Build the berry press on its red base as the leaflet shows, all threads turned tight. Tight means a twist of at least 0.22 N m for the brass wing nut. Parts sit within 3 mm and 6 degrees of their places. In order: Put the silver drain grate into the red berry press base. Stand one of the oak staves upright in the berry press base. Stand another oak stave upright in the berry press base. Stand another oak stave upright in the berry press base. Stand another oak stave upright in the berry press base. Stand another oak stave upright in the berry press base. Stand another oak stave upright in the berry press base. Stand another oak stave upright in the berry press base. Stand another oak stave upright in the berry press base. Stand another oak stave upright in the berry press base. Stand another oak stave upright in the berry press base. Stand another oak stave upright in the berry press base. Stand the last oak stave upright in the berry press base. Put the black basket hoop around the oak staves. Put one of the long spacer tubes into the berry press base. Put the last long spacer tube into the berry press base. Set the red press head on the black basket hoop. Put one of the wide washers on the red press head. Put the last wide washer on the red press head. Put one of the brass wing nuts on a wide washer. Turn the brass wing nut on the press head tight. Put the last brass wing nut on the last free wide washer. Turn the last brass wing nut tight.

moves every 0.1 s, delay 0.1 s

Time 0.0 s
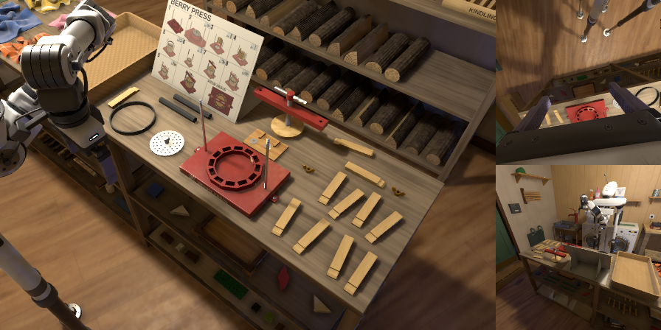C550 R422659383499600499423500564110e408632466

hold
R500497500
R500491500e500491500
R500484500e500483500
R500481500e500479501
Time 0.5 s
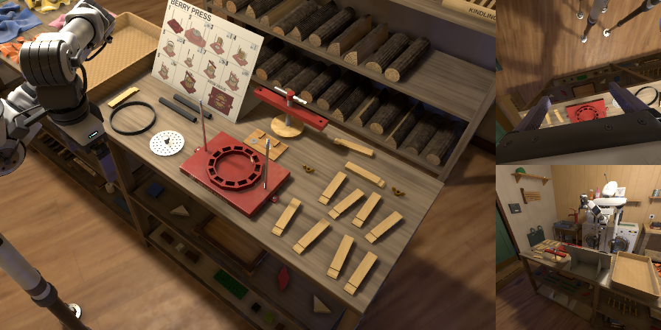C550 R423656383499600499423500564110e408631466

R500486500e500485500
hold
hold
hold
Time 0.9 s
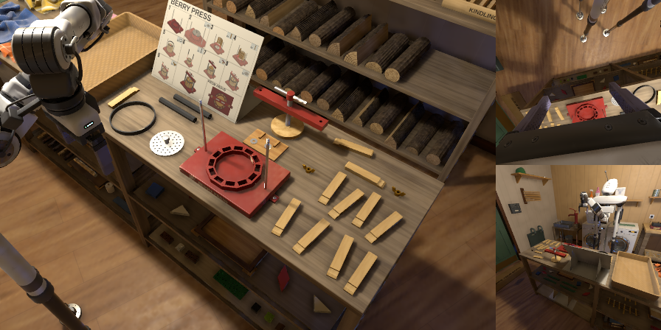C550 R423652383499600499423500564110e408625466

hold
R500503505500495500460
R501508512500490500460
R502517526500483500460
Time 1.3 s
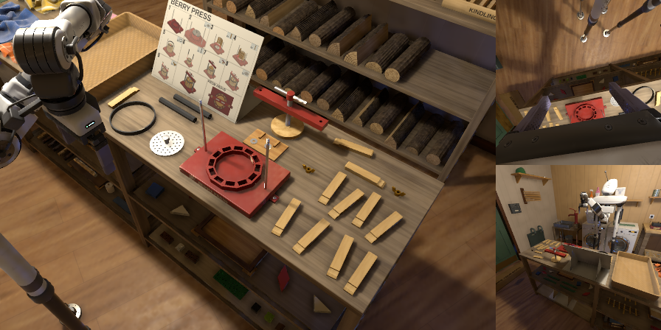C550 R423653384499600499421500561110e407625466

R504525538500478500500
R505531549500476500460
R505534553500476500462
R505536554500478500500
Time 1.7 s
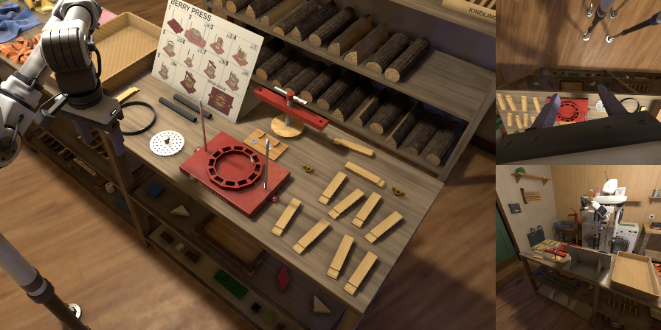C550 R424663400499600499406500535070e397631479

R505536554501478500500
R505536554501479500500e453521528
R504537553501479500500e445509522
R504537553501480500500e449510517
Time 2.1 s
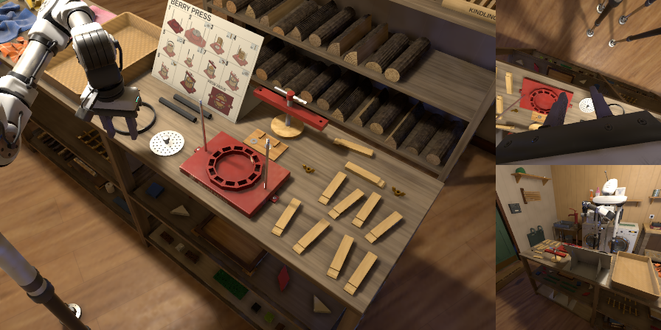C550 R426678421500600499400500506042e380641493

R504537553501480500500e455518515
R505538553500480500500
R505539553500480499500
R505539552501480499500
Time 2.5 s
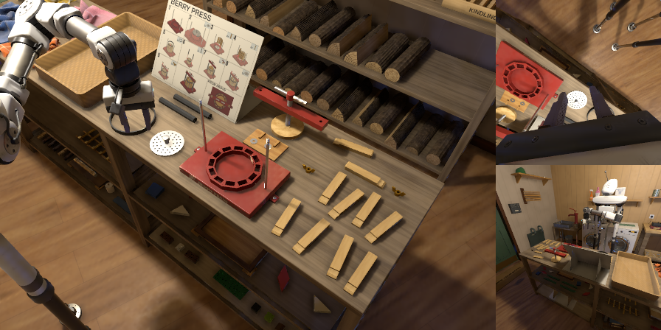C550 R428693443499600499403499477042e361648499

R505539551501480500500
R505540550501480500500
R504541550500480500500
R504543549501479499500
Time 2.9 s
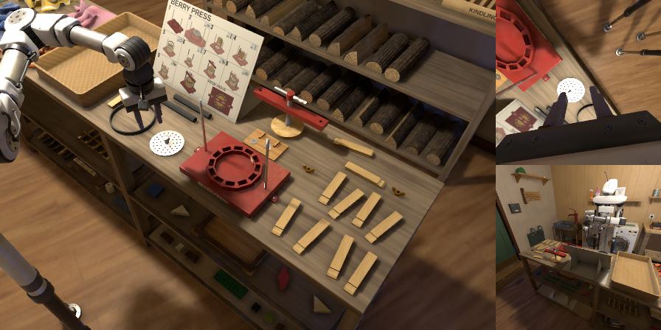C550 R429710463500600499413499451042e349657501

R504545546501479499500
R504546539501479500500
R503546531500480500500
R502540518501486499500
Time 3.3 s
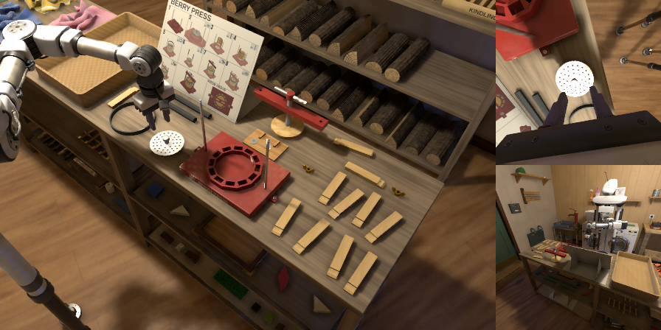C550 R430726479500600499428499431042e343666502

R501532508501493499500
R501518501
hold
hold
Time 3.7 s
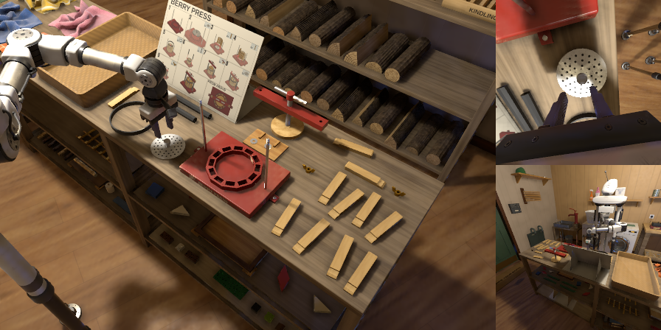C550 R431739483500600500438500422042e343672502

R500499500
hold
R502499495
R506498486
R508497480
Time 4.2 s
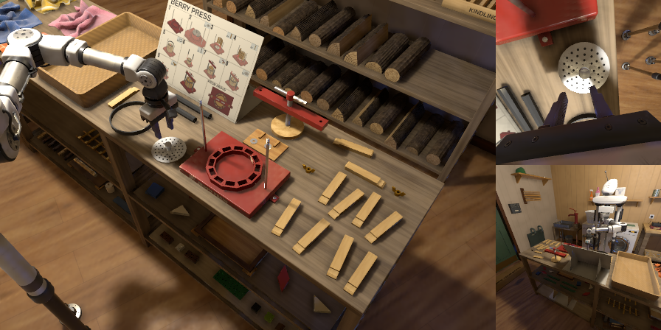C550 R431739483500600500438500422042e343672502

R509497478
R506498484
R503499491
hold
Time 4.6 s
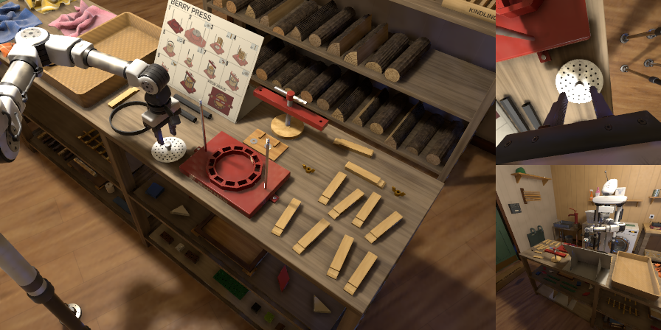C550 R434738475500600500438500422042e348672503

hold
hold
R500509501
R499518501e497514500
R498522501499499500500e499516499
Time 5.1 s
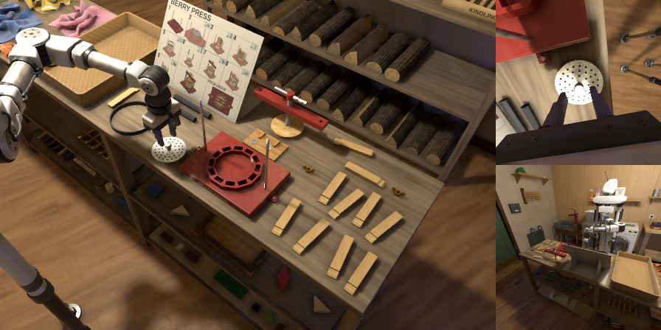C550 R434740475500600500438500422042e349672503

R498519501
R499516501
R500513500500500500460
R500508500500500500460
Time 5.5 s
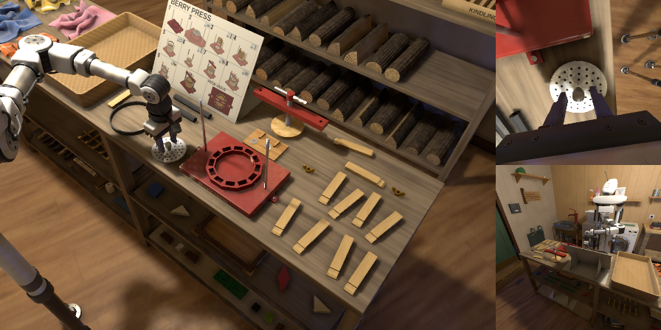C550 R434747475500600499438499421042e348677502

R500503500500500500460
R500500500
R500500500500500500463
hold
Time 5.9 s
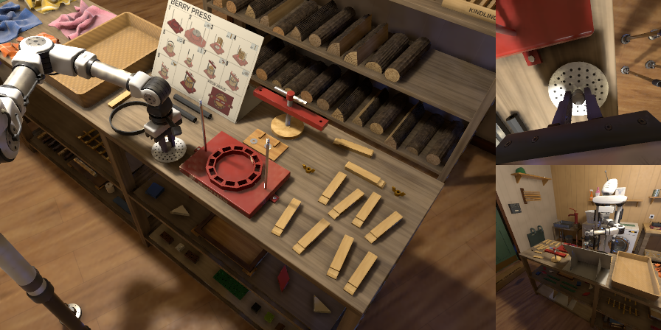C550 R434749475500600499438499421022e348678502

R500498500
R500489500
R500477497
R501468487
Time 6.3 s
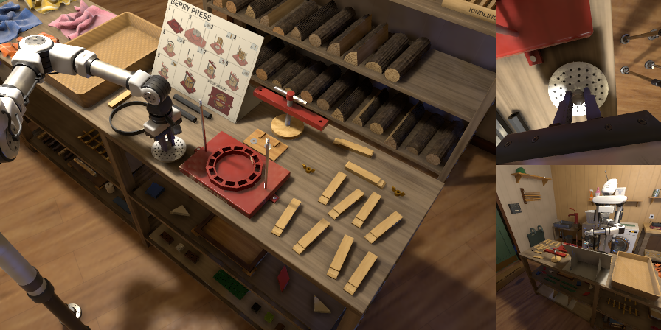C550 R434746475500600499438499421021e348678502

R502465475
R510465463500501500500
R519465458
R530469457
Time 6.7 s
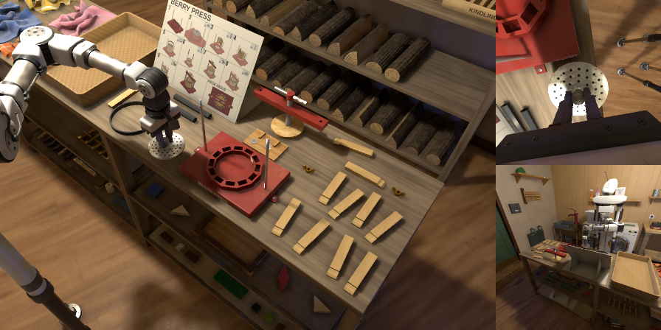C550 R435734466500600499438500421021e352671503

R539473461
R547478466e559491488
R552481471e559495484
R557487477e556497481
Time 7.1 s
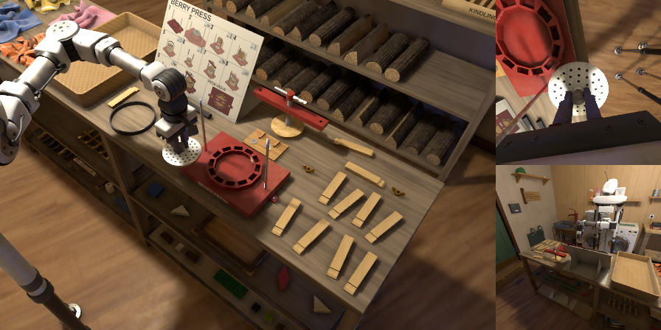C550 R452722449500600499438499422021e374665500

R559493485
R560503496
R557511506500501499500
R547521516
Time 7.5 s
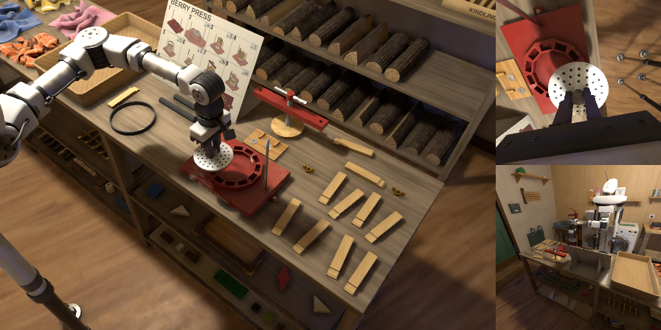C550 R473720444499600499438499422021e396664491

R534528521
R519530517
R508527509
R501517503
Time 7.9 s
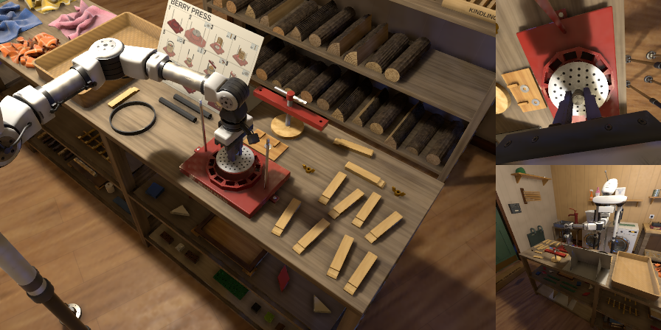C550 R488732450500600499437499422021e405669485

R500507502
hold
hold
hold
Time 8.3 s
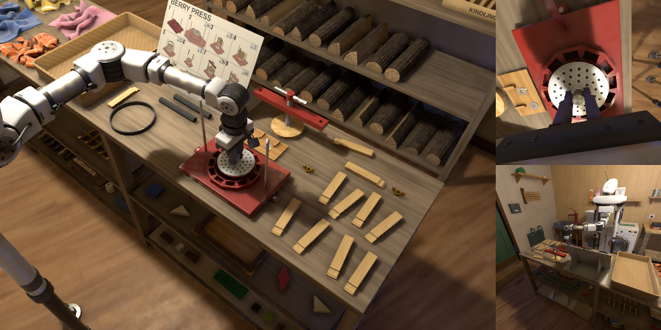C550 R488735451500600499437499422021e405671485

R497506501500499501500
R495512502501499502500
R496516502
R499514501
R500512500
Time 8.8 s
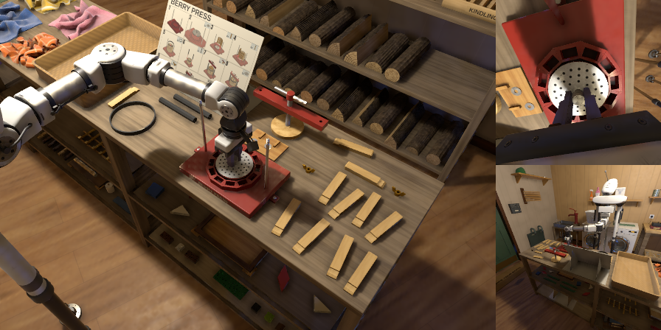C550 R487739451498600500438499422021e405673486

R500508500
R500504500
R500501500
hold
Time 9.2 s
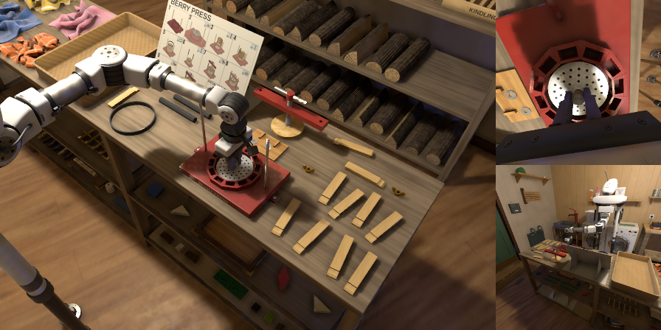C550 R487743451498600500438499422021e405675485

hold
R500502500500500500513
hold
hold
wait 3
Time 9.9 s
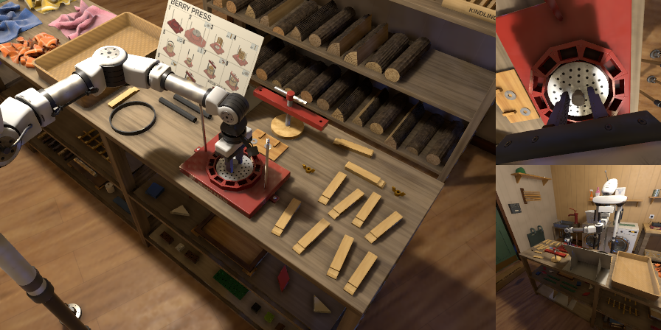C550 R487743451498600500438499422034e405675485

R500491500
R500478500
R496467496501498499500
R488464491504493498500
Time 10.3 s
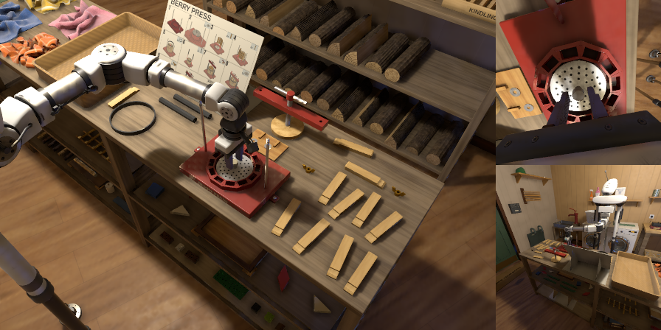C550 R487738451499600500438499422034e405673486

R483468482507486495504
R482476472510478492500e497482501
R487485462511474489500e508486493
R494492458511473487500e518485485
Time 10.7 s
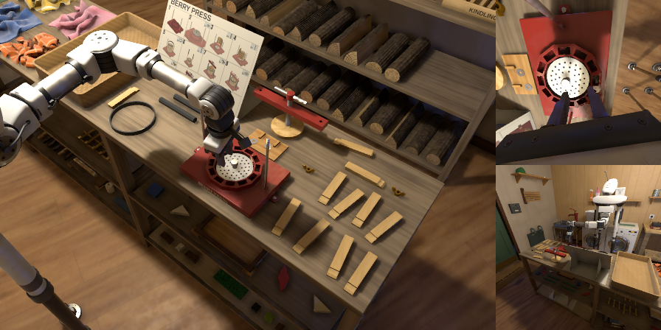C550 R481726443506599511458513410034e402665487

R502498456510472486500e527489478
R506501455509472485500
R510504455508473484500
R514505456508474482500
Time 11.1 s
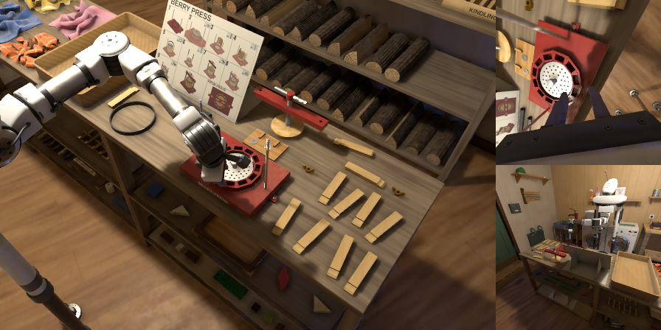C550 R481725425517594529498530405038e412660479

R517506456507474481500
R519507457507475479500
R521508458506476478500e533496445
R524508460505477477500e530494440
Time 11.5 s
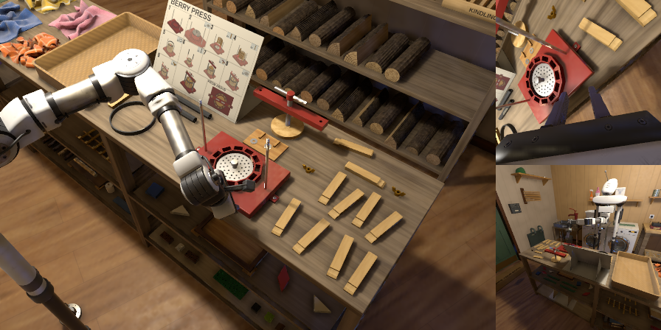C550 R488728408527584547539535415038e428661461

R528507462504478476500e525494439
R531508465503479475500e521504440
R534507472503481475500e516511445
R536506481502483476500
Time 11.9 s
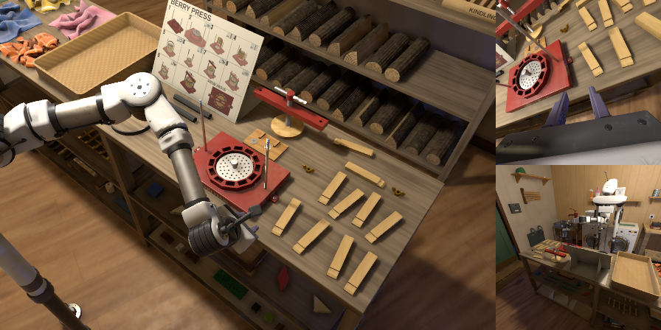C550 R500732393536570561572520434038e438660436

R533504489501486480500
R527503496501490485500
R518501501501495491500
hold
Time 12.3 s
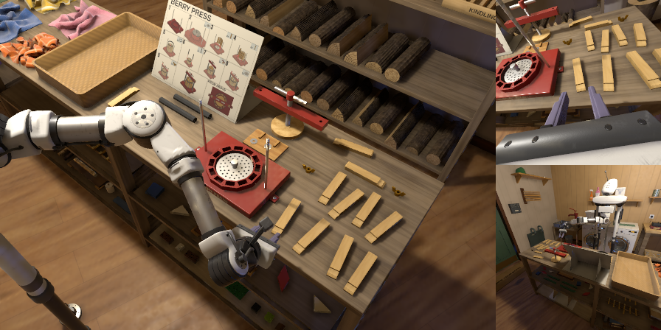C550 R512733389541559570586502448038e442666420

R502500501
hold
hold
B501498500
B502493501
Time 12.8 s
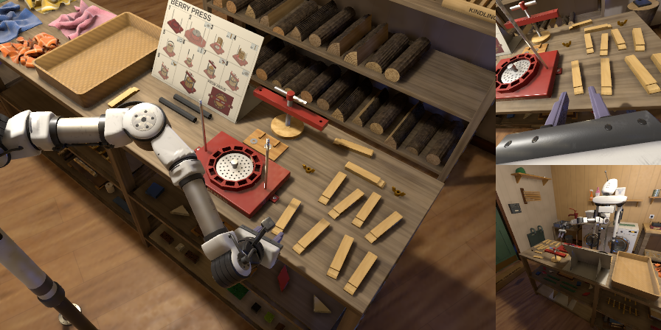C550 R513733389542558570586501449038e442667419

B505486501
B508478502
B511471502
B513465503
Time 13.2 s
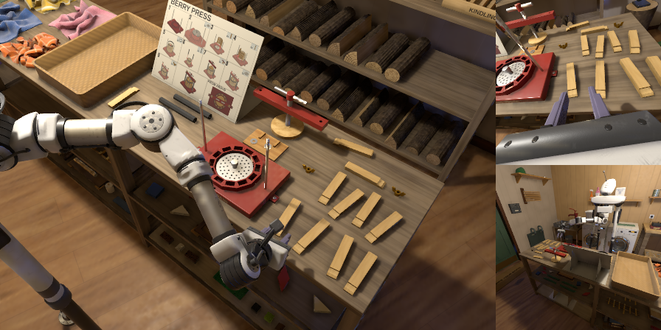C550 R519733388541558570586501449038e447667418

B515462503
B515459504
B516458504
B515458504
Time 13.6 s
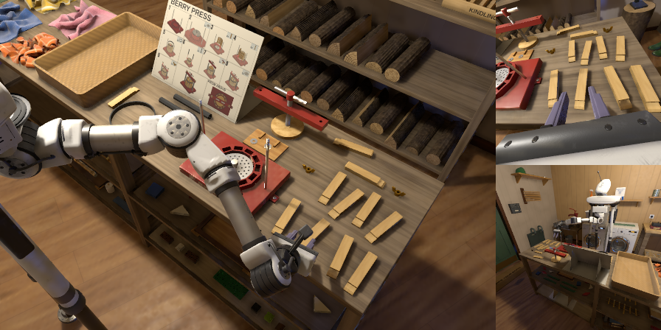C550 R535733384541558571586501450038e461667413

B515460503
B513464503
B512469503
B509475502
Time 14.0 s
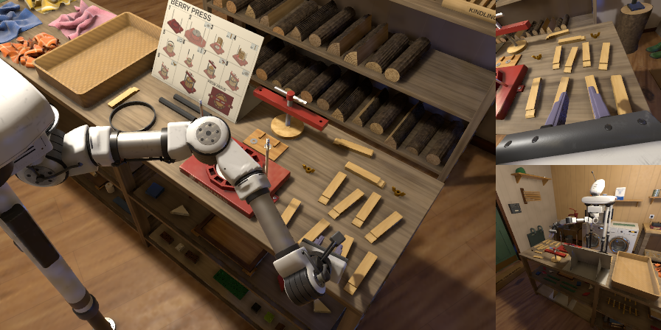C550 R551733381540558571587501451038e477667409

B507482502
B504490501
hold
hold
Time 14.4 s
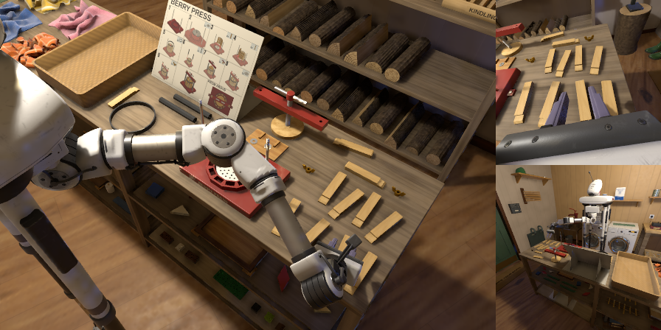C550 R557733379539558571587501451038e485667407

hold
hold
hold
hold
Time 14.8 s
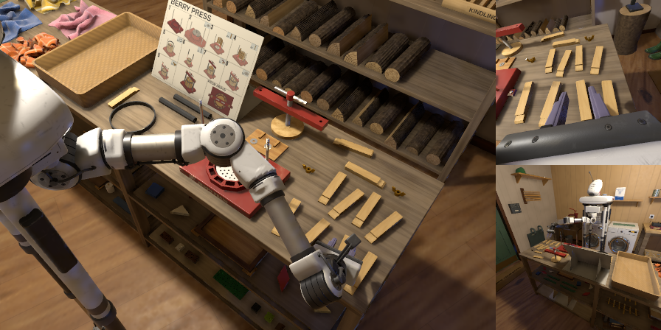C550 R557733379540558571587501451038e485667407

hold
R502504500
R504509501
R503513501
R501513500
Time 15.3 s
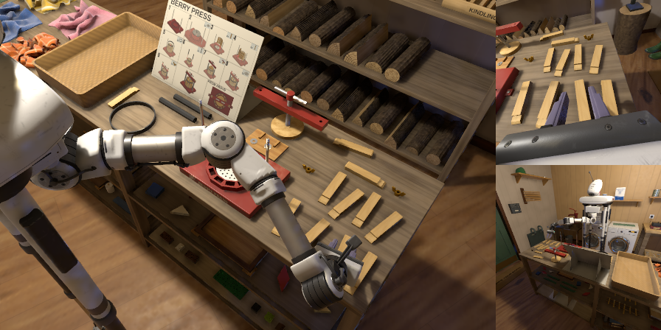C550 R558735379540558571587501451038e485668406

R500509500
R500504500
hold
hold
R501509503
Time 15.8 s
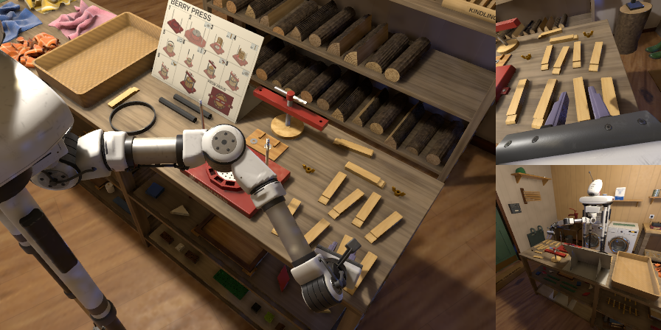C550 R558738380540558571587501451038e485670406

R502517506
R502522507
R502520505500500499500
R501517503
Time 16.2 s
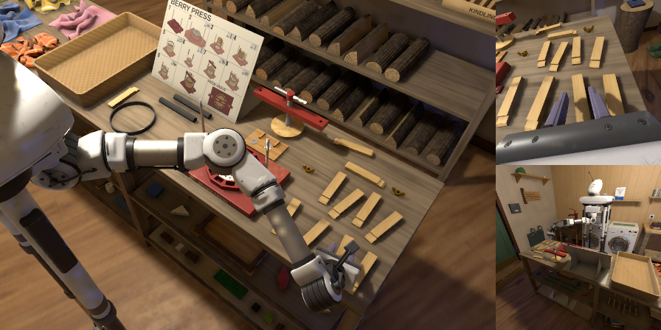C550 R559745382539558571587501451038e485673406

R500514501500500500462
R500508500
R500503500
hold
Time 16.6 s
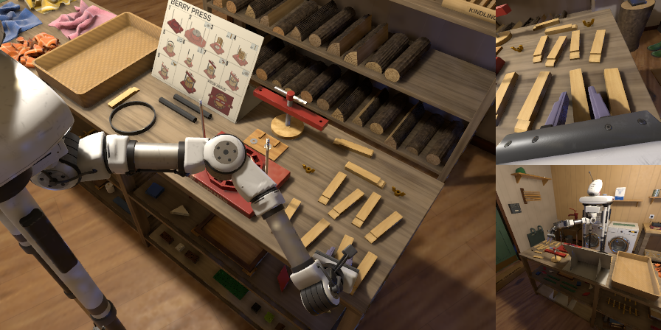C550 R559750382540558571587500451033e485677405

hold
hold
R500498500
R500487501499500501500
R499475503498501502500
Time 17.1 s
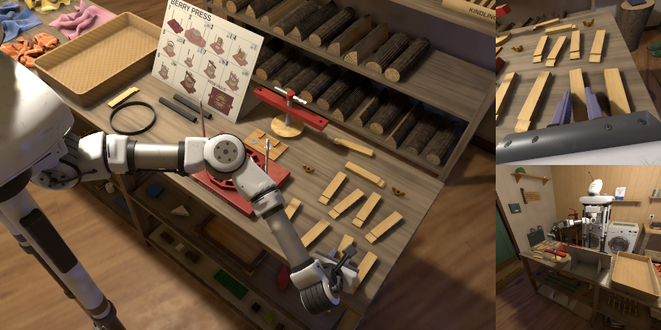C550 R559749382540558571587500451025e485677405

R495466510495502508500
R489464518492503515500
R484465532488504521500
R479467542486505524500
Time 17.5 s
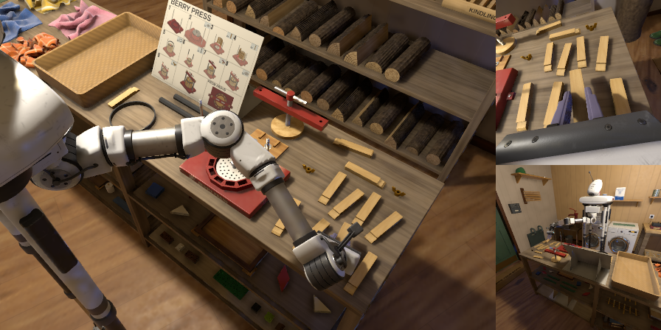C550 R557738386535566566586506449025e484668414

R476471550484506524500
R474474552484506523500
R473477553484507522500
R472478553484507522500
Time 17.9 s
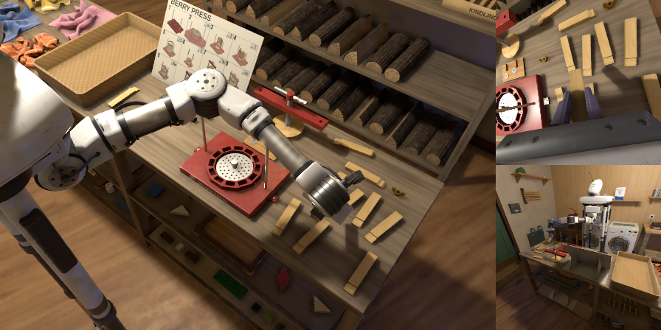C550 R546724407513588546575522438025e475658438

R472479554483507521500
R471481555483508520500
R471484555482508520500e472491530
R470485554481508520500e475485522
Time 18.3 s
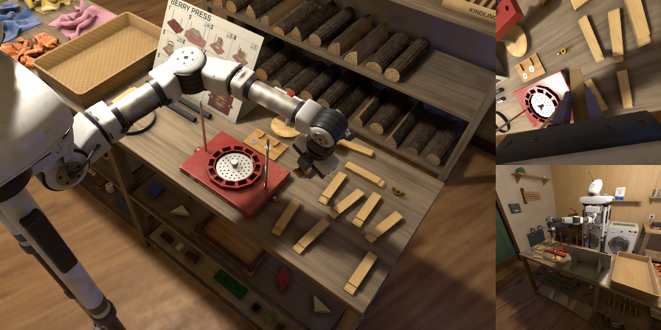C550 R537717425493596527563525426025e463656456

R469486554480508520500e479484516
R468489553478509519500e484489512
R468495550477509519500e491494506
R469502543477509517500e498500502
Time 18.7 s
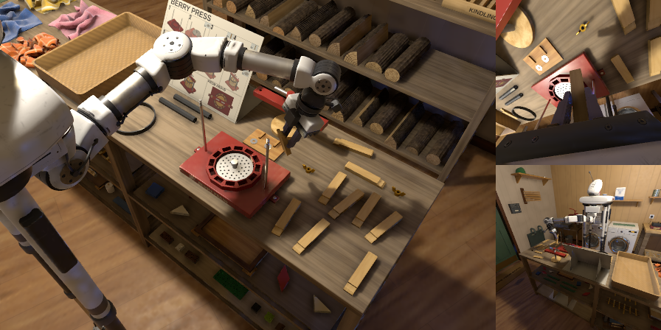C550 R522711450465594498546515412025e454651463

R473512529480507514500e502505500
R478520516485505511500e503510500
R483526505492503507500e500514504
R488527499e495513507
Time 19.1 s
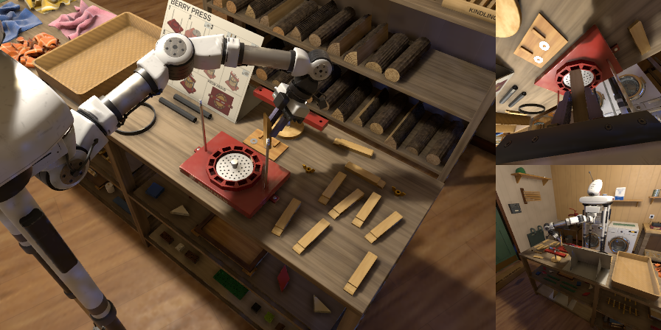C550 R512716461448583479537500407025e454652464

R493517498e495507506
Re498501502
R500500500
hold
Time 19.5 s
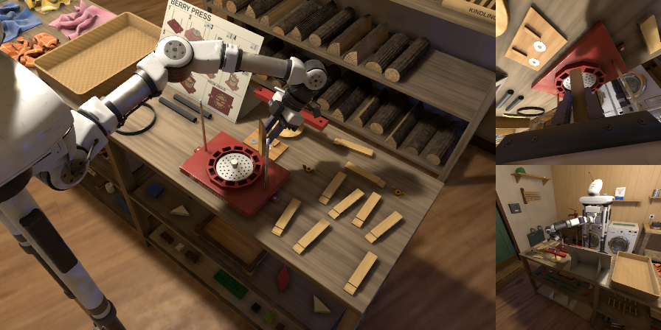C550 R509722460447582479536499407025e452655466

hold
R493504497
R487508495
R488510496501500500500
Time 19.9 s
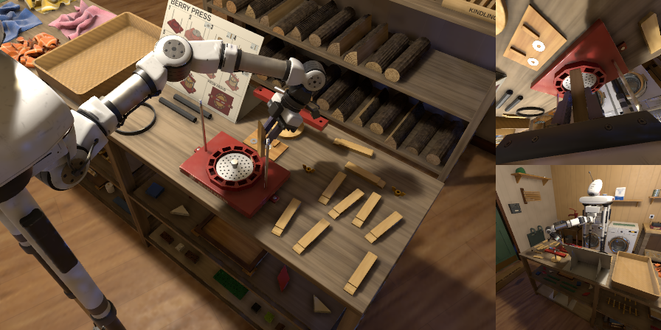C550 R508723459447582479536499407025e452655466

R494509498
R498510499
R499509500
R500506500
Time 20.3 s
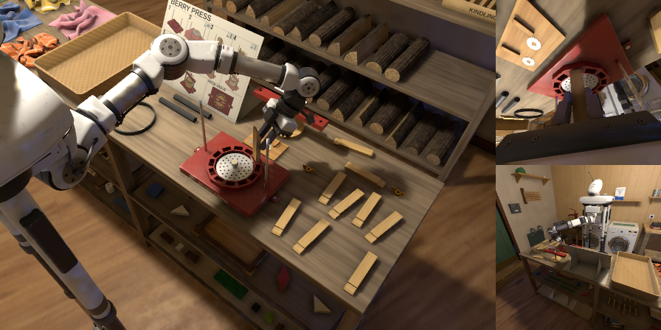C550 R505727458446582480536500407025e449655469

hold
hold
hold
R500504500
R500509500500500500510
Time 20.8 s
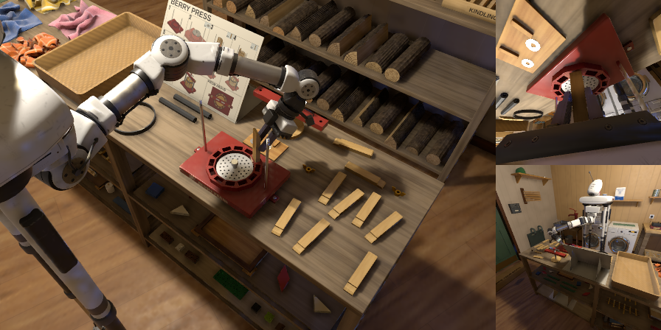C550 R505728458446582479536500407025e449656469

R500508500500500500506
hold
hold
R500500501
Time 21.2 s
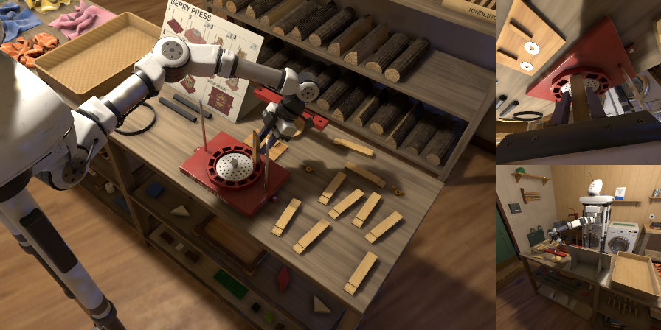C550 R505731458446582479536500407035e450658469

hold
R501499501
R507490502
R514481502
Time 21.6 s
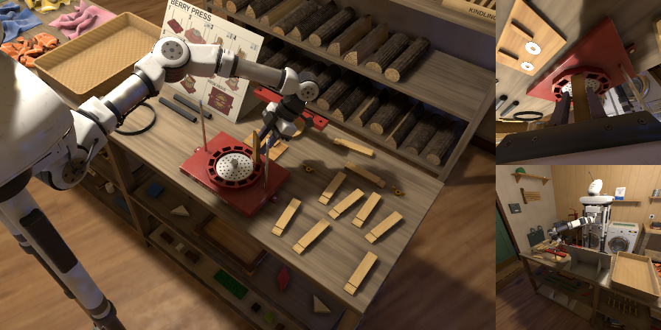C550 R505730459446582479536500407031e450658469

R523479492502500498500
R528484478504500496507
R528491463508500492500
R525496455512499487500
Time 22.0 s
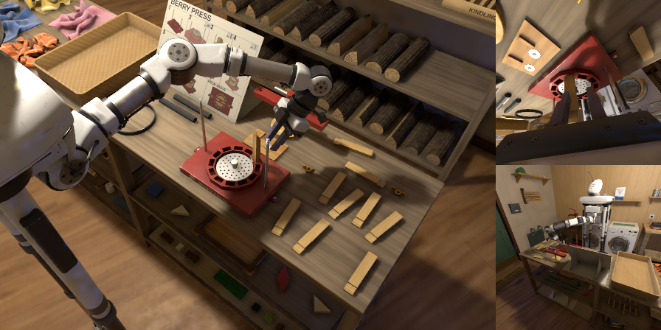C550 R515723454449584482536502407031e455656464

R521500452516497482500
R519501452518496478500
R517503454518495476500e495473494
R516503456518495475500e498487496
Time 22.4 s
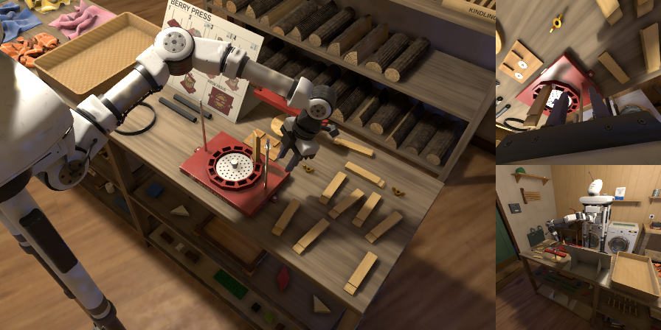C550 R523723435473596502542513410038e455646460

R515504458517495475500e502502499
R514504459517495475500e508505494
R513504460516495474500e513505489
R512505461515495474500e518505483
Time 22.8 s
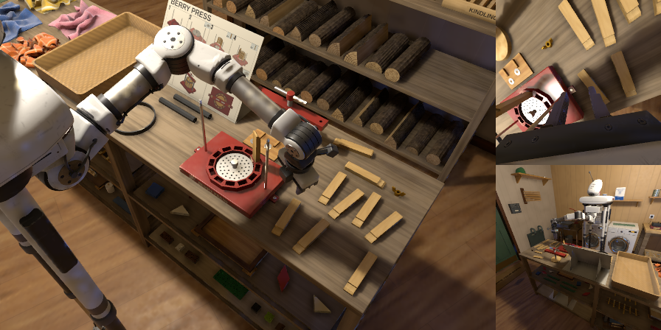C550 R529725418506597525553518417038e456643458

R511505462514495473500e522502475
R510506462514495473500e526499466
R509508463514495473500e529503460
R507510465513496473500
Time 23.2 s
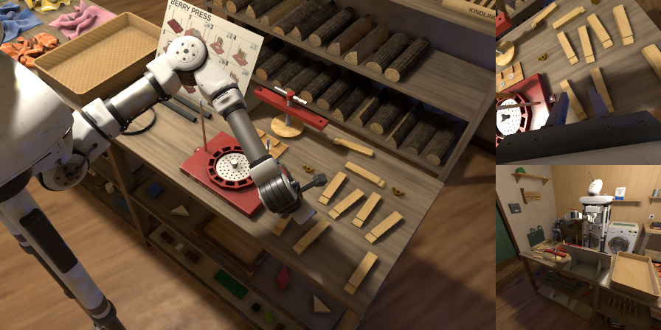C550 R533727402537582544564512424038e465644449

R504515471511497475500
R501518477509498478500
R500522486506498486500
R500523493503499493500
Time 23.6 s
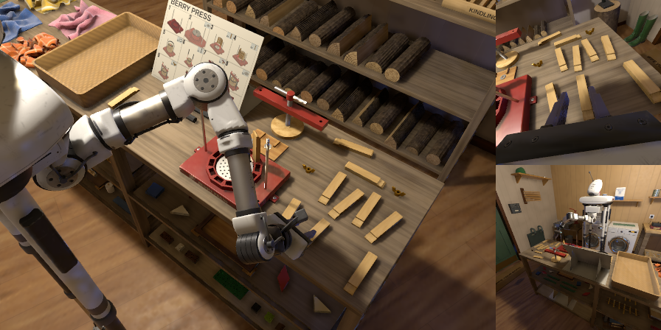C550 R534733391558558557569501428038e476650433

R500516499
hold
hold
R500500500
hold
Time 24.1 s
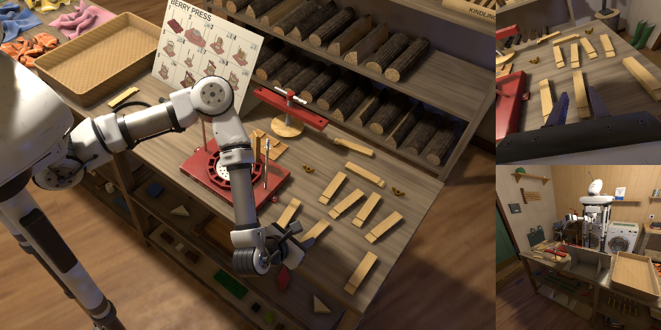C550 R534739390560556558570500428038e479655429

R501505502
R503513504
R505519506
R505520505
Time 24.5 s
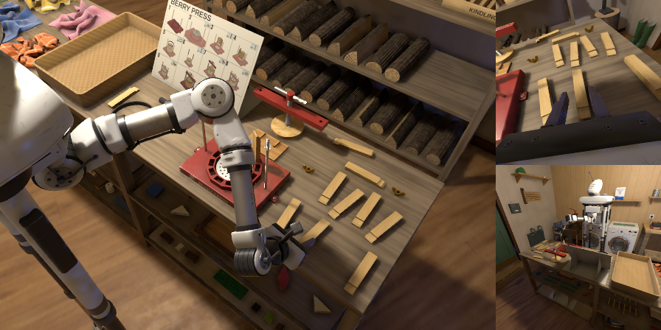C550 R535742391560556558570500428038e479657429

R503518503
R501516501
R500511500500500499462
hold
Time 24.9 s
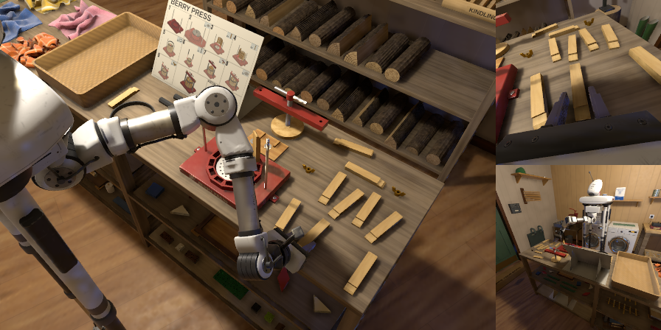C550 R536748392559556558570500428038e480662428

R500501500500500500500
hold
hold
hold
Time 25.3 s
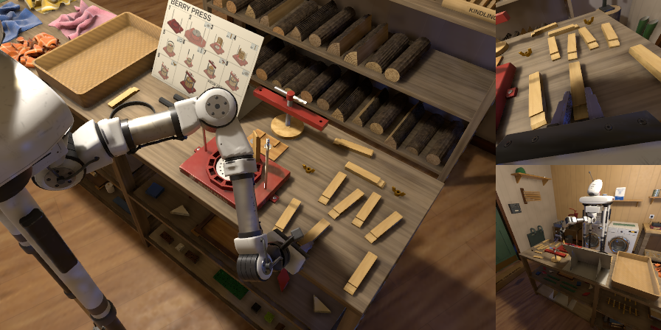C550 R536750392560556558570500428025e480663428

R500494501
R501483502e497485503
R506472507497500503500e492475512
R514467515492500507500
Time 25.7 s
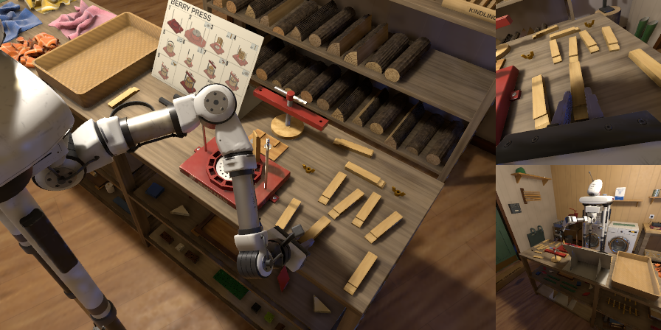C550 R536745393560556558569500428025e479661429

R518466527487499510500
R516468537485499513500
R510469544483500514500
R504470548482500515500
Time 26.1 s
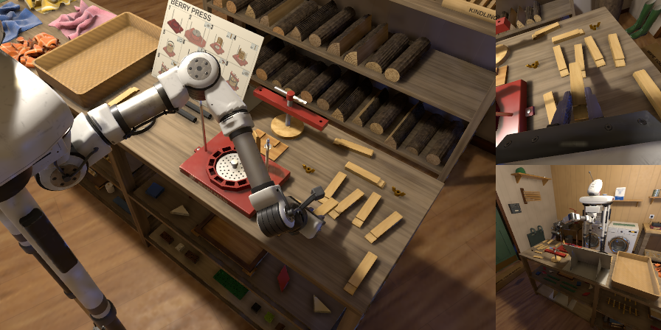C550 R543732404549573547571498429025e471649442

R498472551483499515500
R494474551483499515500
R491476551483499515500
R488477551483499515500
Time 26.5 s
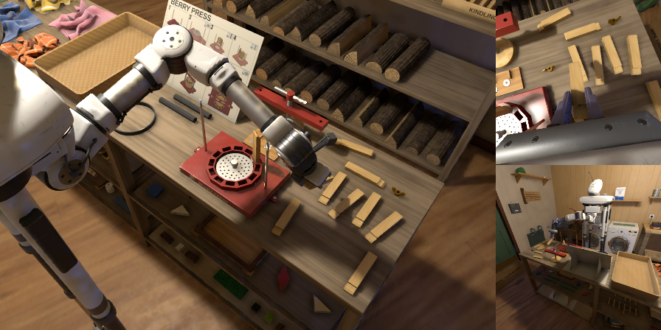C550 R542722422534589530572496431025e455644459

R484478551483499515500
R481479551483499516500
R478481550482499517500
R475482549482499517500
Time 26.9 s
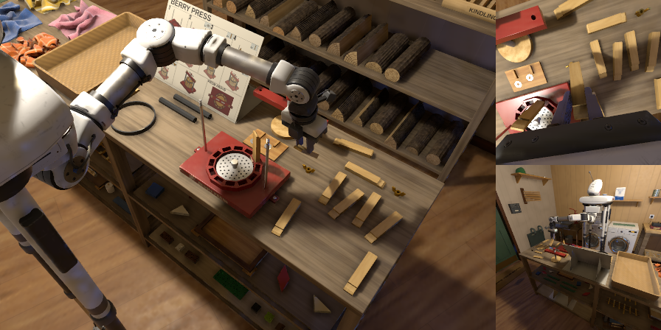C550 R536712445511599504574495433025e444646469

R471484548482499517500
R466485547482499518500
R460491541481499519500
R454497533481499520500e497509503
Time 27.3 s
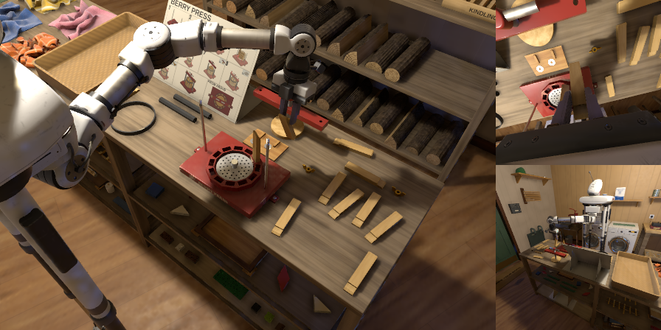C550 R525706462490598482576496436025e441650473

R453507521483499517500e492508507
R458516508488500513500e487504509
R469523498492500509500e486503508
R482525494e490504506
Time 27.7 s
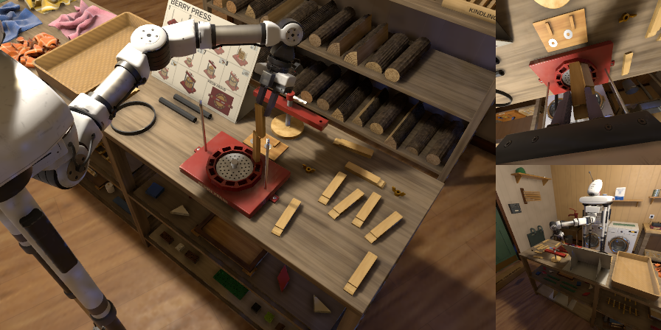C550 R507708472469586460578498437025e437654476

R492521494e494505504
hold
hold
hold
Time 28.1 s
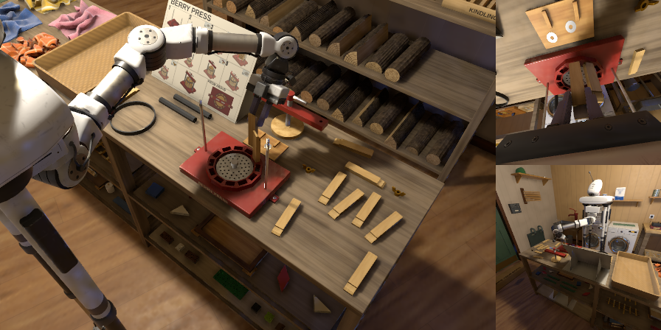C550 R502716470466584457578500437025e434655478

R500500500
R499501499
R495504495
R492507490
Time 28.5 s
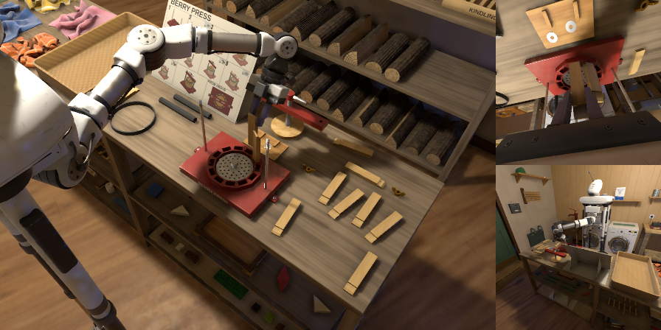C550 R502716469466584457578500438025e434655478

R492509491
R496509495
R499509499
R500508500
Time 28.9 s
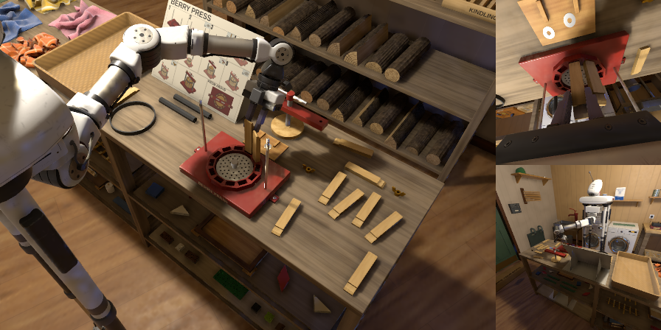C550 R500719466466584457578499438025e431656479

R500505500
R500503500
hold
hold
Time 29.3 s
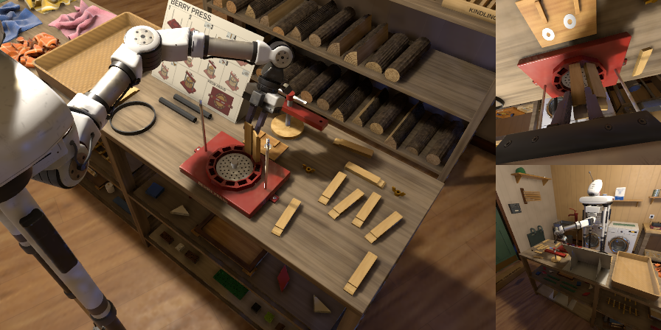C550 R499721466466584457578500437025e431657479

hold
R500505500
R500509500500500500510
R500508500500500500506
hold
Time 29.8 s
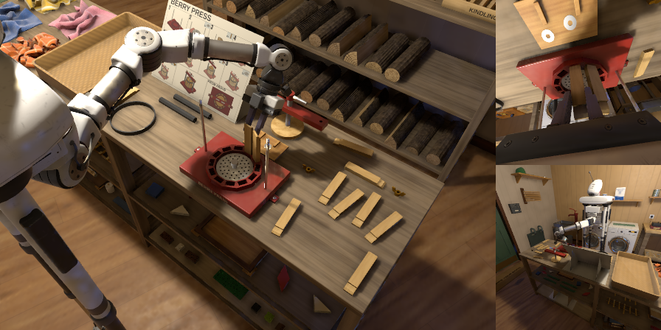C550 R499723466466584457578499437025e431658480

hold
R501498501
R505490505501500500500
R510480508502500499500
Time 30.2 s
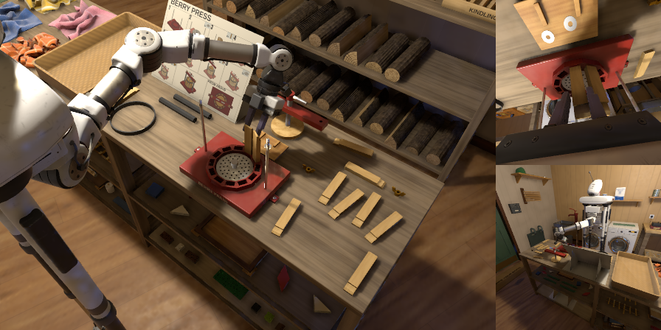C550 R500723467466584457578500437031e431658480

R519475507506500496500
R527476502511500492507
R538482489516500487500
R546490477519500485500
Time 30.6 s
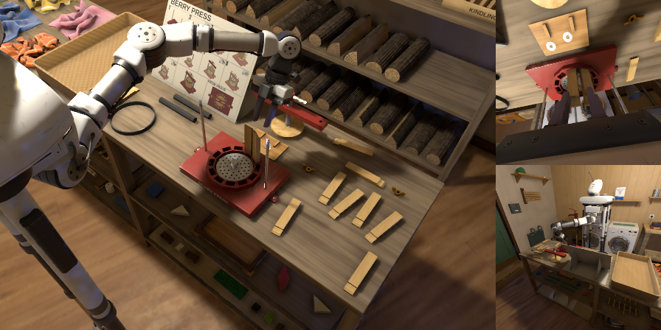C550 R508714469473590466578501438031e435653477

R550497467520500484500
R550500463520499484500
R548503462519499485500
R547506461518500485500
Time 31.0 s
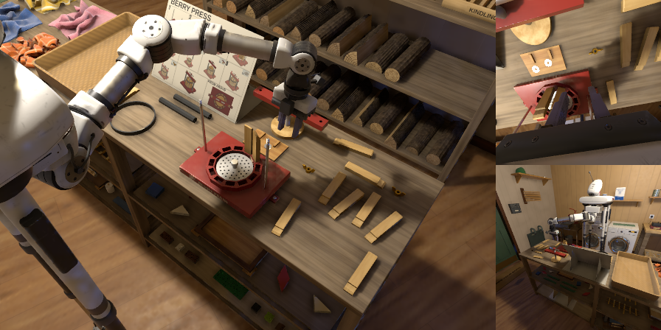C550 R528713456493599493579501438038e441644470

R547508460517500486500e530501477
R547509460517500486500e532504474
R546511460517500486500e534503469
R545512460518500485500e535500462
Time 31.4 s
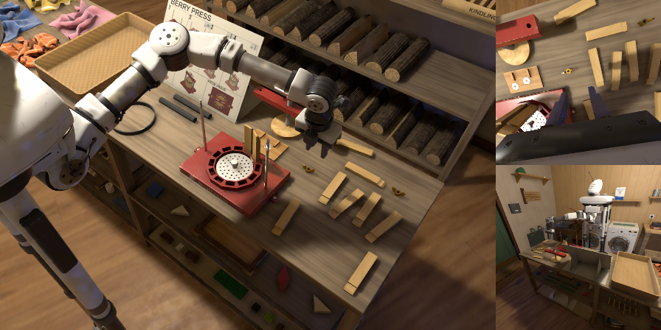C550 R547716440512598516578501438038e454643461

R544513460518500485500
R543515460518499485500
R542518461519499485500
R540522463519500485500
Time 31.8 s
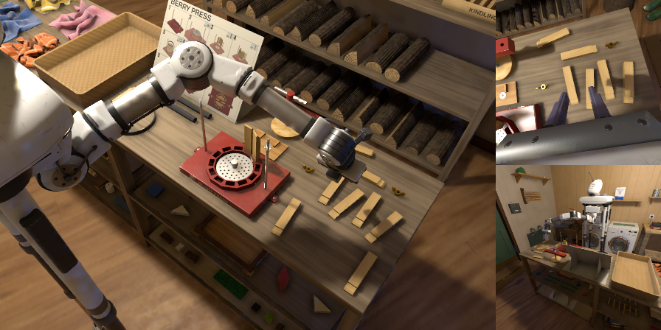C550 R564722424531587540579500438038e468644444

R533527469518500485500
R525531478516500486500
R515532488511500491500
R507528496506500496500
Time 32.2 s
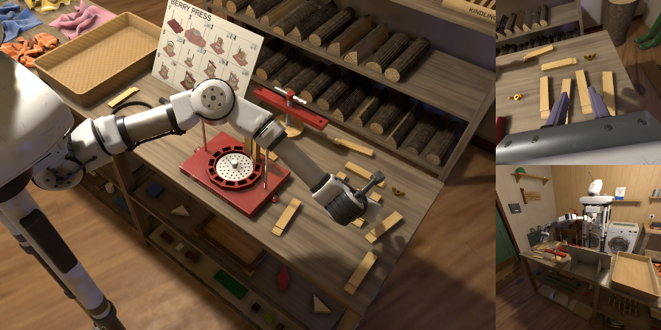C550 R577733412546568558578500438038e480654424

R502517500
hold
hold
hold
hold
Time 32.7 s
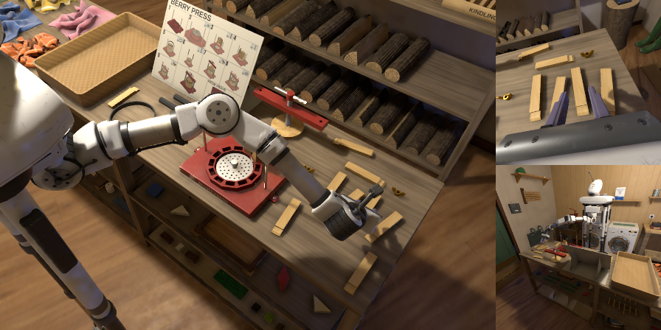C550 R578739411547565560578500438038e482660420

R501509504
R502518507e502516502
R502523507500499500500e502524503
R502521505
R501517503
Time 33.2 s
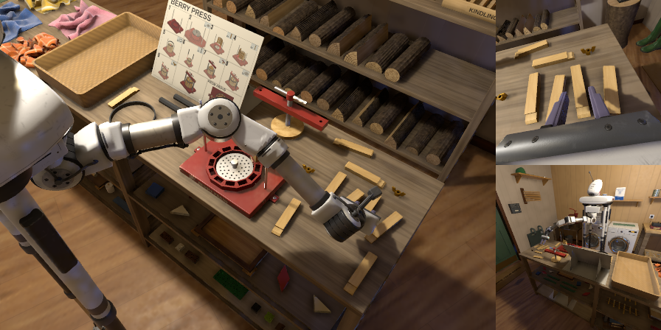C550 R578743413547565560579500438038e482665421

R501514501500500499462
R500508500
R500504500500500500500
hold
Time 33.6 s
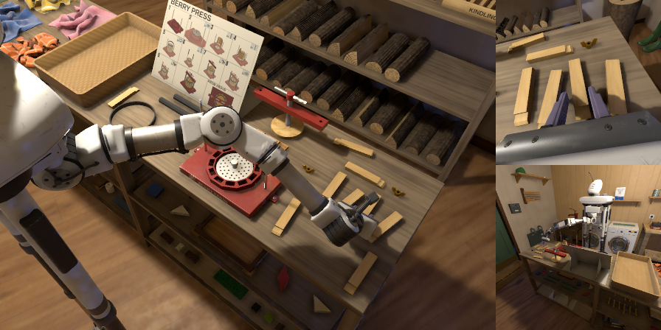C550 R578750414547565560579500439034e483670420

hold
hold
R500498499
R499487500
R497474502498500501500
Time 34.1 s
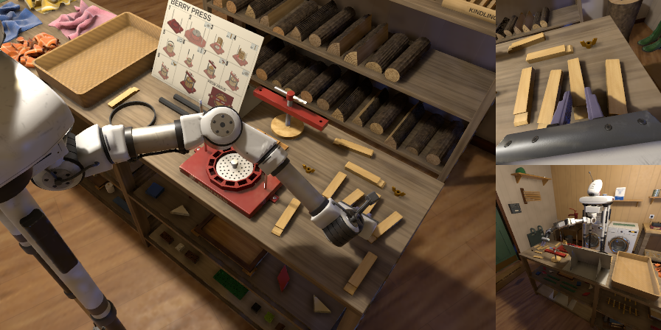C550 R579750414547565560579500439025e483669420

R490465509491499502500
R481463516484498504500
R470464526479497506500
R461467532477496507500
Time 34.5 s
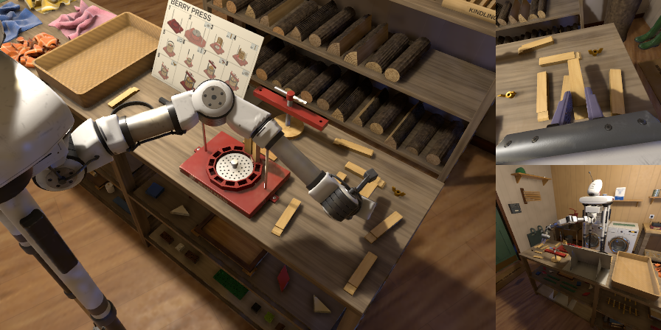C550 R573736418543575550580494441025e479659430

R456471537477496507500
R454474538477496507500
R454477539478495508500
R453478539478495508500
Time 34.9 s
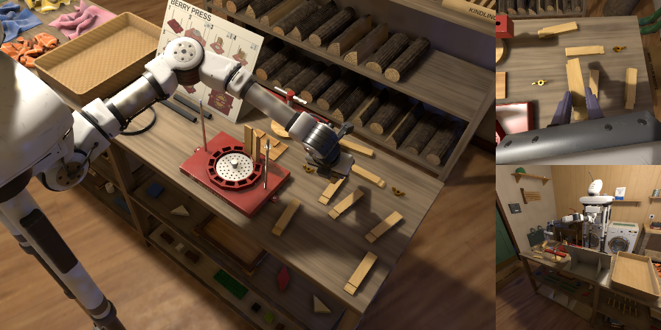C550 R558725430535589530584485448025e462649455

R452479539479495508500
R451480539479496508500
R451481539479496509500
R451482539479495510500
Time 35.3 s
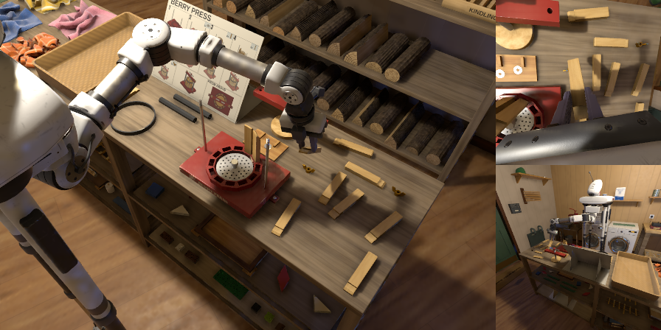C550 R537715447523597501589480460025e441647472

R450483540479495511500
R449484539479495511500
R448486539478495511500
R447488538478495512500
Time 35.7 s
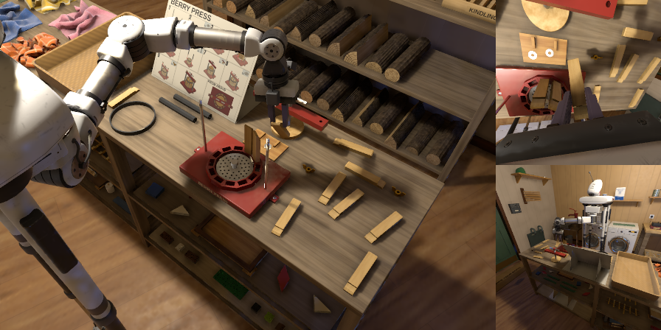C550 R520709461511597478594482470025e423651481

R447492536476495514500
R449497532476495515500
R460509519478496514500
R473520506483497511500
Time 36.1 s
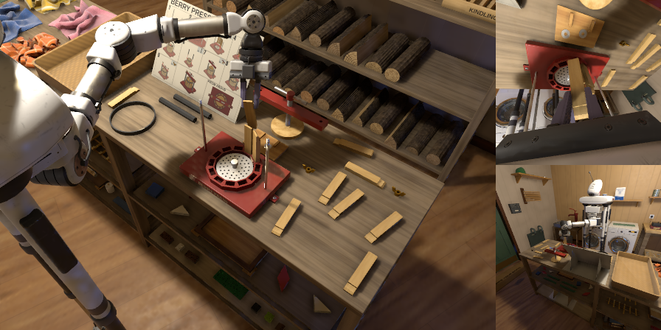C550 R497705476496584446598493483025e413657485

R485527495490498507500
R493526491
R498517492499500501500
hold
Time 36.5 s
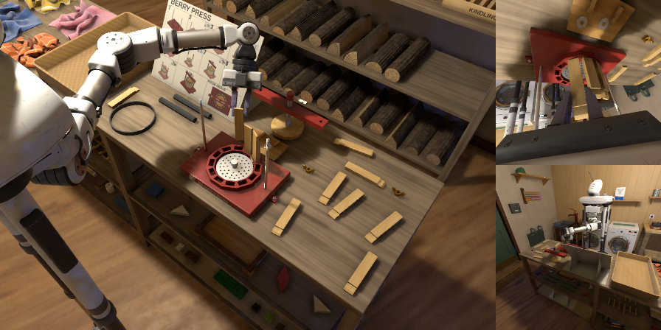C550 R491715474491576436599500485025e410665487

hold
hold
R498503494
R497507488
R498510488
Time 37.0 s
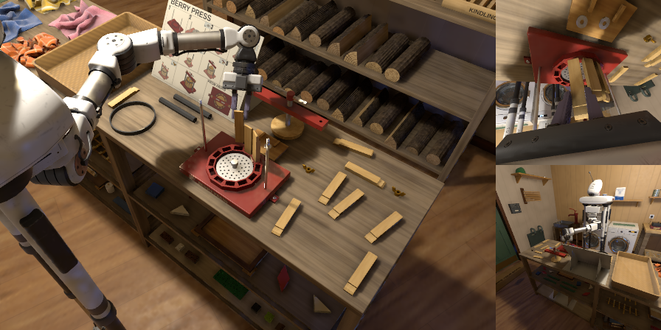C550 R491716473491576436599500485025e410666487

R499510494
R500509498
R500508500
R500505500
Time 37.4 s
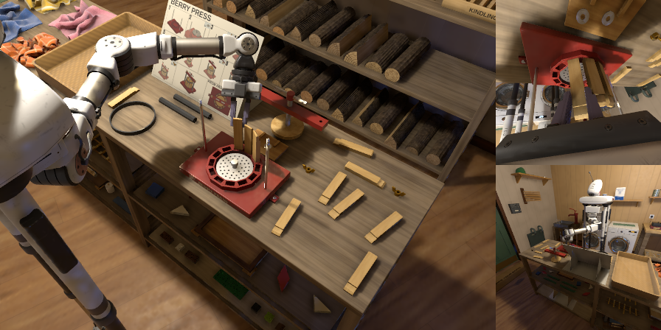C550 R491719470490576436599500485025e409668487

R500503500
hold
hold
hold
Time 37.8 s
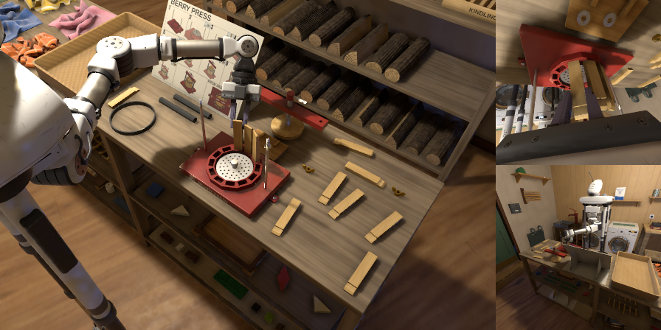C550 R491721470490576436599500485025e409669487

R500505500
R500509500500500500510
R500508500500500500506
hold
hold
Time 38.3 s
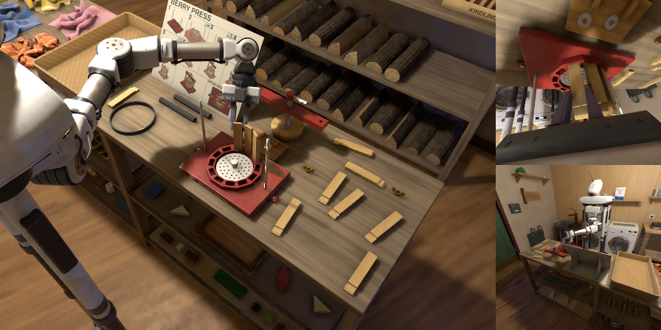C550 R491724470490576436599500485025e409670487

R501498501
R503490508501500500500
R507481514502501499500
R521476513506501497500
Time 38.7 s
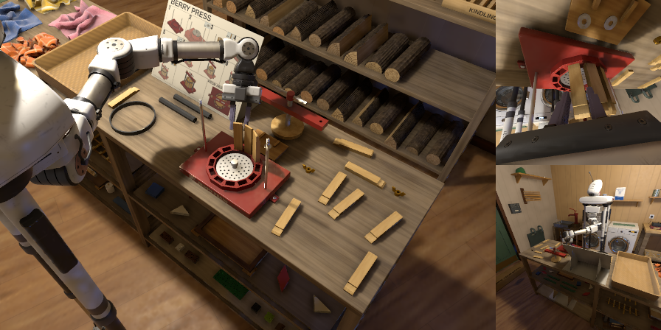C550 R491722471490576436599500485031e409669487

R535475505512502495507
R545477491519504492500
R546479478524505489500
R543483465526506487500
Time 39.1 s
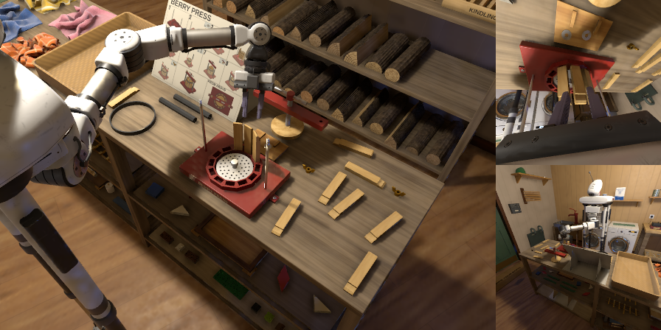C550 R503713473494585448598496482038e418661484

R537487459527506487500
R532491453528507488500
R527494450529506488500e520466482
R522497447528506489500e526479482
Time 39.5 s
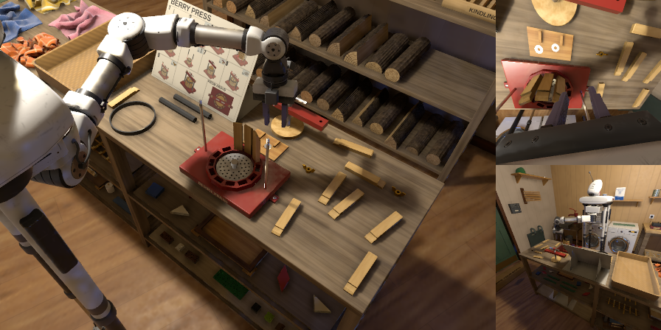C550 R518708458507598484595489470038e425646479

R518501446528506490500e532494483
R515506446527506491500e540506481
R511510446527506491500e545504474
R506516447526505492500e548504468
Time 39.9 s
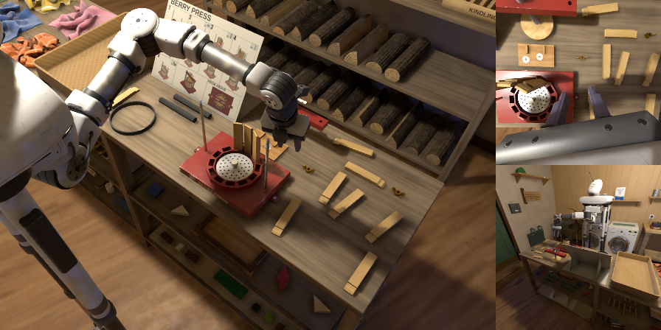C550 R526708436521596521590490457038e438642472

R501522449524505493500e549511465
R495531454520504494500e546517465
R489538459517503495500e541514463
R485543468511502496500e533512466
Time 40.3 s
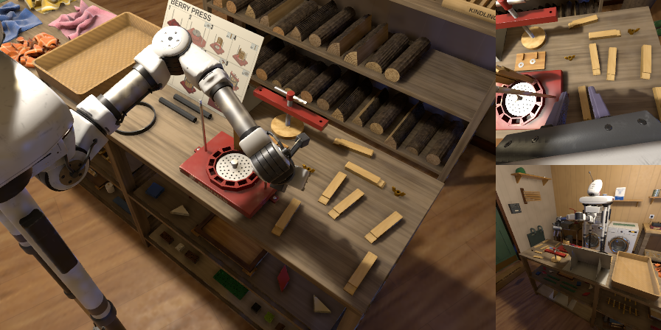C550 R527715418531583546586496449038e457646458

R483545476506501498500e524517476
R487541487502500499500e516519485
R493532494e510519492
R499518498500500500500
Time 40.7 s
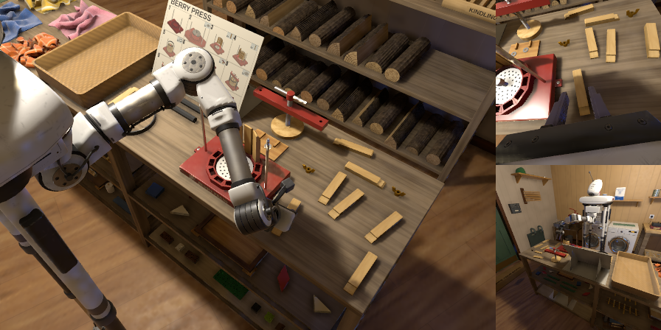C550 R520734405536574557585500447038e468652448

hold
hold
hold
R501509503
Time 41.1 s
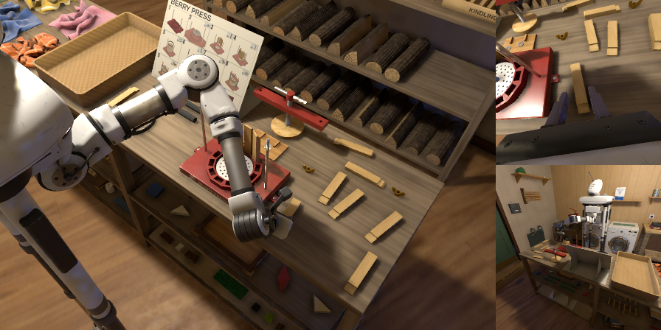C550 R520738405536574557585500447038e469655447

R503517505
R503522506
R503520504500499500500
R501517502
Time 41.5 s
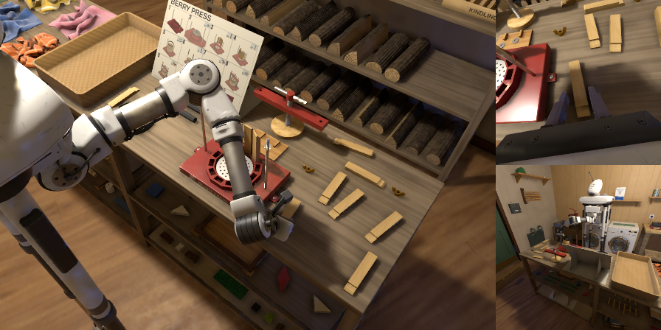C550 R521745406536574557585500447038e470658447

R500514501500500500462
R500508501
R500503500
R500500500
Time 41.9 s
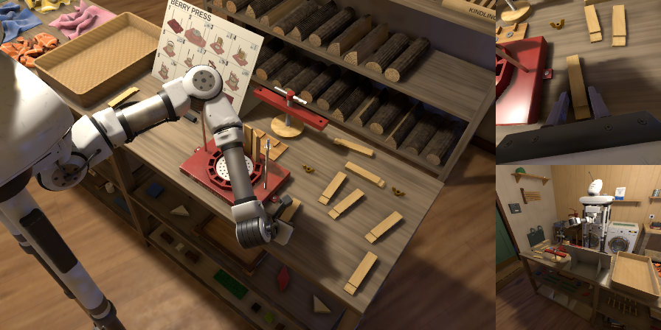C550 R521750407536574557585500447038e471662447

hold
hold
R500498500
R501488500
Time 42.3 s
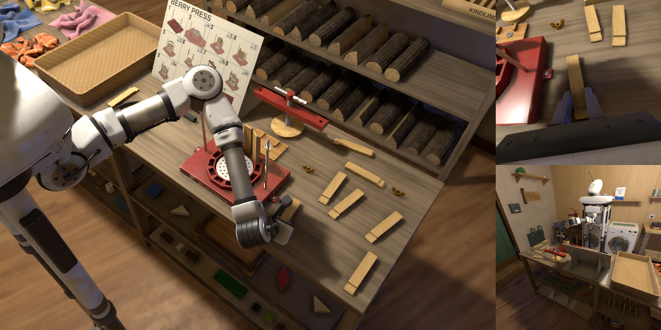C550 R521750407536574557585500447025e471662447

R503476501499499500500
R510464503495498500500
R517457506492498500500
R521451512488496499500
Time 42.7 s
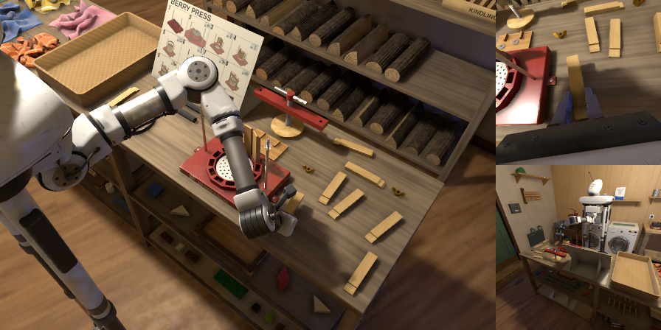C550 R524739407535576554586498449025e469658449

R520450518484495498500
R513451527481493498500
R505455533479493498500
R496460539477492499500
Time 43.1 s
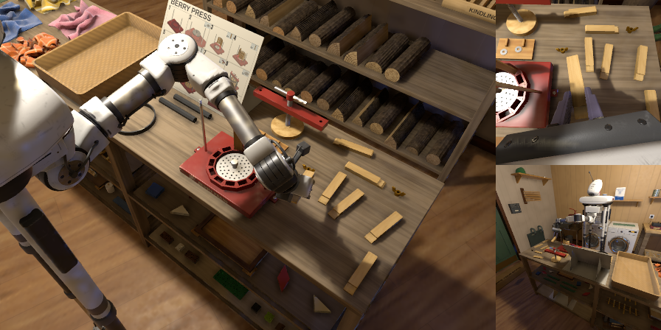C550 R531719416533586539589485458025e458650459

R488465543476491499500
R482471546476491500500
R477476546476490500500
R473480546475490501500
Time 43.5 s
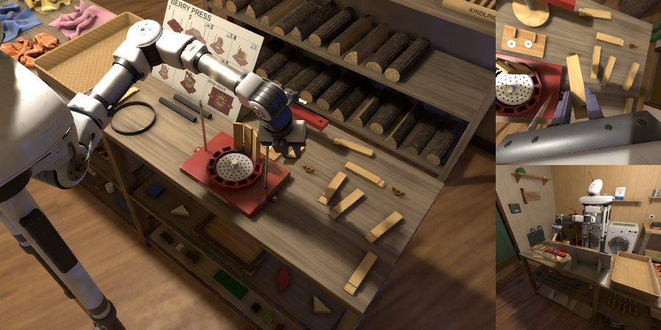C550 R526705433531594512593473476025e436650475

R470484546475490502500
R467488546476491503500
R465491546476490503500
R462494544476490504500
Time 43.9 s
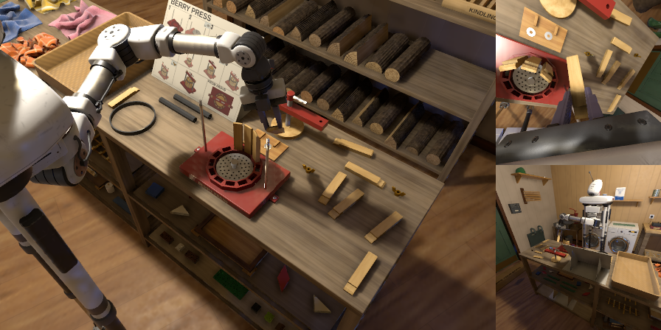C550 R515699449529595487596471497025e414659485

R460497543476491505500
R458502541476491505500
R457507538475491506500
R455514531475491507500
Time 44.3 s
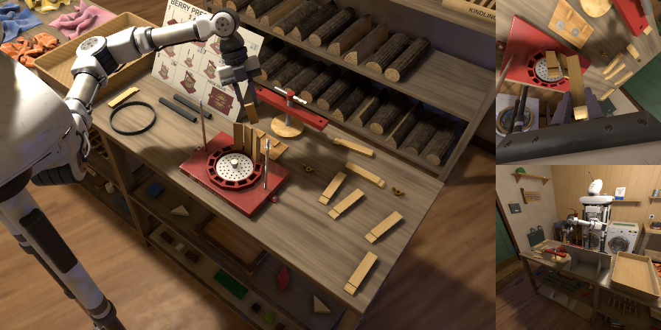C550 R497698469527586456596480521025e396670488

R456520524475492507500
R465527510480493506500
R476532498485495504500
R489531489492498503500e489527494
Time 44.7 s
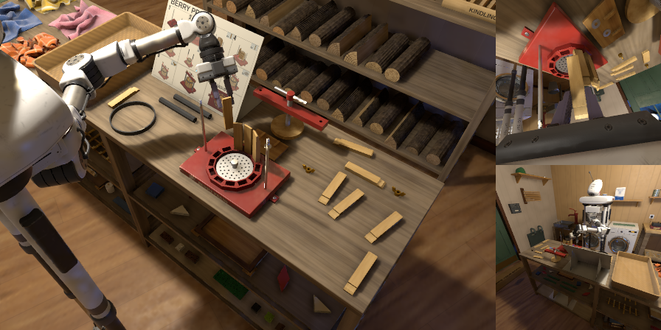C550 R483705477527572436594496534025e383682487

R498526489
R502515493
R501506497500500500500
hold
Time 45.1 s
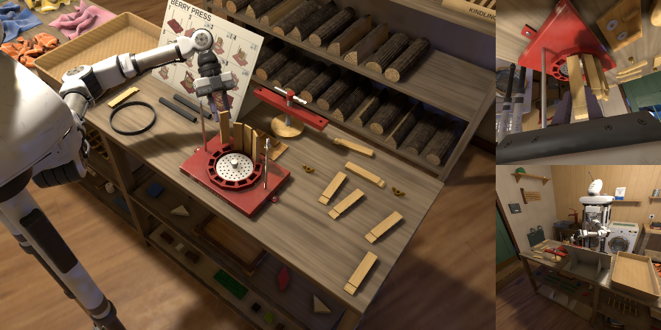C550 R480715473526568431593501536025e380690485

hold
hold
R502503494
R504506488
R504509489
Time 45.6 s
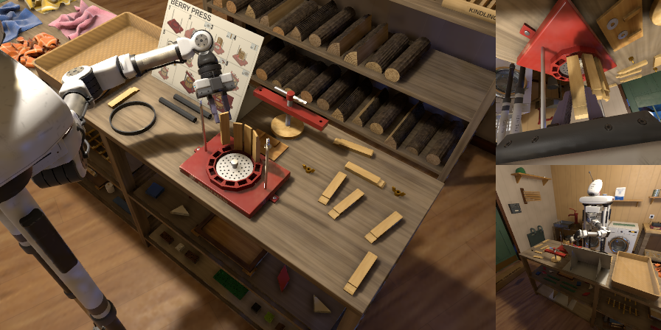C550 R481716471526567431593501536025e380691485

R502509494
R500509498
R500508500
R500505500
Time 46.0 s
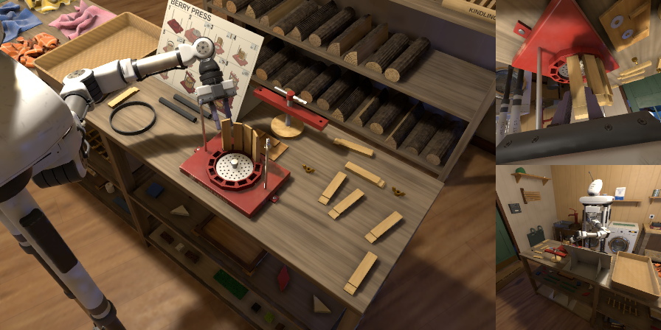C550 R481720469526567431593501536025e380693484

hold
hold
hold
R500505500
R500509500500500500510
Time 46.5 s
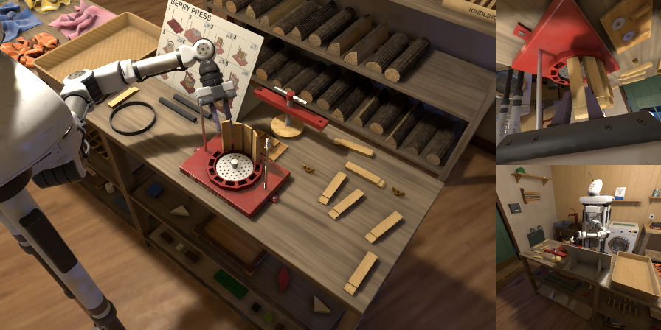C550 R481720469526567431593501536025e380693484

R500508500500500500506
hold
hold
R500500500
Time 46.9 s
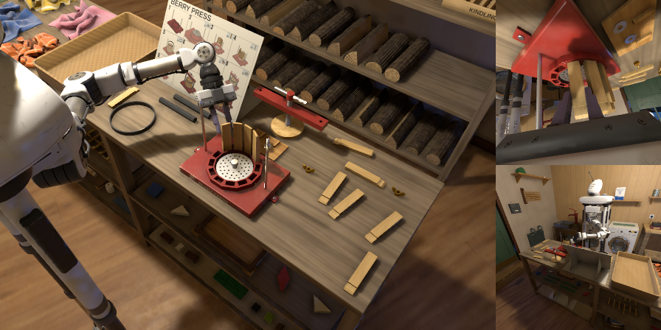C550 R481723469526567431593501536030e380695484

hold
R499499502
R497492508
R494484517502500500500
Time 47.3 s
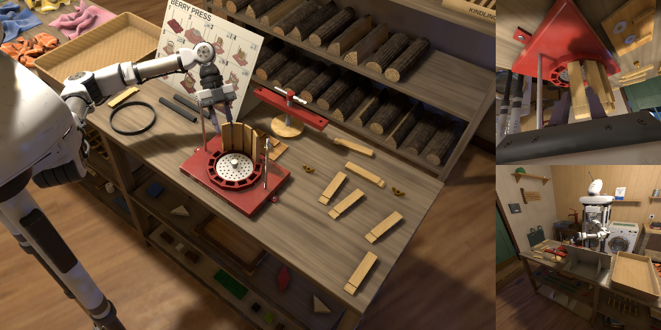C550 R481723469526567431593501536031e380695484

R491479525507502497500
R488478532512504495507
R484479539518506492500
R482480544523507491500
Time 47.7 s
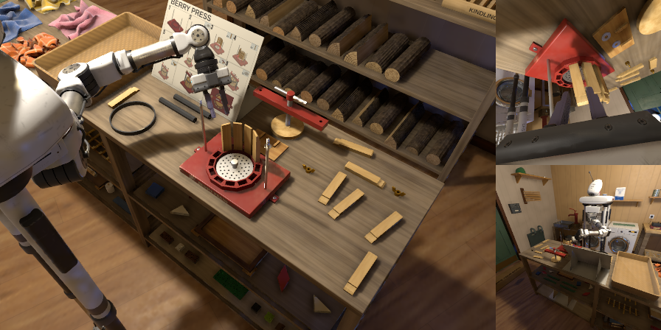C550 R477715480527574438594492533031e379688485

R479482548526509490500
R479483550527510491500
R478485551528510492500e483485497
R478485551528510493500
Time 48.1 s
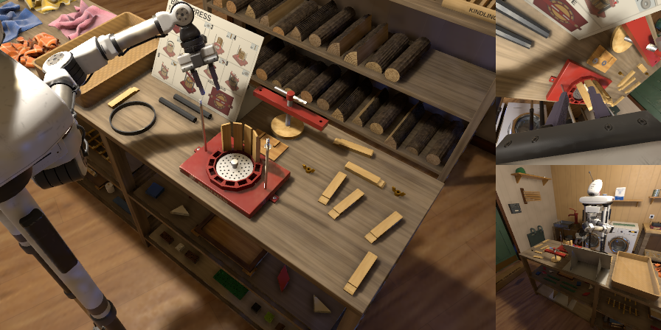C550 R469708500532588464595471514038e372679485

R478486550528511494500
R478486549528511496500
R479486548528511497500
R479486547528511498500
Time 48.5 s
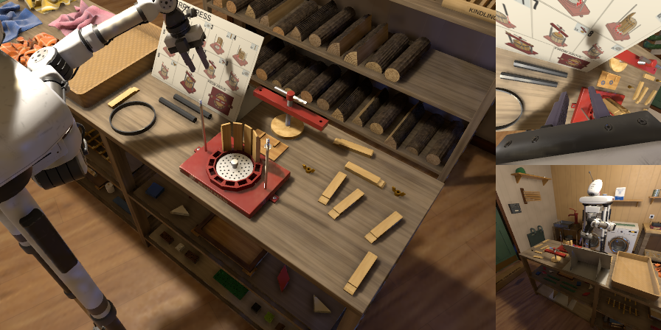C550 R461703517536593491593463490038e364674483

R479487547528511499500
R480487545529511500500
R481488543529511501500
R482489540528510502500
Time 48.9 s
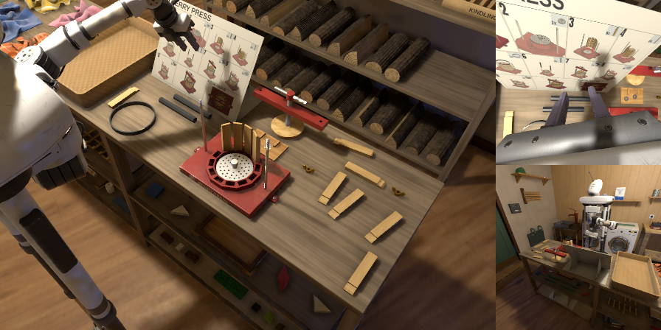C550 R453697536538590521588471462038e357672480

R485490533526509502500
R489492525523507502500
R493495516517505502500
R496497510512503502500
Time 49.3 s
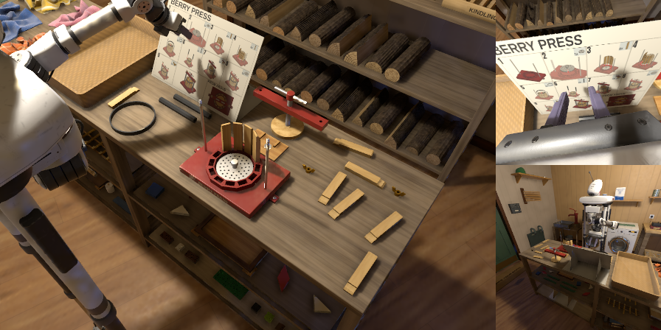C550 R446693551541577549582493443038e350673476

R499498504506502501500
hold
hold
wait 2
B500498500
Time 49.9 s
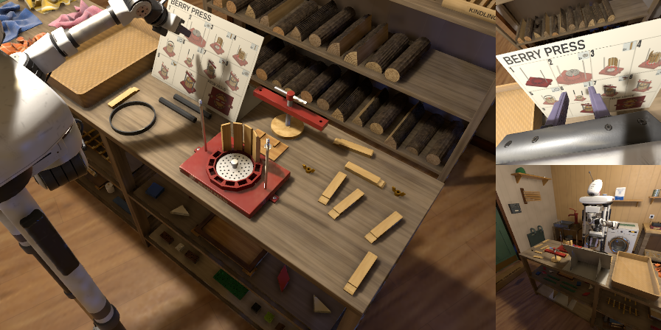C550 R446692552541573554580499441038e348673475

B499495500
B498491500
B498488500
B498486500
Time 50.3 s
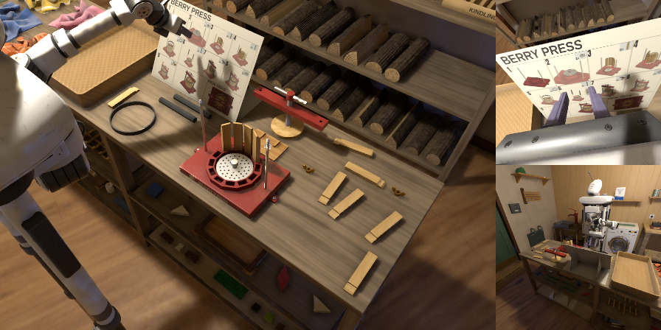C550 R447692551541573554580498441038e349673474

B498483500
B497480500
B496477500
B496475500
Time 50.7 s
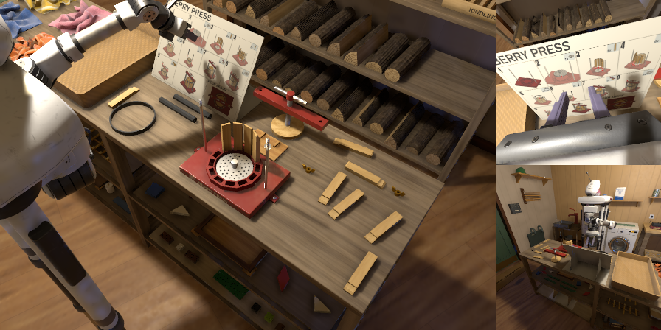C550 R452692545541573554581498441038e354673469

B496473500
B496470500
B495467500
B495465500
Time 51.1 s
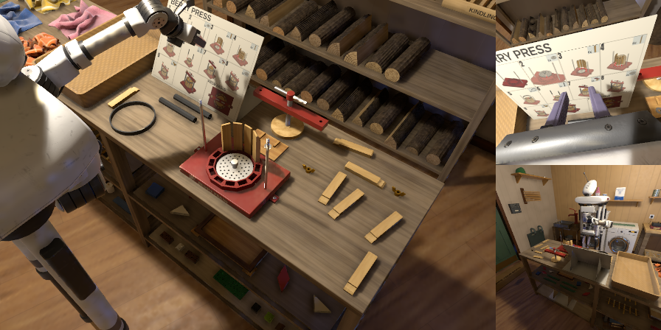C550 R460692537541573554581498441038e361673461

B494463500
B494462499
B494460499
B494458500
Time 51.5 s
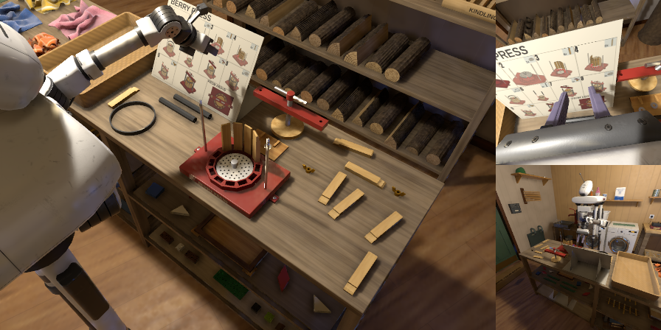C550 R471692526541573554580498441038e371673450

B493456500
B493455500
B493454500
B493453500
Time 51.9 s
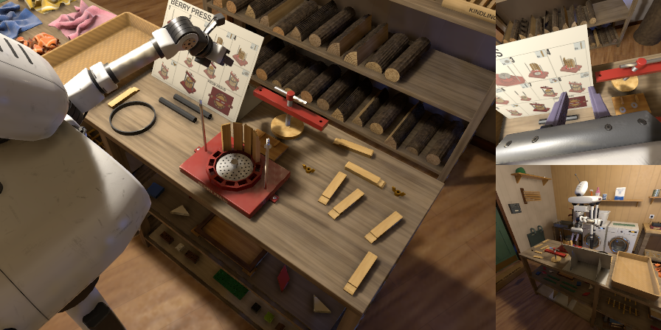C550 R483692512541573554580499441038e383673437

B493452500
B493452500
B493451500
B492451500
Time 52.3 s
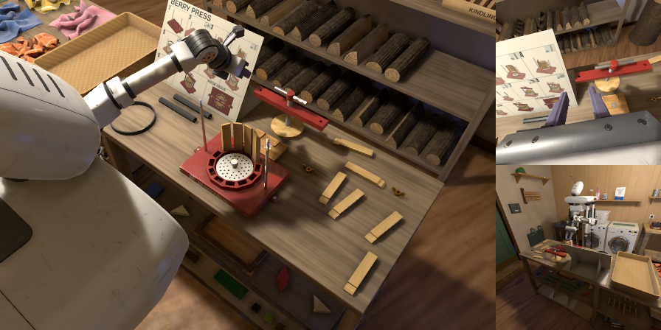C550 R496692498541573554580499441038e397673422

B492450499
B492450499
B493451500
B493452500
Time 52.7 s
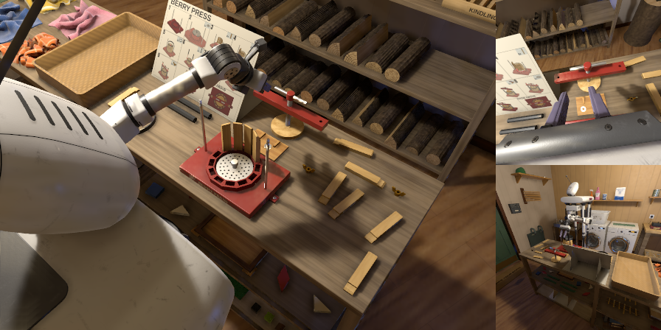C550 R510692483541573554580499440038e410673407

B493452500
B493452500
B493453500
B493455500
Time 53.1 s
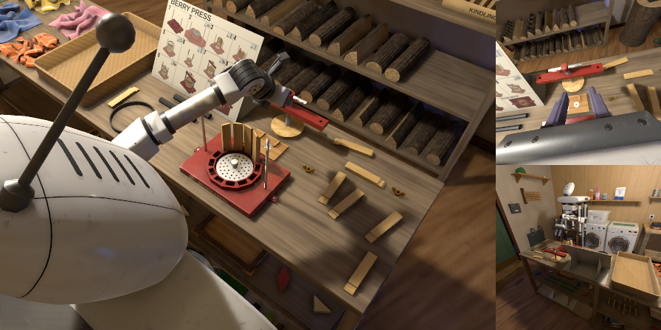C550 R523692468541573554580499441038e424673393

B493457500
B493458500
B494459500
B494460500
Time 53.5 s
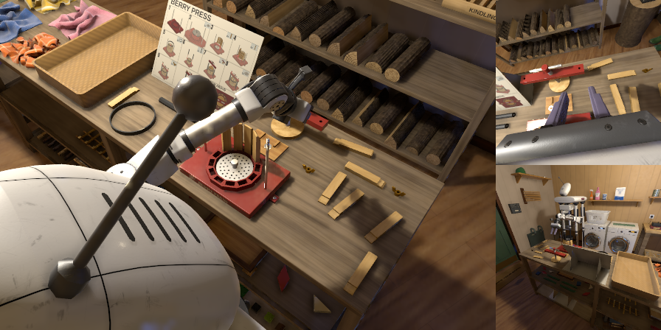C550 R535692455541573554580499440038e436673379

B495463500
B495465499
B495467499
B495469500
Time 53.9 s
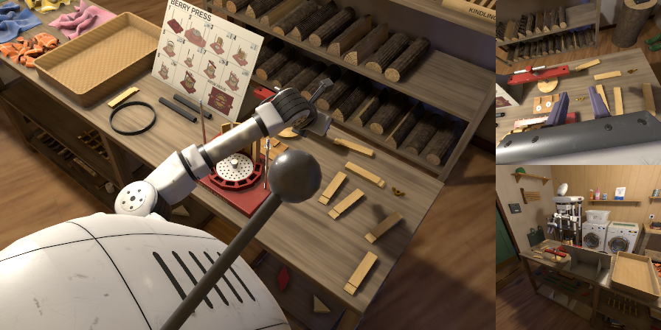C550 R546692444541573554580499440038e446673368

B495472500
B496474500
B496477500
B497479500
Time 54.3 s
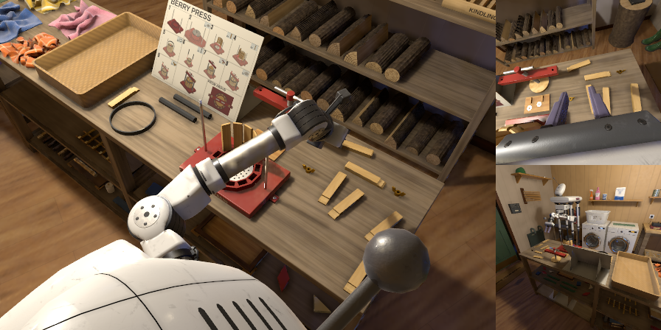C550 R553692435541573554580499440038e454673359

B497482500
B498485500
B498488500
B499491500
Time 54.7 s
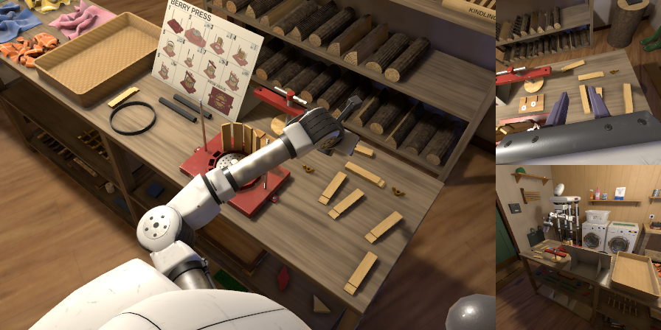C550 R558692430541573554580499440038e460673353

B499494500
hold
hold
hold
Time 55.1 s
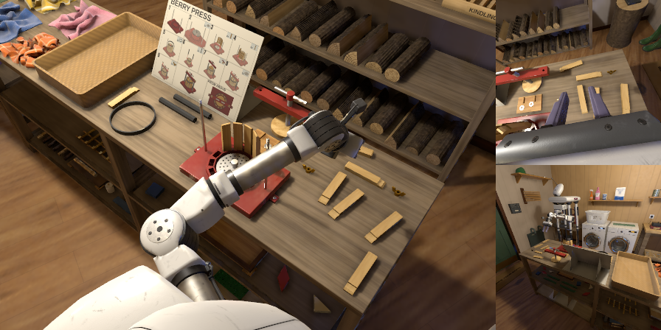C550 R560692429541573554580499440038e461673351

hold
hold
R499512500
R498526501
R497543502
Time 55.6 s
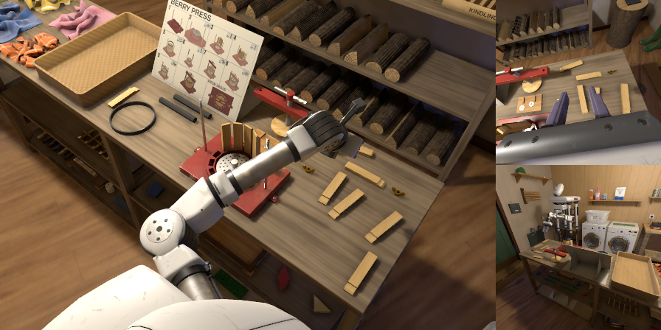C550 R559693429541573554580499440038e461674351

R498552502
R497559502
R497559501
R497557501
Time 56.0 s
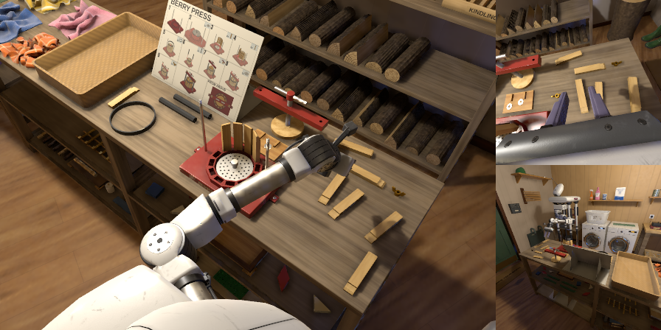C550 R559713429542573554580498440038e460685349

R499552501501499501500
R499542501
R500530500500500500500
R499516499
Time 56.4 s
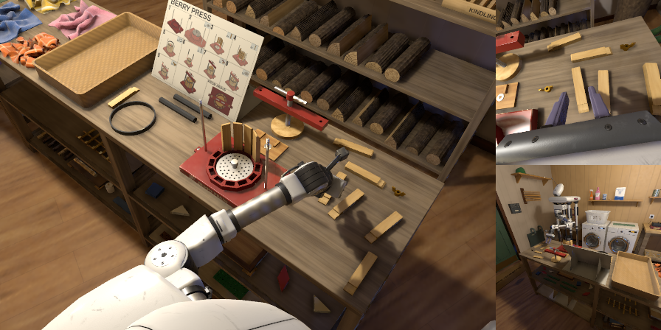C550 R558732429541573555581499441038e460696346

hold
hold
R500500500
hold
R501505502
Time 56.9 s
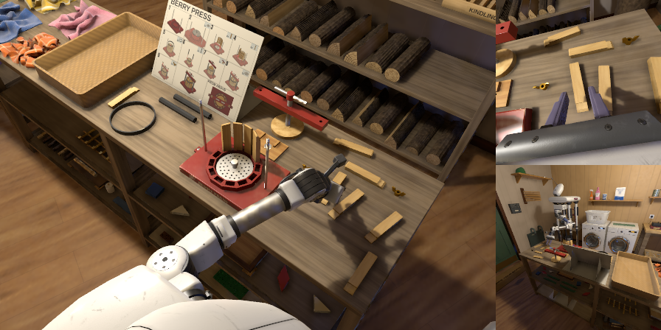C550 R558738429541573554580499441038e460699346

R503513505
R503520507500499500500
R503521507
R502519505
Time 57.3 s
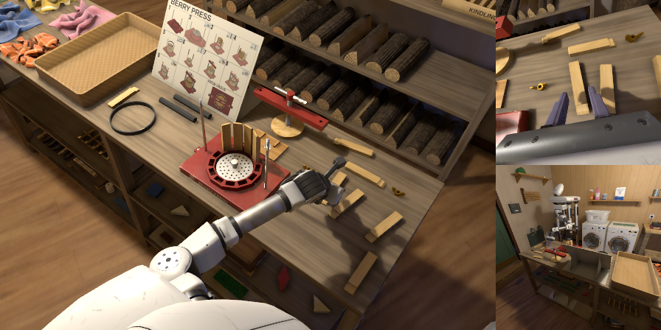C550 R559741431541573554580499441038e462701346

R501516502
R500512501500500500462
hold
hold
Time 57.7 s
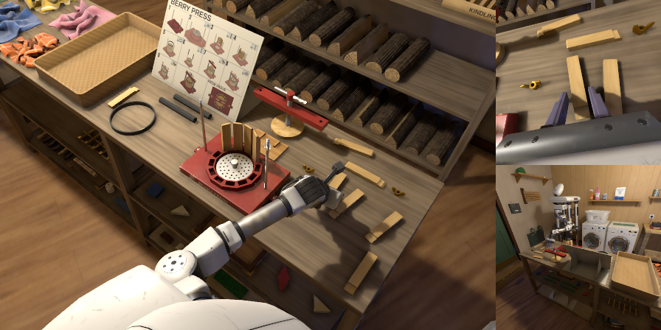C550 R559749432541573555581499441038e463704346

hold
hold
hold
R500493500
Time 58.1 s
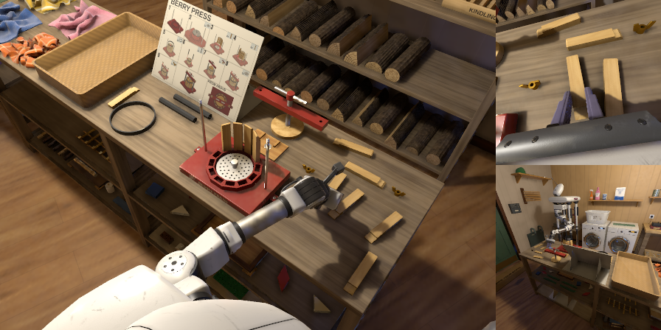C550 R559749432541573555581499441025e463704346

R499480500500500501500
R497469501500502506500
R494464502499505514500
R490464504498507521500
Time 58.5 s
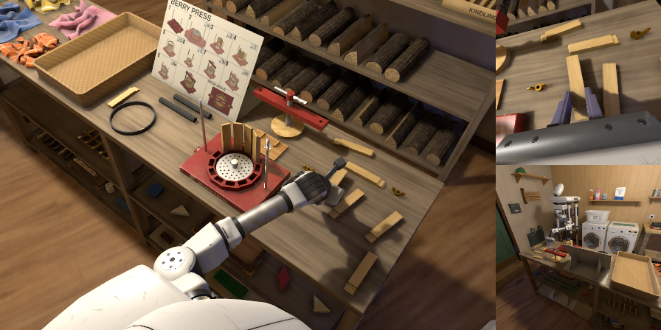C550 R559742432539574554580501441025e463700347

R485464506497509526500
R480465507495511529500
R477466509494512530500
R476469509493512529500
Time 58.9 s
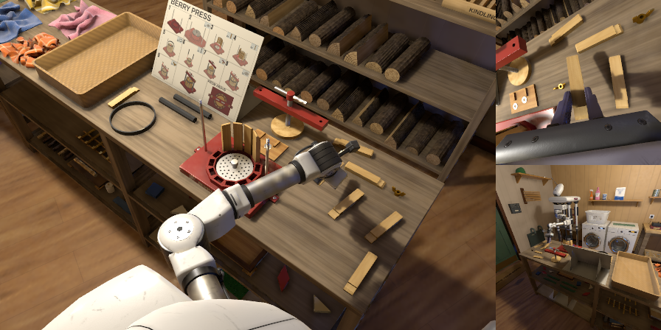C550 R553729435518586548568524431025e468679355

R475471510492512529500
R474474510491512529500
R473475510490513528500
R472478510488513527500
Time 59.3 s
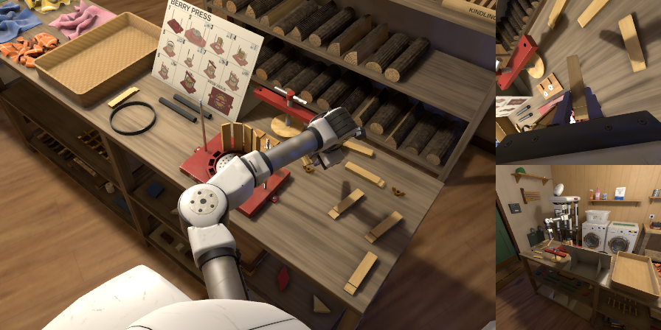C550 R542717439489592537541539417025e480662359

R472479510487512527500
R472482510486512527500
R472484510485512526500
R471489509484511525500
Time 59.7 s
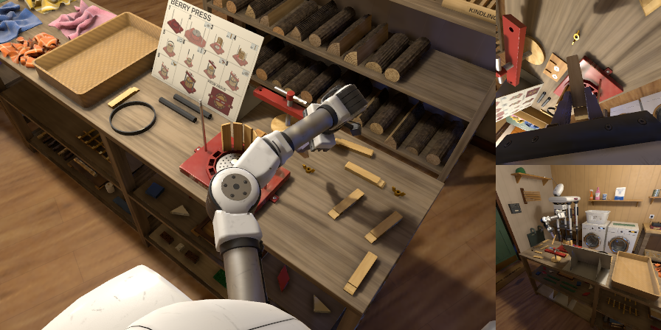C550 R531709443460588526511533406025e493654362

R471495509483511525500
R472504508484509522500
R474514506486507518500
R478522504490505512500
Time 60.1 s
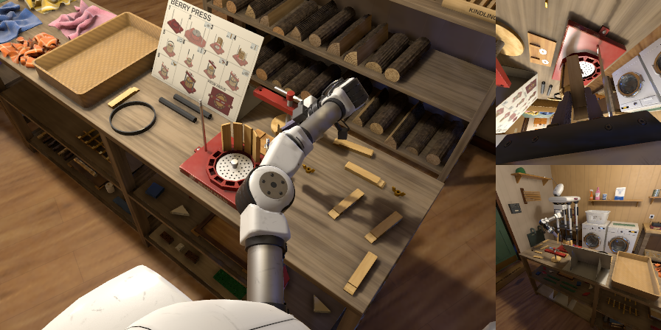C550 R519706447435575515489510401025e507656363

R482526503495503506500
R488520503499501502500
R493511501
hold
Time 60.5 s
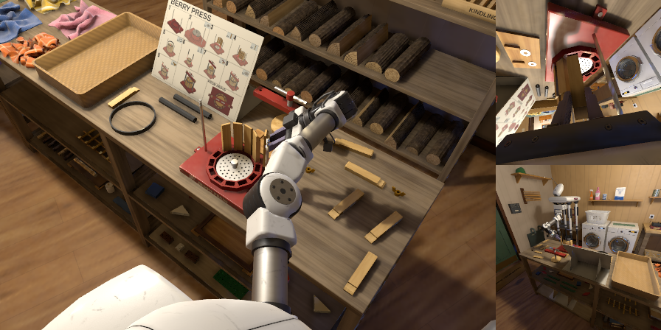C550 R511715448428568511484500401025e509662364

hold
hold
R493504502
R486507503
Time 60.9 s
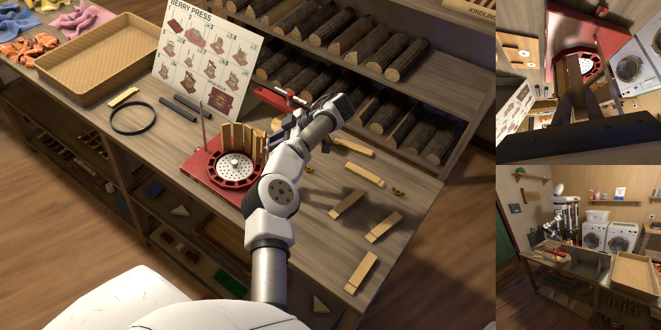C550 R511716448428568512484500401025e509662364

R486510502
R493510501
R498510500
R500509500
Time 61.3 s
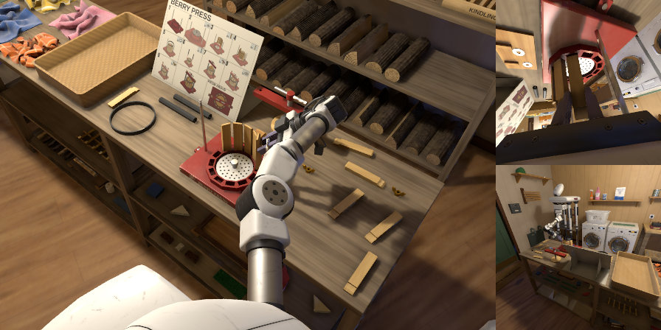C550 R507719449428568512484500401025e506664364

R500506500
R501503500500500499500
hold
hold
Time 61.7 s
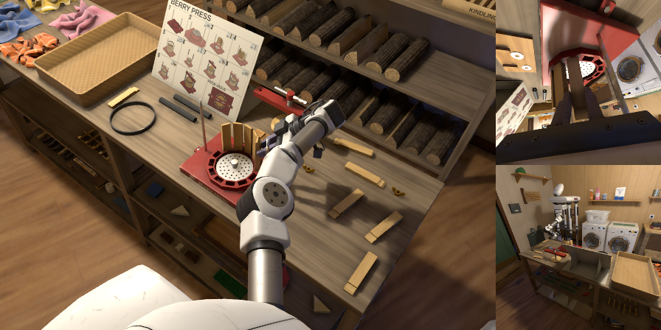C550 R506722449428568512484500401025e506665364

R501504500
R501509500500500499510
R501508500500500499506
hold
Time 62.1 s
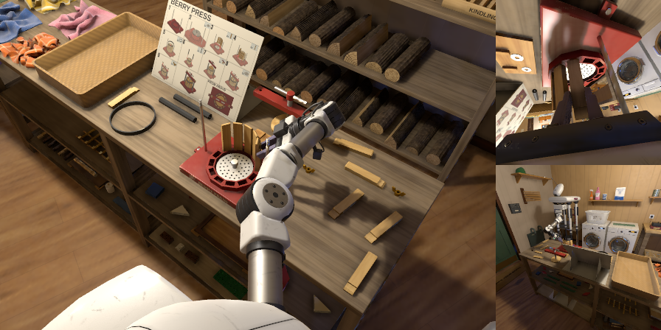C550 R506724449428568512484500401025e506666364

R501500500
R500500500500500500500
hold
R501499500
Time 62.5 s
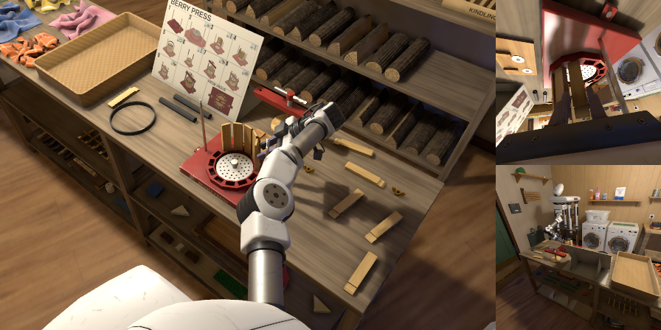C550 R507724449428568512484500401031e506666364

R509492498
R518484496501499499500
R527480490504497494500
R531480482507495490507
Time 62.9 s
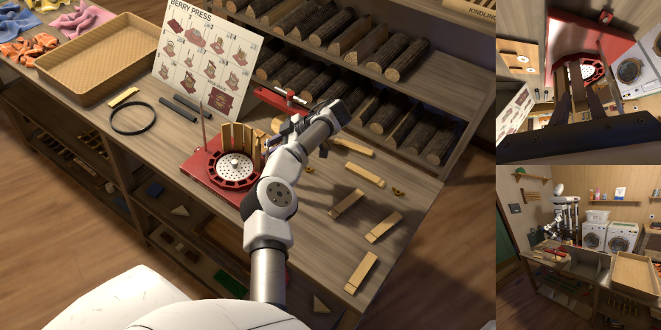C550 R512720448429569512485501401031e508665364

R534485470511492485500
R537490459513490481500
R537494451513488479500e457479491
R536497447512488479500e461482490
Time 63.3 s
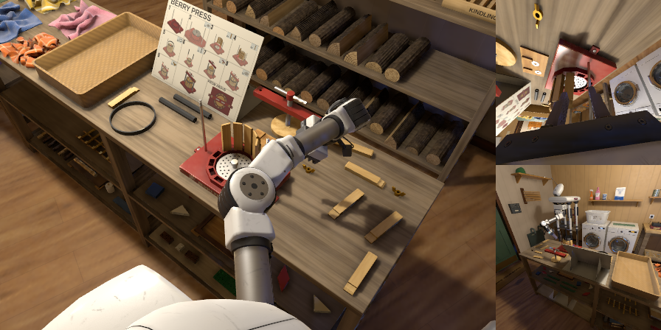C550 R526715435444581516498519402038e497656363

R534501445511487479500
R533504444509487478500
R532506444508486478500
R532507445507486479500
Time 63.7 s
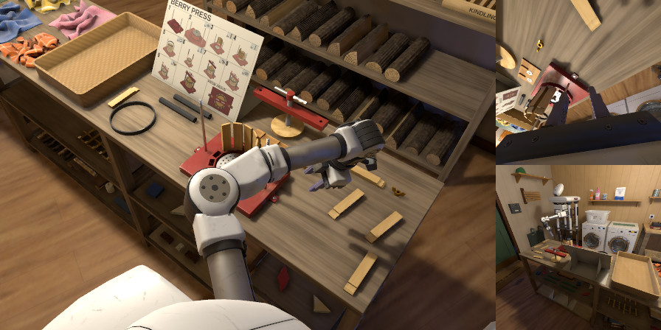C550 R538715416463591521519530406038e482651358

R532509444506486478500
R531511444506486478500
R530513444505485477500
R530516445504485477500e482526496
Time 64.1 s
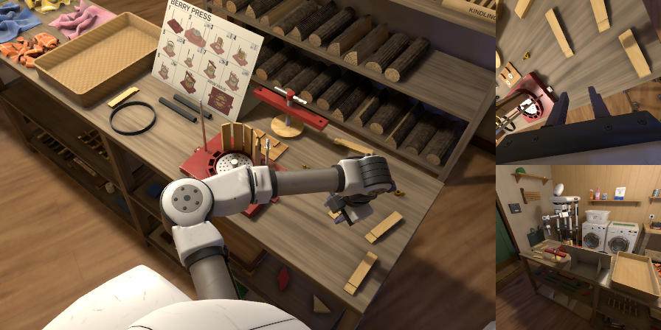C550 R552718390489596526549528417038e472654355

R529519446503485476500
R527523449502485475500
R521528459501487477500
R516530471500489480500
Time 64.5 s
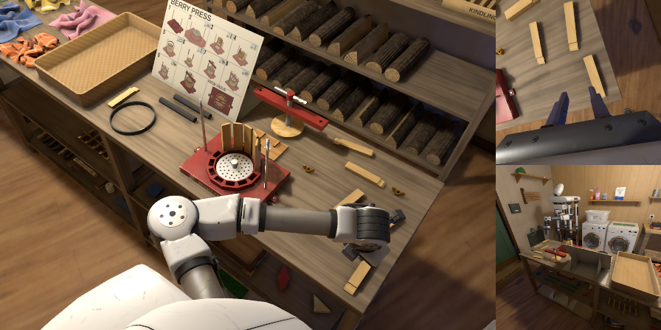C550 R563726369516594530571511431038e465666353

R510530484500493487500
R505527493500496494500
R501517498
R500507500
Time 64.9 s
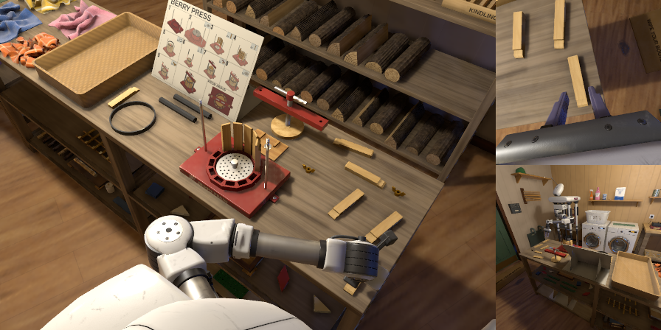C550 R567736363527591532578499437038e461679351

hold
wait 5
R499500501
hold
hold
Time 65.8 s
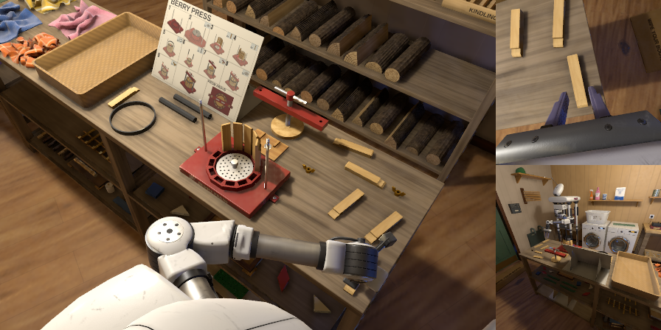C550 R567737363527591532578499438038e461680351

hold
R502509501
R503519503
R503524504499501500500
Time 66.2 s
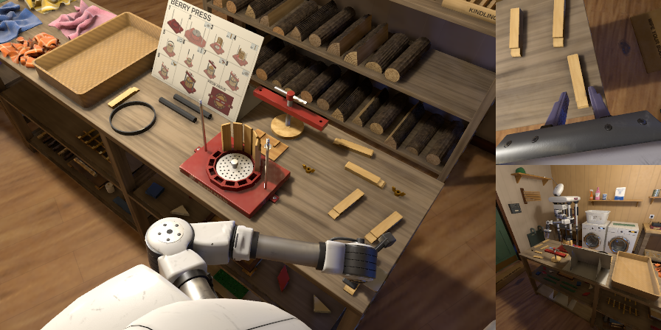C550 R567739363527591532578499438038e461680351

R502521503
R500517502
R500514500500500499462
R500509501
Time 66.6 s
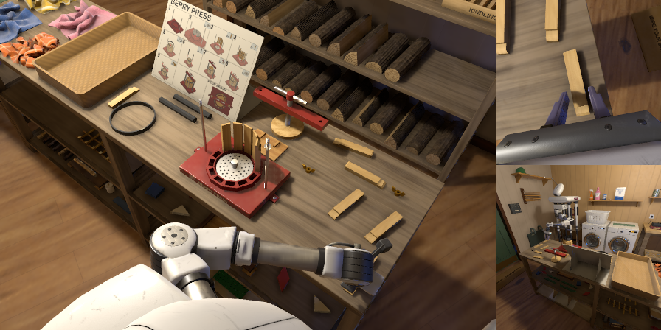C550 R568748364527591531578499437038e462685351

hold
R500500500
hold
hold
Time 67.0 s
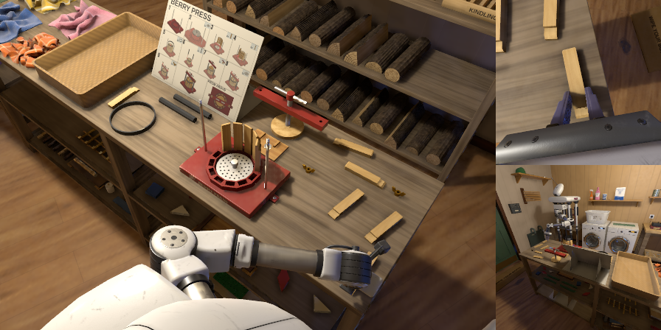C550 R568749364528591531578498437026e462687350

R500498500
R499488500500500501500
R496476499501501502500
R488464497502504506500
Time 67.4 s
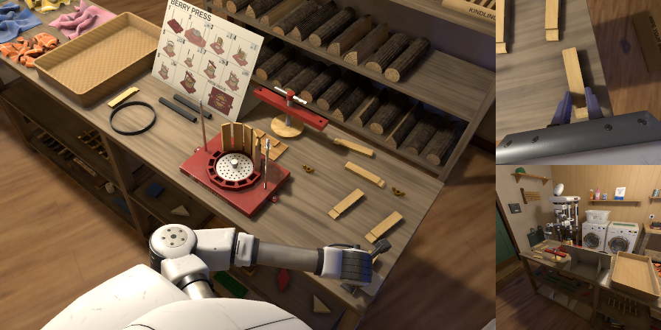C550 R568746364527591532578499437025e462686350

R479456497503508511500
R470452502504513517500
R464453508505516521500
R462457517505517524500
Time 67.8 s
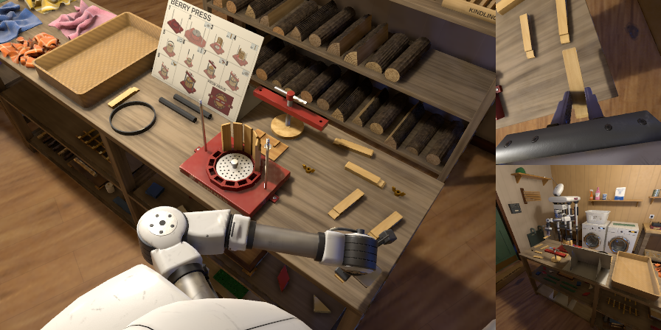C550 R558729365516593534567515428025e460670350

R462461523505517525500
R463466528504517525500
R463469531503517525500
R464471535502517525500
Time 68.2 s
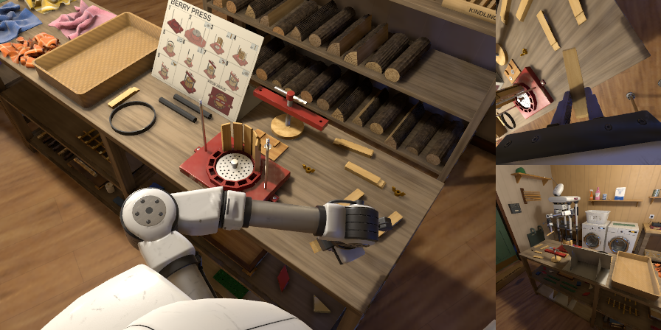C550 R543714374493592539539538416025e458650346

R465473537501517526500e506473492
R466475538500517526500e504486496
R467477539499516526500e505494500
R468478541498515526500e508490501
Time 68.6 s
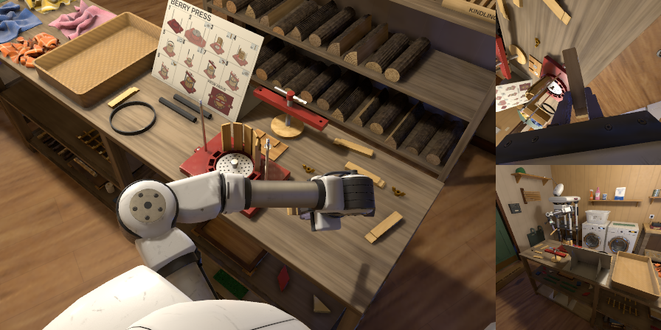C550 R531705387474586543507547412025e459639343

R469479542497515527500e513483500
R470480543497515527500e512490503
R471481544496514528500e511498506
R472484545495513528500e514498508
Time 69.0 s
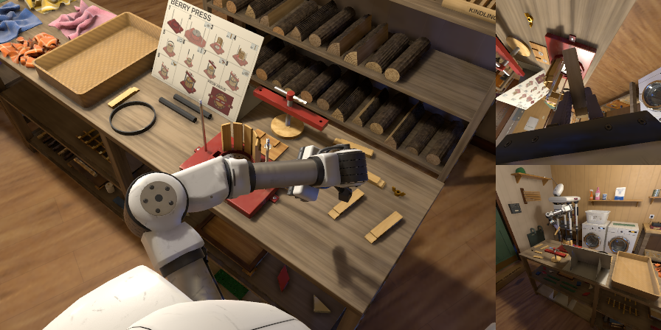C550 R516696407452573549468537413025e463635343

R474485546494512528500
R477487547494511528500e519499510
R481491547494510526500e518509514
R491502544496509521500e520515517
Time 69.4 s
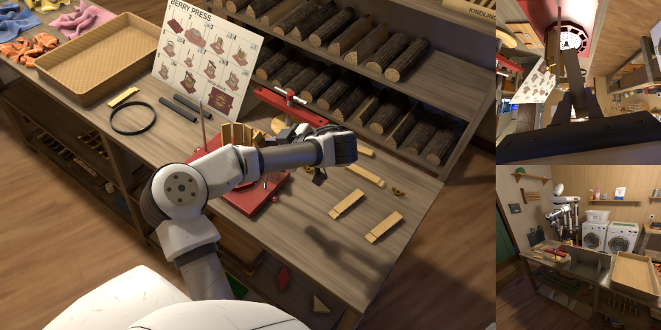C550 R506690425435555553444512418025e469634347

R501513538499507515500
R507528523501504508500
R506540510501502503500
R503546502
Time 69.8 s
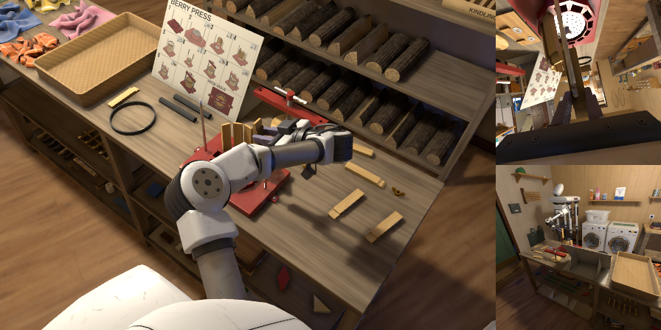C550 R505697438430543557437500422025e477640353

R502545501
R502539501e507519508
R503531502e508513506
R502517501e505509504
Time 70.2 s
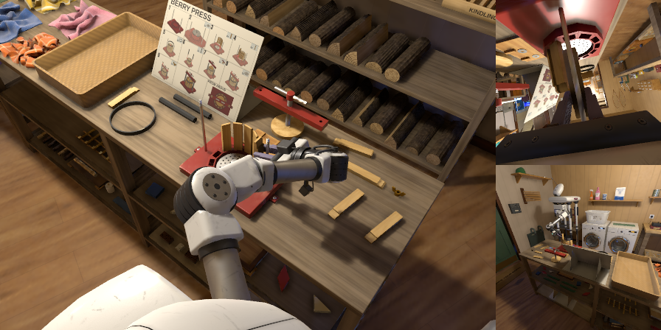C550 R506714438430543557437500423025e480649357

R501507500e501503501
Re499501500
hold
hold
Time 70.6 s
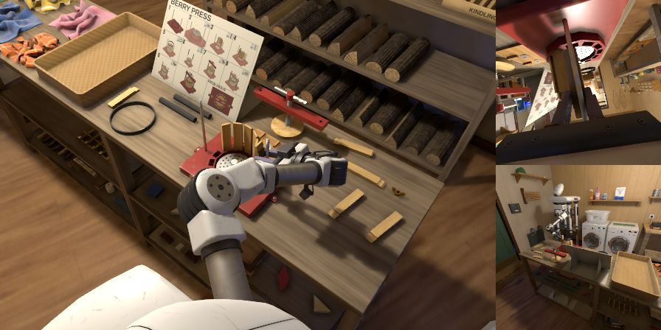C550 R506717438430543557437500423025e481651358

R493504503
R486507506
R486510505
R493510502
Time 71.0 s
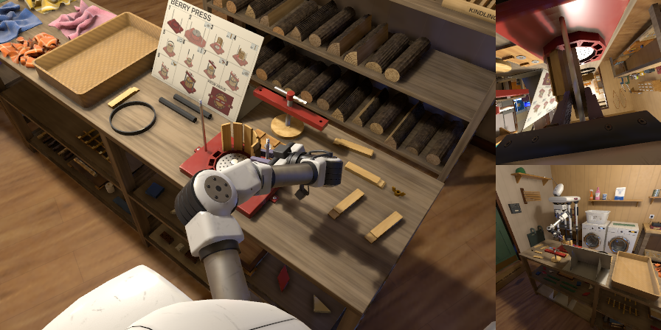C550 R504718440430543557437500423025e480652358

R499510500
R500509500
R500506500
hold
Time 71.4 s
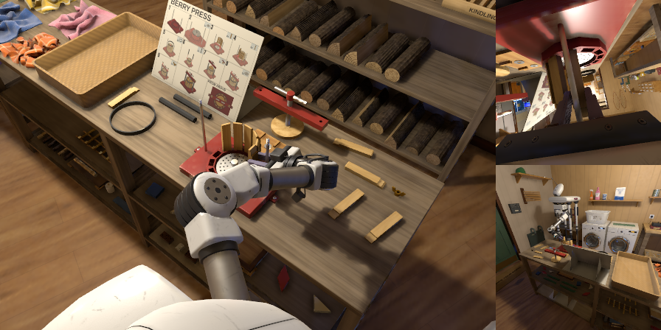C550 R502722440430543557437500423025e479654358

hold
R500504500
R500508500500500500510
R500508500500500500506
hold
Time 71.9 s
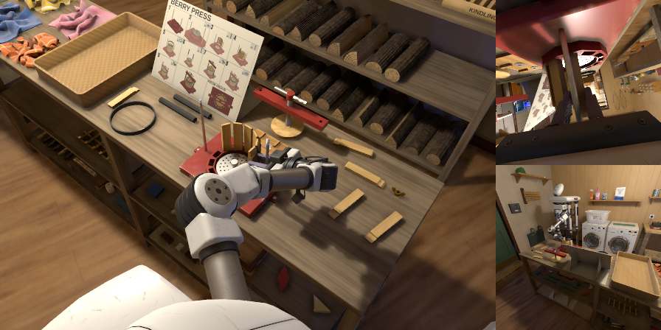C550 R502724440430544557437500423025e480655358

hold
R501499499
R509495493
R517490486
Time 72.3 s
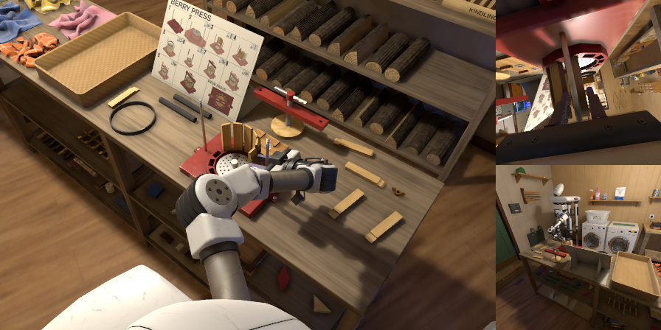C550 R502725440430544557437500423031e480656359

R525485480
R527484478
R529485478501499495500
R530488479503498489507e500497499
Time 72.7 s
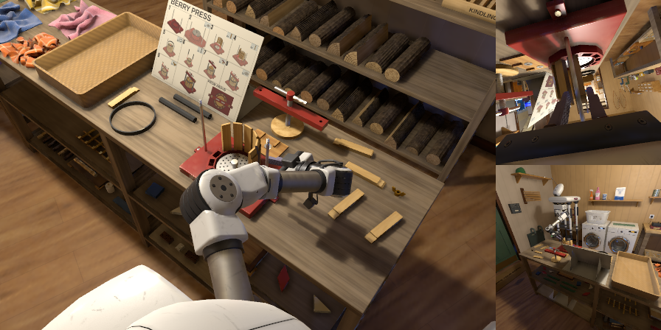C550 R509721434431544557436500423031e482652359

R532491480505497481500
R534495480506496475500
R537497481506495472500
R538500481505494470500
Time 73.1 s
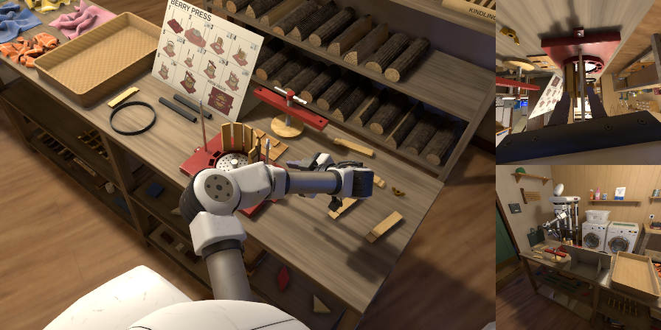C550 R522716426438553558440515421032e481651358

R539502482505493470500
R539502483504492470500e491522501
R538504483503491470500
R537505484502491470500
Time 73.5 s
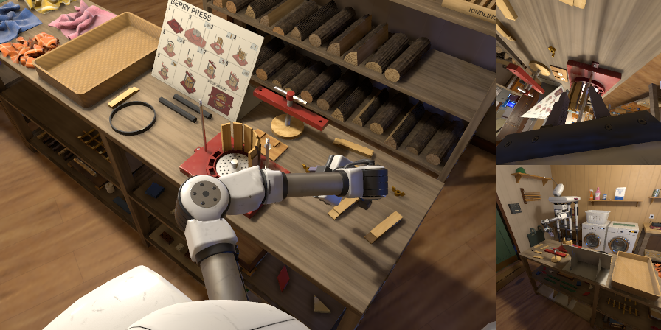C550 R540716417461572557464545418038e477657358

R538505484501491470500
R538505485500490470500
R538507485499490470500
R537508486498490471500
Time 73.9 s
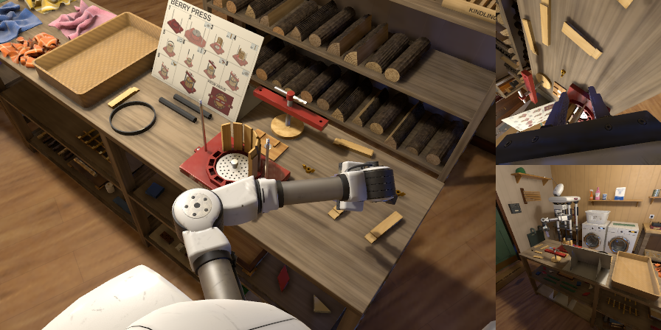C550 R555717410487583555497555416038e475668358

R535508486497490471500
R534509486496490471500
R533511486495490471500e498544493
R533512487493490471500
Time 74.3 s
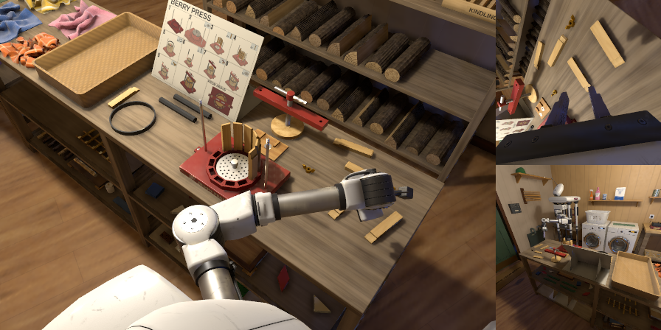C550 R568720405510585551527548416038e474681357

R531516488492490471500
R528518489492490472500
R522521491492491475500
R516523494492493478500
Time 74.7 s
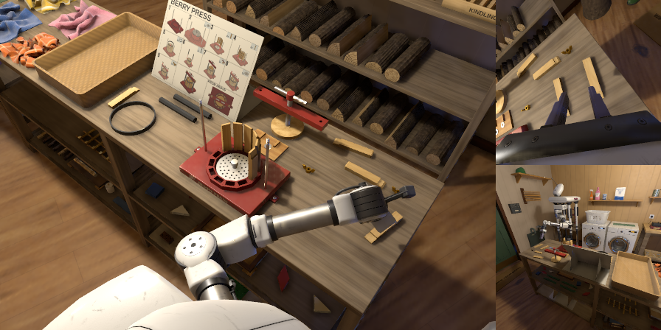C550 R582726399540579546556519419038e474700353

R509526497494496486500
R503526499497498493500
R501517499
R500507499500500499500
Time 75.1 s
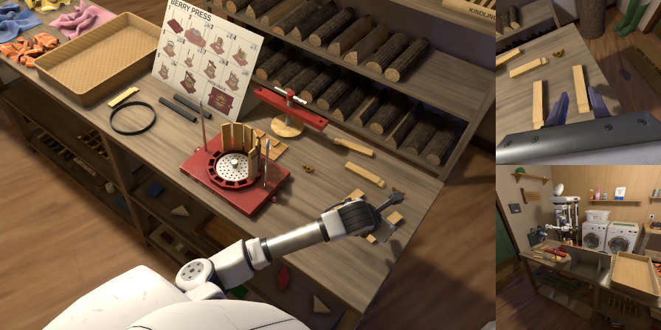C550 R587735398553573543564499423038e473715345

R500501500
hold
hold
R502509502500501500500
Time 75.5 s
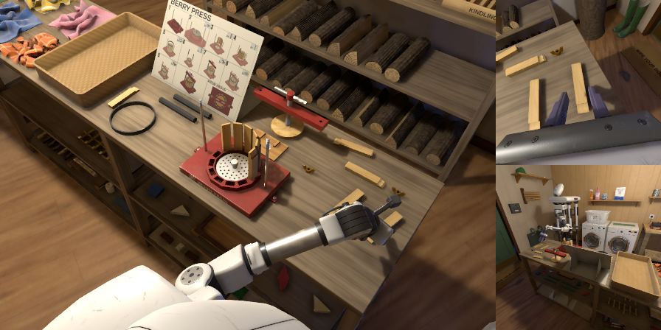C550 R587737398554573543564498423038e473716344

R504518504500502500500
R505523505500502500500
R504521504500502500500
R502517502
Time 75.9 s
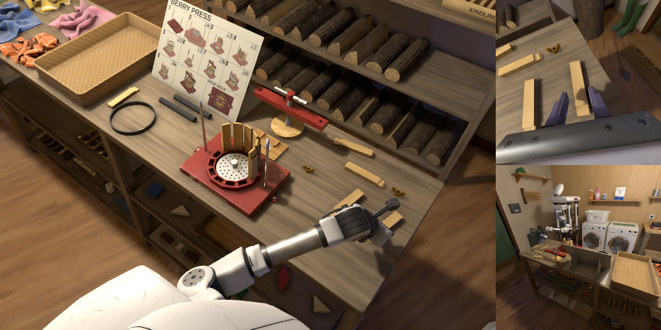C550 R588743399555573542562498422038e474718343

R500514501500500500462
R500509500500500500500
hold
hold
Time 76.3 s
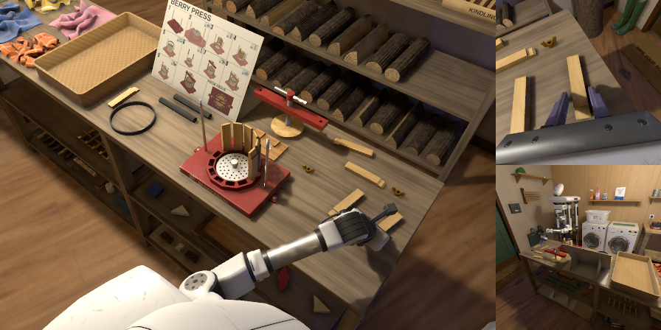C550 R589748399555573541561498421038e474721342

hold
hold
R500497500
R499487500501500501500
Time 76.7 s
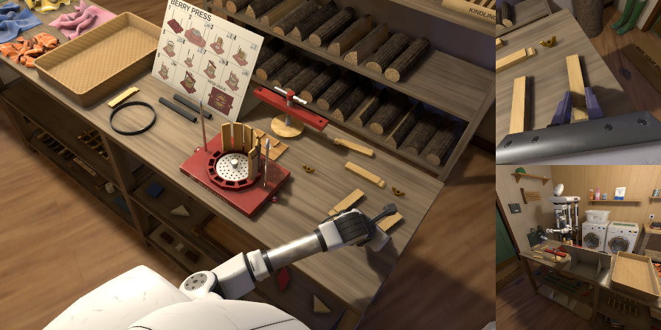C550 R589748399555573541561498421025e474721342

R498475501502502503500
R493468502505505507500
R486467503509509513500
R476468505512512518500
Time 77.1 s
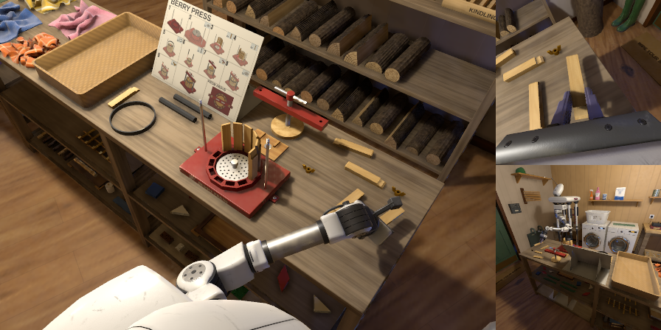C550 R587739400552574542558506418025e473715345

R468468508514515521500
R460470510514516523500
R456472510513516524500
R454475511512516525500
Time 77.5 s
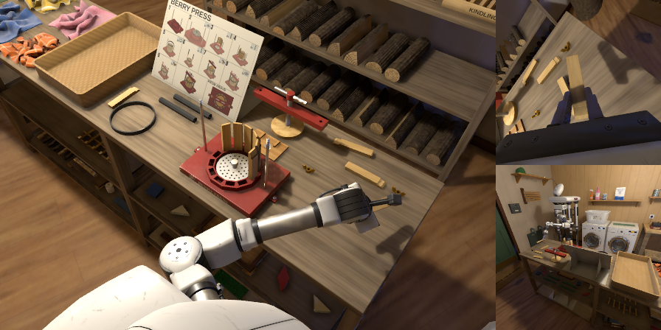C550 R576728403540578547537533413025e466697350

R453476511511517525500
R451477512510517525500
R450478512509517525500
R450480513509517526500
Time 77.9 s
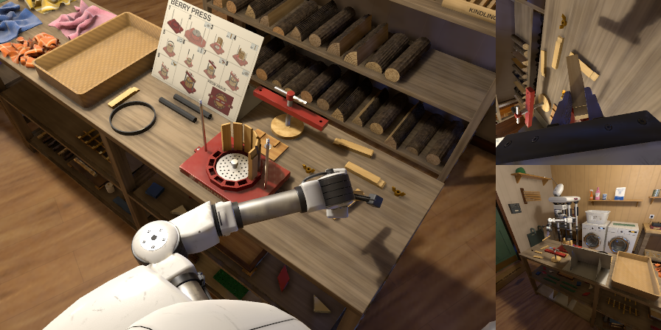C550 R554717408522581554497556417025e457679348

R450481513508517526500
R450482514506517527500
R450484514505516527500
R451486514505516527500
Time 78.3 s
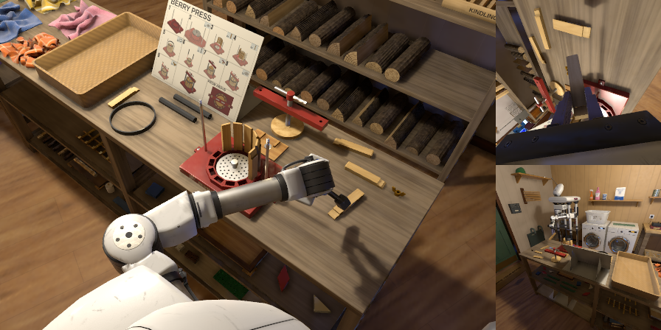C550 R534710413506581559457555429025e449663342

R451487514504516527500
R452490515503516528500
R454493515502516528500
R458498516501516528500
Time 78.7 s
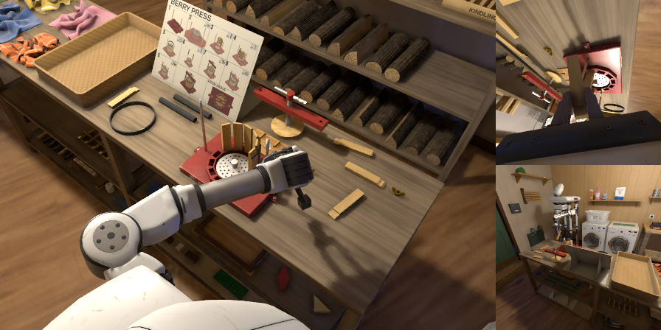C550 R514706419490576564424536445025e444650335

R462502517500514527500
R470511517499511523500
R480518516499509518500
R488523515500505510500e503512509
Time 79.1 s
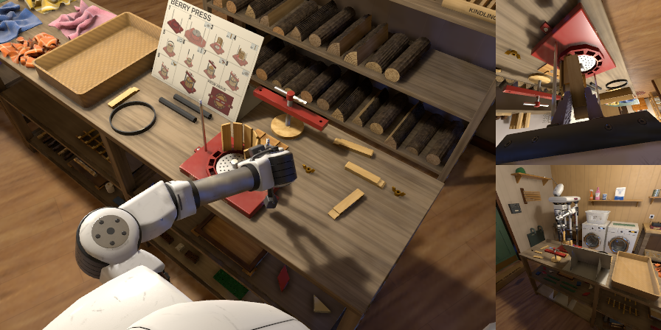C550 R500708426477571567408506461025e445643332

R493523513500502504500
R496516508
R499506503
hold
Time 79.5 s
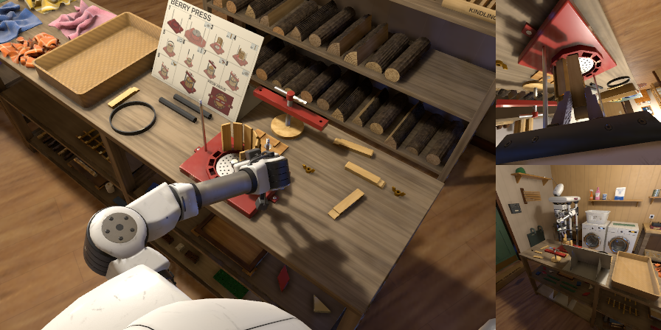C550 R497716430475569568407501464025e446648335

hold
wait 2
R497504506
R495508512
R495511511
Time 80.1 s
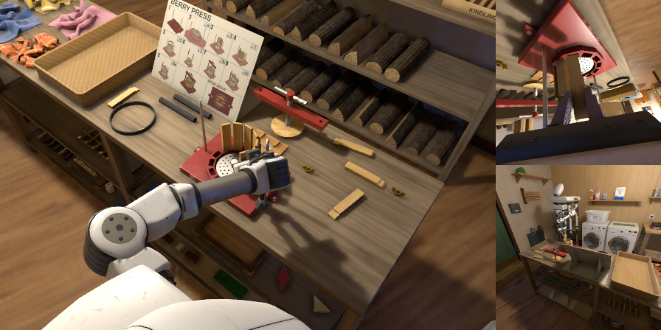C550 R497716431475569568407501464025e446648335

R497509506
R499508501
R500508500
R500506500
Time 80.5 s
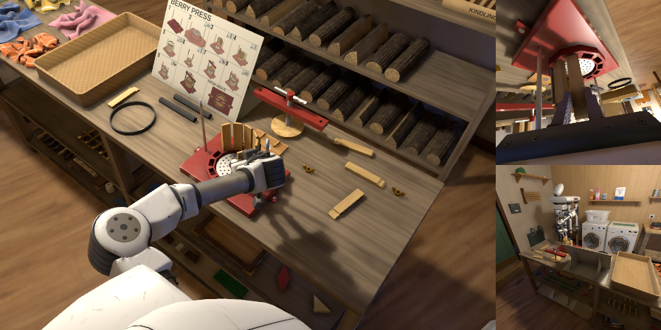C550 R495720434475569568407501464025e446651337

hold
hold
hold
hold
hold
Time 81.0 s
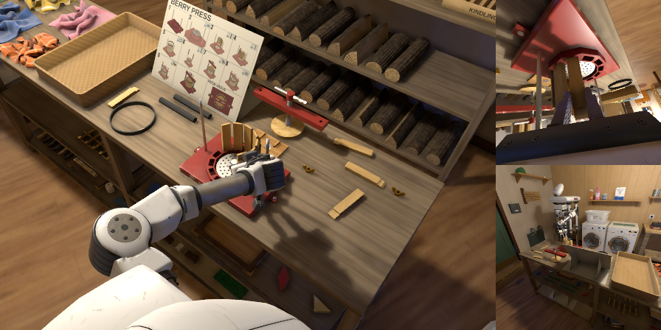C550 R495722434475569568407501464025e446652337

R501500499
hold
hold
R500505499
R500509499500500500510
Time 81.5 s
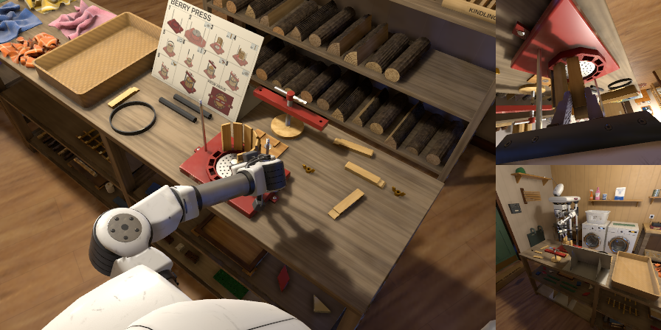C550 R495722434475569568407501464025e446652337

R500508499500500500506
hold
R500501500
R500500500
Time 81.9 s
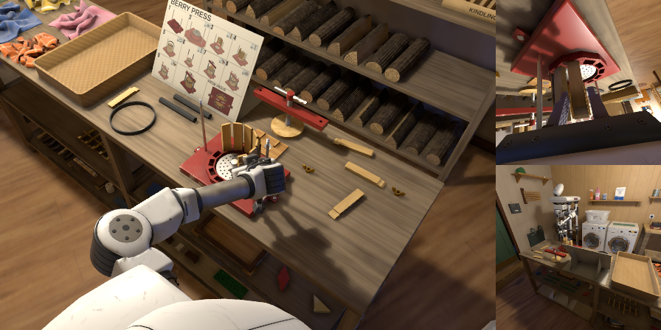C550 R496724434475569568407501464035e446653338

hold
R501498498
R503492491500500499500
R507484483500499497500
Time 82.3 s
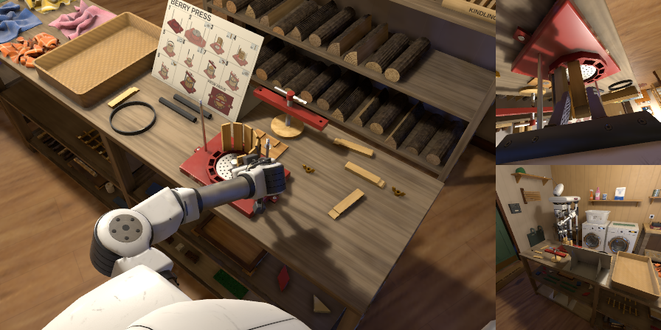C550 R496724433475569568407501464031e446653338

R512480479500496492500
R517481480501493485507
R523486483501490478500
R527491486501487473500
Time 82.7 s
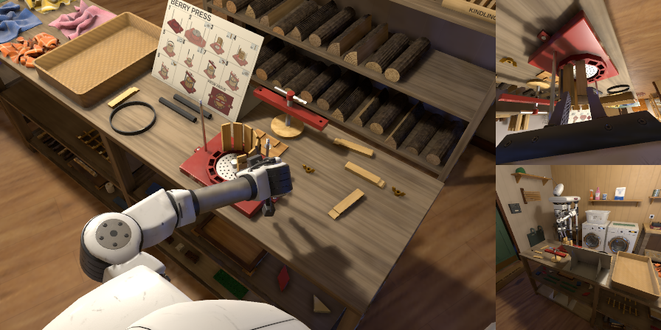C550 R501716425480572567410515458031e444650334

R531495489500486472500
R533497491500485472500
R535499492499485471500
R535501493498485471500e501532506
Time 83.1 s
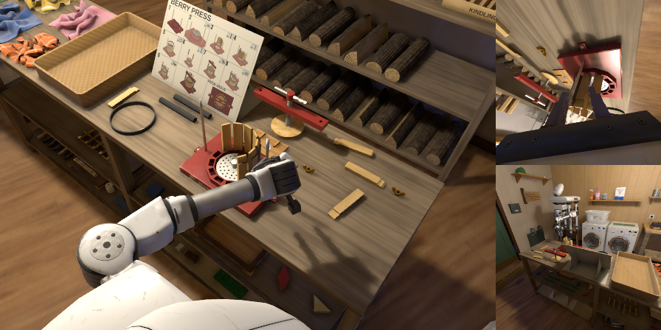C550 R514714421496576565433546442038e441657333

R535503495496485472500e502536507
R535504496496485472500e507535509
R536504497495485472500
R535506496494485472500
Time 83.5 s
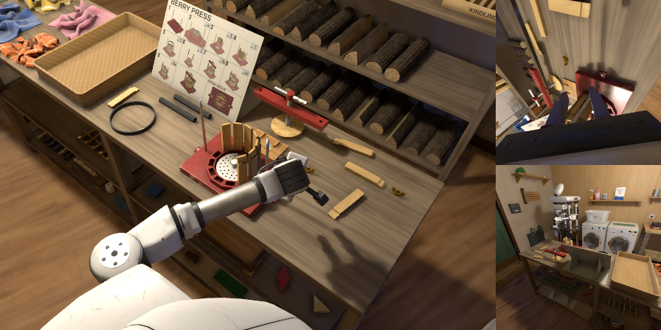C550 R526714419511578562464561429038e443671336

R535506497493485473500
R534509498492484473500
R534510498491485473500
R534510498490485473500
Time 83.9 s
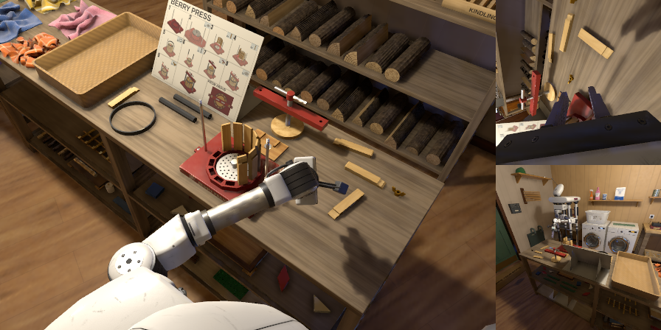C550 R542717418530576558510558419038e447684339

R533512499489486473500
R531514499488486474500
R529517499487486474500
R527519499486486475500
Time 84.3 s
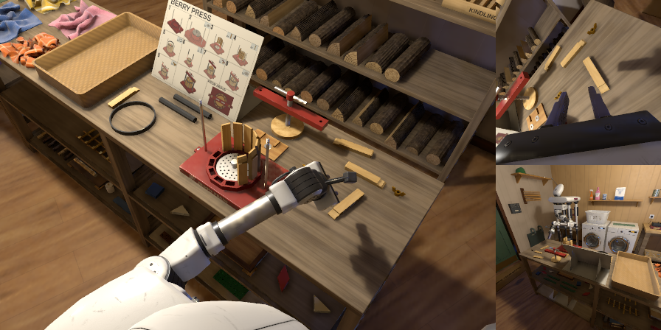C550 R554721417544572554540538416038e453699340

R521522500487488477500
R515524499488490481500
R508527499492494487500
R504527499496497493500
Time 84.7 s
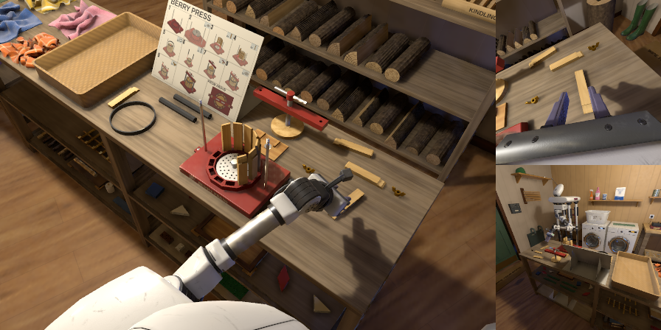C550 R563731417558565549563502422038e459715337

R501518500
R500507500
hold
hold
hold
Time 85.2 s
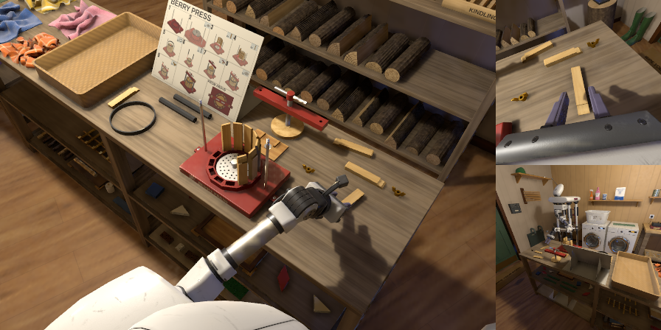C550 R564737416560564549564499423038e460721333

R503509503500499500500
R505517506
R507522506
R505520505500499500500
R503517502
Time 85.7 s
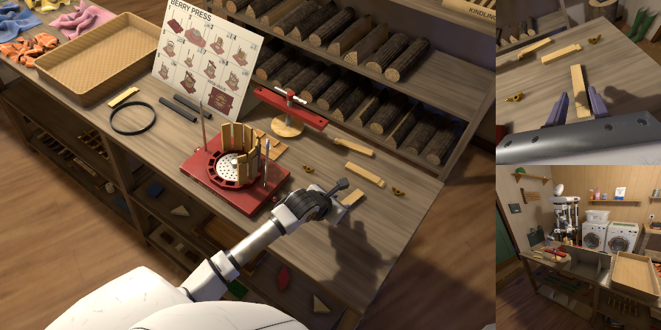C550 R565741418560564549564499423038e462723333

R501514501500500500462
R500509500500500500500
hold
hold
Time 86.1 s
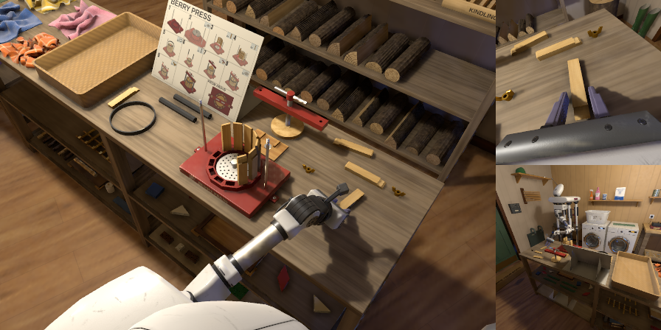C550 R566748419559564549565499424038e464725332

hold
hold
R500497500
R500487500501501501500
R499476500502502502500
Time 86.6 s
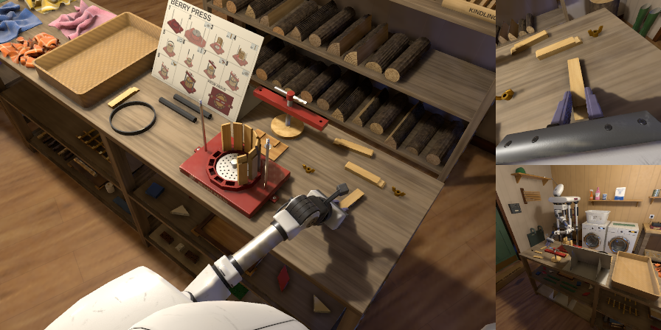C550 R566748419559564549565499424025e464725332

R495470500505505506500
R490470499509509511500
R482471500513513516500
R476471500515515518500
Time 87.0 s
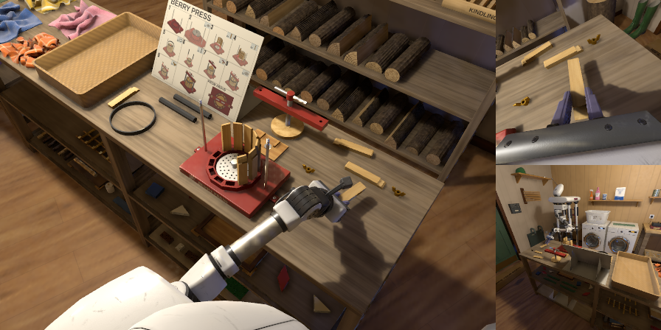C550 R564738419557565550559509420025e461718336

R471473500515517520500
R467475500515517521500
R465476500515518521500
R464477501514518521500
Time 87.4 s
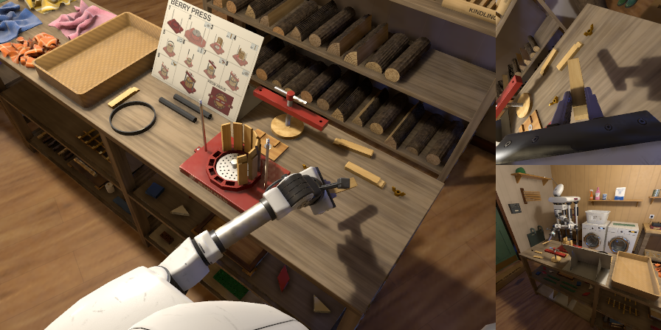C550 R553727419550569552534540415025e451703337

R463478501513518521500
R462480501513518522500
R461481501513518522500
R461481501512518522500
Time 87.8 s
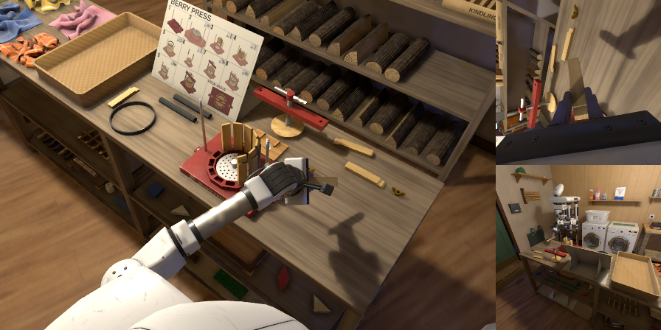C550 R540719419544572554502559420025e442689333

R461482501511519522500
R461484501511519522500
R461485501511519522500
R462486502510519522500
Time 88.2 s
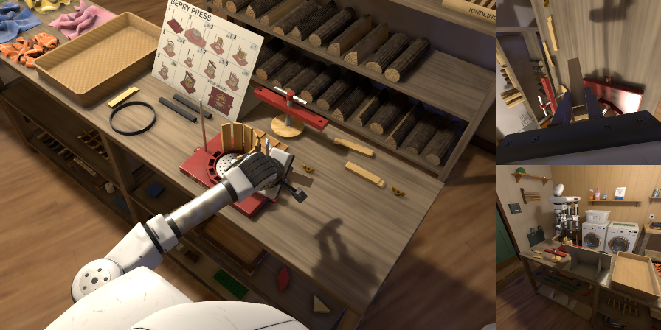C550 R522711420535575557459567438025e435676327

R462487503509519523500
R462489503509519523500
R463490503508520523500
R464492503508520523500
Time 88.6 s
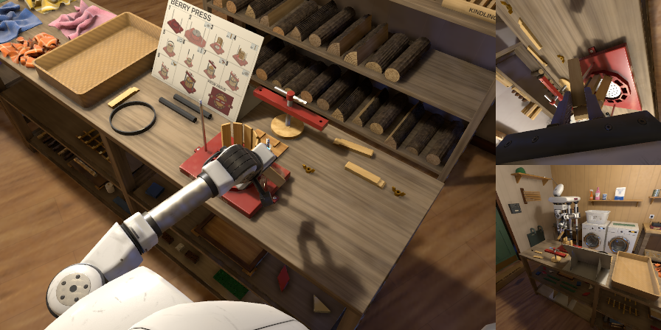C550 R507706420527576559426555462025e430666319

R466494504507519523500
R468497505507519524500
R472501506506519524500
R476507508505518522500
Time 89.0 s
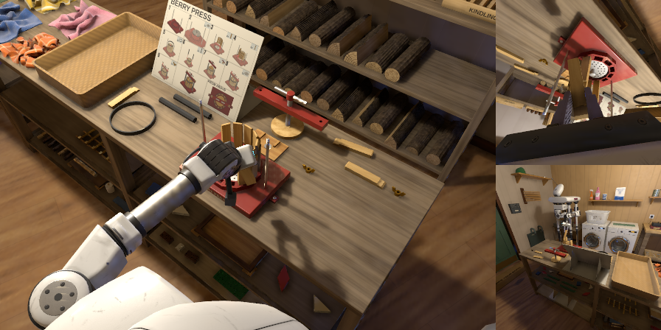C550 R493704422518577561405530491025e428660314

R483514510504515518500
R491520511503512514500
R497525512502507508500
R500524511
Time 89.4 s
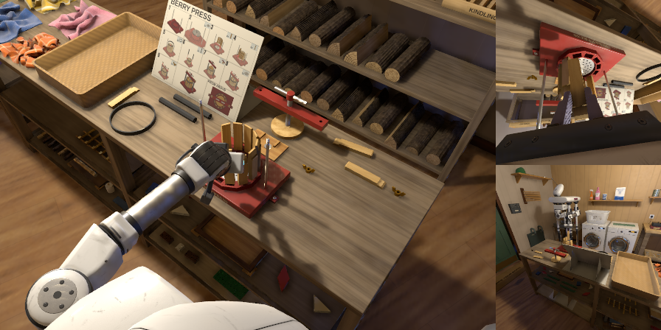C550 R486709426512577563401504513025e428658314

R501515507500500501500
R501506502
hold
hold
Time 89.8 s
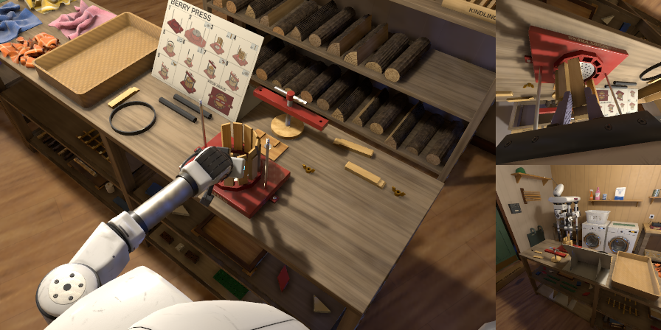C550 R486715429511577563401501516025e429661317

hold
R500504507
R501507513
R501510513
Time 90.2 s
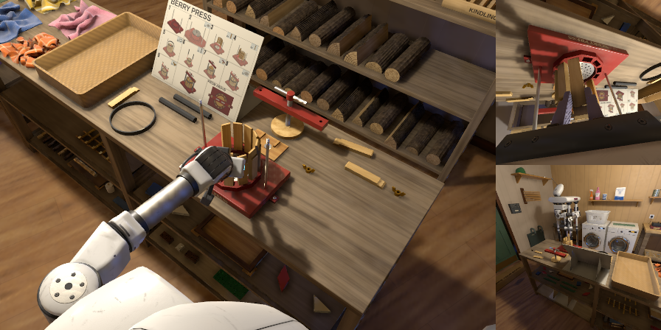C550 R486716430511577563401501515025e430662318

R501510507
R500509502
R500507500
R500505500
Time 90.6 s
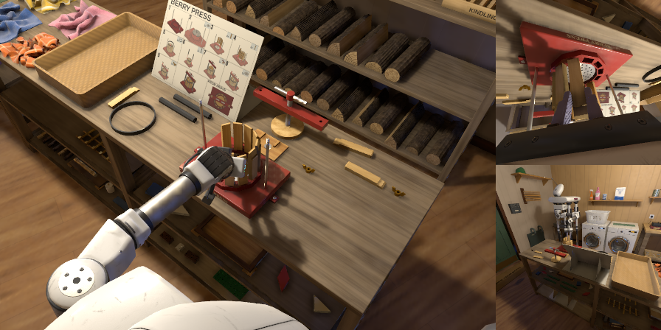C550 R486720433511577563401501515025e431664321

hold
hold
hold
R500505500
R500509500500501500510
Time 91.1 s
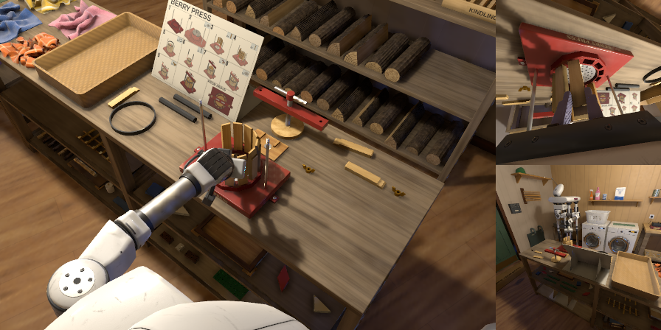C550 R486721433511577563401501515025e431665321

R500508500500501500506
R500503500500500500500
hold
hold
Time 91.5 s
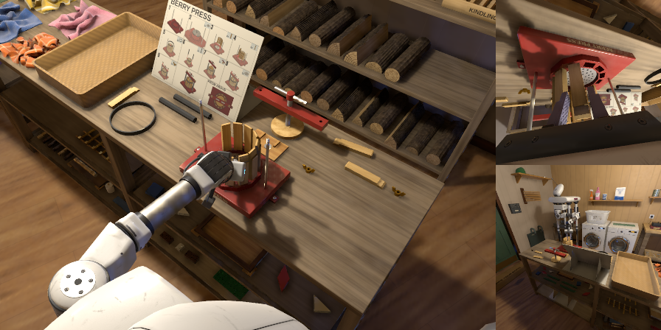C550 R486724433511577563401501516031e431666321

hold
R500498498
R499490491
R500481484499499499500
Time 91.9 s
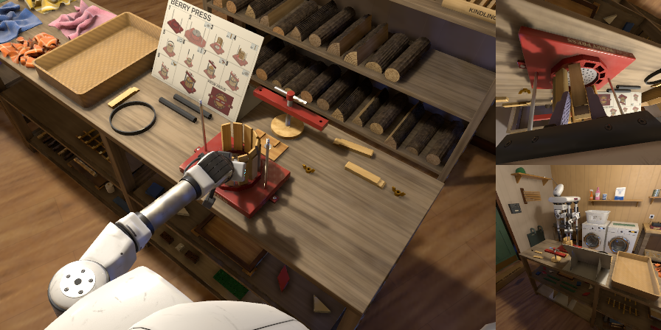C550 R486723432511577563401501516031e431666321

R508477480494495495500
R521481480489490491507
R540490486485486488500
R556499492483483487500
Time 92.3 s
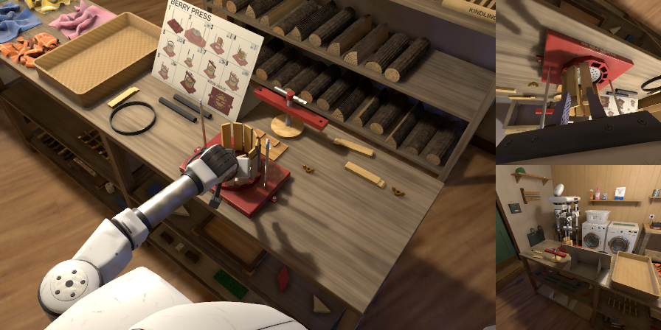C550 R489716426512580558401508509031e430660318

R565506498482482487500e533501546
R567509501482482488500e539504548
R566512503483483490500e544506547
R566513504483483491500e548506544
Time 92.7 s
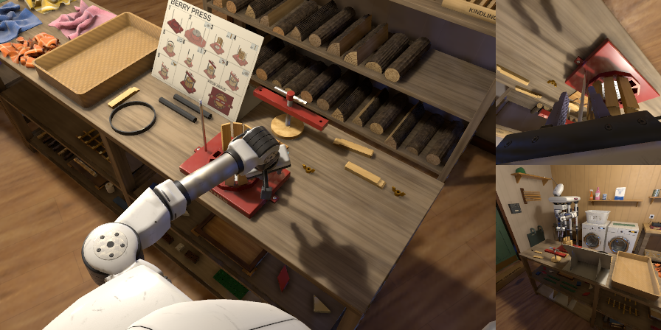C550 R517717424515591538406525477038e442660335

R566514505484483492500e551510541
R565514506484483493500
R565514506484483494500
R565515507484483495500
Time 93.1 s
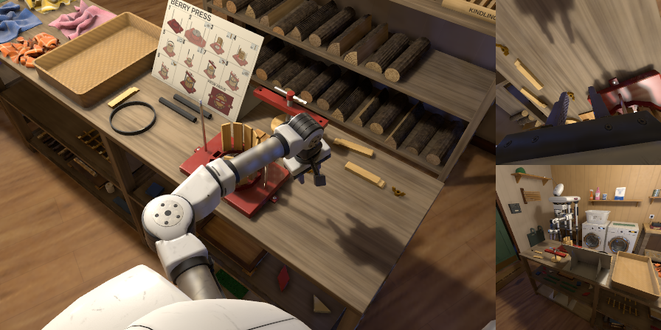C550 R543723426518596519417525450038e463663352

R565515507483482496500
R563515507483481496500
R558514506483481497500
R549512506483482498500
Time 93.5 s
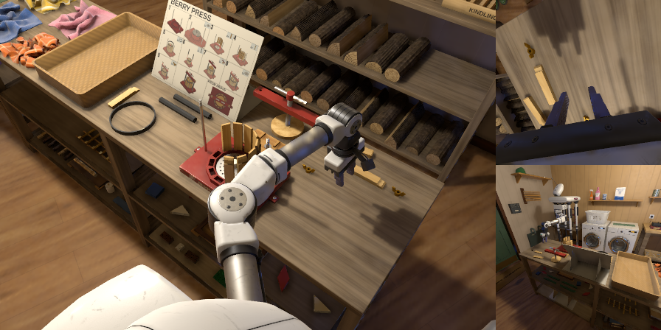C550 R569729429520598500435514425038e491668363

R534509504486486499500
R520505502491490499500
R508502501496495500500
R502500501499498500500
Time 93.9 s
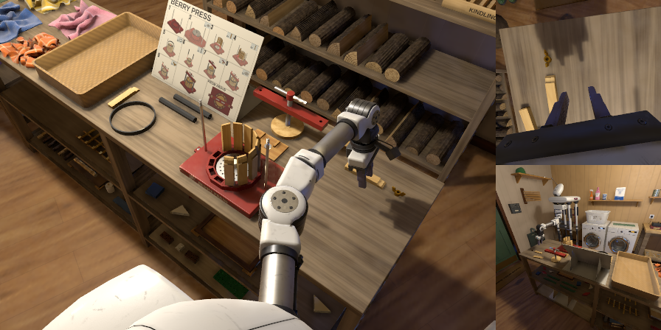C550 R581733430522597487449500414038e515672364

hold
hold
hold
R499499501
R499499502
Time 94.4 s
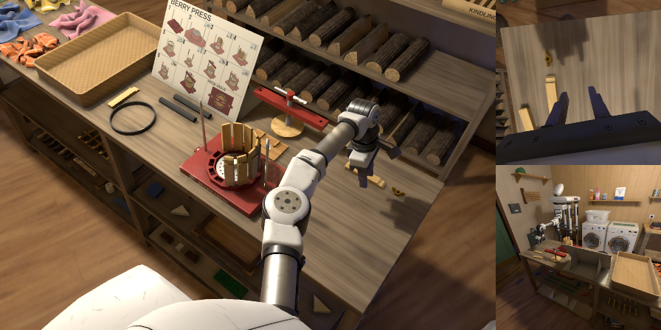C550 R581733430522597487450500413038e516672364

hold
hold
hold
B503502500
B511508500
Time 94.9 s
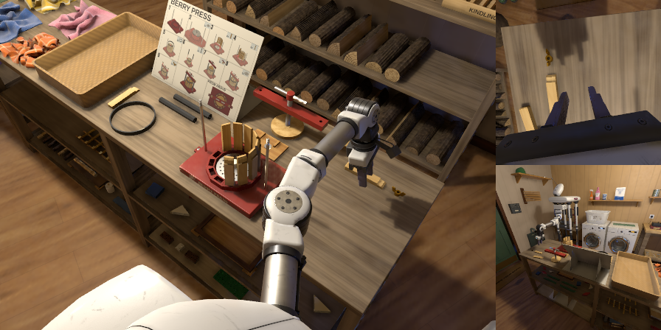C550 R581733431522597487450500413038e517672364

B524517501
B536526501
B546533501
R500502501 B551536501
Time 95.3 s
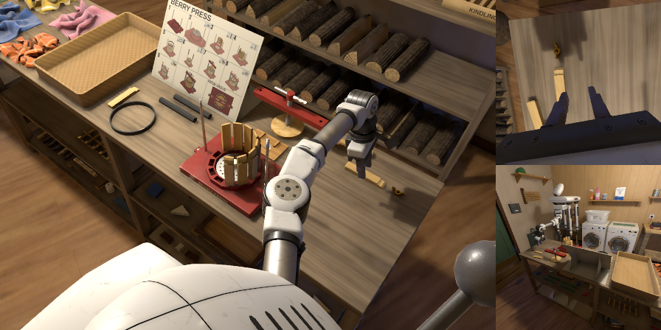C550 R581732441522597487450500413038e517672374

B552537501
B549534501
B542530501
B533523501
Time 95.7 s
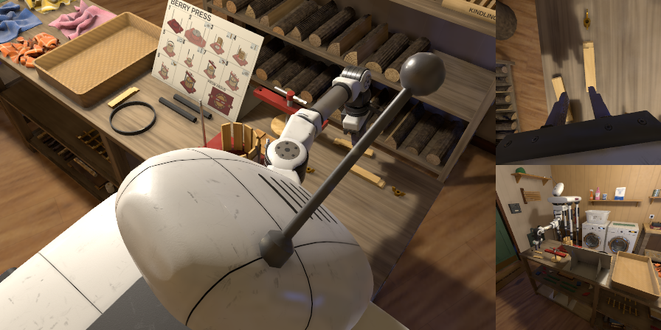C550 R582733466522597487450500413038e518672399

B520514500
hold
hold
hold
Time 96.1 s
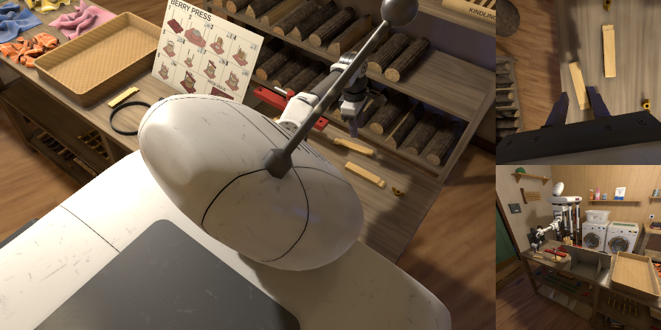C550 R583733479522597487450500413038e519672411

hold
hold
hold
hold
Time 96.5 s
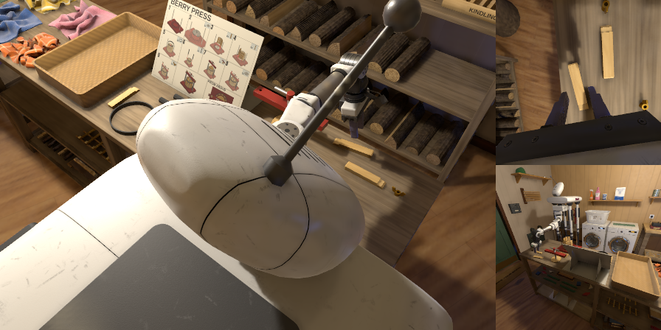C550 R583733478522597487450500413038e519672410

R503504502
R506509504
R505514503
R502514501
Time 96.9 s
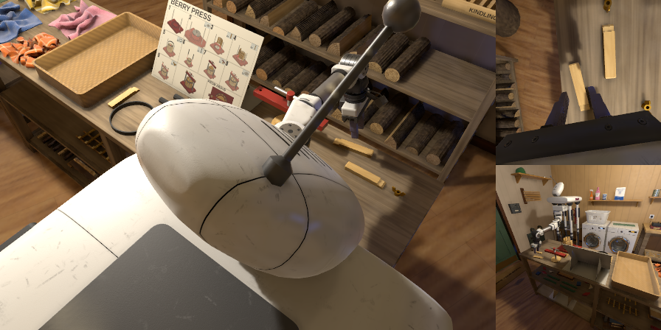C550 R584734478522597487450500413038e522673410

R500510500
hold
hold
hold
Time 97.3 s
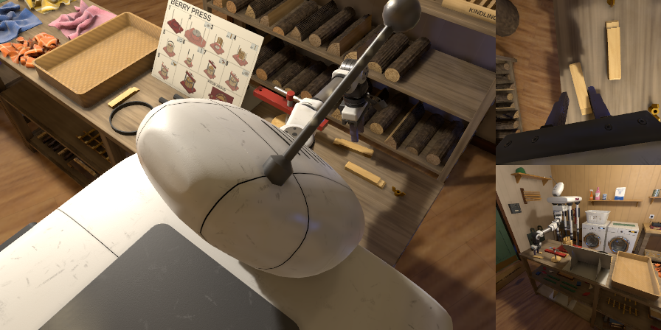C550 R585738479522597487450500413038e523675410

hold
hold
R500500499
hold
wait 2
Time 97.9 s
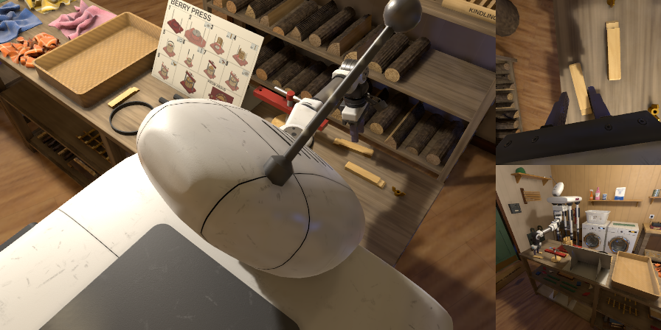C550 R585738478522597487450500413038e523675410

R501510499500499500500
R500520498
R500525498500498500500
R500523498
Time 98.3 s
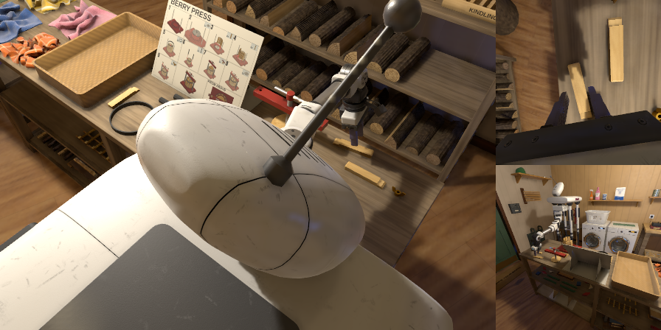C550 R585743478522597487451500413038e522677410

R500519499
R499515500500500500462
R500509500
hold
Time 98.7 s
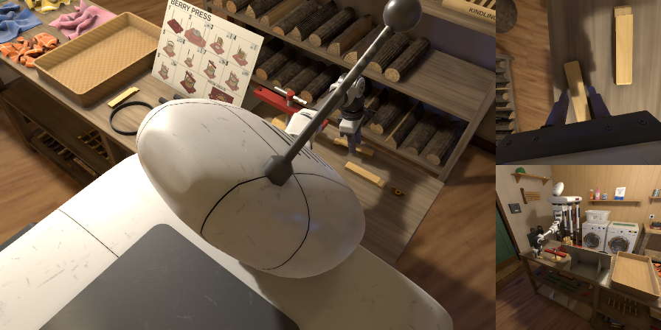C550 R585750477523597488452500412038e522681410

hold
hold
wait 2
Re501496501
Re501492501
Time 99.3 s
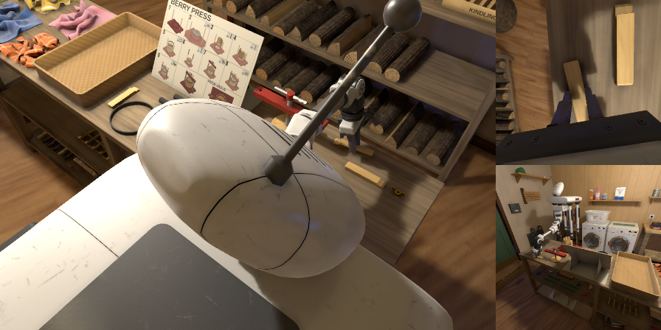C550 R585751477523597488452500412025e522682410

Re502488501
hold
R500494500e501488501
R500483498
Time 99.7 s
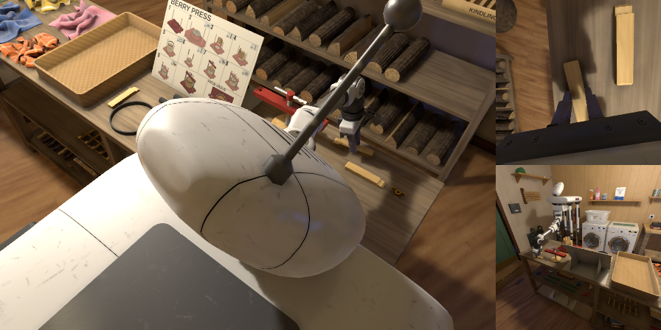C550 R585751477523597487452500412025e523678410

R496469493498500500500
R489458482493500499500
R482452472489500499500
R477449466485497499500
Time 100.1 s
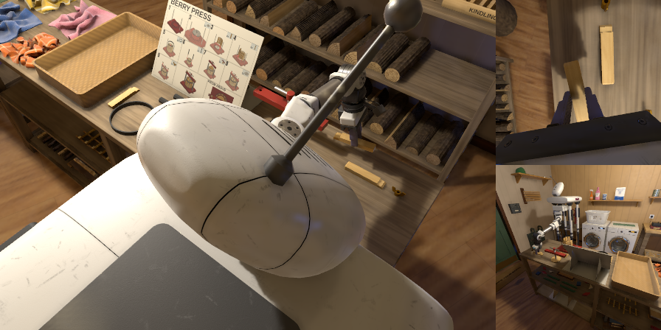C550 R582738473523596482452495412025e517670411

R474448464483493499500
R471448465482489500500
R468448466481485501500e459477492
R465449469479481502500e461477490
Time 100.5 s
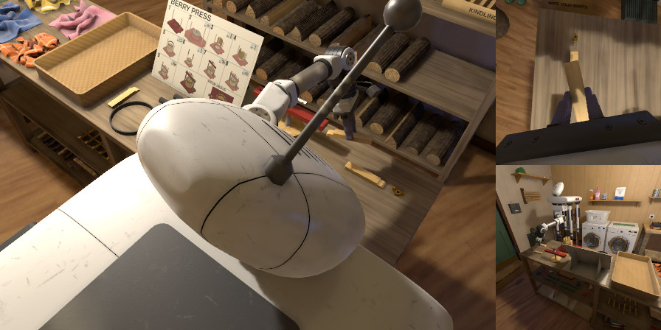C550 R572717459527590465462476410025e501660410

R462451473478478503500
R461455477478476505500
R461459481478476506500
R461465486478475507500
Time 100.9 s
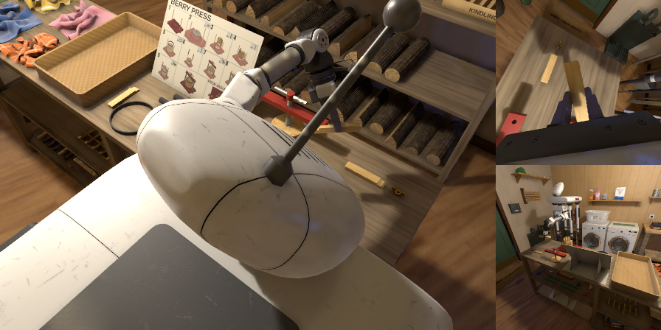C550 R557698448536579450492449414025e485651405

R461469490479475508500
R461474492480475510500
R461477494480476510500e478486486
R462481497480476511500
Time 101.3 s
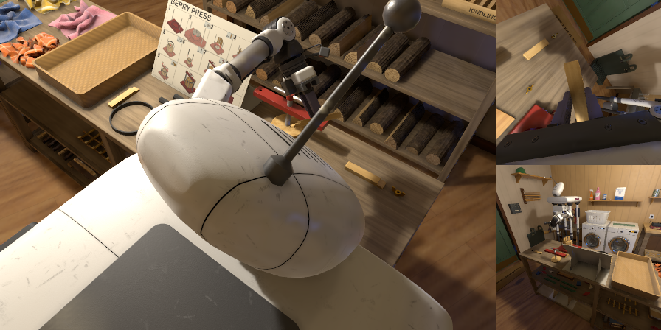C550 R541686444546568443527429435025e473646399

R462484500481476511500
R463487501481476511500
R463490502481476511500
R464492503481476511500
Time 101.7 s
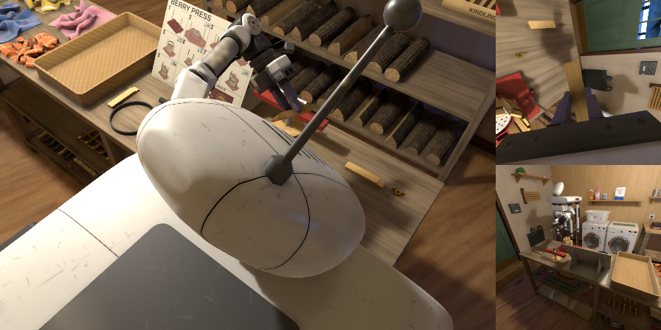C550 R526680444556560443555422470025e465642393

R464495504482476512500
R464497505482476511500
R464500506482475511500e488494488
R465503506482475510500e488495488
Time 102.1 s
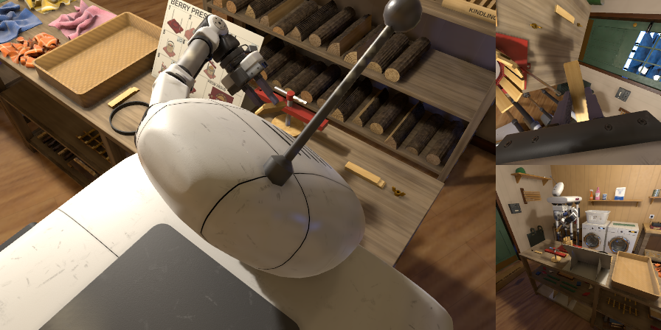C550 R511678446565556449570429512025e459640388

R465505506482475510500e484503488
R465507507482474508500e482508487
R465510507482474507500
R467512507482474506500
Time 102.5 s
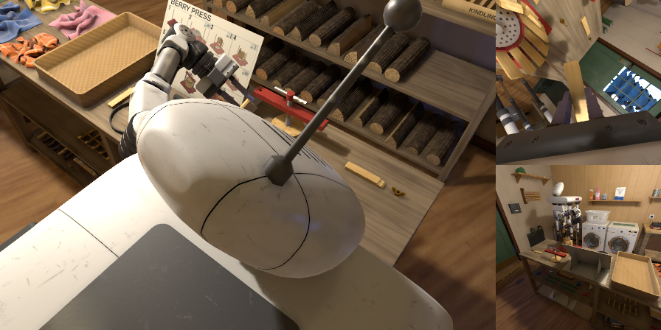C550 R497680449575553460566447553025e453641383

R468515506482473505500e486499486
R468517505483472503500e485497484
R468520504483472501500
R469523502484472499500
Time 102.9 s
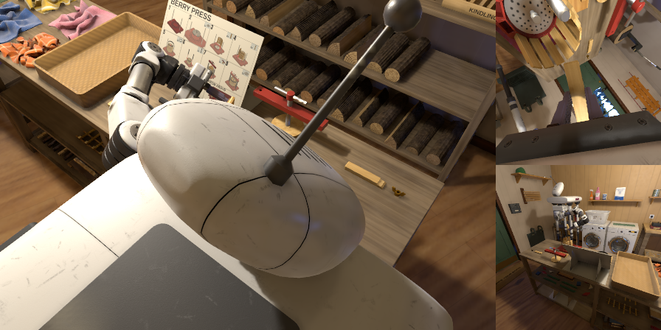C550 R485686451583550475546465582025e447641377

R470527500484472497500
R471530497485472495500
R473535494487472492500
R475540488489472489500
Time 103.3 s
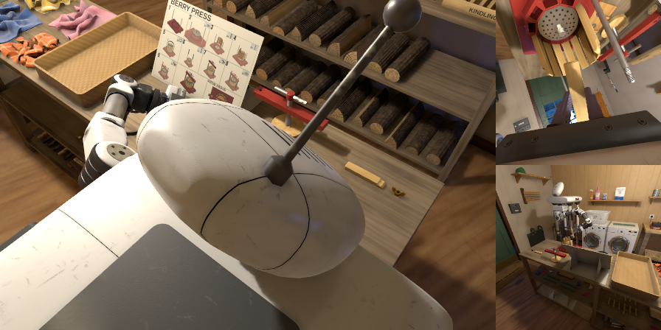C550 R472698450591542502504487599025e438644367

R480544483492473488500e474518459
R487544480495477488500e478519460
R496540483498483490500
R507532493499491494500
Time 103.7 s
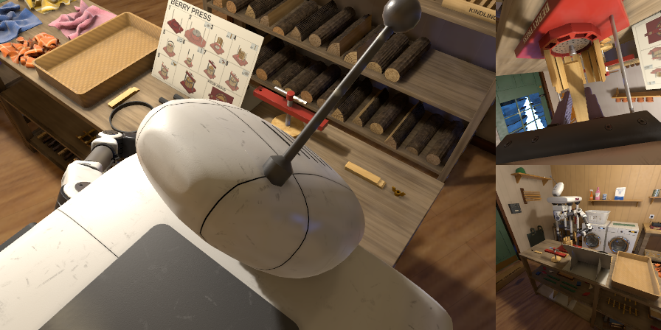C550 R465715443591529530468500595025e428651351

R513523501e495520495
R510511503e498512499
Re499505499
hold
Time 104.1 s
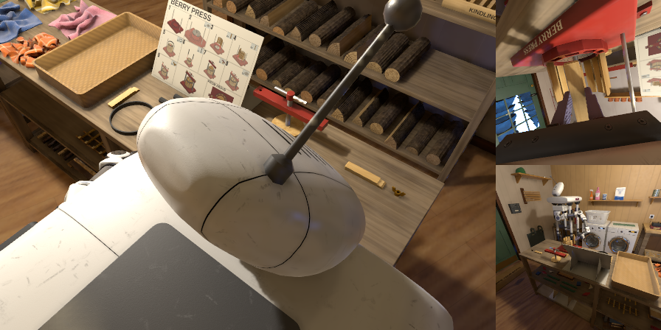C550 R469723443590526535464502593025e425659347

R500500500
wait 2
R506504503
R511508507
R511510507
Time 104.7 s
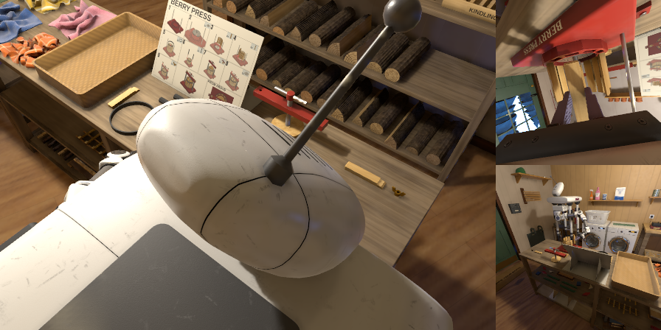C550 R469723443590526535464502593025e425659347

R506509503
R501509500
R500508500
R500506501
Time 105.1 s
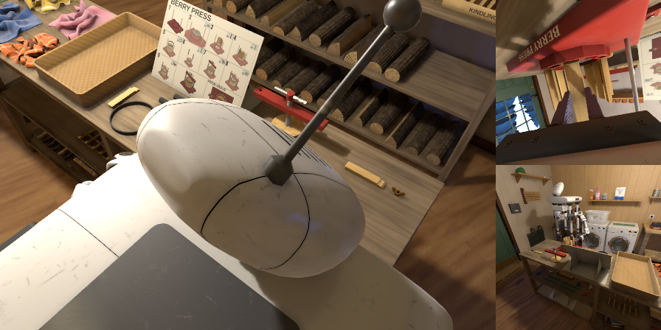C550 R472727445590526534464502593025e426662349

hold
hold
hold
R500504500
R500509500500500500510
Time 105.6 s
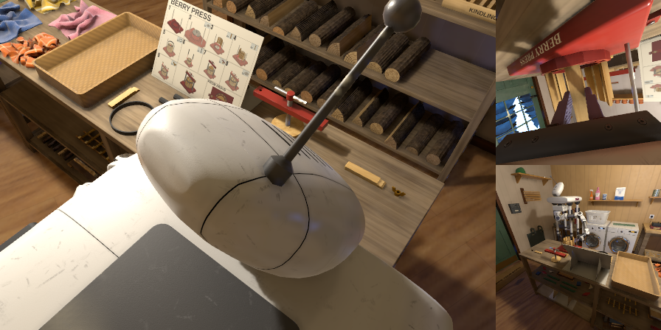C550 R472729445590526534464502593025e426663350

R500508500500500500506
hold
hold
hold
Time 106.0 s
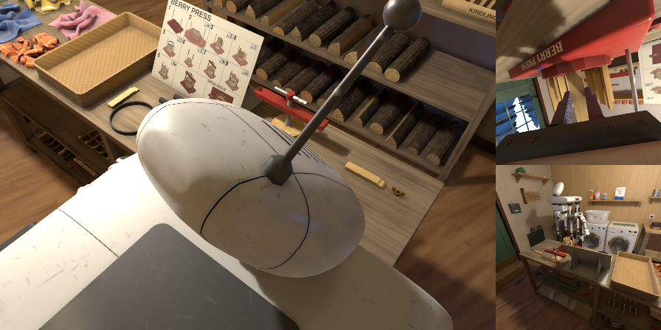C550 R472731445590526534464502593025e426665350

hold
R499500499
R489496496
R478491495
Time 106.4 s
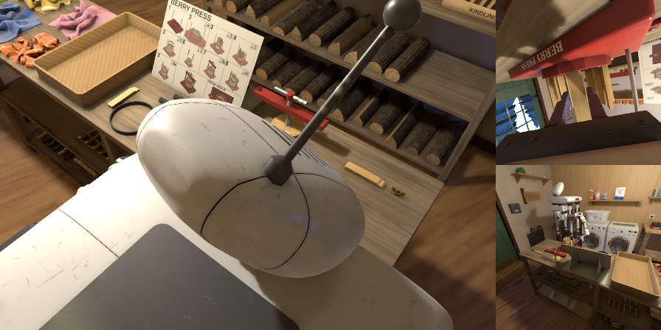C550 R472731445590526534464502593031e426665350

R469481504499501501500
R469471516498502504507
R479462527499504510500
R494459531500506516500e516469525
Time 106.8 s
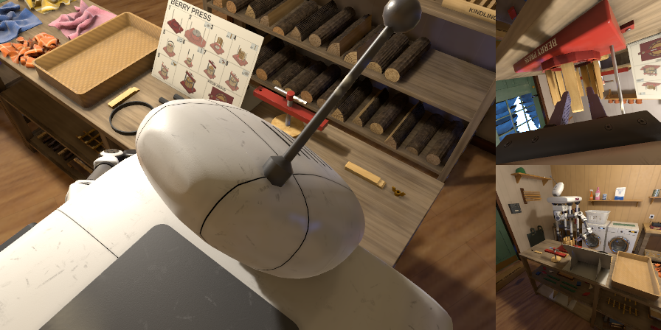C550 R462724447590528533465502594031e426661351

R517462528502507522500e515464516
R535469521504507526500e514460507
R549478513505507527500e511464500
R552485507505506524500e510471499
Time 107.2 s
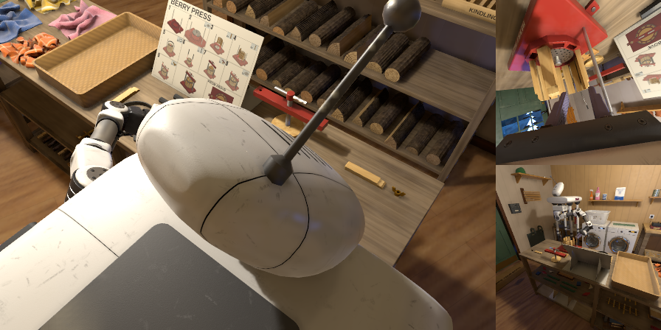C550 R466710458581552526475491596038e432647358

R536492503504504515500e506483499
R515497501e503492500
R500500500500500501500e500499499
Re500500499
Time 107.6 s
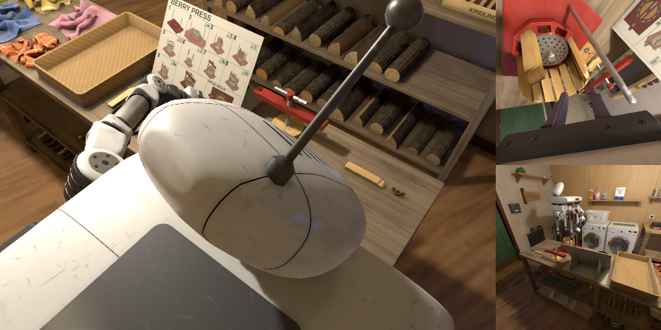C550 R480705460569568525484481597038e435639358

hold
hold
hold
hold
hold
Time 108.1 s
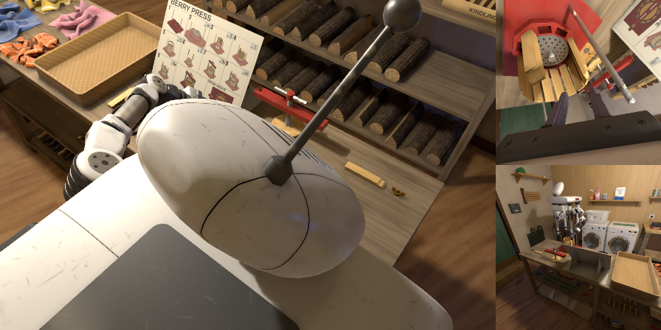C550 R480705459569568524484482597038e435639358

R502499500
R512493501498503503500e503500505
R525487503496506506500e507500513
R541482506495510509500e513502524
R552484507494512512500e519503534
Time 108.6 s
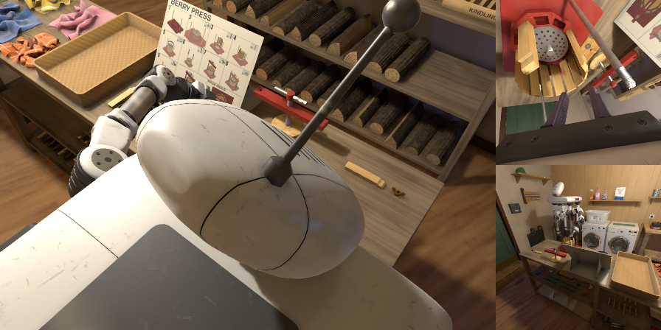C550 R484703460567571520488483598038e436639361

R559495506493514515500e526506541
R560507504493514516500e534502545
R560518502494514517500e538504544
R559522500496514518500e542502542
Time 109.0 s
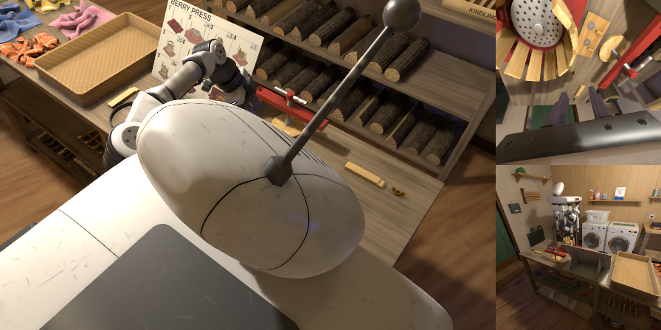C550 R507700462554584501509492599038e446641376

R558526497498513519500
R556528495499513519500
R554529494500513520500e551504533
R554530493501513521500e554508531
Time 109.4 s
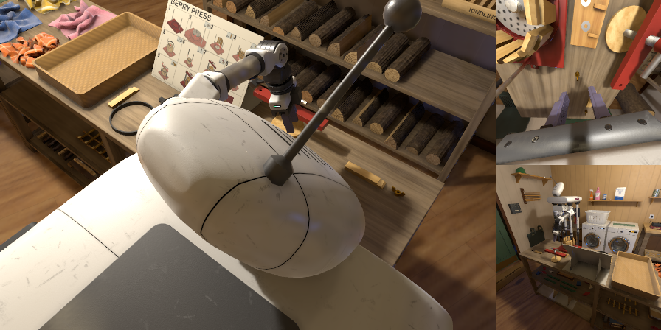C550 R530710461530595489529502596038e465640392

R553529491503512522500
R553527490506512524500
R553526489509512525500e570501517
R553523488511511525500e570510514
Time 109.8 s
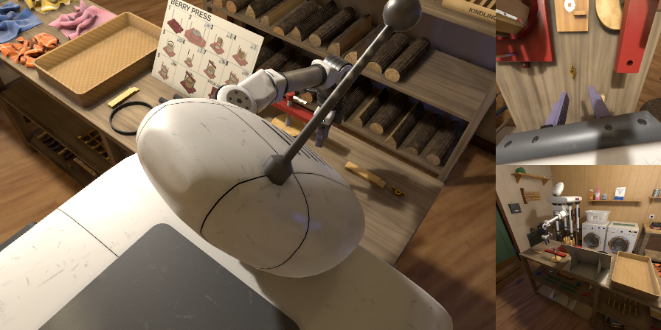C550 R554723457493599492545510589038e489642403

R554520487514510524500e572510508
R554515486517510523500e575508501
R551509484518509521500e568512497
R547506484518507517500e560515494
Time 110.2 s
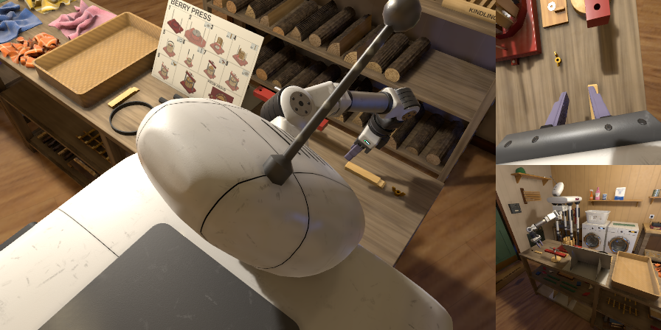C550 R575731452461591515555510583038e518645407

R542505484517506514500
R538507484516506511500
R527514488511504507500
R515520493506502504500
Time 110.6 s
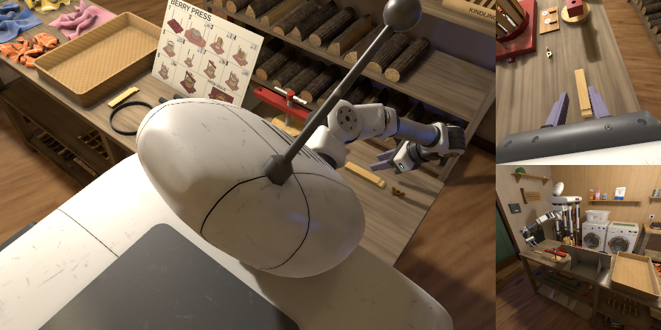C550 R592734446447576538561502579038e541650403

R505516498
hold
hold
hold
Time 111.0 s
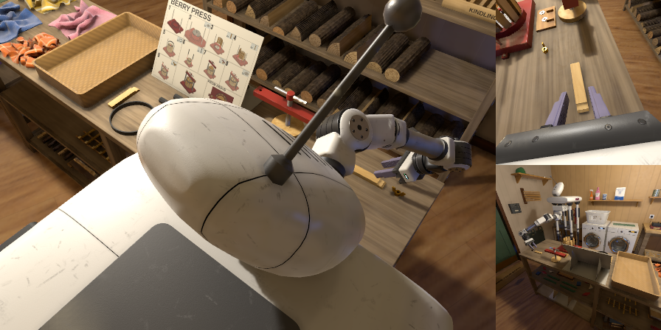C550 R594739445446574541561501579038e547655402

R497509502501500500500
R494518504
R493523504
R494520503
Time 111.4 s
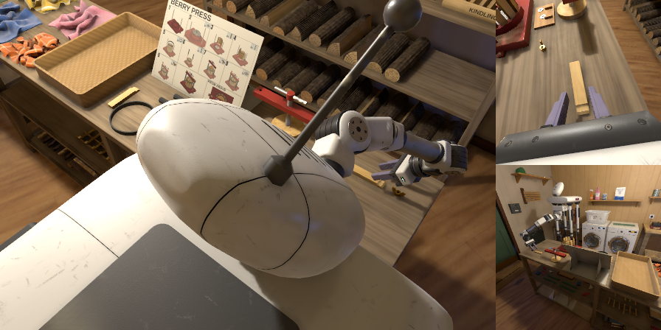C550 R593743445446573542561500579038e547656402

R497518501
R499514501500501500462
R500509500
hold
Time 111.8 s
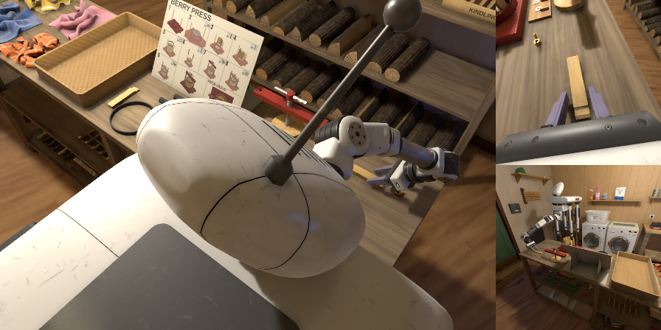C550 R592749446446573542561500579038e547660403

hold
hold
hold
R500497500
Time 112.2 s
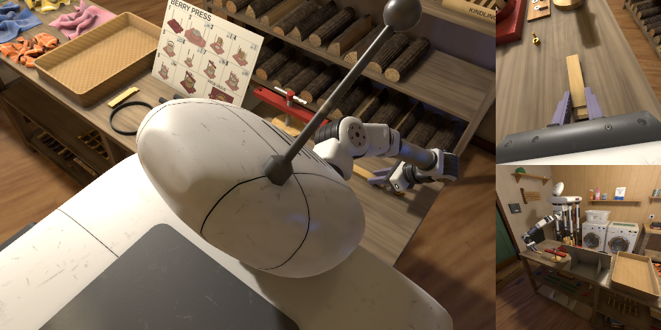C550 R591750446446573542562500579025e547661403

R499487500
R498475500
R493462501500499499500
R487453501499499498500
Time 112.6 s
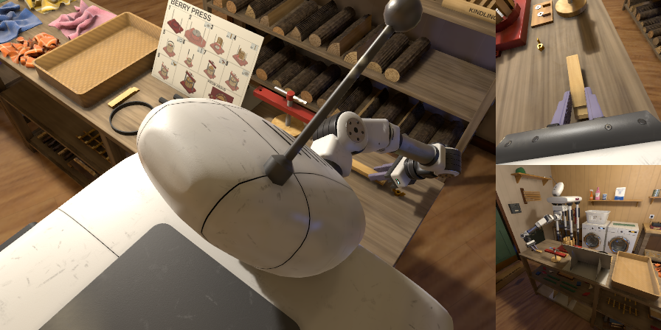C550 R591745446446573542562500578025e546658403

R477450502499499495500e461463504
R468452502498499492500e445467506
R459457503497498489500e432476507
R455461504496497487500e423486505
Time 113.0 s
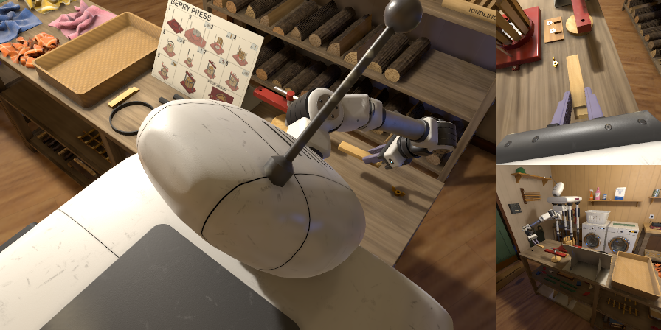C550 R581724447453579540561496579025e531644404

R452466504495497486500e418497502
R450469505495497485500e419500495
R448473505495496484500e420507490
R447475505495496484500e424508483
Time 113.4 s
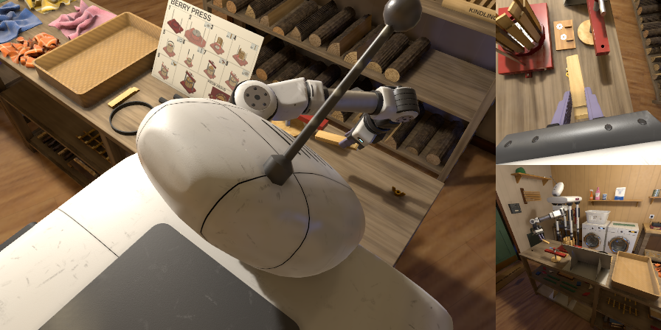C550 R562710448469589533556489582025e499640405

R446476505495496484500e428507477
R446478505494496484500
R445480505494496483500
R445483505494496483500
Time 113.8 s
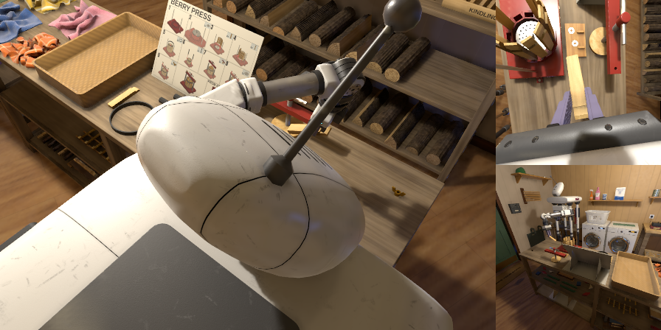C550 R541700450489596525548483586025e470643396

R444484505493496483500
R444486504493496483500
R443487505492496483500e463515468
R443489505492496483500
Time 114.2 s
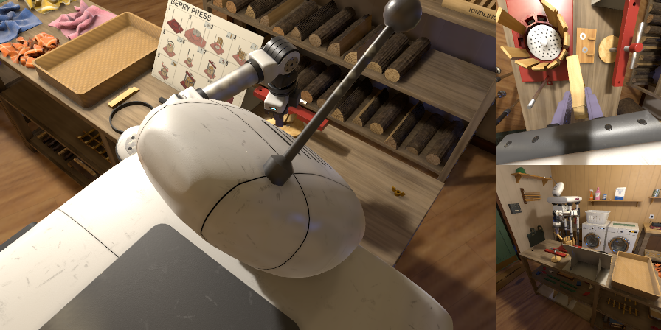C550 R518694452512598516538480590025e449649383

R443491505491496482500
R443494504491496482500
R442497505491496482500
R442501505490496482500
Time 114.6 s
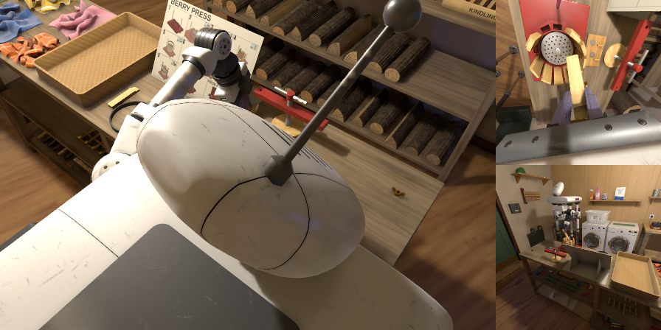C550 R495690454535593506528483594025e438657373

R443506504489496481500
R446513503488496481500
R451524503488496481500
R460534502489496482500
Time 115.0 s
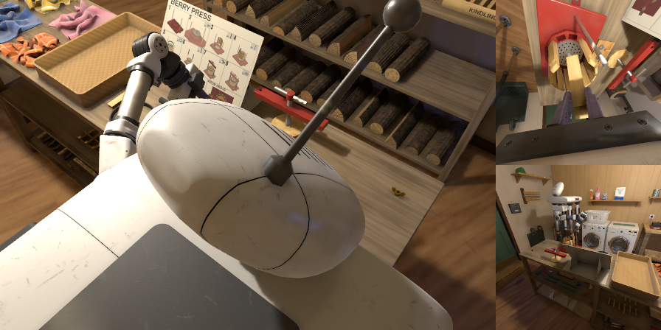C550 R475692456556583496520491597025e436666371

R476542500491497487500
R491544499494499492500
R504538498497500496500
R510529498
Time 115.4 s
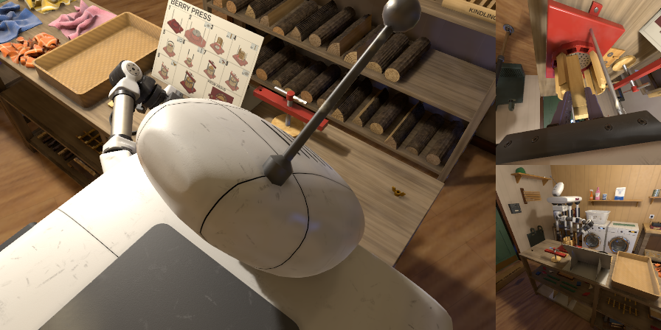C550 R464710456572568489516500599025e438677374

R508515498
hold
R500500500
hold
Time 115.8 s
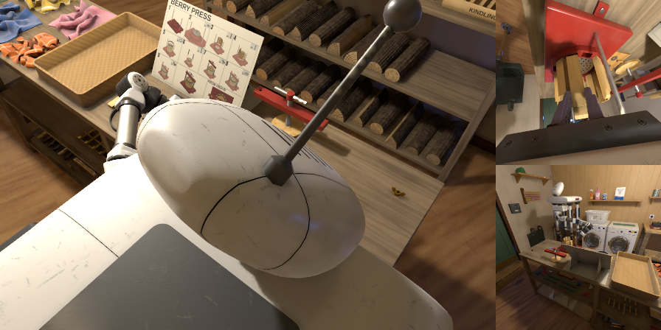C550 R466716455573568489515500599025e438682373

hold
R507503499
R512507499
R511510499499499500500
R506510499
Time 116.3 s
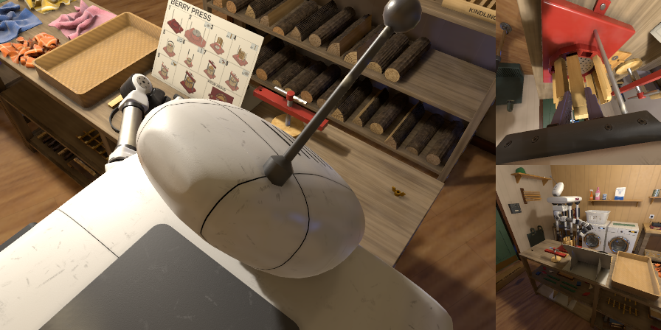C550 R469717455572568489515500599025e438683373

R502509499
R500508500
R500505500
hold
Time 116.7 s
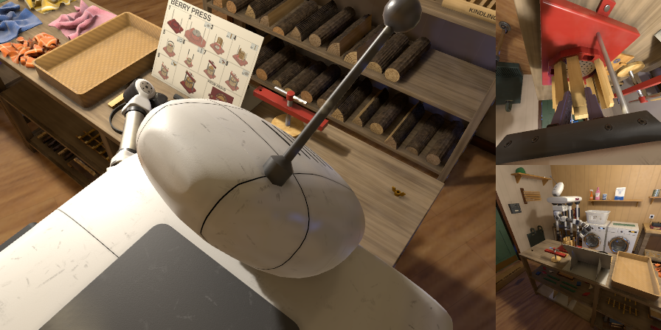C550 R470721455573568489514501599025e438685372

hold
hold
R500505500
R500509500500500500510
R500508500500500500506
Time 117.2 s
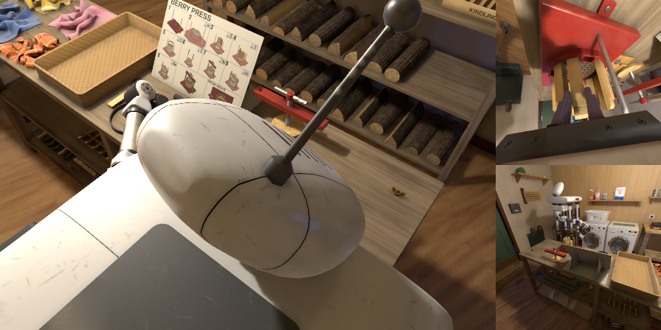C550 R470722455573568489515501599025e438685372

hold
hold
R499499500
R492492501
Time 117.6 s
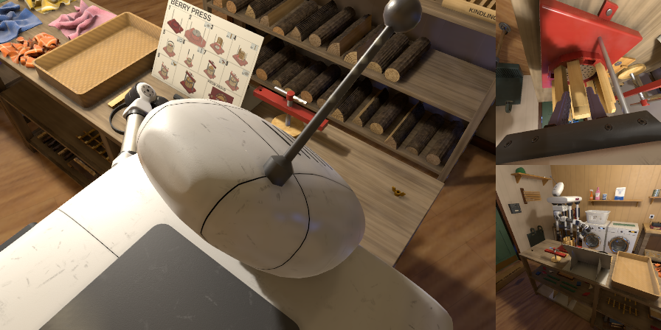C550 R470724455572568489515501599031e438686372

R487482501
R493470497
R506462493501500501507
R523461495501501504500
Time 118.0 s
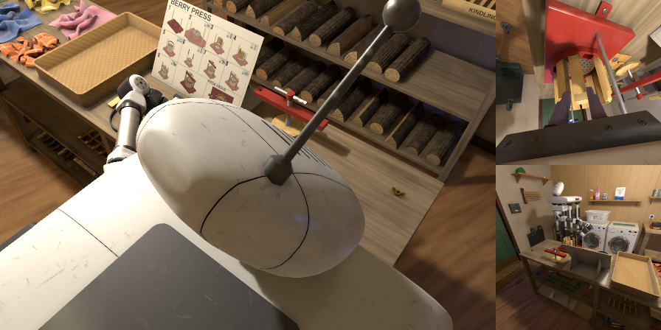C550 R468715454573568489514501599031e438683372

R536464502502501507500
R544473514503502512500
R545482523504502517500
R543492532506504523500
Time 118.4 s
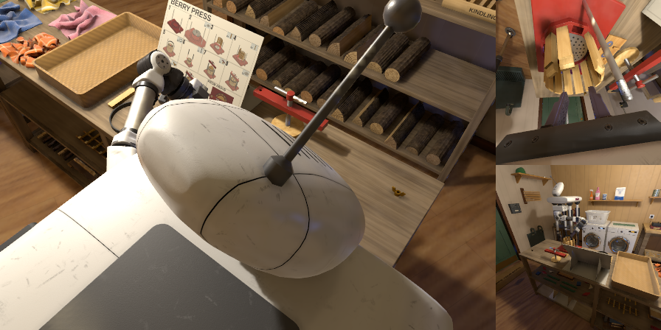C550 R479703455565575490516500599038e437674373

R538498537507504526500
R531505542507504527500
R522510545506504527500
R510515546505504526500
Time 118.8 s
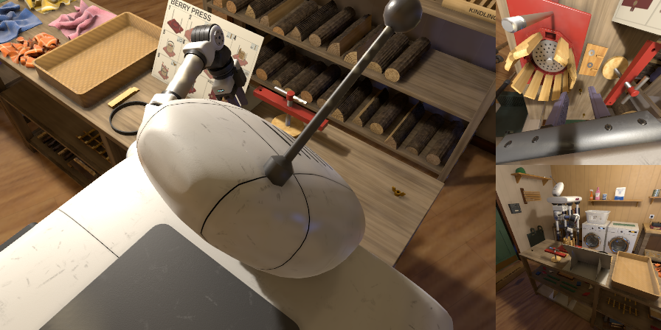C550 R496702472532595495523498597038e450661387

R500517543505504523500
R492516534504502517500
R490513525503501512500
R492508514
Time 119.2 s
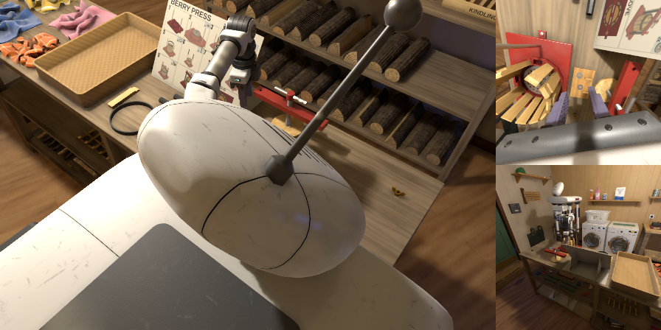C550 R496709487504600499527500596038e470656400

hold
hold
hold
hold
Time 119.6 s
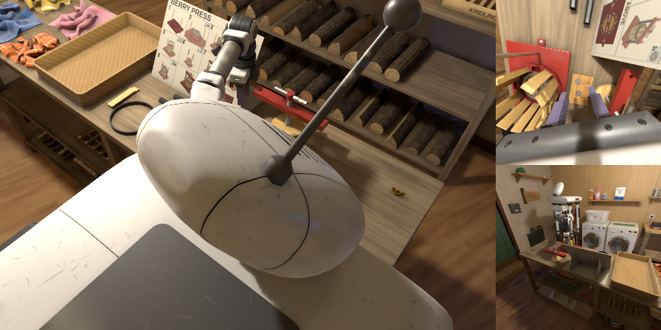C550 R495710490500600500528500596038e474657402

hold
R500501500
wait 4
B499502500
B499504500
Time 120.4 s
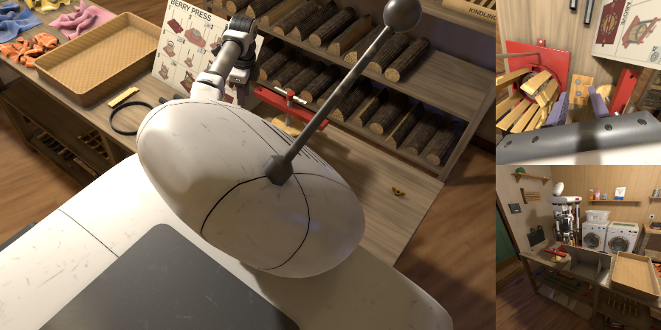C550 R495710490500600500528500596038e474657402

B499507500
B500509500
B500512500
B500514500
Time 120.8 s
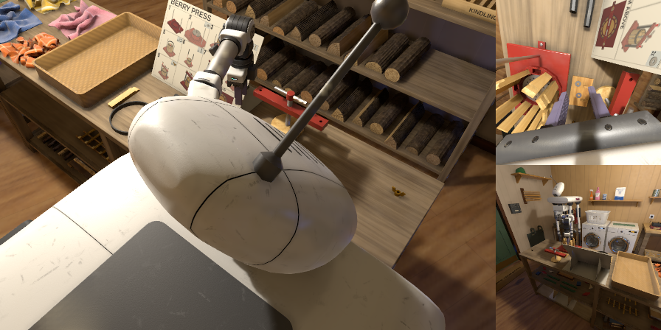C550 R493710491500600500528500596038e472657403

B499516500
B499518500
B498520500
B498523499
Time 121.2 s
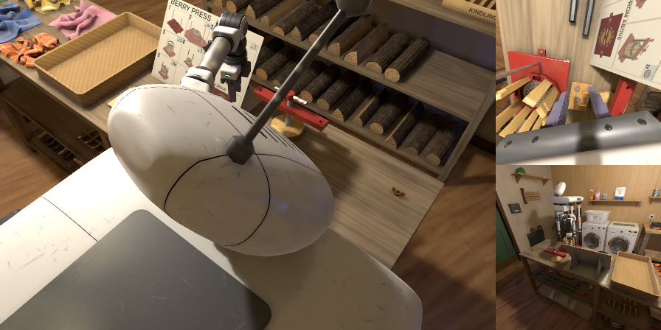C550 R488710494500600500528500596038e467657407

B498525499
B499527500
B499529500
B499531500
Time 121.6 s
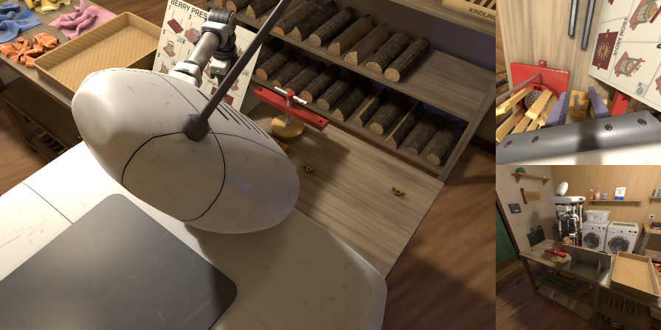C550 R481710499500600500528500596038e459657412

B498533499
B498534500
B498536500
B498538500
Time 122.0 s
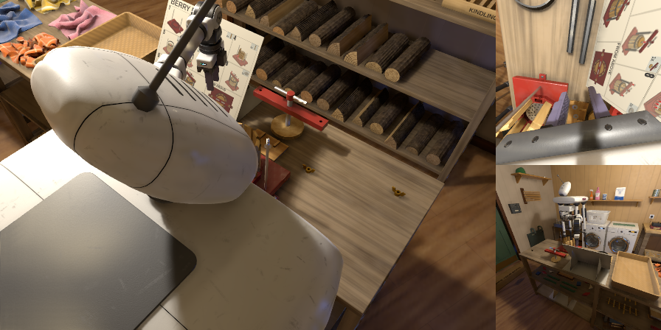C550 R469710508500600500528500596038e449657420

B497539499
B497541499
B498542500
B498543500
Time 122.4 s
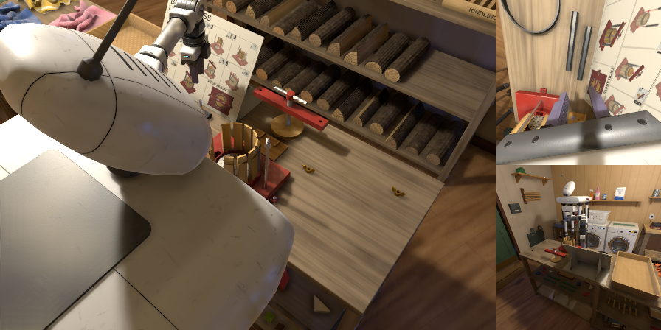C550 R457710517500600500528500596038e436657429

B498544500
B497546499
B497547499
B497547499
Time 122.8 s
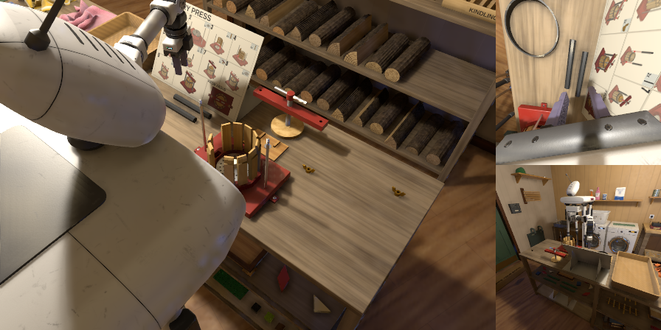C550 R443710527500600500528500596038e422657440

B497548500
B497549500
B497549500
B497549499
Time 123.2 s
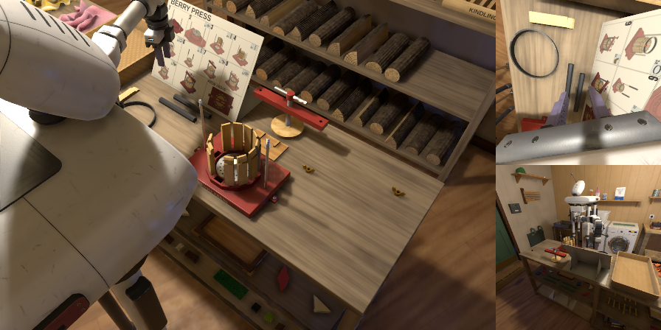C550 R429710537500600500528500596038e406657451

B497550499
B498550499
B498550500
B497550500
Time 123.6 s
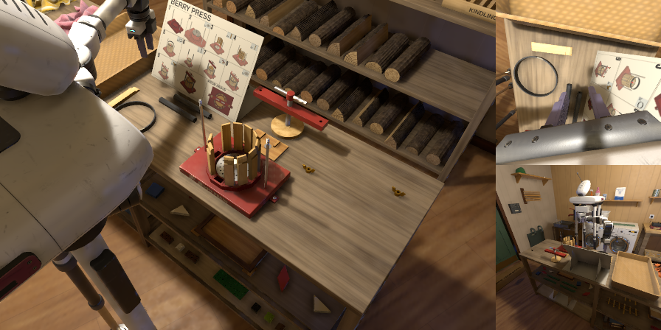C550 R411710550500600500528500596038e390657463

B497550500
B497550499
B497549499
B497549499
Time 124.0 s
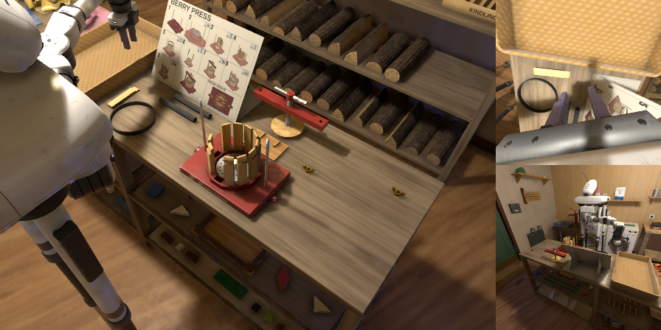C550 R395710562500600500528500596038e374657475

B497548500
B497547500
B497546500
B498546499
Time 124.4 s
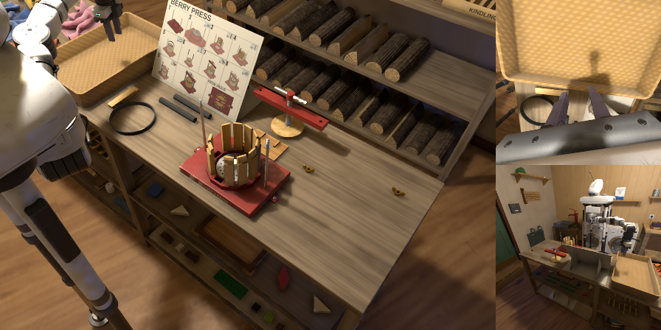C550 R379710574500600500529500596038e358657486

B498545499
B498543499
B497541500
B497540500
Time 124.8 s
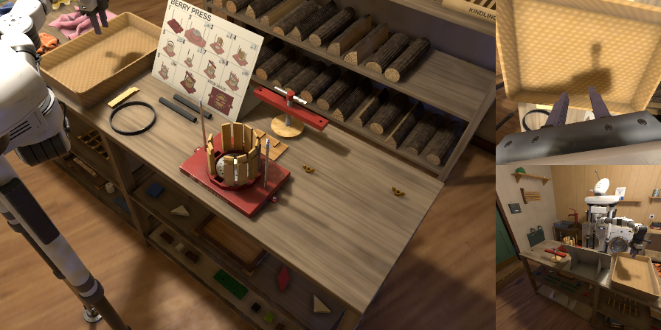C550 R365710585500600500529500596038e344657497

B498539500
B498538500
B498536500
B498535499
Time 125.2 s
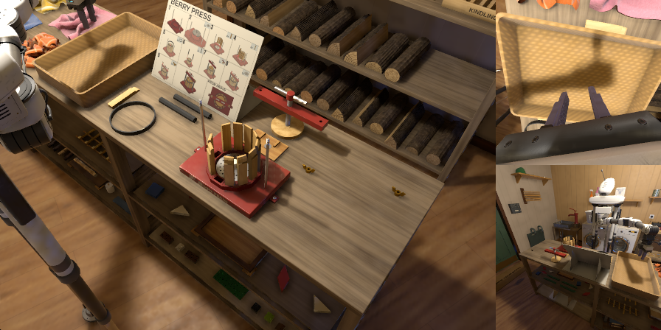C550 R352710594500600500529500596038e331657506

B498533499
B498531500
B498528500
B499526500
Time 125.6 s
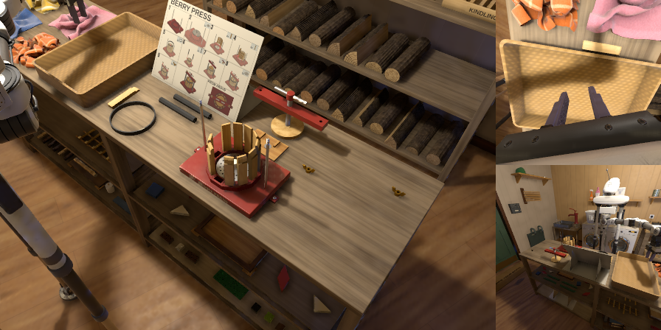C550 R342710602500600500529500596038e320657514

B499524499
B499523500
B499521500
B499518500
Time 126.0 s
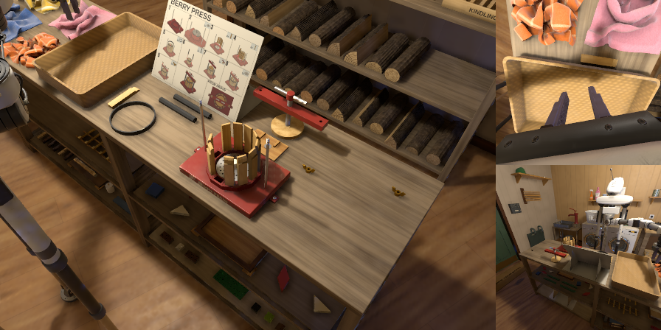C550 R334710608500600500529500596038e312657520

B499515500
B499513500
B499511500
B499509500
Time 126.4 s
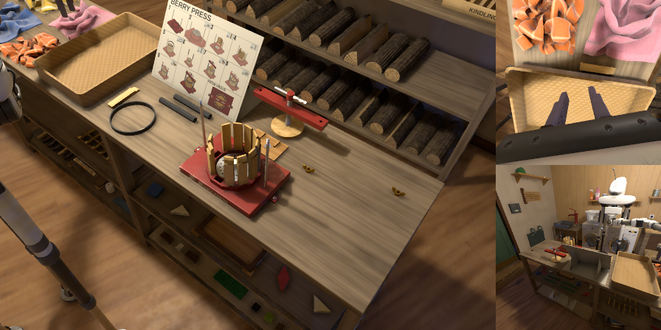C550 R328710612500600500529500596038e307657524

B500507500
hold
B500502500
hold
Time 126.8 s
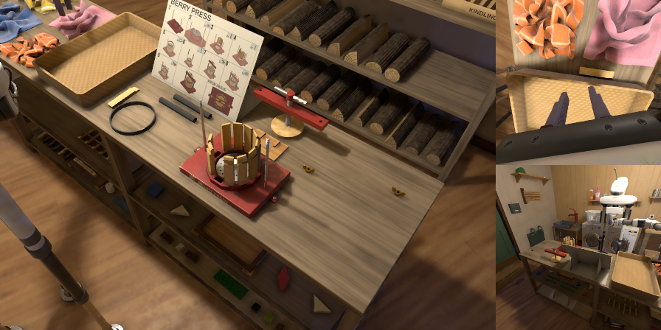C550 R326710614500600500529500596038e304657526

hold
hold
hold
R498500493500496501500
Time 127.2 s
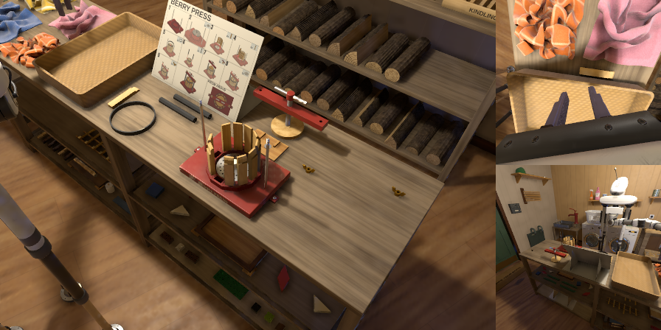C550 R326710613500600500529500596038e304657526

R495500486501491501500
R493500478501485502500
R494501474501480502500
R499505474501476503500
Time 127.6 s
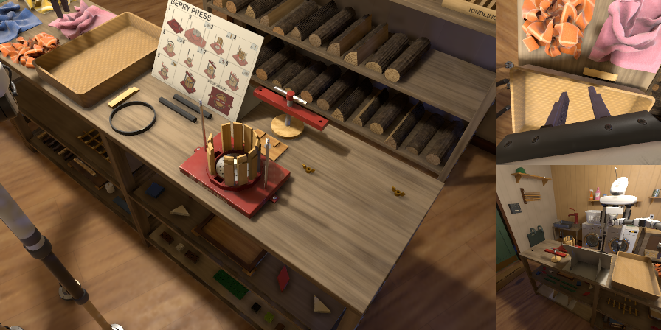C550 R324710609499600501518499598038e297656522

R504508476500473504500
R510510481499472504500
R513512484499471504500
R516514487498471504500
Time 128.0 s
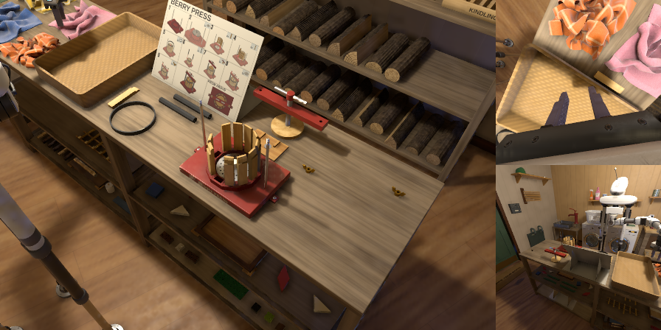C550 R326713599493600500482499598038e290653518

R519514489498472505500
R522515493497472506500
R525515496497473506500
R523515500497478505500
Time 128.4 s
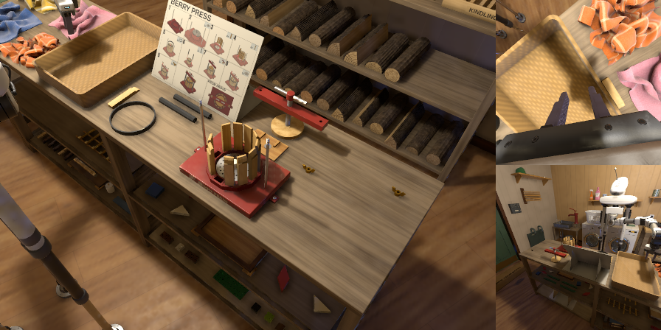C550 R333718594487599494446498584038e295654520

R522513502496484504500e533491514
R520511505496488503500e544472512
R519506511496491502500e547479512
R517505514496495501500e541501513
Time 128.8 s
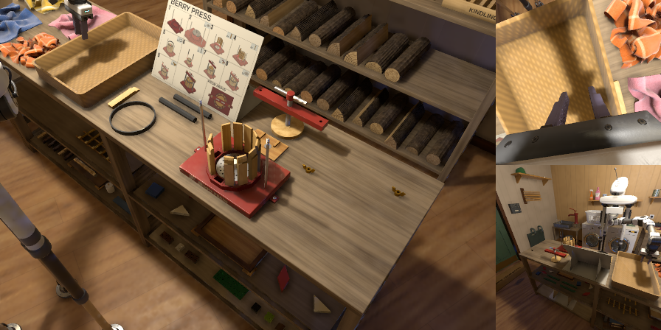C550 R342724595484597484426499568038e308650526

R512504510e523510509
hold
R500500500500500500500
hold
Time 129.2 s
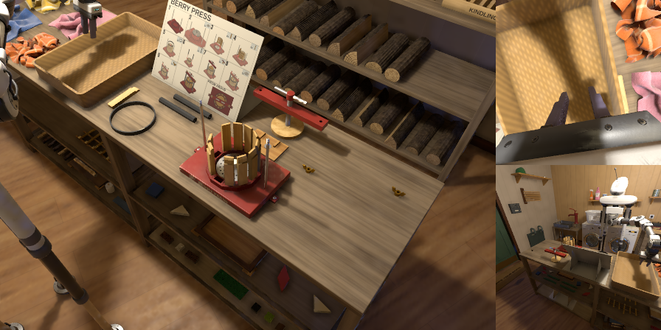C550 R346726599483596480423500564038e319651530

hold
B501502500
B504508501
B509517501
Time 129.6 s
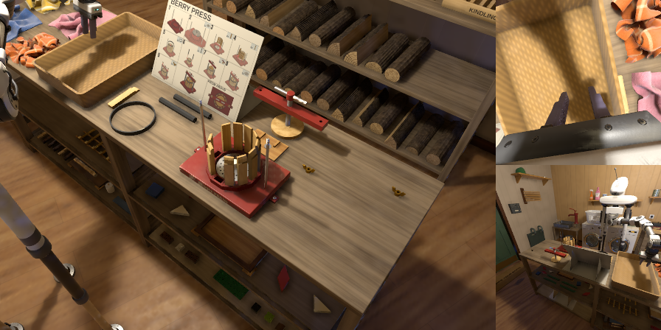C550 R347726599483596480423500564038e319651530

B513526502
B517533502
B518537503
B519538502
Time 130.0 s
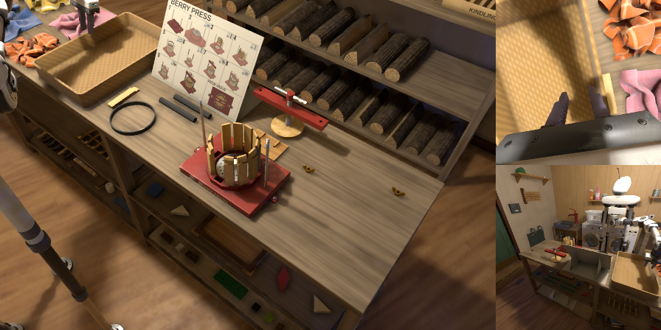C550 R341726608483597480423500564038e314651539

B517535502
B514528502
B510520502
B505510501
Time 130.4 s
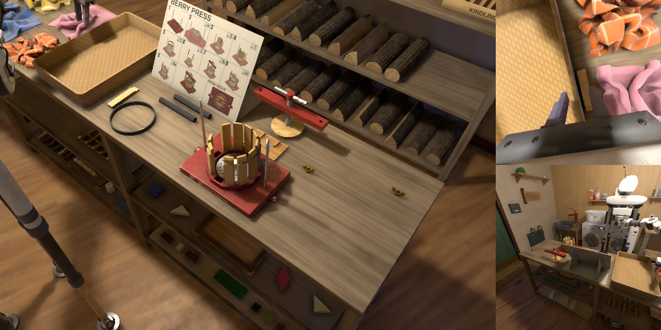C550 R333726623484596479423501563038e307651554

hold
hold
hold
hold
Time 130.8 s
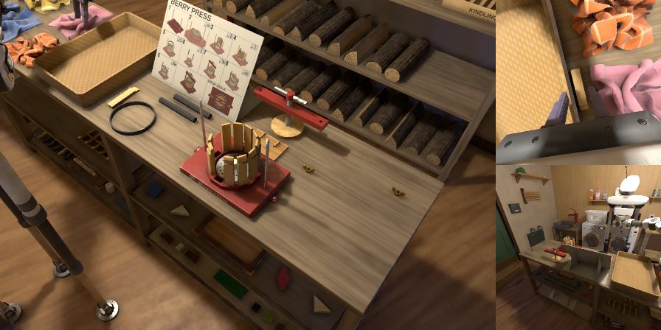C550 R332726626484597479423500563038e306651557

hold
hold
hold
R500508500500499500462
R500516501
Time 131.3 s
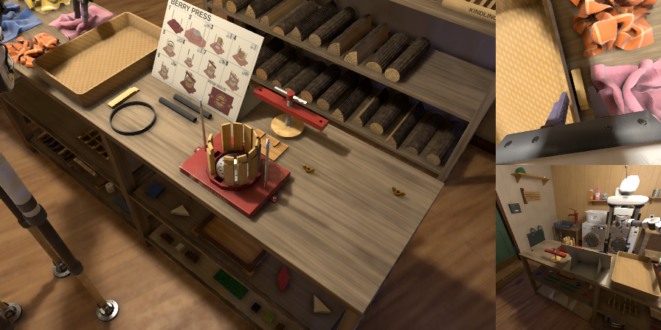C550 R332726625484597480423500563038e306651556

R500514501
R501507500
R500509500
R500517500
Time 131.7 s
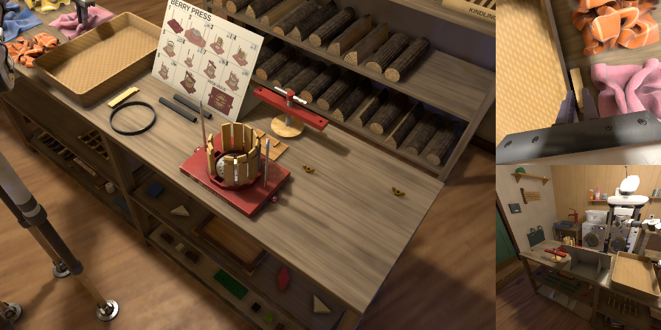C550 R332730626484596479422500563008e306654557

R500524500
R500526500
R499526500
R499524500
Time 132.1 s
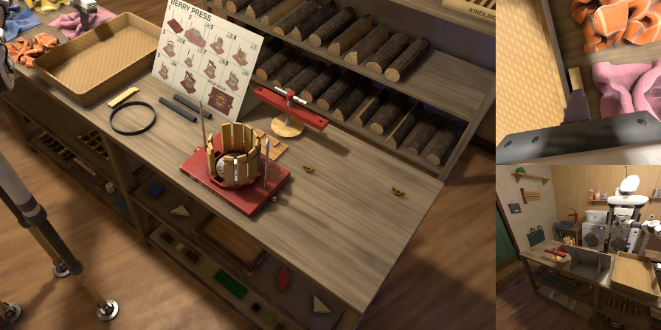C550 R332737626484596479422501563000e306658558

R500520500
R500515500
R500511500
R500508500
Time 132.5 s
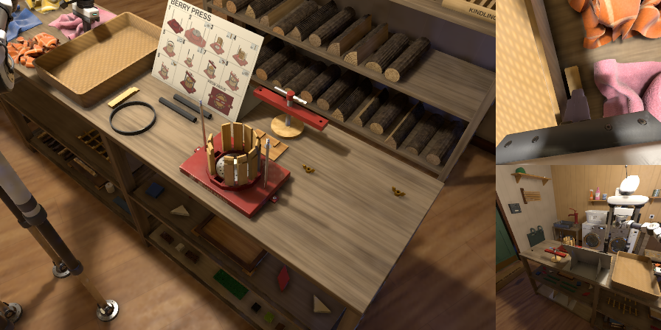C550 R332747625484596479422501563000e307663559

R500504500
R500502500
hold
hold
R495502503
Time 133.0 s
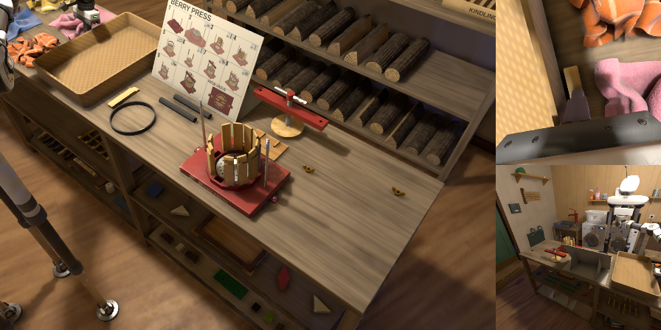C550 R332749625484597479422500563000e307664559

R490502506
R486502508
R488499508500500500538
R494491506
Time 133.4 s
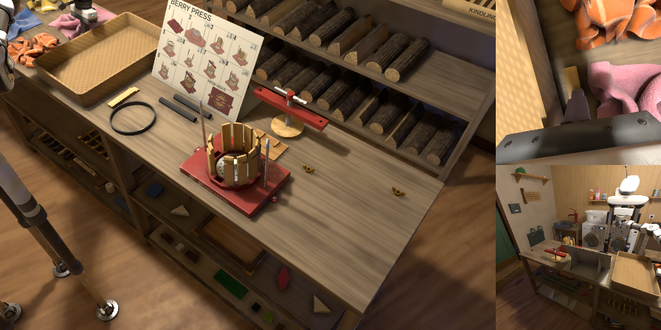C550 R328749628484597479422500563000e307665559

R501481504
R507474503
R508475503
R506484502
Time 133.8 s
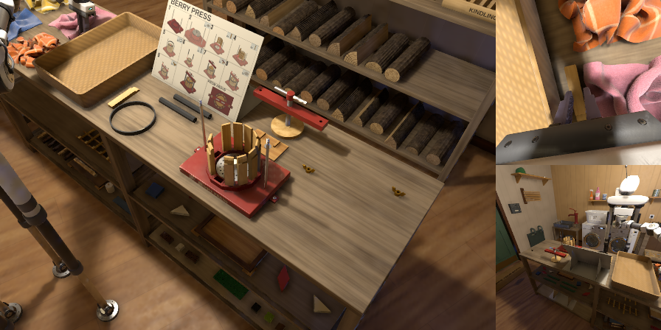C550 R329741630484597480422500563028e308663559

hold
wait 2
R500500500500500500495
hold
hold
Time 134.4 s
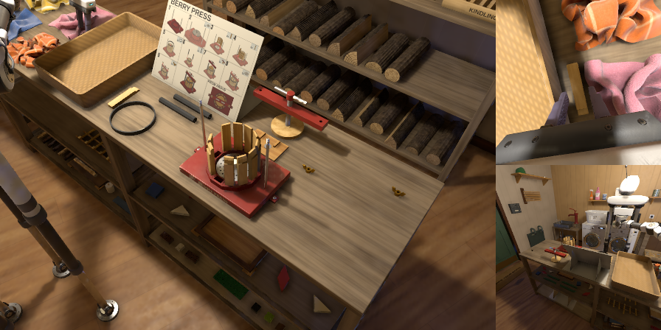C550 R330739630484597480422500563038e310661559

hold
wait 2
R503503502
R509507507500499500500
R512513510
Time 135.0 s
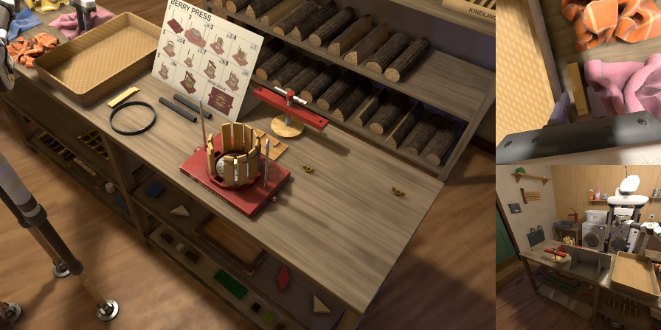C550 R330739630484597480422500562033e310661559

R511517510
R507519507
R503518503
R501516501
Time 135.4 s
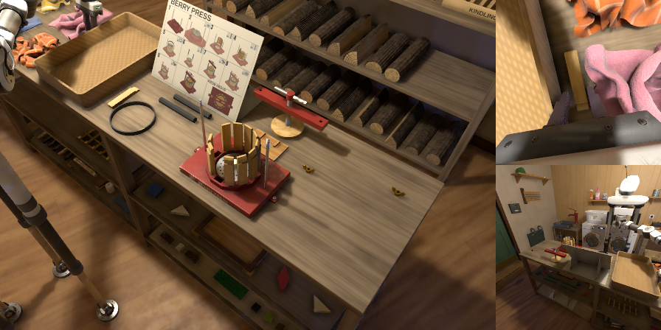C550 R334744634484596479421500562033e319669561

R499514500
R500510500500500500467
R500505500
hold
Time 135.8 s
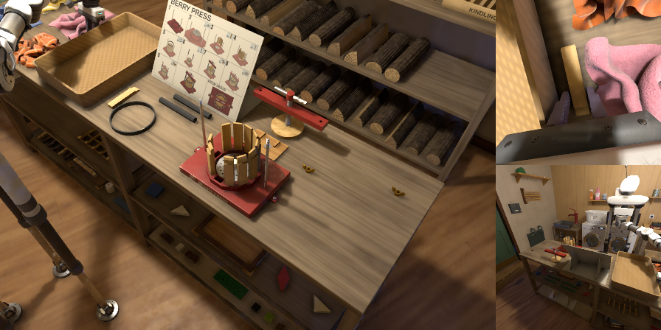C550 R334751634484597479421500562033e321673561

hold
hold
hold
R500493500
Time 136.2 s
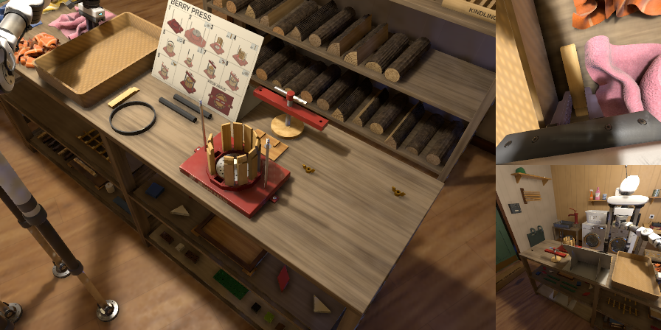C550 R334751634484597479421500562025e321673561

R500481500
R499469500
R499462500
R503460500
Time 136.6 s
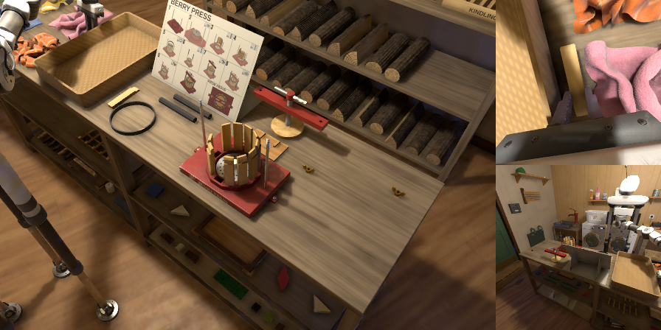C550 R334744634484597479421500562025e319669561

R509460499499502498500
R521463492499506494500
R535468479498510489500
R545473467496513485500
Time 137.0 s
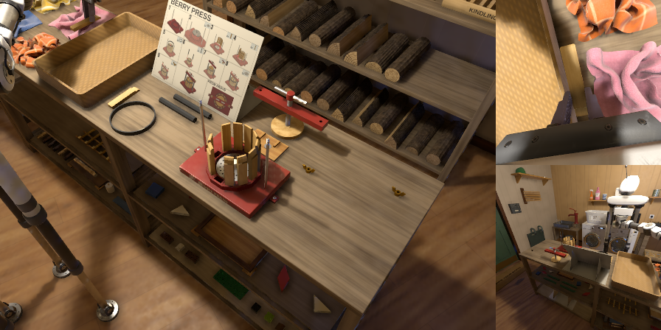C550 R337731634485597479423502563025e318660560

R548477460496514484500
R548481456496513485500
R548484453496512485500
R547485452496512485500
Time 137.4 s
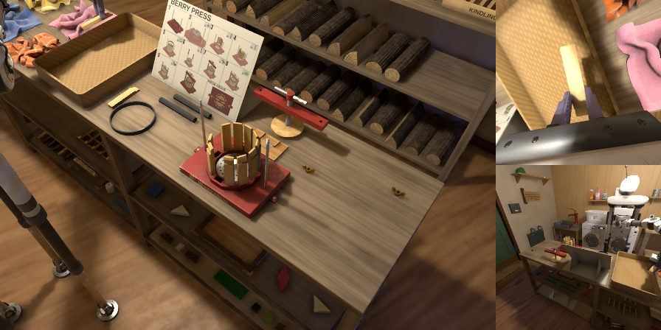C550 R357719618502597476439520576025e307650556

R546486452497512486500
R545486452498512486500
R545487451498511486500
R545488450498511486500
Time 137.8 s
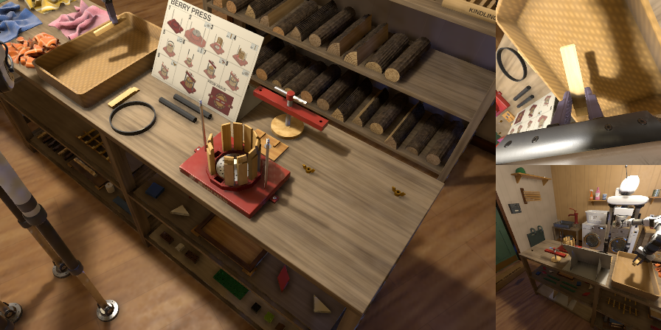C550 R375713599516594471457533584025e301646554

R545488450498510486500
R545488450498510485500
R545488450498510485500e500510503
R544489450499510486500e502512504
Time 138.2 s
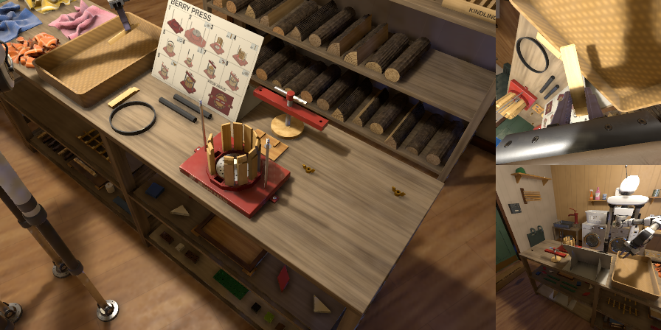C550 R393708579530589466477541588025e298646553

R544489449499510486500
R544489449500510485500
R543489449500510485500e512497503
R542489449500509485500
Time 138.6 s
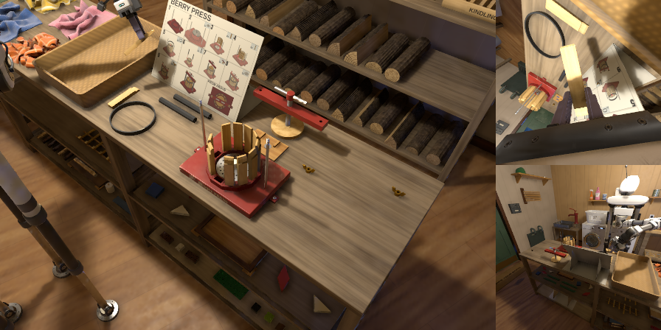C550 R411703558541582460498544590025e300650555

R542489449500508485500e519496504
R543489449501508485500e521495504
R542489449501508485500
R542490448501508485500
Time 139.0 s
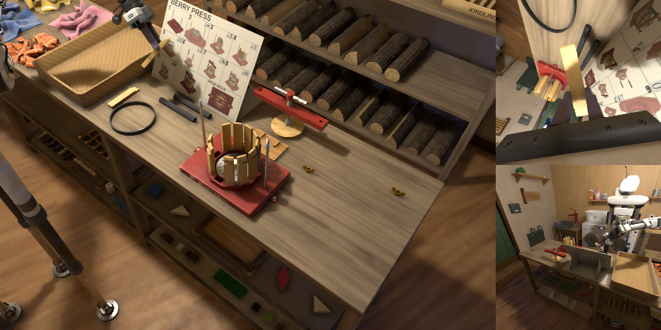C550 R428698538552573455518542589025e307648556

R542490448501508484500e530498504
R542490448502507484500e534494502
R541490448502507484500
R540489448502507484500
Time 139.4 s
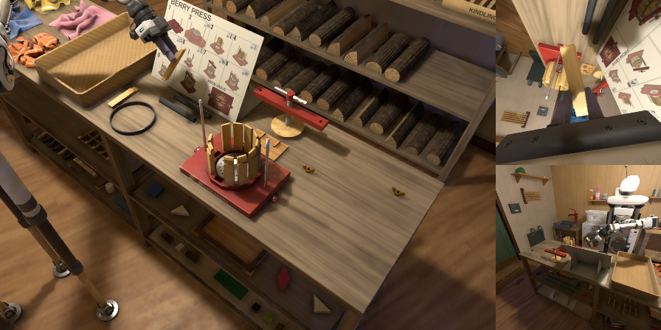C550 R444694517561562451536534587025e319646558

R540490448502507483500e542495498
R540490447502506482500
R540490447502506482500
R539490447502506481500
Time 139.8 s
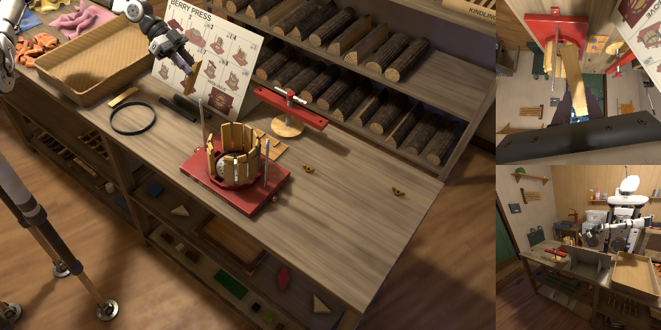C550 R460690496569548446550522584025e336645557

R537491448502506480500
R530493453501505482500
R521495464500503487500
R512497478499502492500
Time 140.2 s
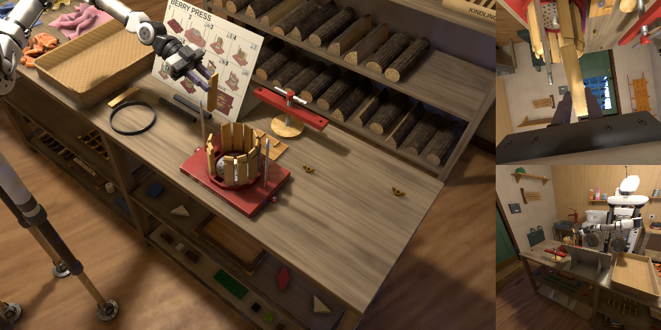C550 R473686477574533441560508580025e355647554

R505499490
hold
hold
hold
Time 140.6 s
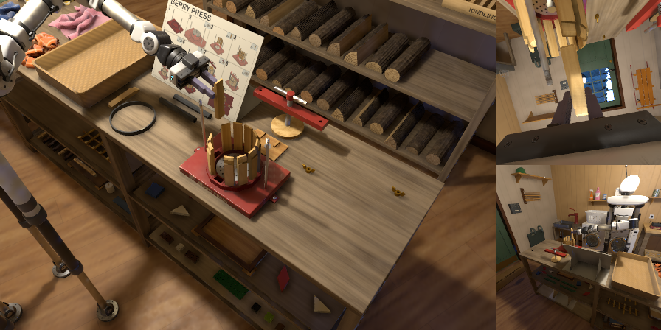C550 R477686469575525439562502578025e360649552

R491509496
R482520492
R482534491e500504501
R489543494e505519503
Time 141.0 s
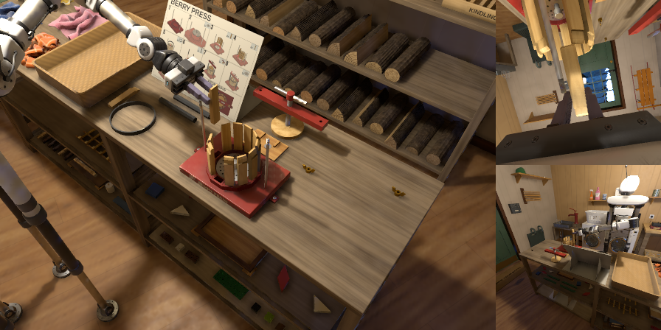C550 R473691467575525439562502578025e359647552

R495548497500500500500e508531504
R498547499e507533504
R498541498e507531502
R498533497e504524502
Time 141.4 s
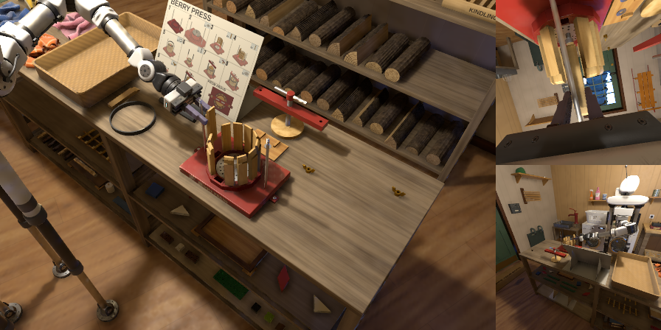C550 R471707465575525439562502578025e361658554

R498519498e502513501
Re501504500
hold
hold
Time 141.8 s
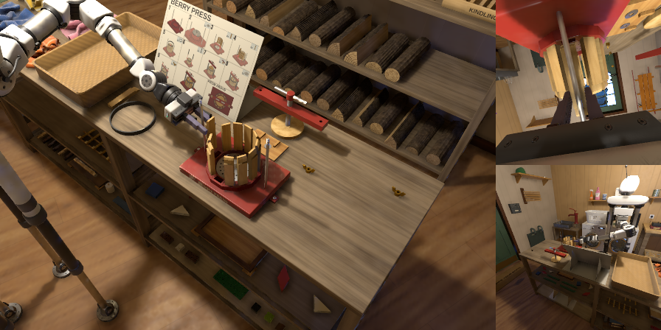C550 R470716464575525439562502578025e363664554

hold
hold
R501499501
hold
hold
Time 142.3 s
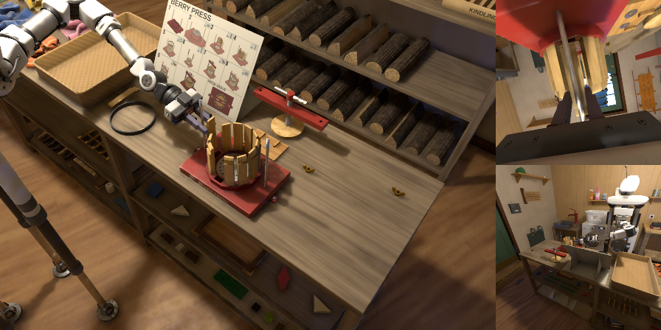C550 R470715465575525439562502578025e363664554

hold
R506503496
R511507493
R510509493
R505510496
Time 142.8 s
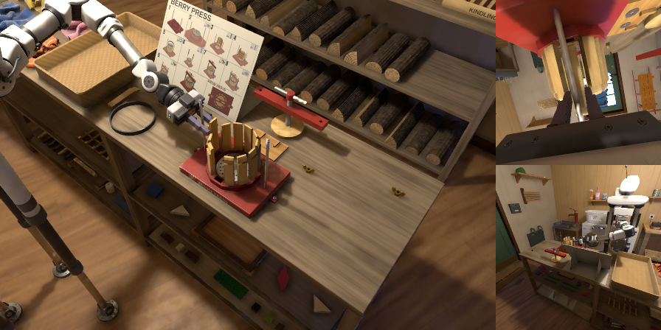C550 R472717463575525439562502578025e365665553

R501509498
R500508499
R500505500
R500503500
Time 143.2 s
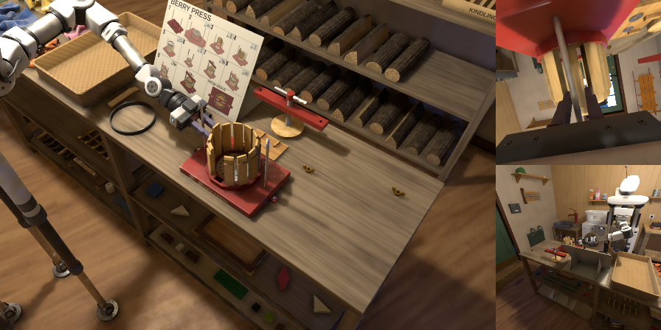C550 R473720462575526439562502578025e367668552

hold
hold
hold
R500505500
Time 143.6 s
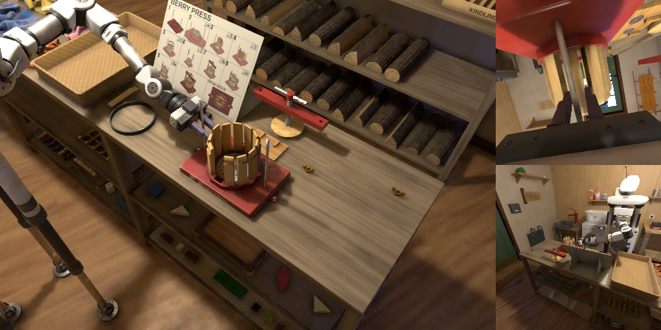C550 R473721462575525439562502578025e367669552

R500509500500500500510
R500508500500500500506
hold
hold
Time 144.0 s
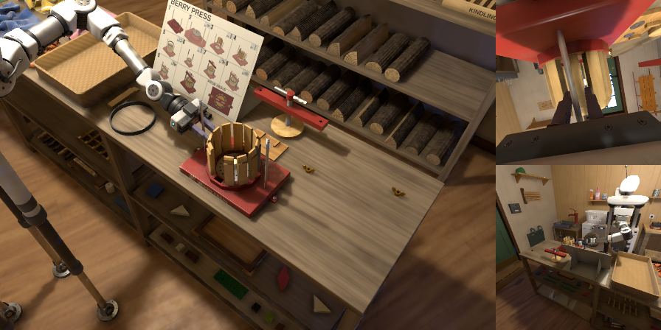C550 R473723462575525439562502578030e367672552

R499500501
R491497508
R481494515
R474491521
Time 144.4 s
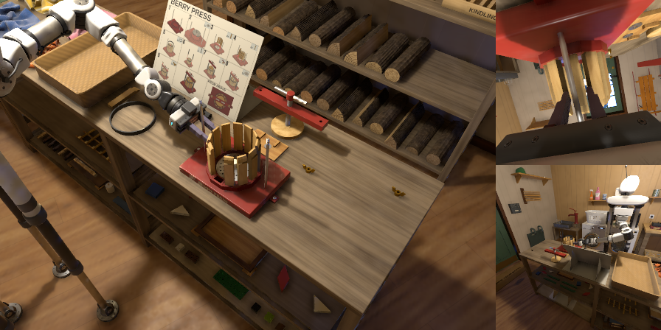C550 R471723464575525439562502578031e365672553

R471490522501500499500
R473491521505502498500
R476493519511504496507
R480496517517507493500
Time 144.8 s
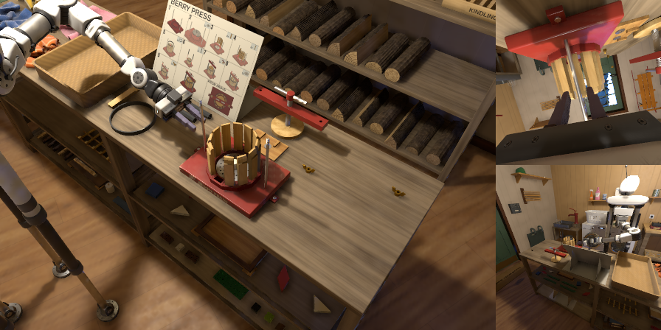C550 R461719472575526440563499578031e350672559

R482497515523509491500
R482498515525511489500
R481498515526512489500e476495503
R480499517526513489500e470509504
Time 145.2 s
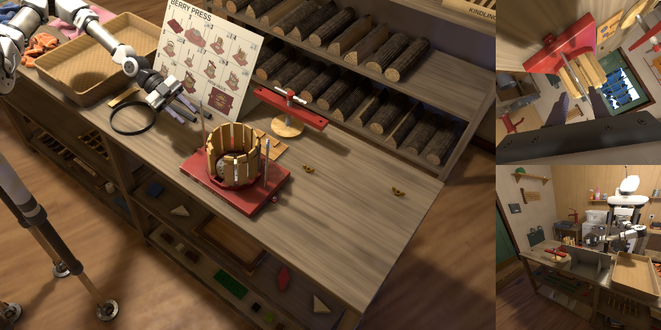C550 R453718479572536440570466563038e341665560

R481499517526514489500
R481500516525515490500
R481500516525516490500
R480499517525517490500
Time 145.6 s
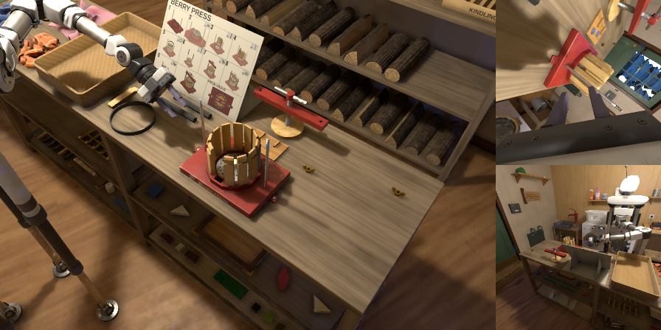C550 R446717485567545441572440536038e329669561

R480500517524518490500
R481500516523518490500
R481500516523519490500
R481500517522520490500
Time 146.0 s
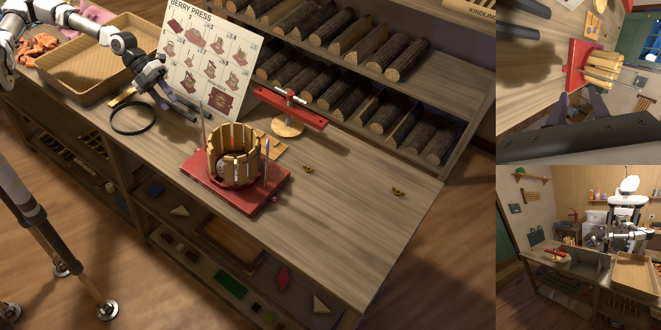C550 R437717492560557443564423490038e320672561

R480501517522521491500
R481501517521521491500
R481501517521522491500
R481501517520523491500
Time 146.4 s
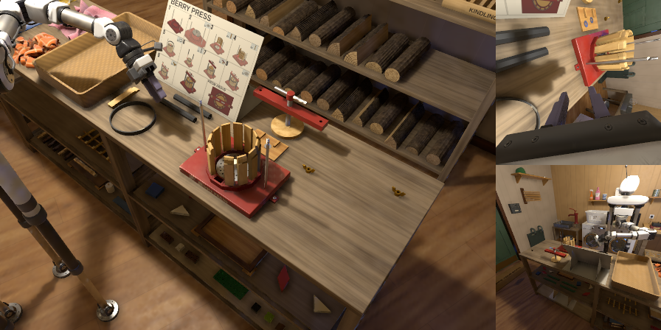C550 R429717499552566446544425451038e314673560

R481501517519523492500
R481501516519524492500
R481502516518525492500
R481502516517525492500
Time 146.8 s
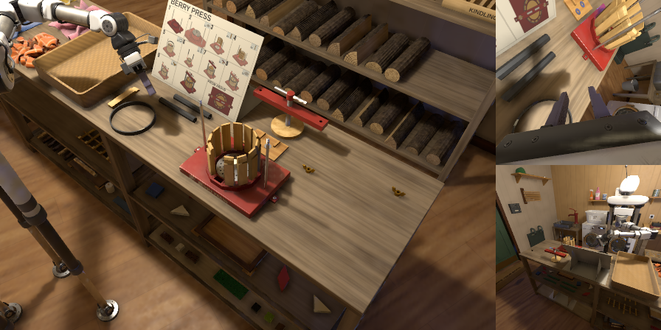C550 R421718506544575450515439422038e309673560

R481502516516526493500
R481502516516526494500
R482502516516527494500
R482502517515527494500
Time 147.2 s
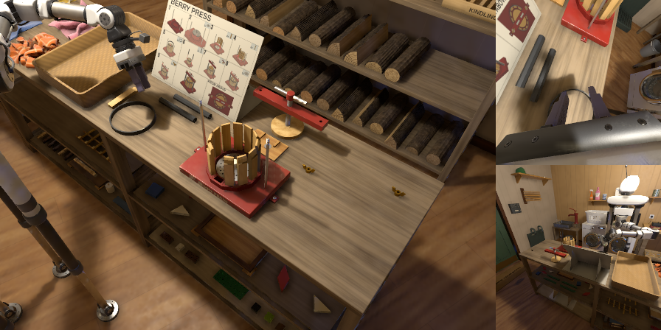C550 R414719512535582454479459411038e306674559

R482502517513528494500
R481503516512528495500
R481503515512529495500
R482503515512529495500
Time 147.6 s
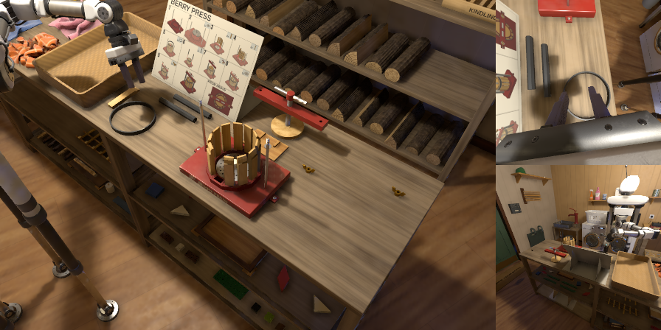C550 R406720519525587458443478421038e303674558

R483504515511530496500
R483504515509530496500
R483504515509530497500
R483505515508530497500
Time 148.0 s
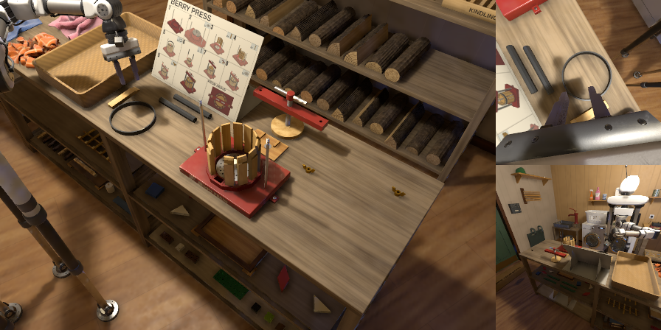C550 R400721524516591463417492445038e302674558

R484506514507531498500
R484506514506531498500
R485506513506531498500
R485507513505531499500
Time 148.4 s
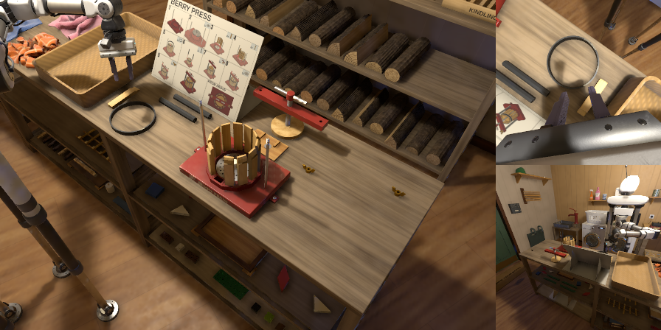C550 R393724531504595469401500489038e301674557

R486509512503531499500
R488511511502531500500
R489512509502531500500
R492513507502529500500
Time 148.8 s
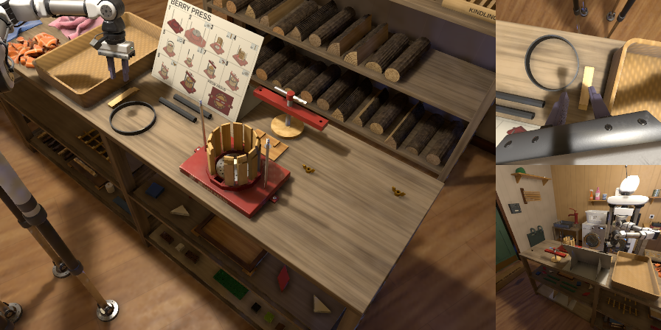C550 R387727535493596474405502532038e301675557

R494515505501524500500
R496520503500516501500
R498523501500508501500
R500517500500503500500
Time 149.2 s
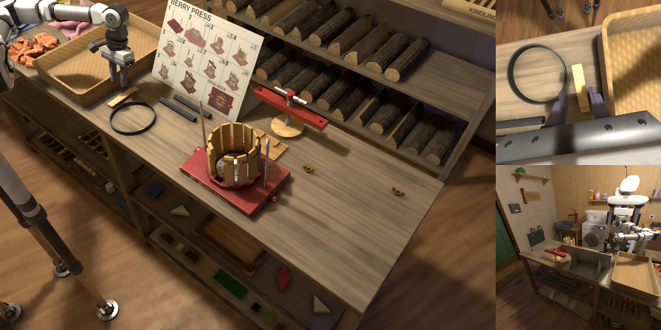C550 R385734537485596478418501558038e304677558

hold
R500500500
hold
hold
R499510500e500508499
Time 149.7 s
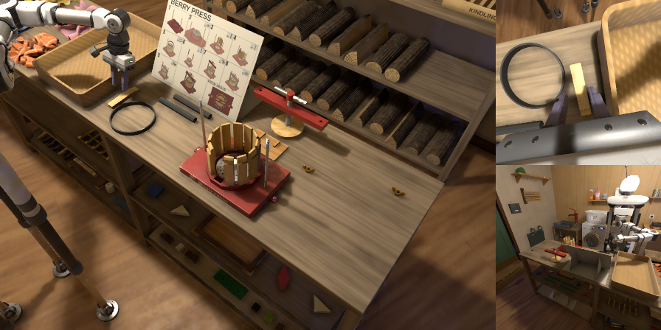C550 R385737537485596478419501559038e304679558

R499519500e499514498
R499524500
R499522500500501500500
R499520500
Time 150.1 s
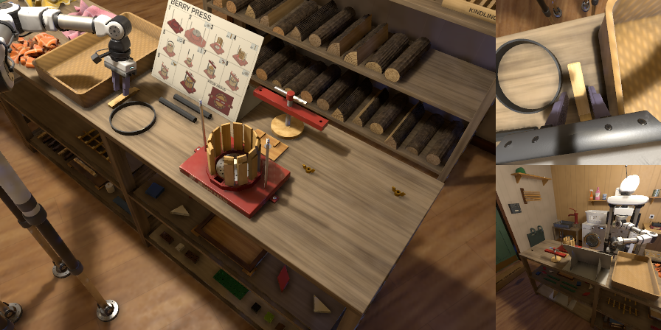C550 R385743537485596478419501559038e303683557

R500515501500500500462
R500509500
R500503500
hold
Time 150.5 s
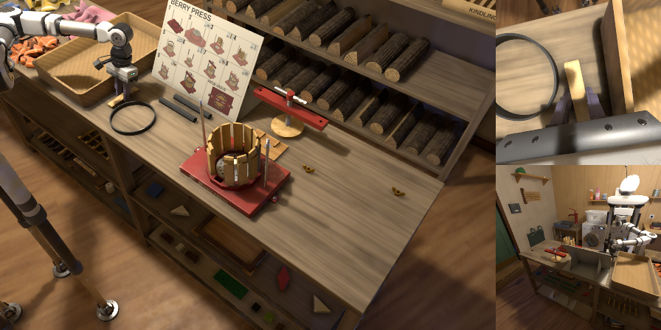C550 R385750537485596478419501559026e304686557

R500498500
R501487500501500500500
R502475498502500499500
R509467489507501495500
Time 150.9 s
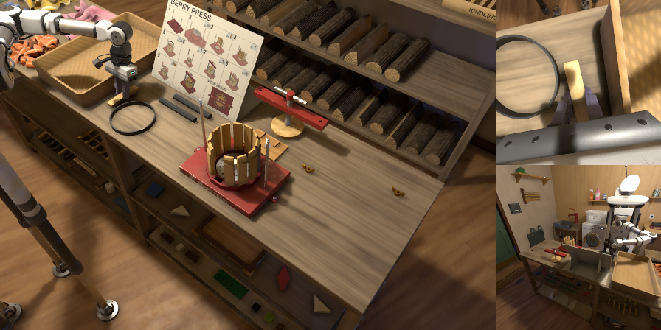C550 R385747537485597479419501559025e303685557

R517467478511501491500
R526470466515501488500
R531475457515500487500e531489507
R534480452515500488500
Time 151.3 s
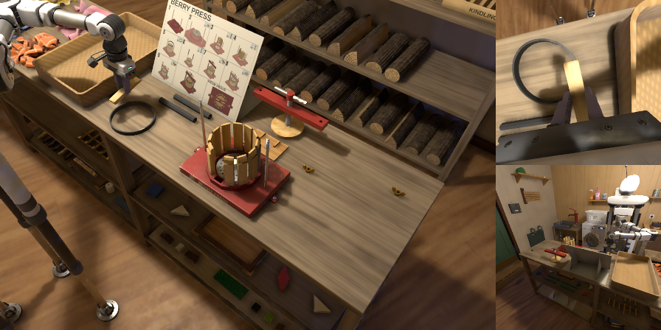C550 R392734527498600495420501560025e307677559

R535483450514500488500
R536485450514501489500
R536486450513501489500e578484496
R536487450513500489500e584485488
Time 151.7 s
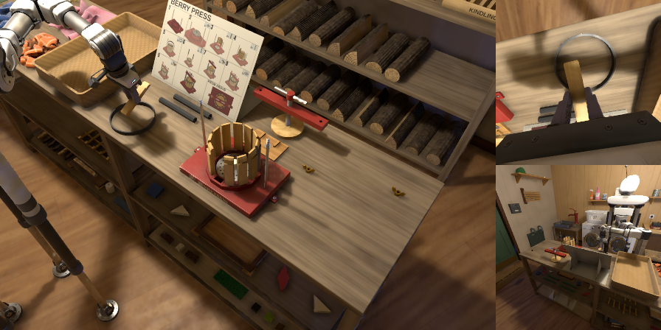C550 R406727507513598515421501561025e329671561

R536488449513500489500e588473477
R537488449513500489500e588462466
R537488449513500489500e584450452
R537490449513501489500e578460442
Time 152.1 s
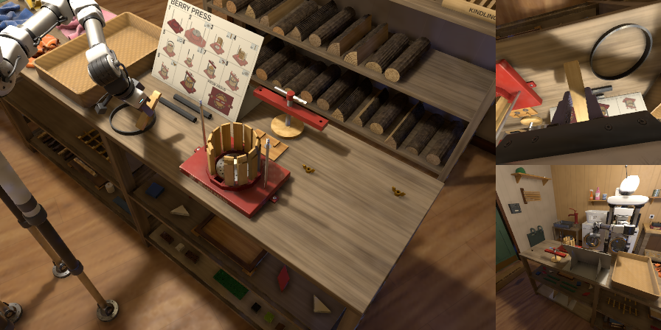C550 R419723490525592531421501561025e364661553

R537490449513501489500
R537491449513501490500e562477429
R538491449513500490500e553477424
R538491449514500489500
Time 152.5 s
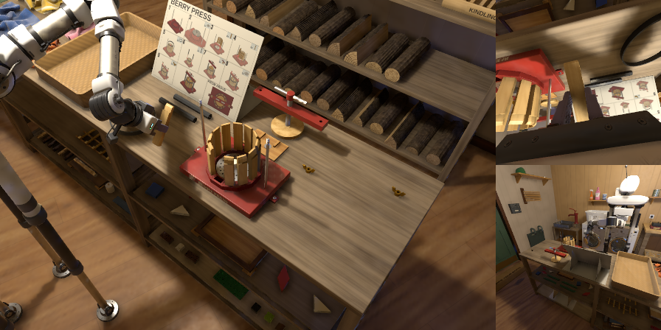C550 R433720470538580547421501562025e394648528

R538492449514501489500
R539494450515501489500e529495421
R540495451515501488500e522497419
R542496452516501487500
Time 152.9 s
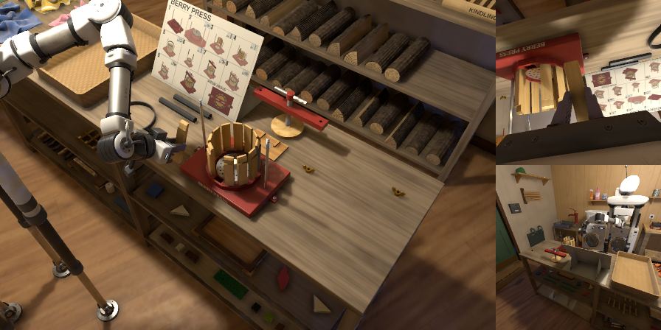C550 R451717448550559563421500562025e410644496

R542500456517501487500
R540507470517501487500
R535513486515501489500
R526518502509501493500
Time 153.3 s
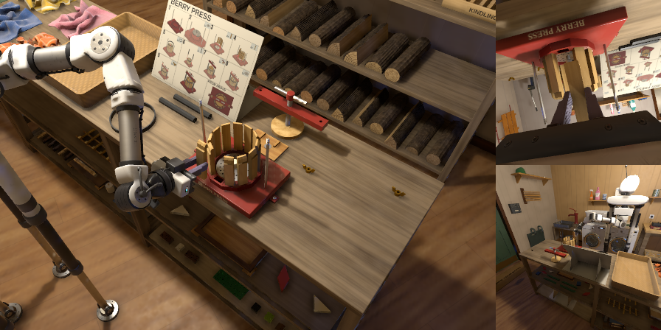C550 R468717433559533574422500562025e415649467

R517519511
R509513511
R503506506
R501501501500500500500
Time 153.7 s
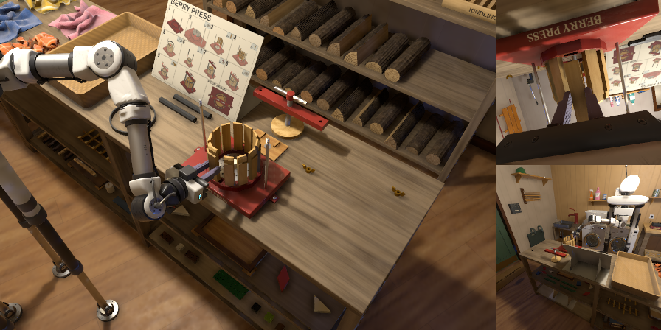C550 R474723436561527575422500563025e416655462

hold
hold
R504505506
R507509510
R506510510
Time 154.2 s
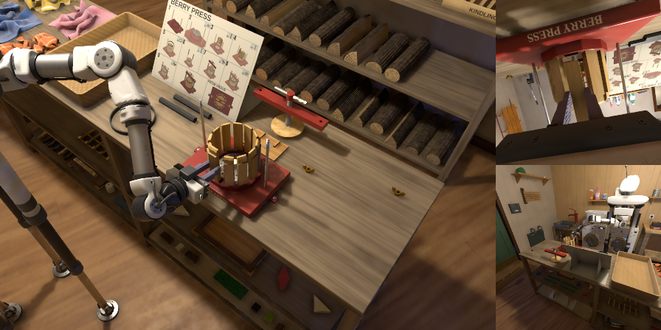C550 R475724436561527575422500563025e416656463

R503510505
R501509501
R500509500
hold
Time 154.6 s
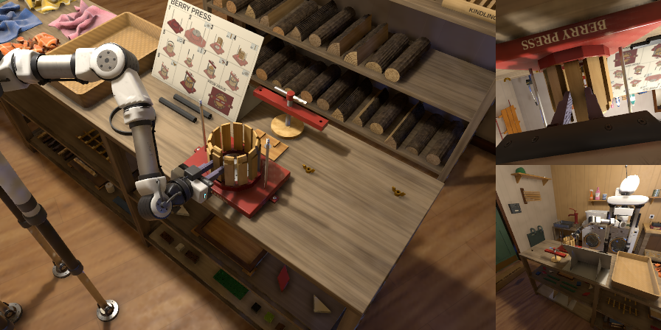C550 R476727439560527575422500563025e416658463

R500508500499501501500
hold
hold
R500502501
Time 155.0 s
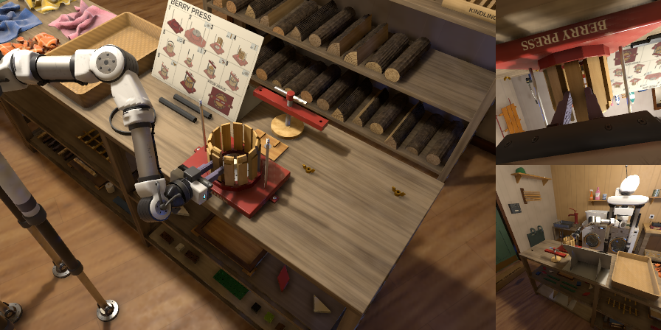C550 R476727439561524575422500563025e417659463

R500498501
R500499500
R499502499
R499505498
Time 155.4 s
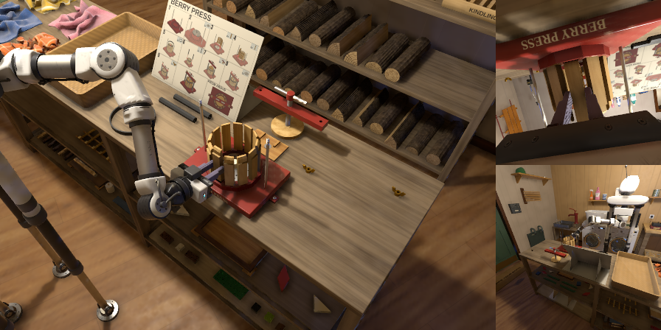C550 R476727439561526575423500563025e416657464

R500507499
hold
hold
hold
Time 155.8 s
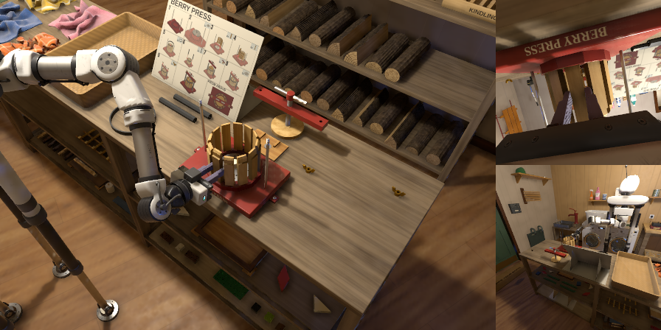C550 R476729439561527575423500563025e417659463

hold
hold
R500505500
R500509500500500500510
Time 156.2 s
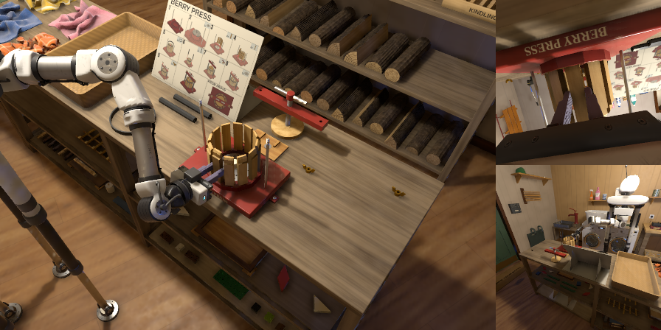C550 R476729439561527575423500563025e417659463

R500508500500500500506
hold
hold
hold
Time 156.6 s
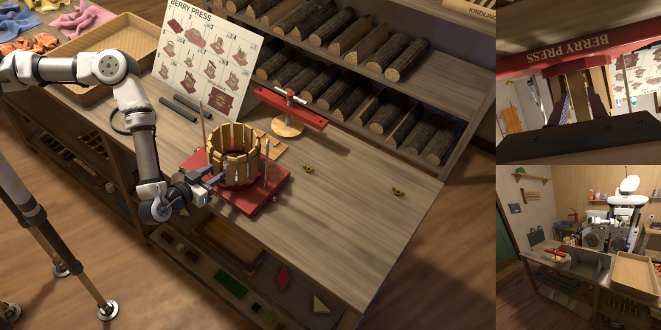C550 R476732438561527575423500563035e417661463

R500501500
R498500499
R492497492
R484494484498500501500
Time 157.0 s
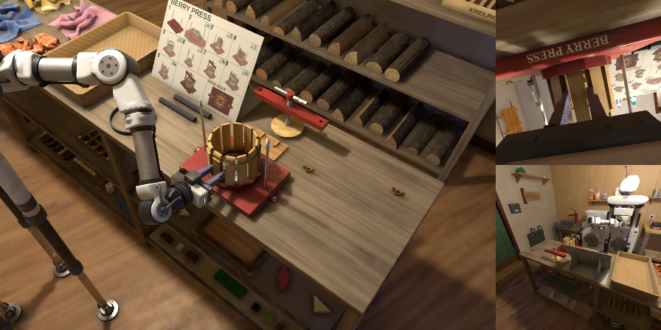C550 R476732438561527575423500563031e417661463

R476492484493499502500
R470492493487498504500e498480514
R465493513481496506500e496468535
R462493531477495508495
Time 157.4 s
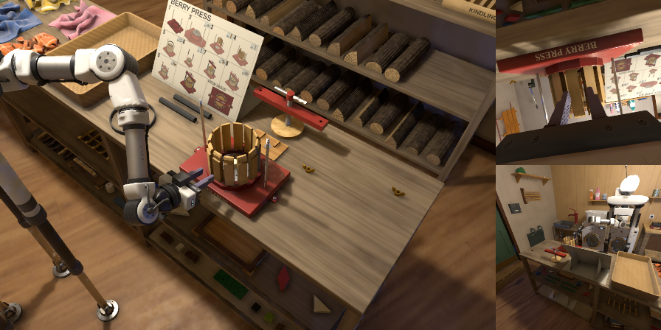C550 R467729433559535573422503562031e416657464

R462494544477495509500
R464496549478495509500
R466498551479494508500
R468498552480493508500
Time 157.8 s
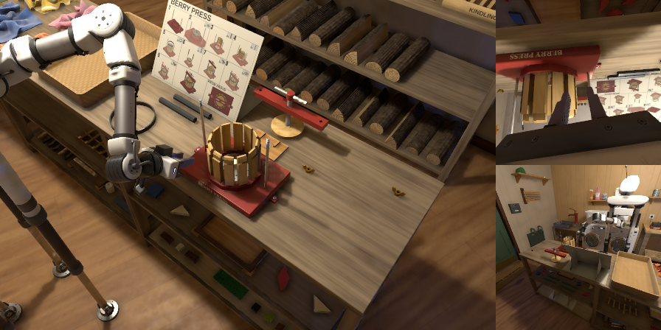C550 R452726448549562561417512555031e412644490

R468499553481493509500e459498585
R469500554481493509500e451511586
R470501554481493509500e443514579
R471501553482493509500e436509568
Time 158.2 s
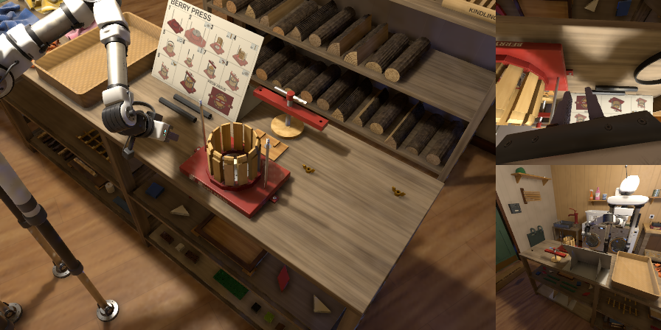C550 R439725468536582545411516543026e396643523

R471503552483493510500
R472505553482492511500
R472509553482491511500
R474512551482491512500
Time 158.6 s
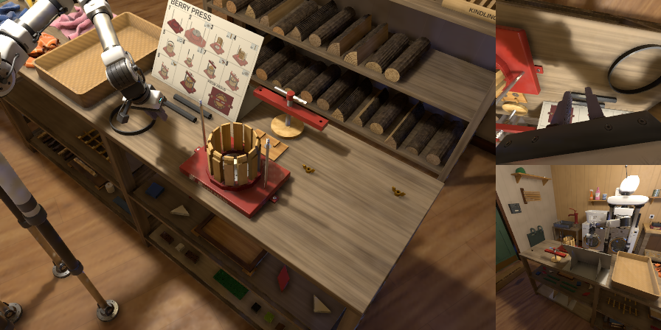C550 R429726486523593528406514531026e368647548

R477520542483491512500
R482526531485492511500
R489529518490495508500
R495526508495498504500
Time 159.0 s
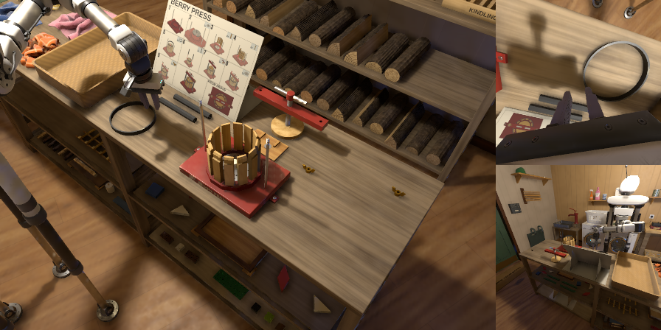C550 R418733506504600503401503516026e346656558

R499516502
hold
hold
R500500500
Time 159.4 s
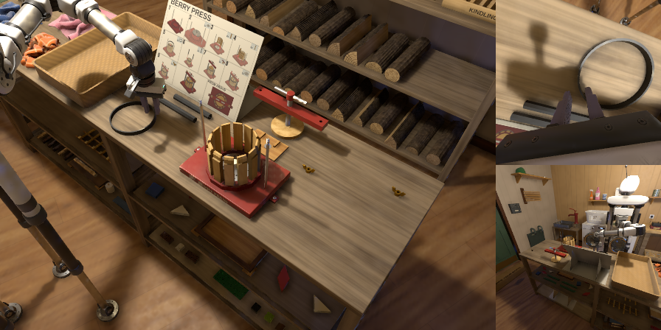C550 R417740508500600498401500514026e345660559

hold
R500505501
R499512502
R499518502
R499518502
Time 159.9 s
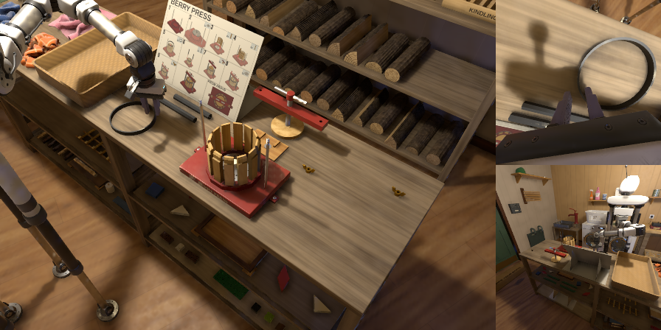C550 R417742508500600499401500514026e345661559

R500516501
R499513501
R500510500
hold
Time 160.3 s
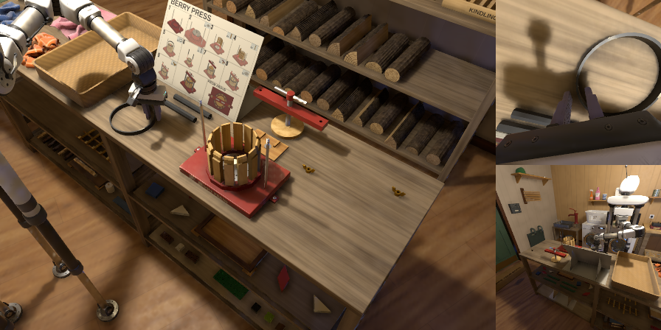C550 R417748509500600498401500514026e345665559

hold
hold
R500500500500499500474
hold
R500500500
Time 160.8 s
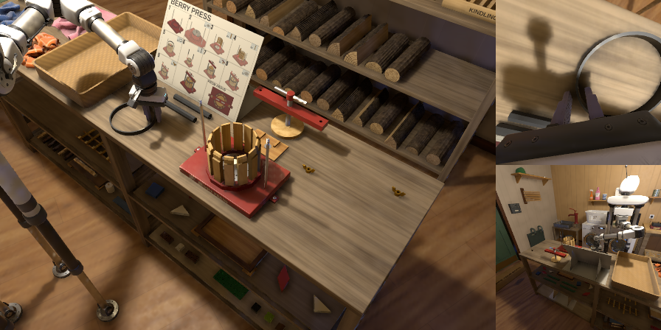C550 R417750509500600499401500513026e346666559

hold
hold
hold
hold
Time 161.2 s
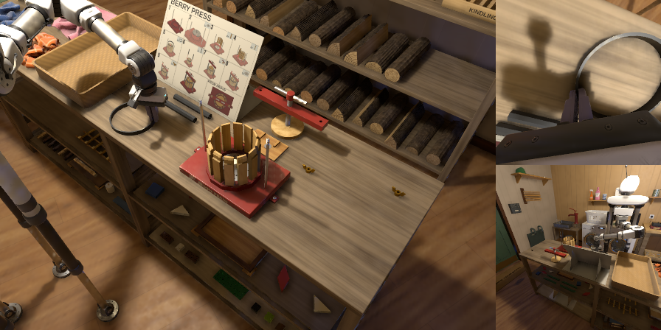C550 R417750509500600499401500513004e346666559

hold
R500494500
R500484500
R500472500
R501462501500499501500
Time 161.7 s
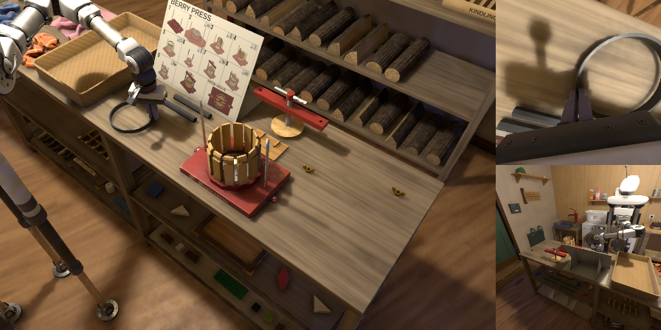C550 R417746509501600498401501513004e345664559

R504454502500497501500
R507448503500496501500e498477497
R509443504500495501500
R511442506500494500500
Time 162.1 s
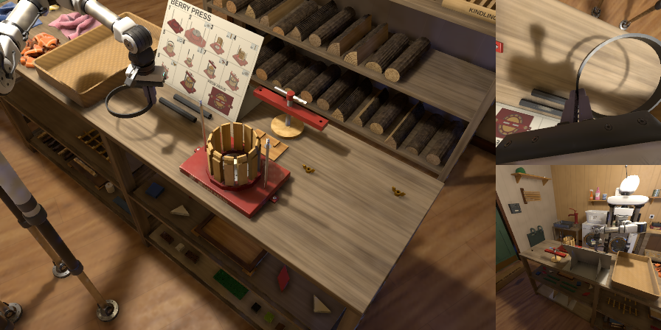C550 R419728510500600499400500509004e343655559

R513442507500494500500
R514443507500494500500
R514443507500493501500
R514445507501492501500
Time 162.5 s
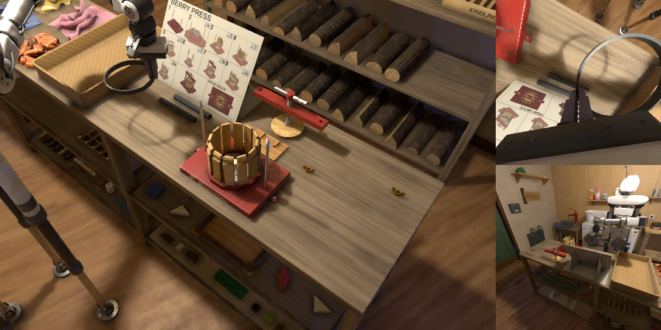C550 R424707513500600498400500501004e344645556

R513452507501493500500
R511463505500494500500
R507477504500495500500
hold
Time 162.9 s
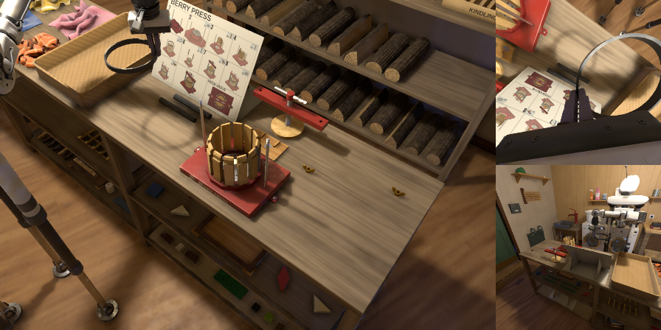C550 R429687516500600499400500490004e346636552

R500497500
hold
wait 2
R500500500
R500501500500500501500
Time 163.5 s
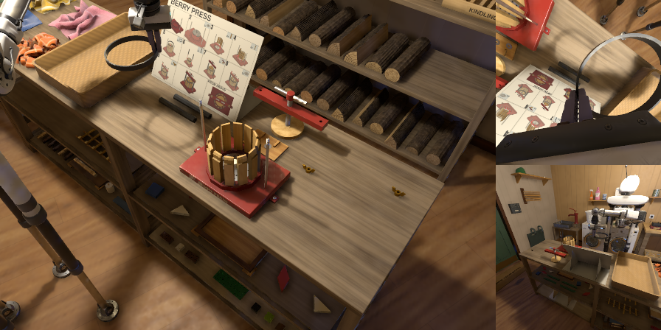C550 R430685516501600499401501489004e347635552

hold
hold
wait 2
B500498500
B500494500
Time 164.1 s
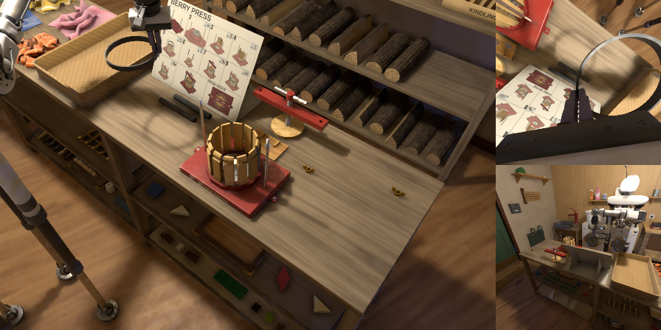C550 R430686516500600499401500489004e347635552

B500489500
B500485500
B500480500
B500476501
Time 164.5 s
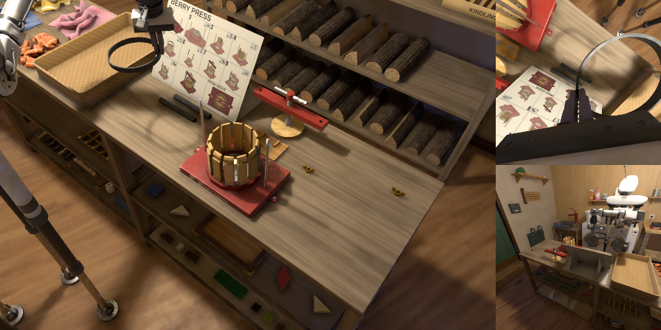C550 R433686514500600499401500489004e350635549

B500472501
B500469500
B499466500
B499463500
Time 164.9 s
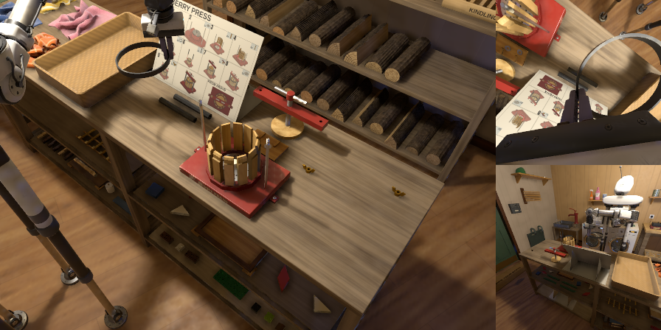C550 R439686508500600499401500489004e358635543

R500499500500500501500 B500460501
B500458501
B500456501
B500454500
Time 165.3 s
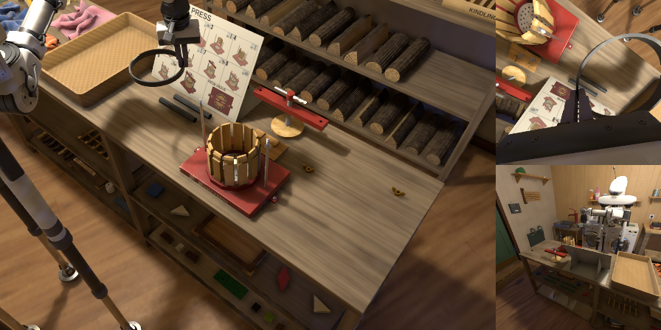C550 R453686498500600499401500489004e370635533

B500453500
B500453501
R500500500 B500453501
B500453501
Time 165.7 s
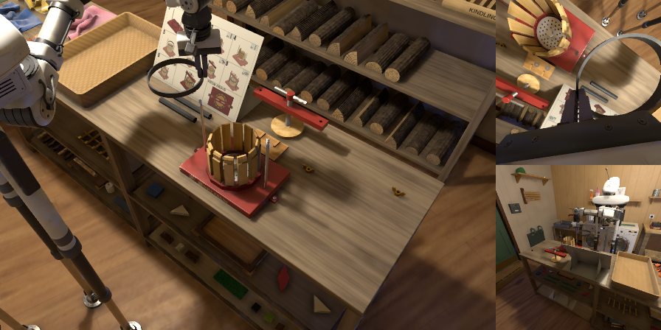C550 R466686487500600499401500489004e385635521

B499453500
B499454500
B500456500
R499499500 B500458501
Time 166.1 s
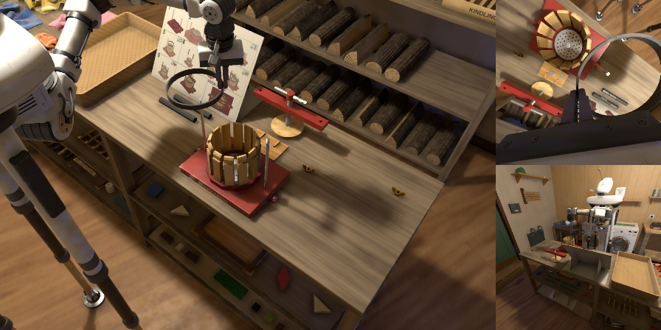C550 R480686476500600499401500488004e399635509

B500460501
B500463501
B500466500
B500470500
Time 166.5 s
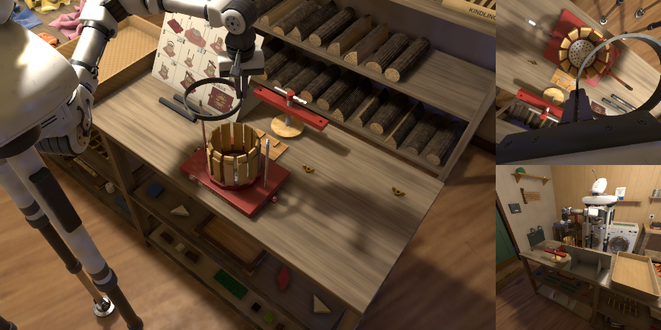C550 R495686464500600500401500488004e412635499

B500473500
B500477501
B500481500
B500486500
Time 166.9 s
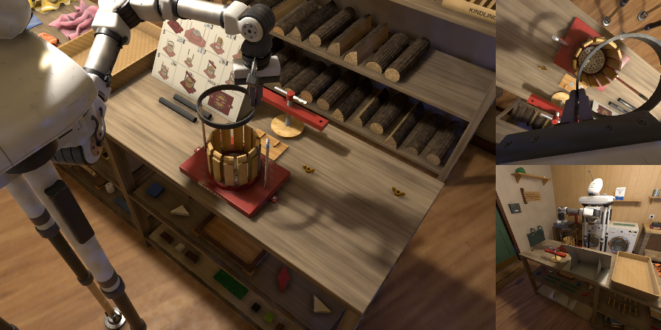C550 R503686457500600499401500488004e420635492

B500490500
hold
hold
hold
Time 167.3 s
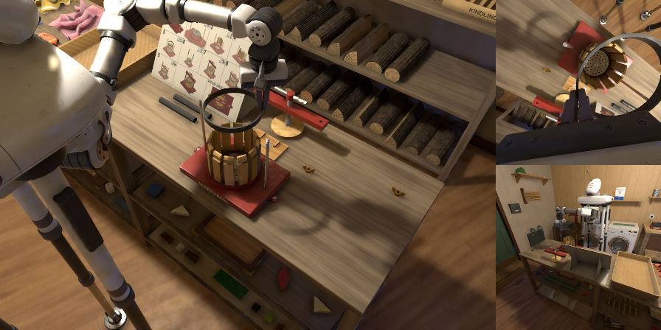C550 R507686455500600499401500488004e424635489

hold
hold
hold
R500512499
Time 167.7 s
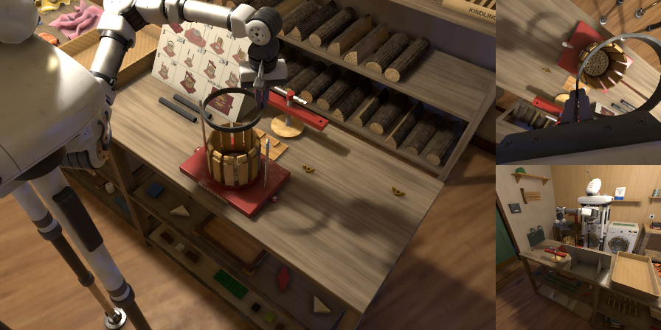C550 R507686455500600499401500488004e424635489

R501526498
R501538497
R500541497499501501500
R499537499
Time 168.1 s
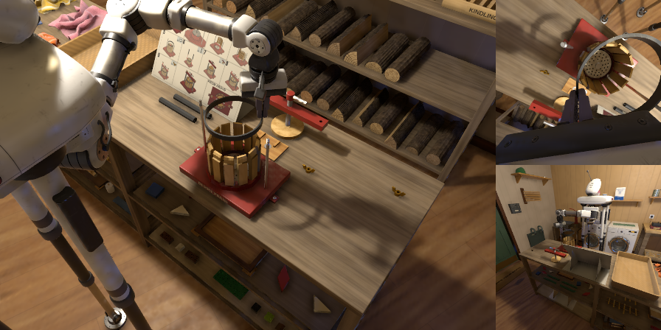C550 R507695454500600499401500488004e425639491

R499529500
R500516500
hold
hold
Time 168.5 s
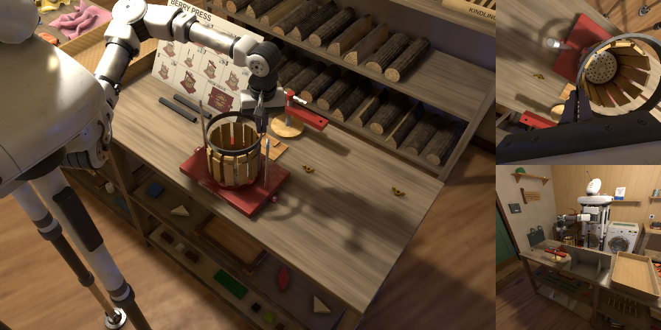C550 R507707453500600499401500489004e425645493

hold
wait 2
R499498500
hold
hold
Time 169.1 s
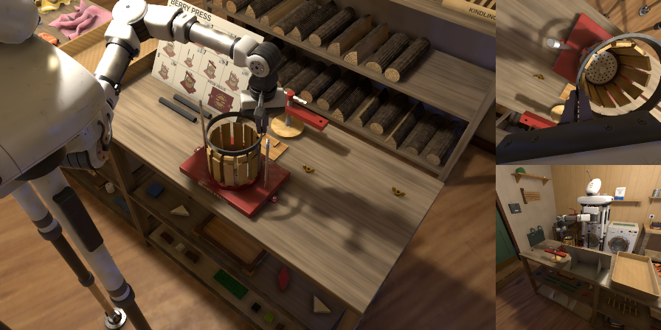C550 R507707453500600499401500489004e425645493

R499499500
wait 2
R499504500501499498500
R499508500501499497500
R498510500501499497500
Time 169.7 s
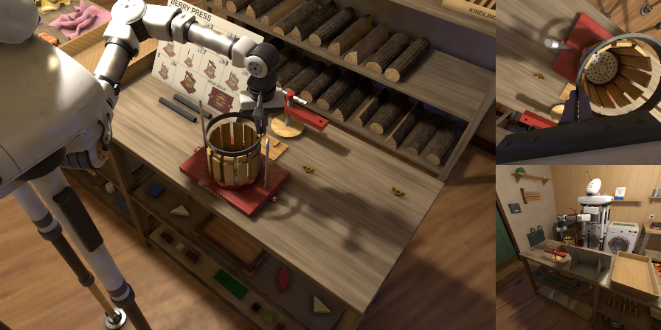C550 R506708453502600499401502488004e425644493

R499508499500500498500
R499508500500500498500
R499507500500500498500
R499504500
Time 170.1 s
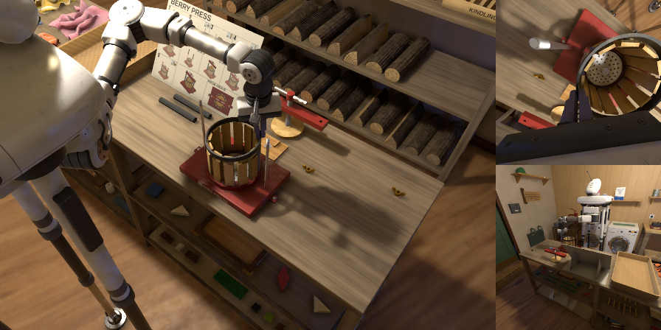C550 R506712453506600500401506488004e422646494

hold
hold
R500500499500500500512
hold
R500500500
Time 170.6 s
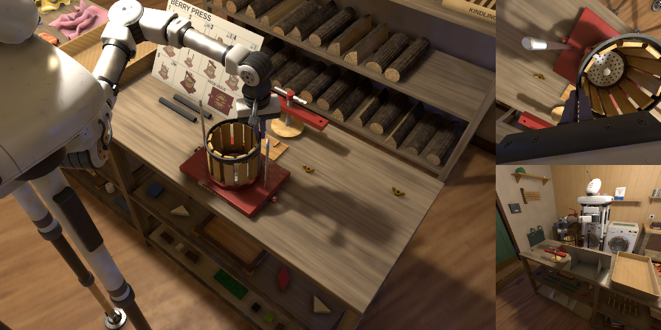C550 R506713453507600500401507488004e422647494

hold
hold
hold
R500498500
R500488500
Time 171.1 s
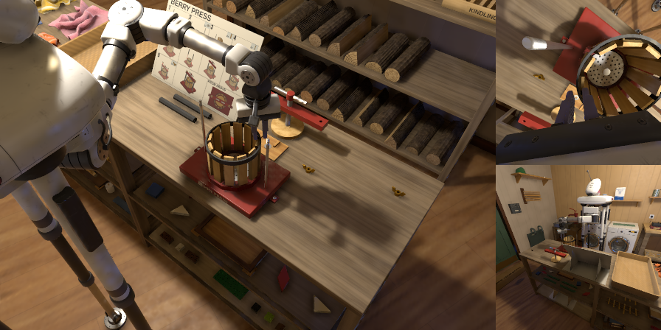C550 R506713453507600500401507488016e422647494

R498477502499499499500
R491471509496495497500
R482472518492491494516
R470482530490488491500
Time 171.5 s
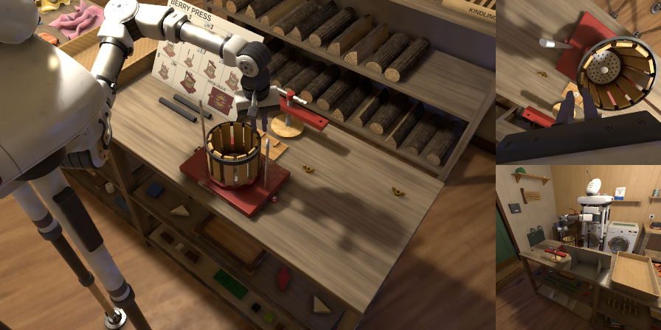C550 R505705454509600498401508485016e418644494

R460494539488487490500
R455503543488487491500
R455507543488488492500
R456511542488489493500
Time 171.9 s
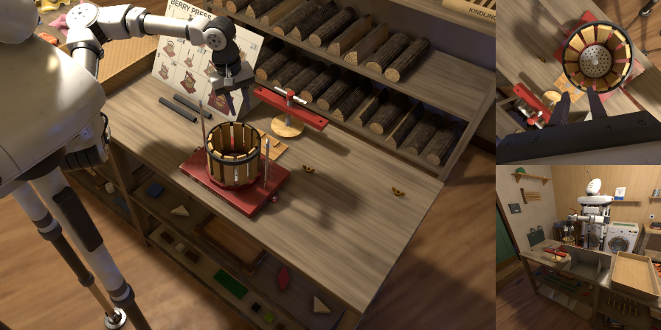C550 R493700466521597487406516469032e389653496

R457513543488490493500
R456516543488490494500
R456517542488490494500
R457519542488490495500
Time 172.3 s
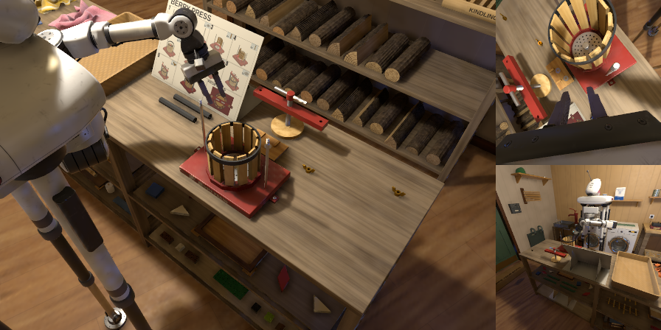C550 R473705486536590474416519450032e364668489

R457520542487491495500
R457522541487491495500
R458524540487491495500
R460526539486491496500
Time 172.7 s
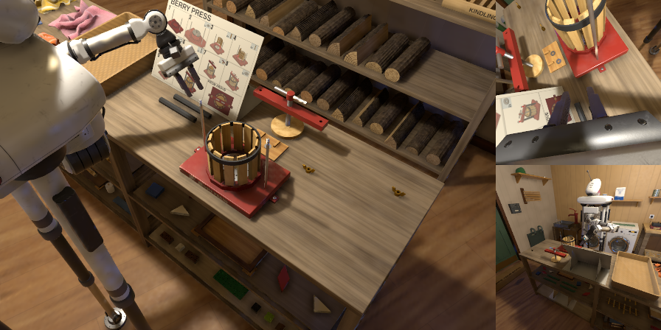C550 R458712500545582465423516438032e351682480

R461529538485491496500
R466535533485491496500
R472539527486492496500
R483538516490495498500
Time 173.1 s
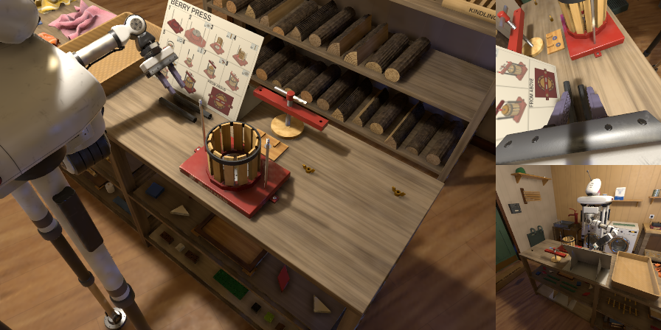C550 R442723516555571456433507426032e348692476

R493531508
R499518501499499501500
R500507500
R500500500500500500500
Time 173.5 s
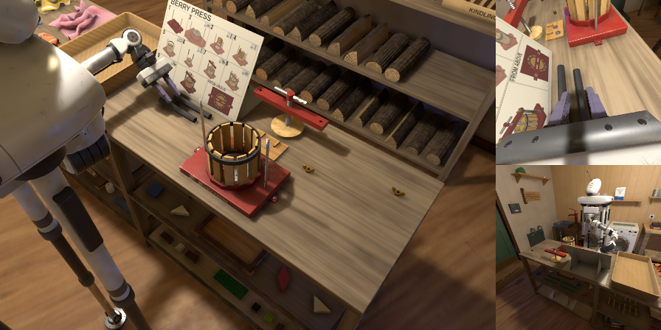C550 R436738522560564452438499422032e350699475

hold
hold
R503509498
R506517497
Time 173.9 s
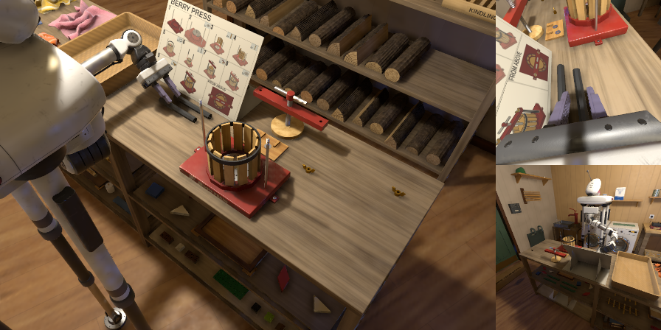C550 R436738522560564452438499422032e350699475

R506522496
R505520498
R502518498
R501514499501501500468
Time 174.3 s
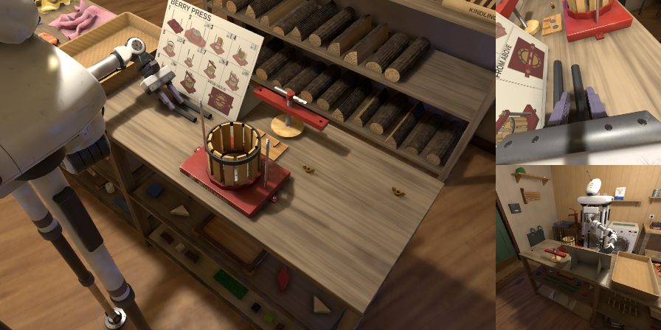C550 R438745521560564452438499422032e352703475

R500509500
R500503500500500500500
R500500500
hold
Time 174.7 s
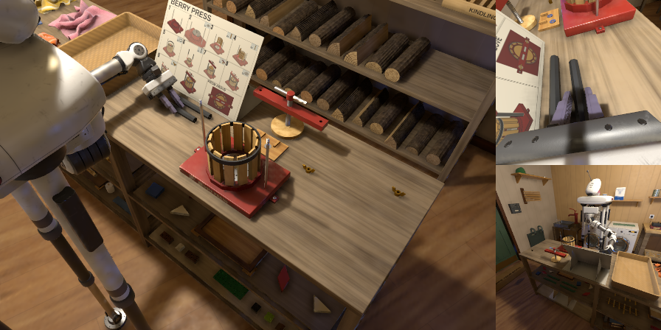C550 R438749521560564452437500422020e353704475

hold
R500498500
R500487500e497491502
R500476500499499501500
R501469498496495505500
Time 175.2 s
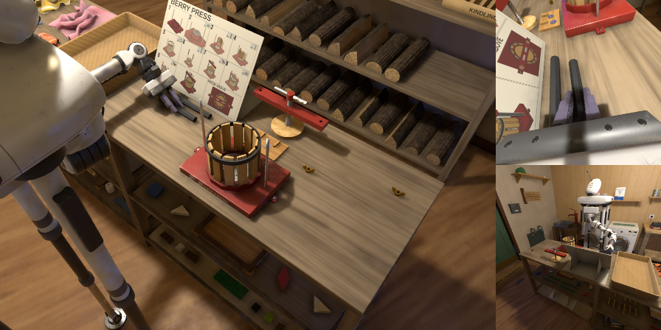C550 R438747521560564452437500422020e352703475

R502467496491491509500
R504464491487487513500
R507461487484483516500
R509459483482481518500
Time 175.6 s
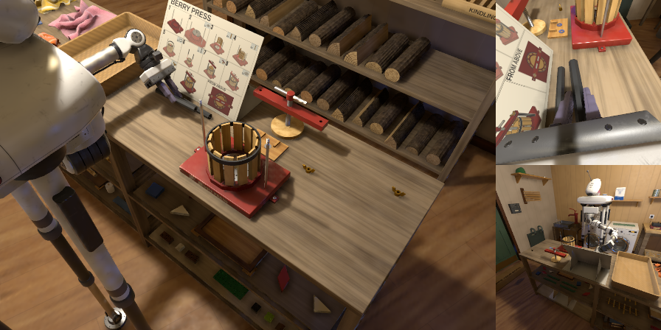C550 R439736520559565452445488417020e350695476

R510458481482480519500
R511458479482480519500
R512459478483480519500
R513459477483480519500
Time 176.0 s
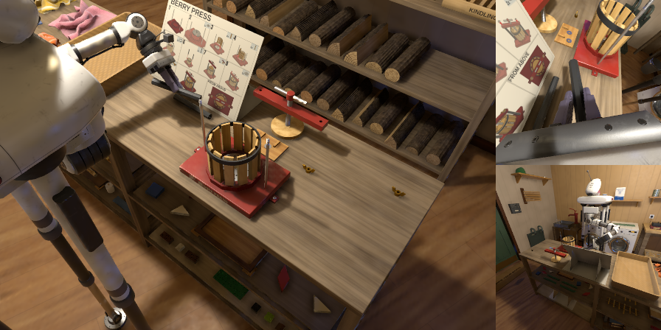C550 R442720513554568450475457413020e347680478

R513460477483479519500e500455500
R513461477483479519500e503451499
R512462477484479519500e504453497
R513462476484479519500e507454496
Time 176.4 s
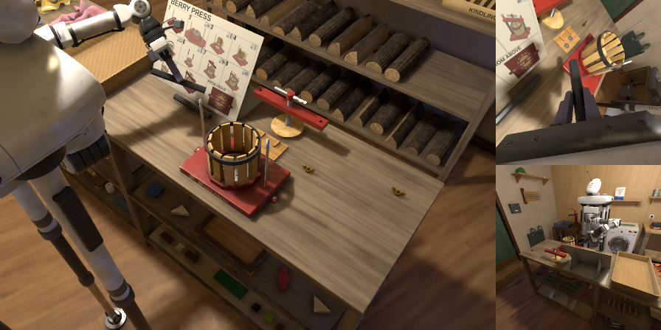C550 R448702502550570449518434427020e347662478

R513463476485479520500
R513465476485479520500
R513466476485478520500e509470495
R513467476485478520500e507488500
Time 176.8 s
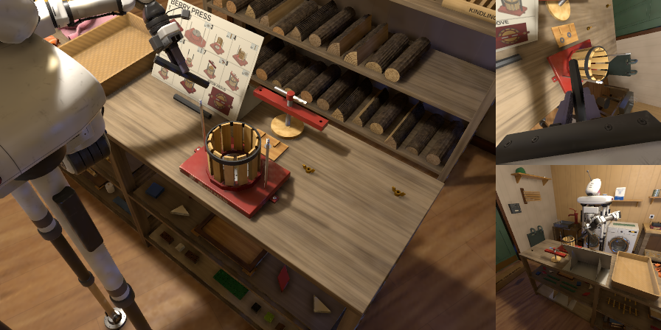C550 R453687493545572447555431453020e350643475

R513468476486478520500e507497504
R512470477486478520500e508499506
R512472478487478520500e509500507
R512476478487478520500e512501509
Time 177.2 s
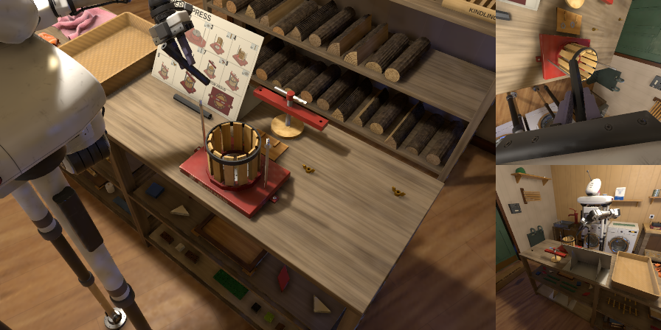C550 R458674483541574446582445487020e353639476

R512479479487478521500e512499508
R511483480487477521500e512496506
R509487483488477521500e511498506
R507495486490479519500e509500506
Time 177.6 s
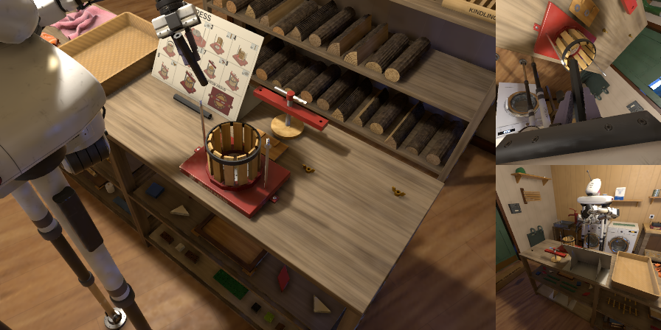C550 R463665475536575444593472522020e358638479

R505504490491482517500e507503506
R503514494494488512500e504510507
R502518497496493507500e500512505
R501514499e498507502
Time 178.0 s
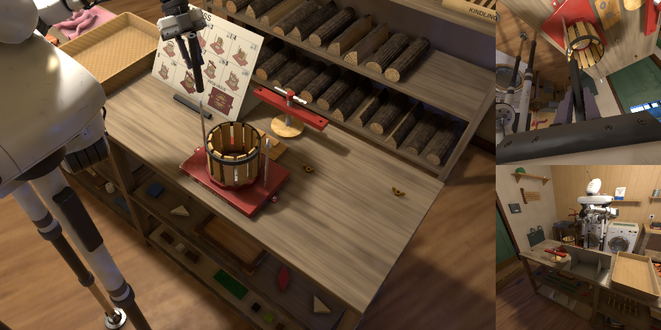C550 R465666470532576443589498546020e361640481

Re499501500
hold
hold
R499505501
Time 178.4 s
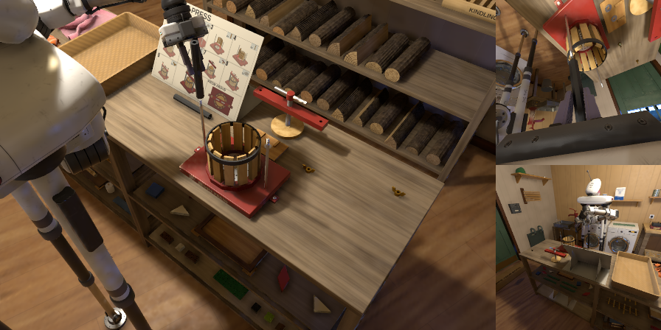C550 R465670470531576443587501548020e361641482

R498510501501500499500
R498512501
R498509500
R499505501
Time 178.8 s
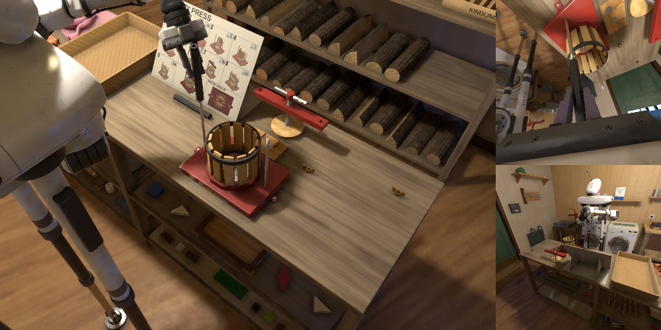C550 R465673470532576443588499548020e360643482

R500502500
hold
hold
hold
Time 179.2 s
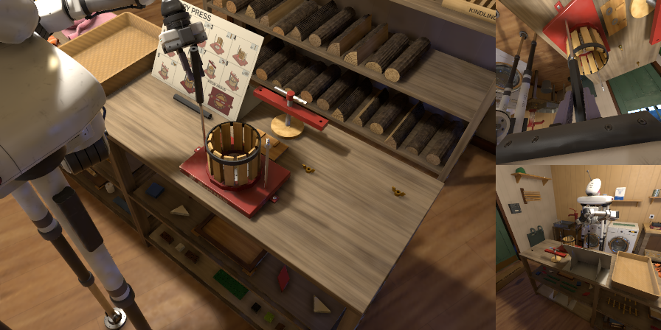C550 R465674470532576444587499548020e359643482

R500505501
R500511501
R500513500
R500510500
R500505500
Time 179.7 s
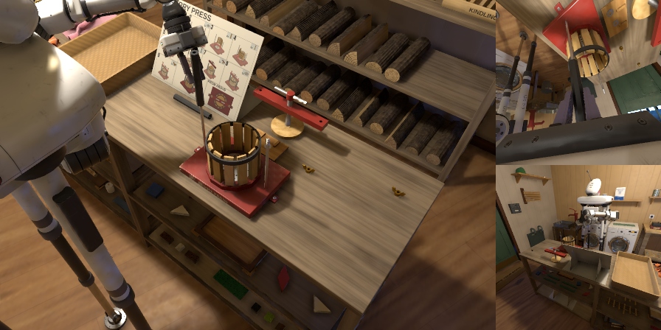C550 R465678470532576443588499548020e359645482

R500502500
hold
hold
hold
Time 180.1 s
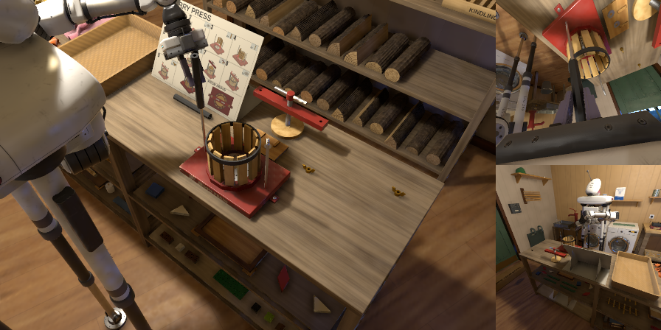C550 R465679470532576444588499548020e359645482

R500513500
R500528500
R500543500
R500549501e498524505
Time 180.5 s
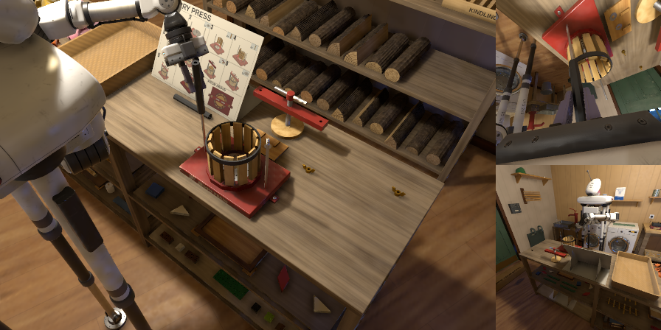C550 R465687470532576443588499548020e359648483

R499552500e499526505
R499553500e498525504
R499552500e501524504
R500550500
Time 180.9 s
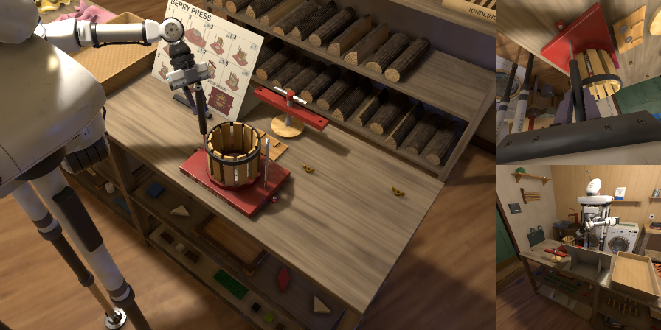C550 R465705470532576443588499548020e358658485

R499540500
R499530500
R499519500
R500513501500500500510
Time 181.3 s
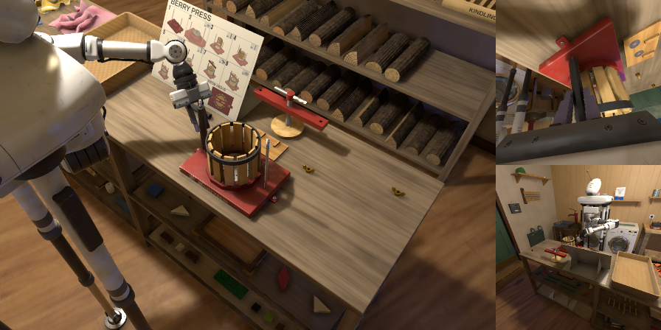C550 R465723469532576443587499548020e358665486

R500506500500500500509
R500502500
hold
hold
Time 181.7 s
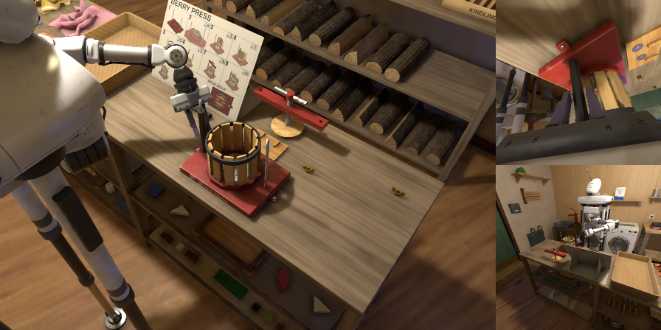C550 R465725469532576443587499548029e358667486

hold
R499498502
R496490508
R492482514501501499500
R491478518503506494500
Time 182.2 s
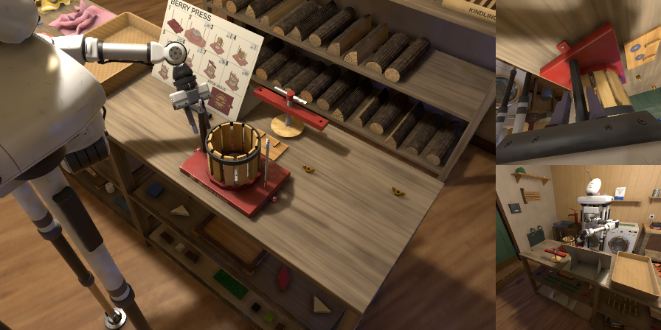C550 R464723471532576443588499548029e358666486

R491480519506511489503
R492484520509516485500
R492488521511519482500
R493491521512521480500
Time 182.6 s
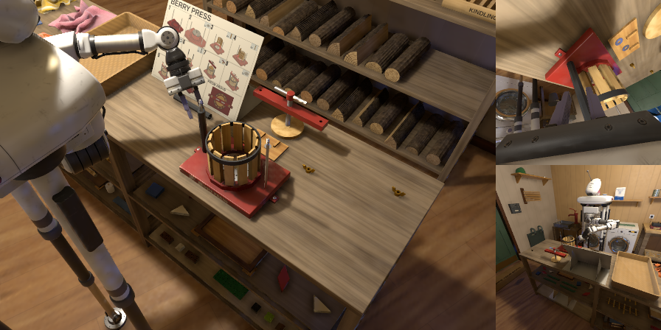C550 R461716478535576445592484536029e354667484

R493494522512521480500
R493496522513521480500
R493497522513521480500
R494498521514521480500
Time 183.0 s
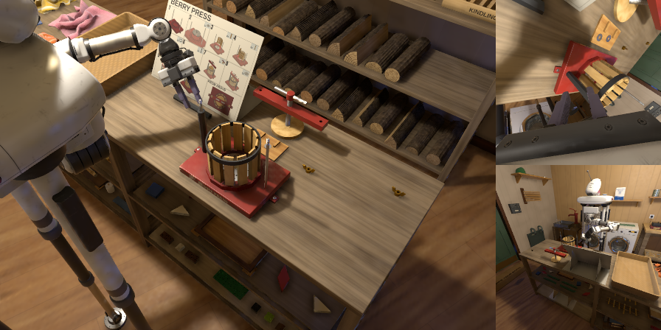C550 R457713488541575448587452499032e352675482

R494500521514521481500
R494501521515521481500
R495502521515521481500
R495502521516520481500
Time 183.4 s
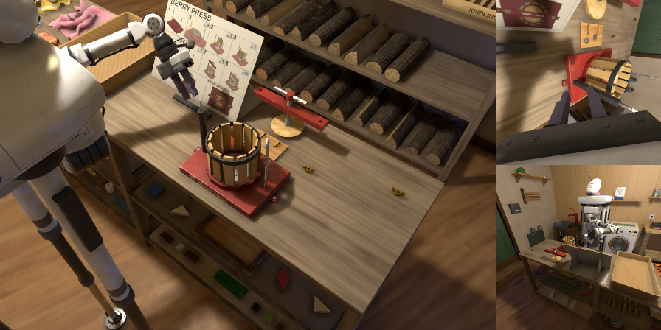C550 R455713497546573450566434465032e352684481

R495503521516520481500
R494504520517520482500
R495505520517520482500
R495506520517520482500
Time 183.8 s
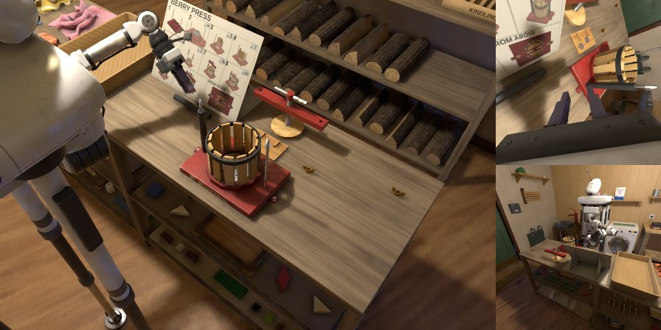C550 R453714505552572453534432435032e353692480

R495507519518520482500
R495507519518519482500
R496508519518519483500
R496509518519519483500
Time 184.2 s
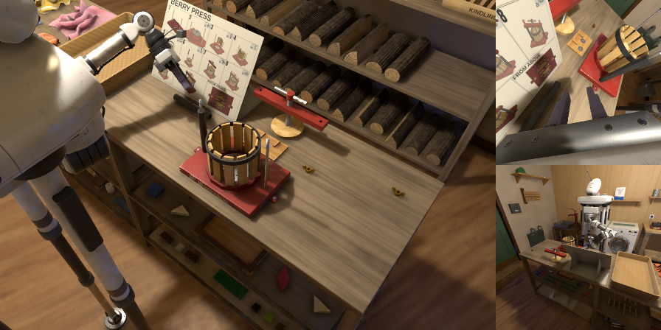C550 R451717513558569456498447415032e354699478

R496511517520519483500
R495512517520519483500
R496513516520519484500
R497515515520518484500
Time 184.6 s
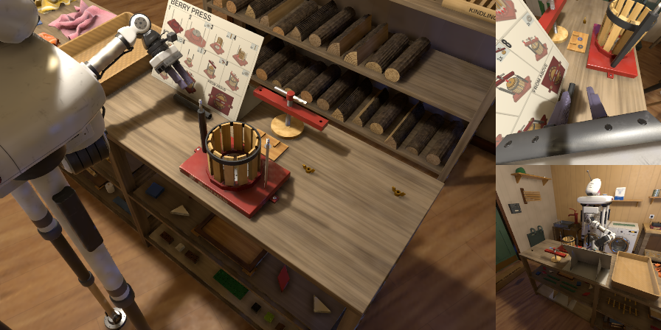C550 R449721520562567458469472409032e357705478

R497517513520518484500
R498520510519516485500
R499521507517514488500
R500524504511509492500
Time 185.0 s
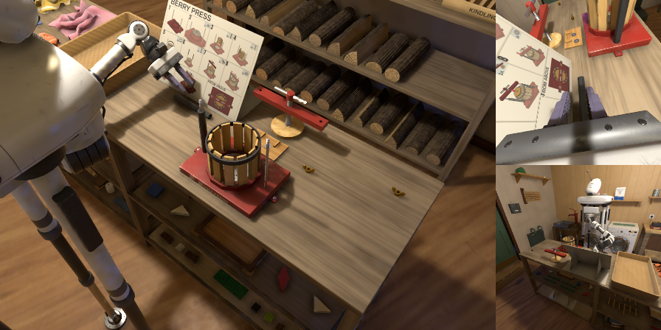C550 R448727525566564461445506417032e360711476

R500525502506505496500
R500518500
hold
hold
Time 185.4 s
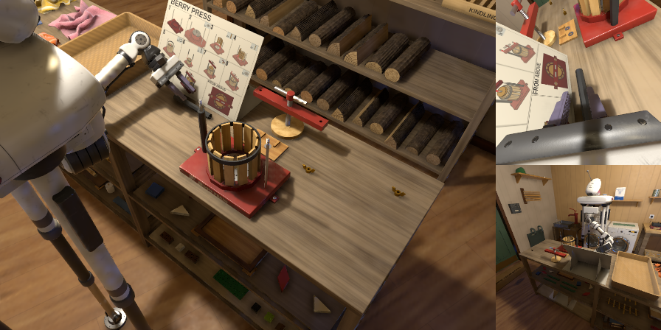C550 R448737526568563462439520423032e361716474

R500500500
hold
R501505500
R504513498
R506520497
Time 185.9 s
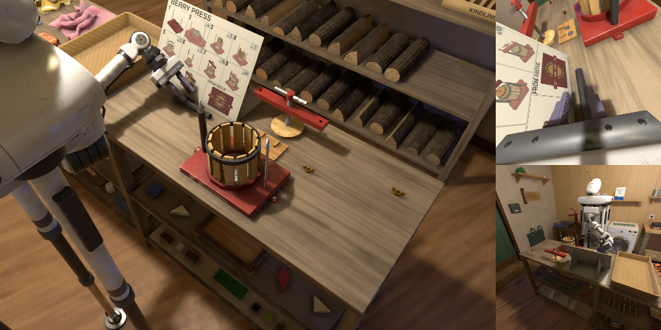C550 R448737526568563462439520423032e361716473

R506521498
R504519499
R502516499
R501511499500500500468
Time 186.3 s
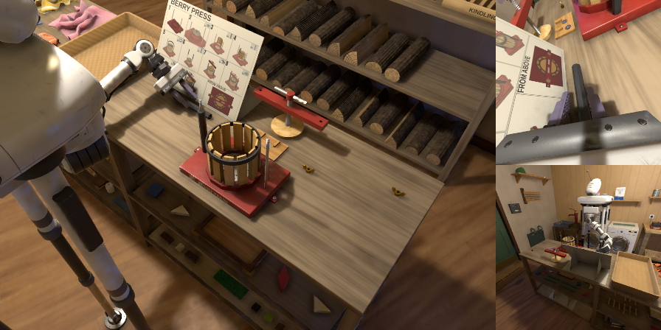C550 R450745525568563462439520423032e363719472

R500505500
hold
hold
hold
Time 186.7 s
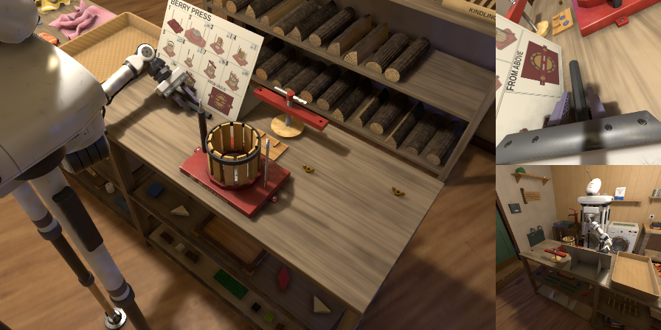C550 R451748525568563462439520423027e363721471

hold
R500494500
R500482500
R502471498504502499500
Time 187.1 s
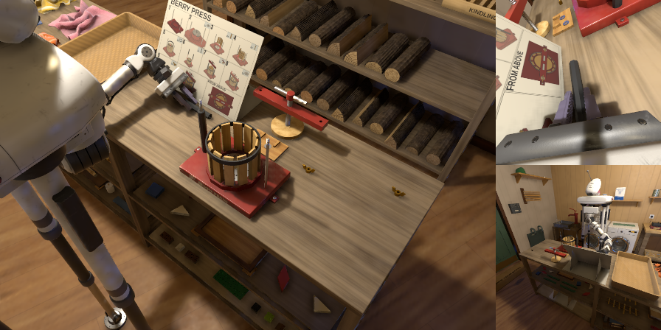C550 R451747525568563462439519423021e363720472

R505465493509504499500
R510462485515506499500
R516457476520507499500
R521456468522509499500e492494499
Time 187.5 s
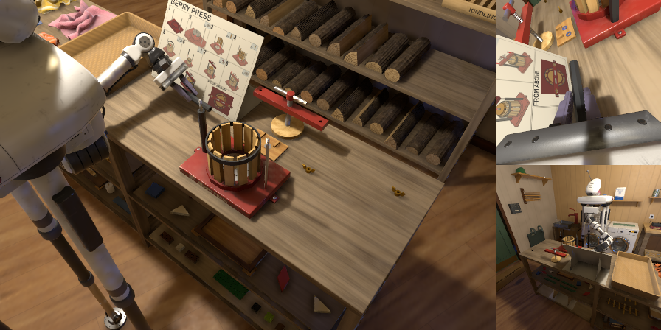C550 R452736523567565465436526427021e360717473

R524456463522510499500
R526459462521510500500
R527460461520509500500
R527461459520509501500
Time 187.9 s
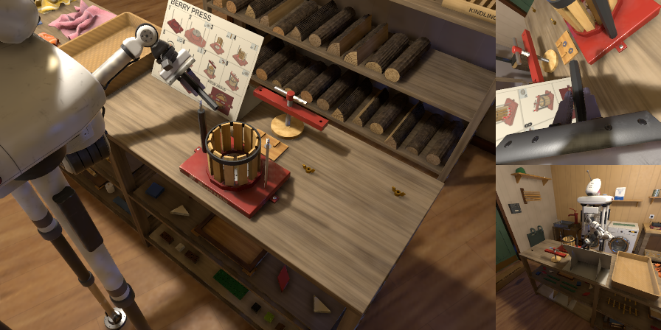C550 R462717508564575480428548450021e358712474

R527462458520510501500
R527463458520510502500
R528464458519510502500
R528464458519510503500
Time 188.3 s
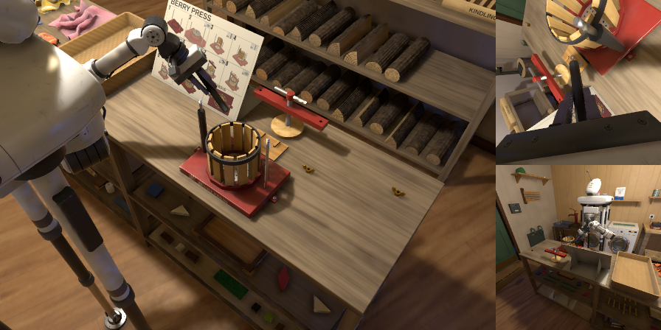C550 R472702491560580494422557475021e361701482

R528465457519511504500
R528465457519511504500e544445526
R529466457519511505500e552443523
R529467457519511505500
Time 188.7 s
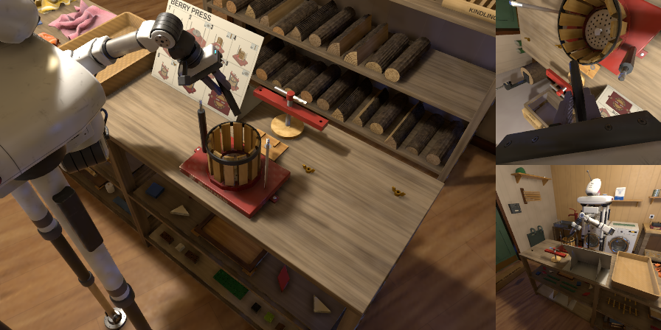C550 R483688474556583507417556502021e375681493

R529468456520511506500
R529468455520511507500
R530469454520511508500
R530472454521512509500
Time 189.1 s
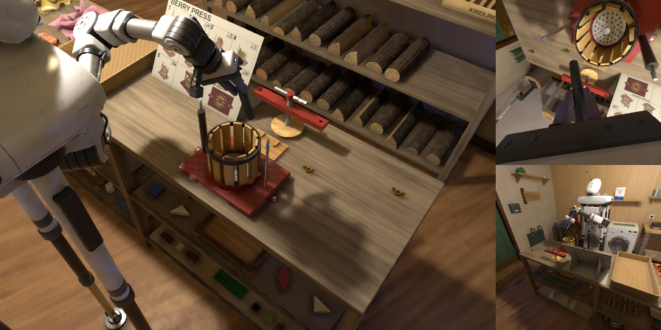C550 R495675457550583523415543529021e399654497

R530475454523513511500e568439469
R526482459523513511500
R521492467521512511500e551465467
R514505479516509509500e542490479
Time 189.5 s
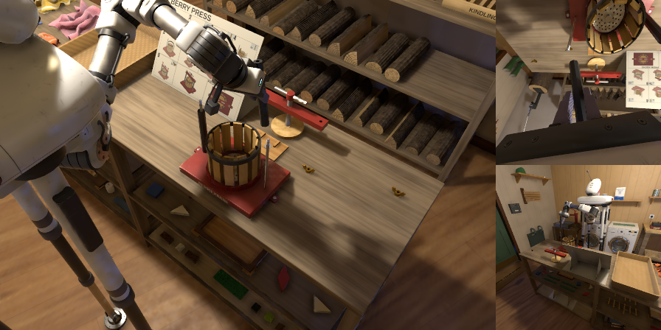C550 R507665439543581540417518554021e426629486

R508516490509506506500e530508492
R503518497504503503500e515510499
Re505504500
R499502499
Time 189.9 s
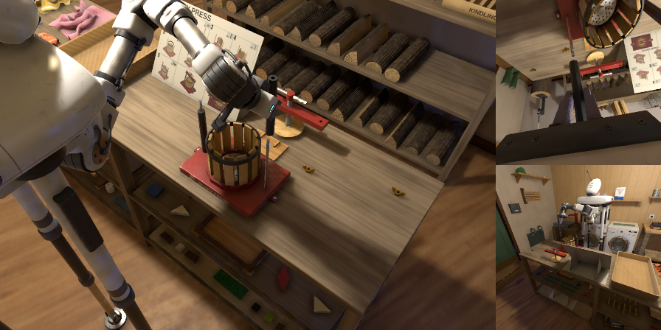C550 R511670433540578549422501563021e439628480

hold
hold
R499505498
R497509497
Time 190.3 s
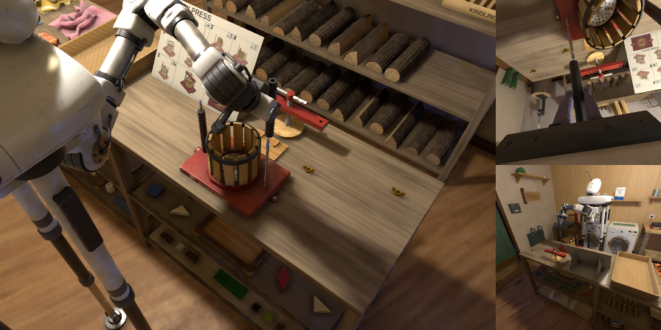C550 R511670433540577549422501563021e439628481

R497511497
R499509499
R500506500
hold
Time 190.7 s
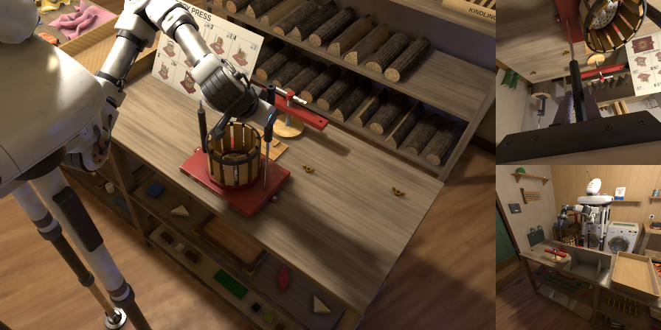C550 R510674432540577549422501563021e440629481

R500504500
hold
hold
R501502500
R502500500
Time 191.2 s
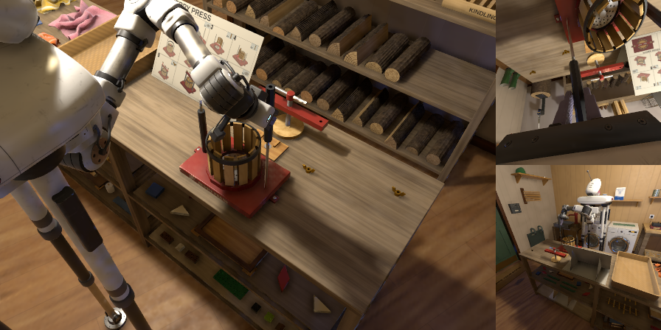C550 R510674432541577550422501563021e440628480

R502500500499500501500
R502500501
R500500502
hold
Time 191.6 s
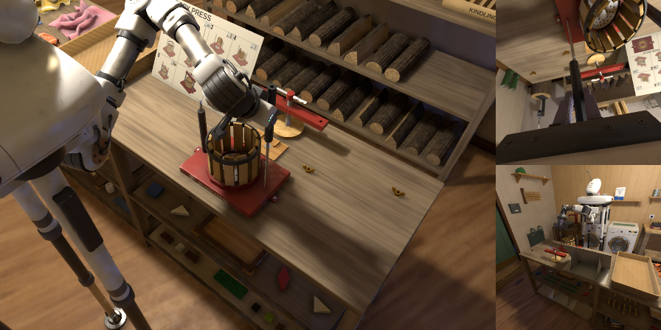C550 R510674432540577549422500563021e440629480

R498500502
R497500501
R497500499
R498500498
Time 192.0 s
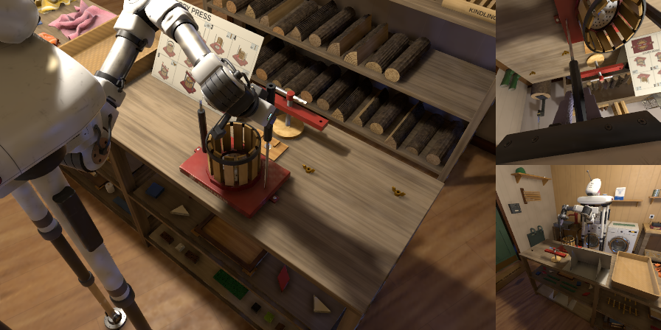C550 R510674433540577549422501563021e439629481

R499500497
R500500497
R501500497
R502500499
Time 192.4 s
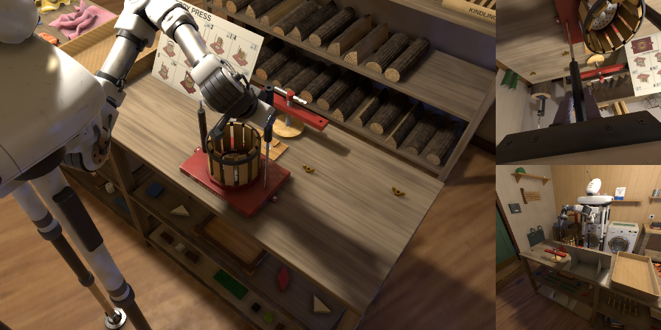C550 R509674432540577549422500563021e440628480

R503500500
R503500501
hold
R501501502
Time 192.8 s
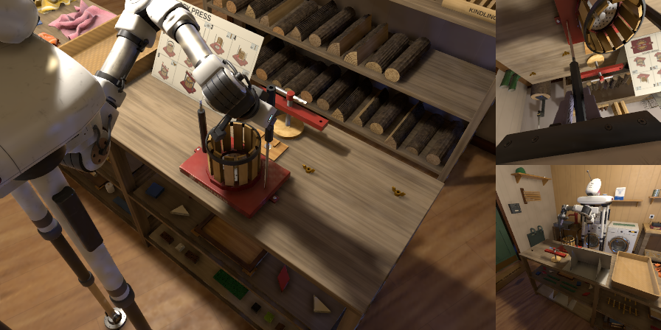C550 R510674432539578549422500563020e440628480

R500501502
R499502501
hold
hold
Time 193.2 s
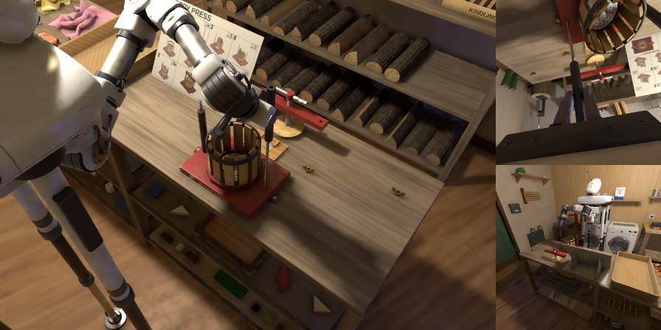C550 R510674432540578549422501563020e440629481

hold
R500506500
R500512500
R500514500
R500510500
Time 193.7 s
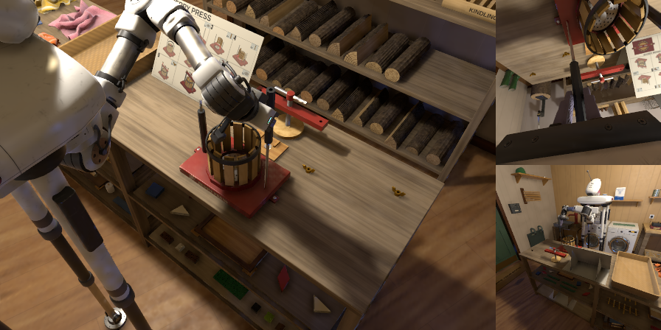C550 R510677432540578549422500563020e440629481

R500506500
hold
hold
hold
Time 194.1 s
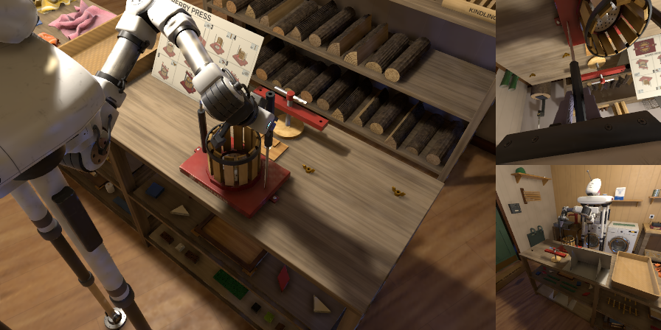C550 R510679432541577549422501563020e441630481

R501502500
R501501500
hold
R501501501
R501501502
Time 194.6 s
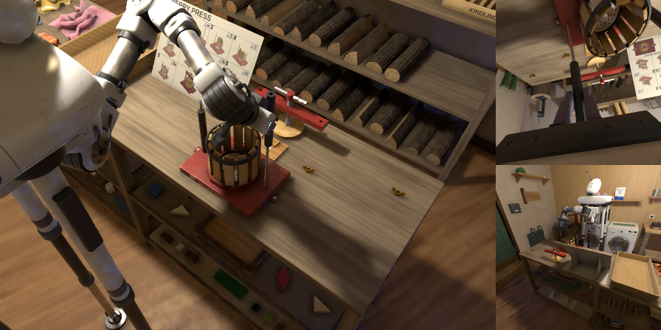C550 R510679432540577549422500563020e441630481

R500501502
R499501502
R498501501
R498501500
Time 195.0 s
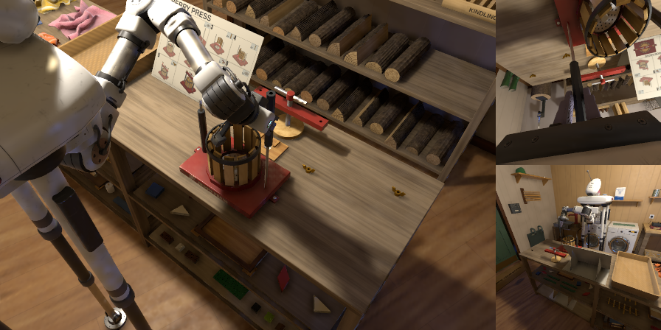C550 R510679432540578548422501563020e440630481

R499501498
hold
R501501498
R502500499
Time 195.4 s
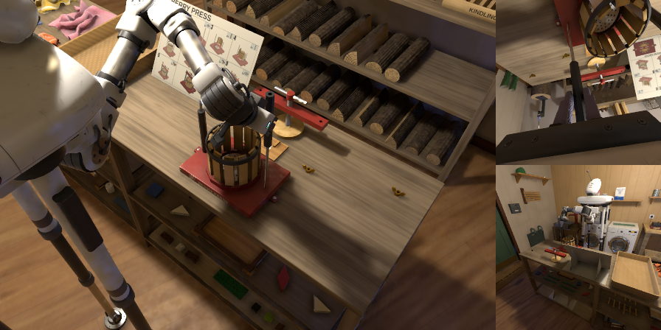C550 R509679432540577549422501563020e441630481

R502500500
hold
R501500501
R500500501
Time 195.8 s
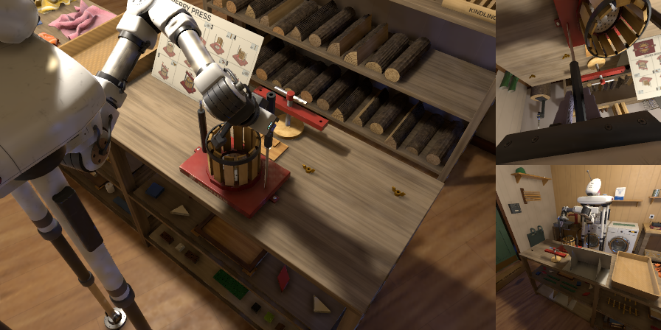C550 R510679432539578549422500563020e441630481

hold
hold
R500500500
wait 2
R500514500e504508502
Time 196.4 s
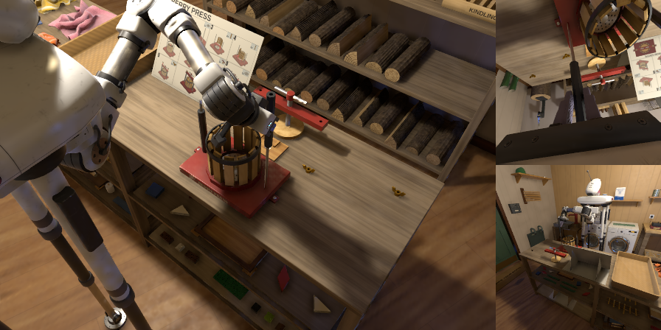C550 R510679432540578549422500563020e441630481

R500529500e508513502
R500543500e511517502
R500549500e512518502
R499553499e514522502
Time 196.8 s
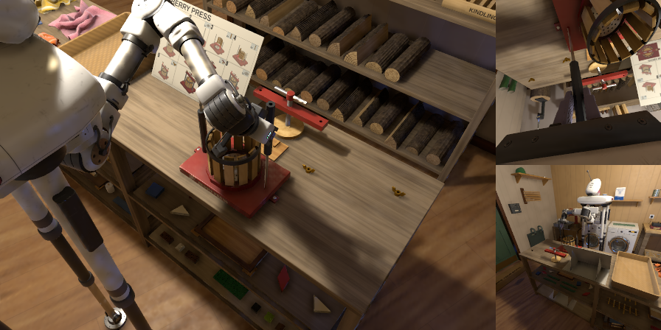C550 R510689432540578549422500563020e443634482

R499553500e514524502
R500552500
R500550500500500500500
R500541499
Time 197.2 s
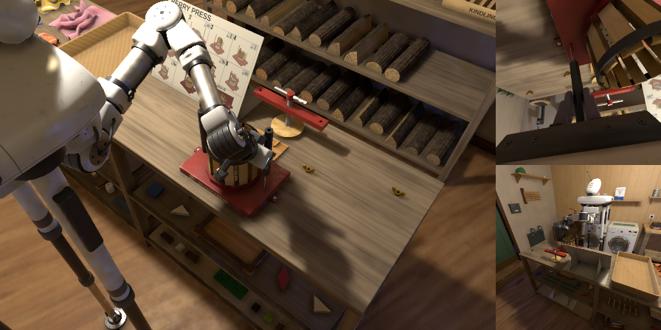C550 R509711432540578549422500563020e449643483

R499530499
R499519500
R500513500500500500510
R500507500
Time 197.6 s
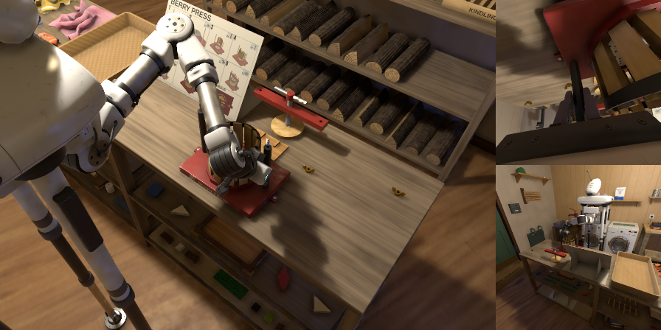C550 R509724432540578549422500563020e453650482

hold
hold
R499498499
R495490495
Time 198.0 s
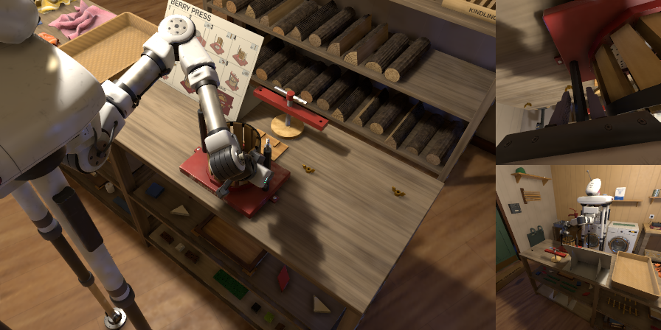C550 R509726432540578549422500563030e454651482

R491480490499499500500
R490466489496496499500e494490501
R492457495492492498526e484488506
R497452509488486497500e472491514
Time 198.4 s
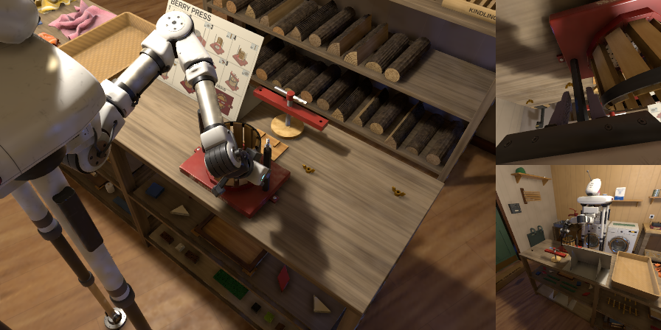C550 R506718428539578548421502561030e453648482

R503452522484481496500e464496518
R510458535482477496500e461502520
R514467544482476496500e464508518
R517476551482475497500
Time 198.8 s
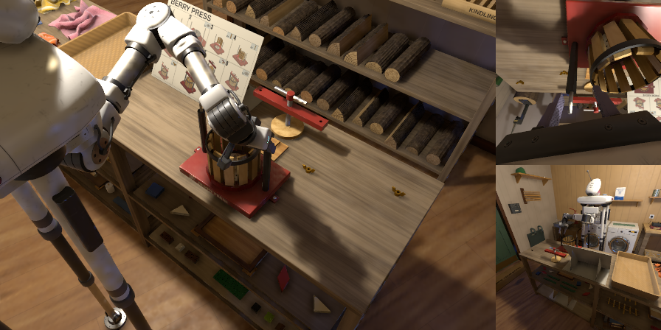C550 R507700436533586540409516539056e440646488

R518483554483475498500
R520490556484475499500
R521495556485475499500
R521499557486474500500
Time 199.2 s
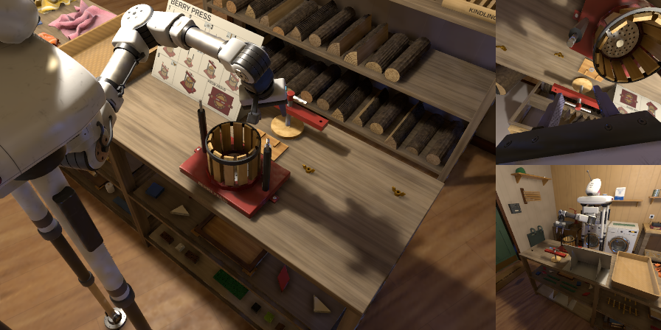C550 R515692457523593528403524500056e430650493

R520503556487474501500e505512501
R520509555487474502500e512513499
R521515554488474503500e517514497
R520522552489473504500
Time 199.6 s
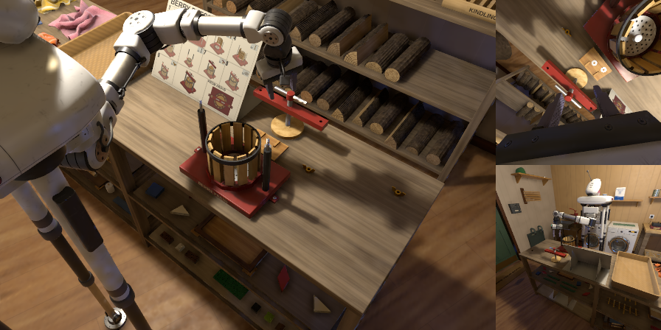C550 R523693480513598515410518461056e431655494

R518529547490473504500
R514537536491476504500
R509542524493481504500
R505539512497488503500
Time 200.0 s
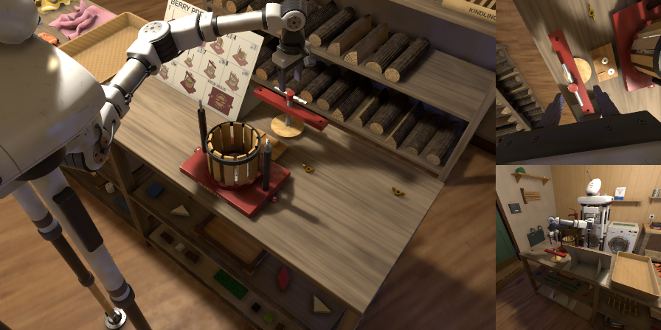C550 R530704499503600503429504429056e439661492

R503530505499494502500
R501517501
hold
R500501499
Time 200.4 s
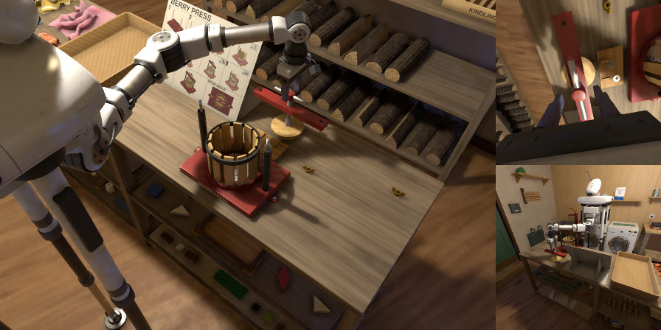C550 R531716502500600499438499422056e443667491

hold
hold
R500508500
R500517500
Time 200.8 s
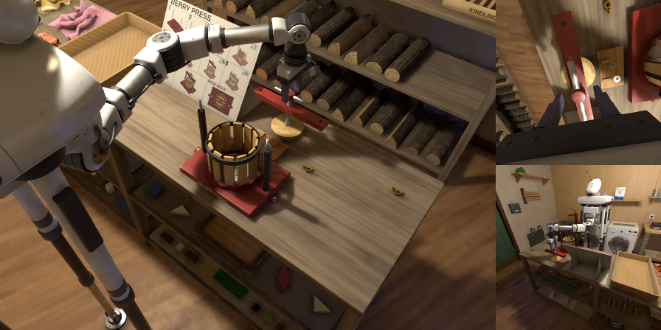C550 R531717502500600499438499422056e442667491

R499523500
R499523500
R499521500500501499500
R500519500
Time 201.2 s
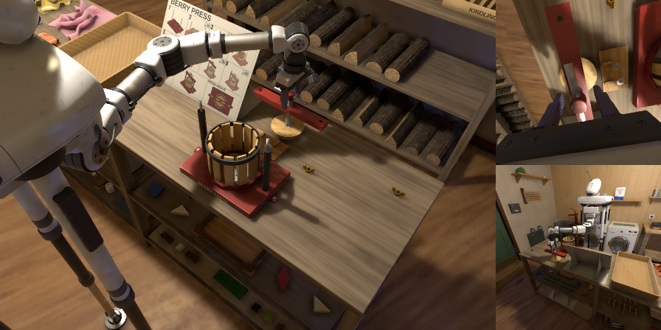C550 R531724502500600499438499422056e442671491

R500516500
R500513500
R500508500
R500503500501500500460
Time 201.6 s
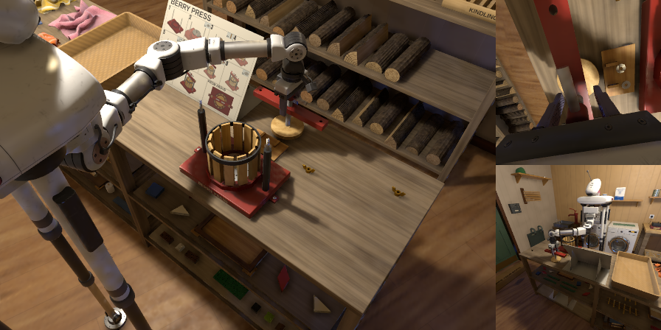C550 R531731501500600499437500422056e441675491

R500501500501500500460
R500500500500500500460
hold
hold
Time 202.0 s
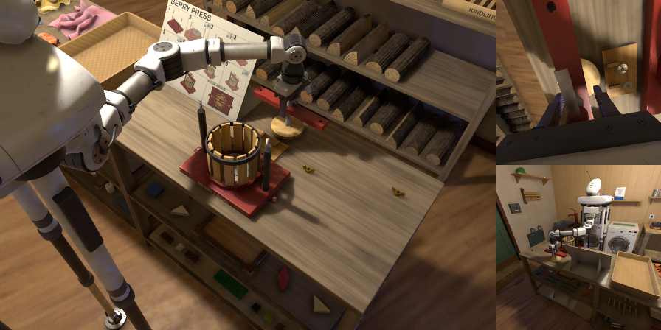C550 R531732501501600500437500422056e441675491

R500500500500500500460
R500500500500500500464
hold
R500498500
R500488500
R501476499
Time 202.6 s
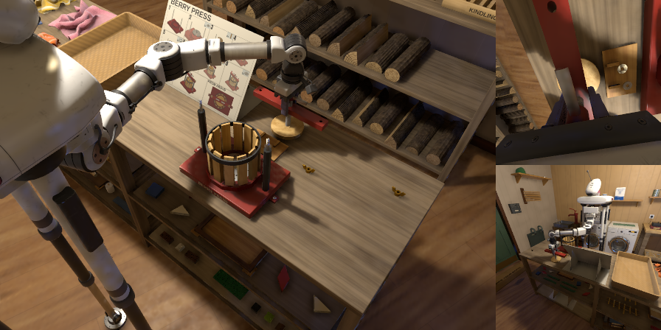C550 R531732501501600500437500422036e441675491

R507469495
R513468488
R519476482
R521478478
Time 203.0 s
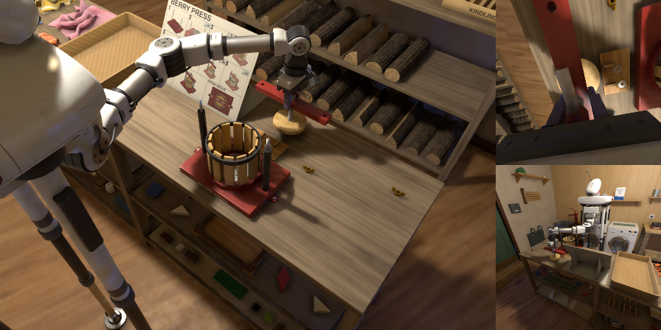C550 R533724500500600499437500422036e444670490

R513468473
R503451470e504482496
R488444467e494479502
R476446465e481468506
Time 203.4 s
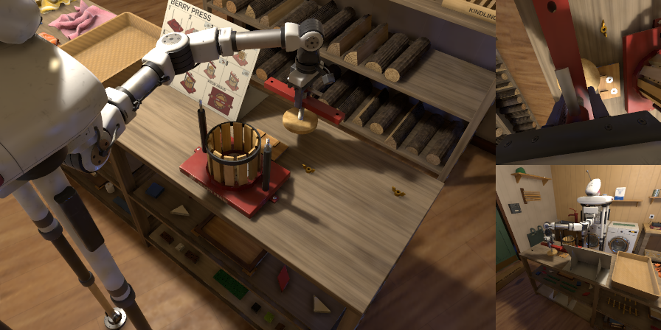C550 R539712490500600500437500422036e449665487

R466452465e471459508
R459456465e465457507
R454461466e463466507
R451465466e462475507
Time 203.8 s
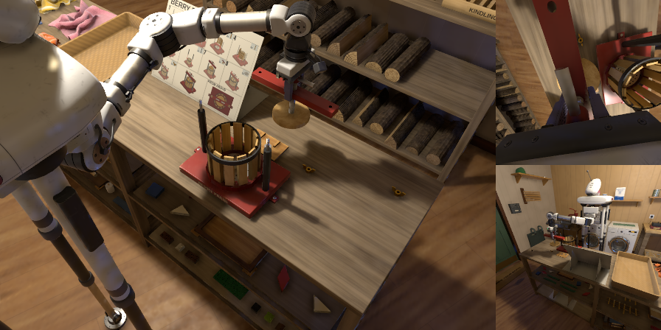C550 R527693476501600500437500422036e439651490

R448470467e462482507
R445475467e461486506
R443482468e460489505
R445491469e461495505
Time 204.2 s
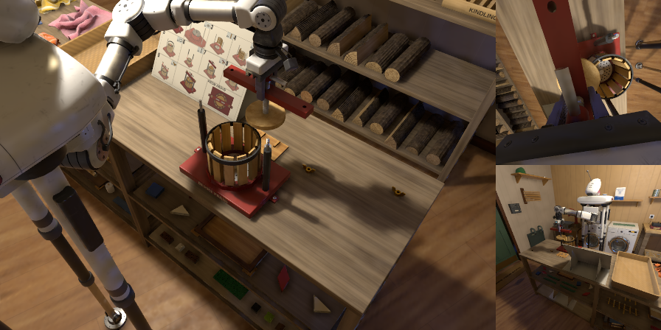C550 R507682462501600500437500422036e424643493

R456507476e469502505
R471520484e479509505
R486526493499499501500e489512505
R495523498e496512504
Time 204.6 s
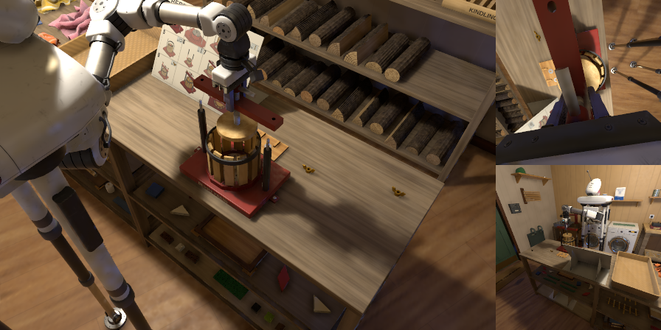C550 R489684452501600500437500422036e411643495

R499512500e499506502
Re499502501
hold
hold
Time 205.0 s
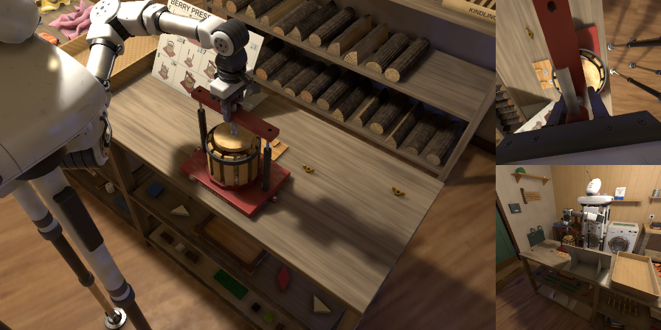C550 R488691452500600499438499422036e410647496

hold
R499502499
R498506499
R498507499
R500504500
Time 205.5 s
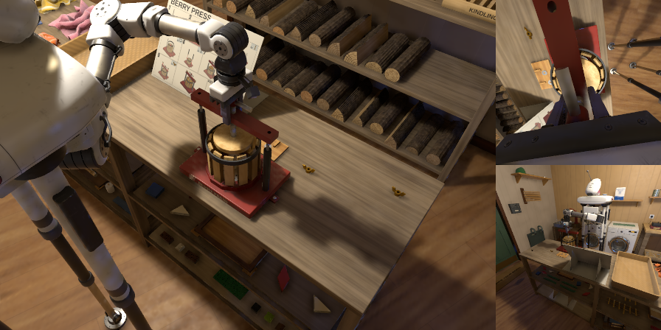C550 R487693451500600499438499422036e410648496

R500501500
hold
hold
hold
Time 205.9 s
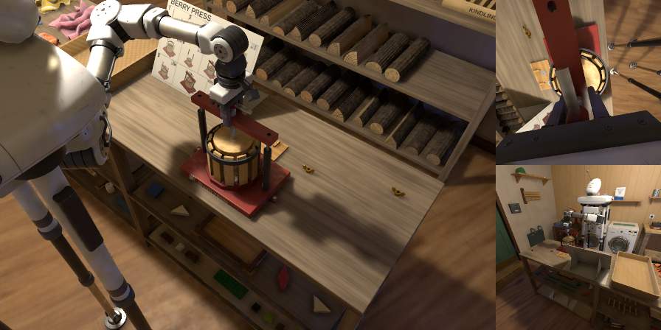C550 R487695451500600499438499422036e410649496

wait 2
R500502499
R500508499
R499510500
R500507500
R499502500
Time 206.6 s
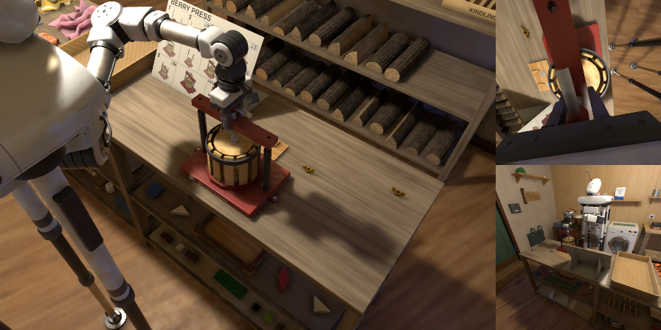C550 R487698451500600499438499422036e410650497

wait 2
R500496499
hold
R500499500
R500505500
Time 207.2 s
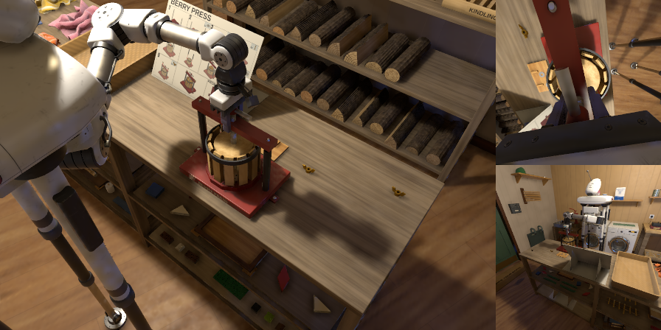C550 R487700451500600499438499422036e410651497

R500508500
R499507499
R500503499
hold
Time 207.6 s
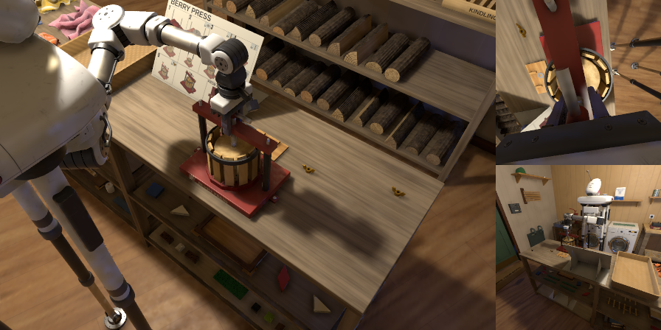C550 R487703451500600499438499422036e410653497

R500498500
hold
hold
R500497500
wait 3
R500500500500500500512
hold
hold
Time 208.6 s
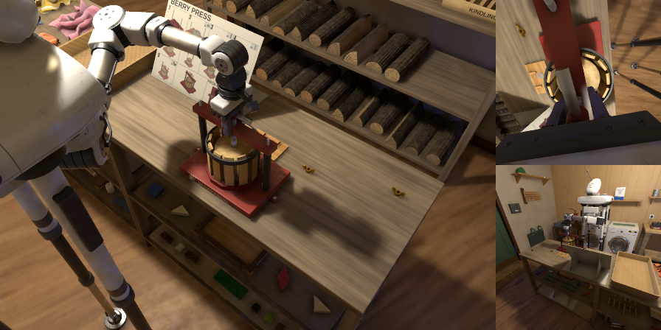C550 R487704451500600499438499422036e410653497

hold
hold
hold
R499499499
R499489499
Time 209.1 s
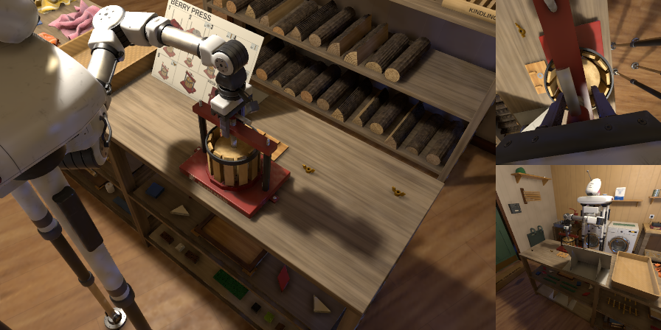C550 R487704451500600499438499422048e410653497

R499476500
R500463500
R500455501
R503454502500496500500
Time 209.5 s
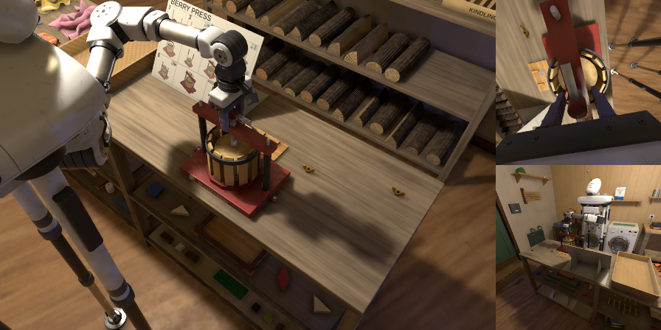C550 R487698451500600499438499422048e410649496

R506458506500490500500
R514473514500481500500
R522491523500474500500
R529513529500469500500
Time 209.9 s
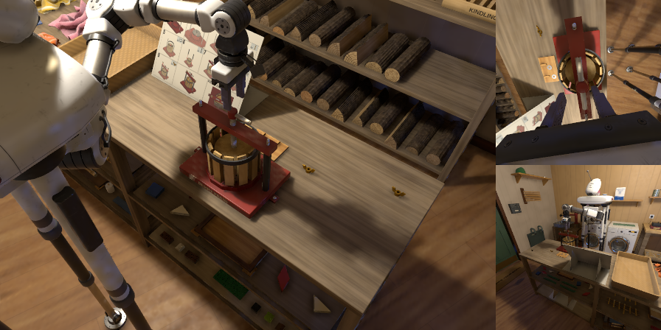C550 R490680454500600499449499414048e411640493

R532529533500468500500
R531542532500470500500
R528551530501473499500
R525557526501476499500
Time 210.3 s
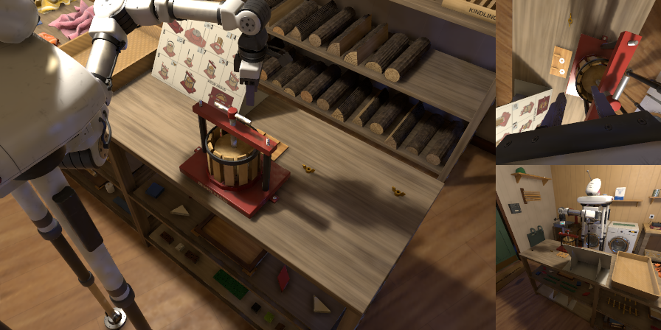C550 R502689466499600498489498401048e416640493

R521560523501478499485
R517563518500481500500e513532506
R513565513500484500500
R510565509500487500500
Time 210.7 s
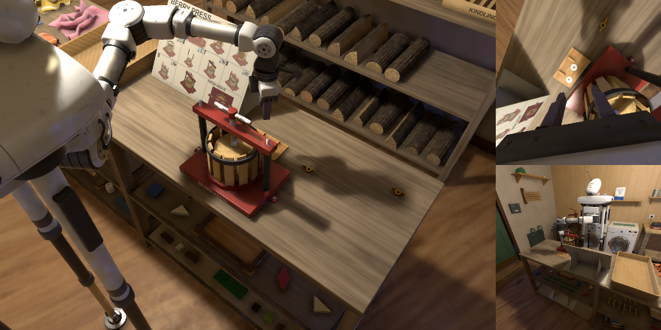C550 R510712476500600499520499402048e422650495

R507562507501490499500
R504552504501493499500
R501539501
R500522500
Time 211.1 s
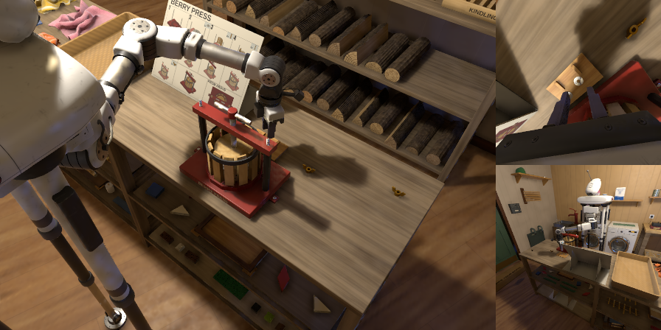C550 R513737478500600499535499406033e426662496

R500509500
hold
hold
R500508500
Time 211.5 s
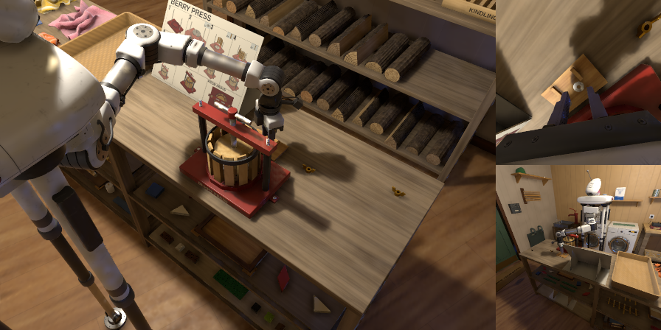C550 R513742478500600499535499407033e427665496

R500515500
R500518499
R500515500
R500511500
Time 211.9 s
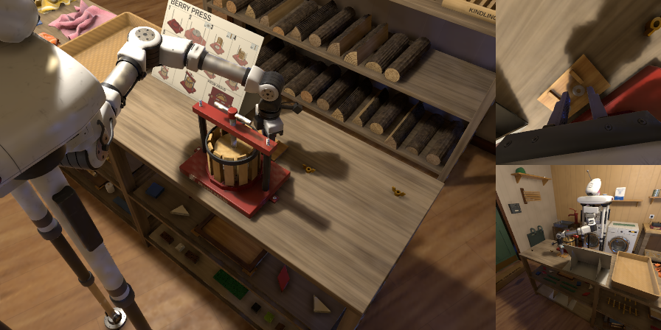C550 R514748478500600499535499406033e427667496

R500508500
hold
R500502500
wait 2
R500501500
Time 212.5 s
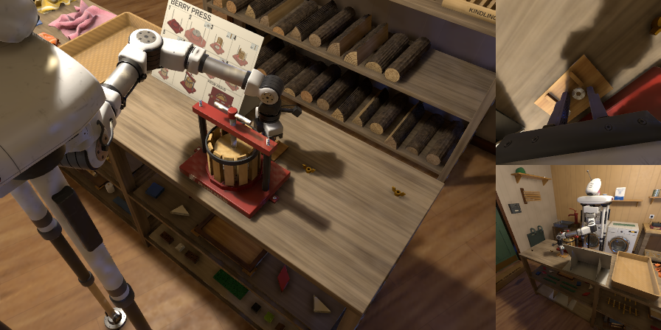C550 R513750478500600499535499406033e427669496

R500500500500500500467
hold
hold
hold
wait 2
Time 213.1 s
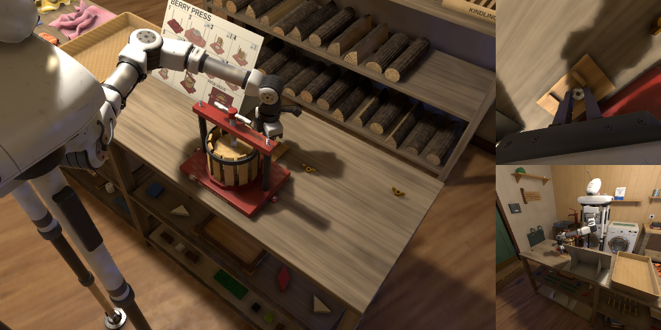C550 R513750478500600499535499406022e427669496

R500498500
R501488499
R505475498
R515463493
R524457487
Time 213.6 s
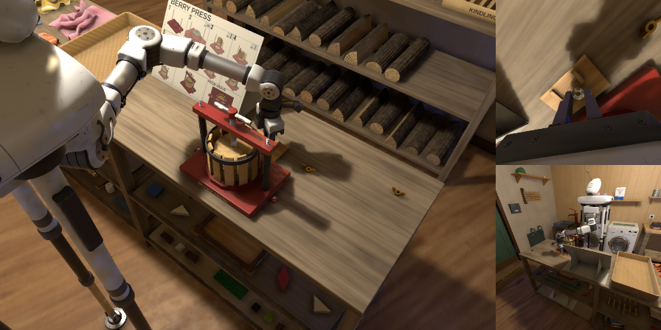C550 R515744478500600499535499407021e428667496

R527452479
R524448473
R518445467
R512445465
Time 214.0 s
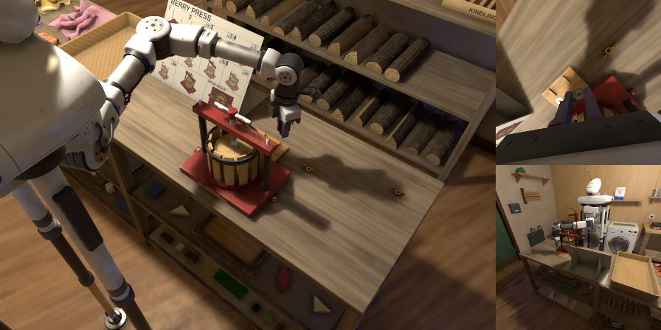C550 R524727471500600499535499406021e436658492

R507446463
R502446462
R496447460
R491449458500499500500
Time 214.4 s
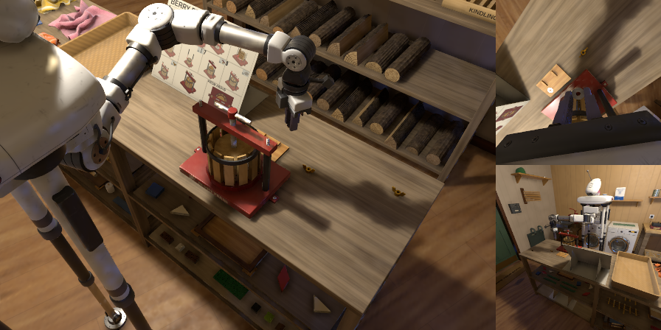C550 R527702454500600499536499407021e442646487

R483453458e501477490
R474460459e494479493
R463478467499500501500e485488502
R457496476e481506512
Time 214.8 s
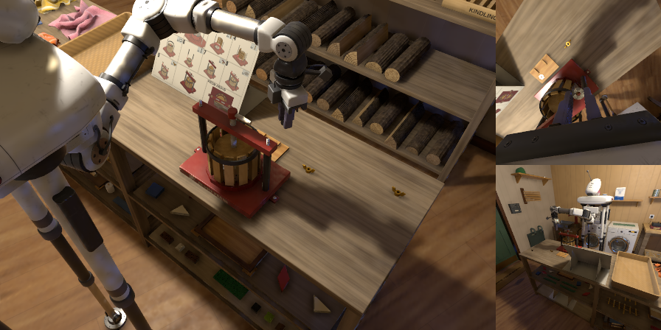C550 R519684438500600500536500407021e442636483

R467513487e486519515
R483522495
R495518500
hold
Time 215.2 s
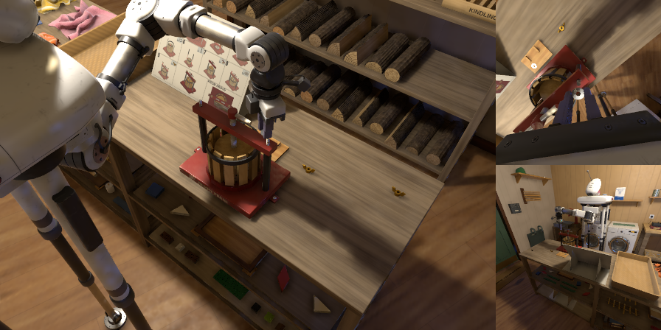C550 R508687433500600499537499407021e437639487

hold
R500500500
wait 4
R501501500
hold
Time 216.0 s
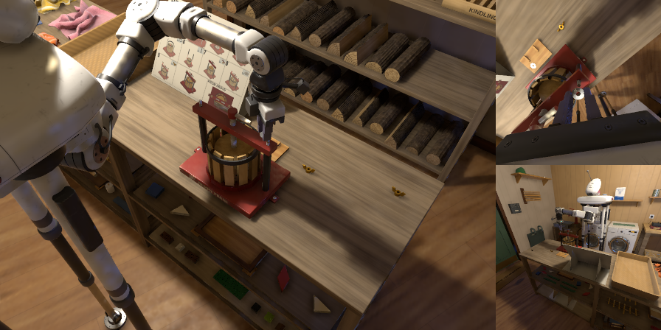C550 R508689433500600499537499407021e437640488

hold
hold
R504505500
R508510500500500501500
R508512500
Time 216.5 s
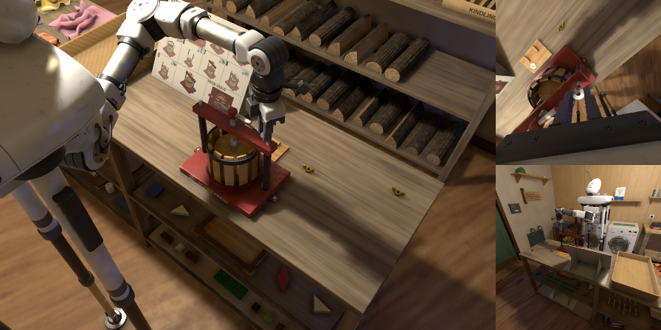C550 R508690433500600499537499407021e437641487

R504510500
hold
hold
hold
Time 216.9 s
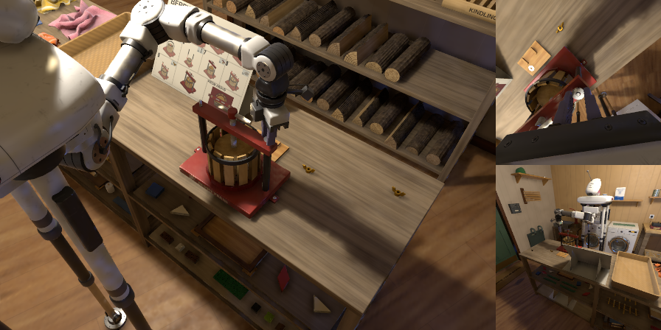C550 R510694433499600499537500407021e439642487

hold
R500504500
R500508500
R500511500
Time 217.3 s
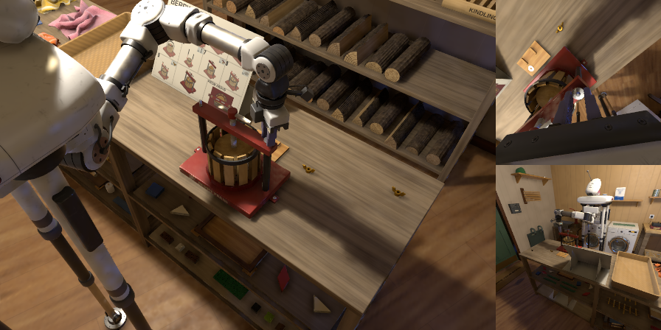C550 R510695433499600499537499407021e439642487

R500509500500500500511
R500506500
hold
hold
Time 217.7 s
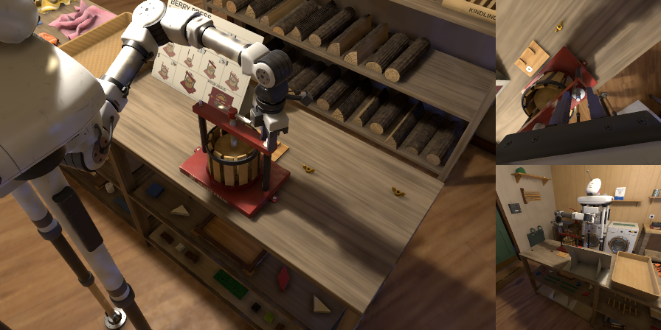C550 R510698433499600499537499407033e439644488

R500498500
R500487500
R500476503500499500500
R498473516500494500500
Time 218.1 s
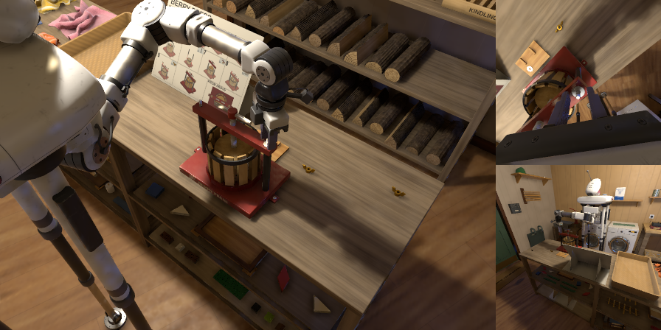C550 R510695433499600499537499407032e439643488

R495482532500489500500
R493503546500486500500
R491524552500485500500
R492538553500486500500
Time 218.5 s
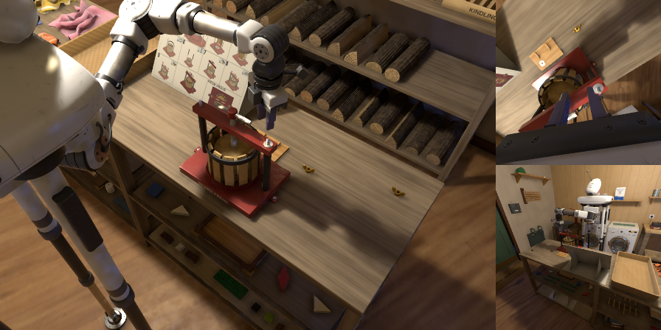C550 R508691446499600499550499413032e432640489

R492543551500487500500
R493546548501488500500e477526512
R493548546501489499500
R494551542501489499500
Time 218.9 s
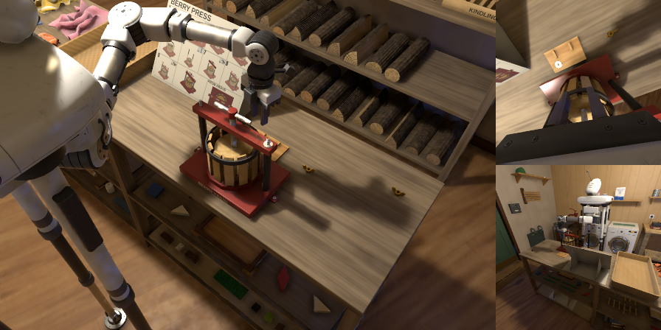C550 R506706464499600498563499423032e421649495

R493552539501489500500
R494554532500490500500
R496554525500491500500
R498547515
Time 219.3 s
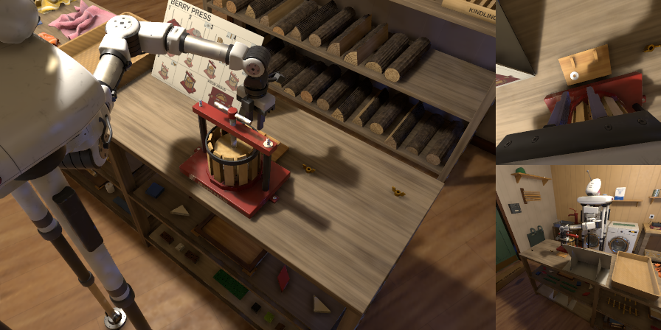C550 R503730481500600498575499434032e415660498

R499534507501497499500
R500518502
hold
hold
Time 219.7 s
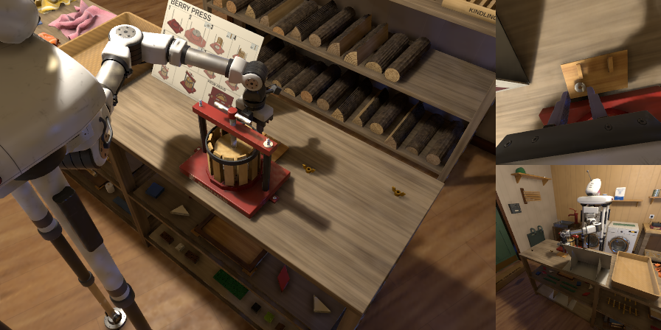C550 R502742484500600499578499437032e414667498

hold
R500500500
R500501499
R500508498
R501515496500501500500
R501517497
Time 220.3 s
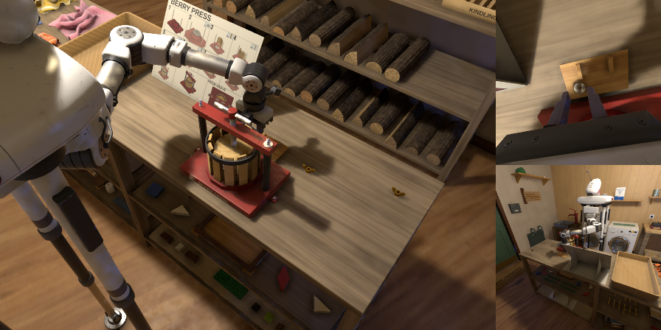C550 R502744483501600499578499437032e414668498

R501514499
R500511500
R500509500
hold
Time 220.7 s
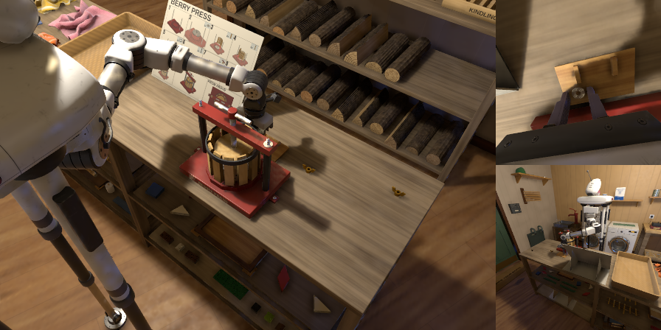C550 R503750482501600499577499437032e415671498

hold
R500501500
R500500500500500500468
hold
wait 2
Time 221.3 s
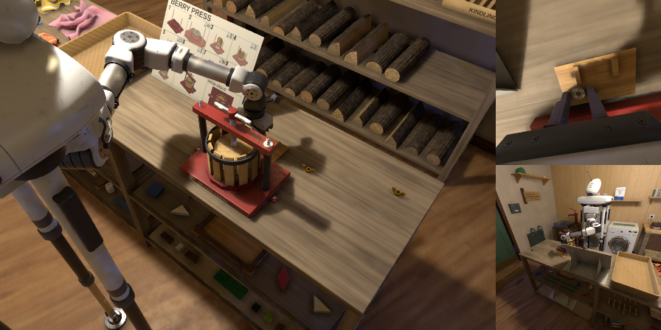C550 R503750482500600499577499437032e416671498

hold
hold
R500498500
R500489500
R503480499
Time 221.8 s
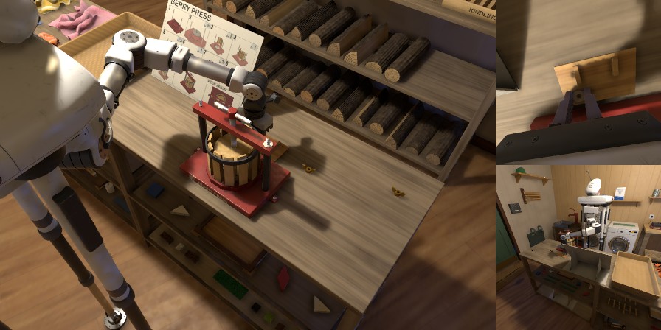C550 R503750482500600499577499437022e415671498

R513482496
R523490495
R523489503
R513481513
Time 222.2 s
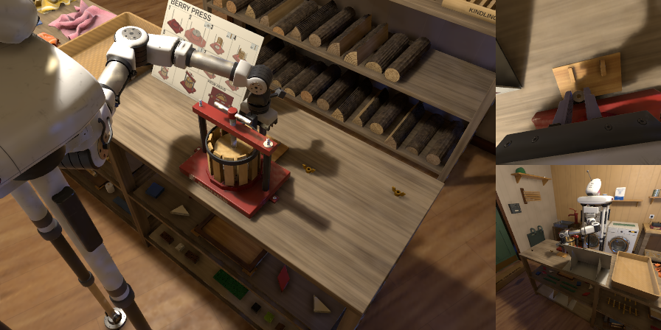C550 R507744481500600499577499437022e420668498

R494467517e490487501
R478457515
R467452510
R463451505
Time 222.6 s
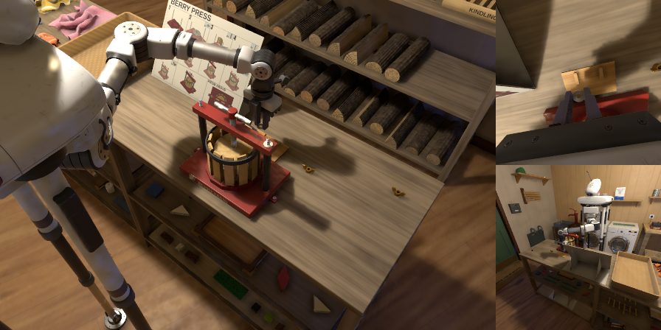C550 R507732487501600499577499437022e417663498

R461452501499499501500
R461453498
R461454495
R461454493
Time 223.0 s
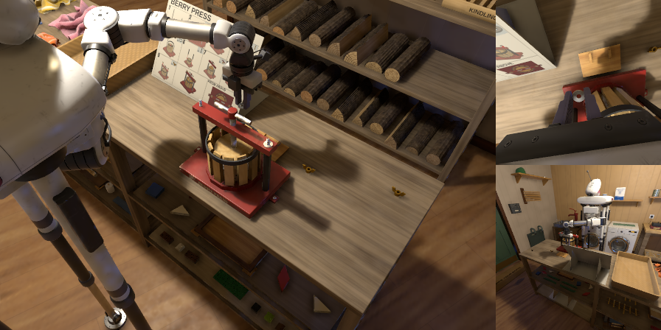C550 R492712488501600499578499437022e401652497

R460455490
R460456486e463483489
R460458481
R462463475
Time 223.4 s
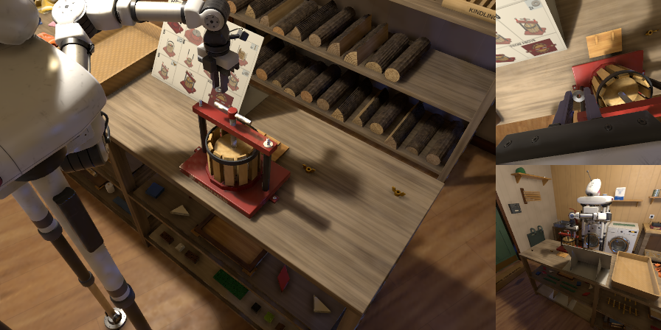C550 R476694484501600499578499437022e386644493

R470479466
R480495461
R491511471
R497519485
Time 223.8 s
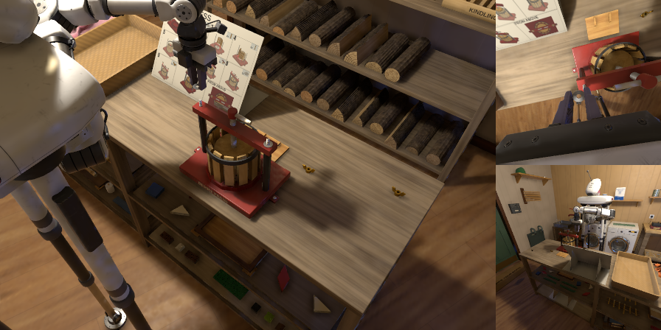C550 R464684474501600499578499437022e375639488

R500516495
hold
hold
hold
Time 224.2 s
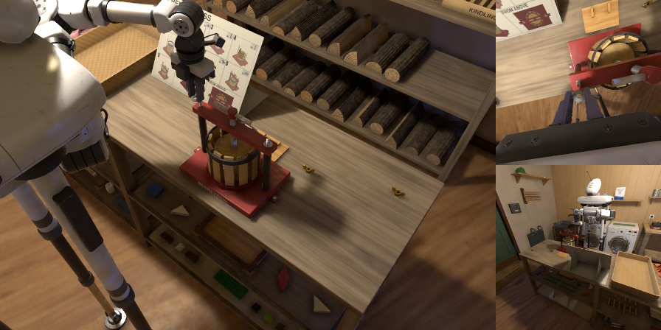C550 R463690468500600499578499437022e375640488

R504505503
R506509505
R505511504
R502509501
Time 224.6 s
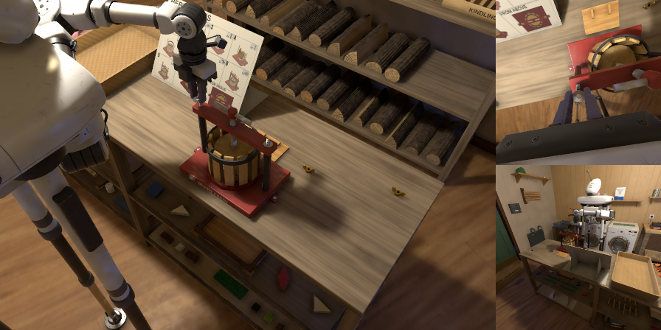C550 R464692469500600498578499437022e376641489

hold
R500503500
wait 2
R501502500
R501500500
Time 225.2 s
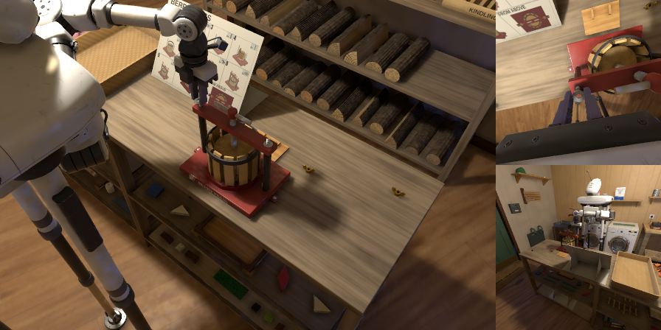C550 R464693469500600499578499437022e376642489

hold
hold
R500500501
hold
R499500501
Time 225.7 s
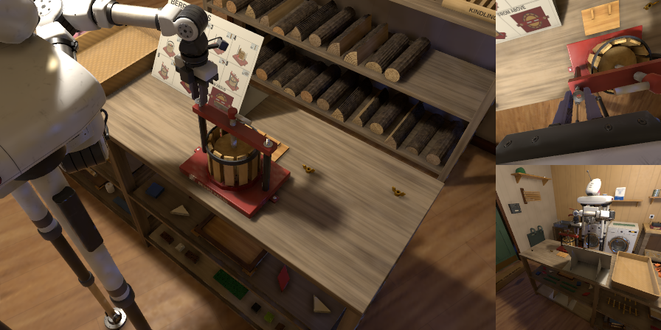C550 R465693469500600499578499437022e377642490

hold
hold
R499501499
hold
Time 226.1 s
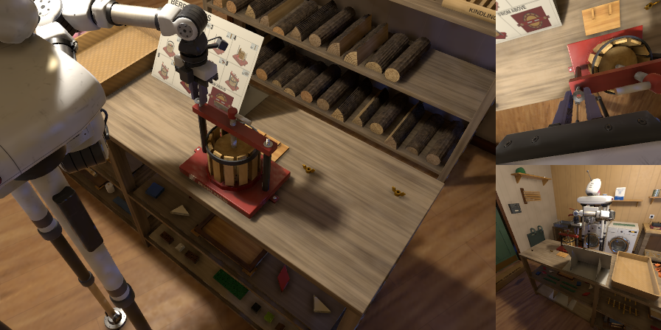C550 R464693470500600499578499437022e376642489

R500501499
R501501499
hold
hold
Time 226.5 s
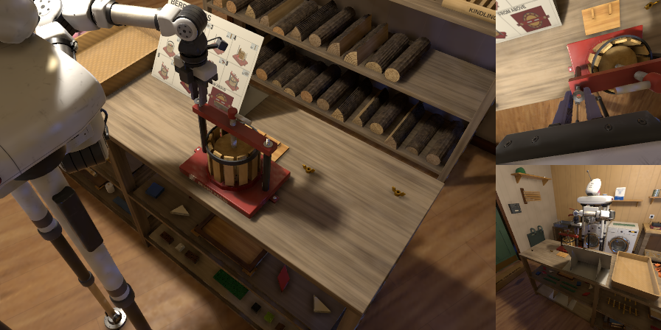C550 R464693469500600499578499437022e376642489

R501501500
hold
R501501501
hold
R500501501
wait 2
R500501500
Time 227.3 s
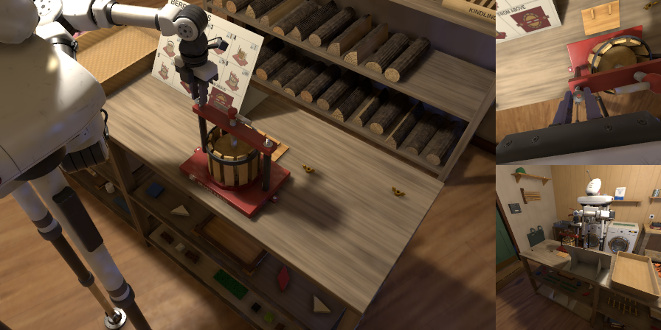C550 R465693469500600498578499437022e377642489

R501501500
hold
R501501501
hold
R500501502
R499501501
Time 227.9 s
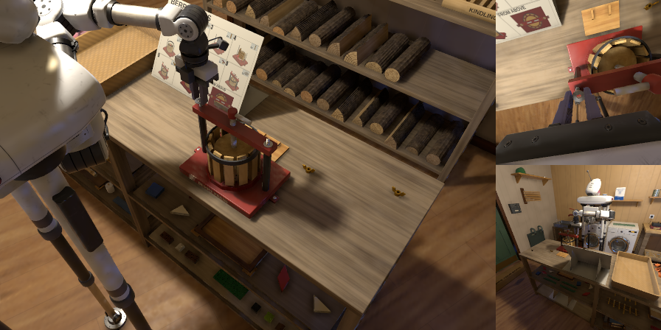C550 R465693469500600498578499437022e377642490

R498501501
R498501500
R498502499
R499502498
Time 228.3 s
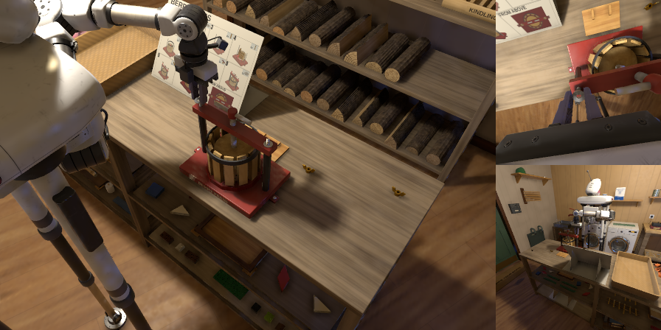C550 R464693470501600499578499437022e376642489

hold
R501502498
hold
R502502499
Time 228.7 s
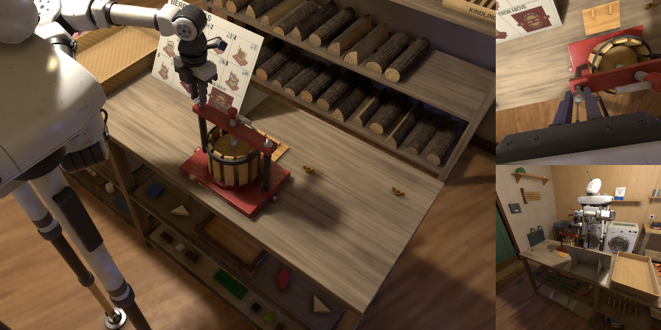C550 R464693469501600499578499438022e376642489

R502502500
hold
R501502501
R500502501
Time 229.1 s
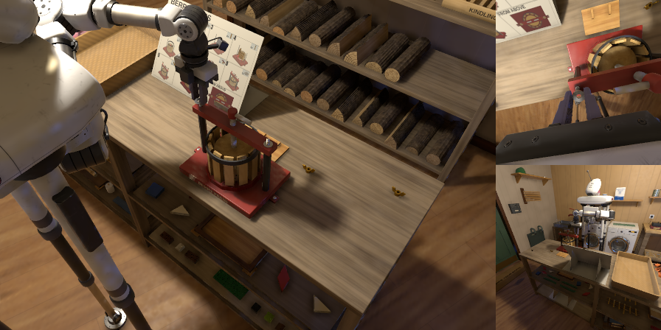C550 R465693469500600499578499437022e377641490

R500502501500499500500
hold
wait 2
R501501500
R502501501
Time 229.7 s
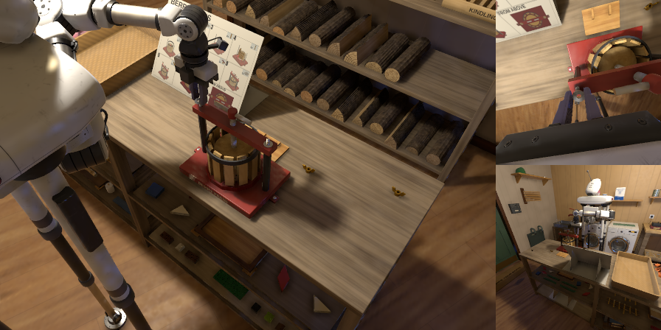C550 R465693469500600498579499438022e377641489

hold
R501501502
R499501502
R498501502
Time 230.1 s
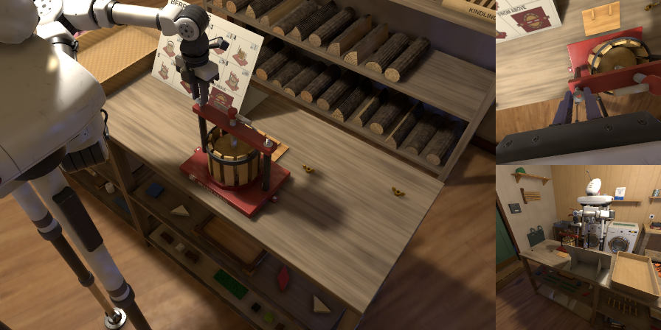C550 R465693470500600499579499438022e377641490

R497501501
R497501500
R498501498
R499501497
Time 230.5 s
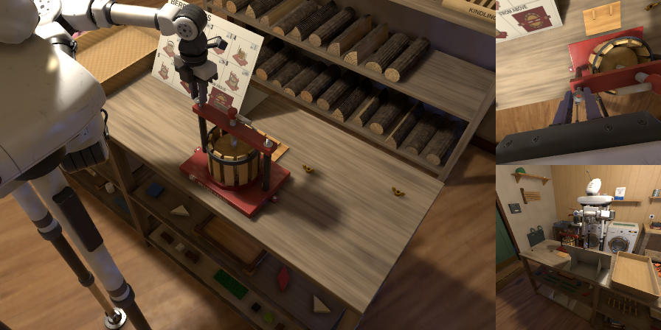C550 R464693470500600499579499438022e376642489

R500501497
R501501497
R502501498
R503501499
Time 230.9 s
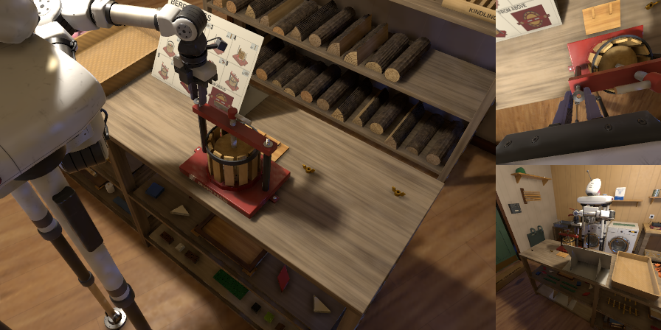C550 R464693469500600499579499438022e376641489

R503501501
R502501502
hold
R499502502
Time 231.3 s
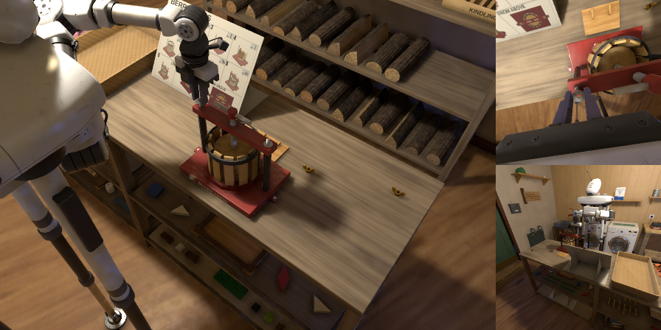C550 R465693469500600499579499438022e377641489

hold
R499502501
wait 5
R499502500
hold
R499502501
R500502502
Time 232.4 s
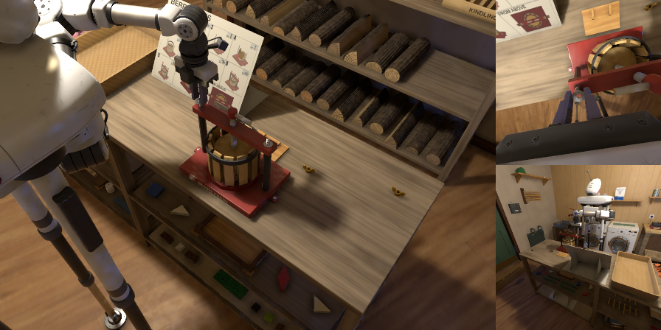C550 R465693469501600499579499438022e377641489

R501502501
R502502500
R501502499
R501502498
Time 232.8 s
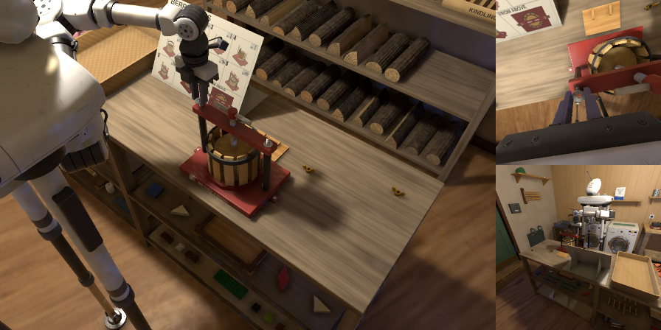C550 R465693469500600499579499438022e377641489

hold
R499502498
hold
R498502499
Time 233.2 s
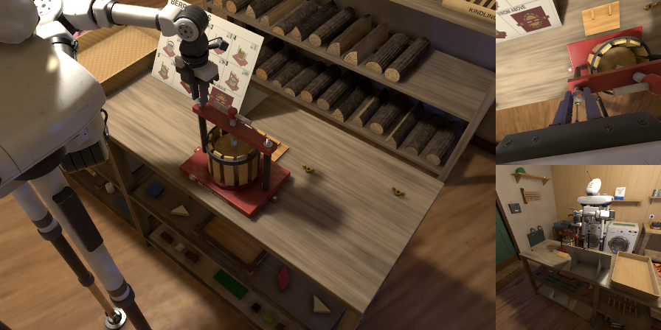C550 R465693469500600499579499438022e377641489

R498502500
R498502502
hold
R499502503
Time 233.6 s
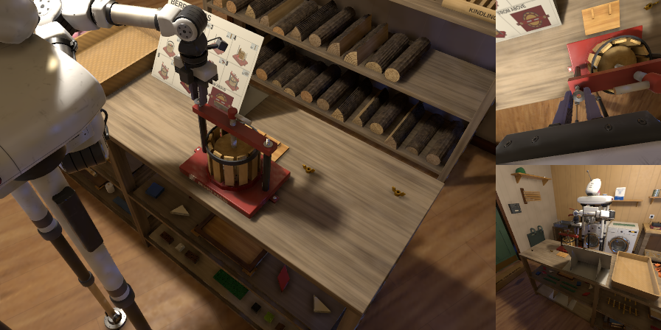C550 R464693469500600499579499438022e376641489

R500502503
R501502503
R502502502
R503502501
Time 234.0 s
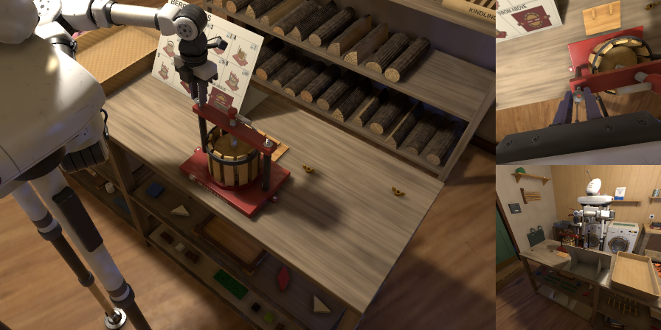C550 R464693470500600498579499438022e376641489

R503502500
R503502500
R502502499
R501502498
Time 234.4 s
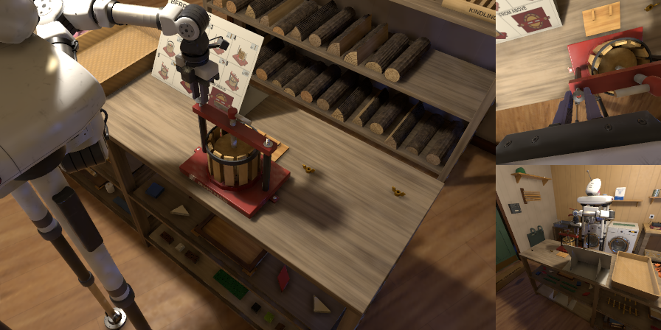C550 R465693470500600499579499438022e377641490

R501502497
hold
R500502497
R499502497
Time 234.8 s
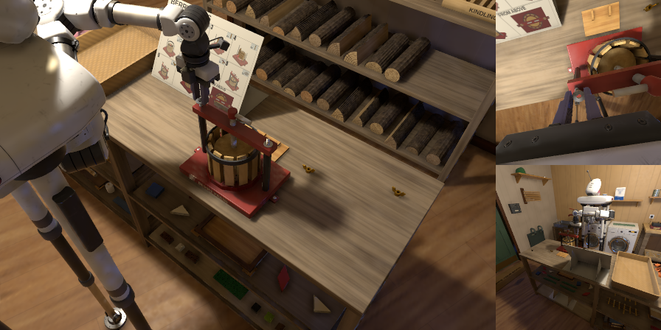C550 R465693469500600499579499438022e378641490

hold
R499502499
R498501499
R497502499
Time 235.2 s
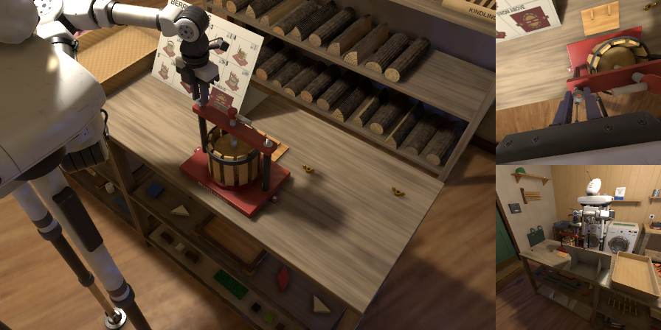C550 R465693469500600499579499438022e378641489

R498502500
R498502501
hold
R498502502
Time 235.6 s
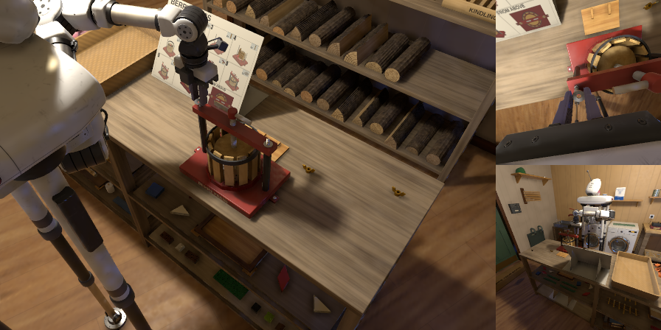C550 R464693469500600499579499438022e377641489

R498502502
hold
R499502502
R500502502
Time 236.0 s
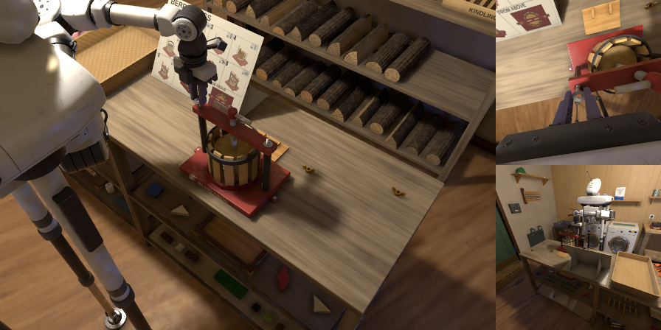C550 R464693469500600498579499438022e376641489

R500502503
hold
R501502502
R501502502
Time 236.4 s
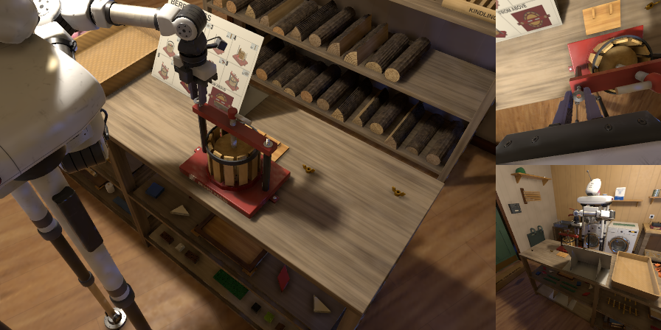C550 R464693470500600498579499438022e376641489

R501502503
R502502502
hold
R502502501
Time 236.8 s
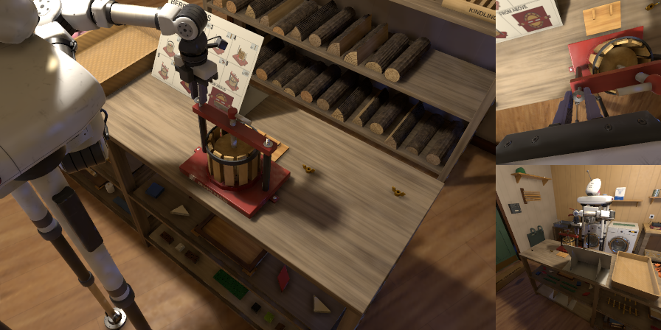C550 R464693470500600498579499438022e376641489

R502502500
R503502500
hold
R502502499
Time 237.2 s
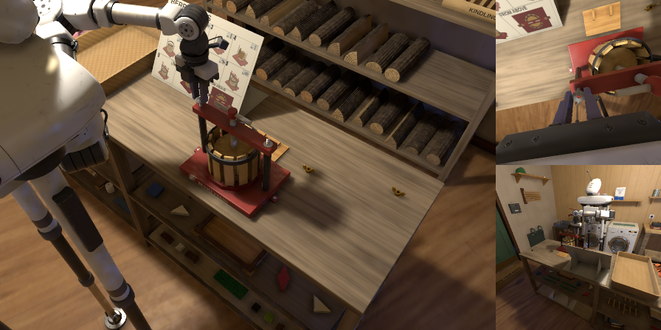C550 R465693470500600499579499438022e377641489

hold
R502502499
R502502498
R501502498
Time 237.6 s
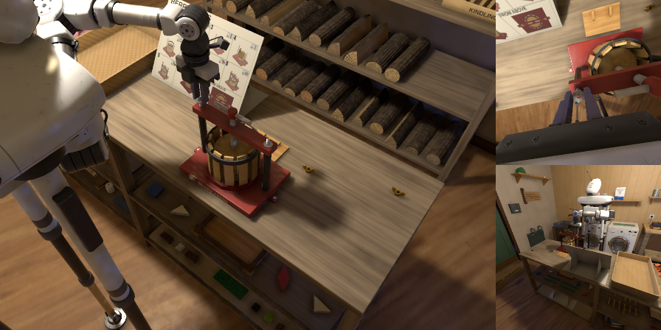C550 R465693470500600499579499438022e377641490

hold
R501502498
R500502497
hold
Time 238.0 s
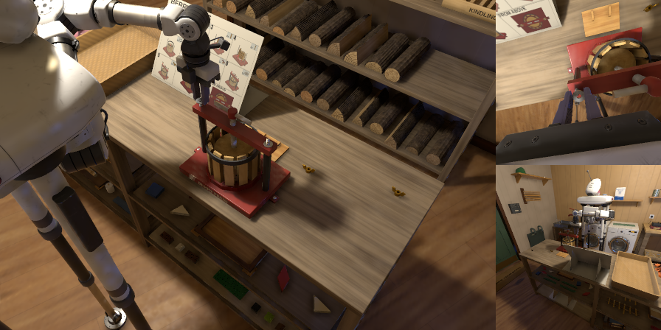C550 R466693470500600499579499438022e378641490

R500502498
R499502498
hold
R499502498
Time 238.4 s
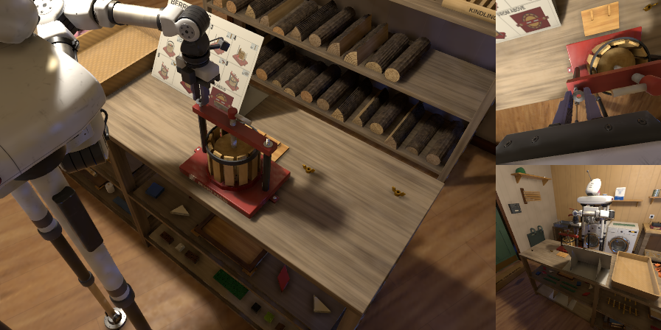C550 R465693469500600499579499438022e378641490

hold
R498502498
hold
R498501500
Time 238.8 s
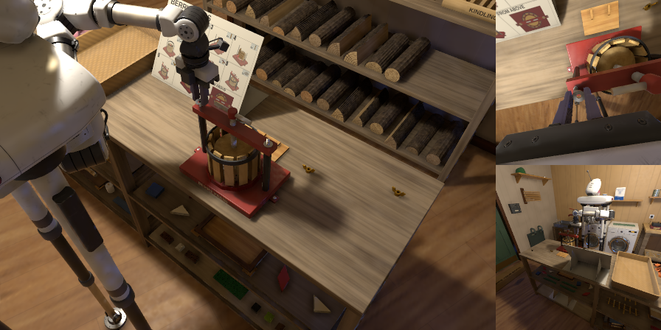C550 R465693468500600499579499438022e378641489

R499502500
R498502500
R498502501
R498502501
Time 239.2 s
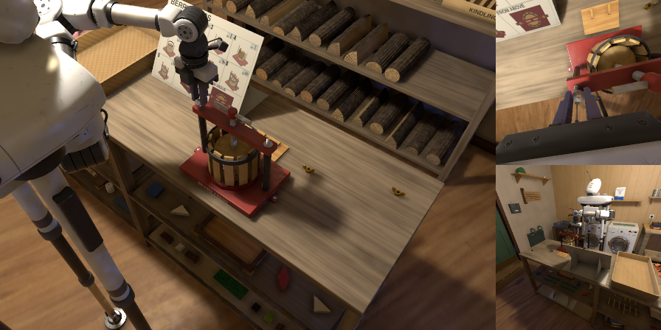C550 R465693468500600499578499438022e377641489

hold
R498502501
hold
R498502502
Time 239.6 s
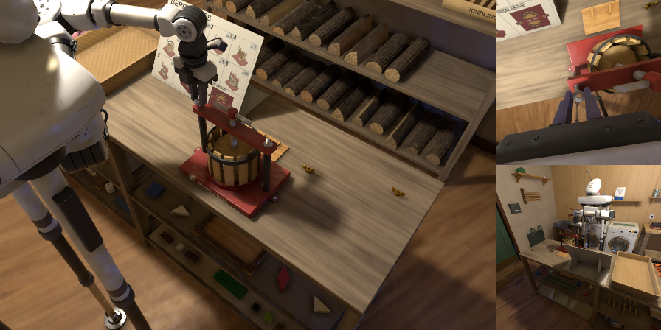C550 R464693469500600499579499438022e376641489

hold
R499502502
R499502502
hold
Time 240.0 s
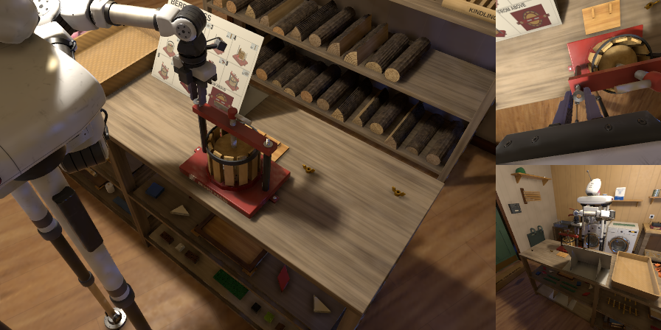C550 R464693469500600498579499438022e376641489

R500502503
hold
hold
R501502502
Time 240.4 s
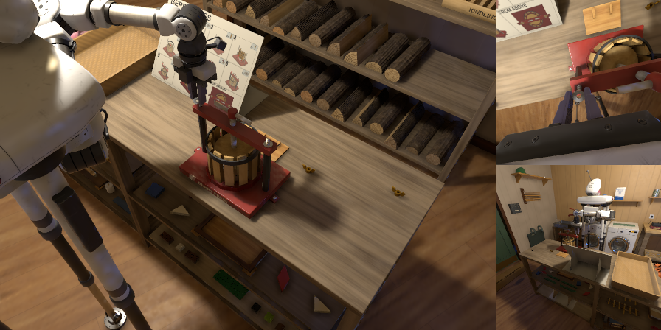C550 R464693470500600498578499438022e376641489

hold
R502502503
hold
hold
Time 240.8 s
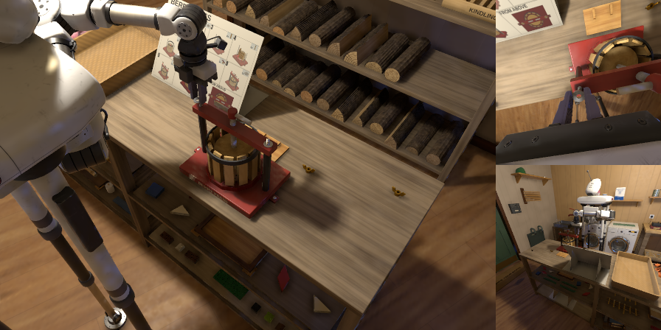C550 R464693470500600498579499438022e376641489

R502501501
R502502501
R502502500
R502502500
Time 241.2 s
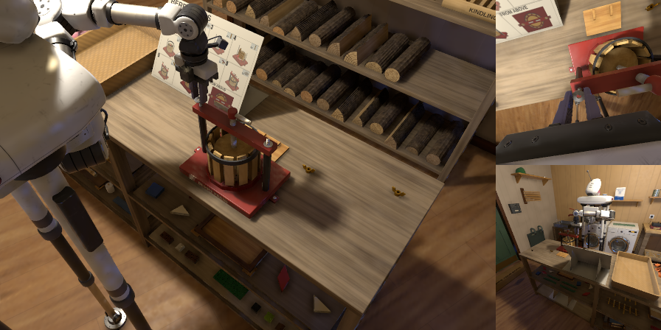C550 R464693470500600498579499438022e376641489

hold
R502502500
R502502500
R503502499
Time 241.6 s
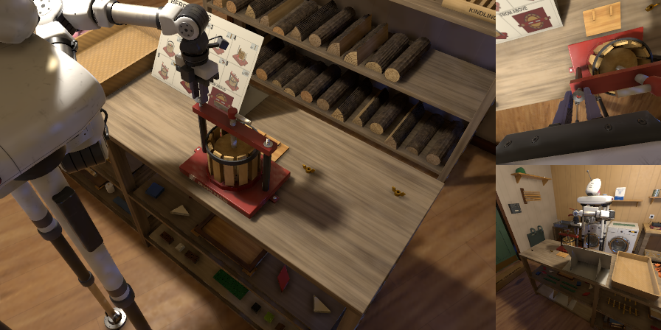C550 R465693470500600499579499438022e377641489

hold
R500501500
hold
R499501500
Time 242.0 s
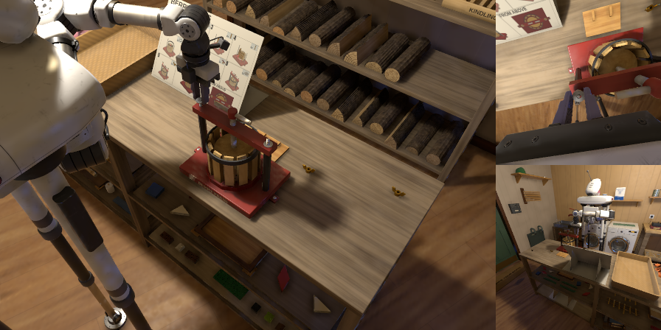C550 R465693470500600499579499438022e377641490

R499502500
hold
R500502500
R500502500
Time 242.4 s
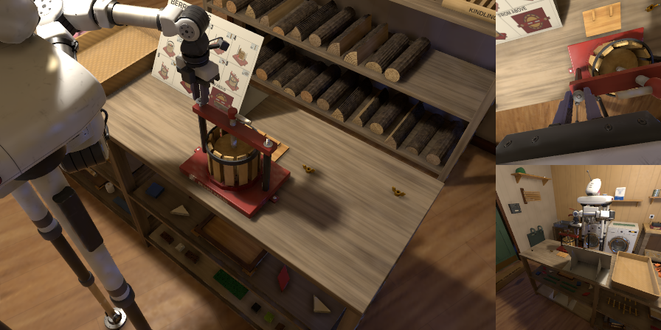C550 R465694470500600499579499438022e377641490

R500502500
R500502500
R500502500
R500502500
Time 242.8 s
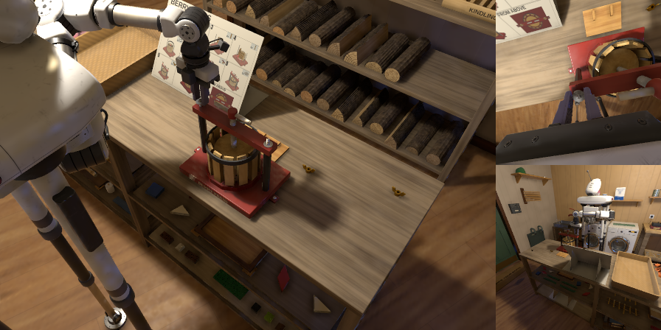C550 R465695470500600499579499438022e377642490

R500502500501500501500
R500502500
R500502500
hold
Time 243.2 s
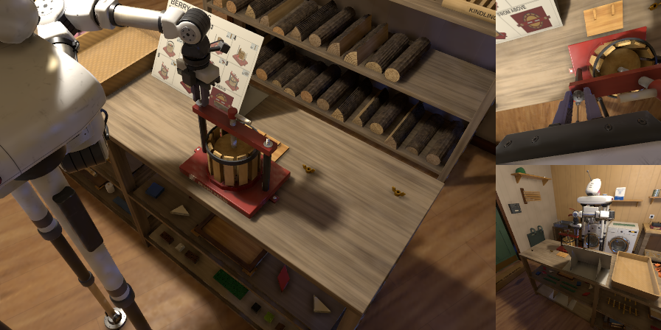C550 R465696470499600499579500438022e378641490

R500502500
R500502500
R500502500
R499502501
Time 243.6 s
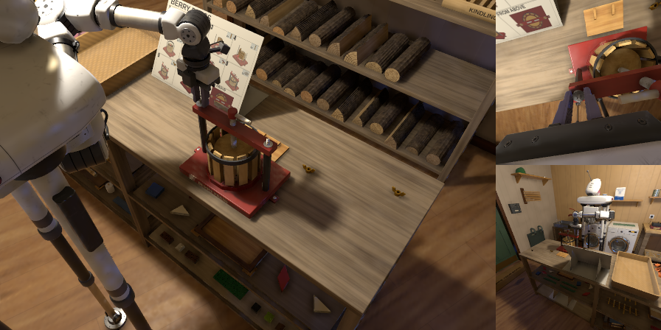C550 R465696470499600499579500438022e378642490

R499502501
R500502500
R500502500
R500502500
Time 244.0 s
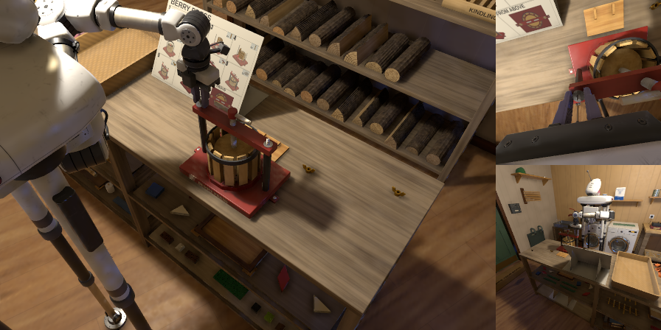C550 R465697471499600499579500438022e377642490

R500502500
R500502500
R500502500501500501500
R500502500
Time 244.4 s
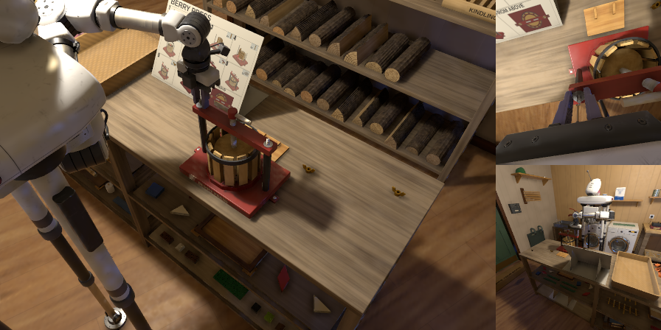C550 R465698471499600499579500438022e378642490

R500503500
hold
hold
hold
R500502500500500500500
hold
R500500500
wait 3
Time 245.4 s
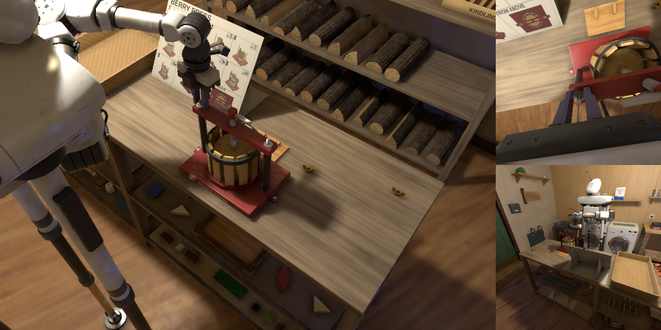C550 R465698471499600500579501438022e378642490

hold
hold
R500501500499500499500
R501501500498501499511
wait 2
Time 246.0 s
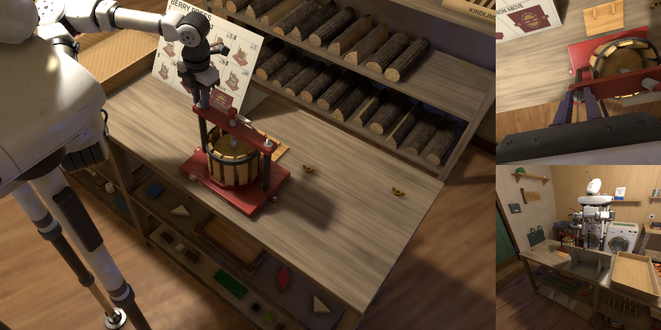C550 R465698471500600498578499437021e377643490

hold
R500499499
R500488499
R502477502500498500500
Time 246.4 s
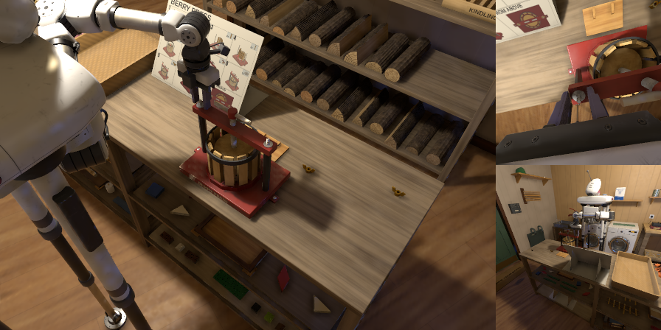C550 R465697470500600498578499437033e377643490

R510471512500493500500
R521475522500488500500
R537487525500482500500
R550501521500477500497e547497509
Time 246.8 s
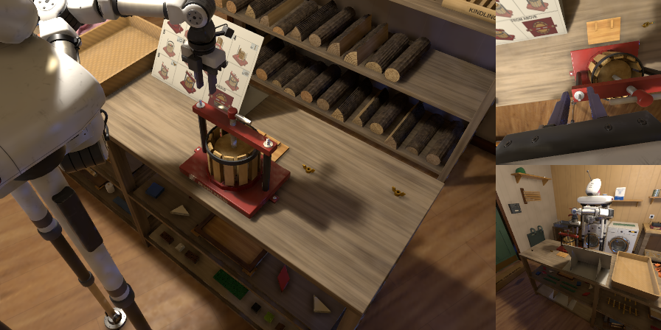C550 R471687476500600498585499447033e381638489

R558513512501475500500e556503510
R559521505501476500500e557509509
R558526500501477499500e556520509
R557529495501477499500e556523506
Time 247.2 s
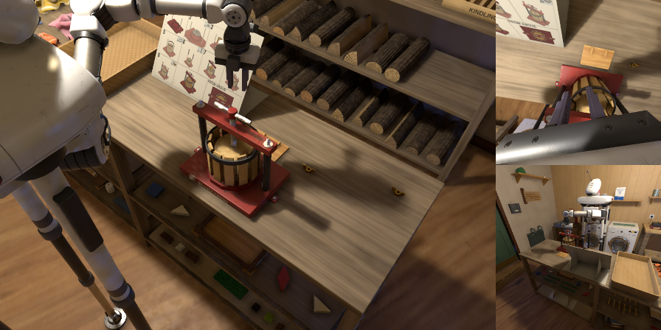C550 R493693481499600498597501478030e402637493

R556532491501478499500
R554533488501479500500
R552534486500479499500
R551536484500479499500
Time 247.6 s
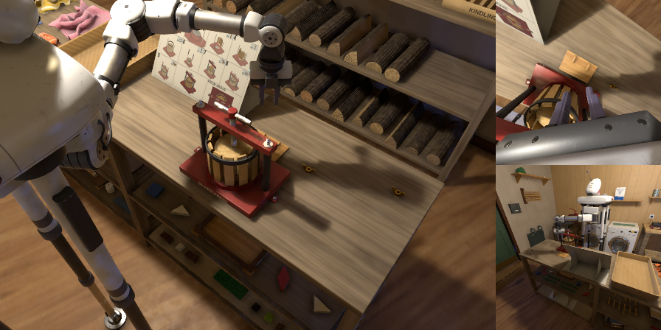C550 R515705477499600499600501508030e424645493

R549538481501479499500
R546540477501480500500
R541541473500480499500
R536543470500480499500
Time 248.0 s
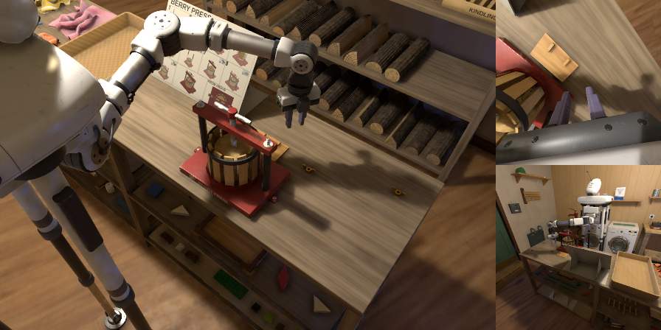C550 R532718471499600499595501533030e444651488

R527543466501482499500e533515482
R518542465501485500500e527515484
R509536475500490499500
R504530488500495499500
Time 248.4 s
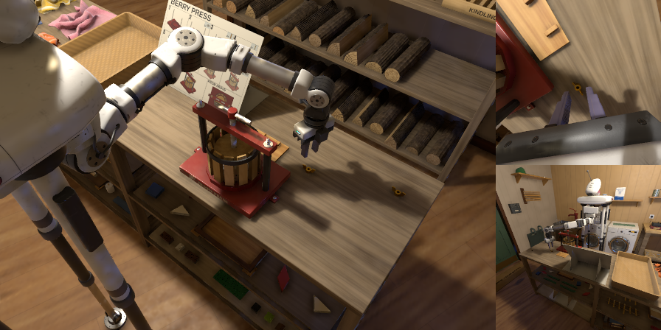C550 R544737456499600500582501557030e458658481

R501517497500498499500
R500507498
hold
R500500500
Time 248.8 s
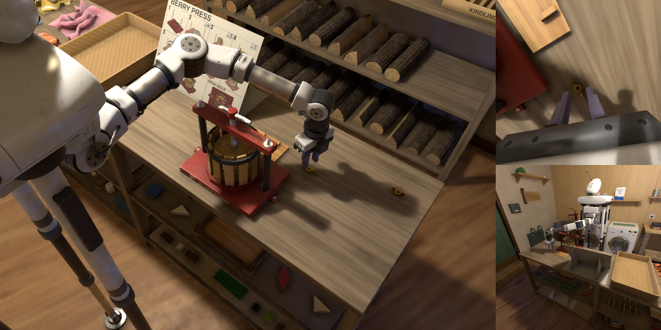C550 R544743455500600499581500559030e460662480

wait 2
R500507500
R500514499500501500500
R500517499
R500514499
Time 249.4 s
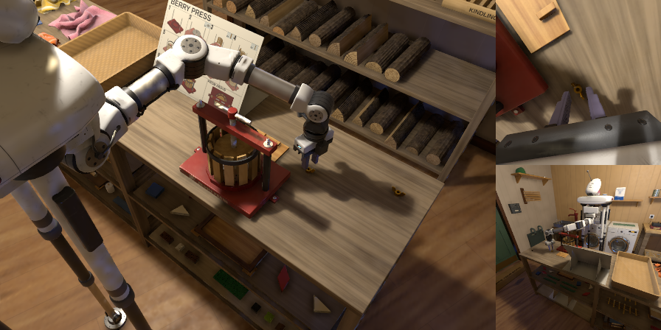C550 R544746455500600499581500559030e460664480

R499512500
R499511500
R500507501
R500504500500500500471
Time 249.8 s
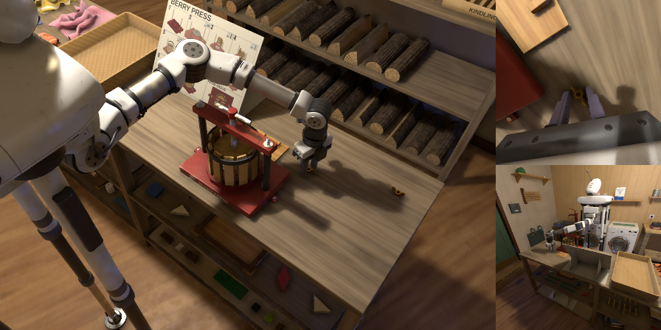C550 R544750454500600499581500558030e461667479

hold
hold
hold
hold
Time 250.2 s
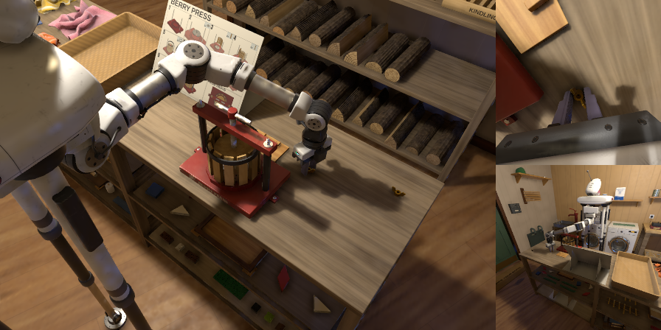C550 R544752454500600499581500558016e461667479

hold
R500498501
R500488502500501500500
R499475505500502500500
R495464516500507500500
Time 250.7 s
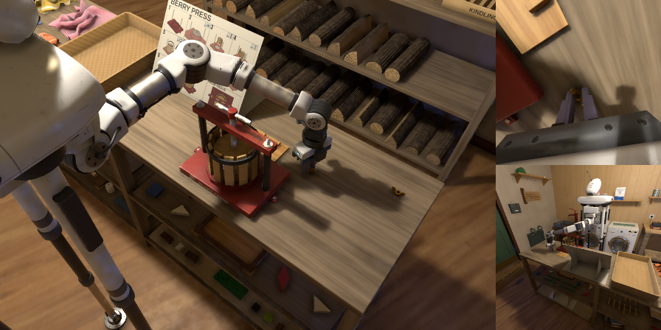C550 R544751454500600499581500558015e461666480

R489459526500512501500
R479456532500516501500
R470454530500518500500
R462453527500519500500
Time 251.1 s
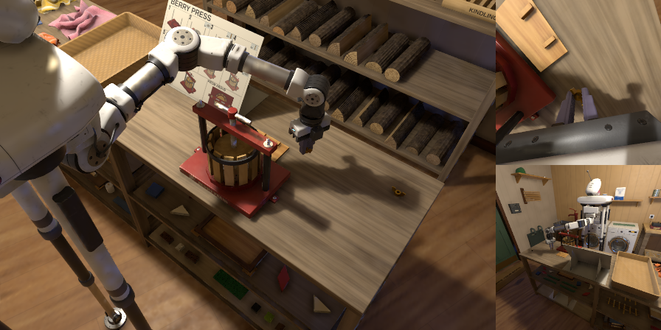C550 R540735463500600499589501546015e454658484

R458454523499519500500
R455456520499519501500
R453457517500519501500
R451458513500519501500
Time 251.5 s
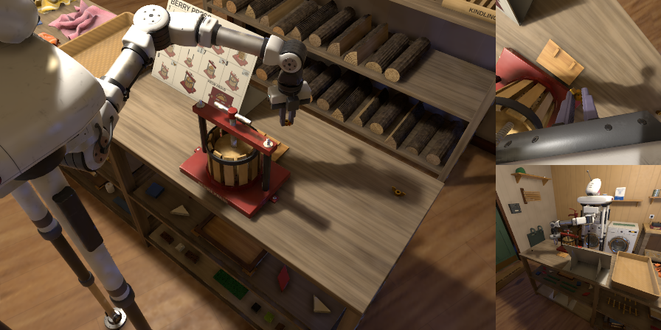C550 R524716473501600499598500521015e435648491

R450459511500520501500
R448460509499520501500e448487504
R446462507500521500500
R445464504500521500500
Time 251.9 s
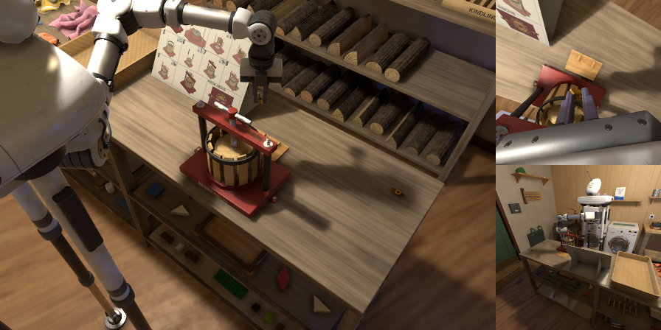C550 R504699478500600499600500493015e414639493

R444466500500522501500
R443469494499523501500
R443476488499524501500
R449489478499523501500
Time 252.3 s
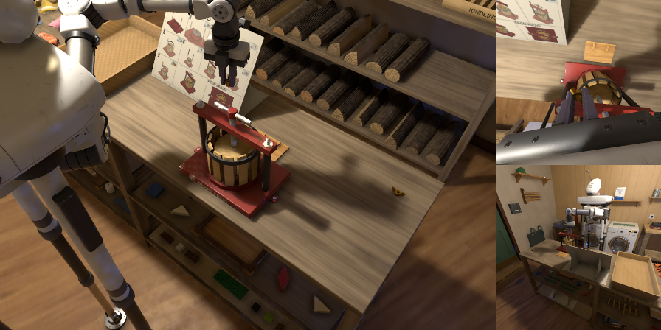C550 R481685479501600499593499463015e392636491

R459504472499521501500e466515497
R475517477499514500500e480517500
R489522487499507500500e491516503
R497516495
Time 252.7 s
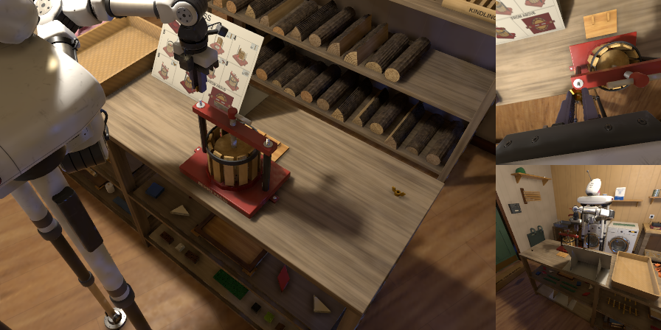C550 R464685470501600499579499439015e377641489

R500507499
hold
hold
hold
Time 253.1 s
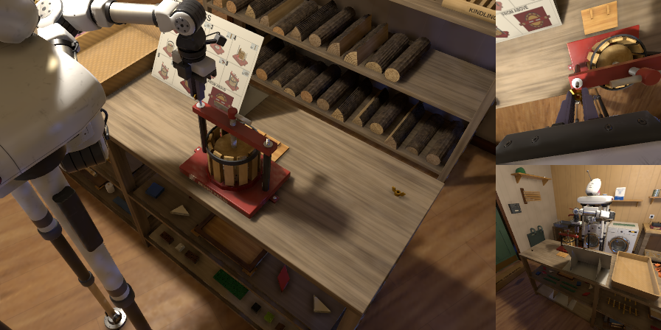C550 R464689468500600498578499438015e377643490

R502505503
R503510505
R503512505
R502509502501500500500
R501505500
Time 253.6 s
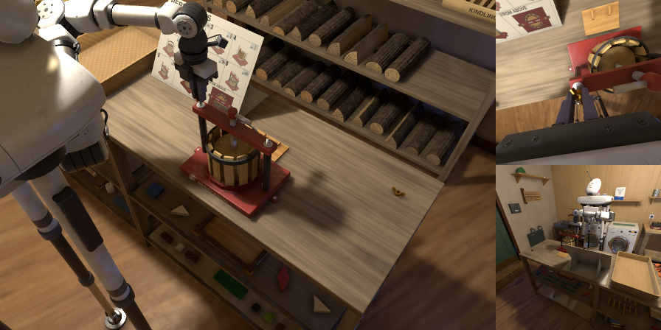C550 R465692470500600498578499438015e377645491

hold
hold
hold
R500503500
R500506500
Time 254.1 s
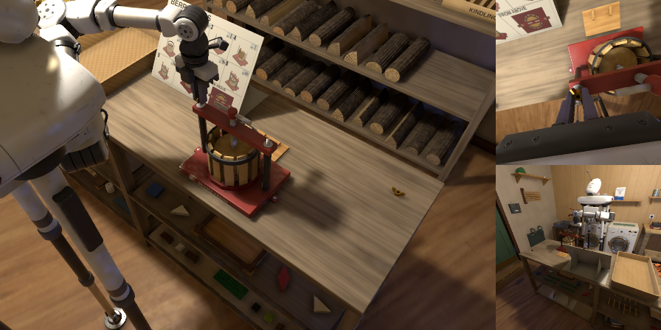C550 R465693470500600499578499438015e378645491

R499508500
R500507500
R500505500
hold
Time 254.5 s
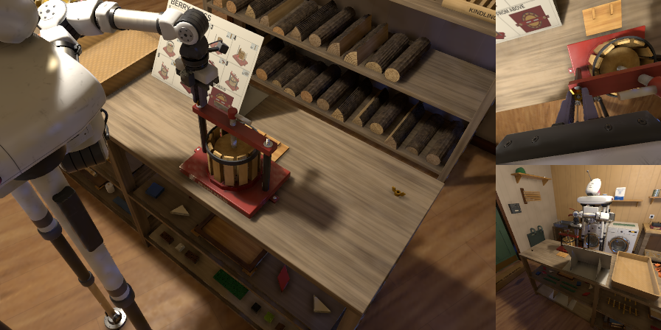C550 R465696470500600499578499438015e377646491

hold
R500502500500522500500
R500501500500544500500
R500501500500557500500e502510503
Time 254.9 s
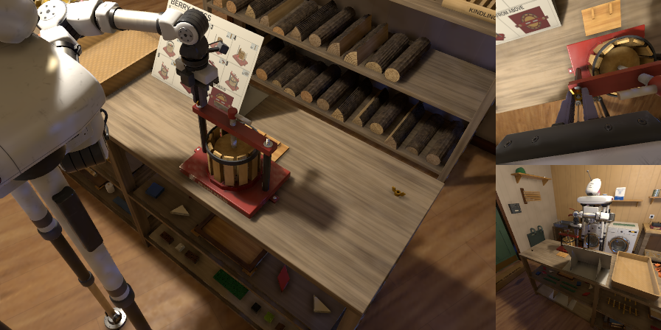C550 R465696470501600499572499431015e378647492

R500501500500558500500
R500501500500558500500e501501500
R500501500500554500511e500501500
R500501500500536500500
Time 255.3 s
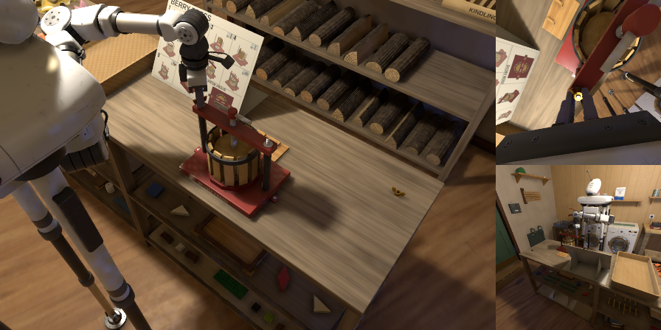C550 R465696470501600499502499400015e378651493

R500499501
R500493501
R500486499500500500474
R500485495
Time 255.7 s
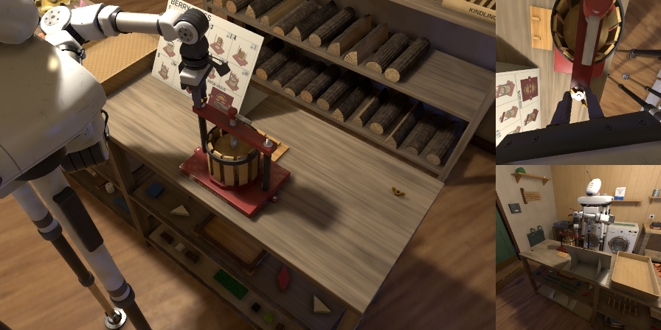C550 R465695470501600499471499404026e378651493

R501489491
R501495487
R501498485
R501500489
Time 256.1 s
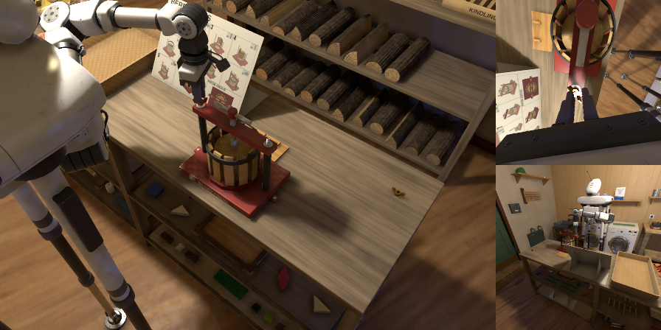C550 R465690467501600499471499404008e380648492

hold
hold
hold
R499505500
R496509500500498500500
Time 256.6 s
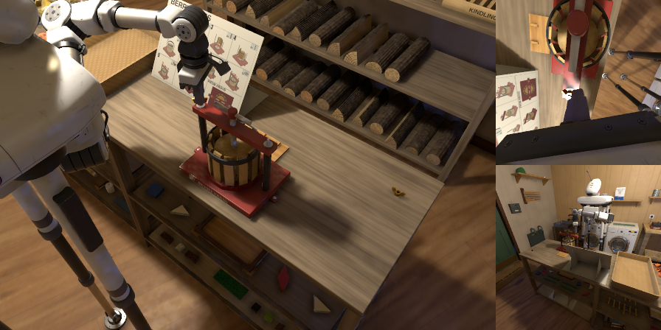C550 R465690464500600499471499404000e381647493

R487508505500494500500
R479503511499489500500
R483500520500486500500
R494500527500486500500
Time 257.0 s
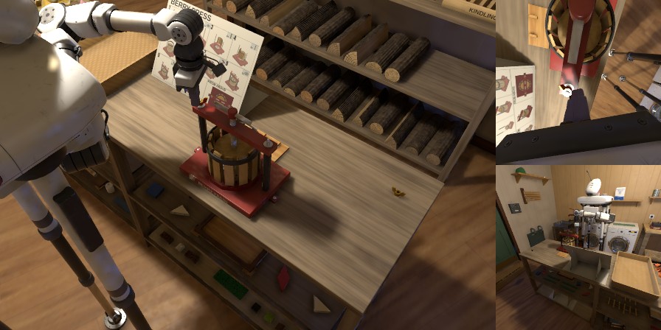C550 R461693466501600499478499402000e375649491

R510501527500486500500
R522501521500486500500
R529500506500486500500
R528500492501486500500
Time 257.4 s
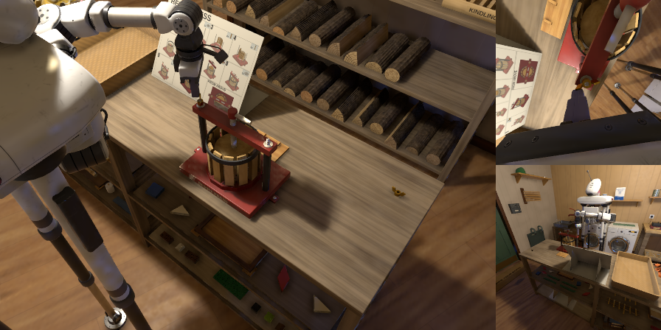C550 R463693475501600498498498400000e375648491

R520500478501486500500
R507500471500486500500
R491500472500486499500
R479500479500486499500
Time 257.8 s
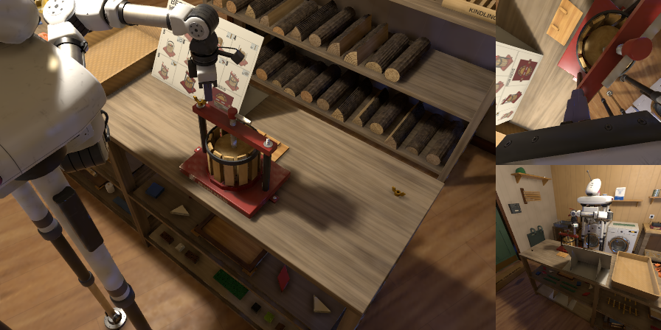C550 R471693469500600499517499402000e384642492

R472500493500486500500
R471500507499486500500
R479500521499486501500
R492500529500486501500
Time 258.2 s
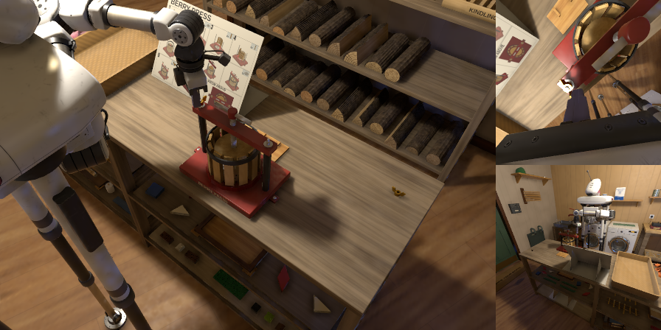C550 R461693465501600499536499407000e374641488

R508501529500486501500
R520501521500486500500
R528500508500486500500
R529500494501486500500e531498510
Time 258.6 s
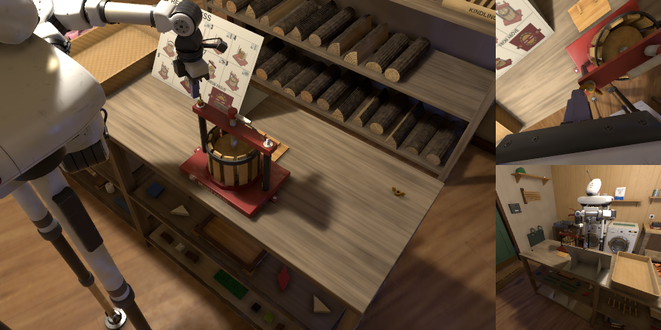C550 R462693475500600498554498416000e373640487

R521500480501486500500e526506511
R510500472500486499500e515504506
R494500472500486500500
R480500477500486500500
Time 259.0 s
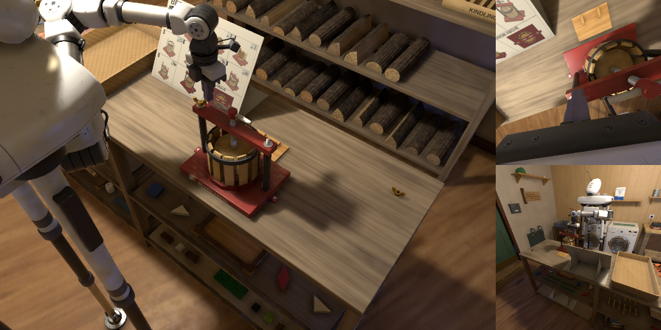C550 R470693471500600499568499426000e383640491

R472500491500486500500
R471500505500486500500
R479500520500486500500
R489501527500486500500
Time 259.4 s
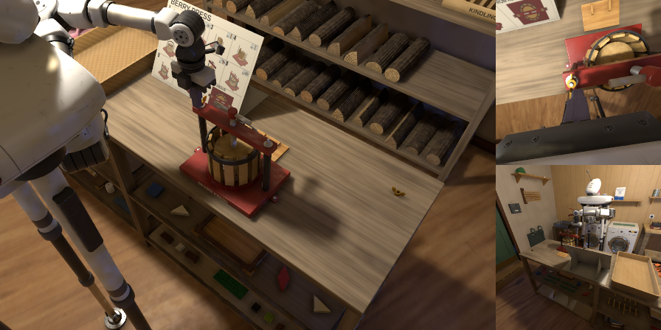C550 R462693465501600499582499443000e374638487

R505501529500486500500
R518501524500486501500e516498506
R528500511500486500500e529507514
R529500496500486500500e532507514
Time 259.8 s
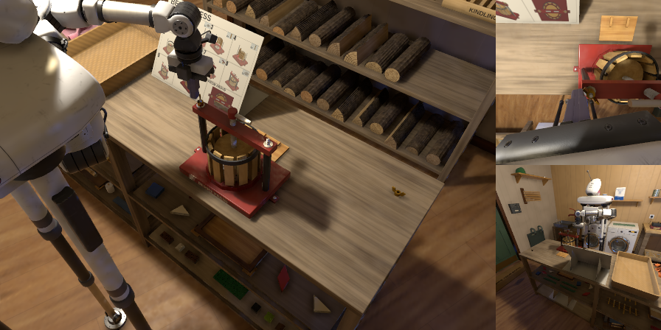C550 R462694475501600499592499460000e372638486

R523500481501486500500e526498508
R512500472501486500500e518499505
R496500471500486499500e503507503
R482500476499486499500e487507499
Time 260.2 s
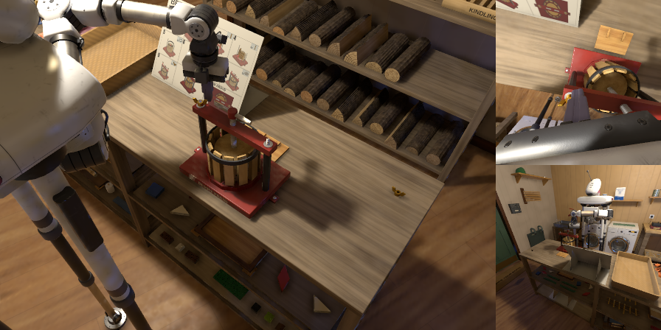C550 R470694472500600499597500477000e383638490

R472500489499486500500e474503493
R471500503500486500500
R477501517500486501500
R487501527500487501500
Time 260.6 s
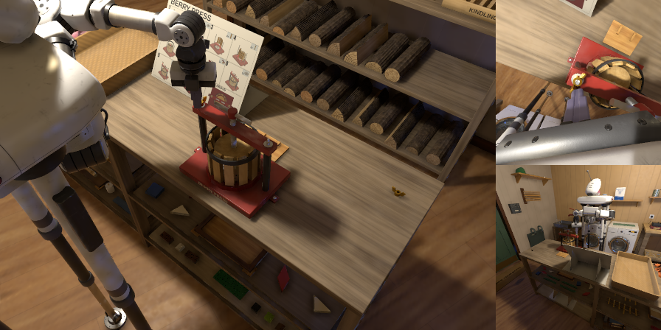C550 R462694465501600499600499499000e374640488

R503500529500486500500
R516500525500486500500
R527500512500486500500
R530500499500486500500e531499511
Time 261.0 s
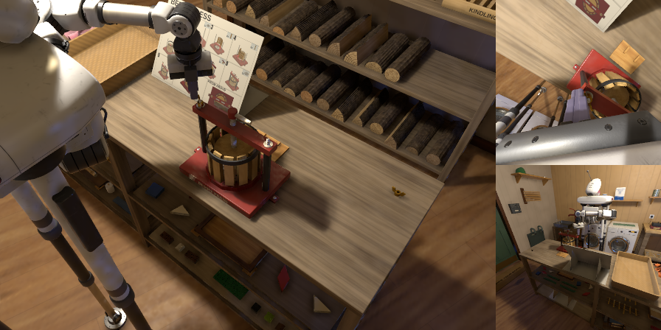C550 R461694475501600498598500518000e372640487

R523500484501487500500e527508512
R511500476500488500500
R503494482500493500500
R500488493500497500528
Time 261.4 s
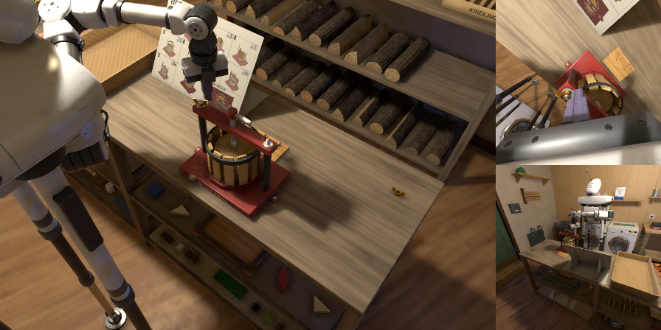C550 R470694472500600499594500534000e382640491

R494487501
R488492503
R486496502
R488498501
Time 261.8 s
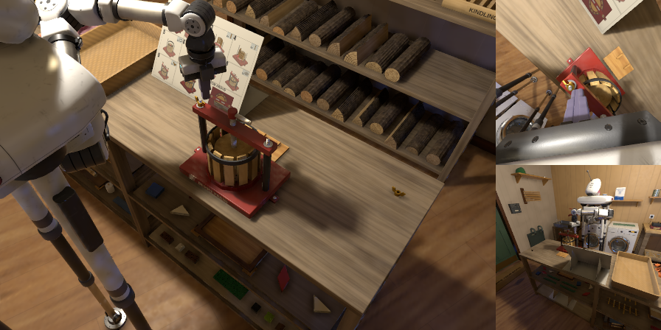C550 R468690470500600499592500538000e380638489

R493500501
hold
hold
R500500500
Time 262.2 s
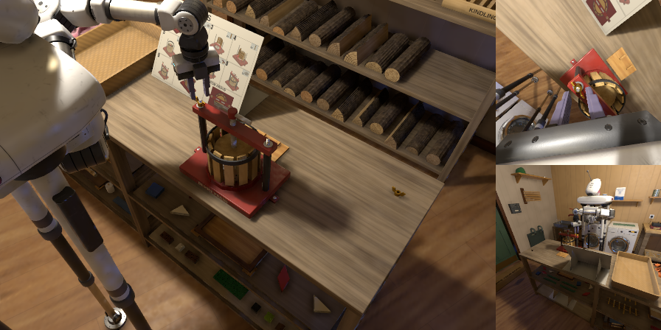C550 R465689470500600499592500538028e377639488

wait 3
R500509499
R499517499
R499520499
R500516499500499499472
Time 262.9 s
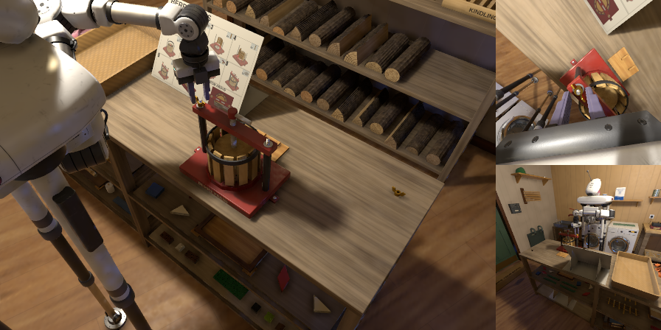C550 R465694470500600499592501538028e377640489

hold
R500503500500500500500
hold
hold
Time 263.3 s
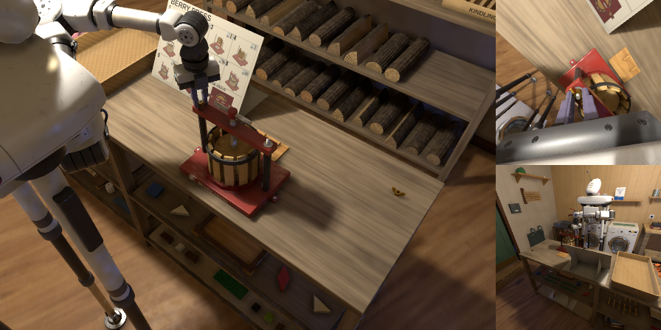C550 R465697469501600499592500539015e376641489

hold
R499500500500502500500
R499500500500515500500
R499500500500529500500e503516506
R500500500500537500500
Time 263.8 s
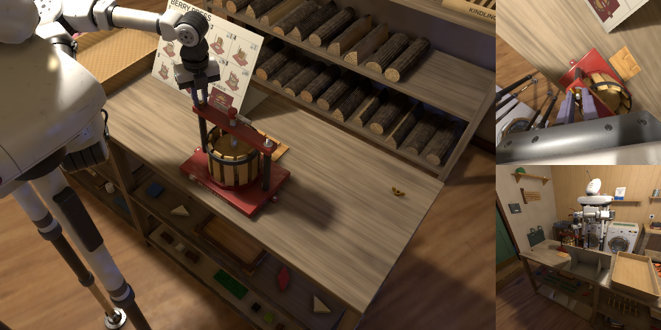C550 R465697469501600499595500532015e376642490

R500500500500538500500
R500500500500539500500
R500500500500538500500
R500500500500533500500
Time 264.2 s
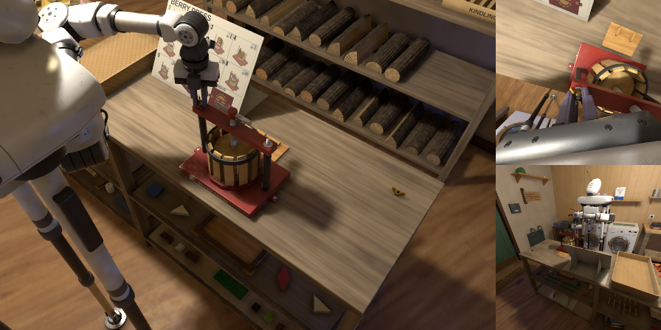C550 R465697469500600499598499480015e378649492

R500500500500527500500e501503501
R500500500500522500500e499494498
R500500500500519500500
R500500500500516500500
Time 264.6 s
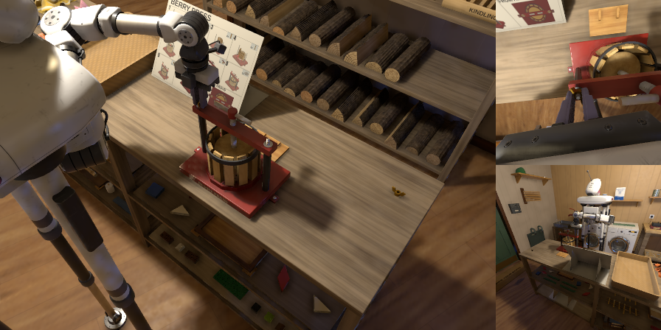C550 R465697469500600499583499444015e378651493

R501500500500513500500
R501500500500508500500
hold
hold
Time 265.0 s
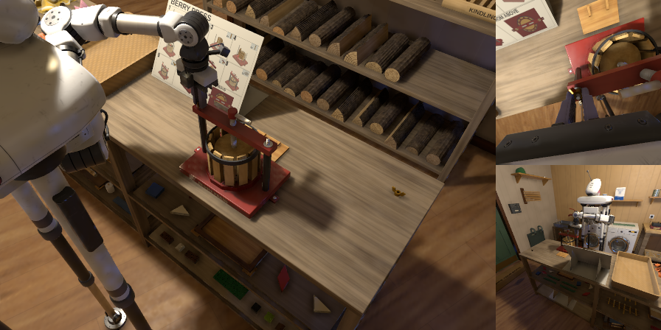C550 R465697470500600499572499431015e379651493

R501500499500501500513
hold
hold
R500500500
R499498500
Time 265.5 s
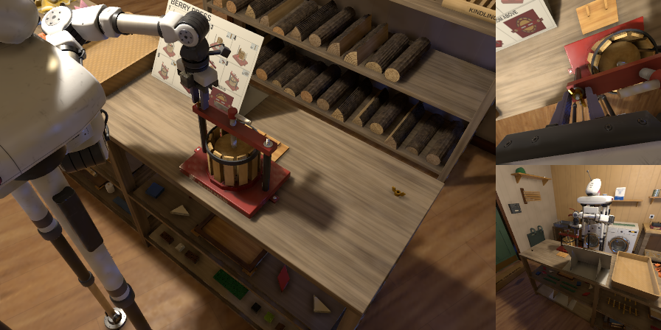C550 R465697469500600499571499430028e379651493

R500488500
R501477500500502499500
R506472501500507499500
R513473502500514500503e514482499
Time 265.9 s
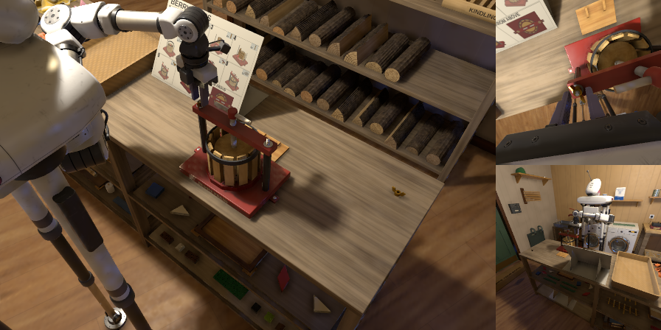C550 R465694469500600499571499430028e379650493

R526480504500522501500e528485503
R536487505500528500500
R545495506500530500500e545494506
R550499507500531500500e547489502
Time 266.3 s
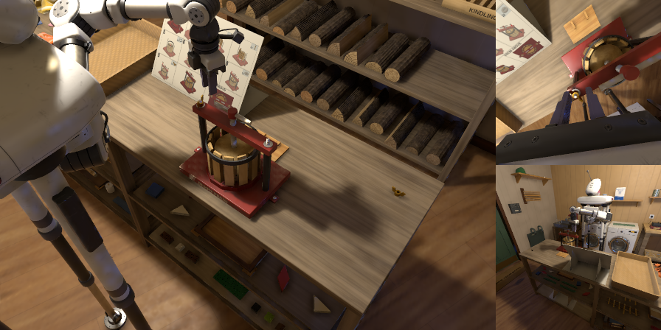C550 R472684471500600499553499415028e389645494

R554503507500531500500e551495501
R556506507500531499500
R558509508500531499500
R558510508501531499500
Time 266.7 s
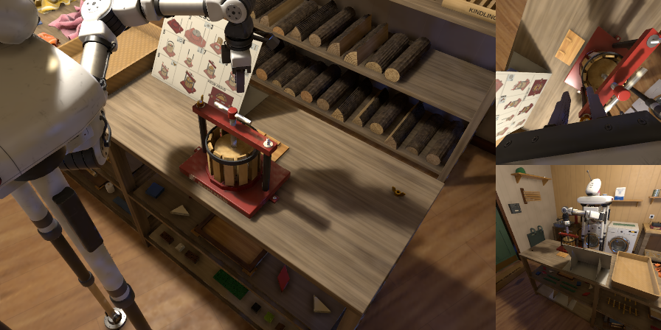C550 R495685474500600498507498400031e409644495

R558512508501531499500
R558513508501531499500
R557514508500531499500
R556514508500531499500
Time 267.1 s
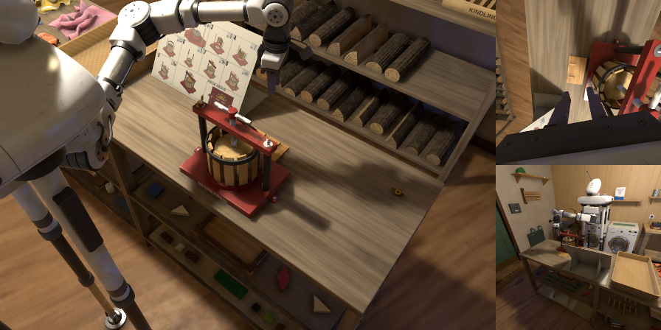C550 R518689477500600499465499406031e431648492

R553514507501532499500
R550514507501531499500
R541512506501529499500
R532509505500525499500
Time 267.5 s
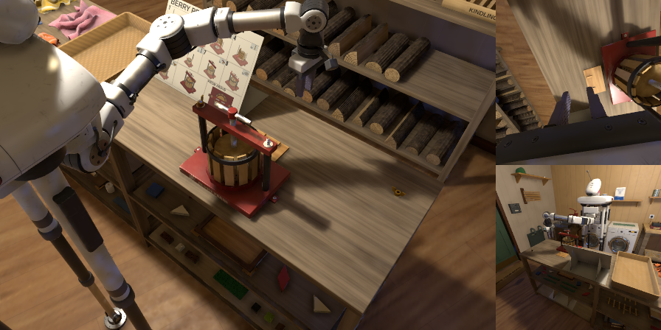C550 R540695480500600499428499430031e451652484

R521506504500519500500
R513504503501513500500
R506502501501507499500
hold
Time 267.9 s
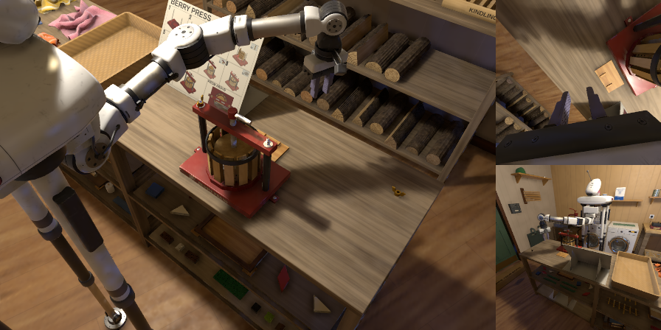C550 R550697481499600499412499453031e461654477

hold
hold
B500497500
B500493500
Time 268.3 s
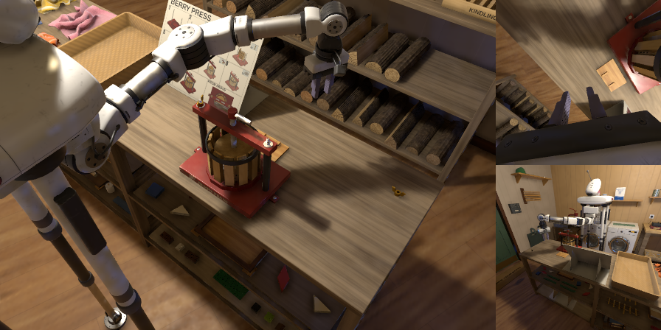C550 R550698481500600500411500455031e461654477

B500487500
B500481500
B500476500
B500471500
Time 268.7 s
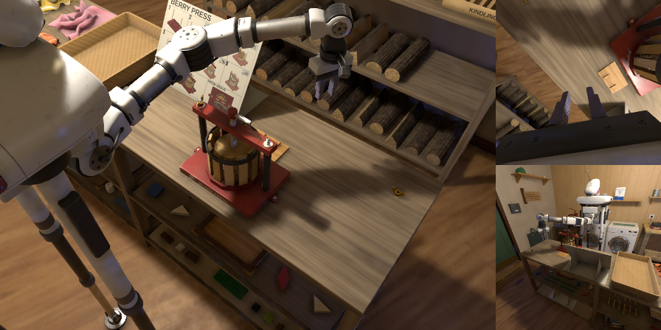C550 R553698479501600500411500455031e464654475

B499467500
B499463500
B499461499
B500458499
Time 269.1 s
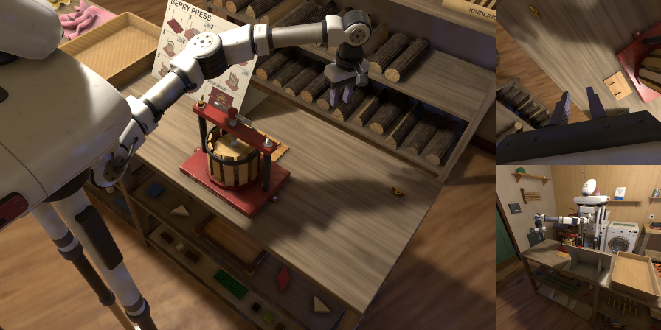C550 R562698472500600500411500455031e474654466

B500456500
R500500500 B500454500
B499454500
B499454499
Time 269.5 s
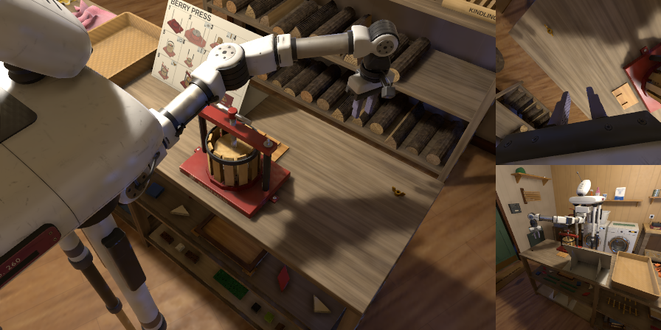C550 R577698459500600500411500455031e488654455

B500456500
B500457500
B500459500
B499462499
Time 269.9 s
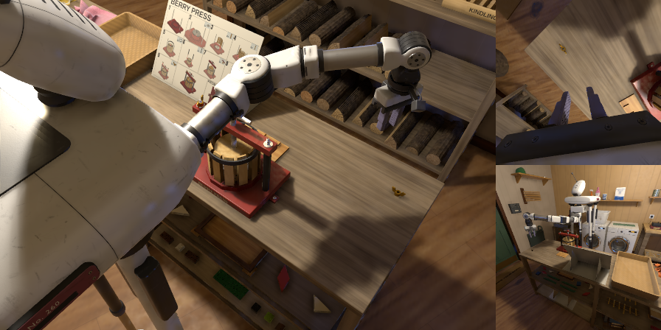C550 R592698448500600500411500455031e502654444

B500466499
B500470500
B500474500
B499479500
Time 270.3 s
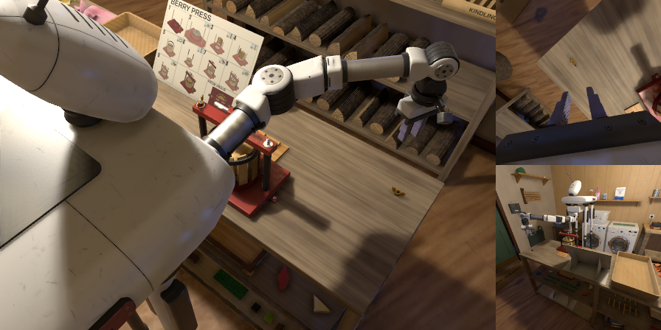C550 R602697439500600500410500456031e514654435

B500484500
B500490500
hold
hold
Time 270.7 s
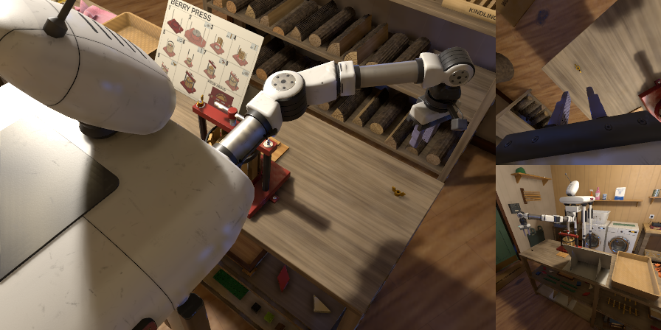C550 R608697434500600500410500456031e519654430

hold
hold
hold
R496500497500500504500
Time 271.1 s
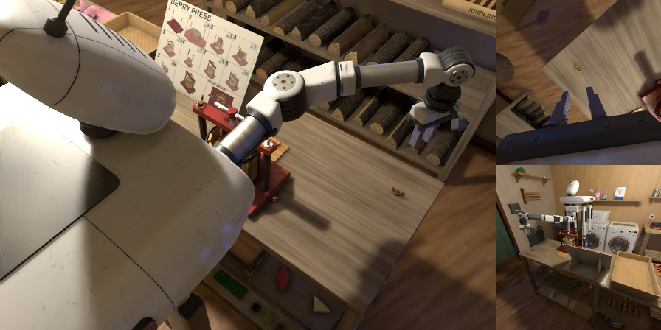C550 R608697434500600500410500456031e519654430

R490500494500500509500
R485502490501500515500
R484507489501500519500e519494480
R488520492501500520500e524496474
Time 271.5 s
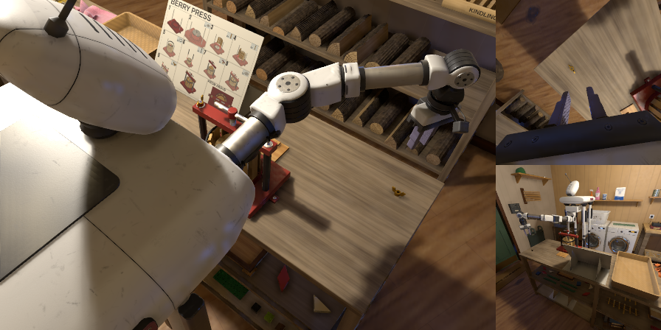C550 R605698432489599500411491455031e522653428

R494533497501500517500e527503473
R503546502500500508500e517515484
R511553506500500497500e504520500
R514556509500500487500
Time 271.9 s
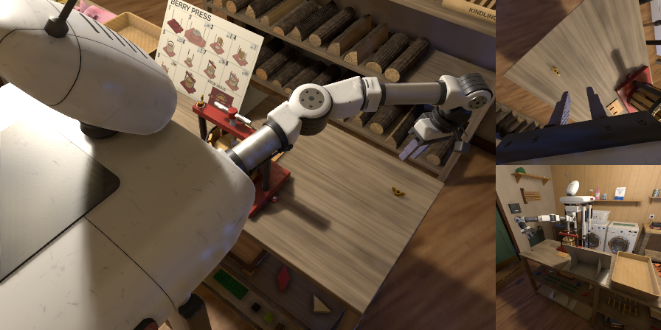C550 R602710430468595501415472455031e531655419

R514555508499500481500
R512550506499500480500
R510544504499500482500
R506535502500500488500
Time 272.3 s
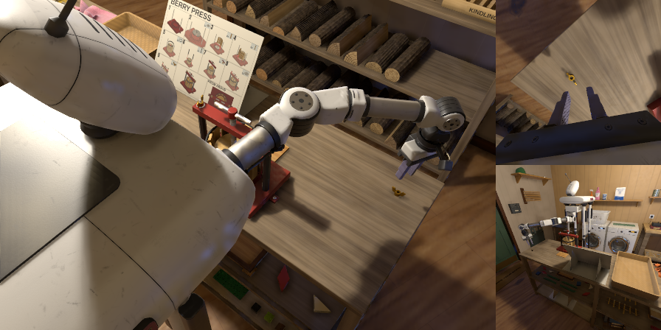C550 R607732433488599500411490456031e524663427

R503526501500500494500
R501514500
R500506500500500499500
hold
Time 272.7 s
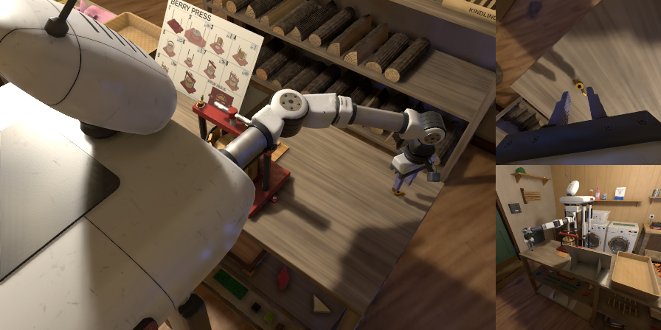C550 R609743433499600500410499456031e520668431

hold
hold
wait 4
R499507500499499500500
R499513499499497500500
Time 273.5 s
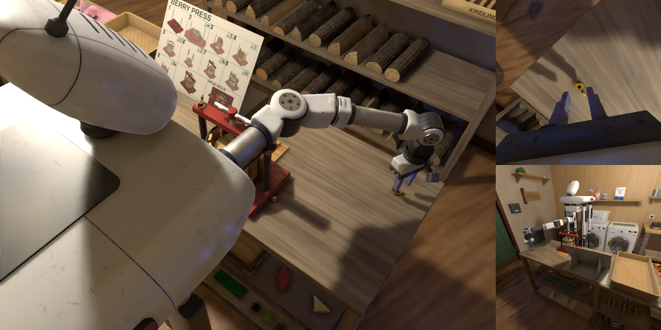C550 R609743433500600500410500456031e520668432

R498517499500497500500
R499514499
R499513499500499500500
R500511500
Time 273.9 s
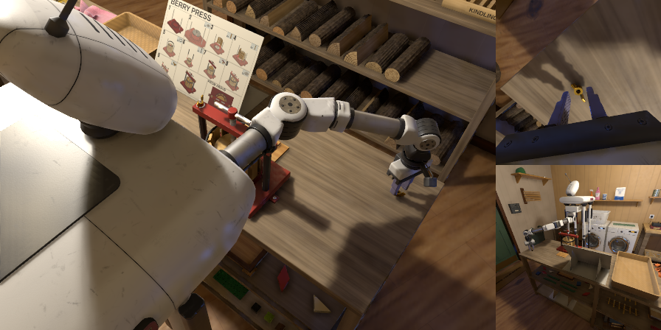C550 R608749433500600499412500453031e520671432

R500507500
R500503500500500500469
R500501500
hold
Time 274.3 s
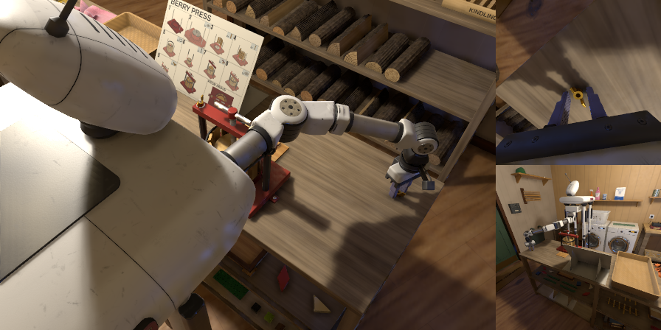C550 R608752433500600499412500452031e520673432

hold
hold
hold
R500498500
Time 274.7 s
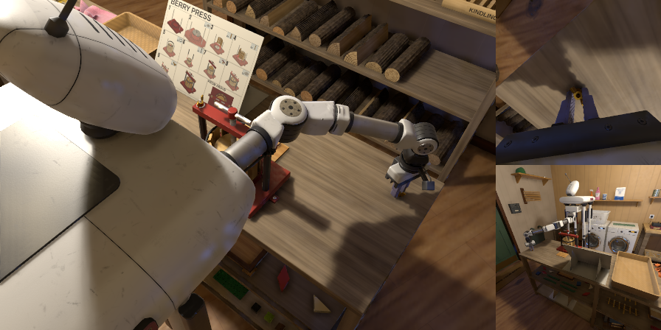C550 R608752433500600499412500452015e520673432

R500489500
R498477500
R490464500
R481457500
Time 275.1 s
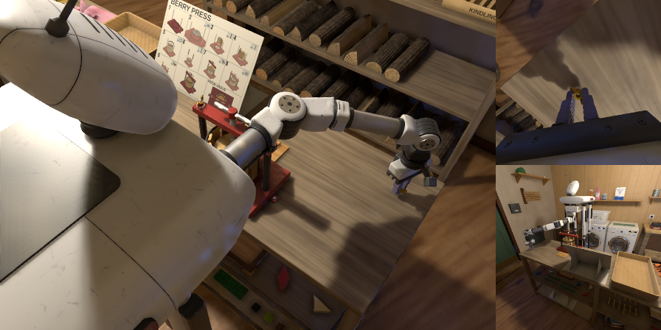C550 R608746433500600499412500452015e519671432

R469455501
R461455501
R455457501
R453459501
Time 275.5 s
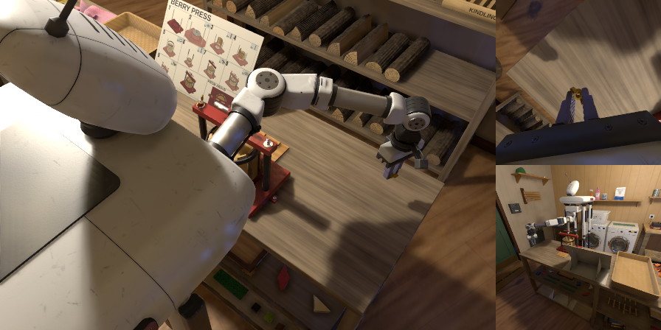C550 R595728433501600499412500452015e507659439

R450461501
R449462501
R449463501
R448464501
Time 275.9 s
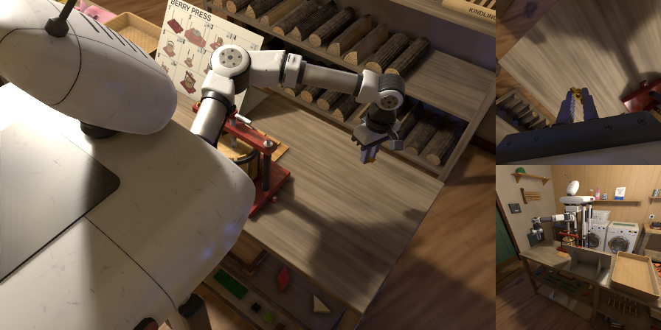C550 R575712433501600499412500452015e488648445

R447466501e449487504
R447467501e447496504
R446468502
R446468502
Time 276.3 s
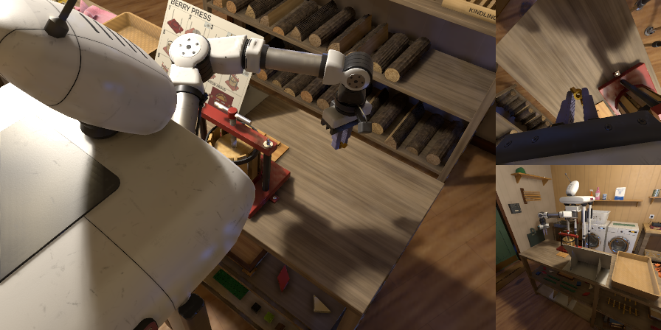C550 R554698434501600499412501452015e467642447

R445469501
R444471501
R443474501
R442479502
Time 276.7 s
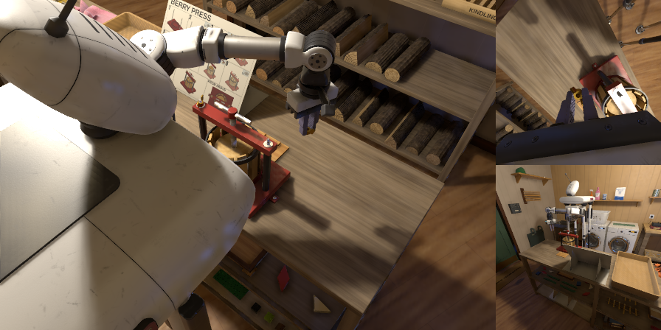C550 R532686434501600499412500452015e445638444

R446490501
R454503501
R471516501
R488521501
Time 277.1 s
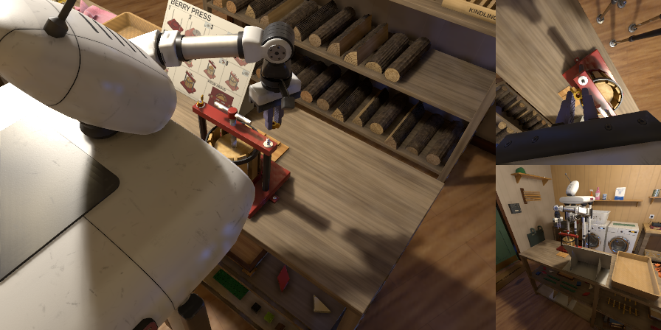C550 R512684435501600499412500452015e424640437

R498516500
hold
hold
hold
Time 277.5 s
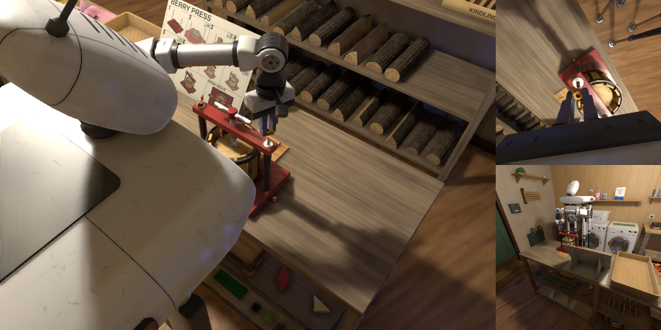C550 R510689435501600499412500452015e421643437

hold
R501505498500499500500
R502510495
R502512495
R501509498
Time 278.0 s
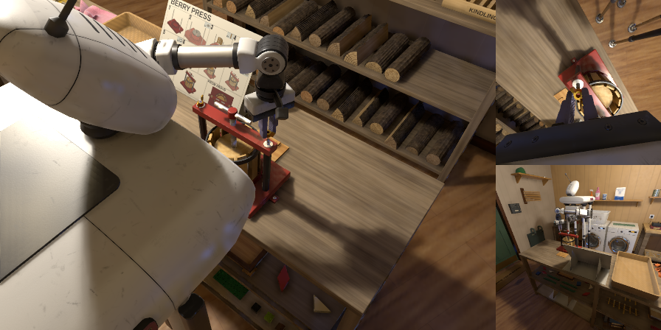C550 R510690434501600499413500451015e421644437

R500505500
hold
hold
R500500500
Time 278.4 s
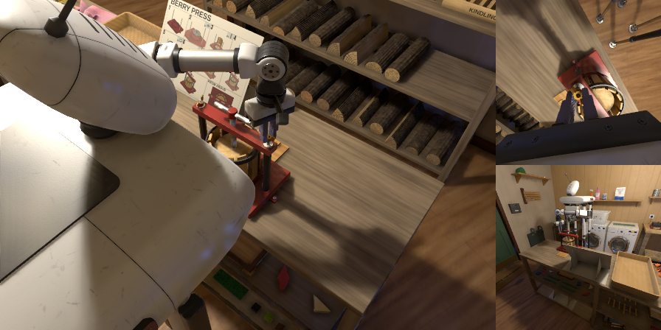C550 R511693433501600499413500451015e421645437

hold
R500502500
R500505500
R500507500
R500508500
R500506500
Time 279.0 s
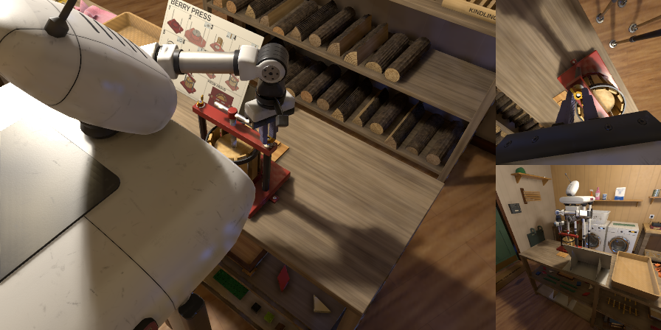C550 R511695433501600499413500451015e421645438

hold
R501503500
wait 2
R500502500500522500500
R500502500500544500500
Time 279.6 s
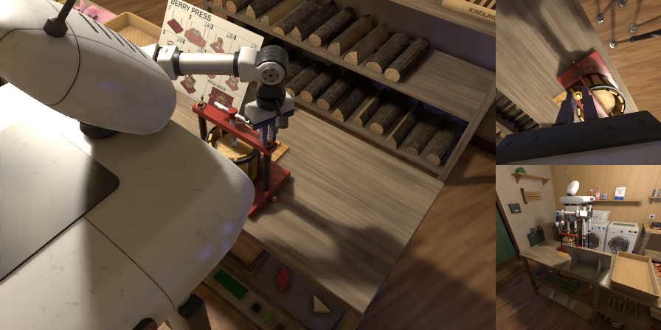C550 R511696433501600499413500451015e421646438

R500501500500557500500e503519507
R500501500500558500500e501506502
R500501500500558500500e500501500
R500501500500554500511e498495498
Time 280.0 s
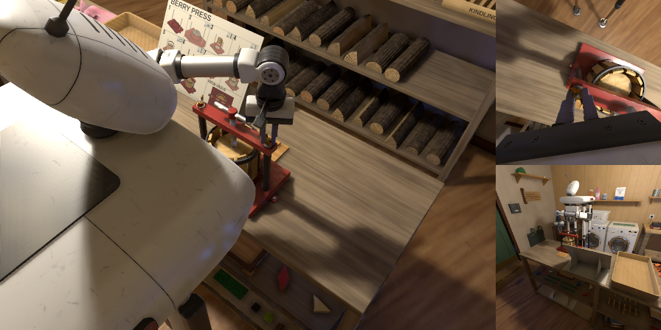C550 R511696433501600499402501517015e422651440

R500501500500536500500
R499499500
R499493500
R500486500500500500493
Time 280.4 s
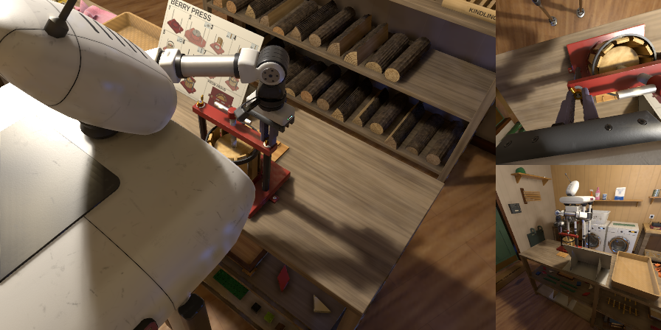C550 R511696433501600499423501564015e422650440

R504485499500500500474
R509489497
R513495496
R514498496
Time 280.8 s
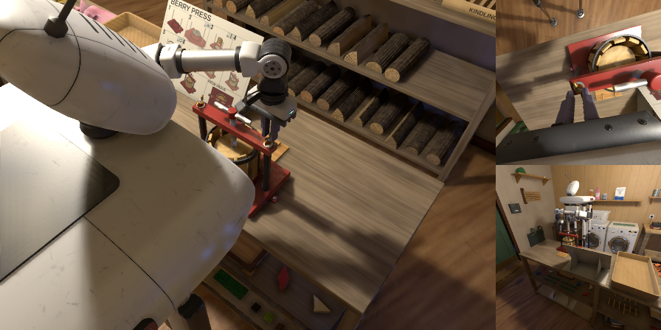C550 R512691433501600499423501564008e424648440

R510500497
hold
hold
hold
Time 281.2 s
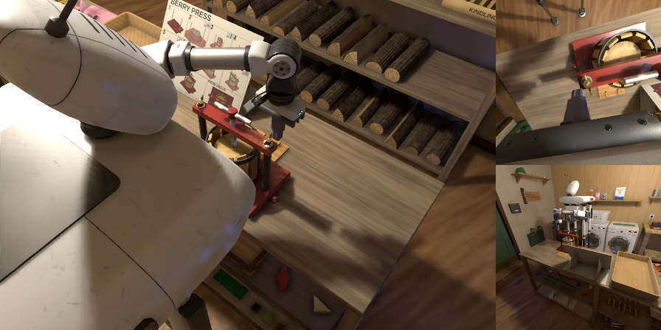C550 R516690431500600499423501564000e428646441

R500505499
R498509496500498500500
R491508490500493500500e489499495
R482503485500489500500e480494489
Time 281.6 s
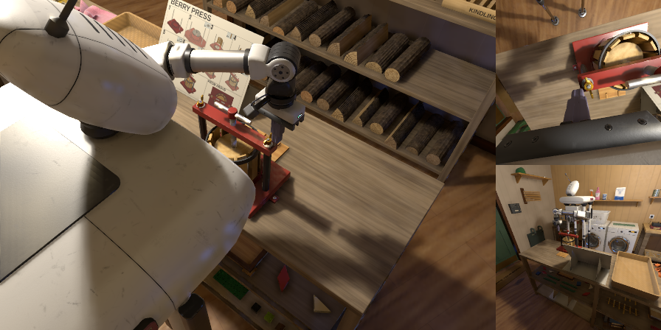C550 R516692431500600499422501563000e427647441

R474500492500487500500
R473500505500486500500
R479501520499486500500
R489500528499486500500
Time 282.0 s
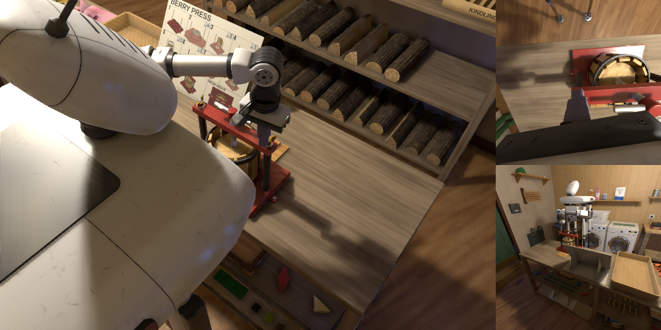C550 R506693429501600499412501547000e418646436

R505500528500486500500
R519501523501485501500
R528501510501486501500
R530500496500486500500
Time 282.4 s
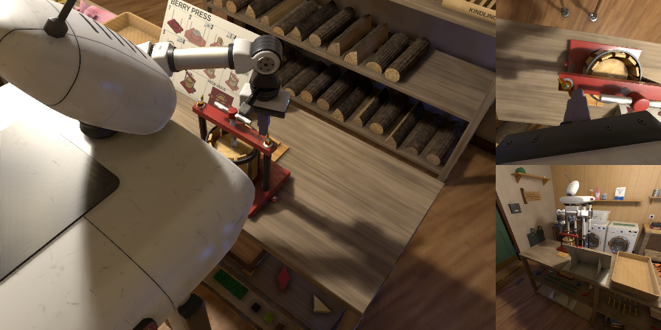C550 R509693439500600499404501528000e418646436

R522500482500486500500
R511500473500486499500
R495500471500486500500
R483500475500486500500
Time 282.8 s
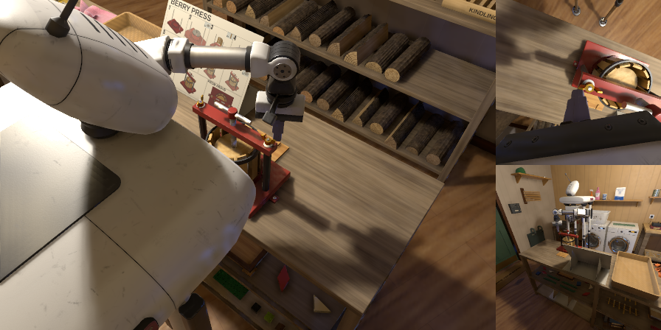C550 R516693432500600499400501509000e427641439

R473500489500486500500
R470500503500486500500e469499481
R476500518499486500500e475500485
R488500527499486500500
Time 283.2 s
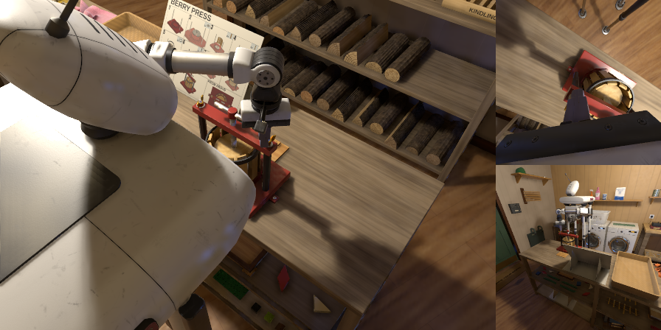C550 R507693429501600499401501489000e418639433

R504501529500486500500
R517501525501486500500e517503512
R526500512501486500500e527508519
R530500499500486500500
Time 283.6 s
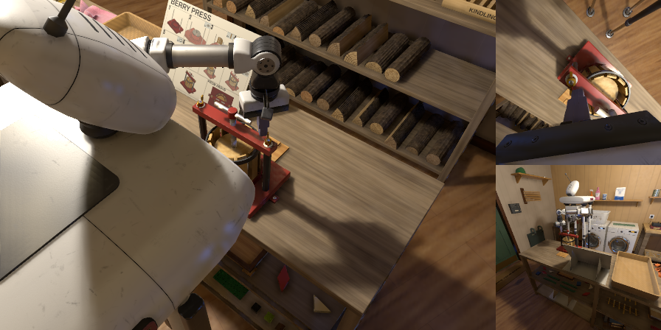C550 R509693439501600499405500470000e417639433

R524500483500486500500
R513500473500486500500e513497505
R497500470500486500500e499508503
R484501475500486500500e486508496
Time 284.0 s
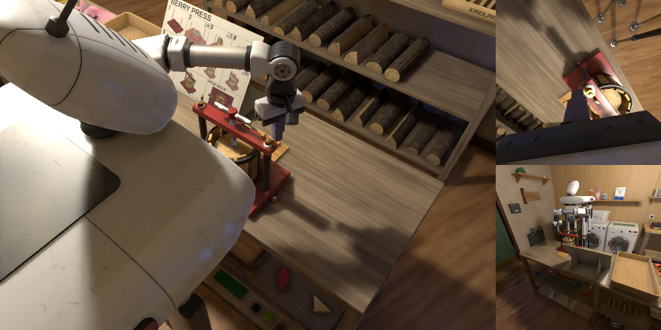C550 R517693432500600499412500452000e426638438

R474500488500486500500
R470500500500486500500
R475500515499486500500
R485501526500486500500
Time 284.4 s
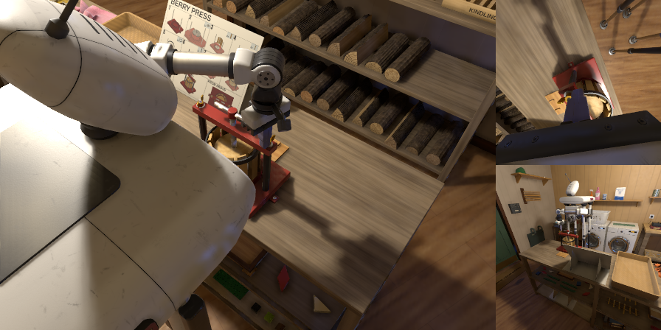C550 R507693428501600499423500436000e418641434

R501500530500486500500
R515500526500486500500
R526500514500486500500
R530501501500486500500e529498516
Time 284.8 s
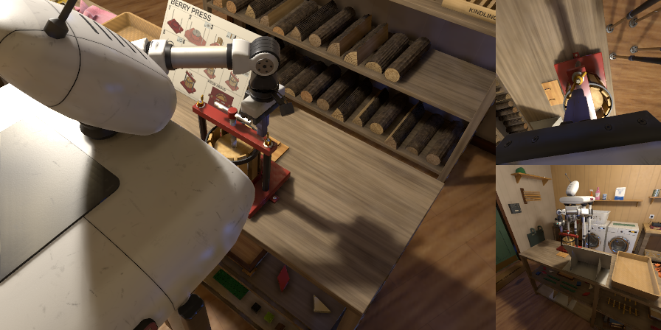C550 R508694439501600498438499422000e417640433

R525500485501487500500e525504515
R516500475500487500500e516501509
R500500471500486500500e501494498
R486500474500486500500
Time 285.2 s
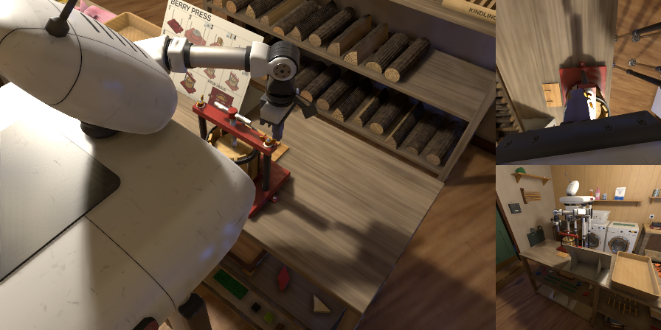C550 R517694434500600499451499413000e426640438

R475500484500486500500
R470500497499486500500
R474500514499486500500
R482501525500486500500
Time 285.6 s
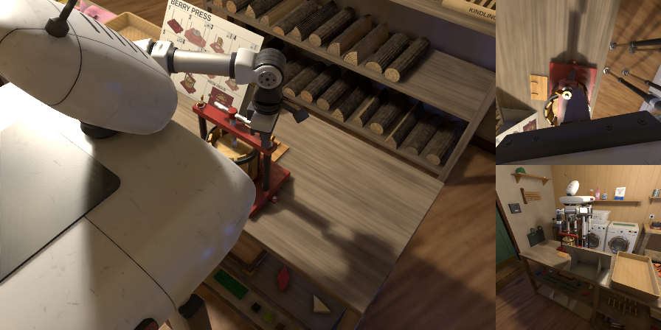C550 R507694428501600499472499404000e419638433

R499501530500486500500
R513501527500486501500e515503511
R523500514500487501500e525507518
R526499501501488500500e525504516
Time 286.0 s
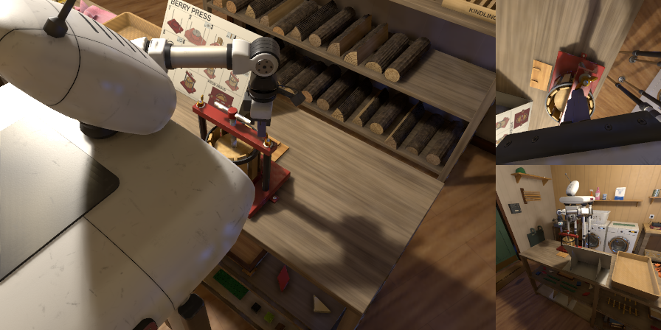C550 R508694439500600498491498400000e417639433

R517493497501492500500
R506488497500497500528
R497488495
R493492491
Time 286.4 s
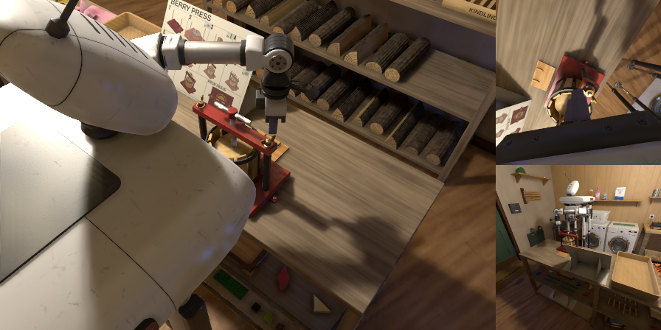C550 R513691438500600499500499400000e424639436

R493496488
R494499489
R497500493
R498500497
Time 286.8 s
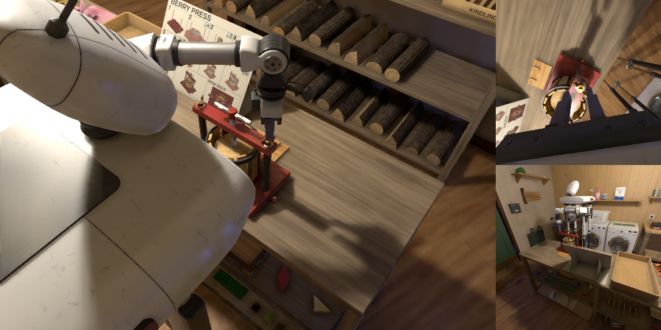C550 R511689434500600499500499400028e421638435

hold
hold
hold
R500509500500497500500
R500518499500495500500
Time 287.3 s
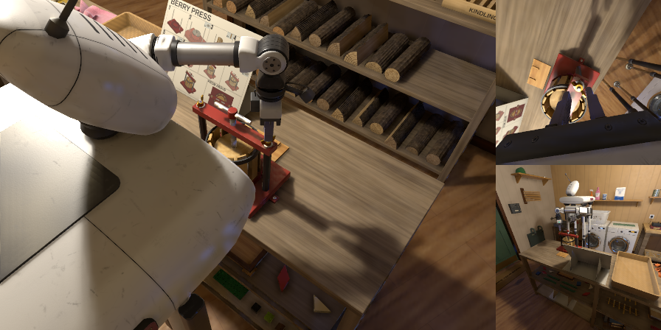C550 R511689433500600499500499400028e421638434

R500520499
R500516499500498500472
hold
R500503500
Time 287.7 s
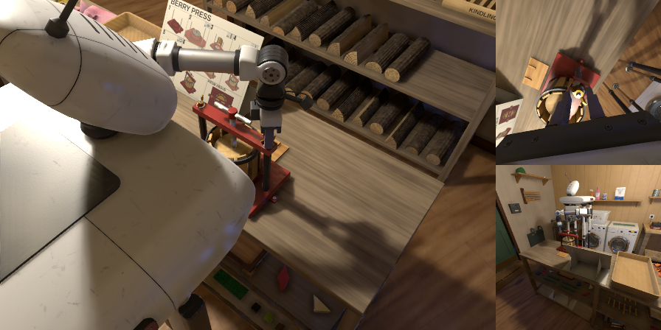C550 R511696433500600498505498400028e420640435

hold
hold
hold
R500500500500503500500
R500500500500516500500
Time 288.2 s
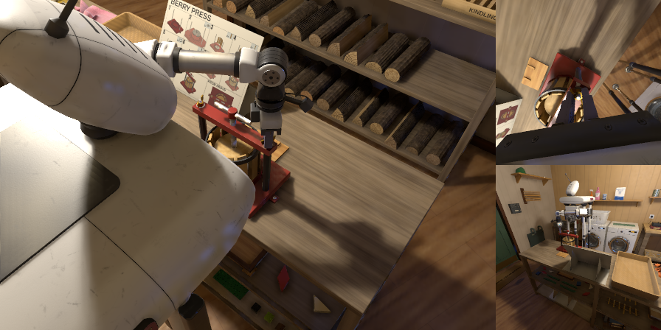C550 R511697433500600498505498400015e420640435

R500500500500530500500
R500500500500539499500
R500500500500541499500
R500500500500541500500
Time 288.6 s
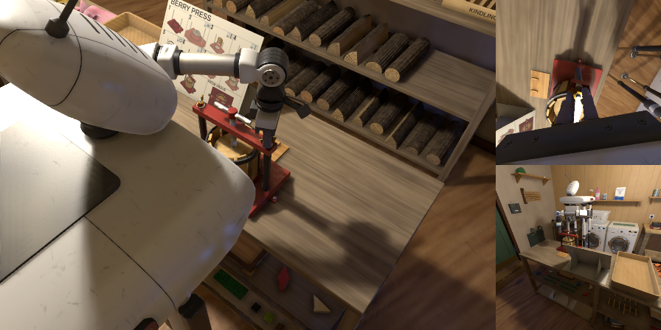C550 R511697433500600499471499404015e421644437

R500500500500539500500
R500500500500534500500
R500500500500528500500
R500500500500522500500
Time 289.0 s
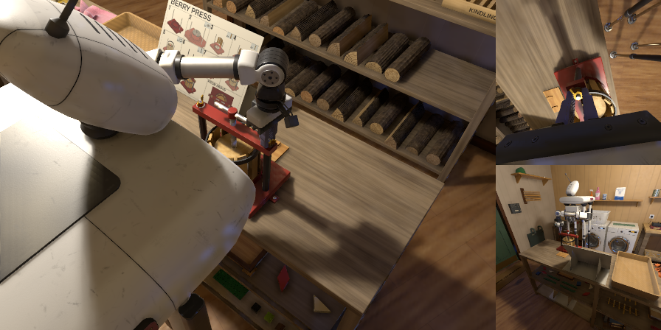C550 R511697433500600499426500432015e422651440

R500500500500519500500e499497499
R500500500500516500500e497488496
R500500500500513500500
R500500499500508500500
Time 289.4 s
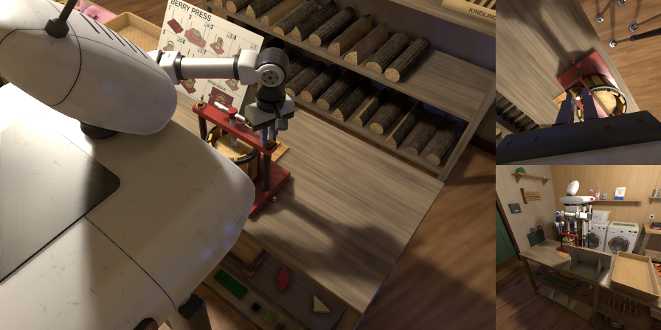C550 R511697433501600499412500453015e422651440

hold
hold
R500500500500501500513
hold
hold
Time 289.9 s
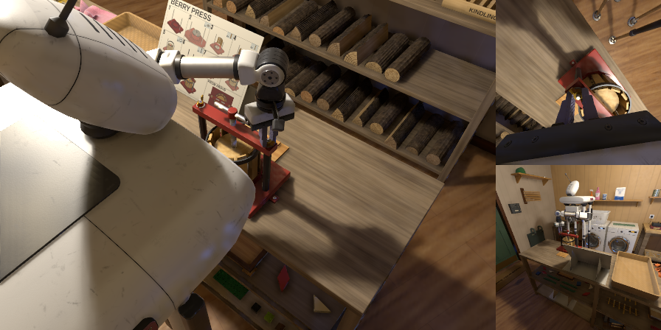C550 R511697433501600499408500460015e421650439

hold
R500498500
R500489500
R499478499500500500522
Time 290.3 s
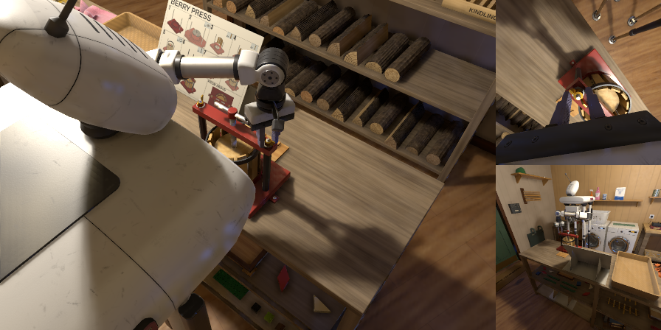C550 R511697433501600499408500461028e421651439

R496469494
R492465487
R487462481e492479488
R486462479
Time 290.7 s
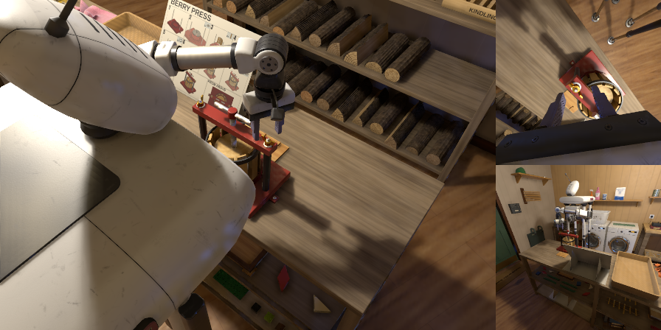C550 R509686431501600499408500461050e421645438

R487467481
R491476486
R495488493
R498496497
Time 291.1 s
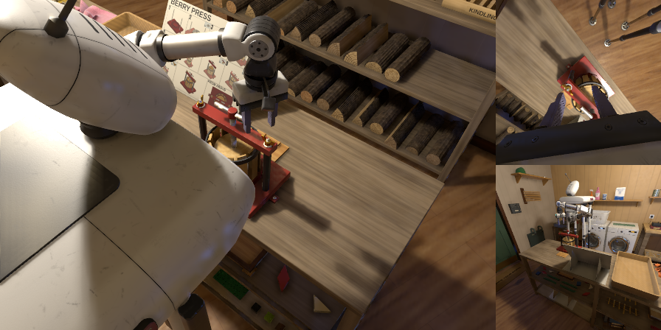C550 R504672423501600499408500461050e418639433

hold
hold
hold
hold
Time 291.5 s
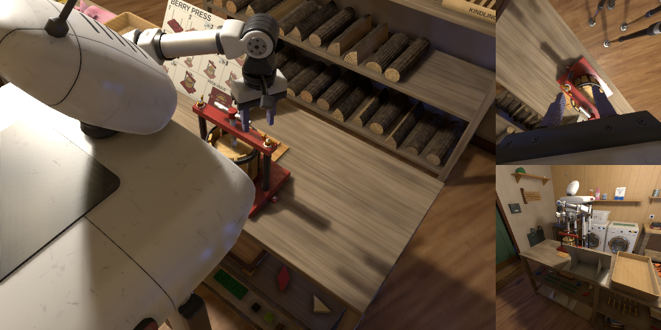C550 R504671423501600499408500461050e418638433

hold
hold
hold
hold
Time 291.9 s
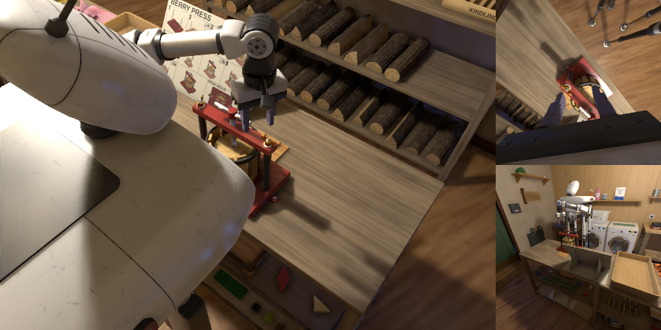C550 R504671423501600499408500461050e418638433

hold
hold
hold
hold
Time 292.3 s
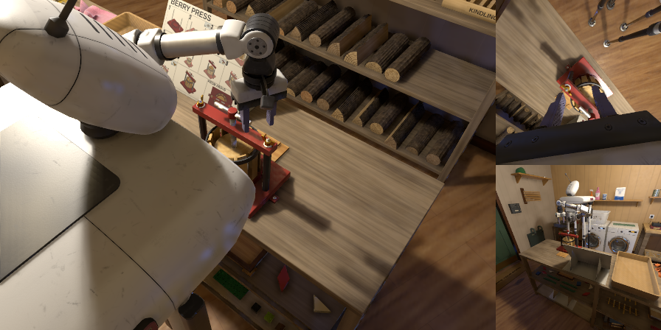C550 R504671423501600499408500461050e418638433

done
